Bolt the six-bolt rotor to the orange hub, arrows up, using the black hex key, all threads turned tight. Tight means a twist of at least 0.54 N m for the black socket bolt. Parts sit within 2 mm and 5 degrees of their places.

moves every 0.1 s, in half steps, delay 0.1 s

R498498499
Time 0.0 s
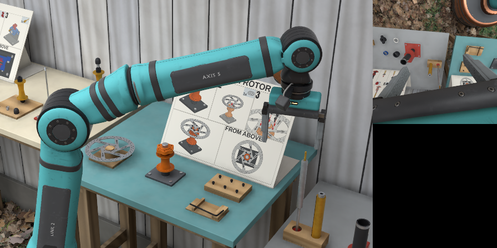C529 R561686561500600500403500526110

E490509
E466532
E431565
E398597
E376617
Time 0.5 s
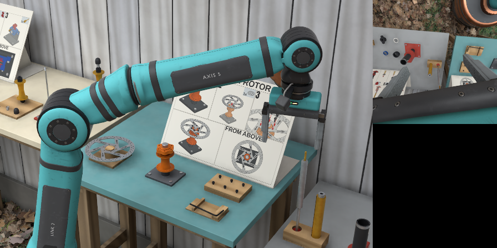C529 R561686561500600500403500526110

E371622
E385609
E415581
hold
hold
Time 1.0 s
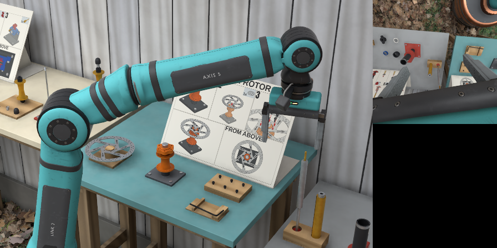C529 R561686561500600500403500526110

hold
hold
hold
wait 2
R485496512500500500471
R470496529500502500500
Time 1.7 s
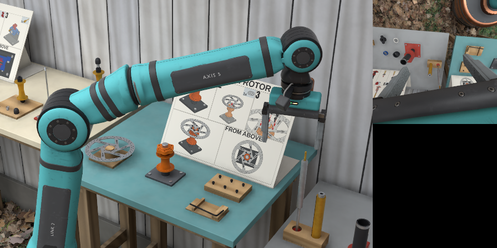C529 R561686561500600500403500526106

R448496553500504500500
R432498572500506500500
R421498588500506500500
R413498596502506499500
R411496600502506499500
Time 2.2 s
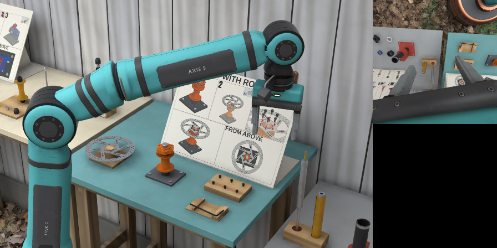C529 R549686575500600499404500529081

R411496598502506499500
R410496600502506499500
R410498599502506499500
R409498600502508499500
R410498601502508499500
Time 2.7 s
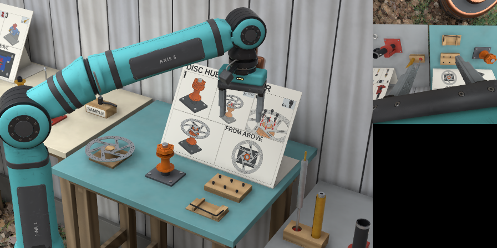C529 R530686597500600499406501533081

R411502600503508501500
R410506600503506501500
R410514599501506502500
R411520600500508500500
R413528598502508499500
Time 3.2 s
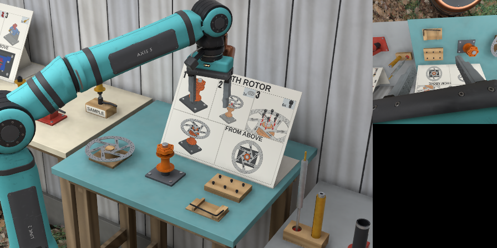C529 R511688619500600499408501538081

R415536597503508501500
R417544594503508501500
R419552594503508501500
R422560592503510501500
R424564586503510501500
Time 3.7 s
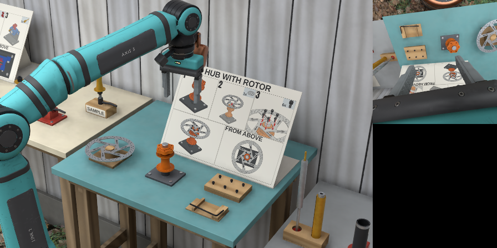C529 R494697640501600499410501544081

R429562578503508501500
R439558568503506501500
R453544552501506502500
R468530538
R482516521
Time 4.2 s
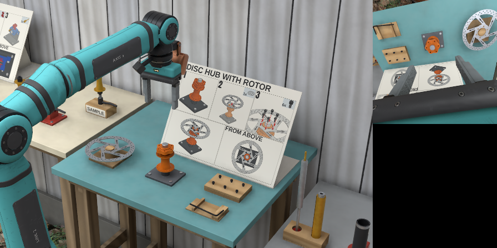C529 R480710655500600499413501549081

hold
hold
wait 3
R498496497
hold
hold
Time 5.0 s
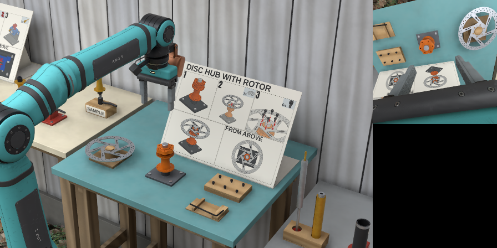C529 R479711657500600500413500550081

hold
hold
R484504504
R467512514502498499500
R441522529502496499500
R423532539500494500500
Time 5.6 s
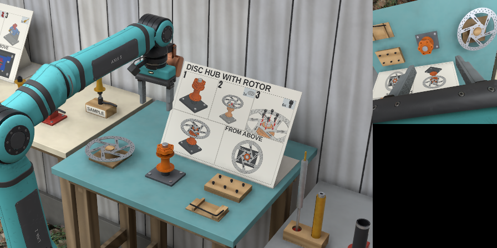C529 R476713659500600500413500549081

R407540547500492500500
R400548550500492500500
R398558552500492500500
R404570549
R413584546501496502500
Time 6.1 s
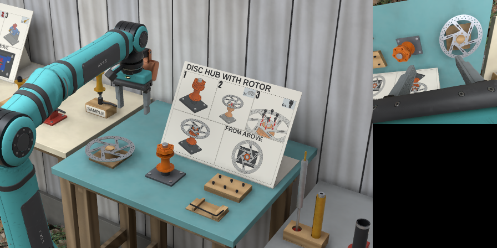C529 R456723669501600499410501544081

R424594540
R435592531
R448586525
R462566518
R475546512
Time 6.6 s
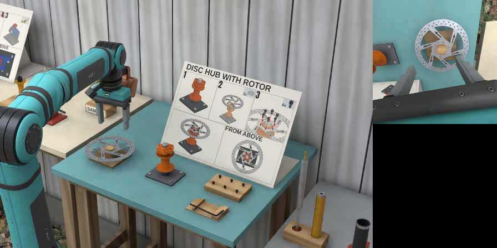C529 R441742677501600499410501543081

R487524506
hold
hold
R499498498
hold
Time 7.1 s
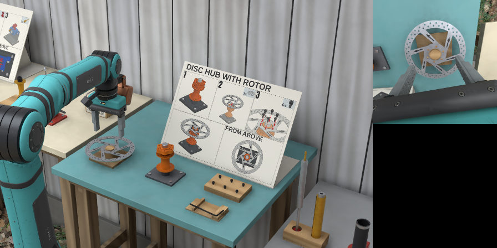C529 R439747678500600500410500543081

R499500498
R499510498
R499524498
R499544498
R499556498
R499558498
R499552498
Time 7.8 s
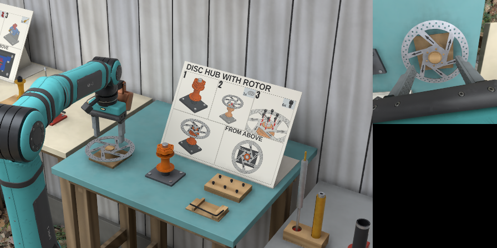C529 R439755679500600500410500543081

R499538498
R501528497502500499493
R501514497502506499500
R499504498500512500494
R499498498500516500500
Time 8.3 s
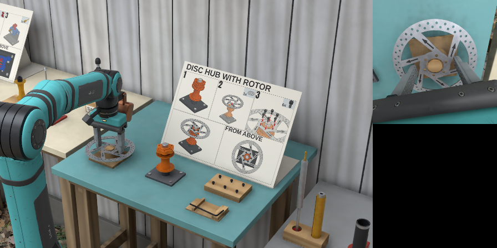C529 R439762678500600500410500544068

R499498498500518500500
hold
R499498498500508500500
hold
R500498500500500500482
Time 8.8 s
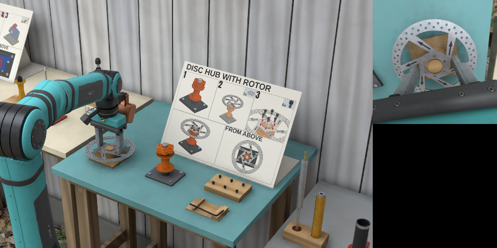C529 R439762678500600500415500553068

hold
hold
R499498498
hold
hold
R499484498
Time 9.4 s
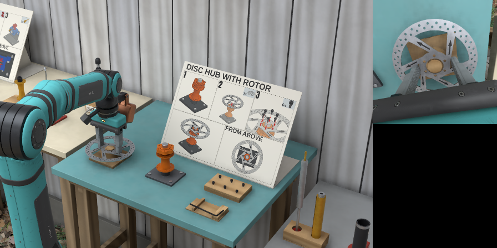C529 R439762679501600500415501553063

R499468498
R499442498
R501422497
R504398495500502500500
R513386490500504500500
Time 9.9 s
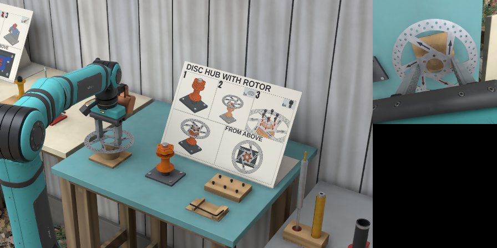C529 R439750678500600500415500553063

R541400475500508500500
R570428458500514500500
R596460442500520500500
R607482437500522500500
R612494433499522498500
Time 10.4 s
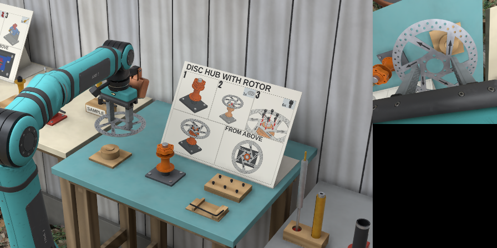C529 R454736670500600501421499562063

R613498434499522498500
R614498433499522498500
R611500435499522499500
R599508441499520499500
R581520451499516499500
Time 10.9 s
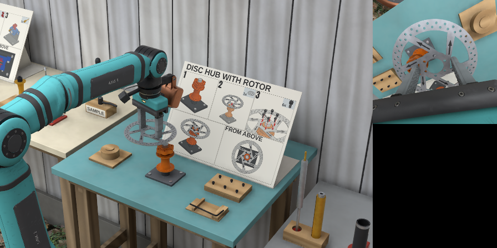C529 R478736656499600501433499574063

R551528468500510497500
R526530483
R508520494
hold
R498502499
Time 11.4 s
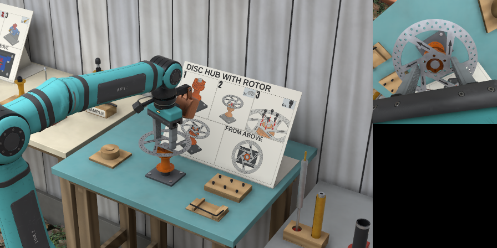C529 R485741652500600500436500577063

hold
hold
hold
R498502499
R498506499499502502500
R498510499
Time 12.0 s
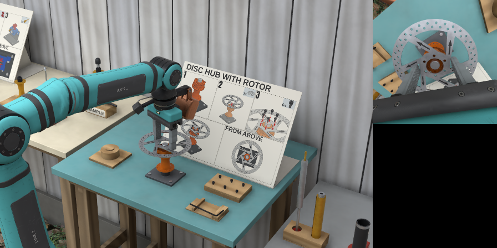C529 R484742652500600500436500577063

R498510499
R498510499
R498510499
R498508499
R498504499
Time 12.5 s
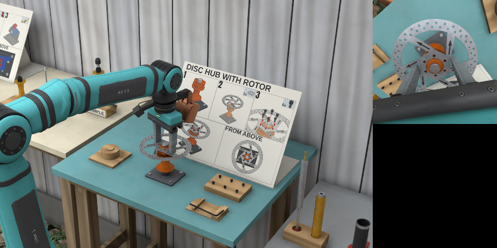C529 R484745652500600500436500577063

R498496499
hold
hold
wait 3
R498498499501500498510
R498498499501500498503
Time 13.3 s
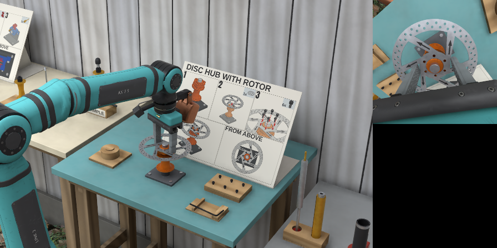C529 R484745652500600500436500577063

hold
hold
hold
hold
R500480497
R504464495500498500500
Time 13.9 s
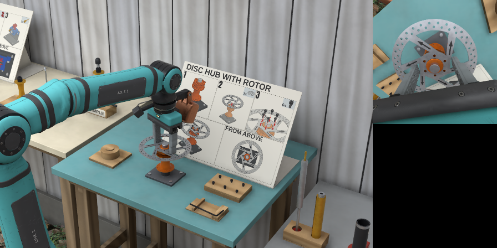C529 R484744652500600500436500577066

R527456486500492500500
R556464473500482500500
R589478460500472500500
R609488450500466500460
R620496447499464499460
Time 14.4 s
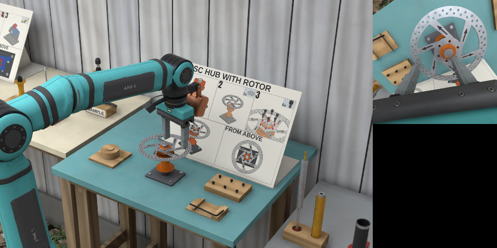C529 R497738647500600501426500568054

R621504446499464499464
R612526450499466498500
R596552455499470498500
R564578470499478498500
R534588482
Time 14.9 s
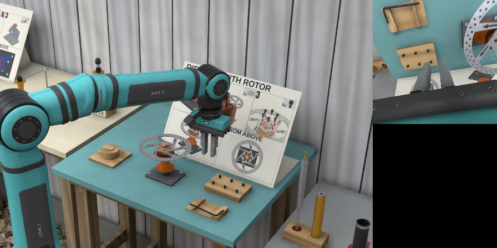C529 R520745637500600500412500548018

R510578492
R501556497
R499528498
hold
R499500498500500500500
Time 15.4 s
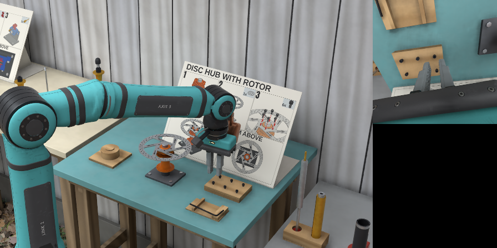C529 R522757636500600500411500547018

hold
hold
R497514499500500500496
R495528498
R495540498
R496536497
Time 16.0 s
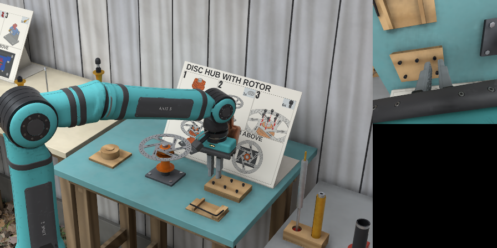C529 R521761636500600500411500546014

R497522499
hold
R497500499
R497498499500500500486
hold
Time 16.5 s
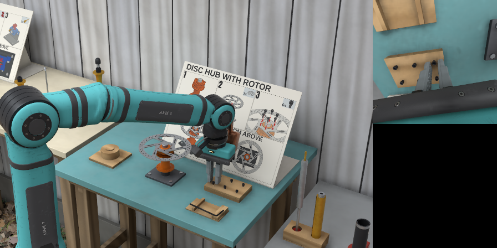C529 R521764636500600500411500546013

hold
hold
R499498498
hold
hold
R497480499
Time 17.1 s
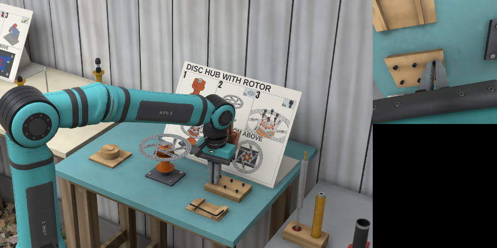C529 R521764636500600500411500546006

R497460499
R497428499
R497404499
R492384502500498500500
R481380508500494500500
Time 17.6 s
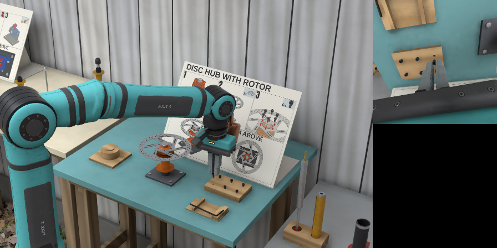C529 R521752636500600500411500546006

R453402527500484500500
R424432545500474500500
R400466560500466500500
R389484565500464500500
R386496568501462502500
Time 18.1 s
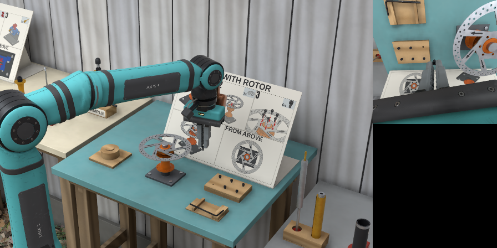C529 R508735644501600499405501532006

R389498568501462502500
R397504560502466501500
R412510551502472502500
R440518534502482502500
R468524519500490502500
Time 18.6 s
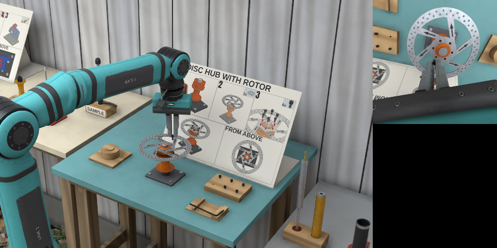C529 R487736657501600500400501507006

R488520505
hold
hold
hold
hold
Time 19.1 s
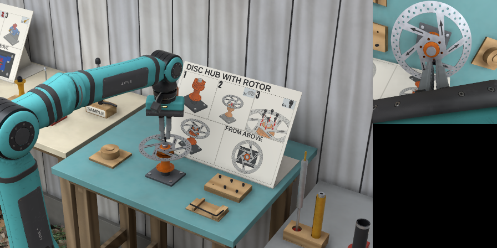C529 R484739659500600499400500505006

R500500498
R500504498
R500506498502498498500
R500508498
R500510498
R500512498
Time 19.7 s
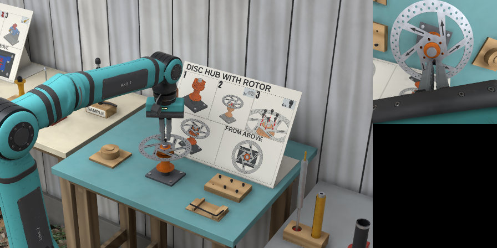C529 R485741659501600500400501504006

R498510498
hold
hold
R498498498
hold
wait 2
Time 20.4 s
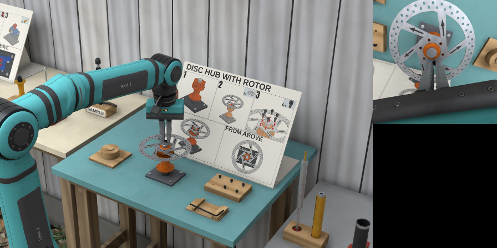C529 R485742659501600500400501504006

R500498498500500500510
R500498498500500500506
hold
R500486498
R502472494500502500500
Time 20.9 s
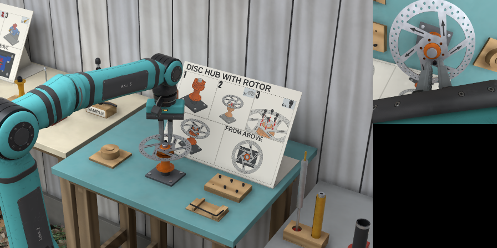C529 R485742659501600500400501504012

R525470479500510500500
R556478458500518500506
R587490439500526500500
R600496429500528500500
R605498424500530500500
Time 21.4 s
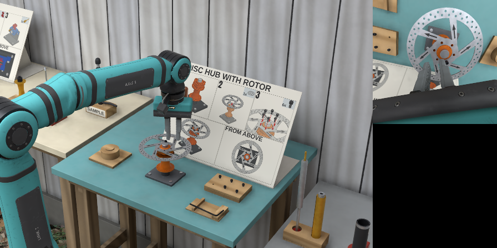C529 R495738652500600500401500515018

R608498423500530500500
R608498423500532500500
R608502424499532498500
R599522429497530499500
R589548435497526499500
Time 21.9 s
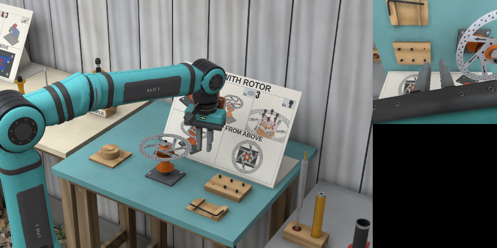C529 R518738636500600501407499537018

R563574454497518499500
R534588473499510498500
R512578489
R500558496
R499532498
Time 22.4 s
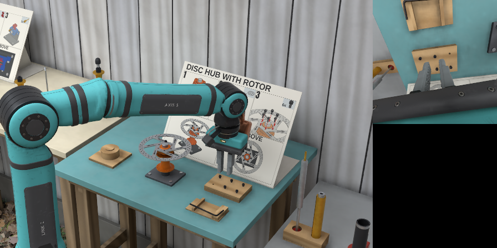C529 R529754629500600500412500547018

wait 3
R497498499
hold
hold
R497498499
hold
hold
R497514499500500500496
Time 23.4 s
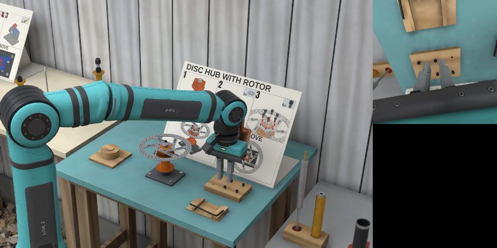C529 R529757629500600500411500547018

R496528500
R496538500
R497534499
R496522497
hold
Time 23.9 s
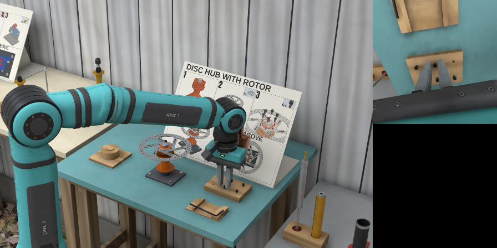C529 R529764629500600500411500547014

R497500499
R499498498500500500486
hold
hold
hold
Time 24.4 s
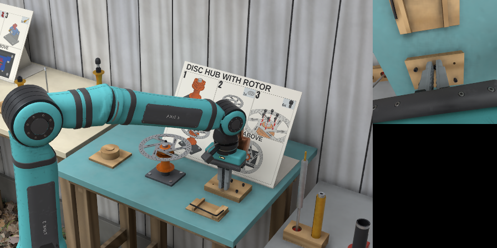C529 R528764629500600500411500547007

R497496499
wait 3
R497478499
R497456499
R497422499
R496398500
R488380502500498500500
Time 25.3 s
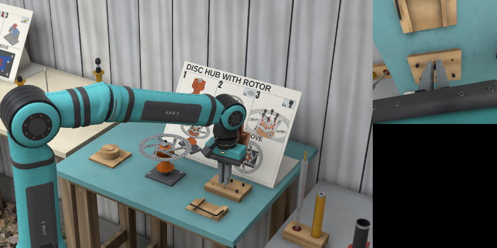C529 R528756629500600500411500547007

R472380508500492500500
R439406521500482500500
R405440533500474500500
R381474543500468500500
R372490545500464500500
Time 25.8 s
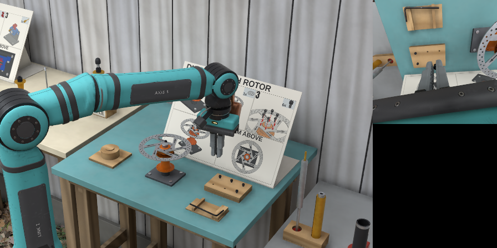C529 R517736633501600500407501537007

R370498547501464502500
R370500546501464502500
R381502543500468502500
R395506536502472502500
R429518526502480502500
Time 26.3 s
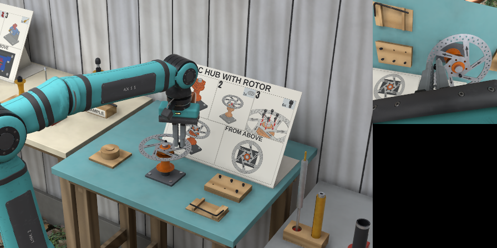C529 R491736643501600499401501511007

R461526512
R486522505
hold
hold
hold
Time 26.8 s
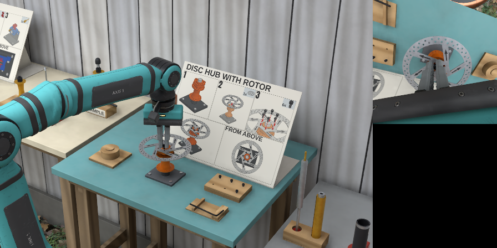C529 R484740646500600500400500505007

hold
hold
R500498498
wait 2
R500500498
R502502498
R502506498
R500508498
R500510498
R498512498
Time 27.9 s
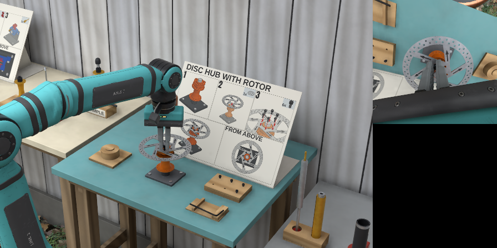C529 R484741645500600500400500505007

hold
R500498498500500500500
hold
hold
R498498498
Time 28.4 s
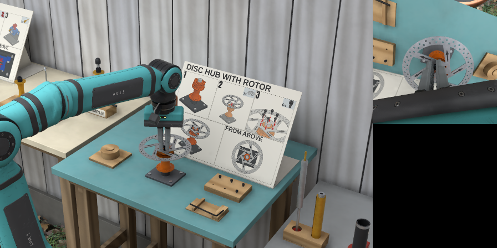C529 R484741645500600501400500505007

hold
hold
hold
R498496498498498500500
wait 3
R500500498
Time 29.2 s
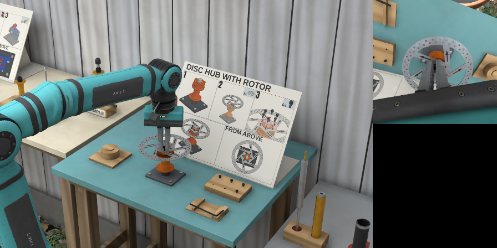C529 R484740645500600500400500504007

R500506498
R500510498
R498512498
R498514498
R498498498
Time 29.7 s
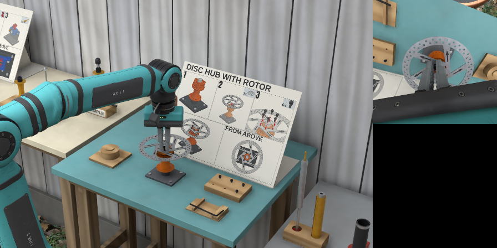C529 R484741645501600500400501504007

hold
hold
hold
hold
R500498500
hold
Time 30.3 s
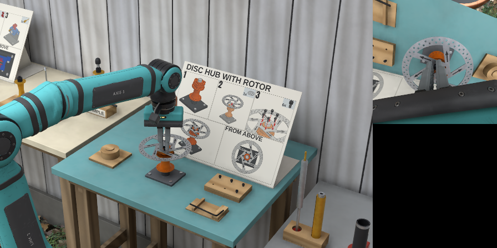C529 R484741645500600500400500504007

R500496498
R500494496
hold
R500498498
R498504498
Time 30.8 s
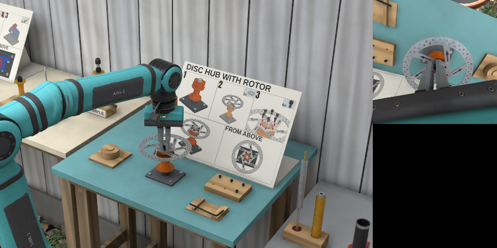C529 R484740645500600500400500504007

R498508498
R498512498
R500510498
hold
hold
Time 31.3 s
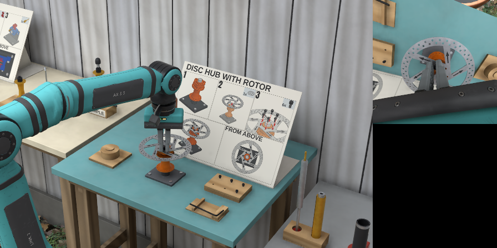C529 R484742645500600500400500504007

R500498498
hold
hold
hold
hold
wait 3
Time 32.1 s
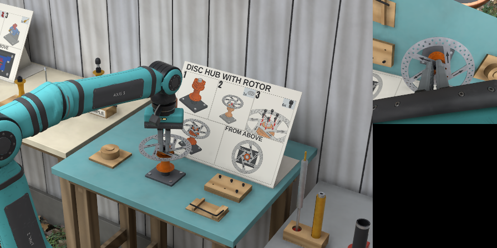C529 R484742645500600500400500504007

R500498498500500500510
R500498498500500500506
hold
hold
hold
R500488498500502500500
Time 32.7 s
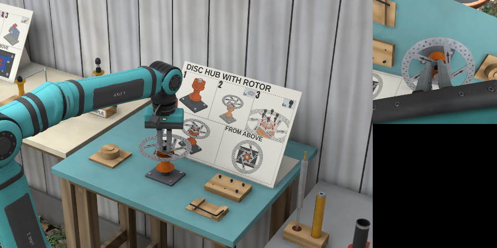C529 R484742645500600500400500504013

R502472498502506500500
R516468497502518500500
R536474496500536500505
R554488496500554500500
R564496495500564500500
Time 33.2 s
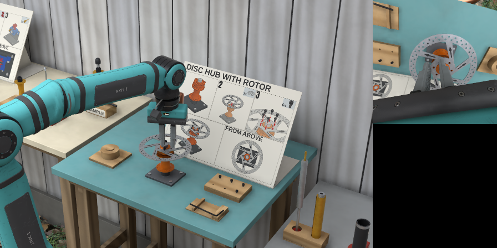C529 R489738645500600500402500522018

R569496495500568498500
R568498496499568498500
R568498495499568498500
R570498496500568500500
R568498495500570500500
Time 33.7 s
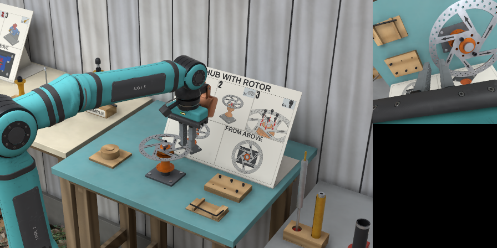C529 R504738644500600500426500567018

R570498496500570500500
R568500496500570497500
R570502495500568497500
R567516494499568497500
R567536496500566500500
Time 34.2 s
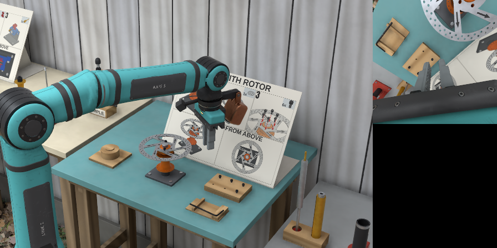C529 R520739644500600500470500595018

R554560496500556500500
R535582497500538500500
R516582498
R504566498500506498500
R500540498
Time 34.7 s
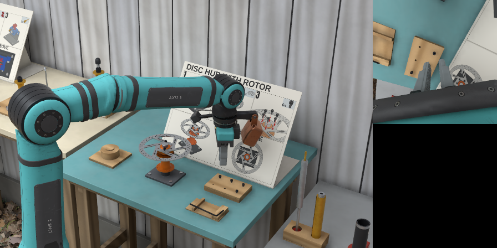C529 R528754644500600500497500600018

hold
hold
R498498500
hold
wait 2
R496512498500502500496
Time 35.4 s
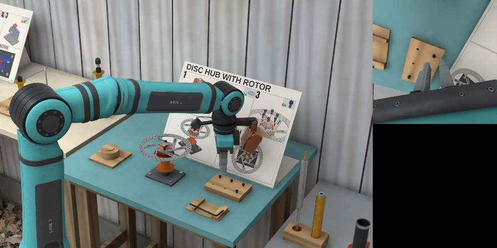C529 R528757644500600500497500600018

R496528498
R496538498
R496536500
R496522500500500500500
hold
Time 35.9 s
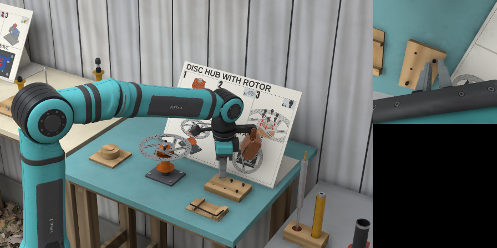C529 R528764644500600500498500600014

hold
R498498498500500500486
hold
hold
hold
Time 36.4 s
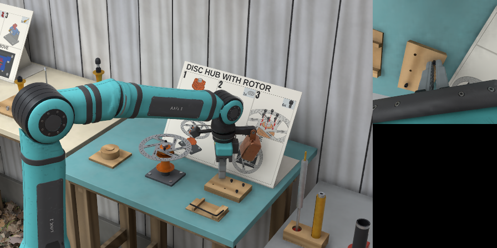C529 R528764643500600500498500600006

hold
hold
R498482498
R498462498
R498432498
R496410500
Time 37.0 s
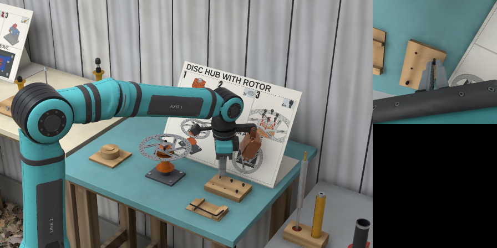C529 R528759643500600500498500600006

R494390502
R486384504500496500500
R460398511500486500500
R429424520500476500500
R400456531500466500500
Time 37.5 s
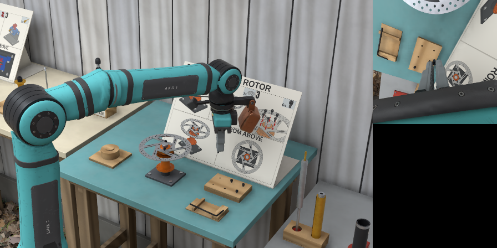C529 R522738645500600500491500600006

R386478536500462500500
R381492538500458502500
R383498535502460502500
R392504533501464502500
R409510526502470501500
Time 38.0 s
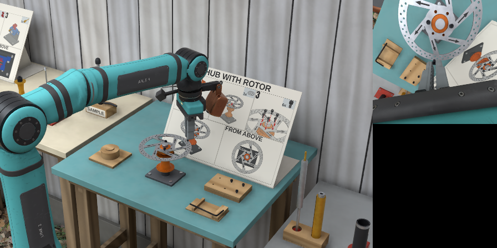C529 R498735653500600499463501593006

R441518517502480501500
R470524508
R490520502501496503500
R496510500
hold
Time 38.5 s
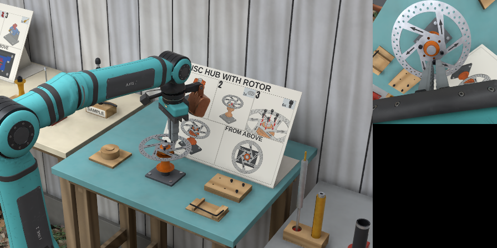C529 R490739656500600500454500589006

hold
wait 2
R499502497
R499506497499500497500
R499510497
R499510497
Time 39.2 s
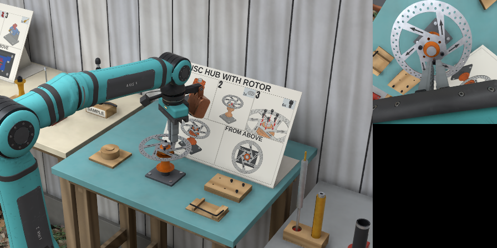C529 R490740656500600500454501589006

R499510497
R499510497
hold
hold
R498498499
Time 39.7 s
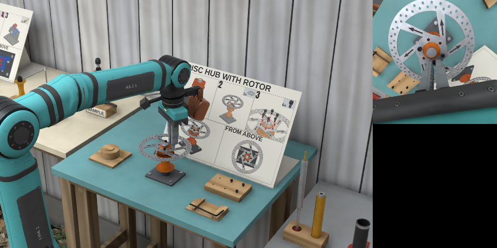C529 R490742655501600500454501589006

hold
hold
hold
R498498499500500500510
R499498497500500500506
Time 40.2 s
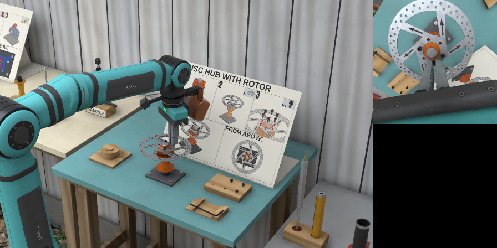C529 R490742655500600499454501589007

hold
hold
R498496499
R498486499
R501474498
R524472488502508501500
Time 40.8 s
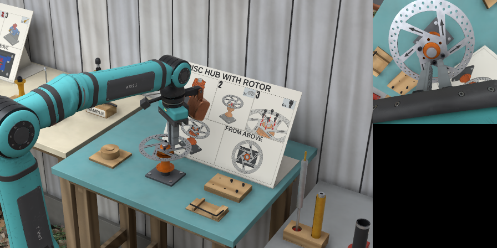C529 R490741655500600499454501589012

R555478476502516501500
R585488465500524500500
R602494457500528500506
R607496452500532500500
R610498451500532500500
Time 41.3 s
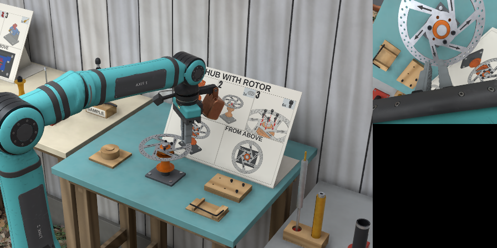C529 R505738650500600500467500594018

R610500451499532497500
R610508452499532498500
R597530457498528498500
R579558464498524498500
R551578478498516498500
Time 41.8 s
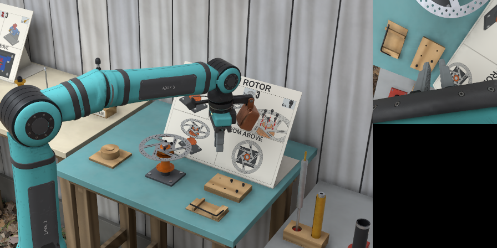C529 R528741640500600500490500599018

R525582488
R506568494
R500548498
R498528498
hold
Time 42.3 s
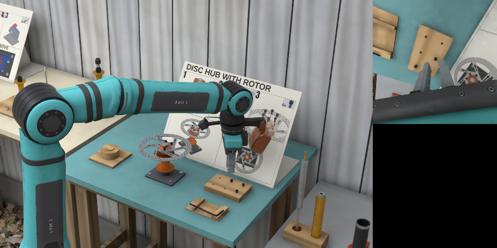C529 R533756638500600499495501600018

hold
hold
R498512498502500500496
R498528498
R498538498
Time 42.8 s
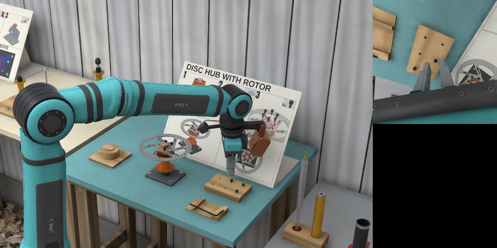C529 R533758638500600500495500600014

R498536500
R498522500
hold
hold
R498496498500500500486
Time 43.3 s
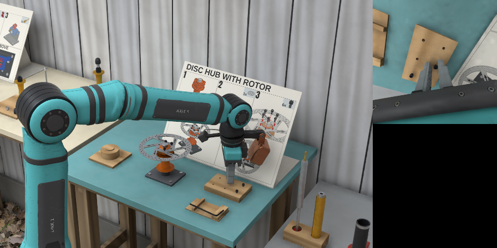C529 R533764638500600500495500600014

hold
hold
hold
R498498500
hold
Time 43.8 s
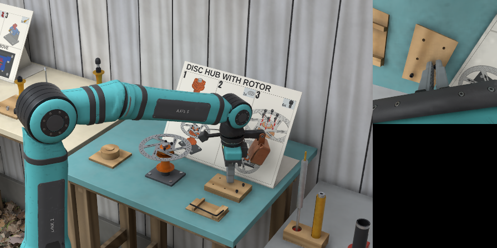C529 R533764638500600500495500600006

hold
R498480498
R498458498
R498426498
R496402500
R490384502500498500500
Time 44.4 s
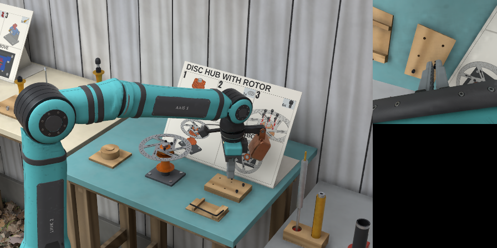C529 R533756638500600500495500600006

R476380503500494500500
R443402509500488500500
R409432517500480500500
R382466523500474500500
R371484524500472500500
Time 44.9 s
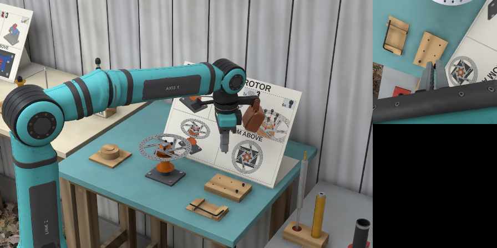C529 R523736640501600500487500599006

R369496525500472502500
R369500525500472502500
R368500526501470502500
R368500525502470501500
R379502523502474501500
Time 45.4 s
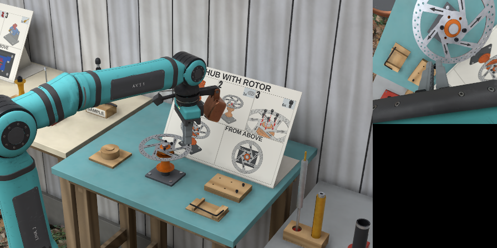C529 R495735646501600499466501594006

R396508520501478503500
R431516514501486503500
R463524507
R486520502500496500500
R496512498500498500500
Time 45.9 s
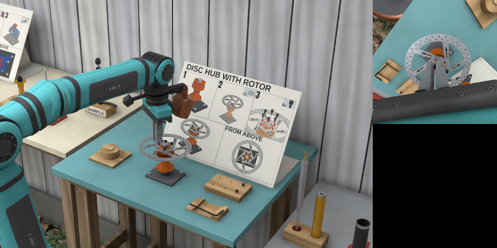C529 R478738649500600500455500589006

hold
hold
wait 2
R500502500
R500506500
R500510500
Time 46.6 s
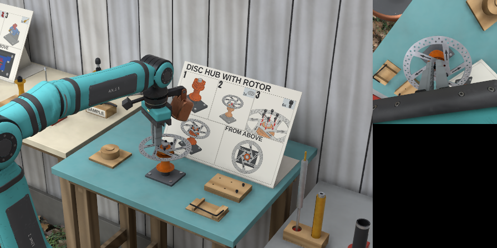C529 R478739649500600500454500589006

R501510498
R499510497
R499510497
R498508499
hold
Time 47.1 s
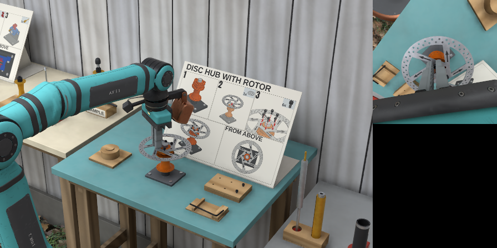C529 R478742649500600500454500589006

hold
R498498499
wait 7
R498498499500500500510
R498498499500500500506
hold
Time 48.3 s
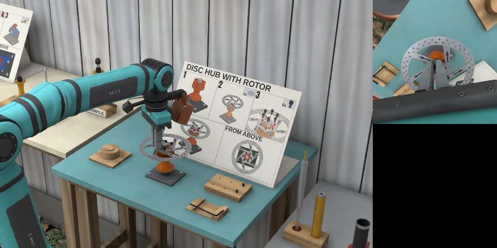C529 R478742649500600500454501589016

R501488498
R504476497502502501500
R519470490502514501500
R542476479500532500506
R567488468500548500500
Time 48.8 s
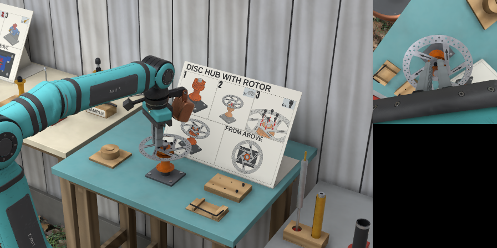C529 R480738649500600500458500591013

R579496464500558500500
R585498461500562500500
R586496459498564500500
R589498458498564498500
R588498458498564498500
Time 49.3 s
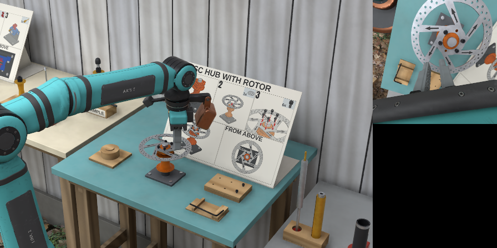C529 R498738641499600500500500600018

R588498459500564498500
R589498461500564498500
R587498460500564498500
R587498459499564498500
R587498459500564500500
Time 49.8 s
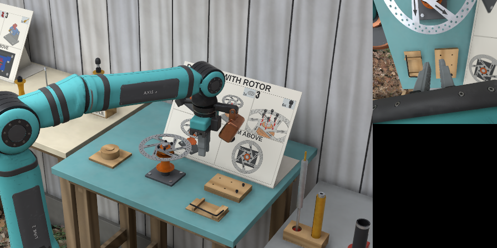C529 R517738633500600500547500588018

R588502460500564500500
R583520461497560500500
R577548463499556499500
R558572472499542499500
R534584483498526499500
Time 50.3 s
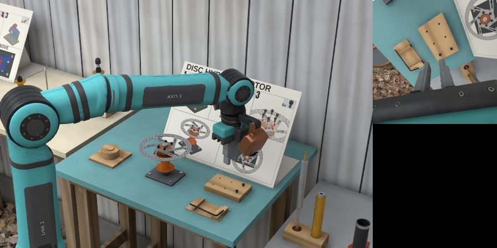C529 R535743625500600500581500559018

R513574492
R499558497
R497534498501500498500
hold
hold
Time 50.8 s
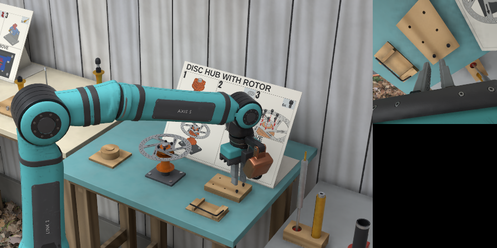C529 R538757623500600500585500552018

hold
R498514499500500500496
R498528499
R498538499
R498534499
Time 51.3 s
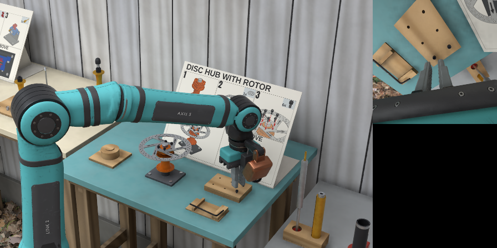C529 R538760623500600500585500552014

R498522499
hold
hold
R498498499500500500486
hold
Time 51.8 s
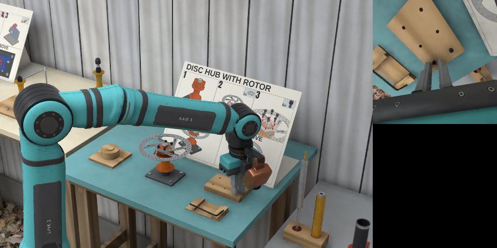C529 R538764623500600500585500552012

hold
hold
hold
hold
R498480499
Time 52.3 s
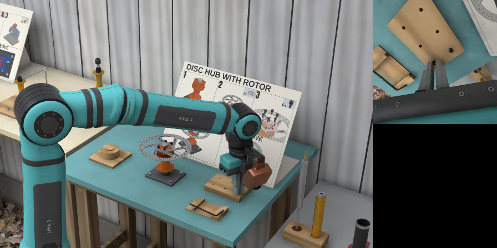C529 R539764623500600500585500552006

R498460499
R497426498
R497402498
R492384502500498500500
R481380507500496500500
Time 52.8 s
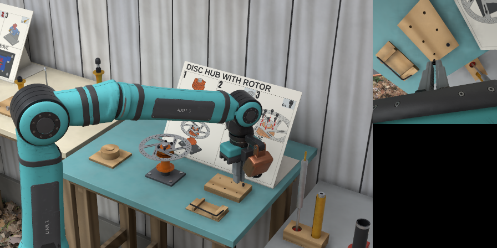C529 R538749623500600500585500552006

R452402525500488500500
R421432540500480500500
R397464552500472500500
R387484558500470500500
R382496559502468501500
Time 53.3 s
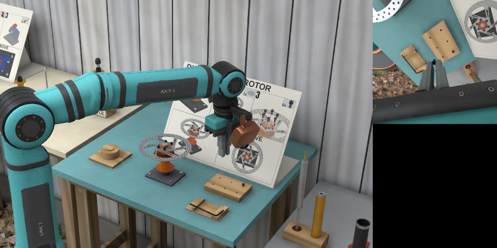C529 R523735632501600499576500564006

R382500560502470501500
R382498560501470501500
R384498558501470501500
R392502554501472501500
R409508547501476502500
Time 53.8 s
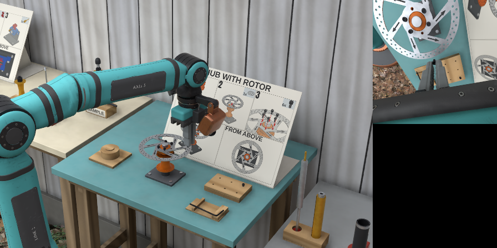C529 R498735645501600499560500580006

R438518531501484502500
R467526516
R488522503501496502500
hold
hold
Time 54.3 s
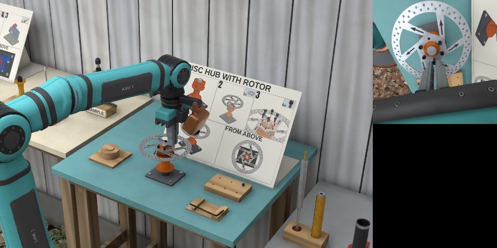C529 R490739649500600500554500584006

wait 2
R500500500
R500504500
R500508500
R499510498
R499512498
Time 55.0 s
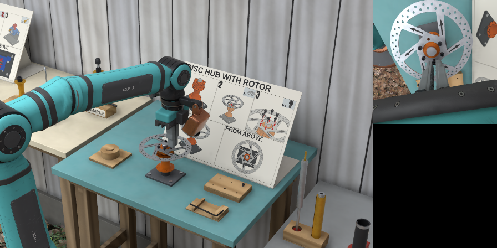C529 R490741649500600500554500584006

R499510498
R499506498
hold
hold
R499498498
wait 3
R499498498500500500510
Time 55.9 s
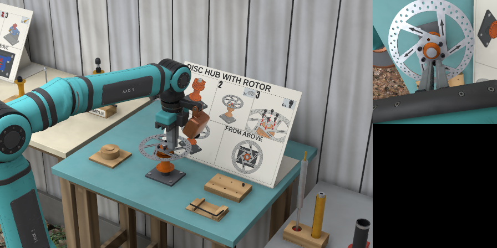C529 R490742649500600500554500584006

R499498498500500500506
hold
hold
R499492498
R502478499
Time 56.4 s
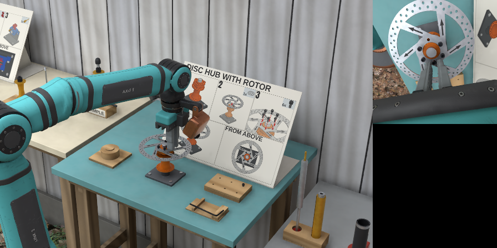C529 R490742649500600500554500584012

R517468494502506499500
R551472484502514499500
R585484473500522500506
R613494467500528500500
R623498464500532500500
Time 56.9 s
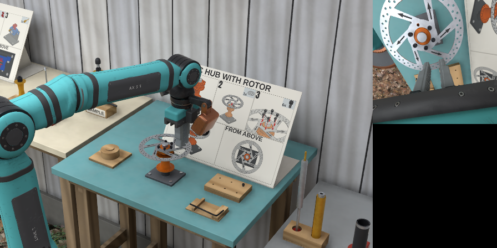C529 R502737645500600500563500578018

R625498461499532498500
R626500461499532499500
R628500462499532499500
R622510463499532499500
R612534466498530499500
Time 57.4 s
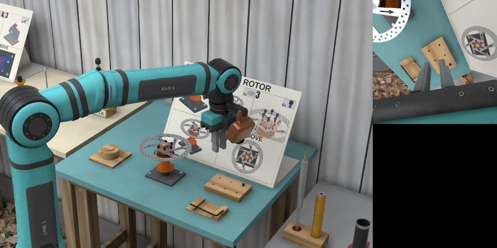C529 R530738638499600500579500561018

R589562472498524499500
R557584481
R525586490
R505568496501502498500
R498546499
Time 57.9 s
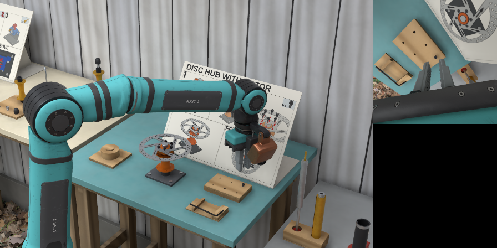C529 R542754634499600500585501552018

R498522499
hold
hold
hold
R498514499500500500496
R498528499
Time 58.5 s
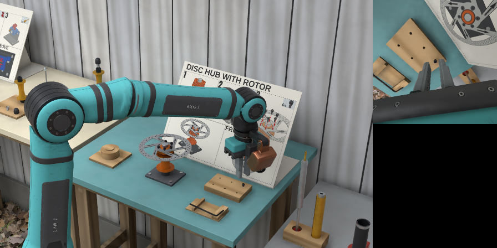C529 R542757634500600500586500551017

R498538499
R497534498
R497522498
hold
hold
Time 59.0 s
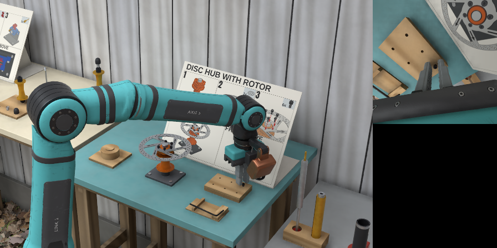C529 R542764634500600500586500551014

R498496499498500499486
hold
hold
hold
hold
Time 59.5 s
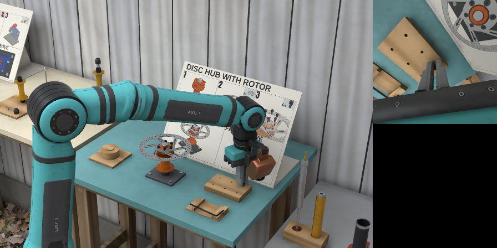C529 R542764634500600499586500551007

hold
R497480498
R498458499
R498426499
R498402499
R490384501
R478380506502496501500
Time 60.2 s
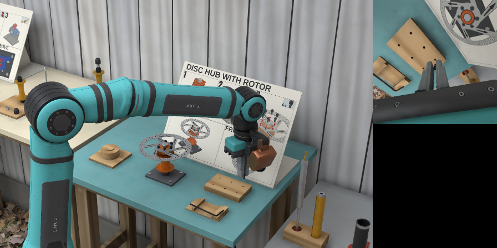C529 R542751634500600499586500551007

R446402517502488501500
R412432529500482500500
R387466537500476500500
R375486541500476500500
R373496541502474501500
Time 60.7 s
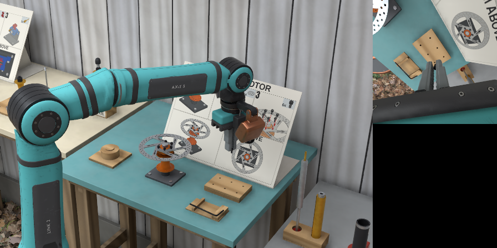C529 R527735639500600499580500561007

R373498542502474501500
R373498542502474501500
R371498542501474501500
R371498541501474501500
R374500541501474501500
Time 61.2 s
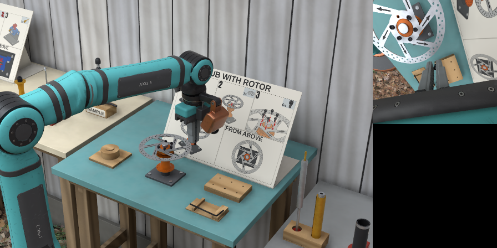C529 R500735649501600500567500575007

R385504538501476502500
R401508533501480502500
R432518523501486502500
R465524512
R488520503
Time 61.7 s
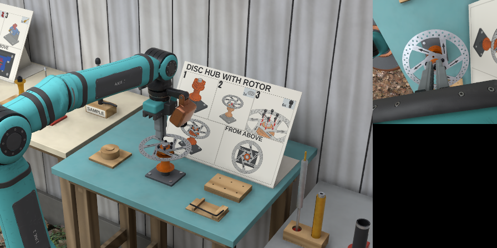C529 R479737656501600500554500584007

hold
hold
hold
hold
R500500500
R500504500
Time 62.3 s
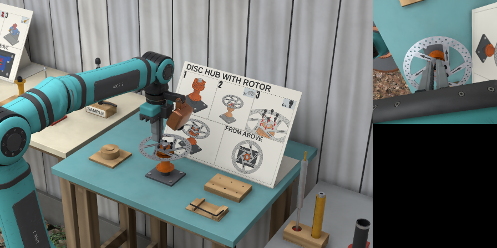C529 R478739656500600500554500584007

R501508497
R501510497
R499510498
R499510498
R499510498
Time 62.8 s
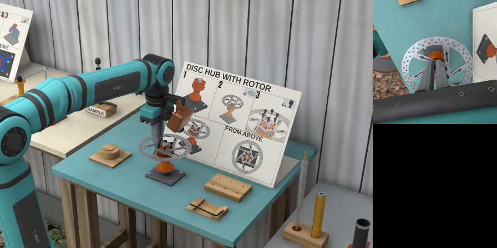C529 R479742656500600500554500584007

hold
hold
R499498498
hold
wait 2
R499498498500500500510
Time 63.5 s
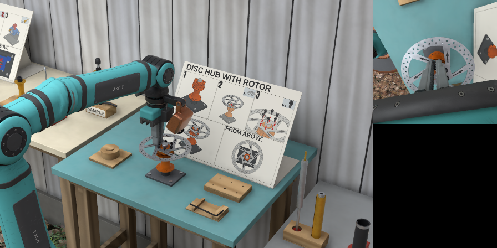C529 R479742656500600500554500584007

R499498498500500500506
hold
hold
hold
R501484497
R503470493
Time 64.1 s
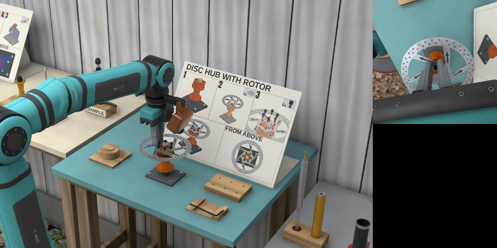C529 R479742656500600500554500584013

R520466468
R539476439500502500507
R559488410500504500500
R567496394
R571498389499506498500
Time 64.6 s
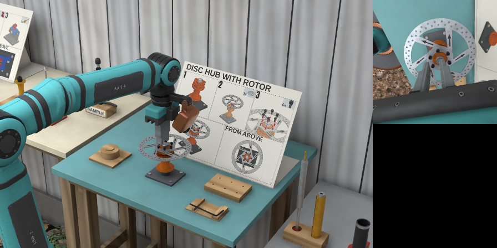C529 R486737646499600500555500583020

R573498386
R574498387499506498500
R574500386499504498500
R573500388499506498500
R572504387
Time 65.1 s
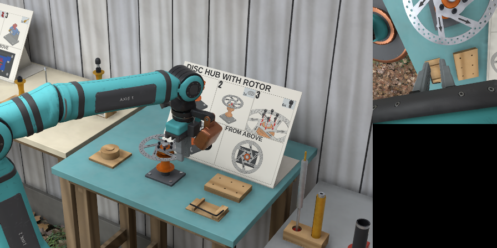C529 R502737622499600501558500581020

R567526398499504498500
R558556410499504498500
R539582439
R521592464
R506582485
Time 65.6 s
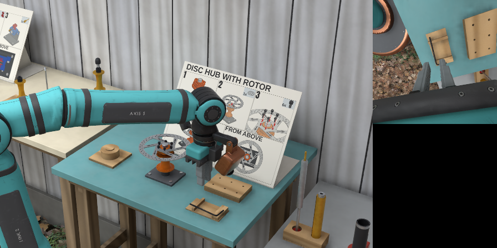C529 R514747603499600501561500580020

R501560494
R499534498
hold
hold
hold
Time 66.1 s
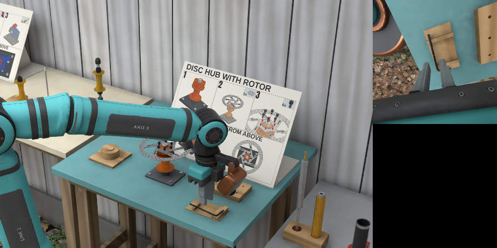C529 R515758602500600500561500580020

R499510498500500500494
R498522497
R499534496
R499536496
R499534498
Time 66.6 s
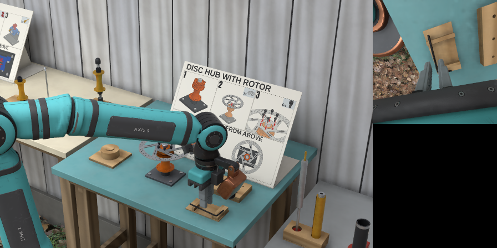C529 R515762602500600500561500580014

R499526498
R497514500
R499504498
hold
R499498498500500500486
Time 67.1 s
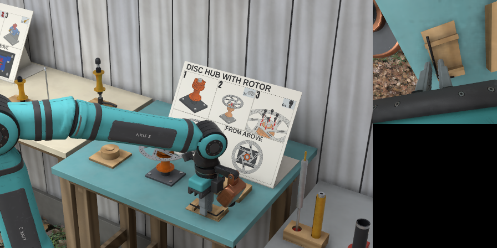C529 R515767602500600500561500580014

hold
hold
hold
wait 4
R499480498
R499458498
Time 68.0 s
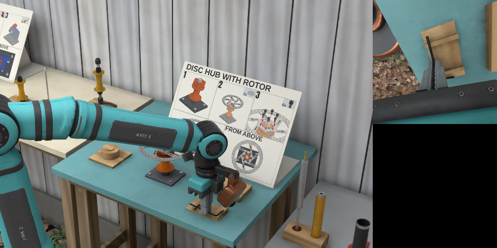C529 R515767602500600500561500580003

R499426498
R497402500
R496384501
R492380509
R475402539500498500500
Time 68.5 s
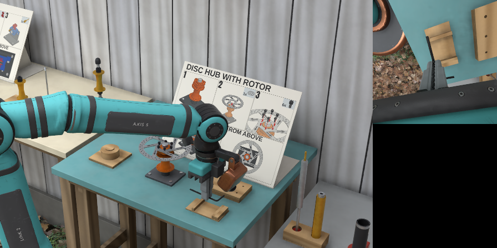C529 R515749602500600500561500580003

R456434571500494500500
R440468599500492500500
R434488609500492500500
R431498612501492502500
R432502612501492502500
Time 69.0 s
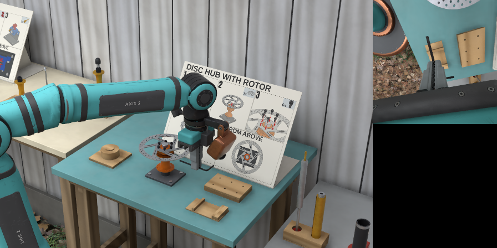C529 R505738619501600499557500582003

R441508597501492502500
R453518580
R470526549
R482530524
R493522504
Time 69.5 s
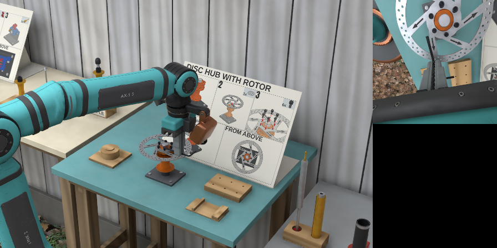C529 R494741637500600499554501584003

R498512501
hold
R497502499500498500510
R499500498500498500506
hold
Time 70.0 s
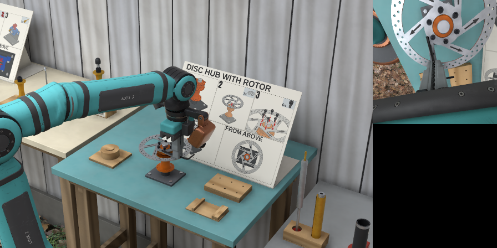C529 R494743638500600499554500584013

R499498498
hold
hold
hold
hold
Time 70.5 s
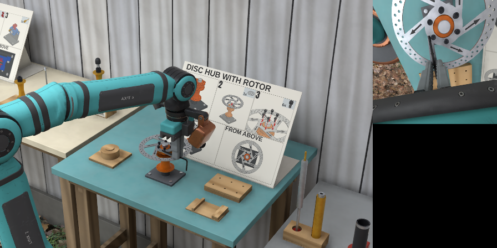C529 R494743638500600499553500585009

hold
hold
hold
R508494490500504500512
R519490481500508500500
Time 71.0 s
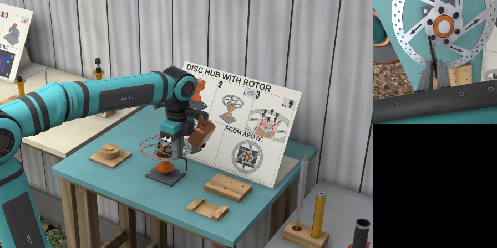C529 R494743638500600499553501585009

R529494475502510499500
R528504474502510499500
R521514481
R510520490500504500500
R502514496
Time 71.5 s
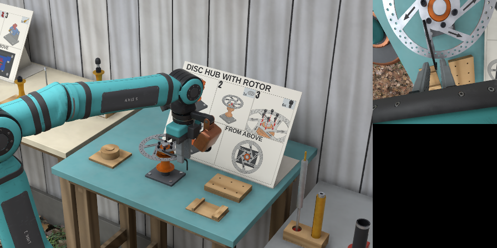C529 R499744633500600500558500581021

hold
hold
R499498498500500500487
hold
hold
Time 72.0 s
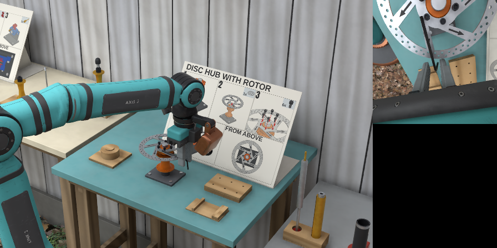C529 R500746633500600500559500581009

hold
hold
hold
R497498500500500500494
hold
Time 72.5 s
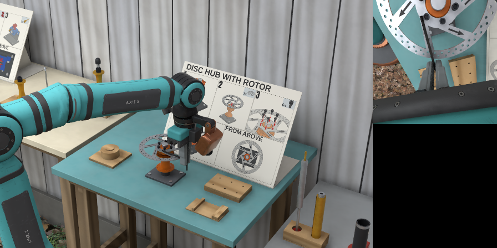C529 R500746633500600500559500581004

hold
R499498498
hold
hold
R498480497500476500500
R496462495500448500500
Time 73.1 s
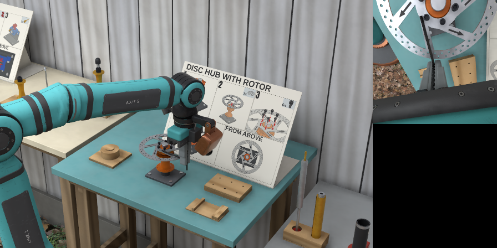C529 R500746633500600500559500581003

R495442493500412500500
R494436497500388500500
R491448504500372500500
R484466513500364500500
R482484518502362500500
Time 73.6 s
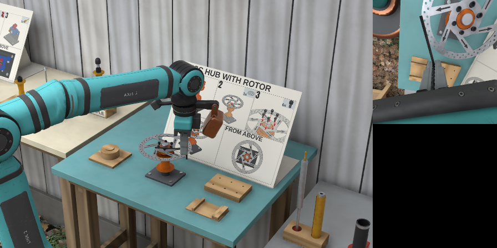C529 R498735633500600499490501599003

R483494521502360500500
R486498522502360501500
R486498522500360500500
R489498523500360500500
R489498525501360502500
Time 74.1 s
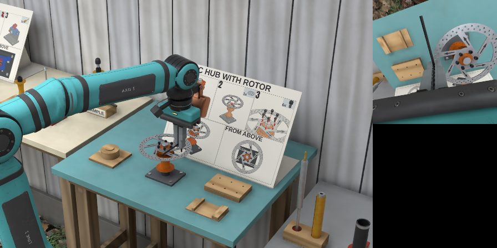C529 R495734638500600500408501540003

R488498529501360502500
R489498531500360502500
R488498533500360500500
R488498534500360500500
R486498536500360500500
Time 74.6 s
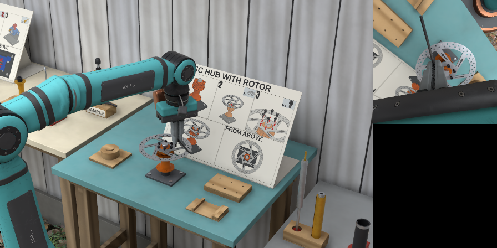C529 R493734645500600500420500440003

R484498537500360500500
R482498537501360502500
R481498538501362502500
R480498534500380500500
R481498530500406500500
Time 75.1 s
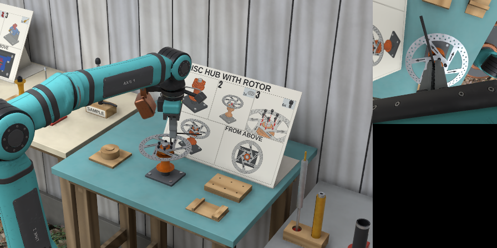C529 R490734653500600500512500401003

R486496519500444500500
R493496508500474500500
R497498501500492500500
hold
hold
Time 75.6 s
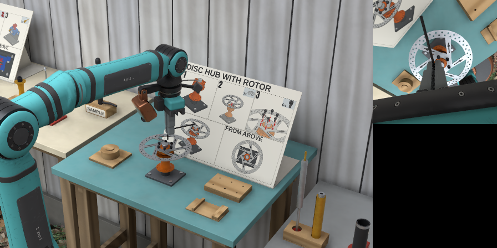C529 R488734657500600500545500411003

R494498504
R489500508
R487500509
R489502508
R494502504
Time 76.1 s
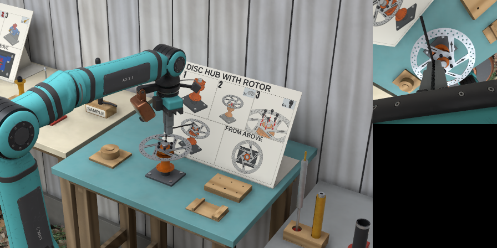C529 R486735658500600500545500411003

R497502501
R498504499
R499504497
R499506497
R499506497
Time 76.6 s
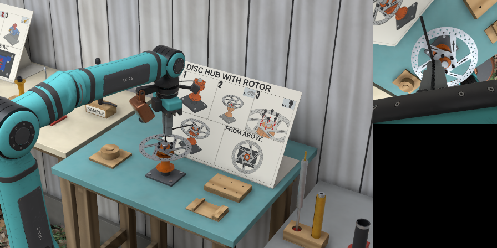C529 R486736659500600500545500411003

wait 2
R498500499
R498494499
R497490501
R496488504
R494490508
R493494510
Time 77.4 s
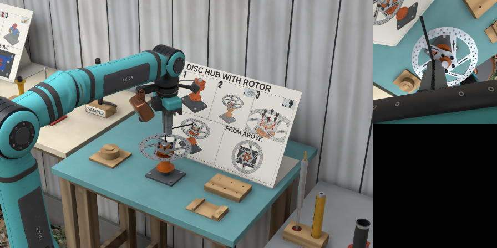C529 R486735659500600500545500411003

hold
hold
hold
hold
R501498494500492500500
R504500491500486500500
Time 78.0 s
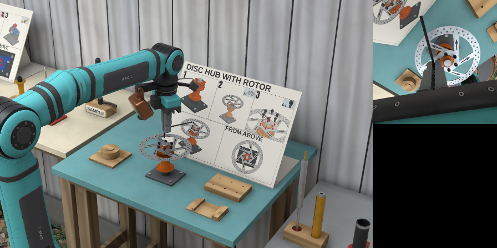C529 R485734660500600500545500411003

R505502489
R503504490
R501504494500498500500
hold
R499502497
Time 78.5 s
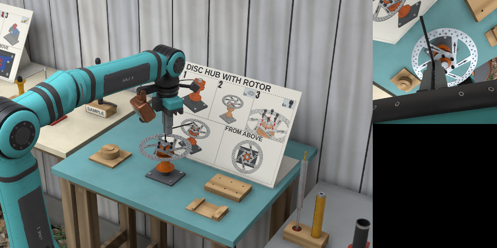C529 R486735659500600500550500414003

hold
R498504499
R498504499
R498506499
hold
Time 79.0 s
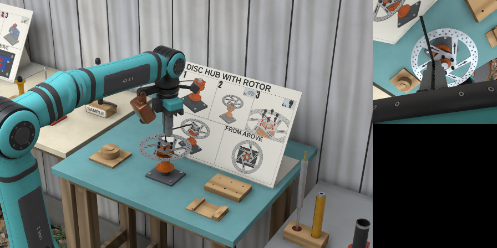C529 R486736659500600500551500414003

hold
R499500497500528500500
R499500495500560500500
R500500491500598500500
R499500491500620500500
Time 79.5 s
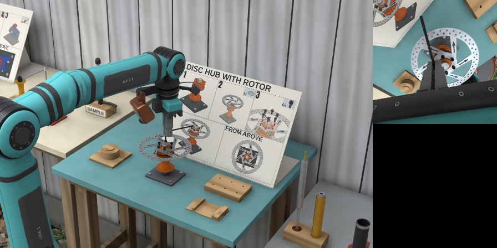C529 R486737658500600500532500405003

R499500489500634500500
R497500490500638500500
R495500491502638500500
R493500492502638499500
R491500494500638500500
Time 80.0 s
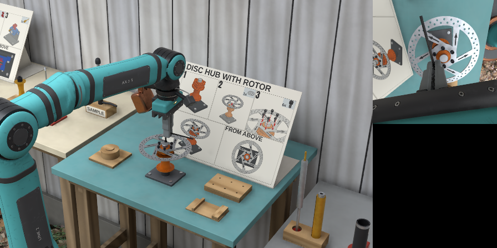C529 R486737657500600500438500421003

R490500496500638500500
R491500496500636500500
R490500498501636498500
R490500500500636500500
R490500502500634500500
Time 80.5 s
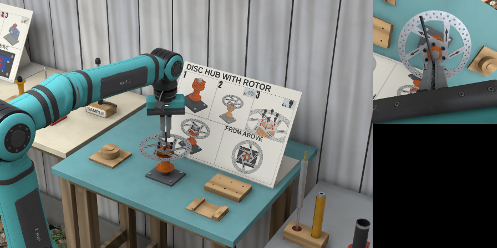C529 R484737656500600500401500513003

R490500502502632500500
R493500503502630499500
R494500505502632499500
R495500506500634500500
R496500507500636500500
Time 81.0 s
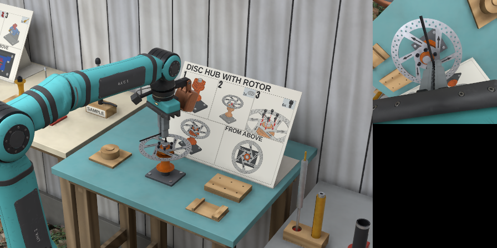C529 R483737657500600500457500590003

R499500508500636500500
R501500508500636500500
R502500506500636500500
R504500505500636500500
R505500504500638500500
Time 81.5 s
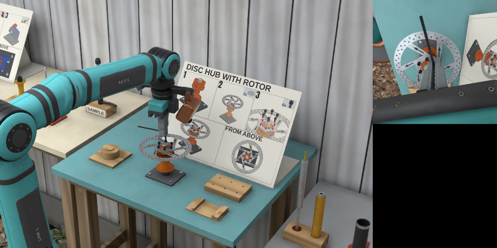C529 R483737659500600500555500583003

R505500503498638501500
R507500501499638502500
R507500499500636500500
R507500498500626500500
R506500496500610500500
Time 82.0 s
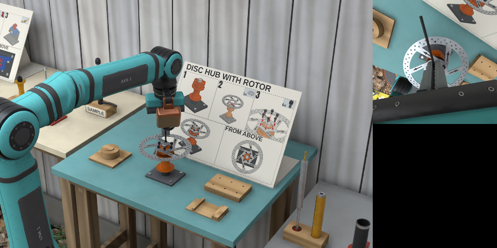C529 R485737660500600500600500495003

R504500497500578500500
R501500497500542500500
hold
hold
hold
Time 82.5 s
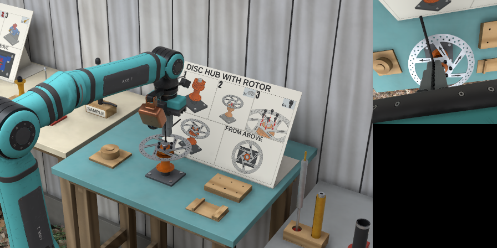C529 R486737660500600500588500453003

R499494498
R499488498500494500500
R497488499500470500500
R495490498500440500500
R493494499500404500500
R491496499500382500500
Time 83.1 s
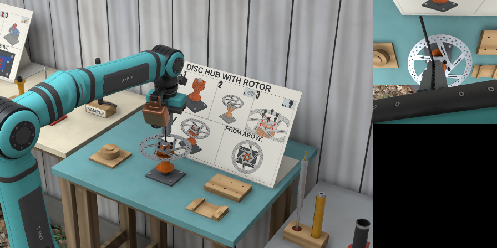C529 R485736660500600500598500481003

R489498498502368500500
R490498496502364500500
R491498494500364498500
R492496492501364498500
R493498493501364498500
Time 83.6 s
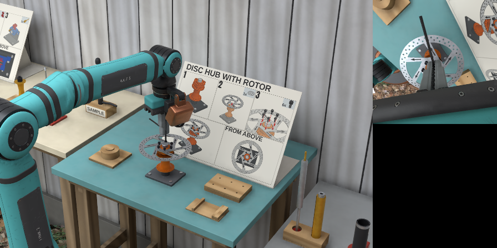C529 R483735659500600500569500573003

R495498491500362500500
R496498490500362500500
R499498490500362500500
R500498488500364500500
R503498490500366500500
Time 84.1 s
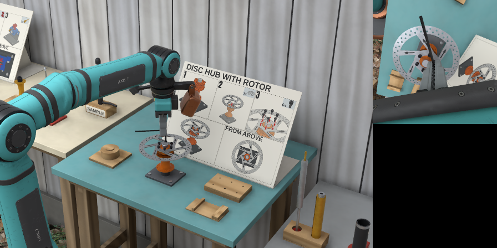C529 R483735657500600500472500596003

R503498490500368500500
R504498493502370501500
R505498494502370501500
R506498495500370500500
R507498496500368500500
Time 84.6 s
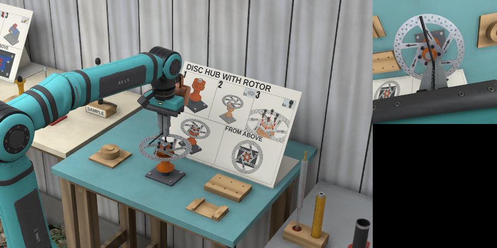C529 R484735656500600500405500530003

R508498498500366500500
R508498499500364500500
R508498503500364500500
R505498504500364500500
R504498505500364500500
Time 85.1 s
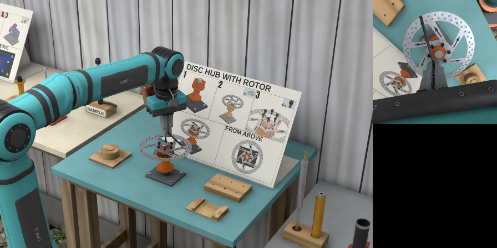C529 R486736657500600500425500434003

R503498505500362500500
R502496506500372500500
R501496506500390500500
R499498502500424500500
R498502500500458500500
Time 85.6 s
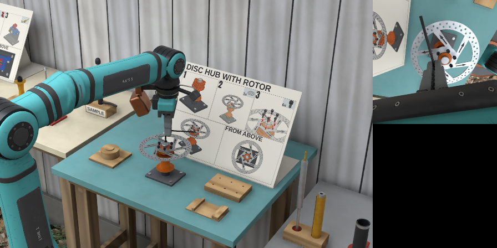C529 R487735658500600500503500400003

R498506498
R498506498
R498506498
hold
hold
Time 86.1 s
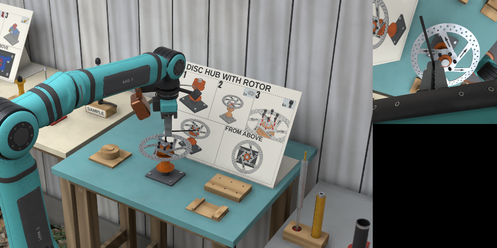C529 R487737658500600500510500401003

R498500498
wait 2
R498500498500518500500
R498500496500546500500
R499500494500582500500
R496500492500612500500
R495500491500630500500
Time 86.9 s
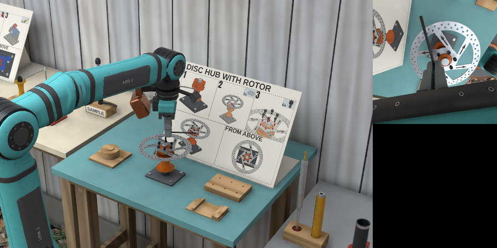C529 R487737658500600500480500402003

R493500492500638500500
R492500493500638500500
R491500492500638500500
R491500495501636498500
R490500497501634498500
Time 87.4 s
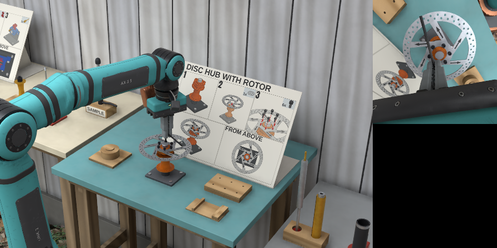C529 R485737656500600499406500466003

R490500499500632500500
R490500502500632500500
R490500502500632500500
R491500503500632500500
R493500504500632500500
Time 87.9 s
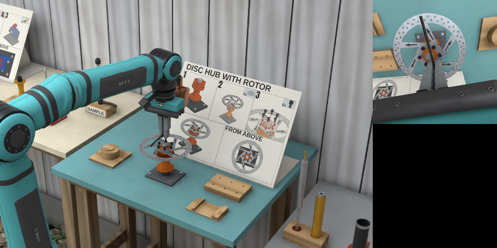C529 R484737656500600500420500561003

R494500505500632500500
R495500507500634500500
R497500507500636500500
R498500508500638500500
R502500508498638500500
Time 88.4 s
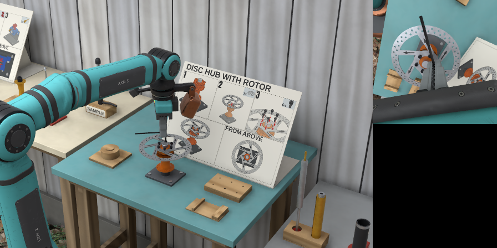C529 R483737658500600500509500600003

R503500505498636500500
R504500505500636500500
R505500504500636500500
R507500501500638500500
R507500500499638502500
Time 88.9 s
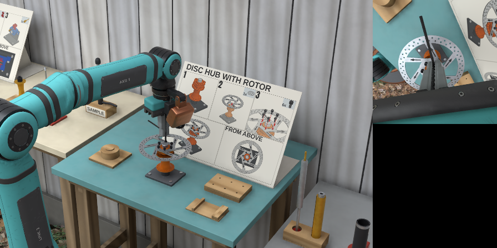C529 R484737660500600500590500543003

R507500498500632500500
R506500497500616500500
R504500496500592500500
R501500498498556500500
hold
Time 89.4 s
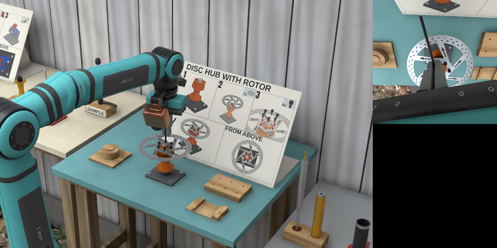C529 R485737660500600501591500458003

R499500498
R499500498500500500500
hold
R499498498
R499492498
R497488499500490500500
R497488499500464500500
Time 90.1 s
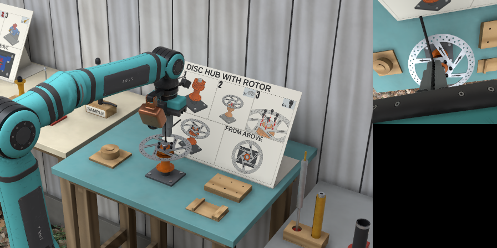C529 R486737660500600500588500453003

R495490498502432499500
R491496500502400499500
R489498499502378499500
R489498498500368500500
R490496496500364500500
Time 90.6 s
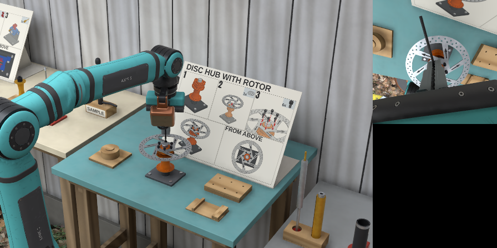C529 R484736660500600500599500514003

R491496494500364500500
R493496492501362498500
R494498491501364498500
R496498490502364499500
R497498490500364500500
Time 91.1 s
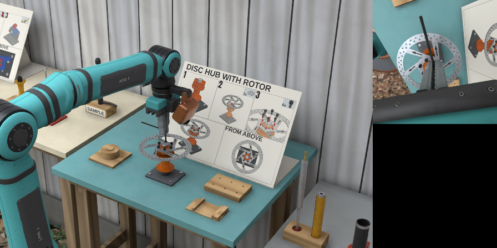C529 R483736659500600500539500592003

R499498490500362500500
R499498490500364500500
R501498490500366500500
R503498490500368500500
R505498491500368500500
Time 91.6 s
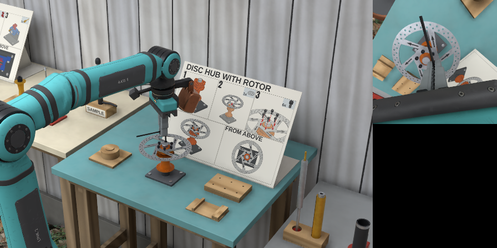C529 R483736657500600500442500582003

R505498494502368501500
R506498495501370502500
R508498498500370500500
R508498498500368500500
R508498499500364500500
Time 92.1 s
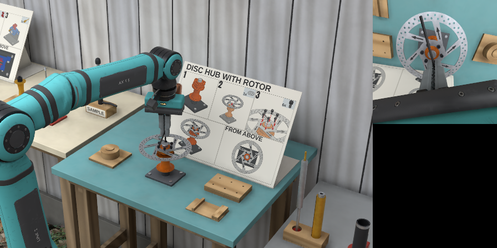C529 R485736656500600500400500497003

R506498501500362500500
R507498505500362500500
R506498506500362500500
R504498507500364500500
R502498506500376500500
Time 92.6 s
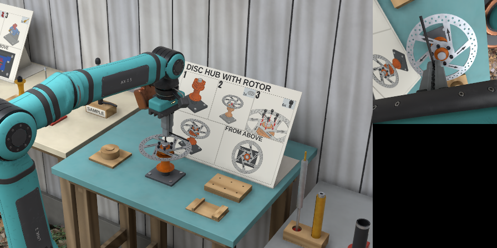C529 R486736657500600500452500412003

R500498504500396500500
R498500502500430500500
R498502500
R498504498500488500500
R498506498
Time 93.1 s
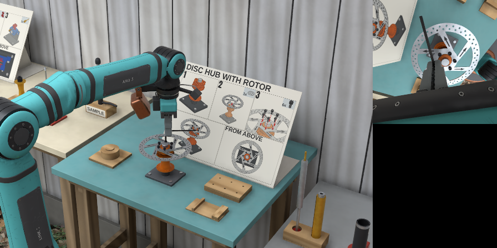C529 R487736658500600500510500400003

hold
hold
R498500498
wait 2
R498500496500528500500
R499500494500560500500
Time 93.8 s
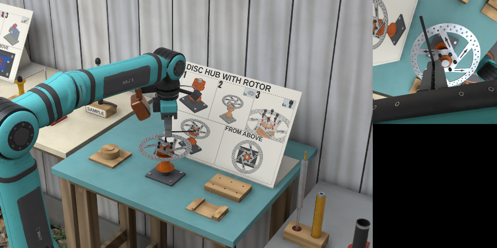C529 R487737658500600500510500401003

R497500492500598500500
R496500490500620500500
R494500491500632500500
R493500492500636500500
R491500494500638500500
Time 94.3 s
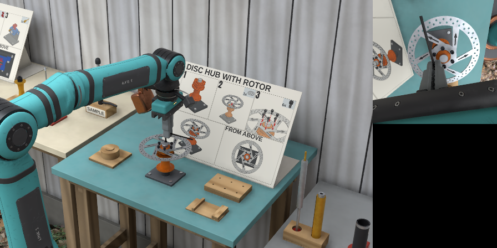C529 R486737657500600500437500422003

R492500494500638500500
R491500496500636500500
R490500498500634500500
R490500500500632500500
R490500500500632500500
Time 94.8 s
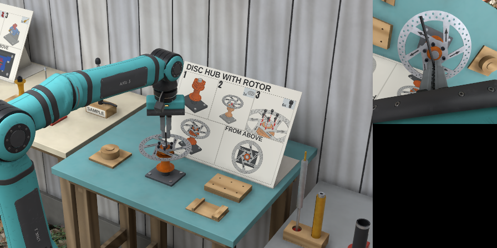C529 R484737656500600500401500513003

R490500502500630500500
R493500503500630500500
R494500505500632500500
R495500506500634500500
R496500507498636499500
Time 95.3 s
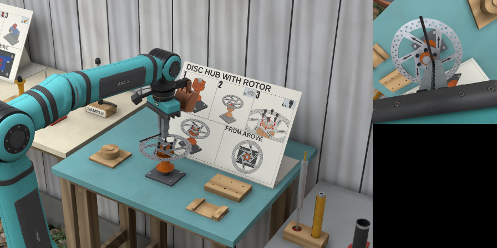C529 R483737657500600500457499590003

R499500508498636499500
R501500508498636500500
R502500506500636500500
R504500505500638500500
R505500504500638500500
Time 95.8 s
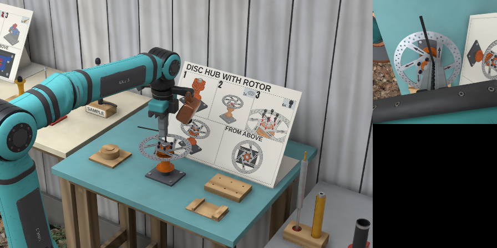C529 R483737659500600500555500584003

R505500503500638500500
R507500501500638500500
R507500499500638500500
R507500498500626500500
R506500496498610500500
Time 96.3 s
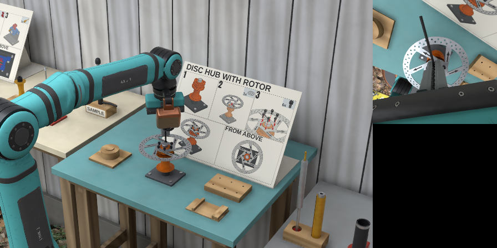C529 R485737660500600501600500495003

R504500497498576500500
R501500497500542500500
hold
hold
hold
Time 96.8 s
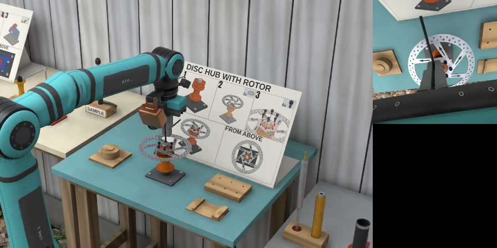C529 R486737660500600500588500453003

R499494498
R499488498500494500500
R497488499500470500500
R496490500500440500500
R491494500500404500500
R491496499500382500500
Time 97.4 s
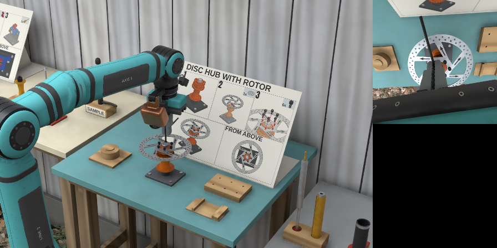C529 R485736660500600500596500473003

R489496498500368500500
R490498496500364500500
R491498494500364500500
R492498492501364498500
R494498491501364498500
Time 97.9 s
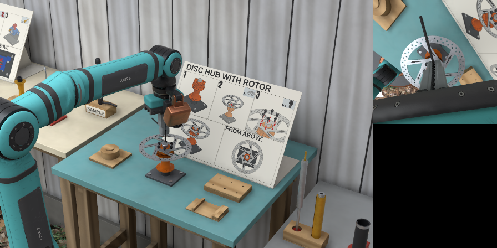C529 R483736659500600499576501565003

R493498490501362499500
R496498490500362500500
R499498490500362500500
R501498490500364500500
R503498490500366500500
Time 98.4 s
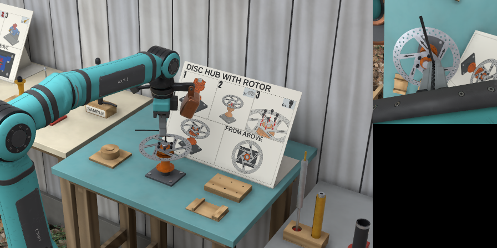C529 R483736658500600500482500598003

R503498490500368500500
R505498491500370500500
R505498494502370501500
R506498495501368502500
R507498496500368500500
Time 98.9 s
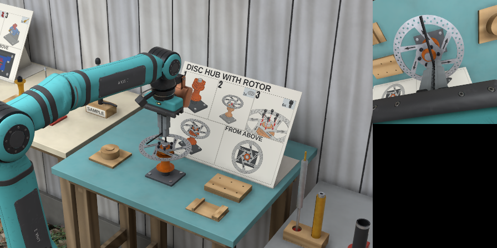C529 R484736656500600500408500539003

R508498498500366500500
R508498499500366500500
R508498503500364500500
R507498504500364500500
R504498505500362500500
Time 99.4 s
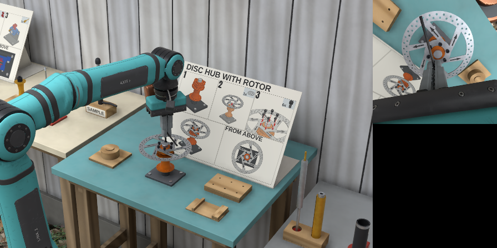C529 R486736656500600500418500443003

R503498505500362500500
R502498506500374500500
R500496504500390500500
R499498502500422500500
R498500500
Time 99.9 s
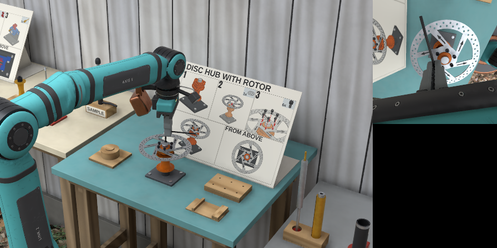C529 R487736658500600500498500400003

R498504500
R500508500
R500506498500498500500
hold
R498500498
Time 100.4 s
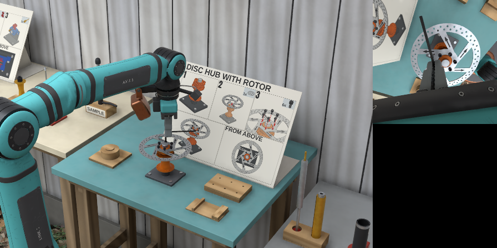C529 R487737658499600500511500401003

hold
hold
R498500496500530500500
R499500494500562500500
R497500492500598500500
R496500490500620500500
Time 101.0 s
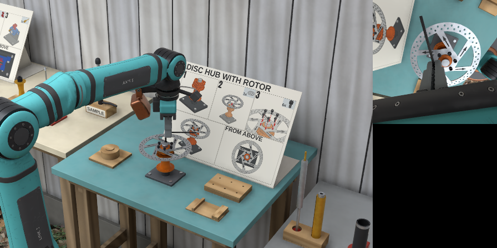C529 R487737658500600500490500401003

R494500491500634500500
R493500492500638500500
R491500494500638500500
R490500493500638500500
R491500496500636500500
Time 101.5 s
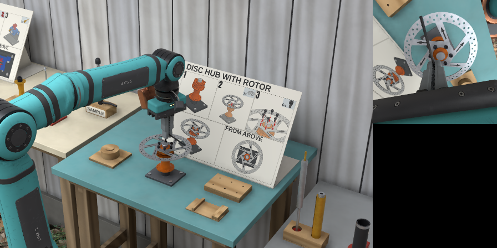C529 R486737656500600500411500454003

R490500498500634500500
R490500500500632500500
R490500502500632500500
R490500502500632500500
R491500504500632500500
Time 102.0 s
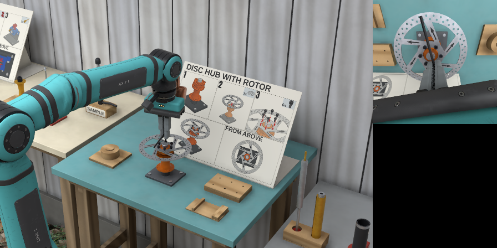C529 R484737656500600500414500551003

R494500505500632500500
R495500506500632500500
R496500507500634500500
R497500508498636499500
R501500508498638500500
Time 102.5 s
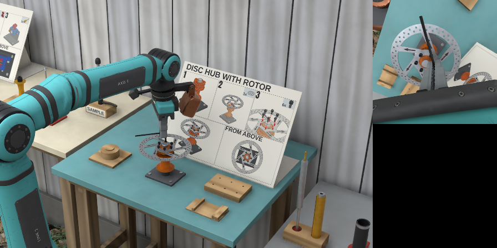C529 R483737658500600500496500600003

R503500508500638500500
R504500505500638500500
R505500504500638500500
R505500503500638500500
R507500501500638500500
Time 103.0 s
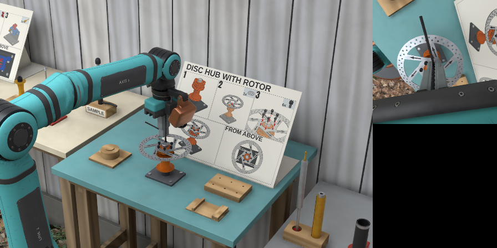C529 R484737659500600500584500554003

R507500499500636500500
R507500498500626500500
R506500496500610502500
R504500497500578500500
R501500497500542500500
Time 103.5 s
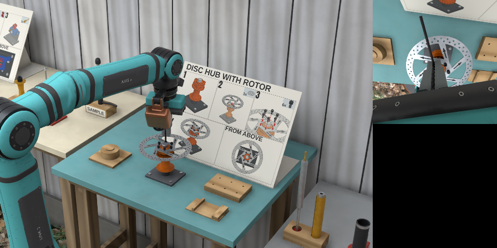C529 R485737660500600500593500463003

hold
hold
hold
R499494498
R499488498500494500500
R497488499500470500500
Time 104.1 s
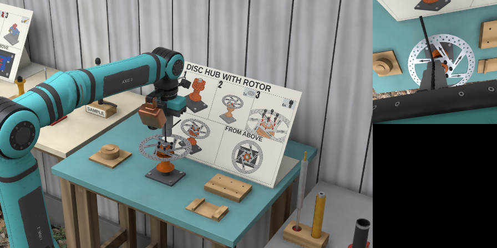C529 R486737660500600500588500453003

R495490498500440500500
R491494500500404500500
R489496500500382500500
R489498498500368500500
R490498496502364500500
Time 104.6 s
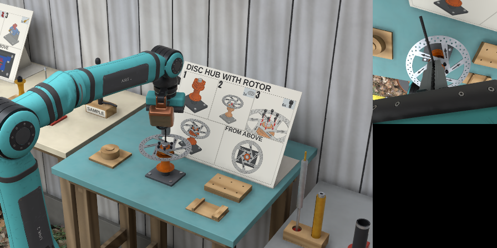C529 R484736660500600500600500509003

R491498494502364500500
R492496492501364498500
R494498491501364498500
R496498490501362499500
R496498490500362500500
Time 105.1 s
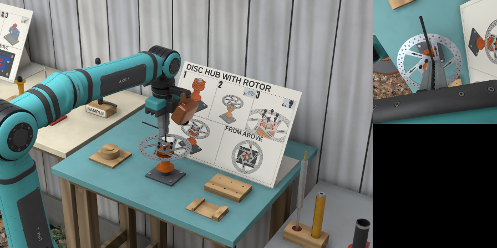C529 R483736659500600500544500590003

R498498490500362500500
R499498490500364500500
R503498490500366500500
R503498490500368500500
R505498491500370500500
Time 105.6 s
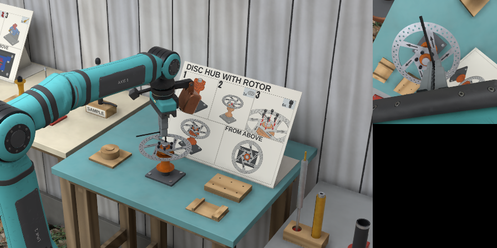C529 R483736657500600500446500584003

R505498494502370501500
R506498495501368502500
R507498496500368500500
R508498498500366500500
R508498499500366500500
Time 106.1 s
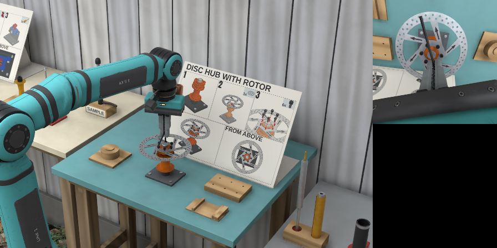C529 R484736656500600500400500501003

R508498503500364500500
R507498504500364500500
R506498506500362500500
R503498505500362500500
R502498506500374500500
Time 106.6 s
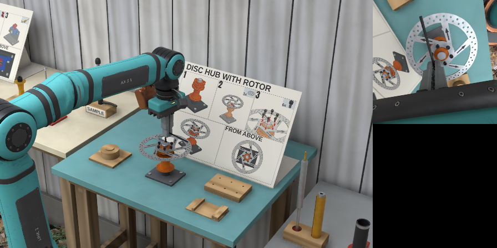C529 R486736657500600500448500415003

R500496504500390500500
R499498502500422500500
R498502500
R498504500500486500500
R500506500
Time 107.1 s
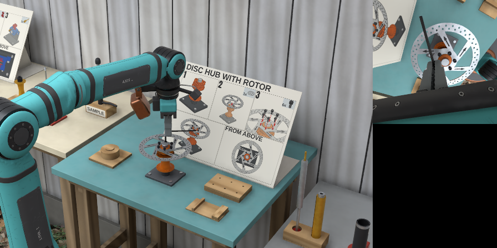C529 R486736658500600500509500400003

R500506498500498500500
hold
hold
R498500498500506500500
R498500496500530500500
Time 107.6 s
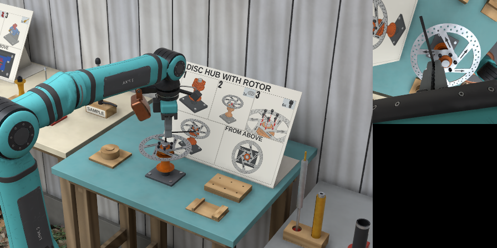C529 R487737658500600500511500401003

R499500494500560500500
R496500492500596500500
R496500490500620500500
R494500491500634500500
R492500490500638500500
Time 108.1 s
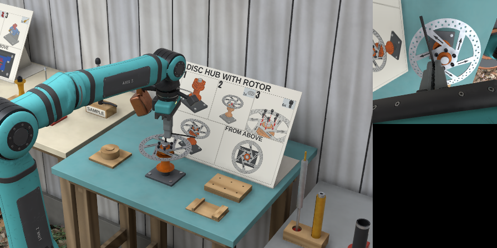C529 R486737657500600500454500411003

R490500492500638500500
R490500493500638500500
R491500496500636500500
R490500498500634500500
R490500500498632500500
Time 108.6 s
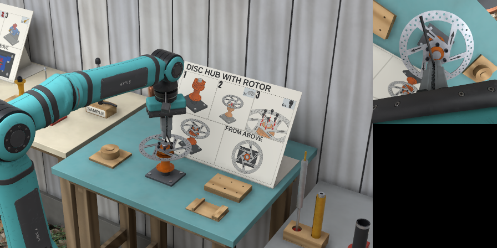C529 R485737656500600500400500494003

R490500500500632500500
R490500502500632500500
R491500504500632500500
R494500505500632500500
R495500506500634500500
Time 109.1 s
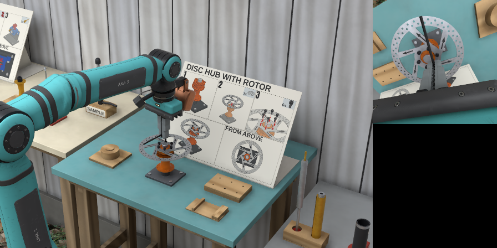C529 R483737657500600500440500580003

R496500507500636500500
R497500508498636499500
R501500508498636500500
R503500508498636500500
R504500505500638500500
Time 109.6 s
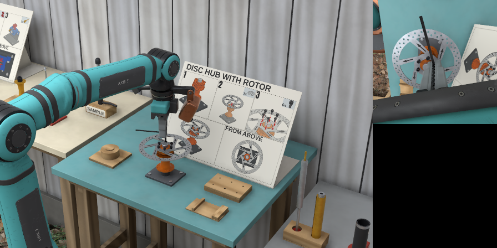C529 R483737659500600500537500593003

R505500504500638500500
R505500503500638500500
R507500501500638500500
R507500499500638500500
R507500498500628500500
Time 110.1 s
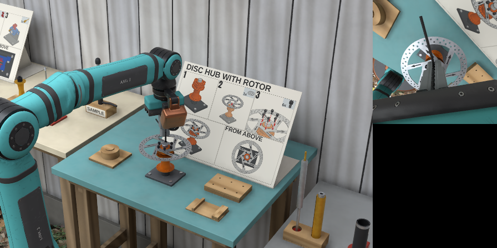C529 R484737660500600500599500516003

R506500496500610500500
R504500497500578500500
R501500497500542500500
hold
hold
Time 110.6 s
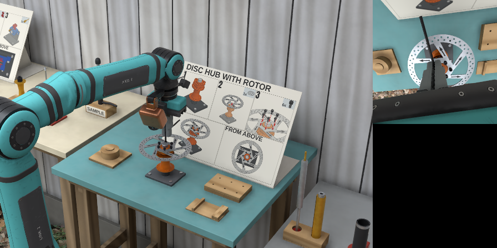C529 R486737660500600500588500453003

hold
R499494498
R499488498500494500500
R497488499500470500500
R495490498500440500500
R491494500500404500500
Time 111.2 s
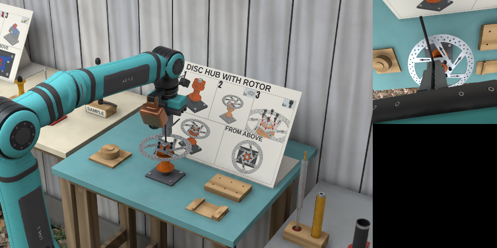C529 R485736660500600500594500466003

R489496500500382500500
R489498498500368500500
R490498496502364500500
R491498494502364500500
R492496492501364498500
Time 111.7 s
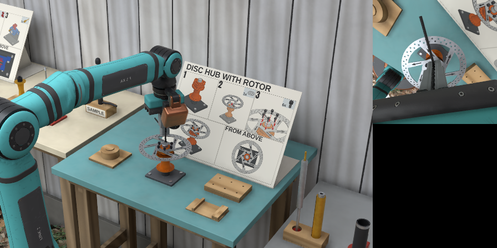C529 R483736659499600500582500557003

R494498491501364498500
R496498490501362499500
R496498490500362500500
R498498490500362500500
R499498490500364500500
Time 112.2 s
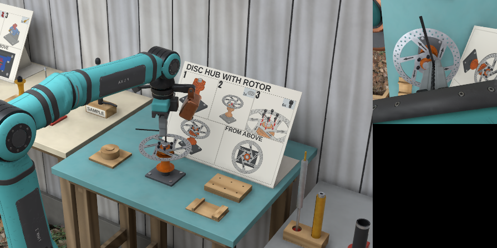C529 R483736658500600500493500600003

R501498490500366500500
R503498490502368501500
R505498491500370500500
R506498492500370500500
R506498495500368500500
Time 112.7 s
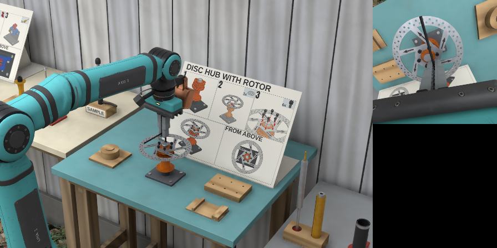C529 R484736656500600500412500548003

R507498496500368500500
R508498500500366500500
R508498499500366500500
R508498501500364502500
R508498502499364502500
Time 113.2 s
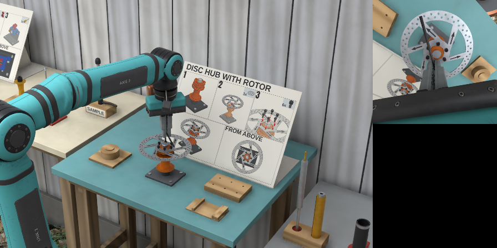C529 R485736656500600500413500451003

R506498506500362500500
R505498507500362500500
R500496507500374500500
R500496504500390500500
R499498502500422500500
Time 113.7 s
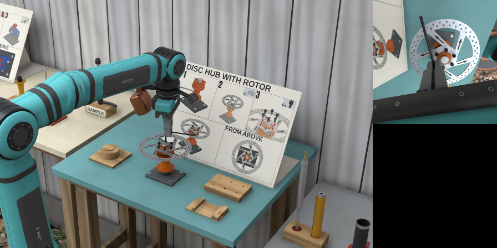C529 R487736658500600500491500400003

R498502500
R498506500500486500500
R498508500
R498506498500498500500
R498504498
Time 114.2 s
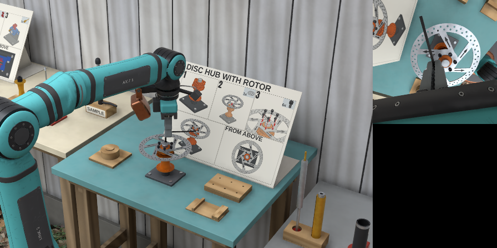C529 R487737658500600500510500401003

hold
hold
R498500496500530500500
R499500494500560500500
R497500492500596500500
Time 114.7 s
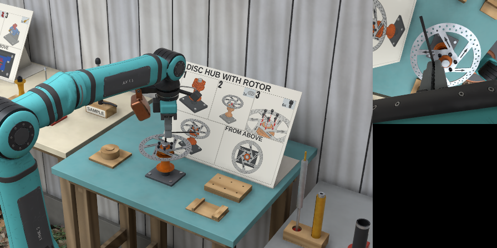C529 R487737658500600500497500400003

R496500490500618500500
R494500491500632500500
R492500490500636500500
R490500492500636500500
R490500493500636500500
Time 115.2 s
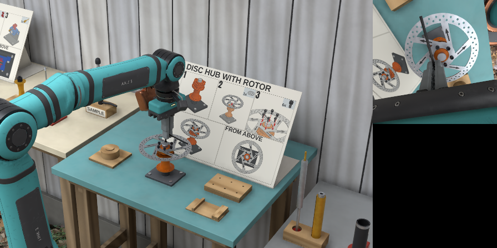C529 R486737656500600500418500443003

R491500496500636500500
R490500498500636500500
R490500500500636500500
R490500502500634500500
R490500502500634500500
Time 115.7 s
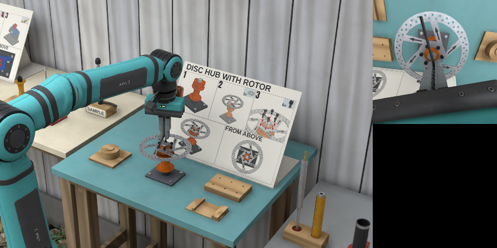C529 R484738656500600500409500541003

R491500504500634500500
R492500506500636500500
R495500506500636500500
R496500507500636500500
R497500508498636499500
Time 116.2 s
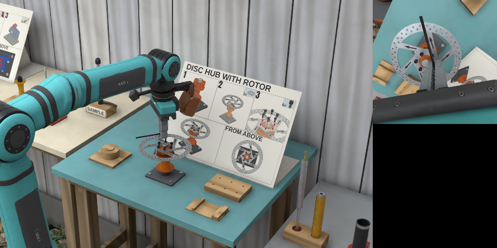C529 R483738658500600501486499599003

R501500508498636500500
R503500508498634500500
R504500505500632500500
R505500504500626500500
R505500503500618500500
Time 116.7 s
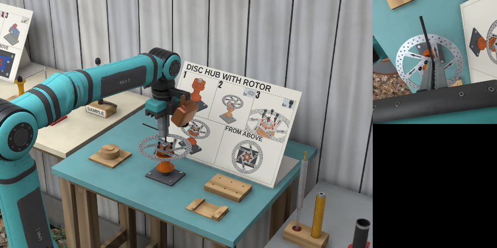C529 R483738659500600500576500565003

R504500501500602500500
R504500500500586500500
R504500500500568500500
R504500499500556500500
R504500499500544500500
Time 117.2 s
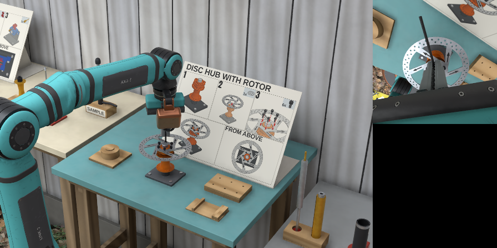C529 R484738660500600500600500509003

R502500498500534500500
R502500498500522500500
hold
hold
hold
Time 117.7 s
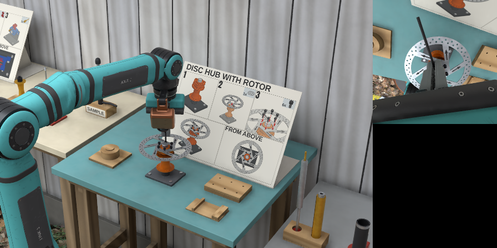C529 R485738660500600500600500494004

R502500498500508500500
R502500498500510500500
hold
hold
hold
R502500498500508500500
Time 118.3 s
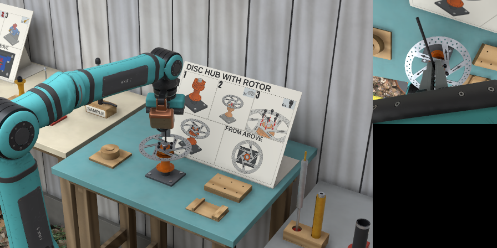C529 R485738660500600500600500491004

R502500498500512500500
R502500498500512500500
hold
hold
hold
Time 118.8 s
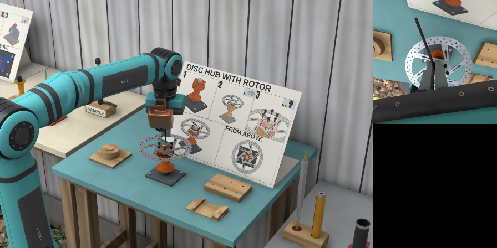C529 R485738660501600500599500487004

R498498498500470502500
R496496499500440500500
R496488498500442500500
R496482498500462500500
R497478496500462500500
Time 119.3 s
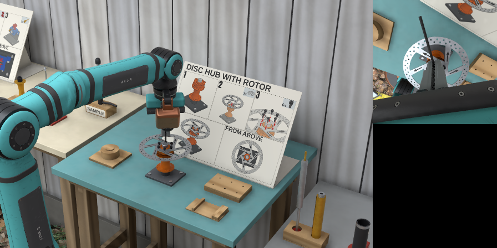C529 R484736660500600500599500516003

R493484493500442500500
R493490486500408500500
R492494479500386500500
R491496472501372498500
R491498469501368498500
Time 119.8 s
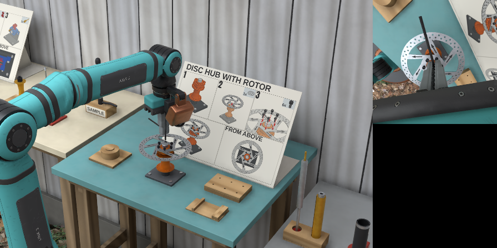C529 R483734657500600500568500573003

R493498466501368499500
R495498465500370500500
R498498465500372500500
R499498466500372500500
R501498468500372500500
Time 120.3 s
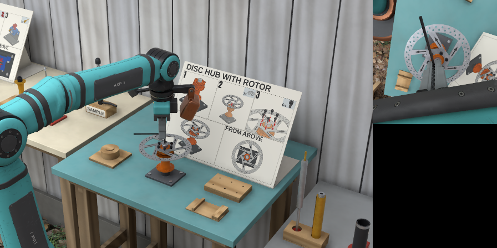C529 R482735650500600500477500597003

R501498471500372500500
R504498476500370500500
R506498482500368500500
R507498487500366500500
R507498493500366500500
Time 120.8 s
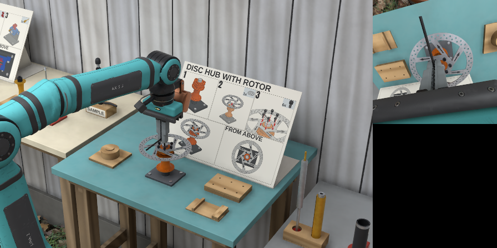C529 R484735645500600500406500535003

R508498497500364500500
R508498499500364500500
R508498502500364500500
R505498503500366500500
R504498504499366502500
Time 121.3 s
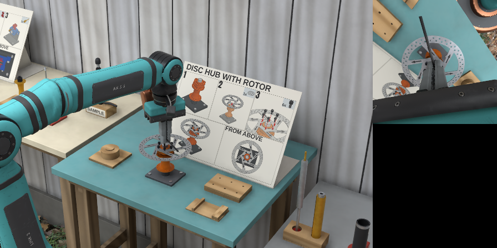C529 R485735645500600500422500438003

R503498505499366502500
R502498506500366500500
R501498506500366500500
R500498506500378500500
R499502506500396500500
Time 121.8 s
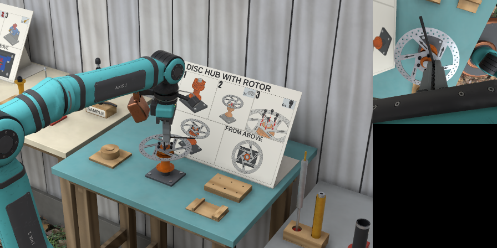C529 R486735647500600500510500400003

R498504504500430500500
R498506500500464500500
R498506499500488500500
R498508499
R498506499
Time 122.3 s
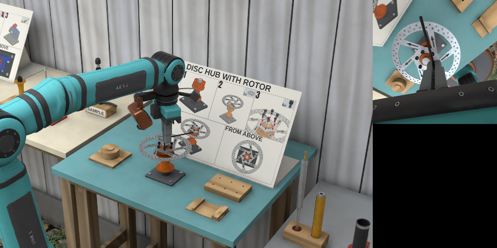C529 R486736648500600500540500408003

hold
hold
R499500497500528500500
R500500496500560500500
R499500491500596500500
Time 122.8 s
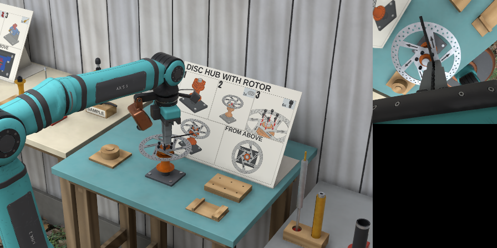C529 R486737647500600499527499404003

R499500489502618501500
R497500490502632500500
R495500490500636500500
R494500491500638500500
R491500491500638500500
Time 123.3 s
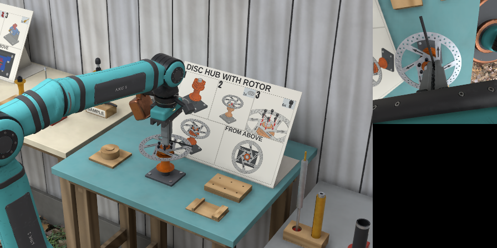C529 R486737646500600500438500421003

R489500493502638499500
R490500494500638500500
R490500497500636500500
R490500499500636500500
R490500501500638500500
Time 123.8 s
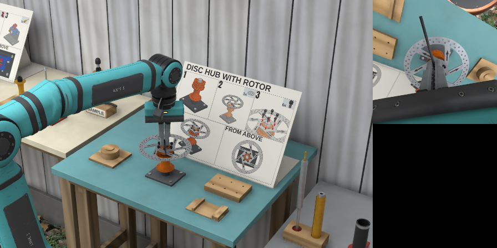C529 R484737645500600500401500512003

R490500501500638500500
R491500503500638500500
R491500505500636500500
R494500505500636500500
R495500506500636500500
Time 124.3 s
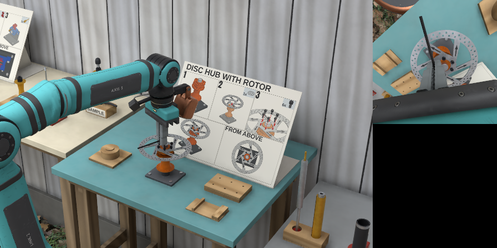C529 R482737646500600500458500591003

R497500507500638500500
R498500508500638500500
R502500508500638500500
R503500506500636500500
R504500505500636500500
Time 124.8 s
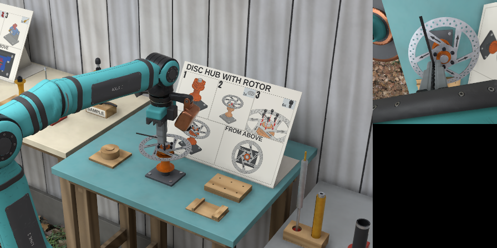C529 R483737648500600500556500583003

R505500504500636500500
R506500503500636500500
R507500500499638502500
R507500498499636502500
R507500497502624502500
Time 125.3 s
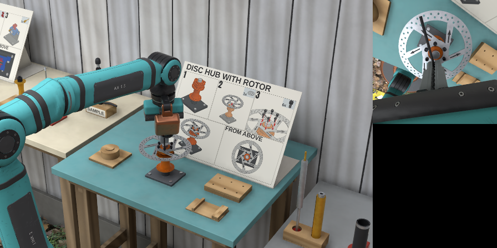C529 R484737649500600500600500495003

R506500496500604500500
R503500497500570500500
R501500497
R499500498500512500500
hold
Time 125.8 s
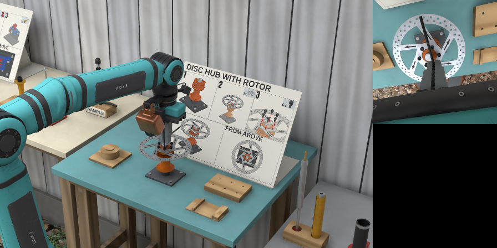C529 R485737649500600500586500449003

hold
R499494498
R499488498500496500500
R497488499500472500500
R495490499500442500500
R491496500500406500500
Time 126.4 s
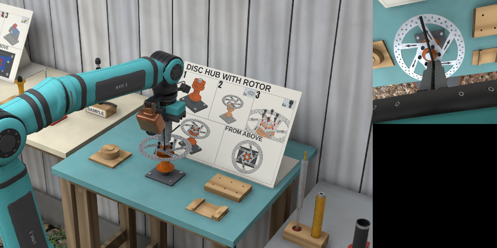C529 R485736649500600500592500461003

R491498499500382500500
R489498499500368500500
R490496497502364500500
R491496495502364500500
R492496493501364498500
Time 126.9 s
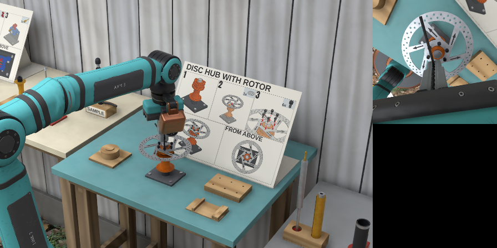C529 R483735649500600500585500552003

R494498491501362498500
R494498489501362499500
R495498489500364500500
R497498488500366500500
R500498490500368500500
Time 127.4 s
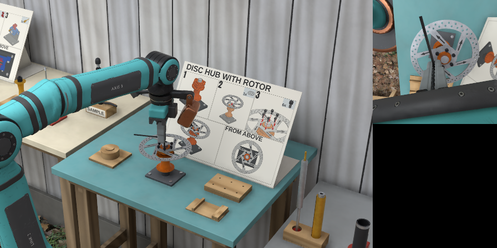C529 R482735647500600500499500600003

R502498490500368500500
R504498491500370500500
R504498491500370500500
R506498492502370501500
R506498494501368501500
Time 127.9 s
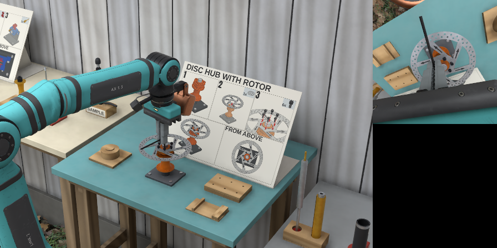C529 R483735645500600500416500555003

R508498497500368500500
R508498499500366500500
R508498499500366500500
R508498500500364500500
R508498502500364500500
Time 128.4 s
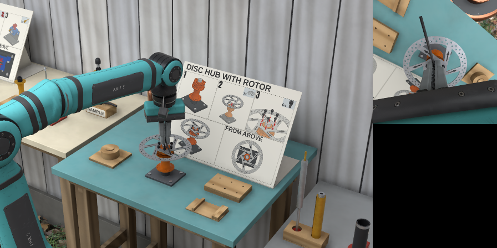C529 R485736645500600500409500458003

R506498505500362500500
R504498505500362500500
R502496506500372500500
R500496504500388500500
R499498504500420500500
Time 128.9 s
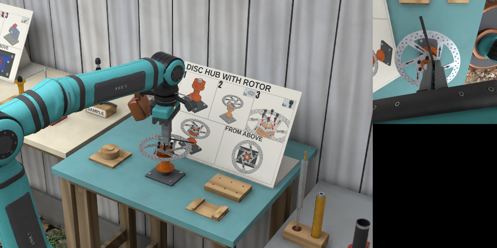C529 R486735646500600500485500401003

R498502502500454500500
R498506500
R500508498
R500506498
hold
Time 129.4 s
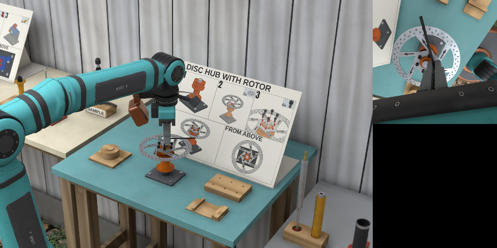C529 R486737647500600500505500400003

hold
R498500498
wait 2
R498500496500528500500
R498500494500560500500
R496500492500598500500
R495500490500620500500
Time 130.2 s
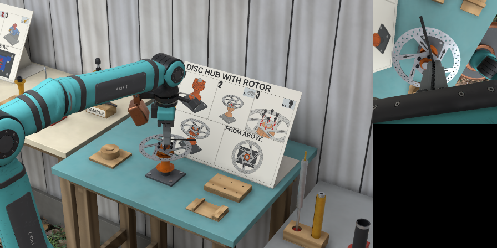C529 R486737647500600500484500401003

R494500491500634500500
R491500491500638500500
R490500493500638500500
R490500493500638500500
R489500496500638500500
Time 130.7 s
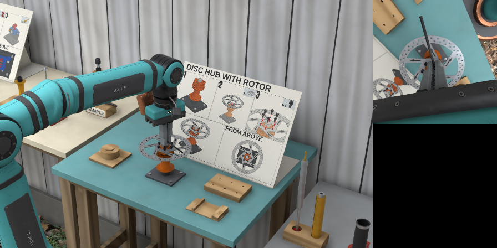C529 R485737645500600500409500459003

R490500499500636500500
R490500501500632500500
R490500501500630500500
R490500503500630500500
R491500505500632500500
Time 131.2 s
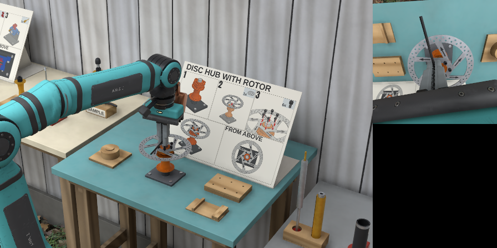C529 R483737645500600500417500555003

R494500505500632500500
R495500506500632500500
R496500507500632500500
R498500508500632500500
R499500508500634500500
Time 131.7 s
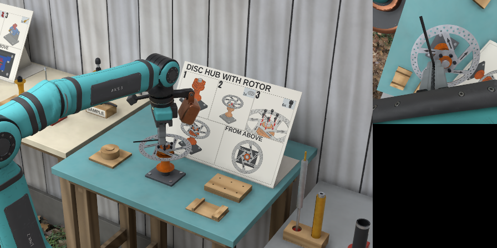C529 R482737647500600500501500600003

R503500506500636500500
R504500505500638500500
R505500504500638500500
R505500503500638500500
R507500500499638502500
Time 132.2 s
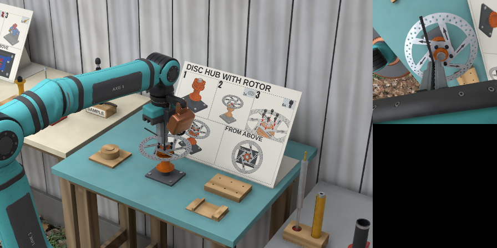C529 R483737649501600500586499551003

R509500500501638503500
R507500497500628502500
R506500496500612500500
R504500497500580500500
R501500497500546500500
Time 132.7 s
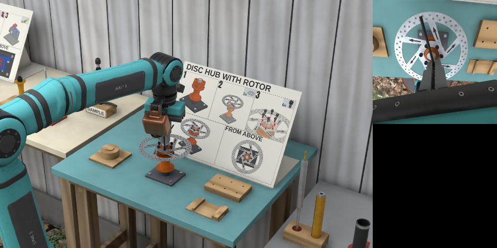C529 R485737649500600500591500459003

hold
R499500498
hold
hold
R499494498
R499488498500494500500
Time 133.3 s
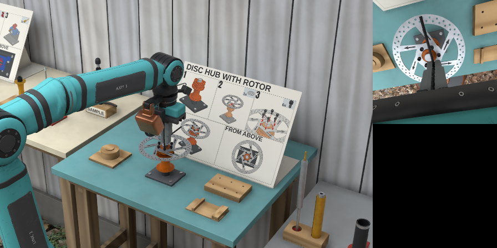C529 R485737649500600500585500447003

R497488499500470500500
R496490500500438500500
R491494500500404500500
R491498499500380500500
R489498497502368499500
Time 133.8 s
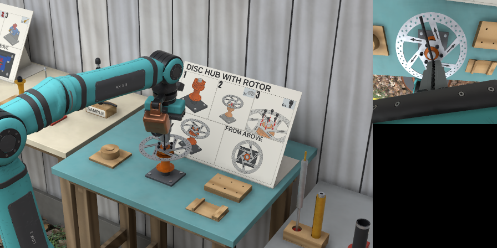C529 R484736649500600500600500494003

R490498495502364500500
R491498495502364498500
R492498493501364498500
R494498491501364498500
R493496490500364500500
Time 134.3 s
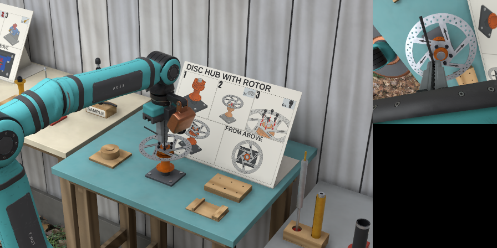C529 R483736648500600500557500582003

R495496489500364500500
R498498490500366500500
R500498490500368500500
R502498490500368500500
R502498490502368500500
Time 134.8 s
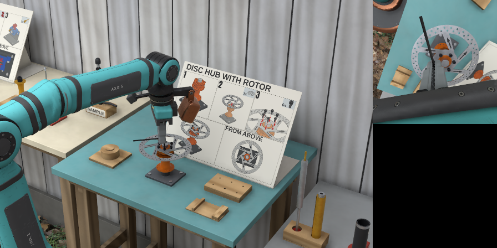C529 R482736646500600500461500592003

R504498491502368501500
R506498492500370500500
R506498494500370500500
R507498496500370500500
R508498499500368500500
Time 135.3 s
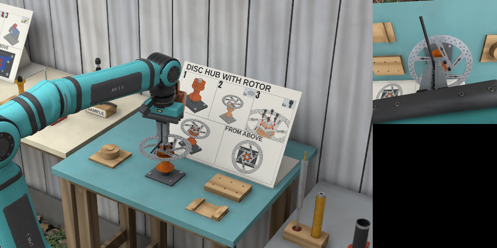C529 R484736645500600500402500518003

R510498500500364500500
R508498502500362500500
R508498502500362500500
R505496503500364500500
R505496504500364500500
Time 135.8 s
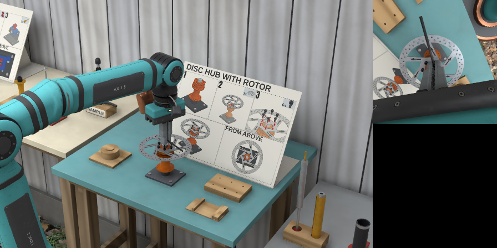C529 R486736646500600500434500425003

R502498506500372500500
R501498506500388500500
R499500504500418500500
R498502502500454500500
R498506500
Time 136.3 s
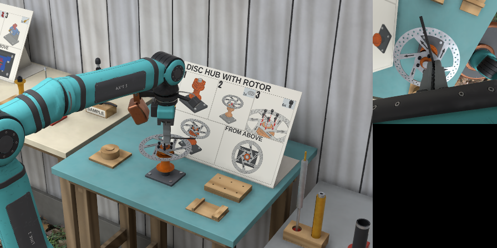C529 R486736647500600500503500400003

R500508498
R500506498
hold
hold
R498500496500528500500
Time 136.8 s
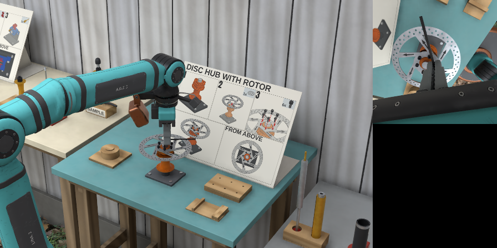C529 R486737647500600500505500400003

R498500494500560500500
R496500492500598500500
R495500490500620500500
R494500491500634500500
R491500491500638500500
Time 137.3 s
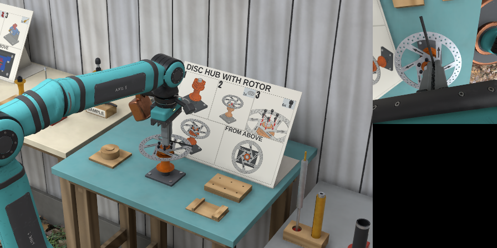C529 R486737646500600500441500419003

R490500493500640500500
R490500493500640500500
R489500496500638500500
R490500499500634500500
R490500501500632500500
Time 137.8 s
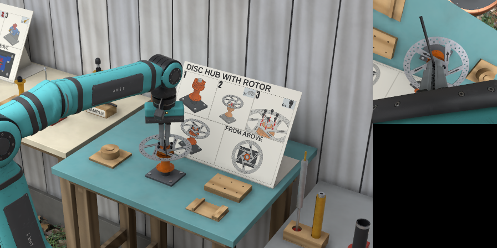C529 R484737645500600500400500509003

R490500501500632500500
R490500503500632500500
R491500505500632500500
R494500505500630500500
R495500506500630500500
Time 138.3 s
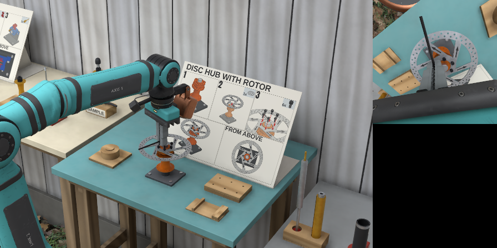C529 R482737646500600500454500589003

R496500507500630500500
R498500508500634500500
R499500508500636500500
R503500508500636500500
R504500505500636500500
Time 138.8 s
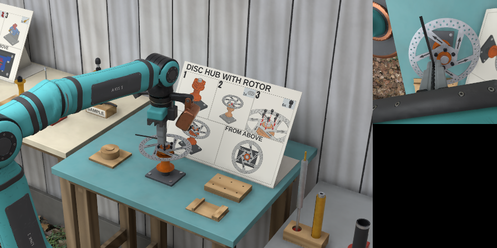C529 R482737648500600500550500587003

R505500504500636500500
R505500503500638500500
R507500500499638502500
R509500500501638503500
R509500498500628500500
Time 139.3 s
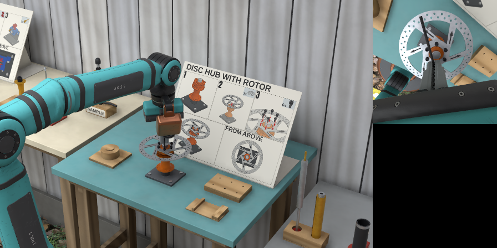C529 R484737649500600500600500502003

R506500496500612500500
R504500497500582500500
R501500497500546500500
hold
hold
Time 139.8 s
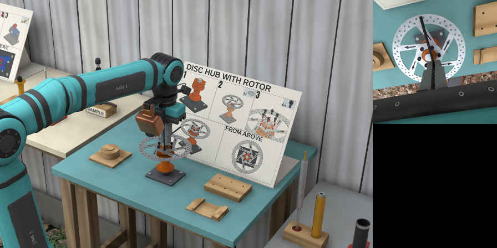C529 R485737649500600500585500448003

hold
R499494498
R499488498500494500500
R497488499500470500500
R495490499500440500500
R491496500500404500500
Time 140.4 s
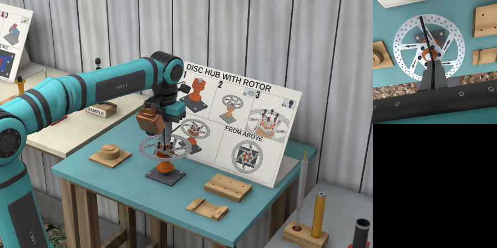C529 R485736649500600500592500461003

R491498499500382500500
R489498499502368499500
R490498497502364500500
R491496495500364500500
R492496493500364500500
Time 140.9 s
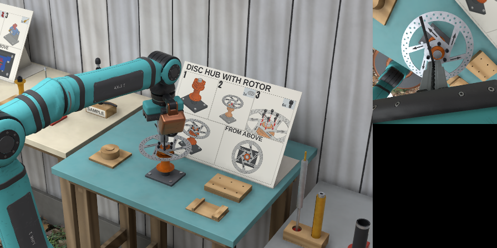C529 R483736649500600500585500552003

R494496491500364500500
R494498489501362499500
R495498489502364499500
R497498488502366499500
R500498490500368500500
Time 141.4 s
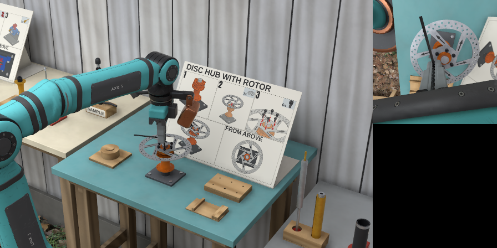C529 R482736647500600500500500600003

R502498490500368500500
R504498491500368500500
R504498491500370500500
R506498492500370500500
R506498494500370500500
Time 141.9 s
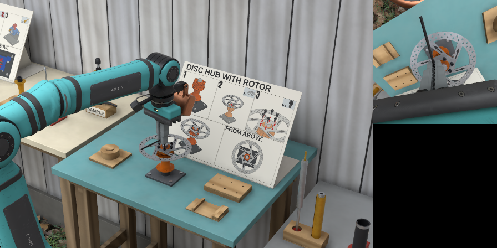C529 R483736645500600500416500555003

R507498496500368500500
R508498499500366500500
R508498499500364500500
R508498502500364500500
R508498502500364500500
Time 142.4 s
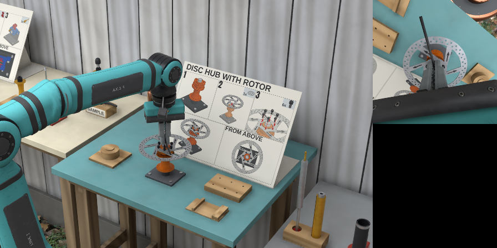C529 R485736645500600500409500458003

R506498505500364500500
R505498506499362502500
R503498506499372501500
R501498506500388500500
R499498503500420500500
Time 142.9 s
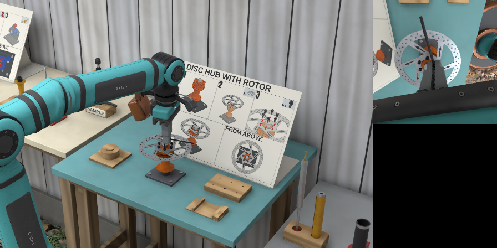C529 R486736647500600500484500401003

R498500500500454500500
R498504500
R500508498
R500506498
hold
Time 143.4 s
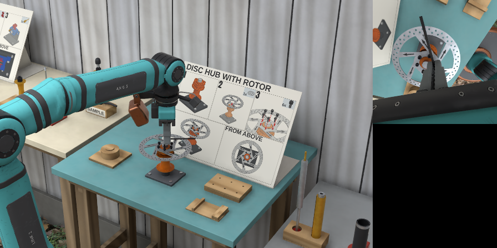C529 R486737647500600500504500400003

hold
R498500498
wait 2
R498500496500528500500
R498500494500560500500
R496500492500598500500
R495500490500620500500
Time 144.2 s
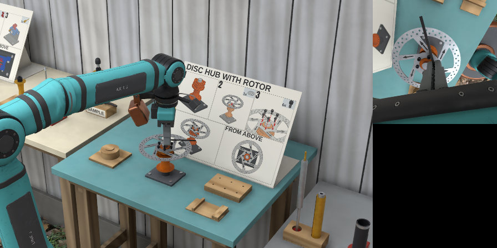C529 R486737647500600500484500401003

R494500491500632500500
R491500491500638500500
R490500493500638500500
R490500493500638500500
R489500496500636500500
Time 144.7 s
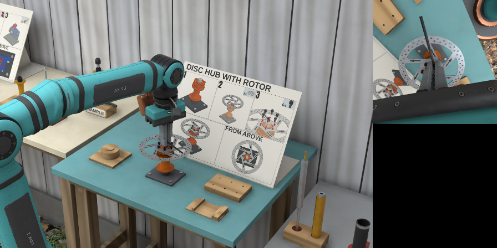C529 R485737645500600500409500459003

R490500499500636500500
R490500501500634500500
R490500501500632500500
R490500503500630500500
R491500505500630500500
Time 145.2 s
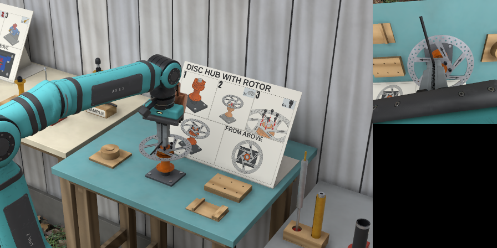C529 R483737645500600500417500556003

R494500505500630500500
R495500506500632500500
R496500507500632500500
R498500508498634499500
R499500508498634500500
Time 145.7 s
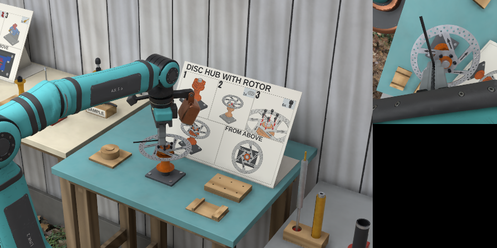C529 R482737647500600500501500600003

R503500508500636500500
R504500505501636502500
R505500504501638502500
R507500502500638500500
R507500500500638500500
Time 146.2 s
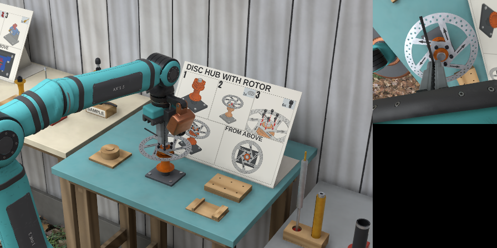C529 R483737649500600500586500551003

R509500500500638500500
R507500497500628500500
R506500496500612500500
R504500497500580500500
R501500497501546502500
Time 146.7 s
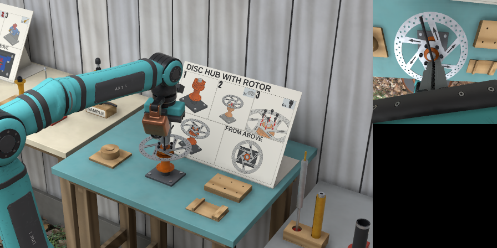C529 R485737649501600500591500459003

hold
R499500498
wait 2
R499494498
R499488498500494500500
R497488499500470500500
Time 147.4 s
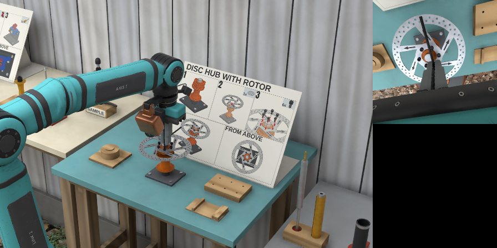C529 R485737649500600500585500447003

R496490500500440500500
R491494500500404500500
R489498500499380498500
R489498497499368498500
R490498495502364498500
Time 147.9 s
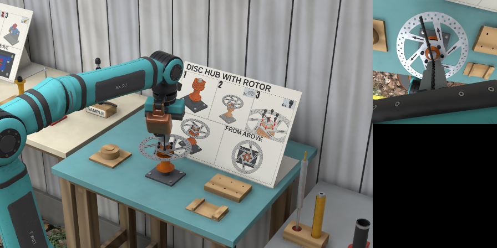C529 R484736649500600500600500504003

R491498495502364500500
R492496493500364500500
R494498491500364500500
R495498490500364500500
R495498489502364499500
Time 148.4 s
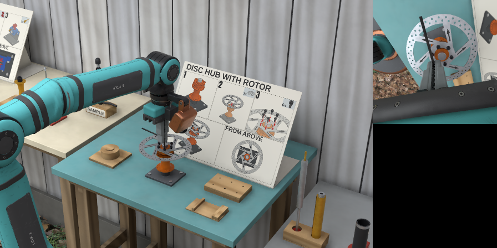C529 R482736648500600500549500587003

R498496490502366499500
R498496490502368500500
R502498490500368500500
R502500490500368500500
R504498491500368500500
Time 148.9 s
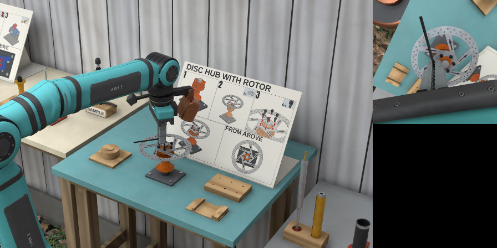C529 R482736646500600500452500588003

R506498492500370500500
R507498493500370500500
R507498496500370500500
R508498499500366500500
R508498500500364500500
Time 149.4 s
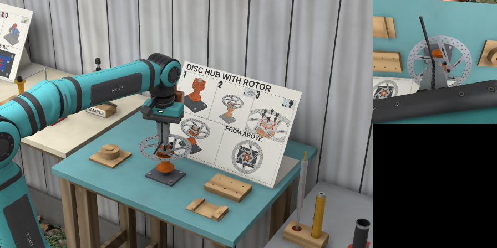C529 R484736645500600500400500509003

R508498500500364500500
R508498502500364500500
R507498503500364500500
R505498506500362500500
R503498506500372500500
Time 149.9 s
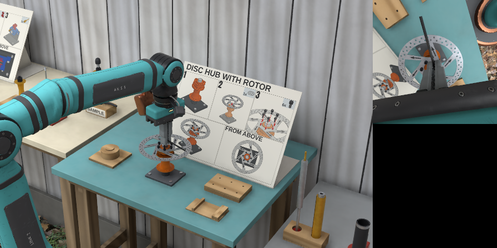C529 R486736646500600500441500419003

R501496506500388500500
R499498504500418500500
R498502502498454500500
R498506500
R498508498500496500500
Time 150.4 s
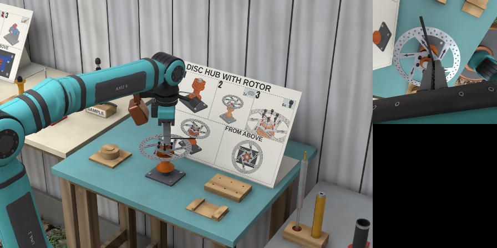C529 R486736647500600500504500400003

hold
R498504498
hold
hold
R498500496500530500500
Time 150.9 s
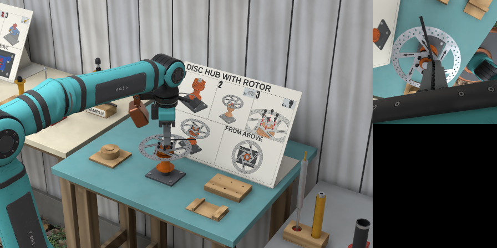C529 R486737647500600500505500400003

R498500494500562500500
R496500492500598500500
R495500490500620500500
R494500491500632500500
R491500491500638500500
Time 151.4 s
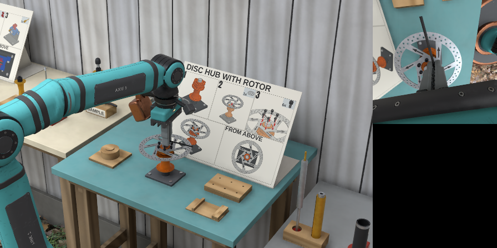C529 R486737646500600500441500419003

R490500493500638500500
R490500493500640500500
R489500496500638500500
R490500499500636500500
R490500501500632500500
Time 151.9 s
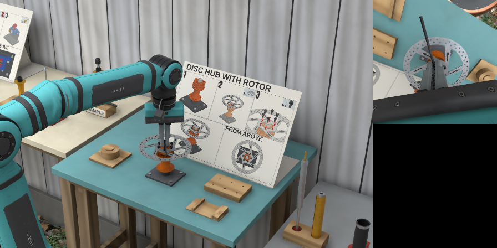C529 R484737645500600500400500510003

R490500501500630500500
R490500503502630499500
R491500505502630499500
R494500505500632500500
R495500506500632500500
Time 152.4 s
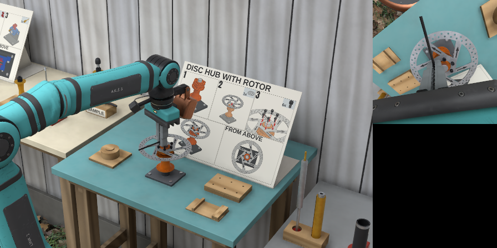C529 R482737646500600500453500588003

R496500507499632502500
R498500508500632500500
R501500508500634500500
R503500508500636500500
R504500507500638500500
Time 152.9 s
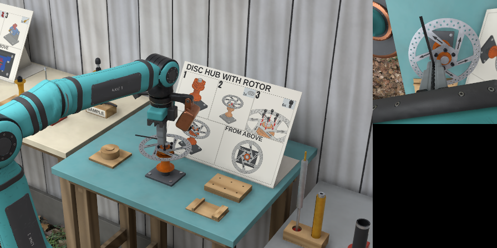C529 R482737648500600500550500587003

R505500504500638500500
R507500502500638500500
R507500500502636501500
R509500500501636503500
R507500497500628502500
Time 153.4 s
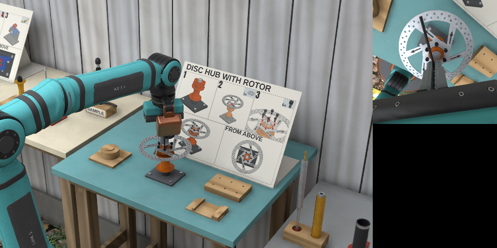C529 R484737649500600500600500502003

R506500496500612500500
R504500497500582500500
R501500497500546500500
hold
R499500498
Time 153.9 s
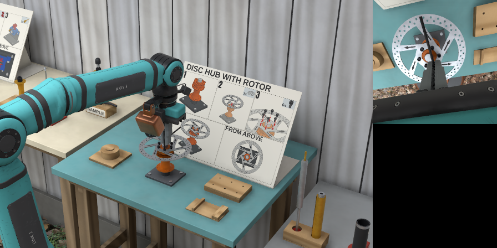C529 R485737649500600500585500448003

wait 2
R499494498
R499488498500494500500
R497488499500470500500
R495488499500440500500
R491494500500404500500
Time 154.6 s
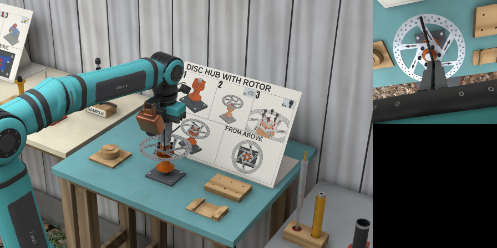C529 R485736649500600500592500461003

R491498499500382500500
R489498499502368499500
R490498497502364500500
R491498495502364498500
R492498493501364498500
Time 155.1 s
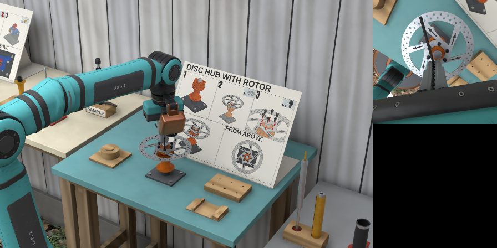C529 R483736649500600500585500552003

R492498490501364498500
R494496489500362500500
R495498489500364500500
R498498490500366500500
R500498490500368500500
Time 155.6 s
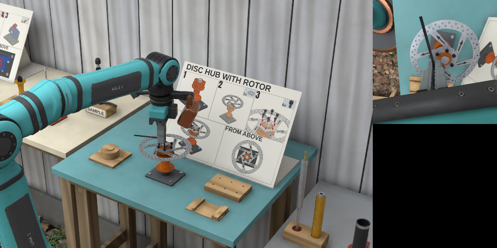C529 R482736647500600500500500600003

R502498490502368500500
R504498491502368500500
R504498491500370500500
R506498492500370500500
R506498494500370500500
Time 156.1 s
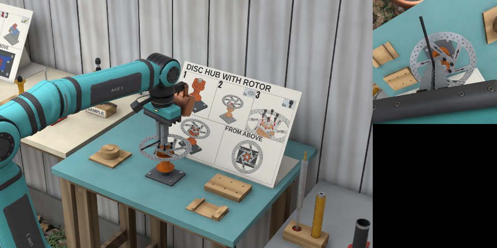C529 R483736645500600500416500555003

R507498496500368500500
R507498497500366500500
R508498499500364500500
R508498502500364500500
R507498504500364500500
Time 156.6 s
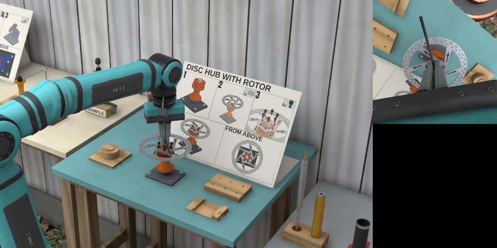C529 R485736645500600500409500458003

R506498505500364500500
R506498505500362500500
R504496504500372500500
R501496506500388500500
R499498504500420500500
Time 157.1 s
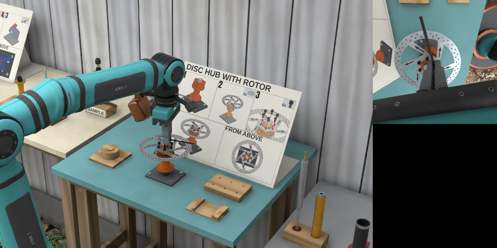C529 R486736646500600500484500401003

R498502502500454500500
R498506498
R498508498
hold
hold
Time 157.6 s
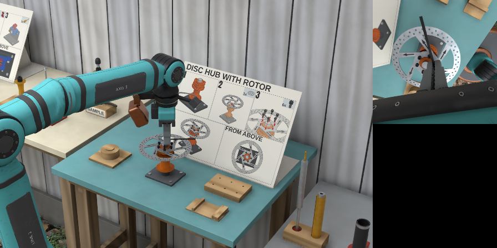C529 R486737647500600500505500400003

R498502498
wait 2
R498500496500528500500
R498500494500560500500
R496500492500596500500
R495500490500620500500
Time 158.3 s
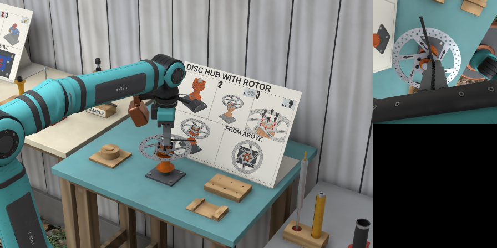C529 R486737647500600500484500401003

R494500491500632500500
R491500491501638502500
R491500491501638502500
R490500493500638500500
R489500496500638500500
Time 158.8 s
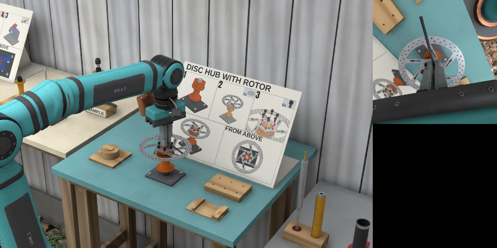C529 R485738645500600500409500459003

R488500498500636500500
R490500501500636500500
R490500503500636500500
R490500503500636500500
R491500505500636500500
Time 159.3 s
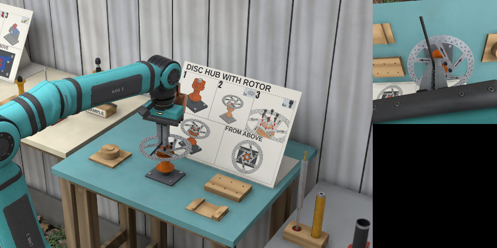C529 R483738645500600500418500557003

R492500507500636500500
R495500506500636500500
R497500507500636500500
R500500508500636500500
R502500508500638502500
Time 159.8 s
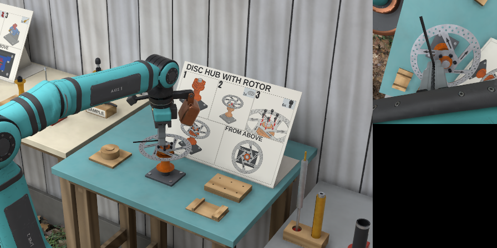C529 R482738647501600500506499600003

R503500508500638502500
R504500505500636500500
R505500504500628500500
R506500503500618500500
R506500502499602502500
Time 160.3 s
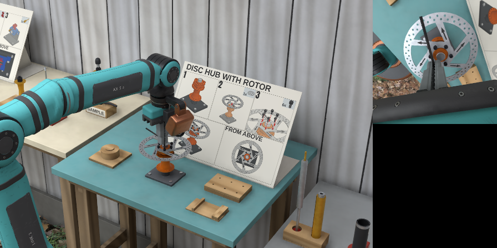C529 R483738649500600500588500548003

R504500500500586500500
R504500499500568500500
R504500499500554500500
R504500498500544502500
R504500498500536502500
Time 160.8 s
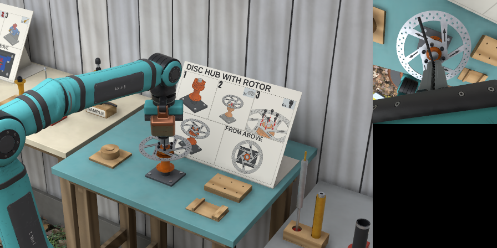C529 R484738649500600500600500494004

R504500498500524500500
hold
hold
hold
R500498498500484502500
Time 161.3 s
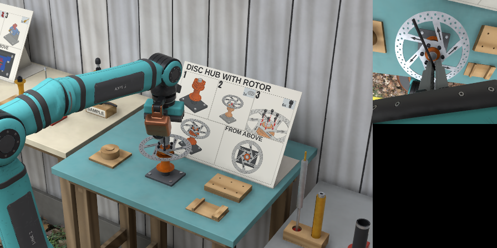C529 R484738649500600500598500482005

R498498498500462500500
R496498499500446500500
R496496498500446500500
R496488498500462500500
R498480498502476500500
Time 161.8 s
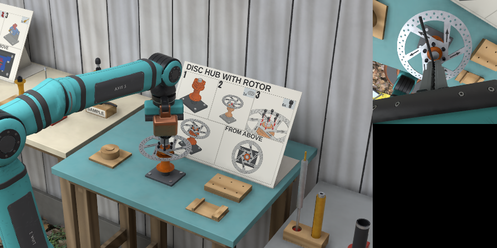C529 R484737649500600499599500515003

R498480500502468500500
R498484502500442500500
R497492503500408500500
R498494506500384500500
R500498504500370500500
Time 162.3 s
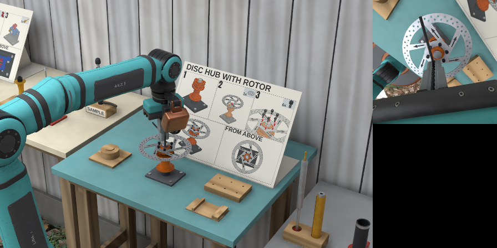C529 R484735650500600500580500559003

R502498507500366500500
R507498507501366499500
R510498508502366499500
R511498509502364499500
R511498509500364500500
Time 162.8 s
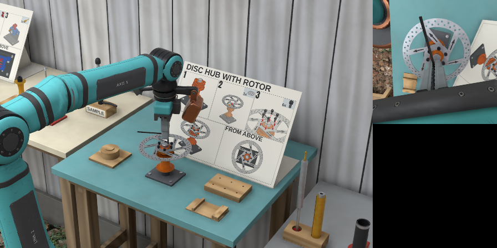C529 R485735652500600500492500600003

R511496507500364500500
R513496504500364500500
R512498502502364501500
R511498499502366501500
R510498500500366500500
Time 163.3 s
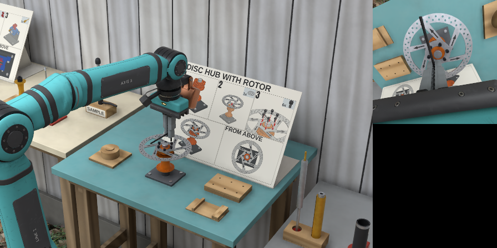C529 R488735653500600500411500545003

R508498498500366500500
R508498500500364500500
R508498499500364500500
R508498503500364500500
R507498505500364500500
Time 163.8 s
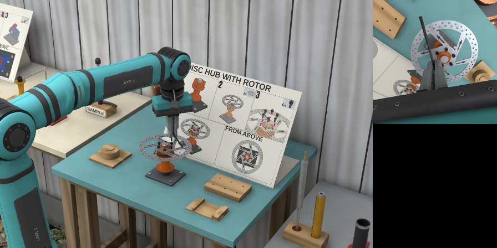C529 R490735653500600500415500448003

R506498506500364500500
R503496506500364500500
R502496506500366500500
R499498507500368500500
R497502507500384500500
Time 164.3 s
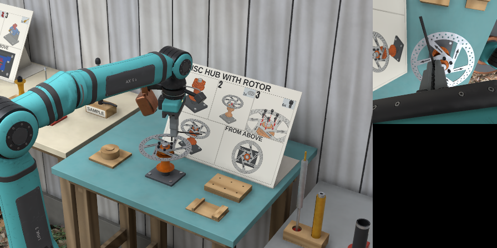C529 R491734655500600500500500400003

R496504506500404500500
R498506502500440500500
R498506499
R498506499
R498506499
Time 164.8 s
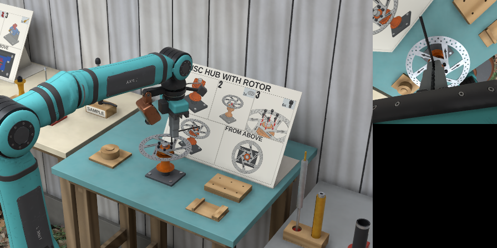C529 R491736656500600500543500410003

R498504499500500500500
hold
hold
R500500496500528500500
R501500494500560500500
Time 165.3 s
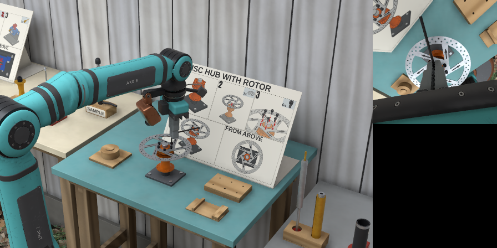C529 R491737656500600500540500408003

R500500491500596500500
R499500491500618500500
R498500489500632500500
R496500490500636500500
R493500489500638500500
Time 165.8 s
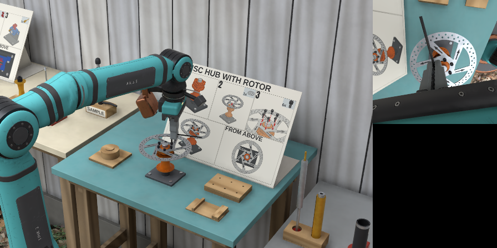C529 R491737654499600500458500409003

R491500491499638498500
R490500493500638500500
R490500494500636500500
R489500496500636500500
R488500498500636500500
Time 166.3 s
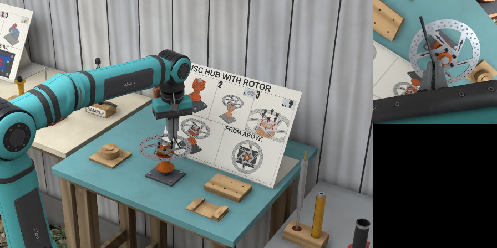C529 R490737653500600500401500489003

R490500501500638500500
R490500501500636500500
R490500503500636500500
R491500505500636500500
R492500507500636500500
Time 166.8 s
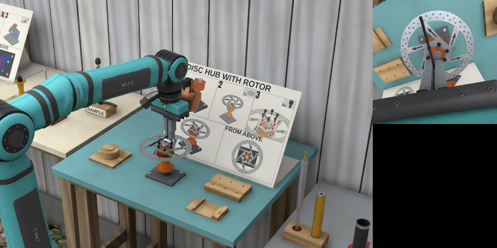C529 R488737654500600500439500579003

R495500506500636500500
R497500507500636500500
R498500508500636500500
R502500508500636502500
R503500508500636502500
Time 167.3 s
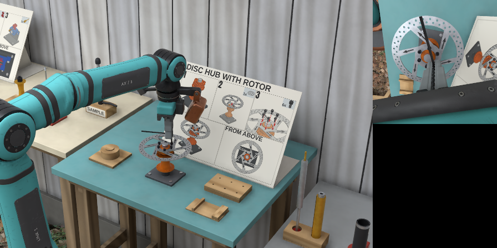C529 R487737656501600500536500593003

R504500505501636502500
R505500504500636500500
R506500503500636500500
R507500500499636502500
R509500499499636502500
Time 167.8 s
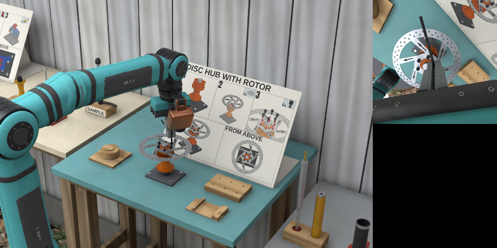C529 R489737657500600500599500517003

R507500497500624500500
R506500496500604500500
R503500497500568500500
R501500497500536500500
hold
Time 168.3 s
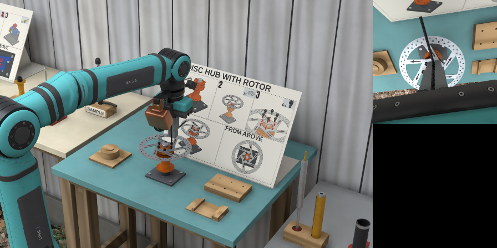C529 R490737657500600500587500450003

hold
hold
R499494498
R499488498500494500500
R497488499500470500500
R496488500500440500500
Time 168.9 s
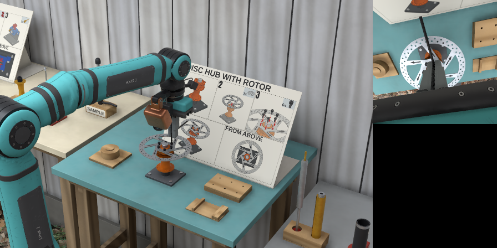C529 R490736657500600500588500453003

R493494499500404500500
R491498499500380500500
R489498499500368500500
R488498497502364500500
R489498494502364500500
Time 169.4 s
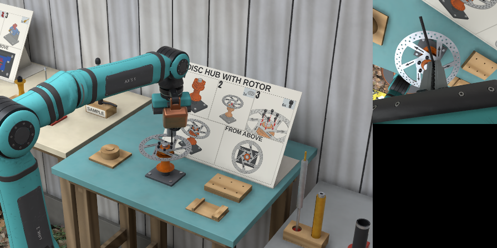C529 R489736657500600500594500535003

R490498492500364500500
R494496491501364498500
R494496492501362499500
R495496489502364499500
R497498488500366500500
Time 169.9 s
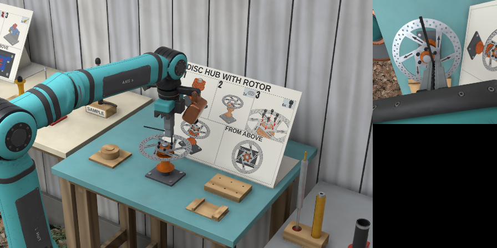C529 R487735655500600500518500598003

R500498490500368500500
R502500490500368500500
R502498490500370500500
R504498491500370500500
R506498492500370500500
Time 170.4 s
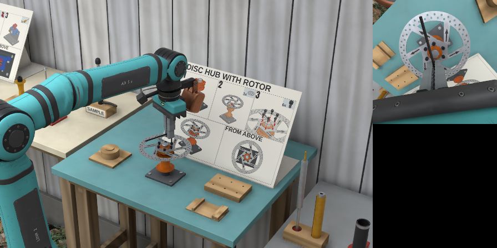C529 R488735653500600500428500569003

R507498493500368500500
R507498496501368502500
R508498499500368500500
R508498501500366500500
R508498502500364500500
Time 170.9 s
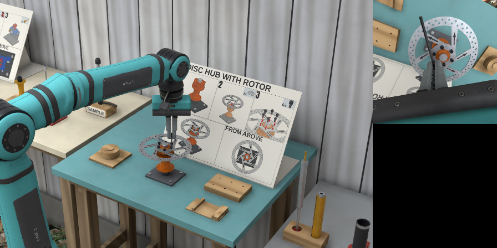C529 R490736653500600500403500477003

R505498503500362500500
R505498504500362500500
R504498505500362500500
R502496506500372500500
R501496506500388500500
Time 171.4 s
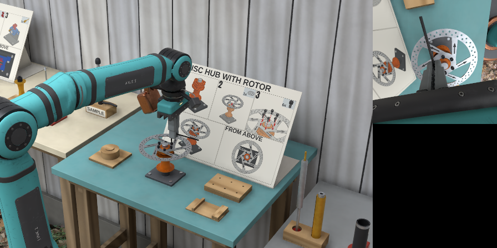C529 R491736654500600500470500405003

R499498504500420500500
R500502502500454500500
R500506500
R498506498
R498506498
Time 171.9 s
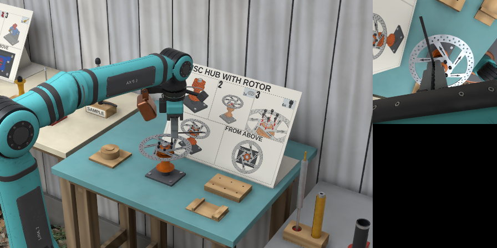C529 R491736655500600500506500400003

hold
hold
hold
R498500496500528500500
R498500494500560500500
R496500492500598500500
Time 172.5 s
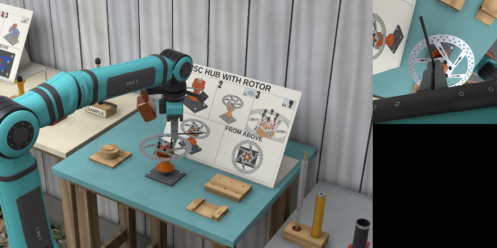C529 R491737655500600500498500400003

R495500490500620500500
R494500491500634500500
R492500491500638500500
R491500491500640500500
R490500493500638500500
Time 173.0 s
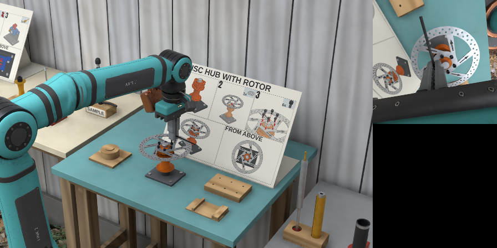C529 R491737653500600500420500440003

R489500496500638500500
R488500498500634500500
R490500499500632500500
R490500501500630500500
R490500503500632500500
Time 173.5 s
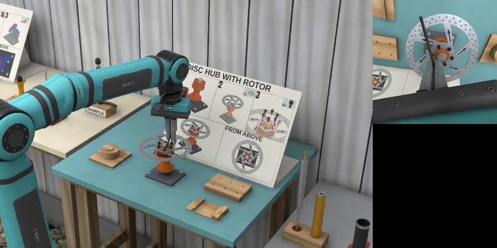C529 R489737653500600500407500537003

R491500505498632501500
R494500505500632500500
R495500506500630500500
R496500507500630500500
R498500508499632502500
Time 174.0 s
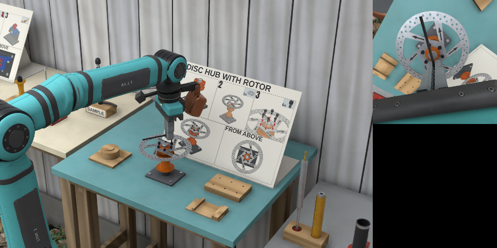C529 R487737654500600500480500598003

R501500508500636502500
R503500508500638500500
R504500507500638500500
R505500504500636500500
R505500503500636500500
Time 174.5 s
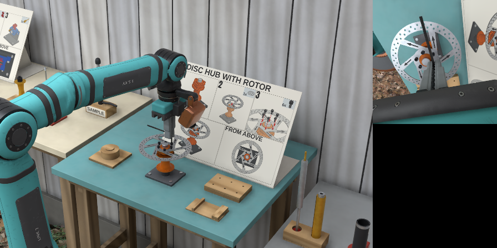C529 R488737656500600500573500568003

R507500500500638500500
R509500500500638500500
R507500498500628502500
R506500496500612500500
R504500497500582500500
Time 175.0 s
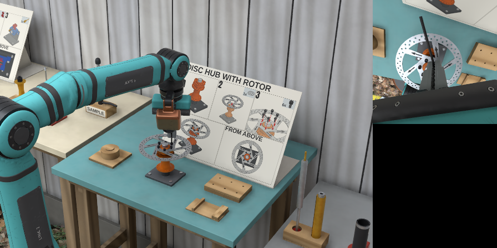C529 R490737657500600500597500475003

R501500497500546500500
hold
R499500498
hold
hold
R499494498
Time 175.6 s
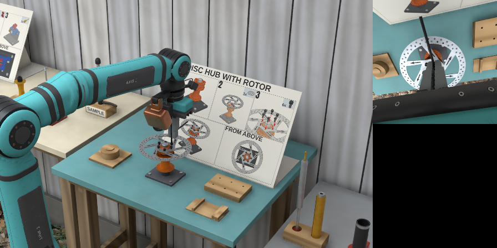C529 R490737657500600500586500449003

R499488498500494500500
R497488499500470500500
R496488500500440500500
R493494499502404499500
R491498499502382499500
R489498497500368500500
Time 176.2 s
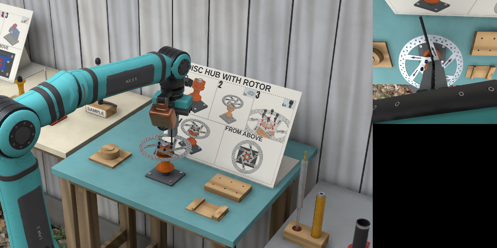C529 R490736657500600500599500485003

R488498497500364500500
R489498494500364500500
R489498494501364498500
R494496491501364498500
R494496492501362499500
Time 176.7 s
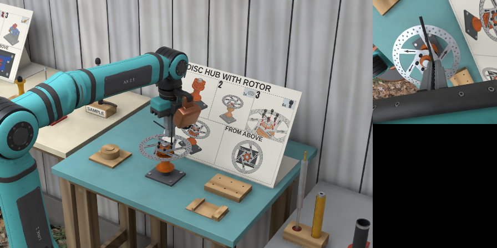C529 R488736656500600500564500576003

R496498491500362500500
R497498488500362500500
R500498488500364500500
R502498488502366500500
R502498490502368500500
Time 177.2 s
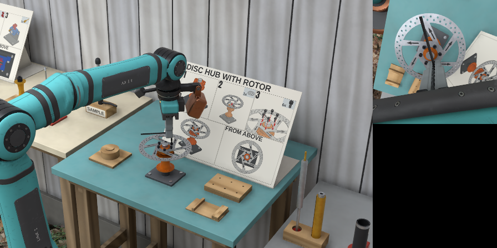C529 R487736654500600500467500594003

R504498491500370500500
R505498494500370500500
R507498496500370500500
R508498498500368500500
R508498497500366500500
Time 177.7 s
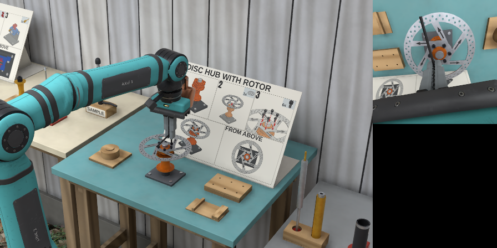C529 R489736653500600500403500525003

R508498499500364500500
R508498500500364500500
R507498504500364500500
R504498504500362500500
R503496505500362500500
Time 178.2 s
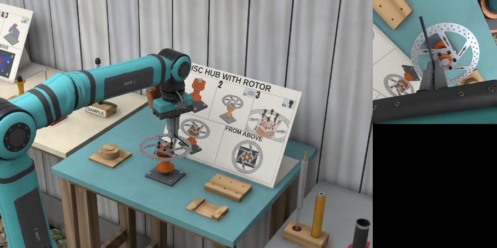C529 R491736653500600500428500430003

R502496506500372500500
R501496506500390500500
R499500504500424500500
R498502502500458500500
R498506500
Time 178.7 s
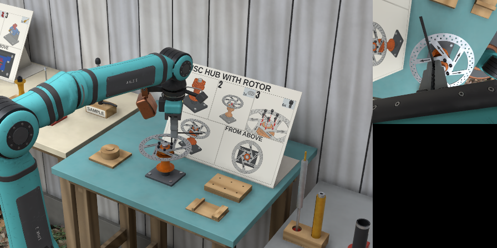C529 R491736655500600500502500400003

R498506498
R498506498
hold
hold
R498500496500528500500
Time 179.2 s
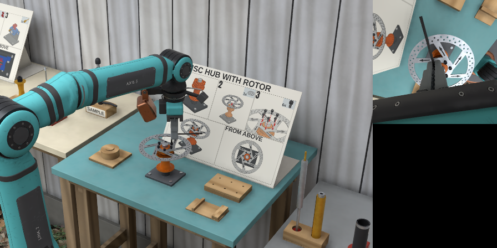C529 R491737655500600500506500400003

R498500494500560500500
R498500492500598500500
R495500490500620500500
R494500491500634500500
R491500491500638500500
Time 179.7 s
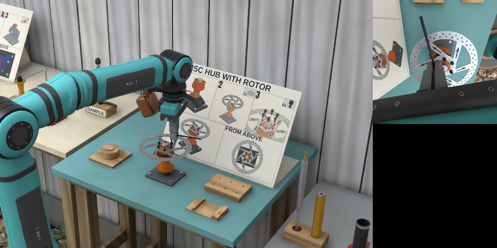C529 R491737654500600500451500413003

R490500493500638500500
R490500493500638500500
R489500496500636500500
R488500498500634500500
R490500499500632500500
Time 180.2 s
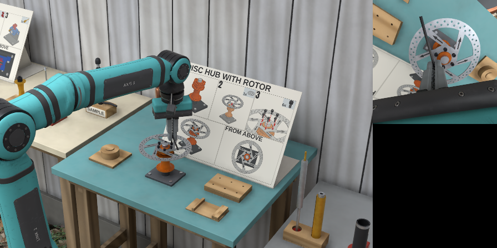C529 R489737653500600500400500498003

R490500501500632500500
R490500503500632500500
R491500505500632500500
R494500505500632500500
R495500506500634500500
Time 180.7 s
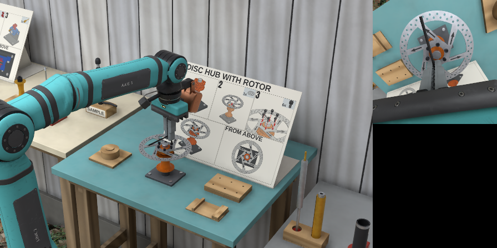C529 R488737654500600500444500583003

R496500507499636502500
R500500508499636502500
R501500508500636502500
R503500508500636500500
R504500505500638500500
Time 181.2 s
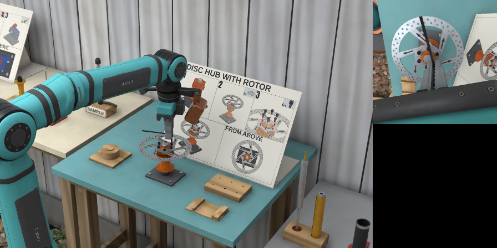C529 R488737656500600500541500591003

R505500504500638500500
R505500503500638500500
R507500500499638502500
R509500500499638502500
R509500498500626500500
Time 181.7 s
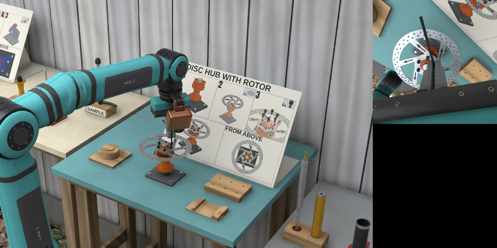C529 R489737657500600500599500511003

R506500496500610500500
R504500497500578500500
hold
hold
R499500498500502500500
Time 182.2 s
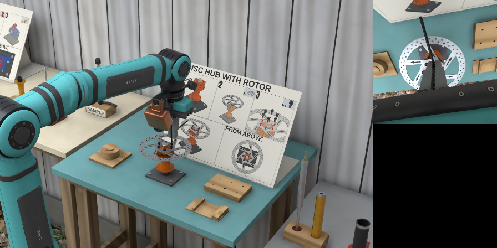C529 R490737657500600500586500450003

hold
hold
R499496498
R499490498
R497488499500482500500
R496488500500454500500
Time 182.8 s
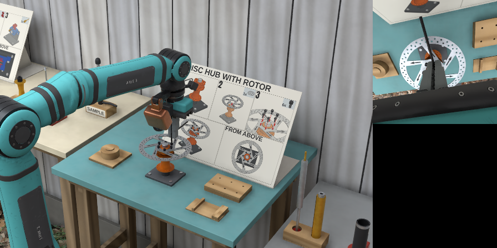C529 R490737657500600500587500451003

R493492499500418500500
R491496500502390499500
R491498499502372499500
R490498497502364500500
R490498495500364498500
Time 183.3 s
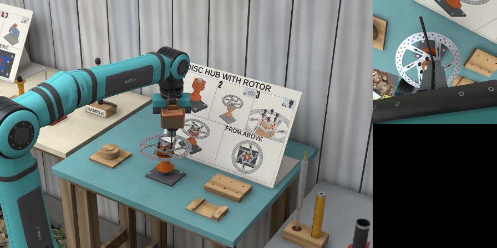C529 R489736657500600500596500527003

R490498493501364498500
R491496491501364498500
R493496489500362500500
R494498489500362500500
R497498490500366500500
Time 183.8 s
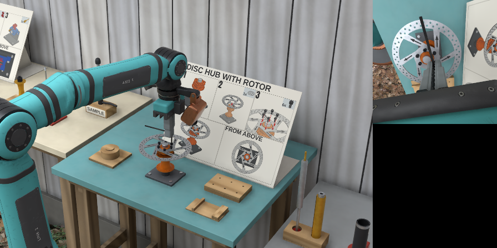C529 R487736655500600500526500597003

R499498490502368499500
R501498490502370500500
R501498490500368500500
R503498491500368500500
R505498491500368500500
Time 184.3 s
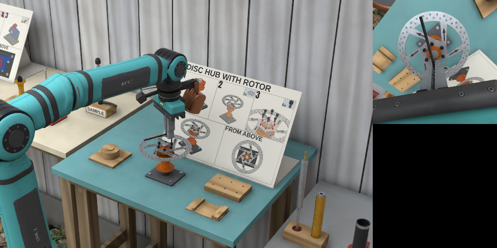C529 R488736654500600500433500574003

R507498493500370500500
R506498495500370500500
R508498498500368500500
R508498500500366500500
R508498502500364500500
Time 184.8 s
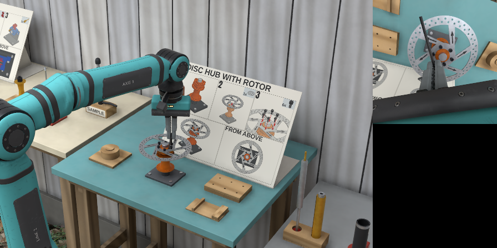C529 R490736653500600500401500485003

R508498501500364500500
R506498502500362500500
R504498505500362500500
R502496507500366500500
R502496506500382500500
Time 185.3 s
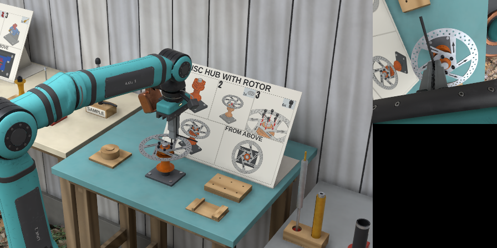C529 R491736654500600500462500407003

R500498504500404500500
R500500502500440500500
R498504502
R498506500
R498506498
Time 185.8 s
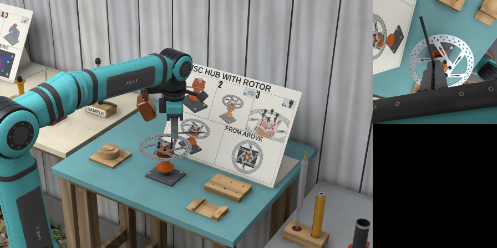C529 R491737655500600500506500400003

R498504498500500500500
hold
hold
R498500496500528500500
R498500494500560500500
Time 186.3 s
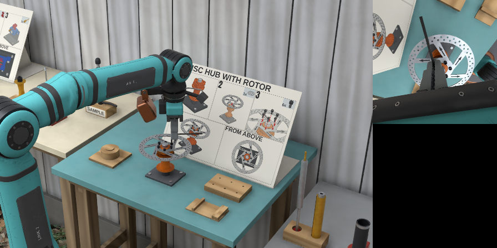C529 R491737655500600500503500400003

R498500492500598500500
R495500490500620500500
R494500491500634500500
R491500491500638500500
R491500491500638500500
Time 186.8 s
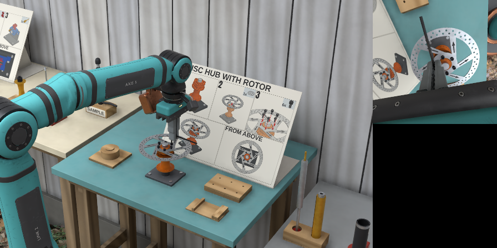C529 R491737653500600500426500433003

R490500493500638500500
R489500496500636500500
R488500498500634500500
R490500499500632500500
R490500501500632500500
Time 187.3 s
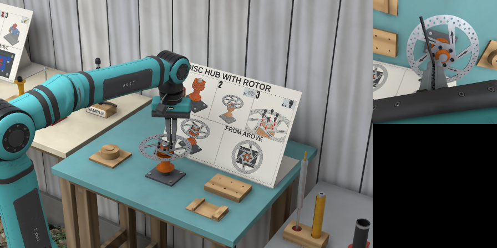C529 R489737653500600500404500528003

R490500503500630500500
R491500505499630498500
R494500505500630500500
R495500506500634500500
R496500507499636502500
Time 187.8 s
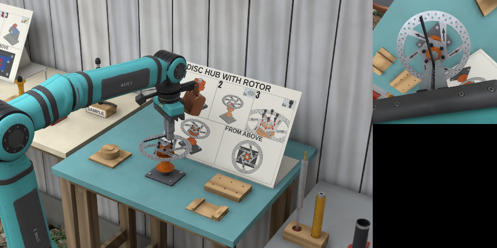C529 R487737654500600501470500595003

R500500508499638502500
R501500508500638502500
R503500508500638500500
R504500507500636500500
R505500504500636500500
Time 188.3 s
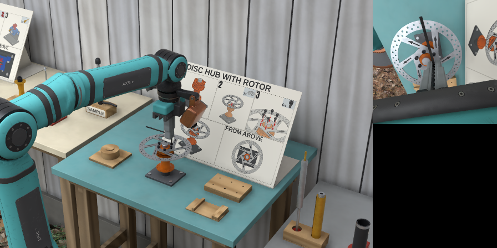C529 R488737656500600500567500574003

R507500502500636500500
R507500500500638500500
R509500500500638500500
R507500497500628500500
R506500496500610500500
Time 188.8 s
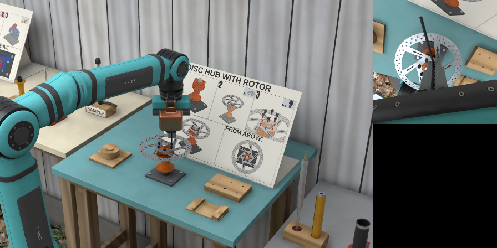C529 R490737657500600500598500481003

R504500497500576500500
R501500497501542502500
hold
hold
R499500498500500500500
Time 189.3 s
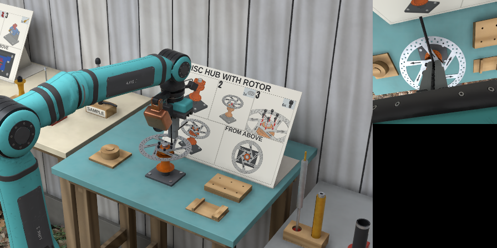C529 R490737657500600500586500449003

hold
R499496498
R499490498500498500500
R497488499500480500500
R496488500500452500500
R493492499500418500500
R491496500500390500500
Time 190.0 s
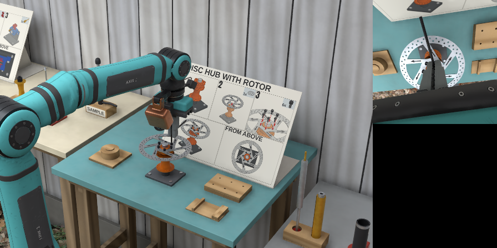C529 R490736657500600500593500463003

R491498499500372500500
R490498497502366498500
R490498495502364498500
R490498493501364498500
R491498491500362500500
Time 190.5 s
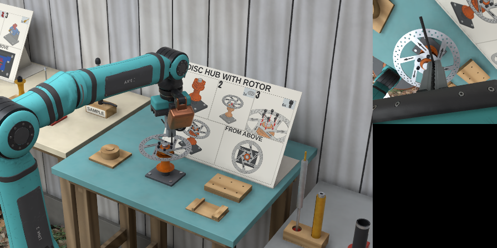C529 R488736657500600500583500555003

R492498491500362500500
R494496489500364500500
R497496490502366499500
R499498490502368499500
R501498490500368500500
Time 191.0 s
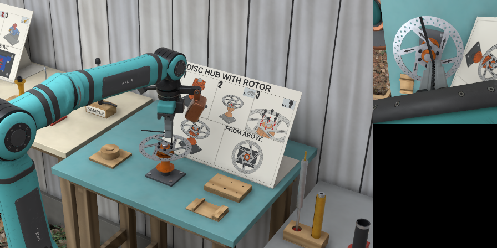C529 R487736655500600500496500600003

R501498490500368500500
R503498491500368500500
R505498491500370500500
R507498493500370500500
R508498494500370500500
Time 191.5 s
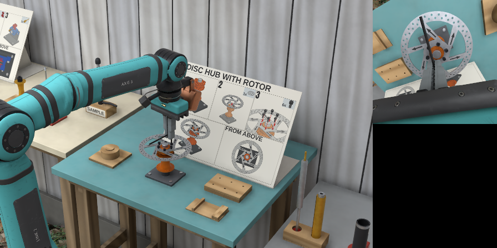C529 R488736653500600500414500552003

R507498497500368500500
R508498500500366500500
R508498502500364500500
R508498503500362500500
R507498505500362500500
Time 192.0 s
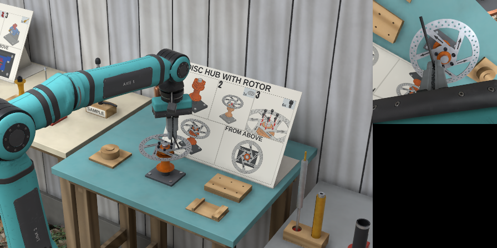C529 R490736653500600500411500455003

R504498505500362500500
R503498506500368500500
R502498506498382501500
R500498504498404501500
R498500502500440500500
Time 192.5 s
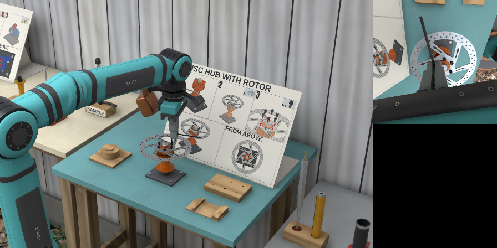C529 R491736655500600500487500401003

R498502500
R498504500
R498506498
R498504498500500500500
hold
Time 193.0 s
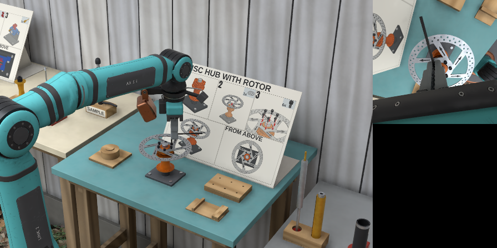C529 R491737655500600500506500400003

hold
R498500496500528500500
R498500494500560500500
R498500492500598500500
R495500490500620500500
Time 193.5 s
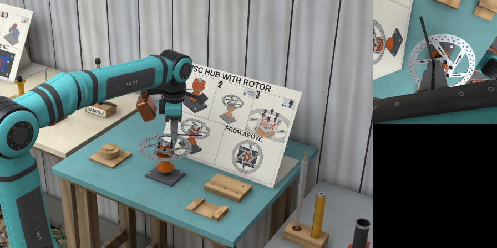C529 R491737655500600500485500401003

R494500491500632500500
R491500491500636500500
R490500493500638500500
R490500493500638500500
R489500496500636500500
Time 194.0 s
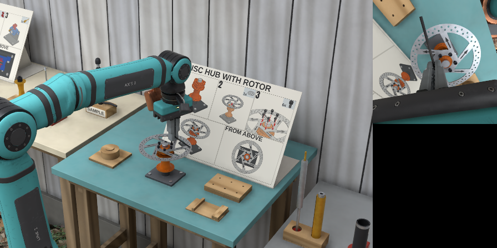C529 R490737653500600500409500458003

R490500499500634500500
R490500501500632500500
R490500501500632500500
R490500503500632500500
R491500505500632500500
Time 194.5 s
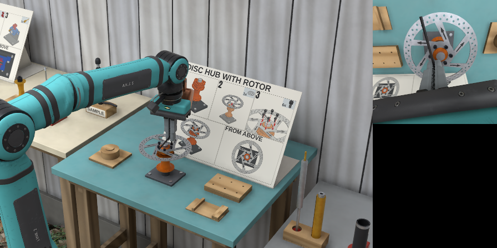C529 R488737653500600500416500554003

R494500505500632500500
R495500506500632500500
R496500507500632500500
R500500508500632500500
R501500508500634500500
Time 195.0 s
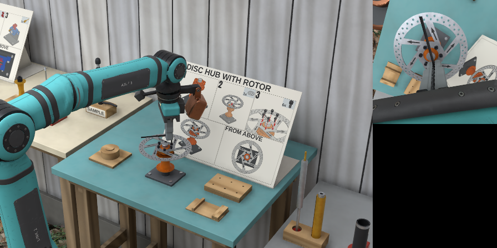C529 R487737655500600500499500600003

R503500508500636500500
R504500507500638500500
R505500504500638500500
R507500502500638500500
R507500500500638500500
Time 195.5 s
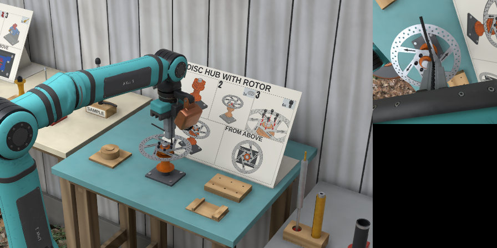C529 R488737657500600500585500552003

R509500500500638500500
R509500498500628500500
R506500496500612500500
R504500497500582500500
R501500497500546500500
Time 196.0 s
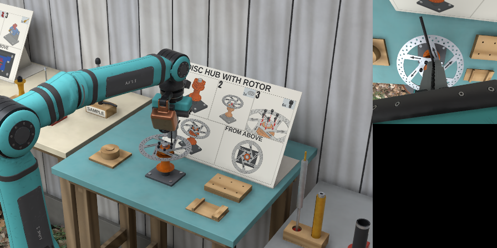C529 R490737657500600500592500461003

hold
hold
R499500498
hold
R499496498
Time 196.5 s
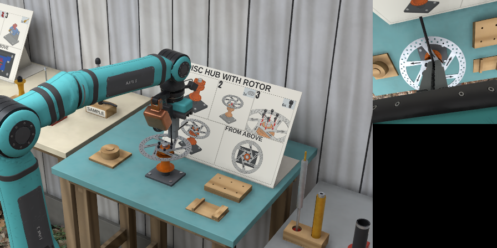C529 R490737657500600500586500449003

R499490498
R499488498500484500500
R497488499500456500500
R493492499500422500500
R491496500500392500500
R489498499502374499500
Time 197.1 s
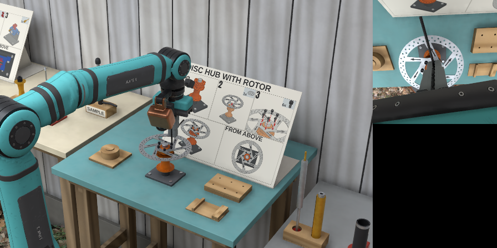C529 R490736657500600500597500476003

R490498498502366500500
R488498495500364500500
R489498493500362500500
R491498491500362500500
R495498491501362498500
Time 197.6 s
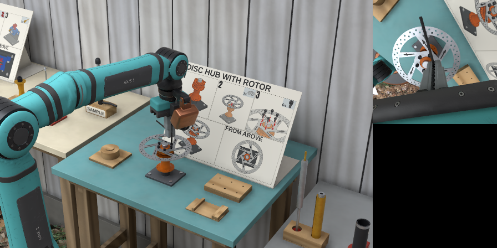C529 R488736656500600500572500570003

R495496491502364499500
R497496490502366499500
R499498488500368500500
R501498488500368500500
R501498490500368500500
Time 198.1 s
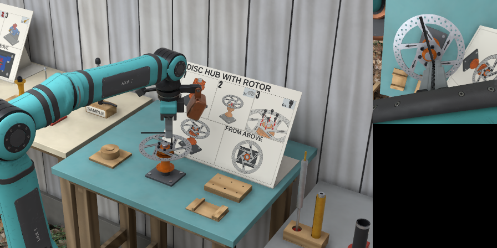C529 R487736654500600500479500598003

R503498490500370500500
R505498491500370500500
R507498492500370500500
R508498497500368500500
R508498498500368500500
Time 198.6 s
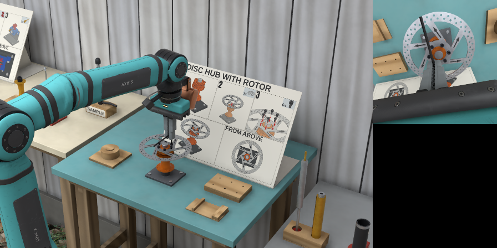C529 R489736653500600500407500536003

R508498500500366500500
R508498499500364502500
R506498501500362502500
R505498504500362500500
R506498506500364500500
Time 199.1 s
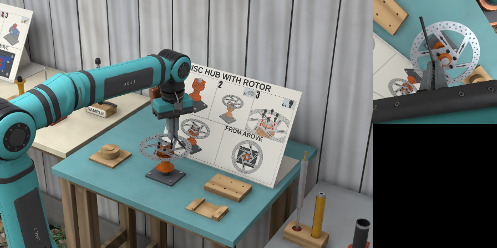C529 R490736653500600500421500439003

R504498507500366500500
R502498506500380500500
R500498504500400500500
R498498502500438500500
R498502500500470500500
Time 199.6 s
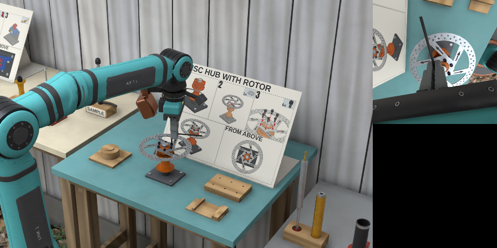C529 R491736655500600500498500400003

R498506500
R498506500
R498504498
R498502498500500500500
hold
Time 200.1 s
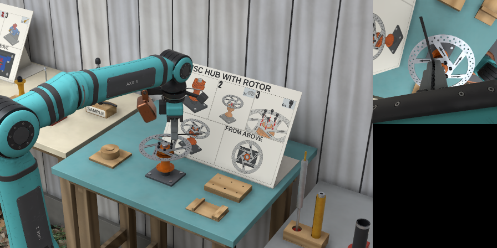C529 R491737655500600500506500400003

hold
R498500496500528500500
R498500494500560500500
R498500492500596500500
R495500490500618500500
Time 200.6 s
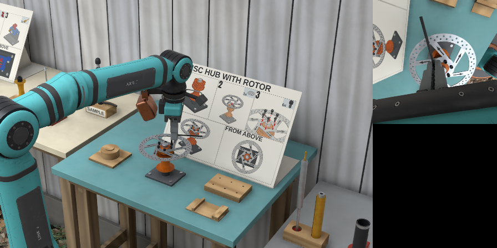C529 R491738654500600500478500403003

R494500491500632500500
R492500491500636500500
R491500491500636500500
R490500493500636500500
R489500495500636500500
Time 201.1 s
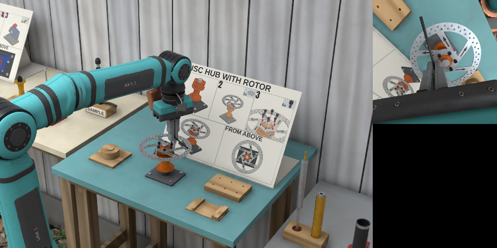C529 R490738653500600500406500466003

R488500498500636500500
R490500501500636500500
R490500503500636500500
R490500503500636500500
R491500505500636500500
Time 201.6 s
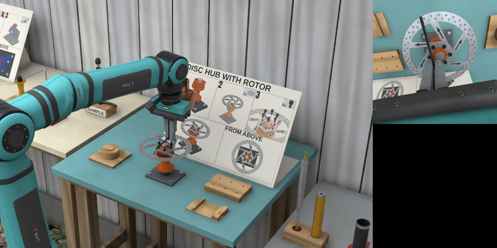C529 R488738653500600500422500563003

R494500505500636500500
R495500506500638500500
R498500508500638500500
R500500508498636499500
R501500508498636502500
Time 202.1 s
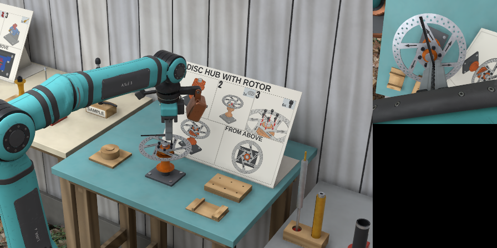C529 R487738655500600500514500599003

R503500508500636500500
R504500505500634500500
R505500504500628500500
R506500503500618500500
R506500502500602500500
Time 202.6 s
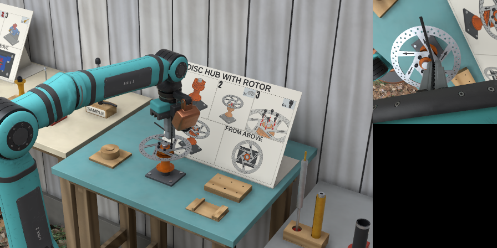C529 R488738657500600500590500544003

R504500500500586500500
R504500499500568500500
R504500499500554500500
R504500498500544500500
R504500498500534500500
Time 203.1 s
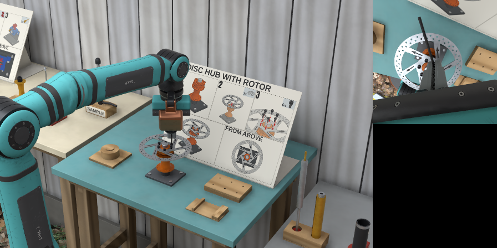C529 R489738657500600500600500495003

R502500498500522500500
R502500498
hold
hold
R502500498500508502500
R502500498500512502500
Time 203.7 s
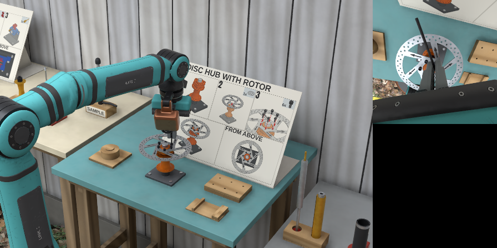C529 R489738657500600500599500486004

hold
R504500497500508500500
hold
hold
R500498498500466500500
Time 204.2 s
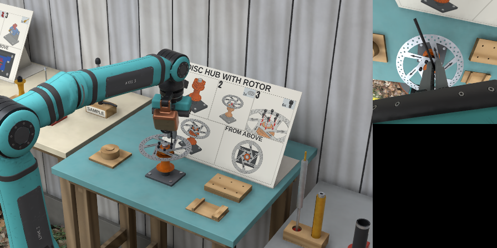C529 R489738657500600500598500482005

R496496499500434500500
R494488499500436500500
R496480498500458500500
R494478495500462500500
R491484495500440500500
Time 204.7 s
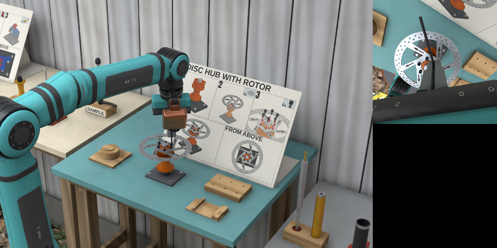C529 R489735657500600500598500518003

R483490491502408500500
R479496488502384501500
R474496484502372501500
R472498481501366498500
R472498480501366499500
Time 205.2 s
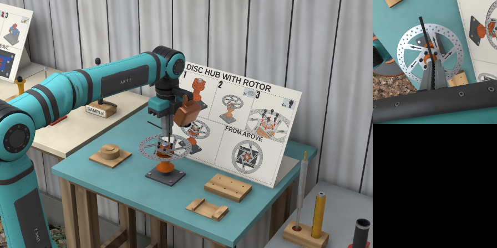C529 R485735654500600500553500585003

R472498478502366499500
R475498477500366500500
R478498477500364500500
R483498479500364500500
R487498480500366500500
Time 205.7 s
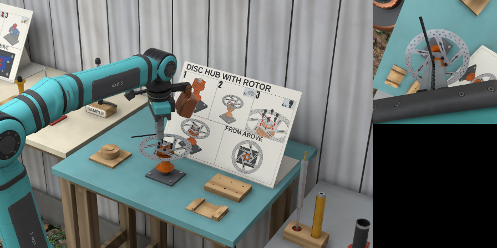C529 R480735650500600500456500590003

R492498485500366500500
R497498488500366500500
R503498492501364502500
R506496494501364502500
R508498498500364500500
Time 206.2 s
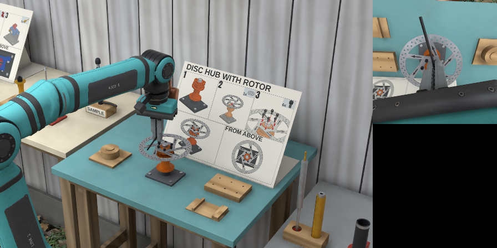C529 R479735648500600500400500509003

R508498501500364500500
R508498503500366500500
R507498504500366500500
R504498505500366500500
R503498505500364500500
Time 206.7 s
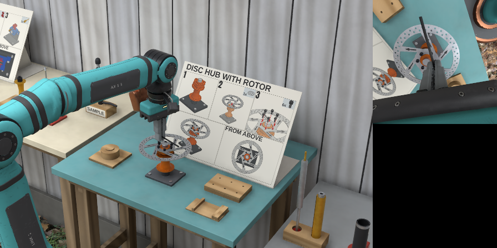C529 R481735649500600500439500420003

R502498506500364500500
R501498506500368500500
R499500506500382500500
R498502506500404500500
R497506504500440500500
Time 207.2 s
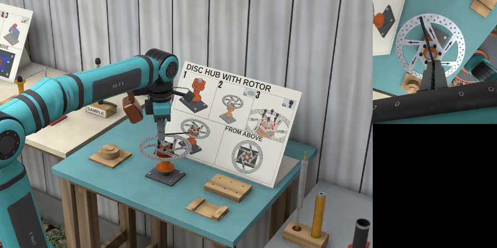C529 R482735650500600500528500404003

R498506499
R499508497
R499506497
R498504499500500500500
hold
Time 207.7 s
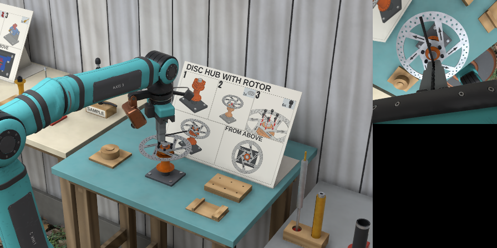C529 R481737651500600500539500408003

hold
R499500497500528500500
R501500494500558500500
R499500491500594500500
R499500489500616500500
R497500490500630498500
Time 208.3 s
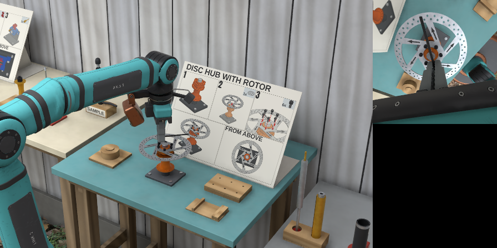C529 R482737650500600500504500400003

R495500490500636500500
R494500491500636500500
R491500491500636500500
R491500492502636499500
R490500494501636498500
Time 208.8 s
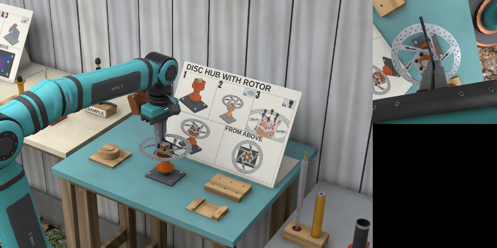C529 R481737648500600500418499443003

R489500496500634500500
R490500499500634500500
R490500501500634500500
R490500501500634500500
R490500503500634500500
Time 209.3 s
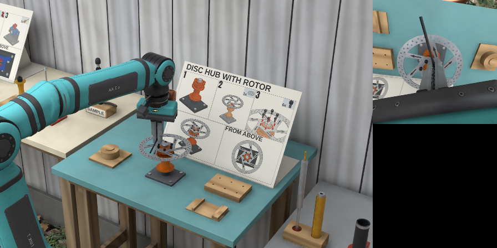C529 R479737648500600500408500540003

R491500505500634500500
R494500505500636500500
R495500506500634500500
R497500507500634500500
R500500508500634500500
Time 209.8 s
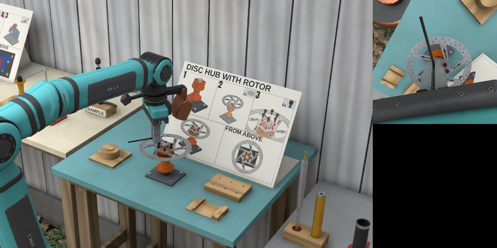C529 R478737649500600500485500599003

R502500508500636500500
R503500508500634502500
R504500505500634500500
R505500504500634500500
R508500503500636500500
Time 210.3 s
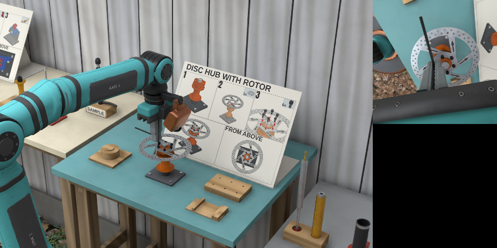C529 R478737651500600500576500565003

R509500501499636502500
R509500499499636502500
R507500497500622500500
R506500496500602500500
R504500497500566500500
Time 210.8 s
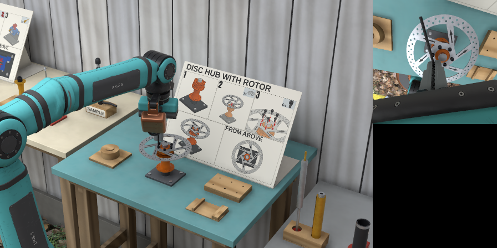C529 R480737652500600500596500472003

R501500497500534500500
hold
hold
hold
hold
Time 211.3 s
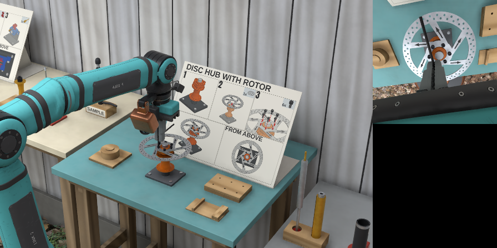C529 R481737652500600500588500452003

R499494498
R499488498500494500500
R497488499500470500500
R496488500500440500500
R491494500500404500500
R491498499500382500500
R489498496500368500500
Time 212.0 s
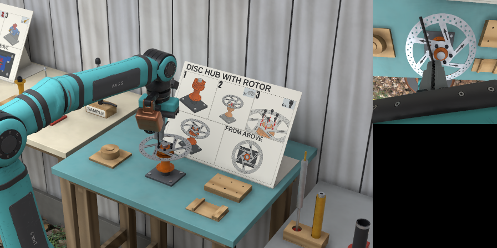C529 R480735652500600500599500489003

R490498494502364500500
R489498494502362500500
R490498492501364498500
R493498493501364498500
R495498491501364499500
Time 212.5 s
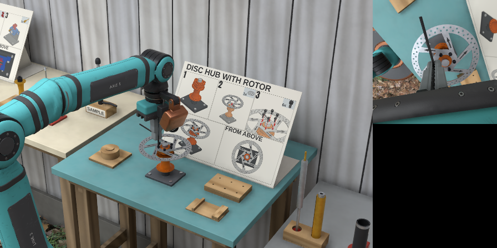C529 R478736651500600500562500579003

R496498490500364500500
R498498488500366500500
R500498488500368500500
R503498488500368500500
R504498491500368500500
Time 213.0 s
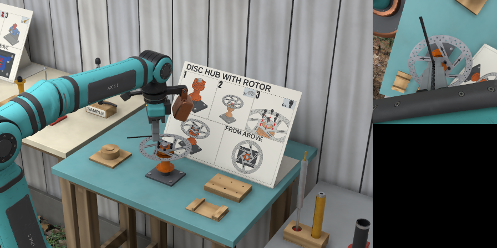C529 R478736649500600500466500594003

R506498492500368500500
R506498492500370500500
R508498493500370500500
R507498496500370500500
R508498499501368502500
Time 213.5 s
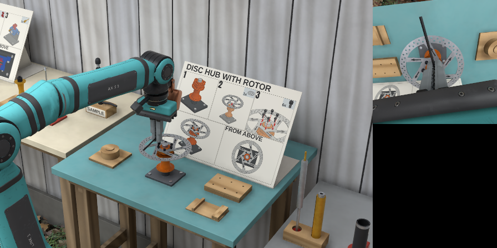C529 R479736648500600500403500523003

R508498501500364502500
R508498503500362500500
R508498502500362500500
R504496505500364500500
R505496507500364500500
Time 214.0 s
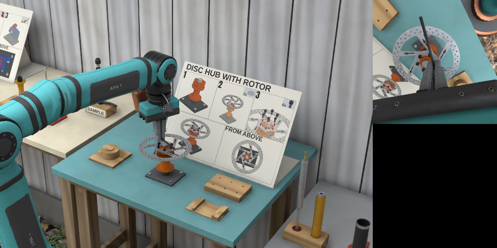C529 R481736648500600500430500429003

R502498506500372500500
R501498506500388500500
R499500504500418500500
R498502502500454500500
R498504498
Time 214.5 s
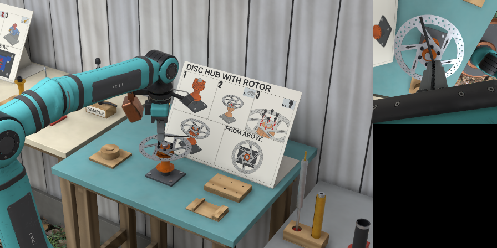C529 R482736650500600500505500400003

R498506498
R500506498
hold
hold
hold
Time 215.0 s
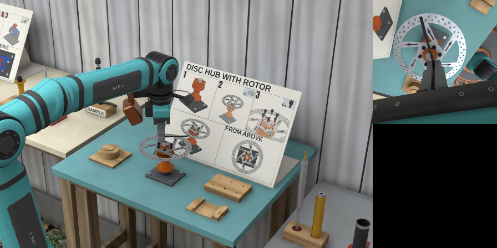C529 R482737650500600500509500400003

R498500496500528500500
R499500494500560500500
R497500492500598500500
R496500490500620500500
R494500491500634500500
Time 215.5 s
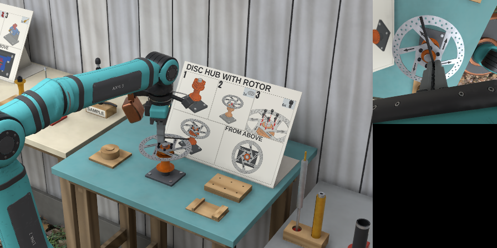C529 R481737649500600500472500404003

R492500490500638500500
R490500492500638500500
R490500493500638500500
R489500495500636500500
R490500498500634500500
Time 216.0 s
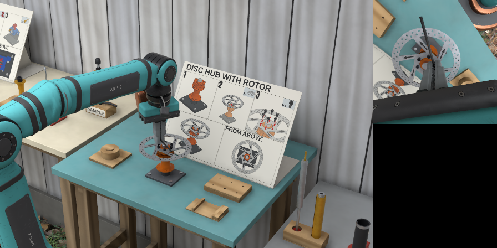C529 R480737648500600500403500474003

R490500500500632500500
R490500500500632500500
R490500502500632500500
R491500504500632500500
R494500505500630500500
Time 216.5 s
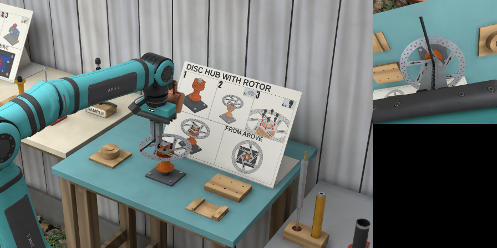C529 R478737648500600500426500567003

R495500506500630500500
R496500507500630500500
R499500508500634500500
R501500508500636500500
R502500508500636500500
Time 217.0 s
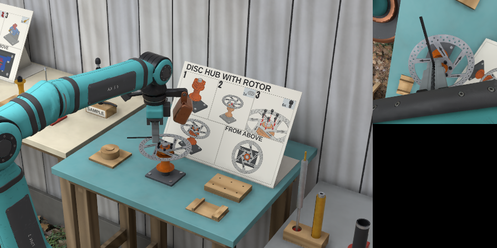C529 R478737650500600500516500599003

R504500507500636500500
R505500506500636500500
R508500504500638500500
R509500502500638500500
R509500500502638501500
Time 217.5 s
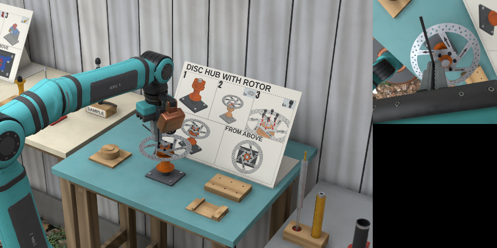C529 R479737652500600500593500537003

R507500498500628500500
R506500496500612500500
R504500497500582500500
R501500498
R501500497500518500500
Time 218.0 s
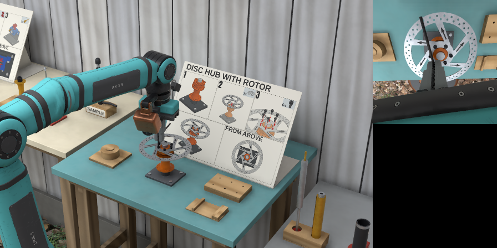C529 R480737652500600500590500456003

R499500498
hold
hold
R499494498
R499488498501494502500
R497488499501470502500
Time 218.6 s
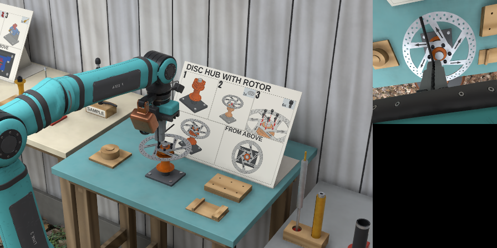C529 R481737652500600499588500452003

R495488498502438499500
R491494500502404499500
R491498499500382500500
R489498498500368500500
R490498496500364498500
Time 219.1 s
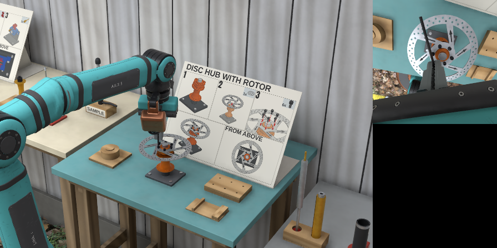C529 R479736652500600500600500508003

R489498494500362498500
R490498492501364498500
R494498491500364500500
R496498490500364500500
R496498490500364500500
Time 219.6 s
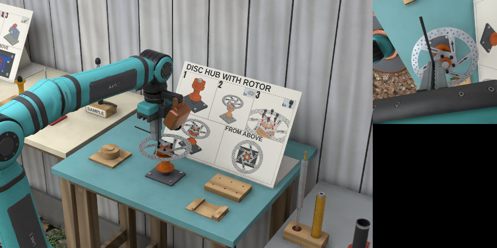C529 R478736651500600500544500590003

R498498488500366500500
R500498488502368500500
R503498488502368500500
R502498490500368500500
R503498493500368500500
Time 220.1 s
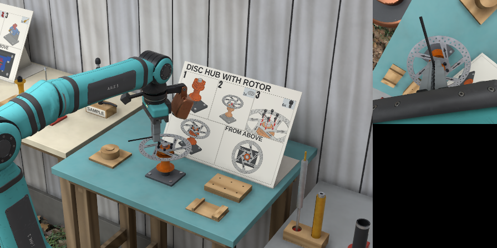C529 R478736649500600500448500585003

R506498492500370500500
R508498493500370500500
R509498495500370500500
R508498499500368500500
R508498501500364500500
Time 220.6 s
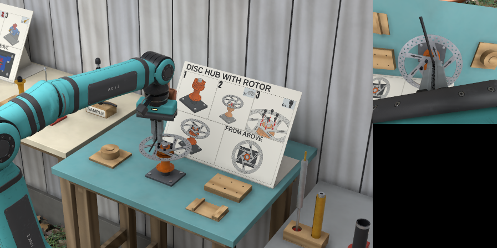C529 R479736648500600500400500503003

R508498503500362500500
R508498502500362500500
R506498505500364500500
R505496507500364500500
R502496506500372500500
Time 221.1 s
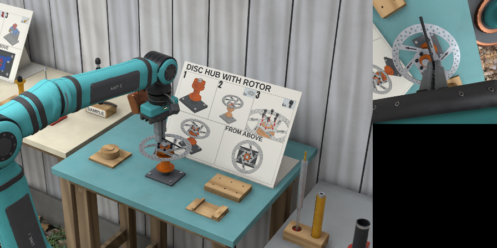C529 R481736649500600500446500416003

R501496506500388500500
R499500504500418500500
R498502502498454500500
R498506498
R498506498
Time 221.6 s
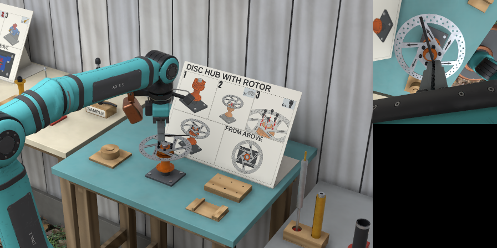C529 R482736650500600500509500400003

R500506498
hold
hold
R498500498
hold
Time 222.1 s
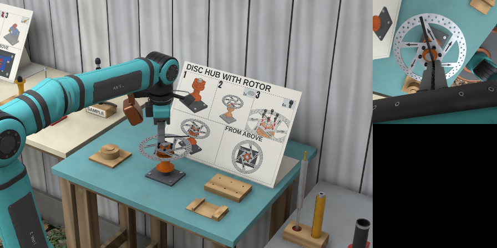C529 R482737650500600500510500400003

hold
R498500496500528500500
R499500494500560500500
R497500492500598500500
R496500490500620498500
R494500489500634498500
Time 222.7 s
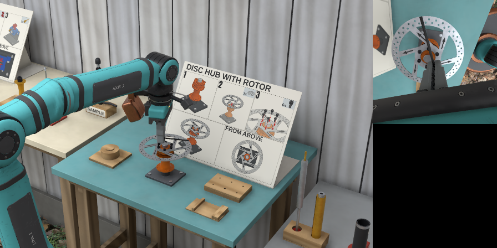C529 R481737649500600499463499407003

R492500490502638499500
R490500492502640499500
R490500493500638500500
R489500495500636500500
R490500498500634500500
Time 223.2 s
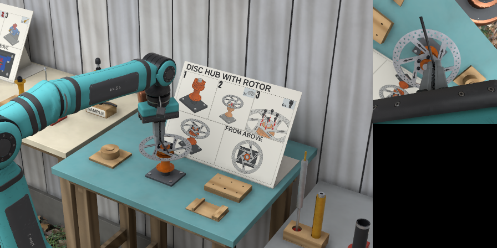C529 R480737648500600500401500484003

R490500500500632500500
R490500502500632500500
R490500502500630500500
R491500504502632499500
R494500505500630500500
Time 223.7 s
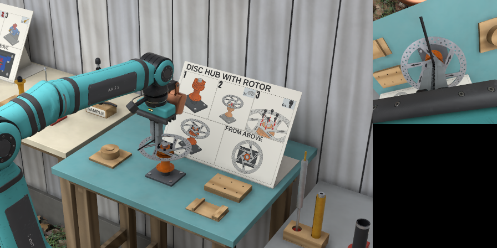C529 R478737648500600500433500574003

R495500506500632500500
R496500507500632500500
R499500508500634500500
R501500508500634500500
R502500508500636502500
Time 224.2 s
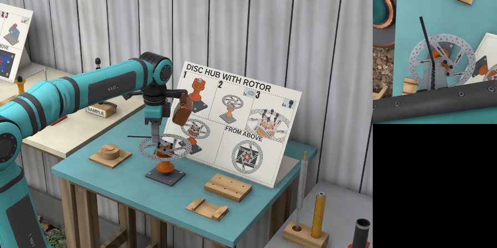C529 R478737650500600500526500597003

R504500507500636500500
R505500506500638500500
R508500504500638500500
R509500502500638500500
R509500500500636500500
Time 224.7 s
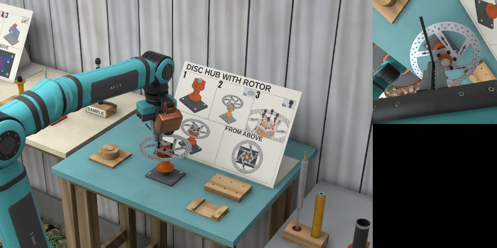C529 R479737652500600500596500527003

R507500498500628500500
R506500496500612500500
R503500496500582500500
R501500498500546500500
hold
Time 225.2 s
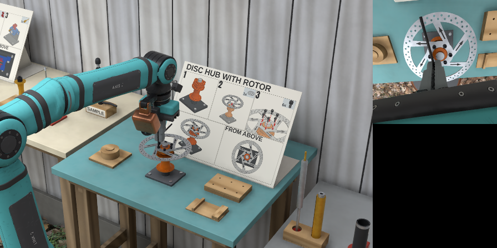C529 R480737652500600500589500454003

R499500498
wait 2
R499494498
R499488498500494500500
R497488499500470500500
R496488500500440500500
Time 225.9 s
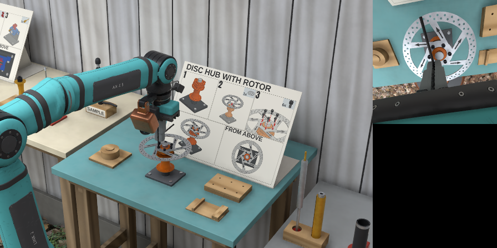C529 R480736652500600500590500456003

R493494499502404499500
R491498499500380500500
R489498496500368500500
R488498496500364500500
R489498494500364500500
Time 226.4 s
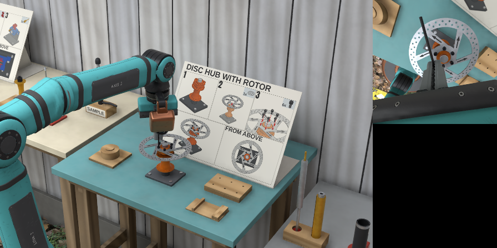C529 R479736652500600500592500538003

R490498492503364499500
R492498490501364498500
R495496489501362499500
R496498490500364500500
R498498490500366500500
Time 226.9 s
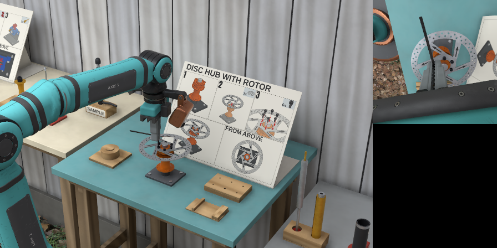C529 R477736650500600500514500599003

R501498490500368500500
R503498490500368500500
R503498490500368500500
R504498491500370500500
R506498492502370501500
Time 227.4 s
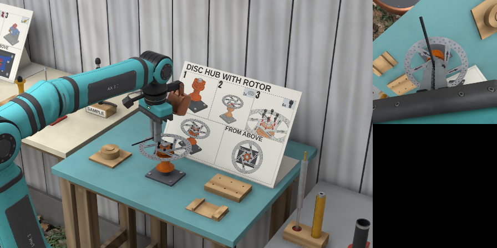C529 R478736648500600500425500566003

R508498493501370502500
R509498495500368500500
R509498497500366500500
R508498499500364500500
R508498503500364500500
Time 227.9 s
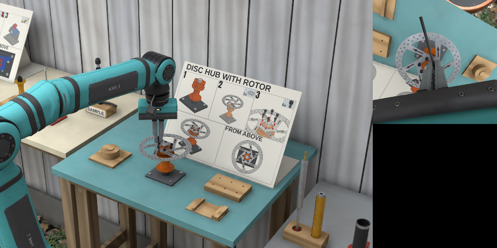C529 R480736648500600500404500473003

R507498504500364500500
R506498505500364500500
R505498507500362500500
R503498507500372500500
R501496506500388500500
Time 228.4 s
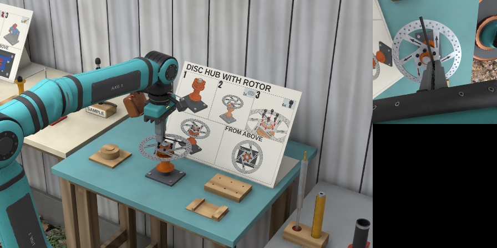C529 R481736649500600500473500404003

R499498504500420500500
R498502502500454500500
R498506500
R498508498
hold
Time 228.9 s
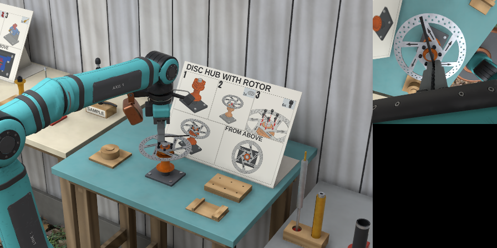C529 R482737650500600500510500400003

R498504498
R498500498500500500500
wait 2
R498500496500530500500
R499500494500560500500
R497500492500598500500
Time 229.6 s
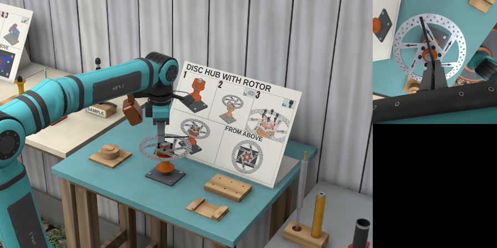C529 R482737650500600500496500400003

R496500490500620500500
R494500489500634500500
R492500490500638500500
R490500492500638500500
R490500493500636500500
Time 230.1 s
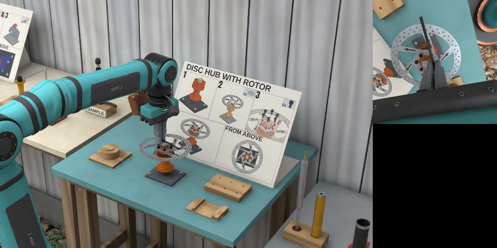C529 R481737648500600500416500446003

R489500495500634500500
R490500498500634500500
R490500500500632500500
R490500502500632500500
R490500502500630500500
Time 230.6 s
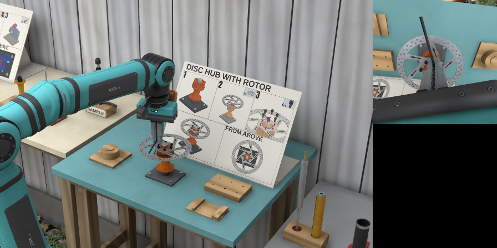C529 R479737648500600500410500543003

R491500504500632500500
R494500505500632500500
R495500506500632500500
R496500507500630500500
R499500508500632500500
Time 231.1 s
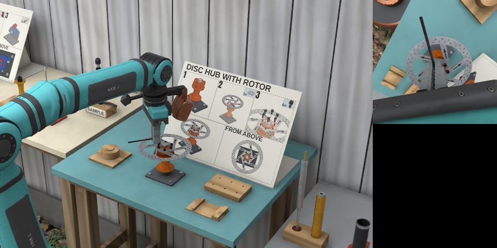C529 R477737649500600500486500599003

R501500508500634500500
R502500508500636500500
R504500507500638500500
R505500506500638500500
R508500504500638500500
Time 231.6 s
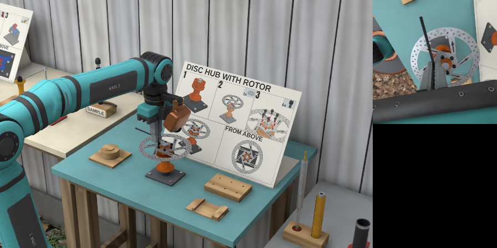C529 R478737651500600500577500563003

R509500502500636500500
R509500500500638500500
R509500498500628500500
R506500496500612500500
R503500496500580500500
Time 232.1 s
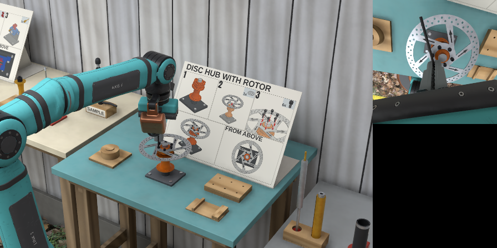C529 R480737652500600500596500471003

R501500498500546500500
hold
R499500498
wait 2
R499494498
R499488498500494500500
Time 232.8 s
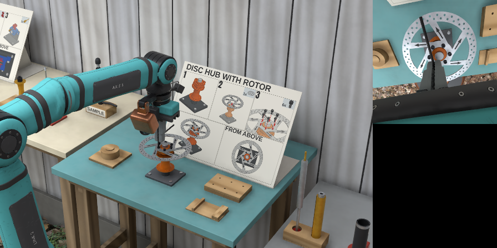C529 R481737652500600500588500452003

R497488499500470500500
R495488498502440499500
R493494499502404499500
R491498499500382500500
R489498498500368500500
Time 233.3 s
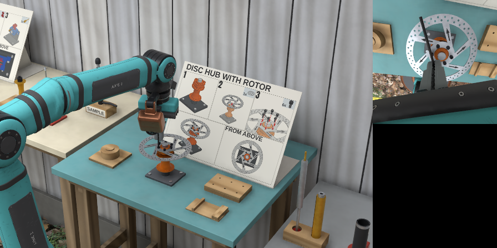C529 R480736652500600500600500499003

R488498496500364500500
R489496494500362500500
R490496492501364498500
R494498491501364498500
R495498489501364499500
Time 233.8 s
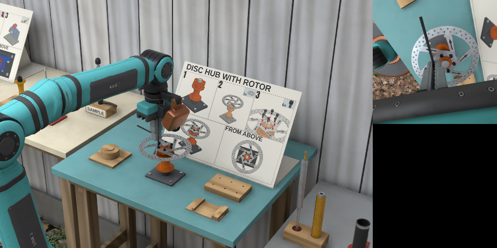C529 R478736651500600500553500585003

R496498490500364500500
R498498490500366500500
R500498490500368500500
R503498488500368500500
R502498490500368500500
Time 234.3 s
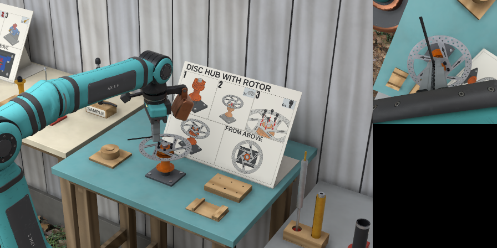C529 R478736649500600500456500590003

R504498491500368500500
R506498492500370500500
R508498493501370502500
R509498495500370500500
R508498499500366500500
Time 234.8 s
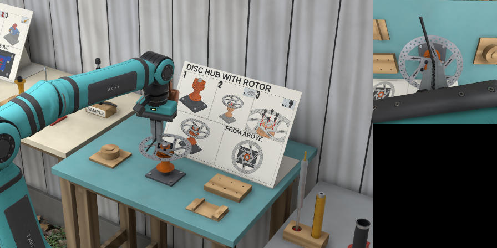C529 R479736648500600500401500513003

R508498501500364500500
R508498503500364500500
R508498502500364500500
R506498505500364500500
R505498507500362500500
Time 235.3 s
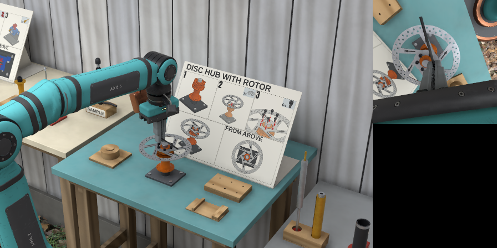C529 R481736648500600500437500422003

R503498507500372500500
R501498506500388500500
R499498502500418500500
R498502500500454500500
R498504498
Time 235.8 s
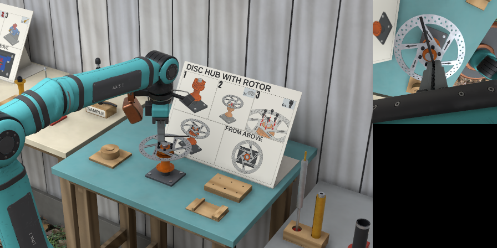C529 R482736650500600500508500400003

R500506498
R500506500
hold
hold
R498500498
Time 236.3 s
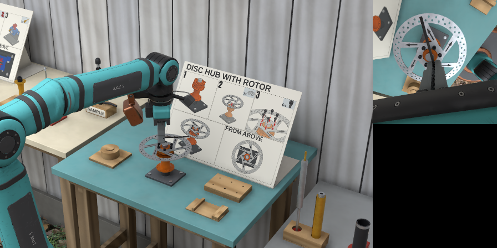C529 R482737650500600500509500400003

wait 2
R498500496500528500500
R499500494500560500500
R497500492500598500500
R496500490500620500500
R494500489500634500500
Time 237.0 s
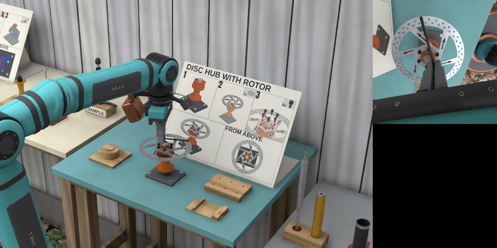C529 R481737649500600500463500407003

R492500490500638500500
R490500492500638500500
R490500493500638500500
R489500495500636500500
R490500498500634500500
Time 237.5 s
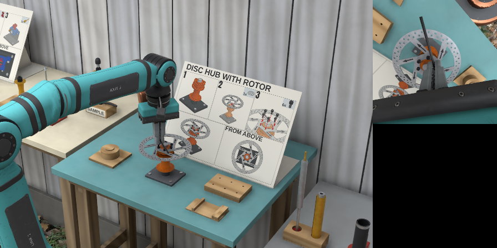C529 R480737648500600500401500485003

R490500500500632500500
R490500502500630500500
R490500502500630500500
R491500504500630500500
R494500505500632500500
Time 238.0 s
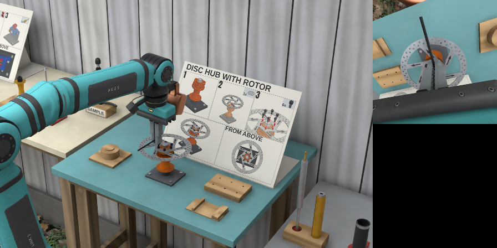C529 R478737648500600500433500574003

R495500506500632500500
R496500507500632500500
R499500508500632500500
R501500508500634500500
R502500508500636500500
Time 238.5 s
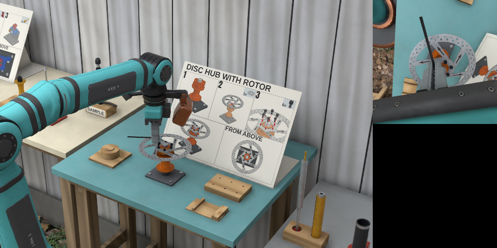C529 R478737650500600500526500597003

R504500507500638500500
R505500506500638500500
R508500504500638500500
R509500502500638500500
R509500500500638500500
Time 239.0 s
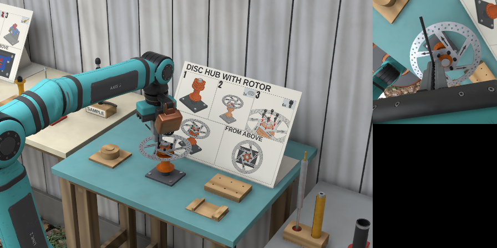C529 R479737652500600500596500527003

R509500498500628500500
R506500496500612500500
R503500495500580500500
R501500497500546500500
hold
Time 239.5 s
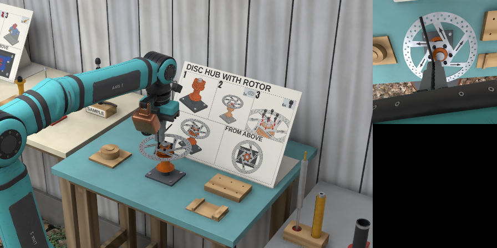C529 R480738652500600500589500454003

R499500498
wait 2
R499494498
R499488498500494500500
R497488499500470500500
R495488498502440499500
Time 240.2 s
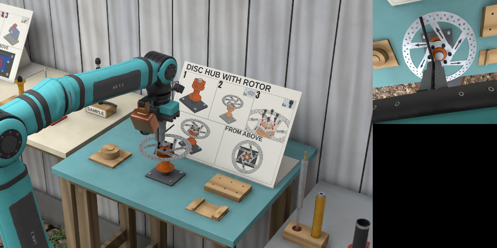C529 R480737652500600499590500456003

R493494499502404499500
R491498499500380500500
R489498498500368500500
R488498496500364500500
R489496494500364500500
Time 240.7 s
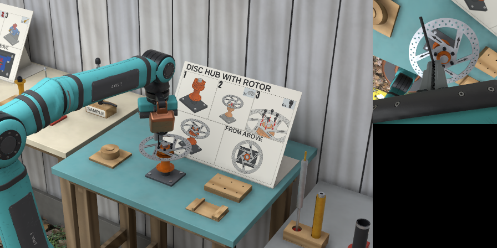C529 R479736652500600500592500538003

R490496492501364498500
R494498491501364498500
R495498489501362499500
R496498490500364500500
R498498490500366500500
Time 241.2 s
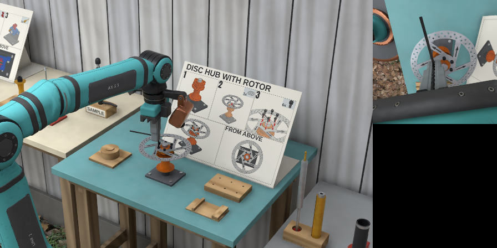C529 R477736650500600500514500599003

R501498490500368500500
R503498488500368500500
R503498488500368500500
R504498491500370500500
R506498492500370500500
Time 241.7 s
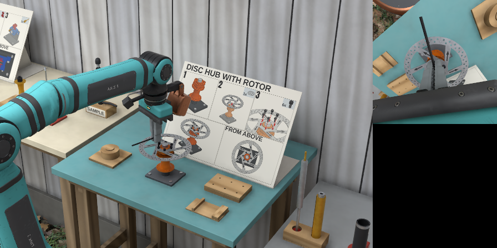C529 R478736648500600500425500566003

R507498493500370500500
R509498495500368500500
R508498499500366500500
R508498501500364500500
R508498503500364500500
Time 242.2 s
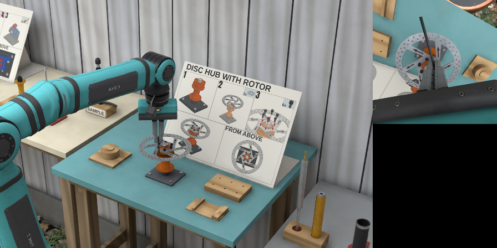C529 R480736648500600500404500473003

R508498502499364502500
R506498505499364502500
R505498507500362500500
R503498507500372500500
R501498506500388500500
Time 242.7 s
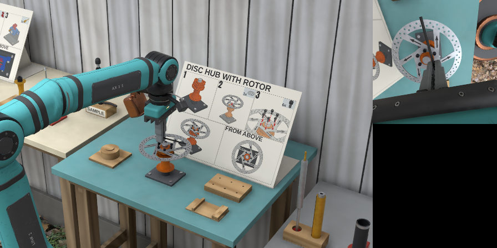C529 R482736649500600500473500404003

R499500504500420500500
R498502502500454500500
R498504498
R498506498
R498506498
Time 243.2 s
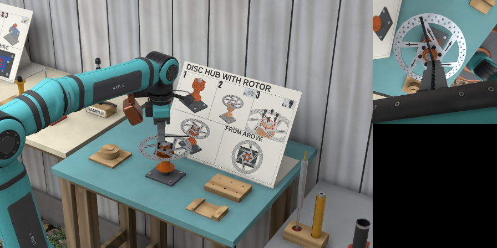C529 R482737650500600500510500400003

hold
R498500498500500500500
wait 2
R498500496500526500500
R499500494500556500500
R499500492500592500500
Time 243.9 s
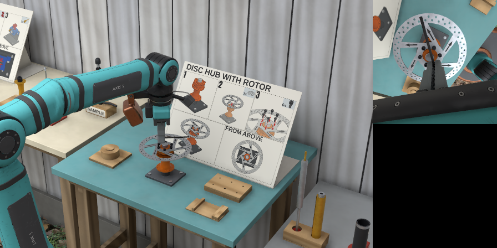C529 R482738650500600500502500400003

R496500490500614500500
R494500491500628500500
R492500490500632500500
R490500492500632500500
R490500493500632500500
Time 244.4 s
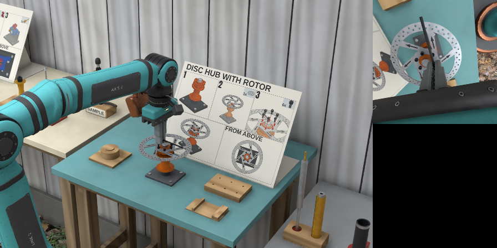C529 R481738648500600500425500434003

R489500495500632500500
R488500497500632500500
R490500500500632500500
R490500502500632500500
R491500504500632500500
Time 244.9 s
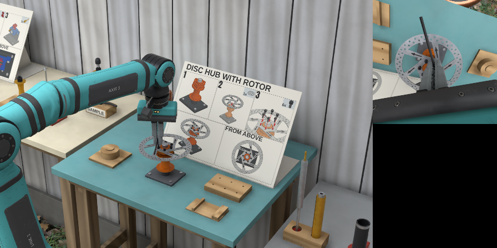C529 R479738648500600500404500527003

R491500504500632500500
R493500504500632500500
R494500506500632500500
R495500507500632500500
R499500508500632500500
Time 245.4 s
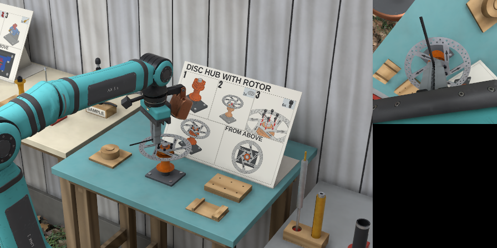C529 R478738649500600500470500596003

R500500508500632500500
R502500508500632500500
R504500507500632500500
R504500505500632500500
R505500504500624500500
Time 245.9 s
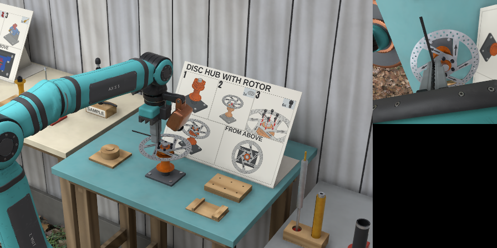C529 R478738651500600500564500577003

R506500503500614500500
R506500502500598500500
R506500501500584500500
R504500499500568500500
R504500499500556500500
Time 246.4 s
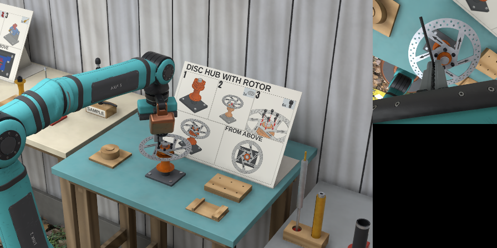C529 R479738652500600500600500510003

R504500498500544500500
R504500498500536502500
R504500498500524502500
hold
hold
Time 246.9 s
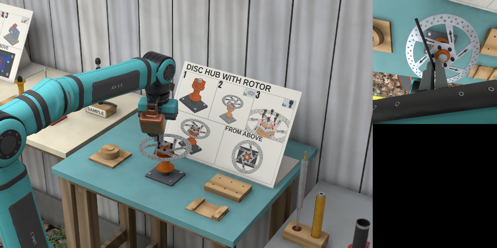C529 R480738652500600500599500483005

hold
R498498498500466500500
R496496499500434500500
R494488499502436500500
R496480498502458500500
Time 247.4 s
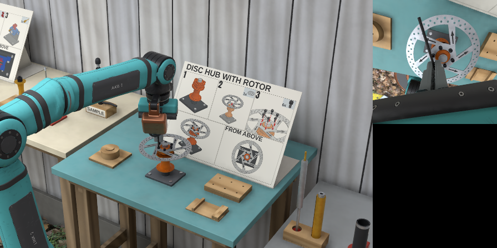C529 R479738652500600499600500505003

R498478498502460500500
R501484496500440500500
R501492494500408500500
R504496493501384498500
R508496493501372498500
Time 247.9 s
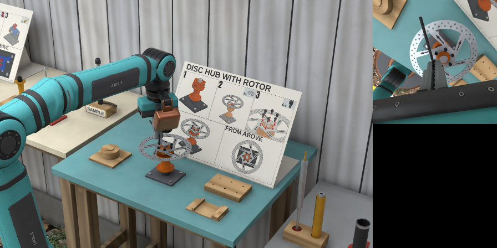C529 R480735652500600500587500550003

R511498491501370498500
R514498489500370500500
R518498487500370500500
R521498488500370500500
R520498488500370498500
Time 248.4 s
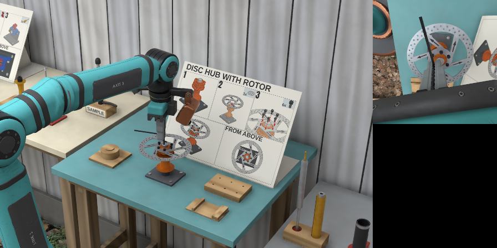C529 R483735650500600500507500600003

R520498489500370498500
R521498488500370498500
R519498491502370501500
R517498493502370501500
R513498493500370500500
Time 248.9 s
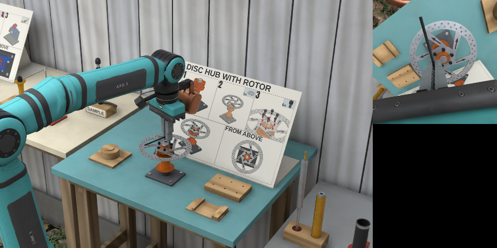C529 R487735648500600500421500561003

R511496495500368500500
R507496497500366500500
R508498501500364500500
R508498502500364500500
R507498504500364500500
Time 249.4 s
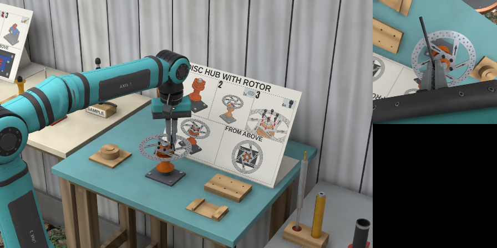C529 R490735647500600500406500466003

R506498505500364500500
R504498505500362500500
R502498506500362500500
R499498507500364500500
R499500509500374500500
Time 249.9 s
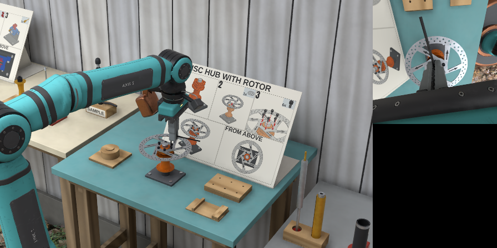C529 R491735649500600500481500402003

R499502506500392500500
R498504504500422500500
R498506501500456500500
R498506499
R498508499
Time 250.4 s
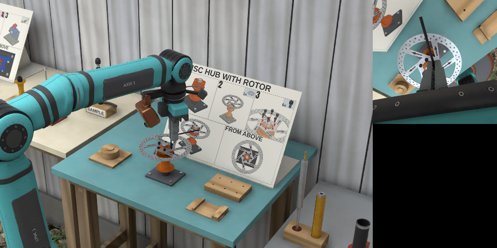C529 R491736650499600500543500410003

hold
hold
R499500497
hold
hold
R499500497501528498500
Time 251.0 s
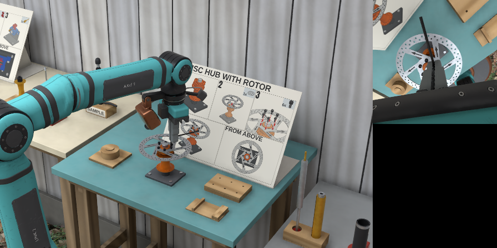C529 R491737650499600500544500410003

R500500496501560498500
R500500491500596500500
R499500489500620500500
R498500489500632500500
R496500488500638500500
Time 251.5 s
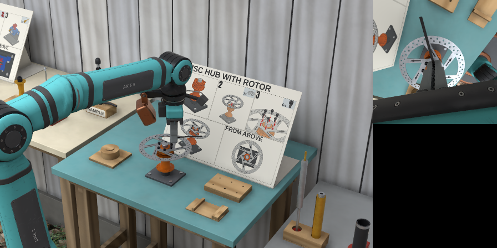C529 R491737649500600500488500401003

R493500489500638500500
R491500491500640500500
R490500493500638500500
R490500493500638500500
R489500496500636500500
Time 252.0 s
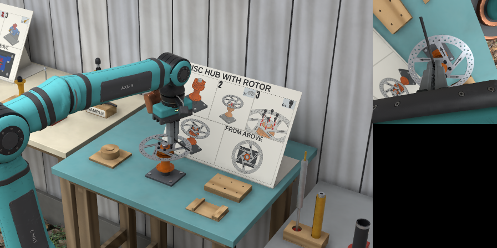C529 R490737648500600500409500459003

R488500498500636500500
R490500501500634500500
R490500501500634500500
R490500503500632500500
R491500505500632500500
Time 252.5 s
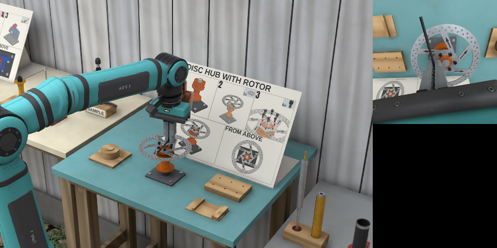C529 R488737648500600500417500555003

R492500506500632500500
R495500506500634500500
R496500507500634500500
R500500508500636500500
R501500508500636500500
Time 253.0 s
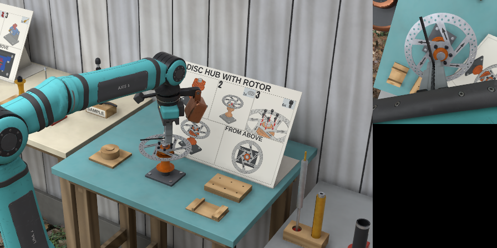C529 R487737649500600500502500600003

R503500508500638500500
R504500507500638500500
R506500506500638500500
R508500503500638500500
R509500501500638500500
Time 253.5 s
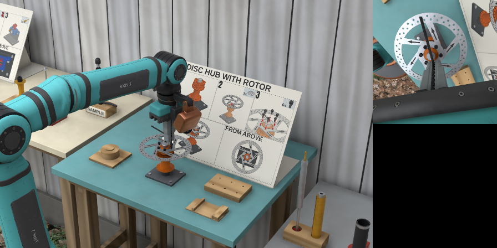C529 R488737651500600500587500550003

R509500500500638500500
R509500498500628500500
R506500496500612500500
R505500497500580500500
R501500497500546500500
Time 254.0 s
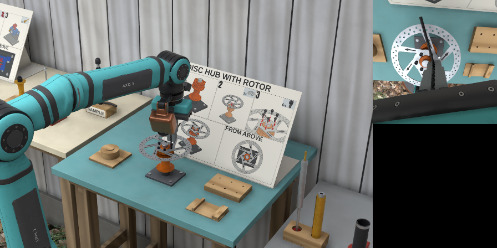C529 R490737651500600500591500458003

hold
R499500498
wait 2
R499494498
R499488498502494499500
R497488499502470499500
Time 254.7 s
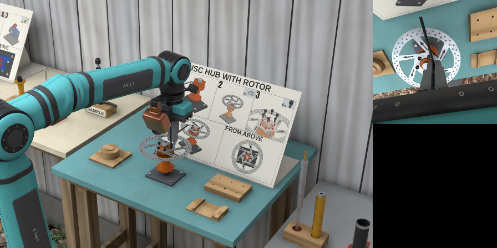C529 R490737651500600499584500447003

R494488499502440499500
R491494501500404500500
R489498500500382500500
R489498499500368500500
R490498497500364500500
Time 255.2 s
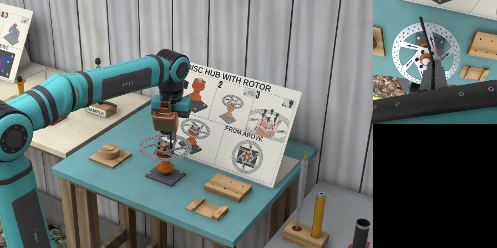C529 R489736651500600500600500502003

R491496495500364500500
R490498492501364498500
R492498490501364498500
R494498489501362499500
R495496489500364500500
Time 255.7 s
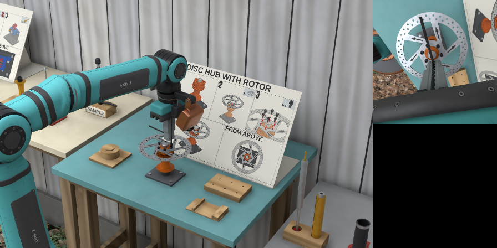C529 R487736650500600500550500587003

R498496490500366500500
R500498490500368500500
R502498490502368500500
R502498490502368500500
R504498491500370500500
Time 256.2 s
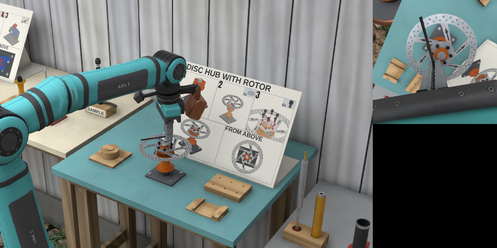C529 R487736649500600500453500588003

R506498492500370500500
R507498493500370500500
R508498494500368500500
R507498497500366500500
R508498500500366500500
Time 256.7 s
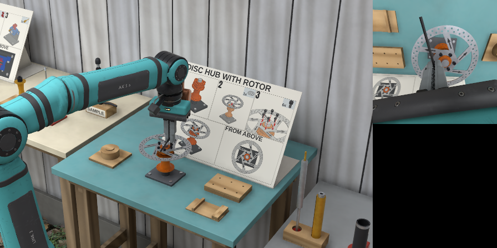C529 R489735647500600500400500510003

R508498502500364500500
R508498502500364500500
R507498503500362500500
R505496506500362500500
R504496507500372500500
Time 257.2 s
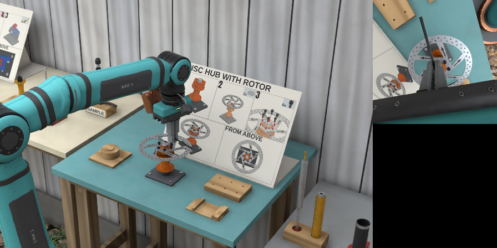C529 R491736648500600500440500420003

R501498506500388500500
R499500504500418500500
R498502502500454500500
R498504500
R498508498
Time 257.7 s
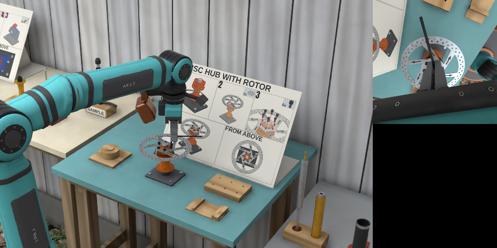C529 R491736649500600500503500400003

hold
R498504498
hold
hold
R498500496500528500500
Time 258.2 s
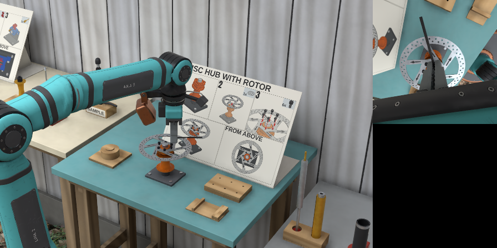C529 R491737649500600500503500400003

R498500494500560500500
R496500492500598500500
R495500490500620500500
R493500489500632500500
R491500491500636500500
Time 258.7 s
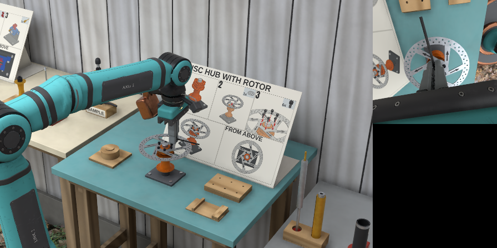C529 R491737648500600500440500420003

R491500492500638500500
R490500494500640500500
R489500496500638500500
R488500498500636500500
R490500501500632500500
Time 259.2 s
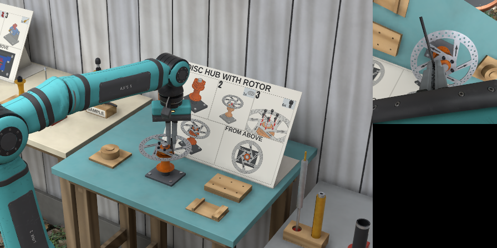C529 R489737647500600500401500511003

R490500501500632500500
R490500503500630500500
R491500505500632500500
R492500506500632500500
R495500506500632500500
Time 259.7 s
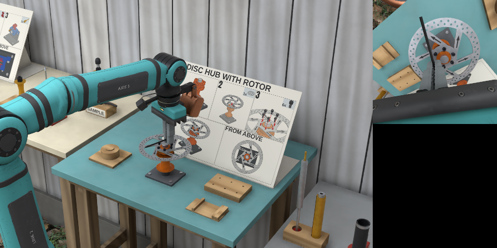C529 R487737648500600500455500589003

R496500507500630500500
R500500508500632500500
R501500508500634500500
R503500508500638500500
R504500507500638500500
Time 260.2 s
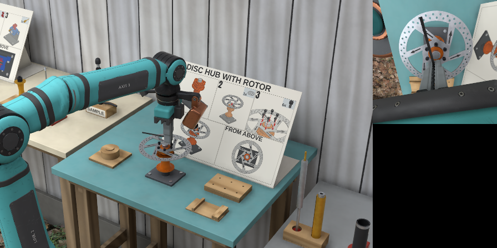C529 R487737650500600500551500586003

R506500506500638500500
R508500503500636500500
R509500501500636500500
R509500500502638501500
R509500498500628500500
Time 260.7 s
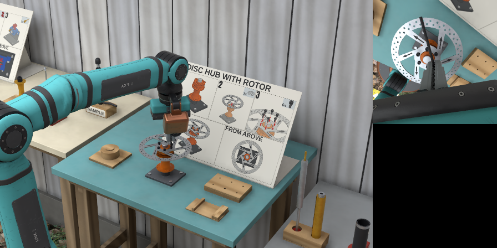C529 R489737651500600500600500500003

R506500496500612500500
R505500497500580500500
R503500497500546500500
hold
R499500498
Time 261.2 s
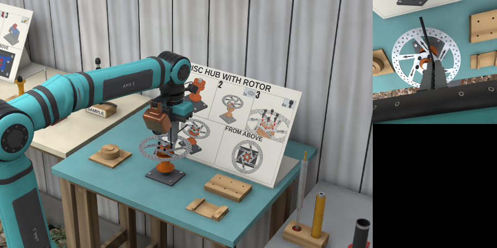C529 R490737651500600500585500447003

hold
hold
hold
R499498498
R499494498
R499488498502494499500
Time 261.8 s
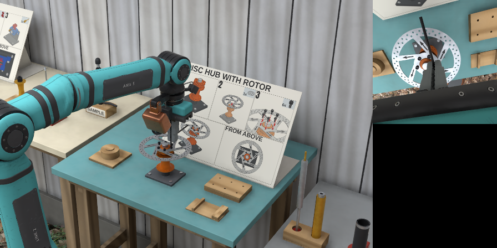C529 R490737651500600499585500447003

R497488499502470499500
R496488500502440499500
R491494500500406500500
R489498500500382500500
R489498497500368500500
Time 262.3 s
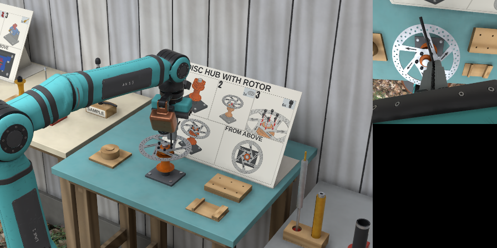C529 R489736651500600500600500492003

R490498497500364500500
R491498495500364500500
R490498492501364498500
R492498490501362498500
R492496490501362499500
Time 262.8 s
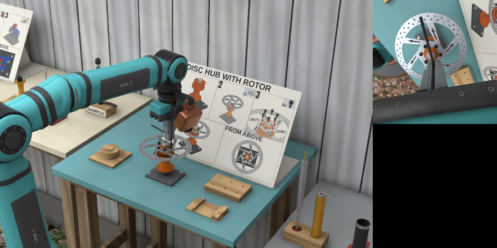C529 R487736651500600500558500581003

R495496489500364500500
R497498488500366500500
R499498488500368500500
R502498490502368500500
R504498491500370500500
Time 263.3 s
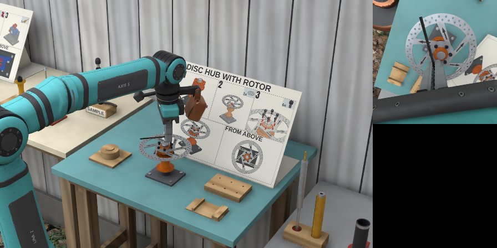C529 R487736649500600500462500593003

R504498491500370500500
R506498492500370500500
R507498493500368500500
R508498494500368500500
R508498499500368500500
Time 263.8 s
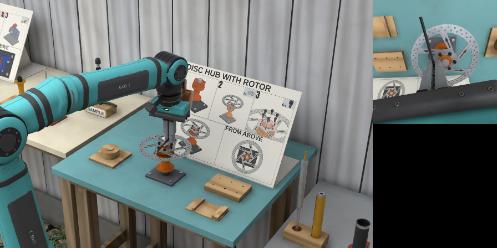C529 R489736647500600500402500519003

R508498500500366500500
R508498502500364500500
R508498502500362500500
R507496505500362500500
R505496506500362500500
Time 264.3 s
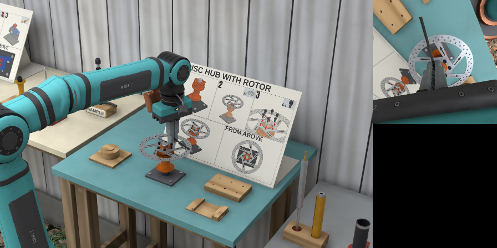C529 R491736648500600500433500426003

R503498506500372500500
R500498504500388500500
R499500504500420500500
R498502502498454500500
R498504500
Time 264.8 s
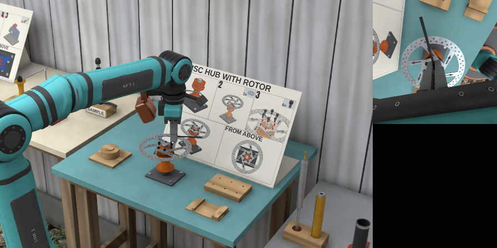C529 R491736649500600500501500400003

R498506498500496500500
R500506498
hold
hold
hold
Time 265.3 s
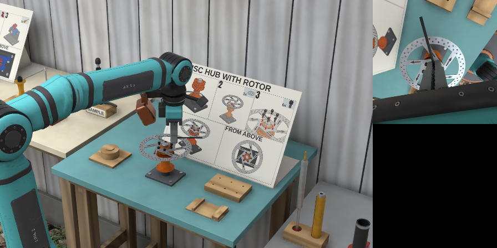C529 R491737649500600500503500400003

R498500496500528500500
R498500494500560500500
R496500492500598500500
R495500490500620500500
R493500489500634500500
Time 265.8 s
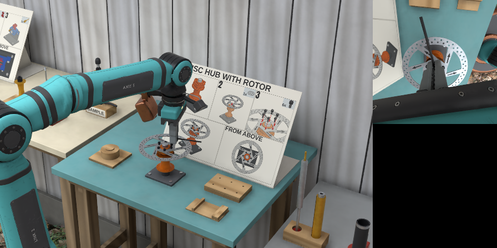C529 R491737648500600500457500410003

R491500491500638500500
R490500493500640500500
R490500494500640500500
R489500496500638500500
R488500498500634500500
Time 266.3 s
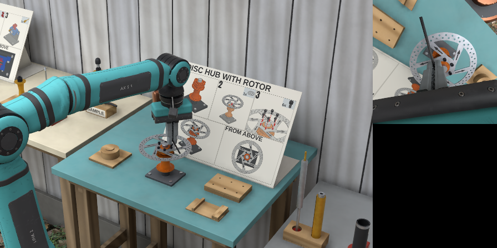C529 R489737647500600500400500491003

R488500501500632500500
R490500501500632500500
R490500503500632500500
R491500505500632500500
R492500506500632500500
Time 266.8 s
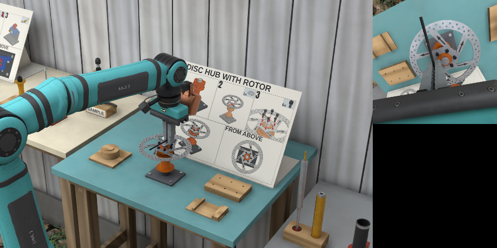C529 R487737648500600500438500578003

R495500506500632500500
R496500507500632500500
R500500508500632500500
R501500508500634500500
R503500508500636502500
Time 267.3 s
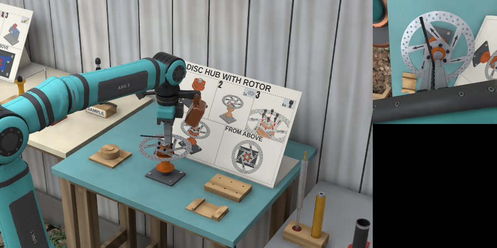C529 R487737650500600500532500595003

R504500507500638500500
R506500506500638500500
R508500503500638500500
R509500501500636500500
R509500500500636500500
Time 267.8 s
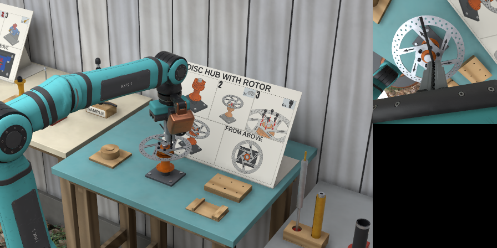C529 R489737651500600500598500520003

R509500498500628500500
R506500496500612500500
R505500495500582500500
R501500497500546500500
hold
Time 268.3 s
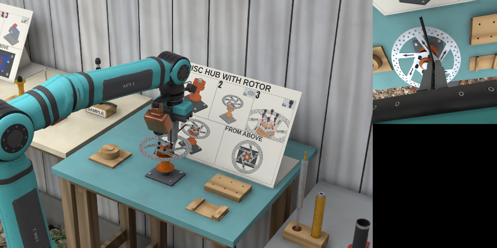C529 R490737651500600500585500448003

R499500498
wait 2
R499494498
R499488498500494500500
R497488499500470500500
R494488499502440499500
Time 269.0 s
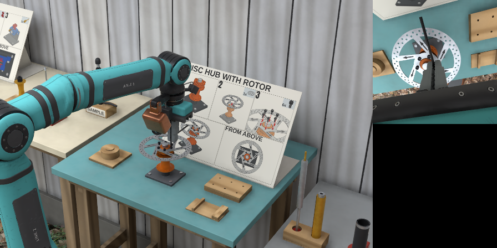C529 R490737651500600500585500448003

R491494501502404499500
R489498500500382500500
R489498499500368500500
R490498497500364500500
R489498495500362498500
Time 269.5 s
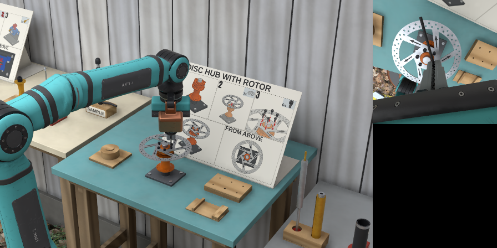C529 R489736651500600500598500522003

R490498492501364498500
R492498490501364498500
R494496489500364500500
R495496489500364500500
R497498488500366500500
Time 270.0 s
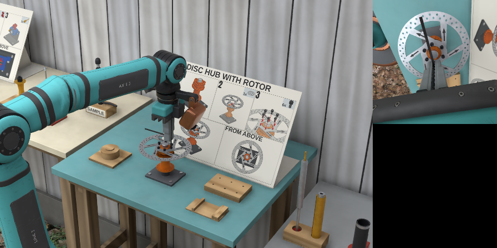C529 R487736650500600500531500595003

R500498490502368500500
R502498490502368500500
R504498491500368500500
R504498491500368500500
R506498492500370500500
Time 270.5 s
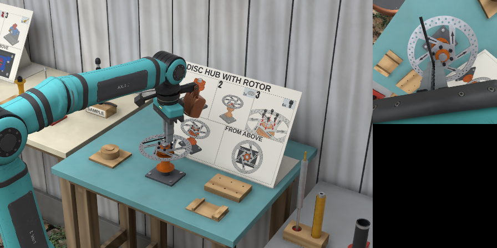C529 R487736648500600500437500577003

R507498493500370500500
R508498494500370500500
R509498496500366500500
R508498500500364500500
R508498502500364500500
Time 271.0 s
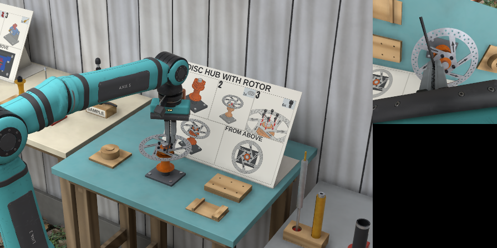C529 R489736647500600500401500489003

R507498504500364500500
R507498505500364500500
R505496506500362500500
R503496506500372500500
R501496506500388500500
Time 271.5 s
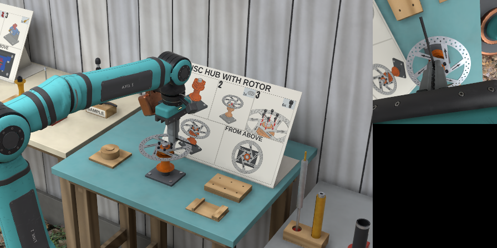C529 R491736649500600500458500409003

R499500504500418500500
R498502502500454500500
R498506500
R498506498
R500506498
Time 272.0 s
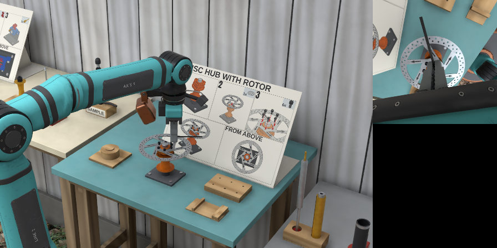C529 R491737649500600500503500400003

R498504498500500500500
hold
hold
R498500496500528500500
R498500494500560500500
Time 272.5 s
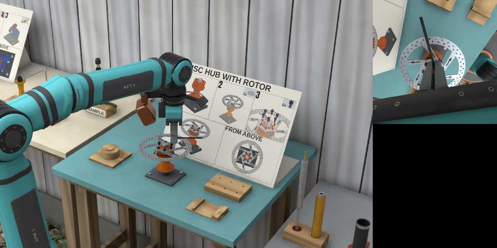C529 R491737649500600500500500400003

R496500492500598500500
R495500490500620500500
R493500489500634500500
R491500491500638500500
R490500493500638500500
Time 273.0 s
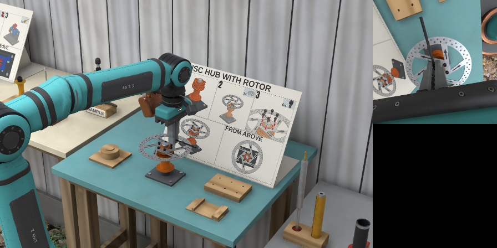C529 R490737648500600500425500434003

R490500494500638500500
R489500496500638500500
R488500498500636500500
R488500501500634500500
R490500501500632500500
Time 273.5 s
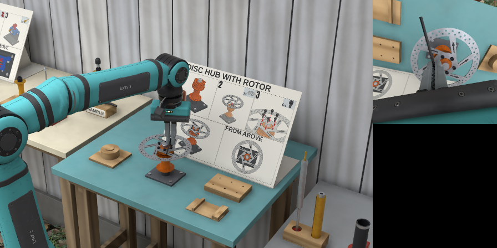C529 R488737647500600500405500530003

R490500503500632500500
R491500505500630500500
R492500506500630500500
R495500506500630500500
R496500507500632500500
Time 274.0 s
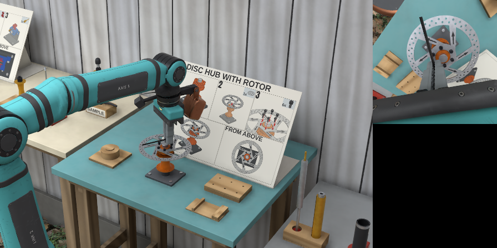C529 R487737649500600500473500596003

R500500508500634500500
R501500508500636500500
R503500508500636500500
R504500507500636500500
R506500506500636500500
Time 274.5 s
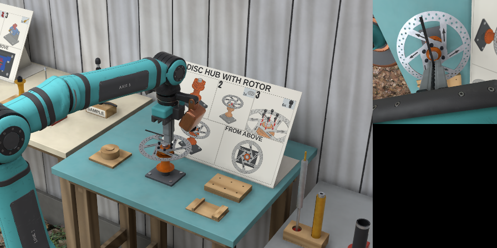C529 R487737651500600500567500574003

R508500503500638500500
R509500501500638500500
R509500500500638500500
R509500498500628500500
R506500496500612500500
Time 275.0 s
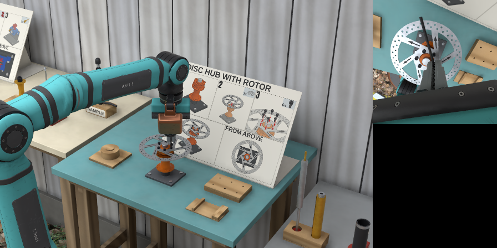C529 R489737651500600500598500480003

R505500495500580500500
R501500497500546500500
hold
R499500498
hold
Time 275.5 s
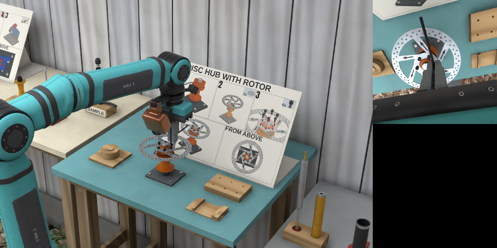C529 R490737651500600499584500446003

hold
R499494498
R499488498502494499500
R497488499502470499500
R494488499502440499500
R491494501500404500500
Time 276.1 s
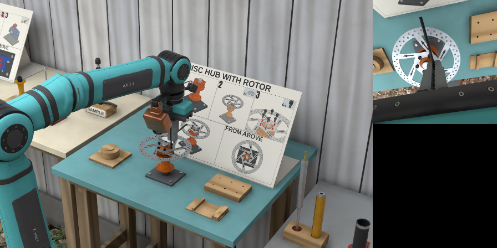C529 R490736651500600500591500459003

R489498500500380500500
R489498499500368500500
R490498497500364500500
R491496495500364498500
R490498492501364498500
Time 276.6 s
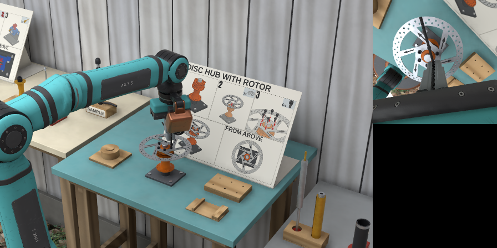C529 R488736651500600500586500551003

R492498490501364498500
R494498489500362500500
R495496489500364500500
R497498488500366500500
R497498488502368500500
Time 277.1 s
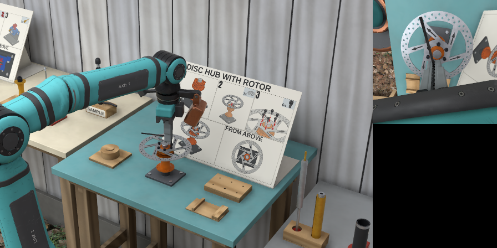C529 R487736649500600500501500600003

R502498490502368500500
R504498491500370500500
R506498491500370500500
R506498492500370500500
R507498493500368500500
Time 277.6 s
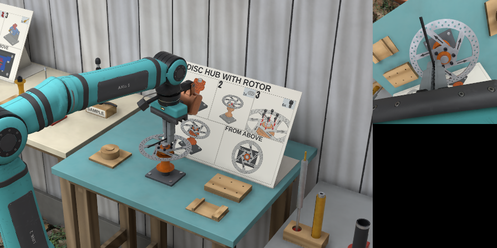C529 R488736648500600500417500556003

R508498494500368500500
R507498497500366500500
R508498498500366500500
R508498502500364500500
R507498504500364500500
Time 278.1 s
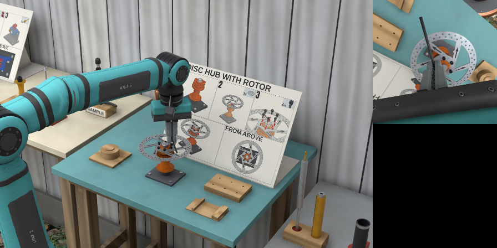C529 R490736647500600500408500460003

R507498505500362500500
R505496506500362500500
R503496506500372500500
R501496506500388500500
R499500504500420500500
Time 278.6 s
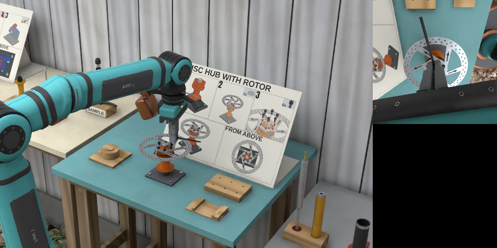C529 R491736649500600500483500401003

R500502502500454500500
R498506500
R498506498
R498506498
hold
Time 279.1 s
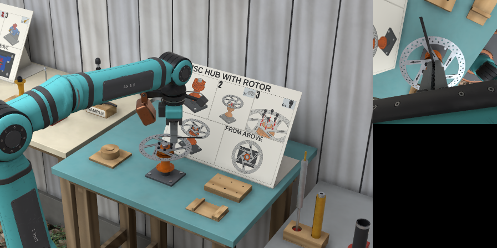C529 R491737649500600500503500400003

hold
hold
R498500496500528500500
R498500494500560500500
R496500492500598500500
R495500490500620500500
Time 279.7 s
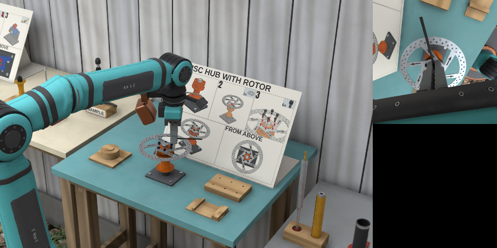C529 R491737649500600500482500402003

R493500489500632500500
R491500491500636500500
R490500493500638500500
R490500494500640500500
R489500496500638500500
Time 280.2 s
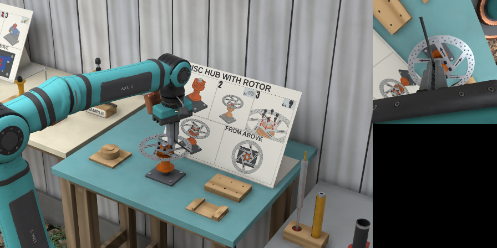C529 R490737647500600500408500460003

R488500498500634500500
R488500501500632500500
R490500501500632500500
R490500503500632500500
R491500505500630500500
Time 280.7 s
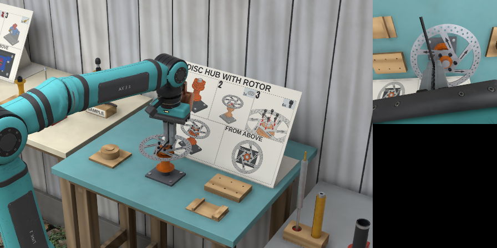C529 R488737648500600500418500557003

R492500506500630500500
R495500506500630500500
R496500507500632500500
R500500508500634500500
R501500508500636500500
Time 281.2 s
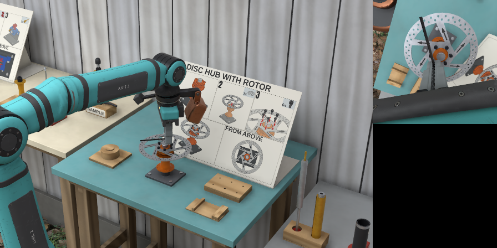C529 R487737649500600500502500600003

R503500508500636500500
R504500507500636500500
R506500506500636500500
R508500503500638500500
R509500501500638500500
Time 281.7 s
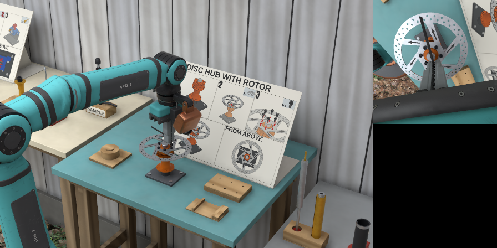C529 R488738651500600500587500550003

R509500500500638500500
R509500498500628500500
R506500496500612500500
R505500495500582500500
R503500497500546500500
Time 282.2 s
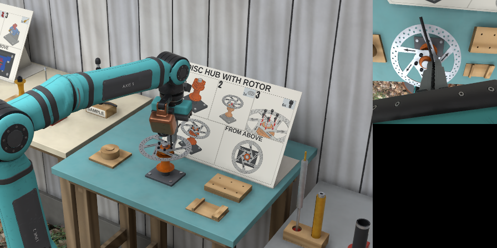C529 R490738651500600500591500458003

hold
R499500498
hold
hold
R499494498
R499488498500494500500
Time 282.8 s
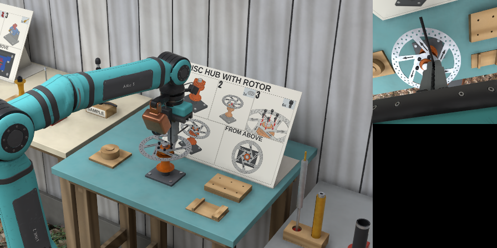C529 R490738651500600500584500446003

R497488499502470499500
R494488499502440499500
R491494501502404499500
R489498500500382500500
R489498499500368500500
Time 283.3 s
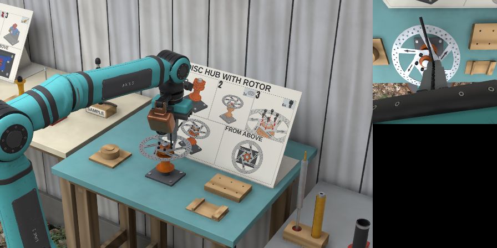C529 R489736651500600500598500482003

R490498497500364500500
R489498495500362500500
R490498492501364498500
R492498490501364498500
R494496489501364499500
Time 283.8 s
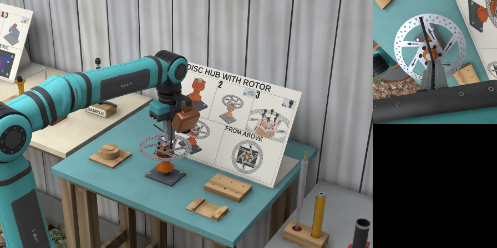C529 R487736651500600500567500575003

R495496489500364500500
R497498488500366500500
R500498490500368500500
R502498490502368500500
R504498491500368500500
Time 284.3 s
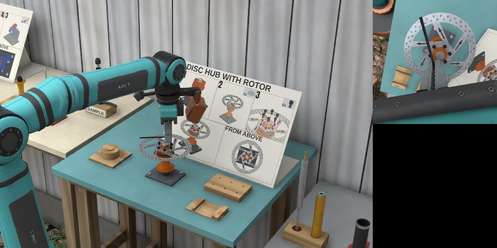C529 R487736649500600500472500596003

R504498491500368500500
R506498492500370500500
R507498493500370500500
R508498494500370500500
R509498496500366500500
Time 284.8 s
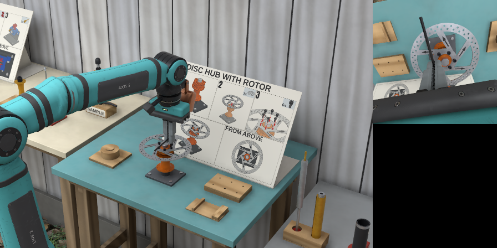C529 R488736647500600500404500529003

R508498498500364500500
R508498502500364500500
R507498504500364500500
R507498505500364500500
R505496506500362500500
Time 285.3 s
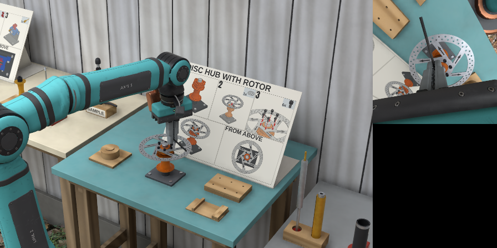C529 R490736648500600500425500434003

R503496506500372500500
R501498506500388500500
R499500504500418500500
R498502502500454500500
R498504500
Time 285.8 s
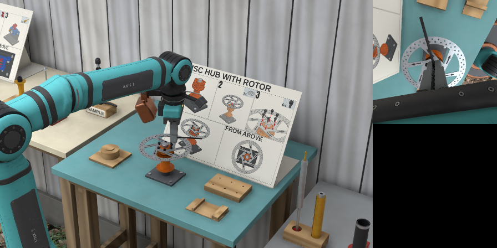C529 R491736649500600500499500400003

R498506498
R500506498
R498504498500500500500
hold
hold
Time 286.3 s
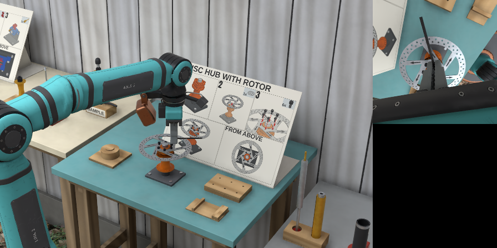C529 R491738649500600500503500400003

R498500496500528500500
R498500494500558500500
R496500492500596500500
R495500490500618500500
R493500489500630500500
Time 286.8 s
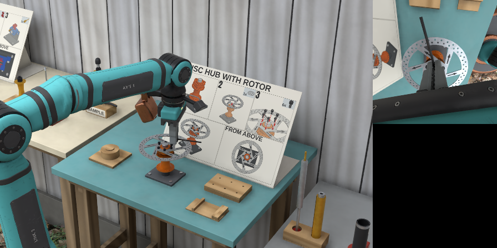C529 R491738648500600500458500409003

R491500491500634500500
R490500493500636500500
R490500493500636500500
R489500496500636500500
R488500498500634500500
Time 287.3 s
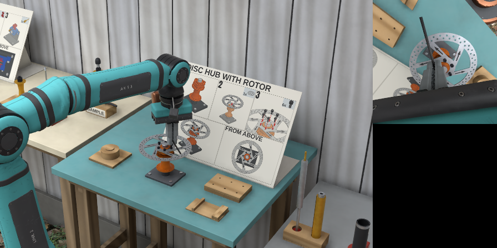C529 R489738647500600500401500488003

R488500501500634500500
R488500501500634500500
R490500503500634500500
R491500505500634500500
R492500506500634500500
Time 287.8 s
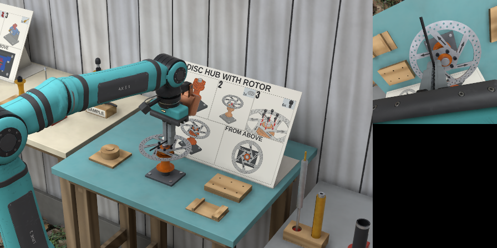C529 R487738648500600500437500578003

R494500508500636500500
R498500508500636500500
R500500508500636500500
R501500508500634500500
R503500508500634500500
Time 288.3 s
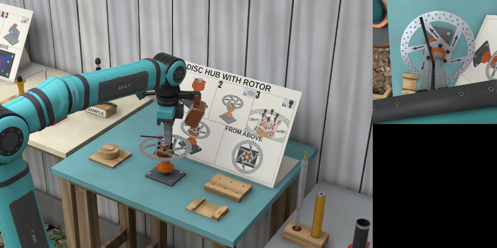C529 R487738650500600500533500594003

R505500507500632500500
R505500504500626500500
R506500503500616500500
R506500502500602500500
R506500501500586500500
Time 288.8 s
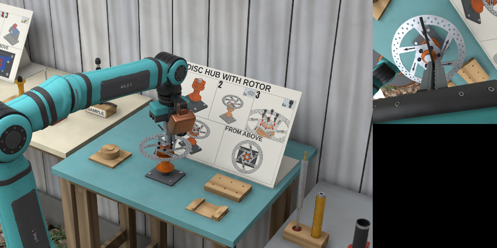C529 R488738651500600500595500531003

R504500499500568500500
R504500499500554500500
R504500498502542500500
R504500498500534500500
R502500498500522500500
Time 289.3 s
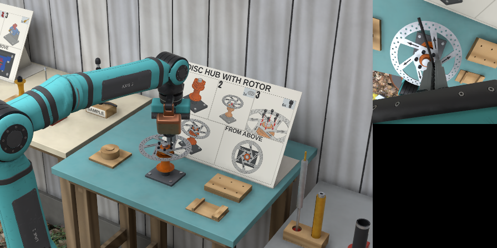C529 R489738652500600500600500492004

R502500498
hold
hold
R498498498500470502500
R496496499500440502500
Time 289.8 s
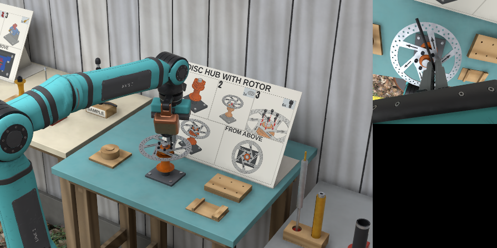C529 R489738652500600500600499491004

R494488499500442502500
R496480498500460500500
R494478499500462498500
R490484500500442498500
R484492501500410498500
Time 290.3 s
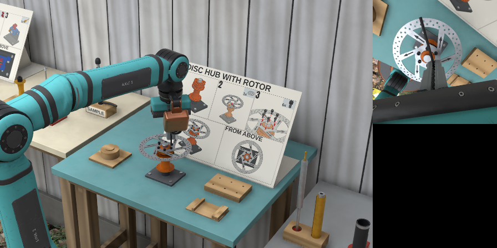C529 R488735652500600500595500530003

R479496502500386500500
R475496501502372501500
R473496503502368501500
R473496503501368499500
R473498502502368499500
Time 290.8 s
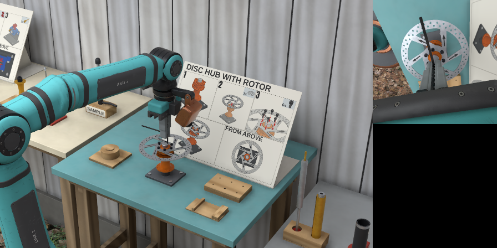C529 R483735652500600500534500594003

R475498502500366500500
R480498501500366500500
R484498501500366500500
R487498501500368500500
R491498500500366500500
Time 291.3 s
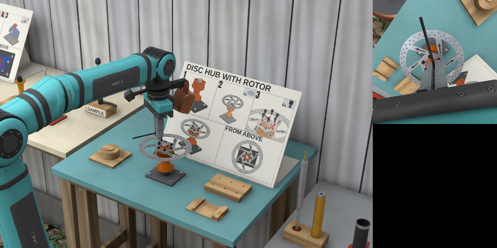C529 R479735653500600500439500579003

R497498498500366500500
R503498497501366502500
R507498496501368502500
R510498499500368500500
R508498499500366500500
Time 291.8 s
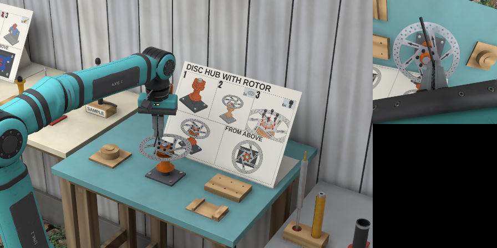C529 R480735653500600500400500491003

R508498503500366500500
R507498504500366500500
R506498506500366500500
R505498507500366500500
R503498508500366500500
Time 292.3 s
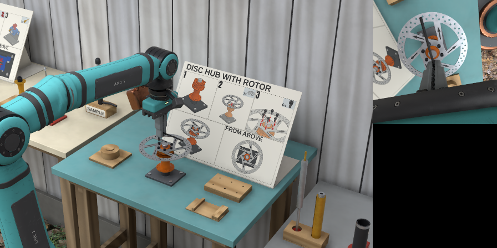C529 R482735654500600500455500411003

R502498508500370500500
R500500506500384500500
R498502504500406500500
R498506502500442500500
R498506501
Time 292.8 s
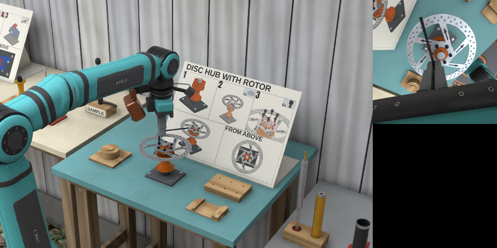C529 R482735656500600500533500406003

R498506499501492498500
R498506499
hold
R499502497500500500500
hold
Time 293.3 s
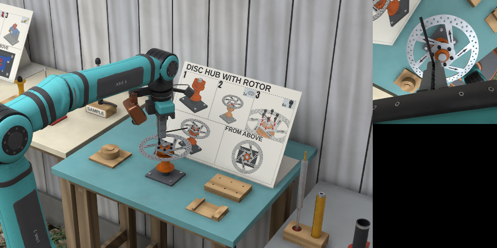C529 R482737656500600500537500407003

hold
R500500496500528500500
R500500494500560500500
R499500491500596500500
R498500489500620500500
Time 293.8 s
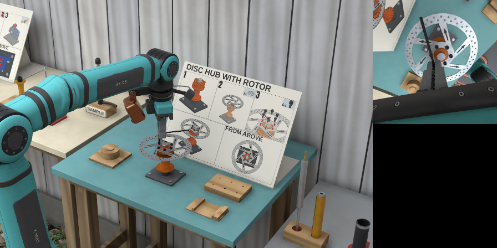C529 R482737655500600500509500400003

R495500488500634500500
R495500488500640500500
R493500490500638500500
R491500492500636500500
R489500494500632500500
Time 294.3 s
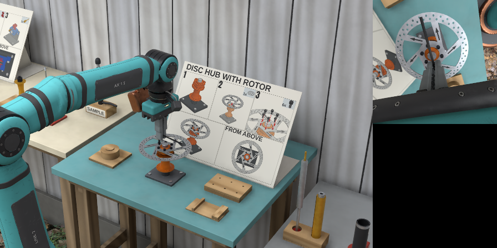C529 R481737654500600500420500440003

R489500494500632500500
R488500497500632500500
R488500499500634500500
R490500502500634500500
R490500502500632500500
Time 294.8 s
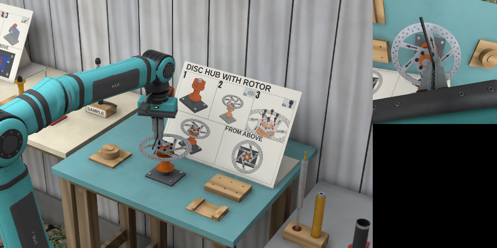C529 R479737653500600500406500535003

R491500504501632502500
R492500505500632500500
R493500507500634500500
R495500507500634500500
R499500508500634500500
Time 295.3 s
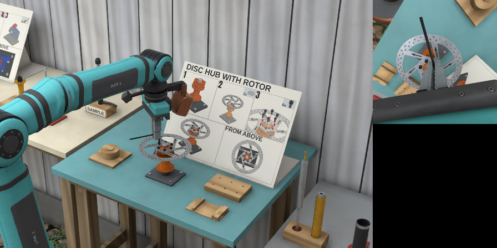C529 R478737655500600500479500598003

R500500508500632500500
R502500508500632500500
R503500507500632500500
R505500507500634500500
R508500504500636500500
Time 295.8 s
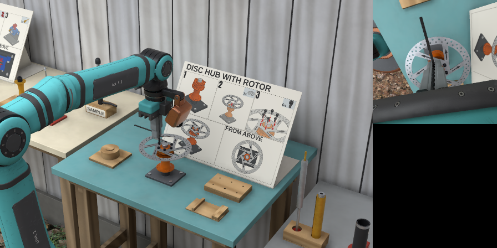C529 R478737657500600500571500570003

R509500503500638500500
R509500501502638501500
R509500499500634500500
R507500497500618500500
R506500496500592500500
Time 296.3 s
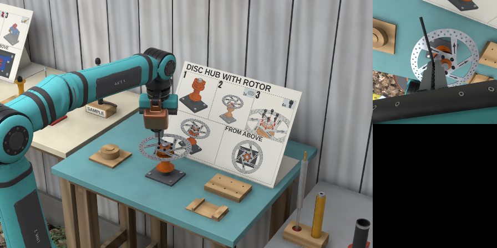C529 R480737657500600500597500477003

R503500497500554500500
hold
hold
hold
R499494498
R499488498502494499500
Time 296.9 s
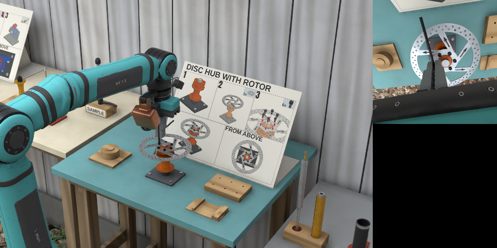C529 R481737657500600500589500455003

R497486499502470499500
R495488498500440500500
R491494500500406500500
R489498499500382500500
R489498498500368500500
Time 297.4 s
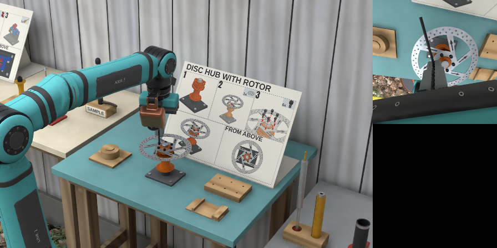C529 R480736657500600500600500501003

R490498496500364500500
R489498494500364500500
R491498491500364500500
R493496490501362498500
R495498488501362499500
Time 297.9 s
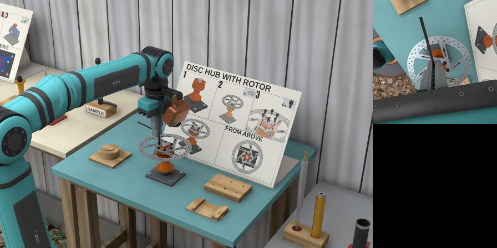C529 R478736656500600500551500586003

R496498489502364499500
R498498488500366500500
R501498490500368500500
R503498490500370500500
R503498490500370500500
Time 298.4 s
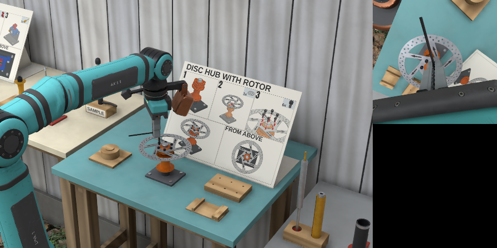C529 R478736654500600500454500589003

R505498491500370500500
R506498492500368500500
R508498494500368500500
R509498495500368500500
R510498497500368500500
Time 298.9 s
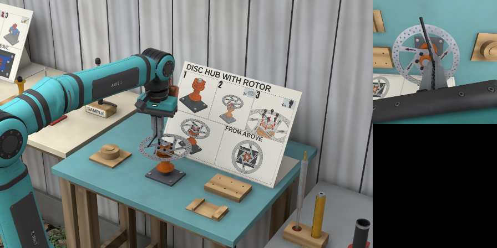C529 R479736653500600500400500510003

R510498499500366500500
R508498503500364500500
R507498504500362500500
R506498506500362500500
R505498507500362500500
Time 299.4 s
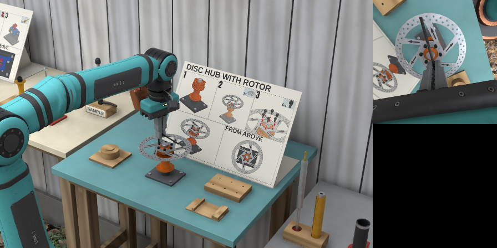C529 R481736654500600500440500420003

R503498508500372500500
R501498506500388500500
R499498504498420500500
R498500502498454500500
R498504500
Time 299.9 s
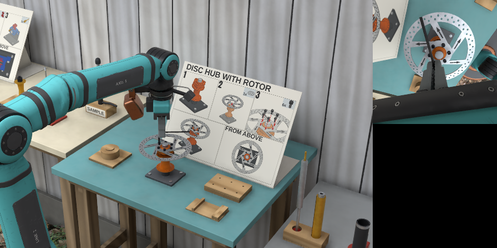C529 R482736655500600500511500401003

R498506498
R498506498
hold
hold
R498498498
R498492498
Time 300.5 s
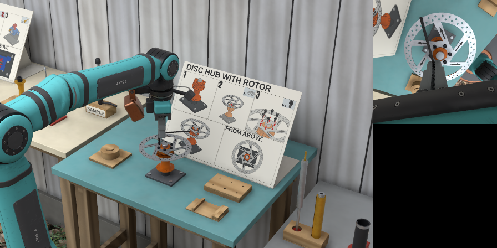C529 R482736656500600500513500401003

R498486500
R498486504
R497490508
R499494510
R497498508502500500500
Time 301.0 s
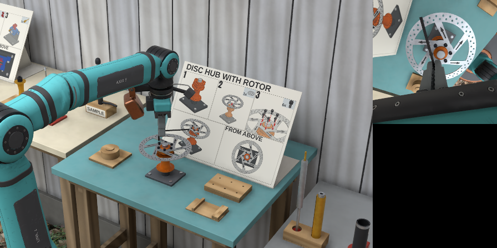C529 R482735657500600499512499401003

hold
R498498500
hold
hold
R501498494500490498500
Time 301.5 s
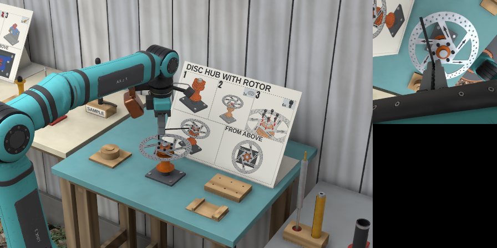C529 R482735657500600500512500401003

R501500490500480498500
R502502488
R500504490500490500500
R499504494
R499502496
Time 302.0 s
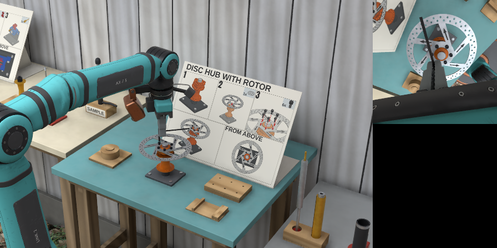C529 R482736656500600500522500402003

R498500498
R498500498
R498504498
R498506498
hold
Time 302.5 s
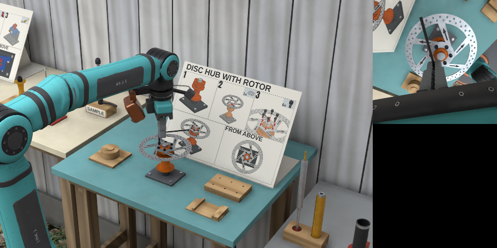C529 R482736656500600500522500402003

hold
hold
R499500496500526500500
R499500494500558500500
R500500492500594500500
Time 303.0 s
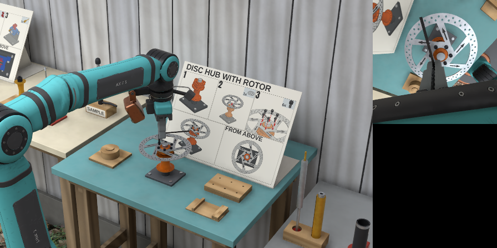C529 R482737655500600500509500400003

R497500490500616500500
R495500490500630500500
R493500489500634500500
R491500491500636500500
R491500492500636500500
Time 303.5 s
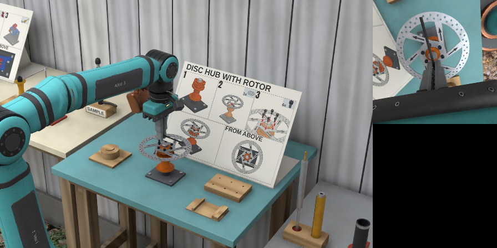C529 R481737654500600500425500434003

R490500494500636500500
R490500497500636500500
R490500499500636500500
R490500501500636500500
R490500503500634500500
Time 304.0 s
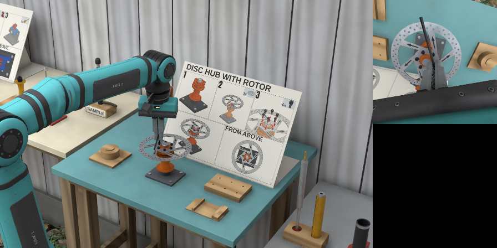C529 R479737653500600500405500530003

R491500505500634500500
R492500507500636500500
R494500508500636500500
R495500509501636498500
R498500508501636498500
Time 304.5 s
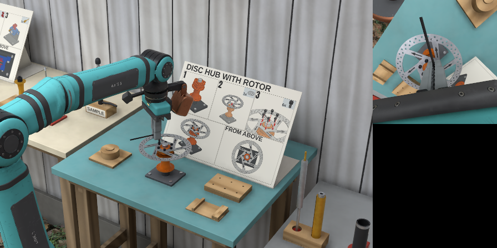C529 R478737655500600500476500597003

R500500508500636500500
R504500508500636500500
R505500507500634500500
R507500506500634500500
R508500505500636500500
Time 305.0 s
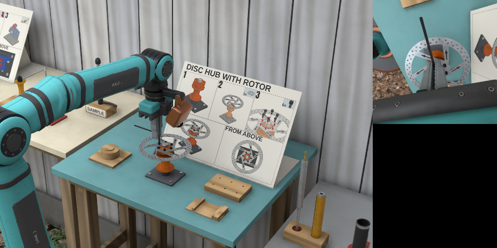C529 R478737657500600500570500572003

R508500503500636500500
R509500501500636500500
R509500499500632500500
R509500497500618500500
R508500498500596500500
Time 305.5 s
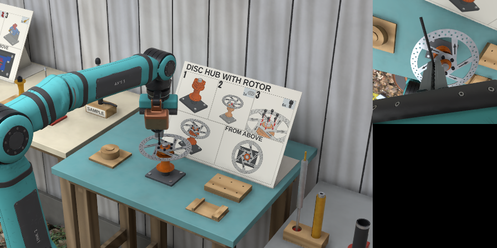C529 R480737657500600500598500480003

R504500497500560500500
hold
hold
hold
hold
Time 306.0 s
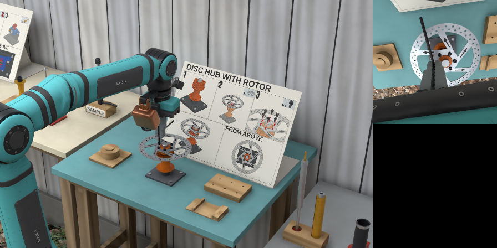C529 R481737657500600500589500455003

R499494498
R499488498500494500500
R497488499500470500500
R496488500500440500500
R493494499502406499500
R491498499502382499500
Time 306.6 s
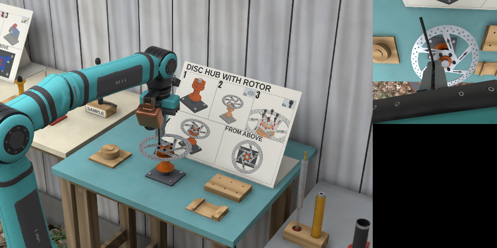C529 R480736657500600500599500483003

R489498498500368500500
R488498496500364498500
R489498494500364498500
R491498491501364498500
R493496490500364500500
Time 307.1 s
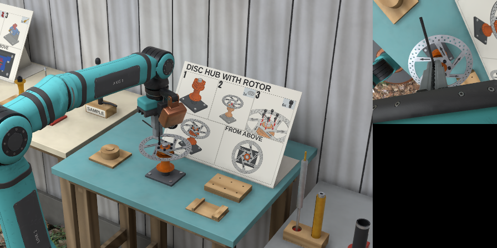C529 R478736657500600500567500574003

R495498491500362500500
R496498489500364500500
R498498488500366500500
R501498488500368500500
R503498490500368500500
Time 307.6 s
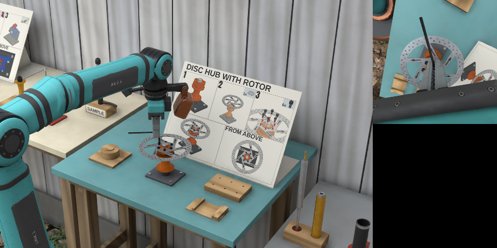C529 R478736655500600500472500596003

R505498491500370500500
R505498491500370500500
R506498492500370500500
R508498494501368502500
R509498495501368502500
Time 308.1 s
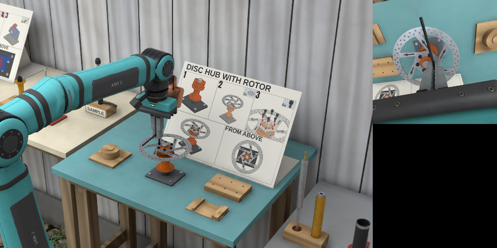C529 R479736653500600500405500530003

R510498497500368500500
R508498499500366500500
R508498503500364500500
R507498504500362500500
R506498506500362500500
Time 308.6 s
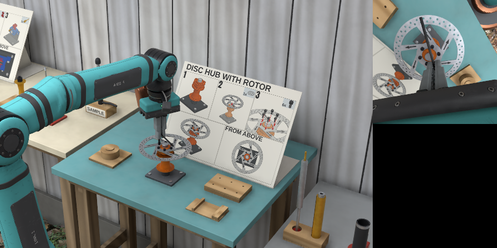C529 R481736654500600500424500435003

R505498507500362500500
R503498508500372500500
R501498506500388500500
R499498504500420500500
R498500502500454500500
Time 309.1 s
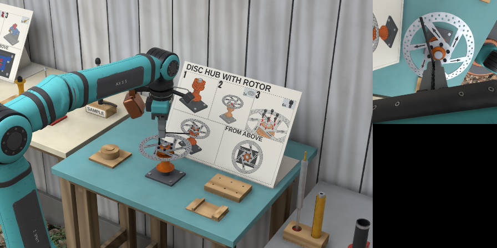C529 R482736655500600500504500400003

R498504500
R500506498
R498506498
hold
hold
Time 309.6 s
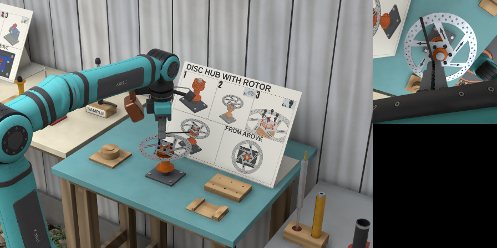C529 R482737656500600500512500401003

hold
R499500496500528500500
R499500494500560500500
R499500492500598500500
R496500490500620500500
R494500489500632500500
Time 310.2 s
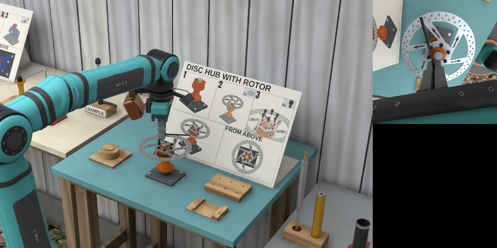C529 R482737655500600500475500403003

R492500490500636500500
R490500492502638499500
R490500493500638500500
R489500495500636500500
R490500498500634500500
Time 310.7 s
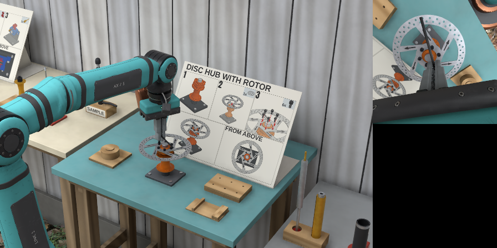C529 R480737653500600500404500472003

R490500500500632500500
R490500502500632500500
R491500504500630500500
R492500506500630500500
R493500507500630500500
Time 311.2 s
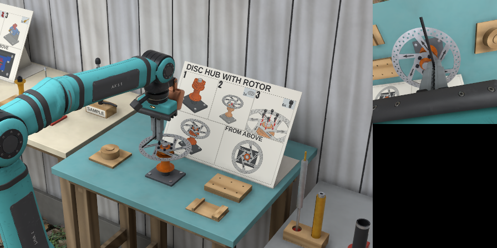C529 R478737654500600500424500565003

R496500507500632500500
R497500508500632500500
R499500508501634498500
R501500508500634498500
R502500508500636500500
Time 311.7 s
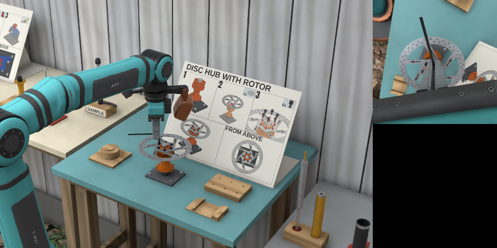C529 R478737656500600500513500599003

R506500507500636500500
R507500506500638500500
R508500504500638500500
R509500502500638500500
R509500500500638500500
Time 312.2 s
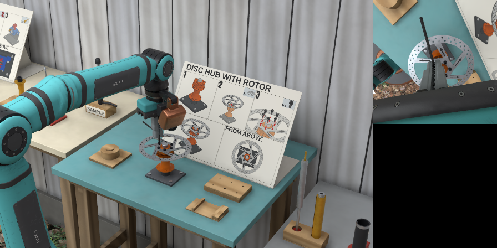C529 R479737657500600500592500539003

R509500499500628500500
R508500497500612500500
R506500497500580500500
R503500497500546500500
hold
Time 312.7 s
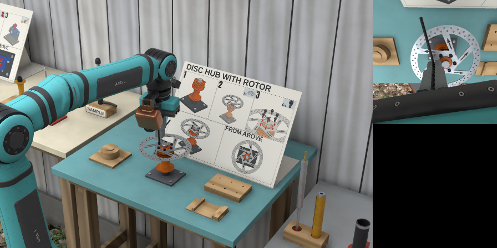C529 R481737657500600500591500458003

hold
hold
R499494498
R499488498500494500500
R497488499500470500500
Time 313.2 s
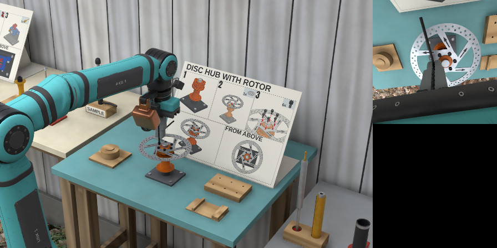C529 R481737657500600500589500455003

R496488500500440500500
R493494499502404499500
R489496499502380499500
R489498496500368500500
R488498496500364500500
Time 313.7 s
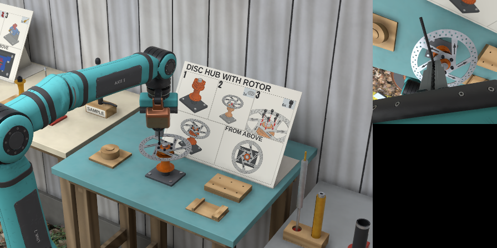C529 R479736657500600500598500522003

R489498493500364500500
R490498493501364498500
R493498490501364498500
R495498488501362499500
R497498488500364500500
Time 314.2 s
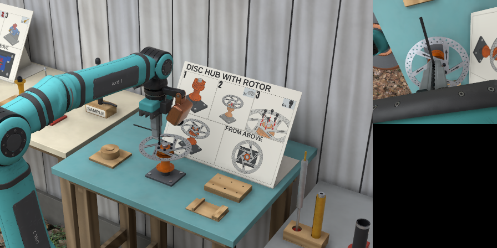C529 R478736656500600500532500595003

R498498488500366500500
R501498490500368500500
R503498490500368500500
R505498491500368500500
R505498491500370500500
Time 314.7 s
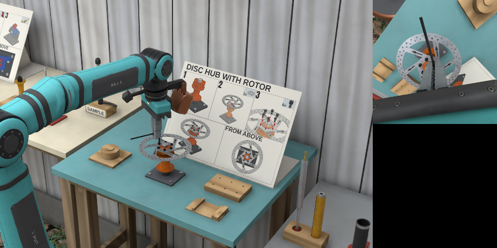C529 R478736654500600500437500578003

R506498492500370500500
R508498494500370500500
R509498495500368500500
R510498497500366500500
R508498499500364500500
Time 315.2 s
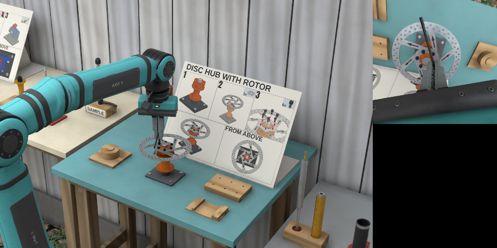C529 R480736653500600500401500490003

R508498503500364500500
R507498504500364500500
R506498506499364502500
R505498507499362502500
R503498508500372500500
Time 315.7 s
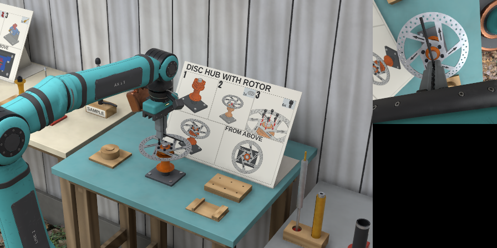C529 R482736654500600500457500410003

R501496506500388500500
R499498504500420500500
R498500502500454500500
R500506500
R498506498
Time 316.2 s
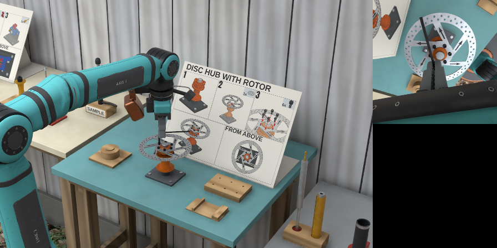C529 R482736656500600500512500401003

R498506498
hold
hold
hold
R499500496500528500500
R499500494500560500500
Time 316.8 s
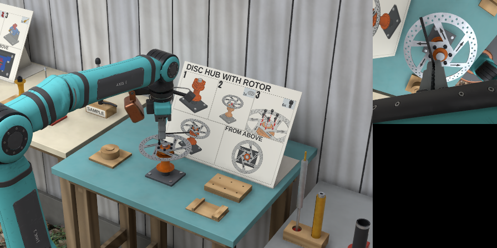C529 R482737656500600500512500401003

R499500492500598500500
R496500490500620500500
R494500489500632500500
R492500490500636500500
R490500492500638500500
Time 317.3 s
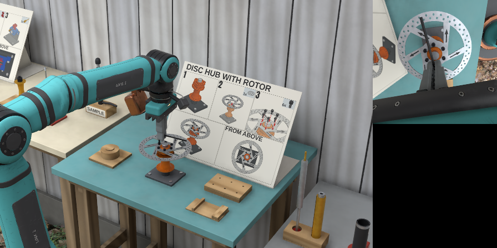C529 R482737654500600500439500421003

R490500493500638500500
R489500495501636498500
R490500498501634498500
R490500500500632500500
R490500502500632500500
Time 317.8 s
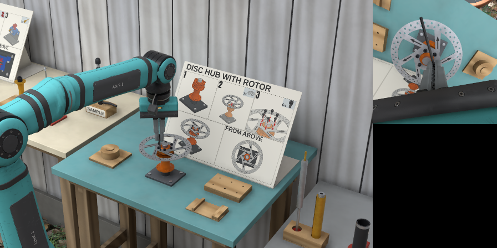C529 R480737653500600500401500511003

R491500504500630500500
R492500506500630500500
R493500507500630500500
R495500509500632500500
R497500508500632500500
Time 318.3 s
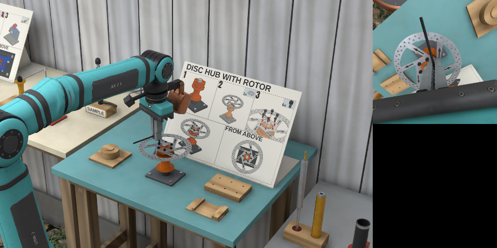C529 R478737654500600500455500589003

R499500508500634500500
R501500508500634500500
R502500508500636500500
R504500507500636500500
R507500506500638500500
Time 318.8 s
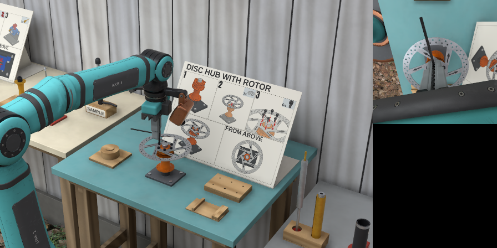C529 R478737656500600500552500586003

R508500504500638500500
R509500502500638500500
R509500500500636500500
R509500499500628500500
R508500497500612500500
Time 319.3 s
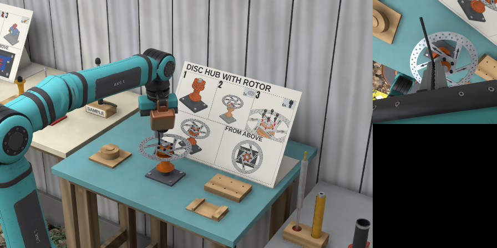C529 R480737657500600500600500500003

R506500497500582500500
R503500497500546500500
hold
hold
hold
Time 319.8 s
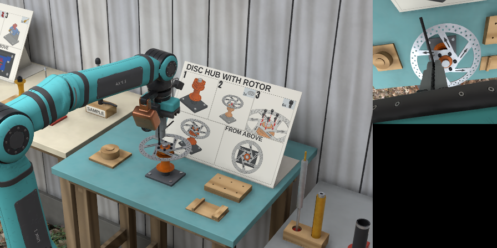C529 R481737657500600500589500455003

R499494498
R499488498500494500500
R497488499500470500500
R496488500500440500500
R491494500500404500500
R489498499500382500500
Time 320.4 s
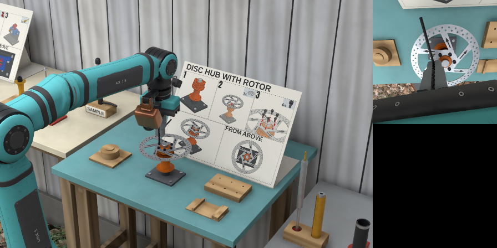C529 R480736657500600500597500475003

R489498498500368500500
R490498496502364498500
R489496494502362498500
R491498491501364498500
R493498490500364500500
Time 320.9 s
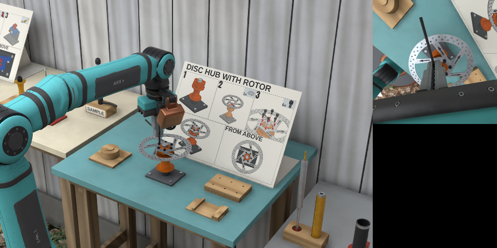C529 R478736657500600500574500567003

R495498488500364500500
R496498489500364500500
R498498488500366500500
R501498490500368500500
R503498490500368500500
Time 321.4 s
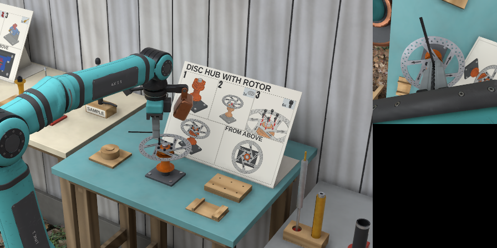C529 R478736655500600500482500598003

R503498490502368501500
R506498489501368498500
R508498491500370500500
R508498494500370500500
R510498497500370500500
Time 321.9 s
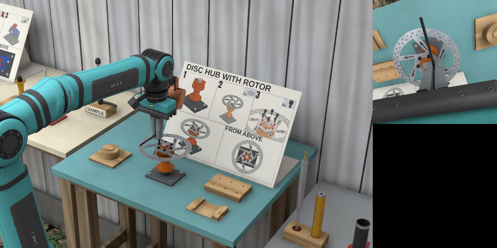C529 R479736653500600500408500539003

R508498500500366500500
R508498499500364500500
R508498503500364500500
R507498504500364500500
R506498506500364500500
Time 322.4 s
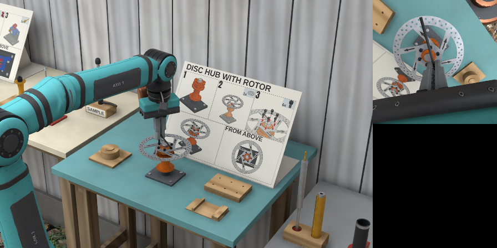C529 R481736654500600500418500443003

R505498507500362500500
R503498508500372500500
R501498506498388501500
R499498504498418500500
R498500502500454500500
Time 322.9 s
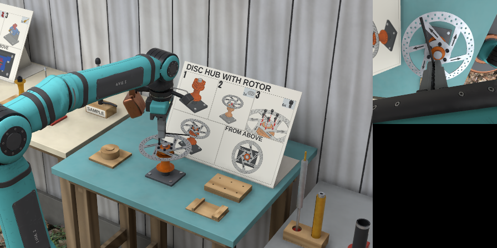C529 R482736655500600500499500400003

R500504500
R498506498
R498506498
hold
hold
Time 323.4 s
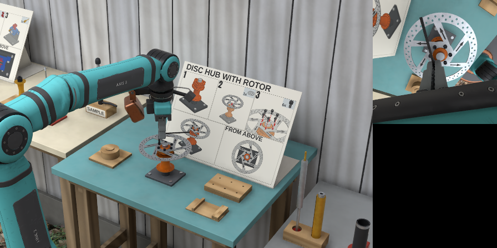C529 R482737656500600500512500401003

hold
R499500496500528500500
R499500494500560500500
R499500492500596500500
R496500490500620500500
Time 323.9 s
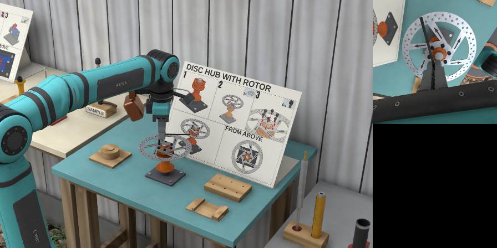C529 R482737655500600500484500401003

R494500489500632500500
R492500490500638500500
R490500492500638500500
R490500493500638500500
R489500495500636500500
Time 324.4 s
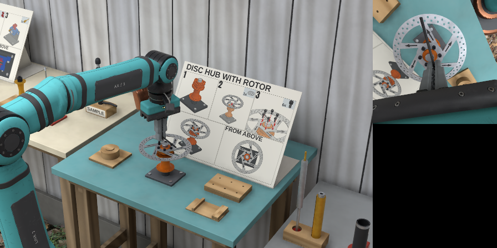C529 R481737653500600500408500462003

R488500497500634500500
R490500500500632500500
R490500502500630500500
R491500504500630500500
R492500506499630498500
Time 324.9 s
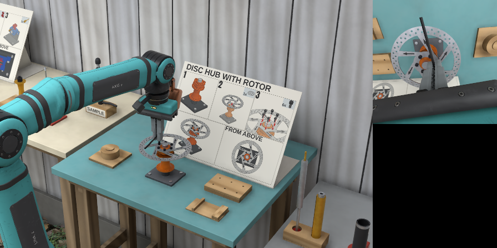C529 R479737653500600500418500557003

R493500507500632500500
R495500509500632500500
R497500508500632500500
R499500508500632500500
R501500508500634500500
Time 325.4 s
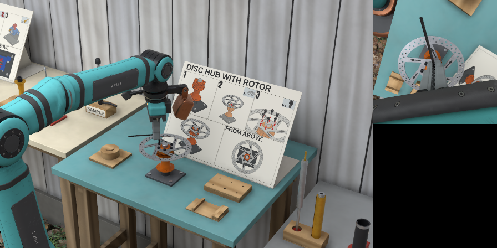C529 R478737655500600500503500600003

R502500508500636500500
R504500507500638500500
R507500506500638500500
R508500504500638500500
R509500502500636500500
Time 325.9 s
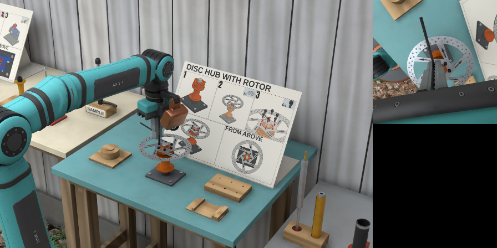C529 R479738657500600501587500549003

R509500500498636499500
R509500499500628500500
R508500497500612500500
R506500497500582500500
R503500497500546500500
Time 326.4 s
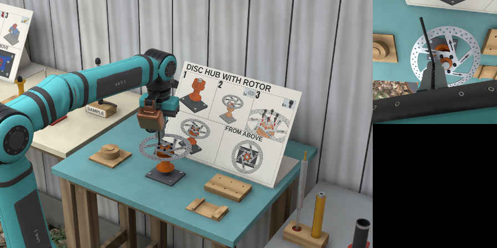C529 R481738657500600500593500462003

hold
hold
hold
R499494498
R499488498500494500500
R497488499500470500500
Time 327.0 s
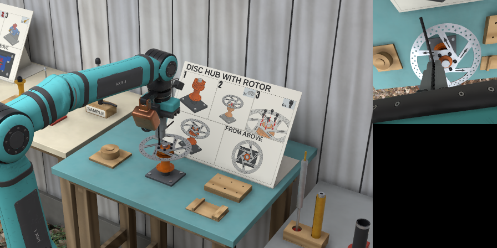C529 R481737657500600500589500455003

R496488500500440500500
R491494500500404500500
R489498499500382500500
R489498498500368500500
R490498496500364500500
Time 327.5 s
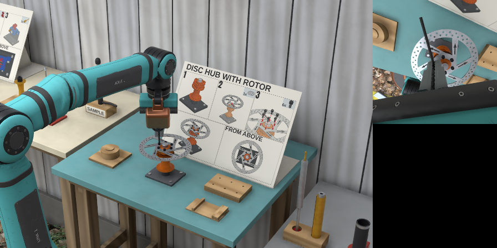C529 R479736657500600500598500521003

R489498494500364498500
R491498491503364499500
R493496490501364498500
R495498488500362500500
R496498489500364500500
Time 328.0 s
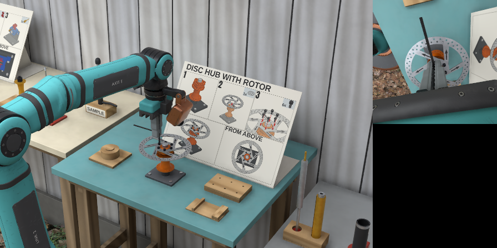C529 R478736656500600500532500595003

R498498488500366500500
R501498488500368500500
R503498488500368500500
R505498491500368500500
R505498491502370501500
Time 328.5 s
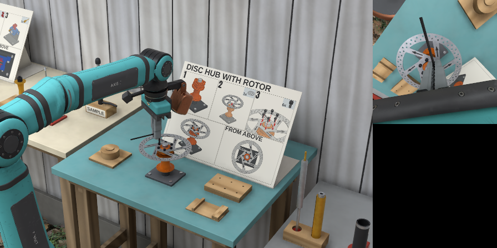C529 R478736654500600500437500578003

R506498492500370500500
R508498494500370500500
R510498497500368500500
R510498499500366500500
R508498499500364500500
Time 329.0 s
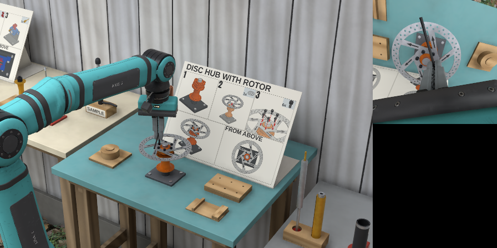C529 R480736653500600500401500490003

R508498501500364500500
R507498504500364500500
R508498507500364500500
R505498507500362500500
R502498506500372500500
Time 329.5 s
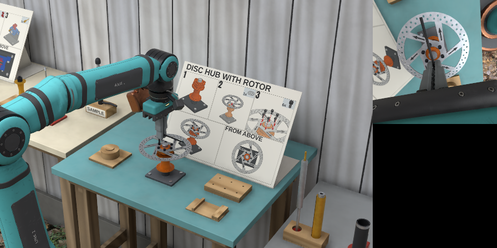C529 R482736654500600500457500410003

R501498506500388500500
R499498504498418500500
R498500502498454500500
R498504500
R498506500
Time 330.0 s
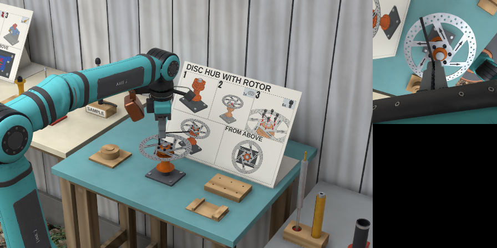C529 R482737656500600500512500401003

R500506498
R500504498
hold
hold
R499500496500526498500
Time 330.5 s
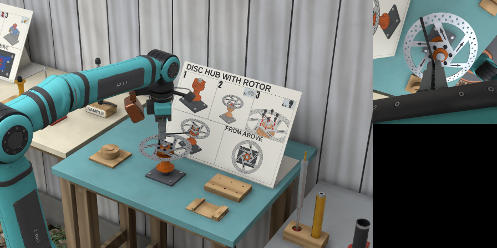C529 R482738656500600500512500401003

R499500494500556498500
R497500492500592498500
R496500490500614500500
R494500489502630500500
R492500490502634499500
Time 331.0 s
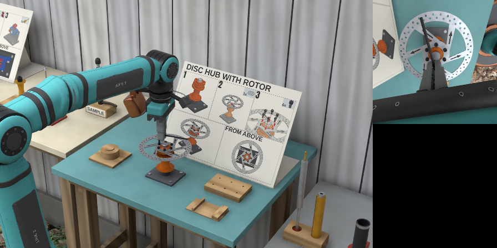C529 R482738654500600500450500413003

R491500492502636499500
R490500492500634500500
R489500494500634500500
R488500497500634500500
R490500500500634500500
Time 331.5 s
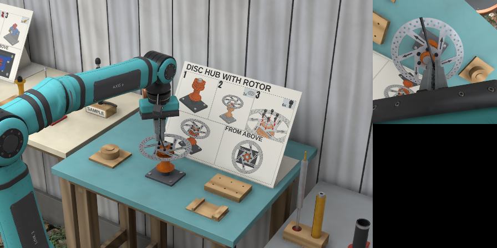C529 R480738653500600500400500497003

R490500502500634500500
R490500504500634500500
R491500506500634500500
R493500507502634499500
R494500508501634499500
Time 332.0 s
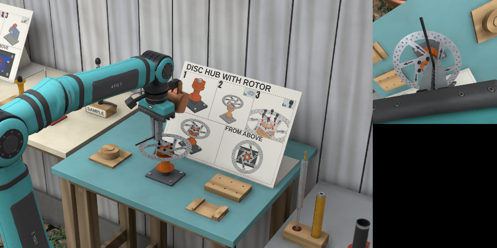C529 R478738654500600500444500583003

R497500508501634498500
R499500508500634500500
R500500508500634500500
R502500508500634500500
R504500507500634500500
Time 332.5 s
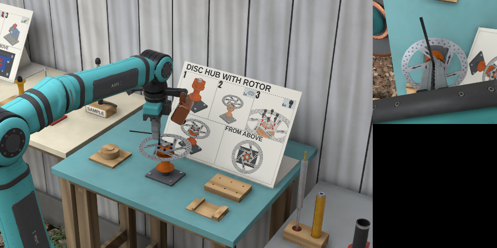C529 R478738656500600500541500591003

R507500506500632500500
R508500504500624500500
R509500503500614500500
R506500501500600500500
R506500500500586500500
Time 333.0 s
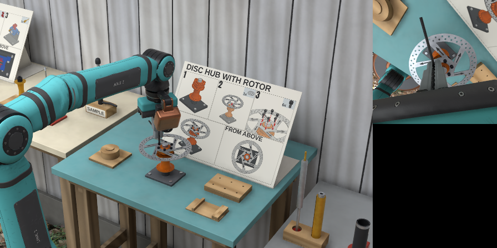C529 R479738657500600500597500524003

R506500499500568500500
R506500499500556500500
R504500498500544500500
R504500498500536500500
R504500498500524500500
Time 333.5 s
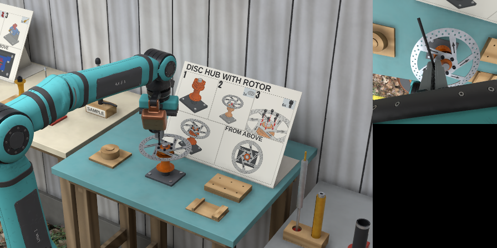C529 R480738658500600500599500484004

hold
hold
hold
R500498498500466500500
R496494499500436500500
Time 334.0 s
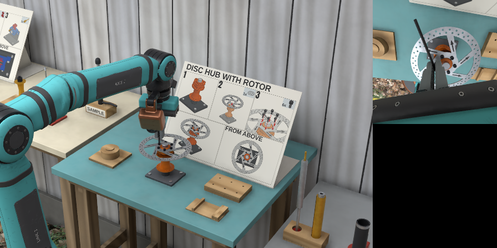C529 R480738658500600500599500483004

R496478499500436500500
R502462492502458498500
R520458467504462492500
R543468438506450485500
R562482412508434477500
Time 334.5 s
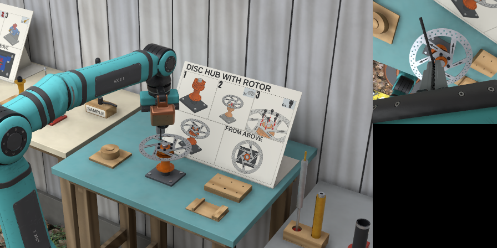C529 R483732653503600502597497523003

R573494400507428469500
R577500396511430463500
R580506394513438460500
R579510396517450458500
R578512399519462456500
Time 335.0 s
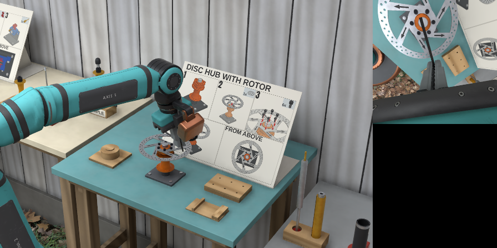C529 R499732632523596517571471564003

R574512403521468457500
R572510408520472458500
R567514412521474460500
R565520417521476461500
R560528422520476462500
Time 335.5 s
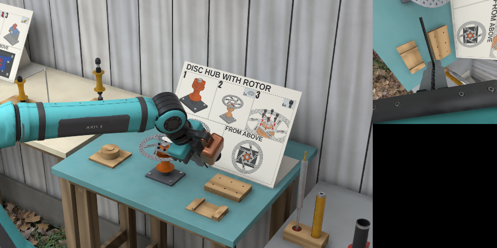C529 R514736613543581539543444571003

R551554434519476462500
R541580449519478463500
R526602469517482469500
R512602485513486476500
R503586495508492485500
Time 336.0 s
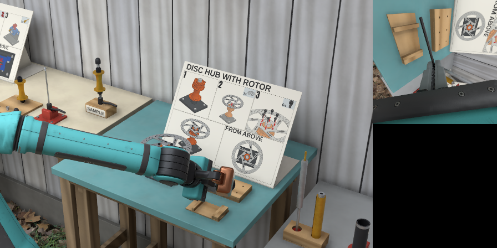C529 R522752603553563557516427567003

R500566498
R500546498
R500532498
R500518498
hold
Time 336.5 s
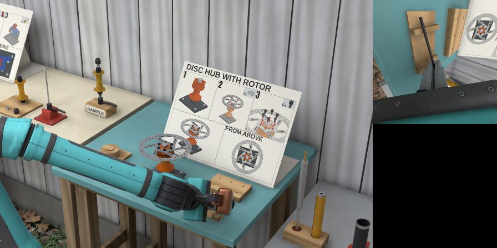C529 R523763603554560559512426566003

hold
hold
R500500498500498498510
hold
hold
hold
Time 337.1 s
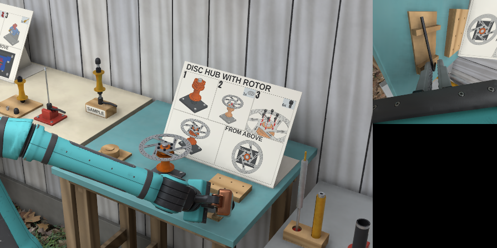C529 R522763603554560559511425566012

R500502498
R495502493
R487500486498500502528
R482498479497502505500
R479490475493502507500
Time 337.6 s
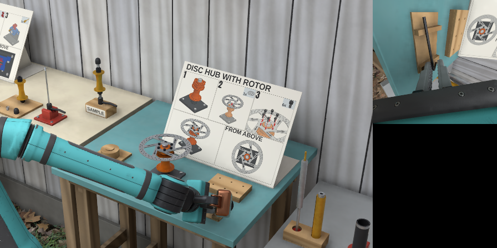C529 R521761603554560559511425565028

R481484475483504517500
R491462483475506527500
R494434489465510536500
R493420487462512543500
R491412486457512545500
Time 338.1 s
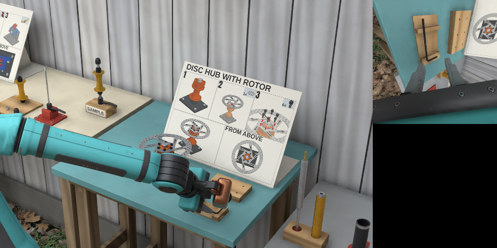C529 R518753599542579544528442577040

R493410486457512546500
R492416486460510543500
R492426488465510538500
R493444490474508529500
R494460494482506521500
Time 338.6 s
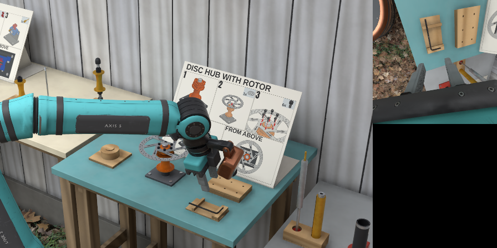C529 R517736597519597517547476585040

R495476496
hold
hold
hold
hold
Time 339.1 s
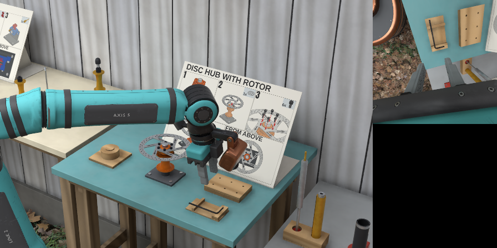C529 R516734596514598512549482585040

hold
hold
hold
hold
hold
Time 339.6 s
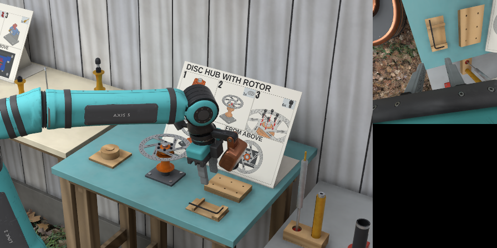C529 R516734596514598513549482585040

done
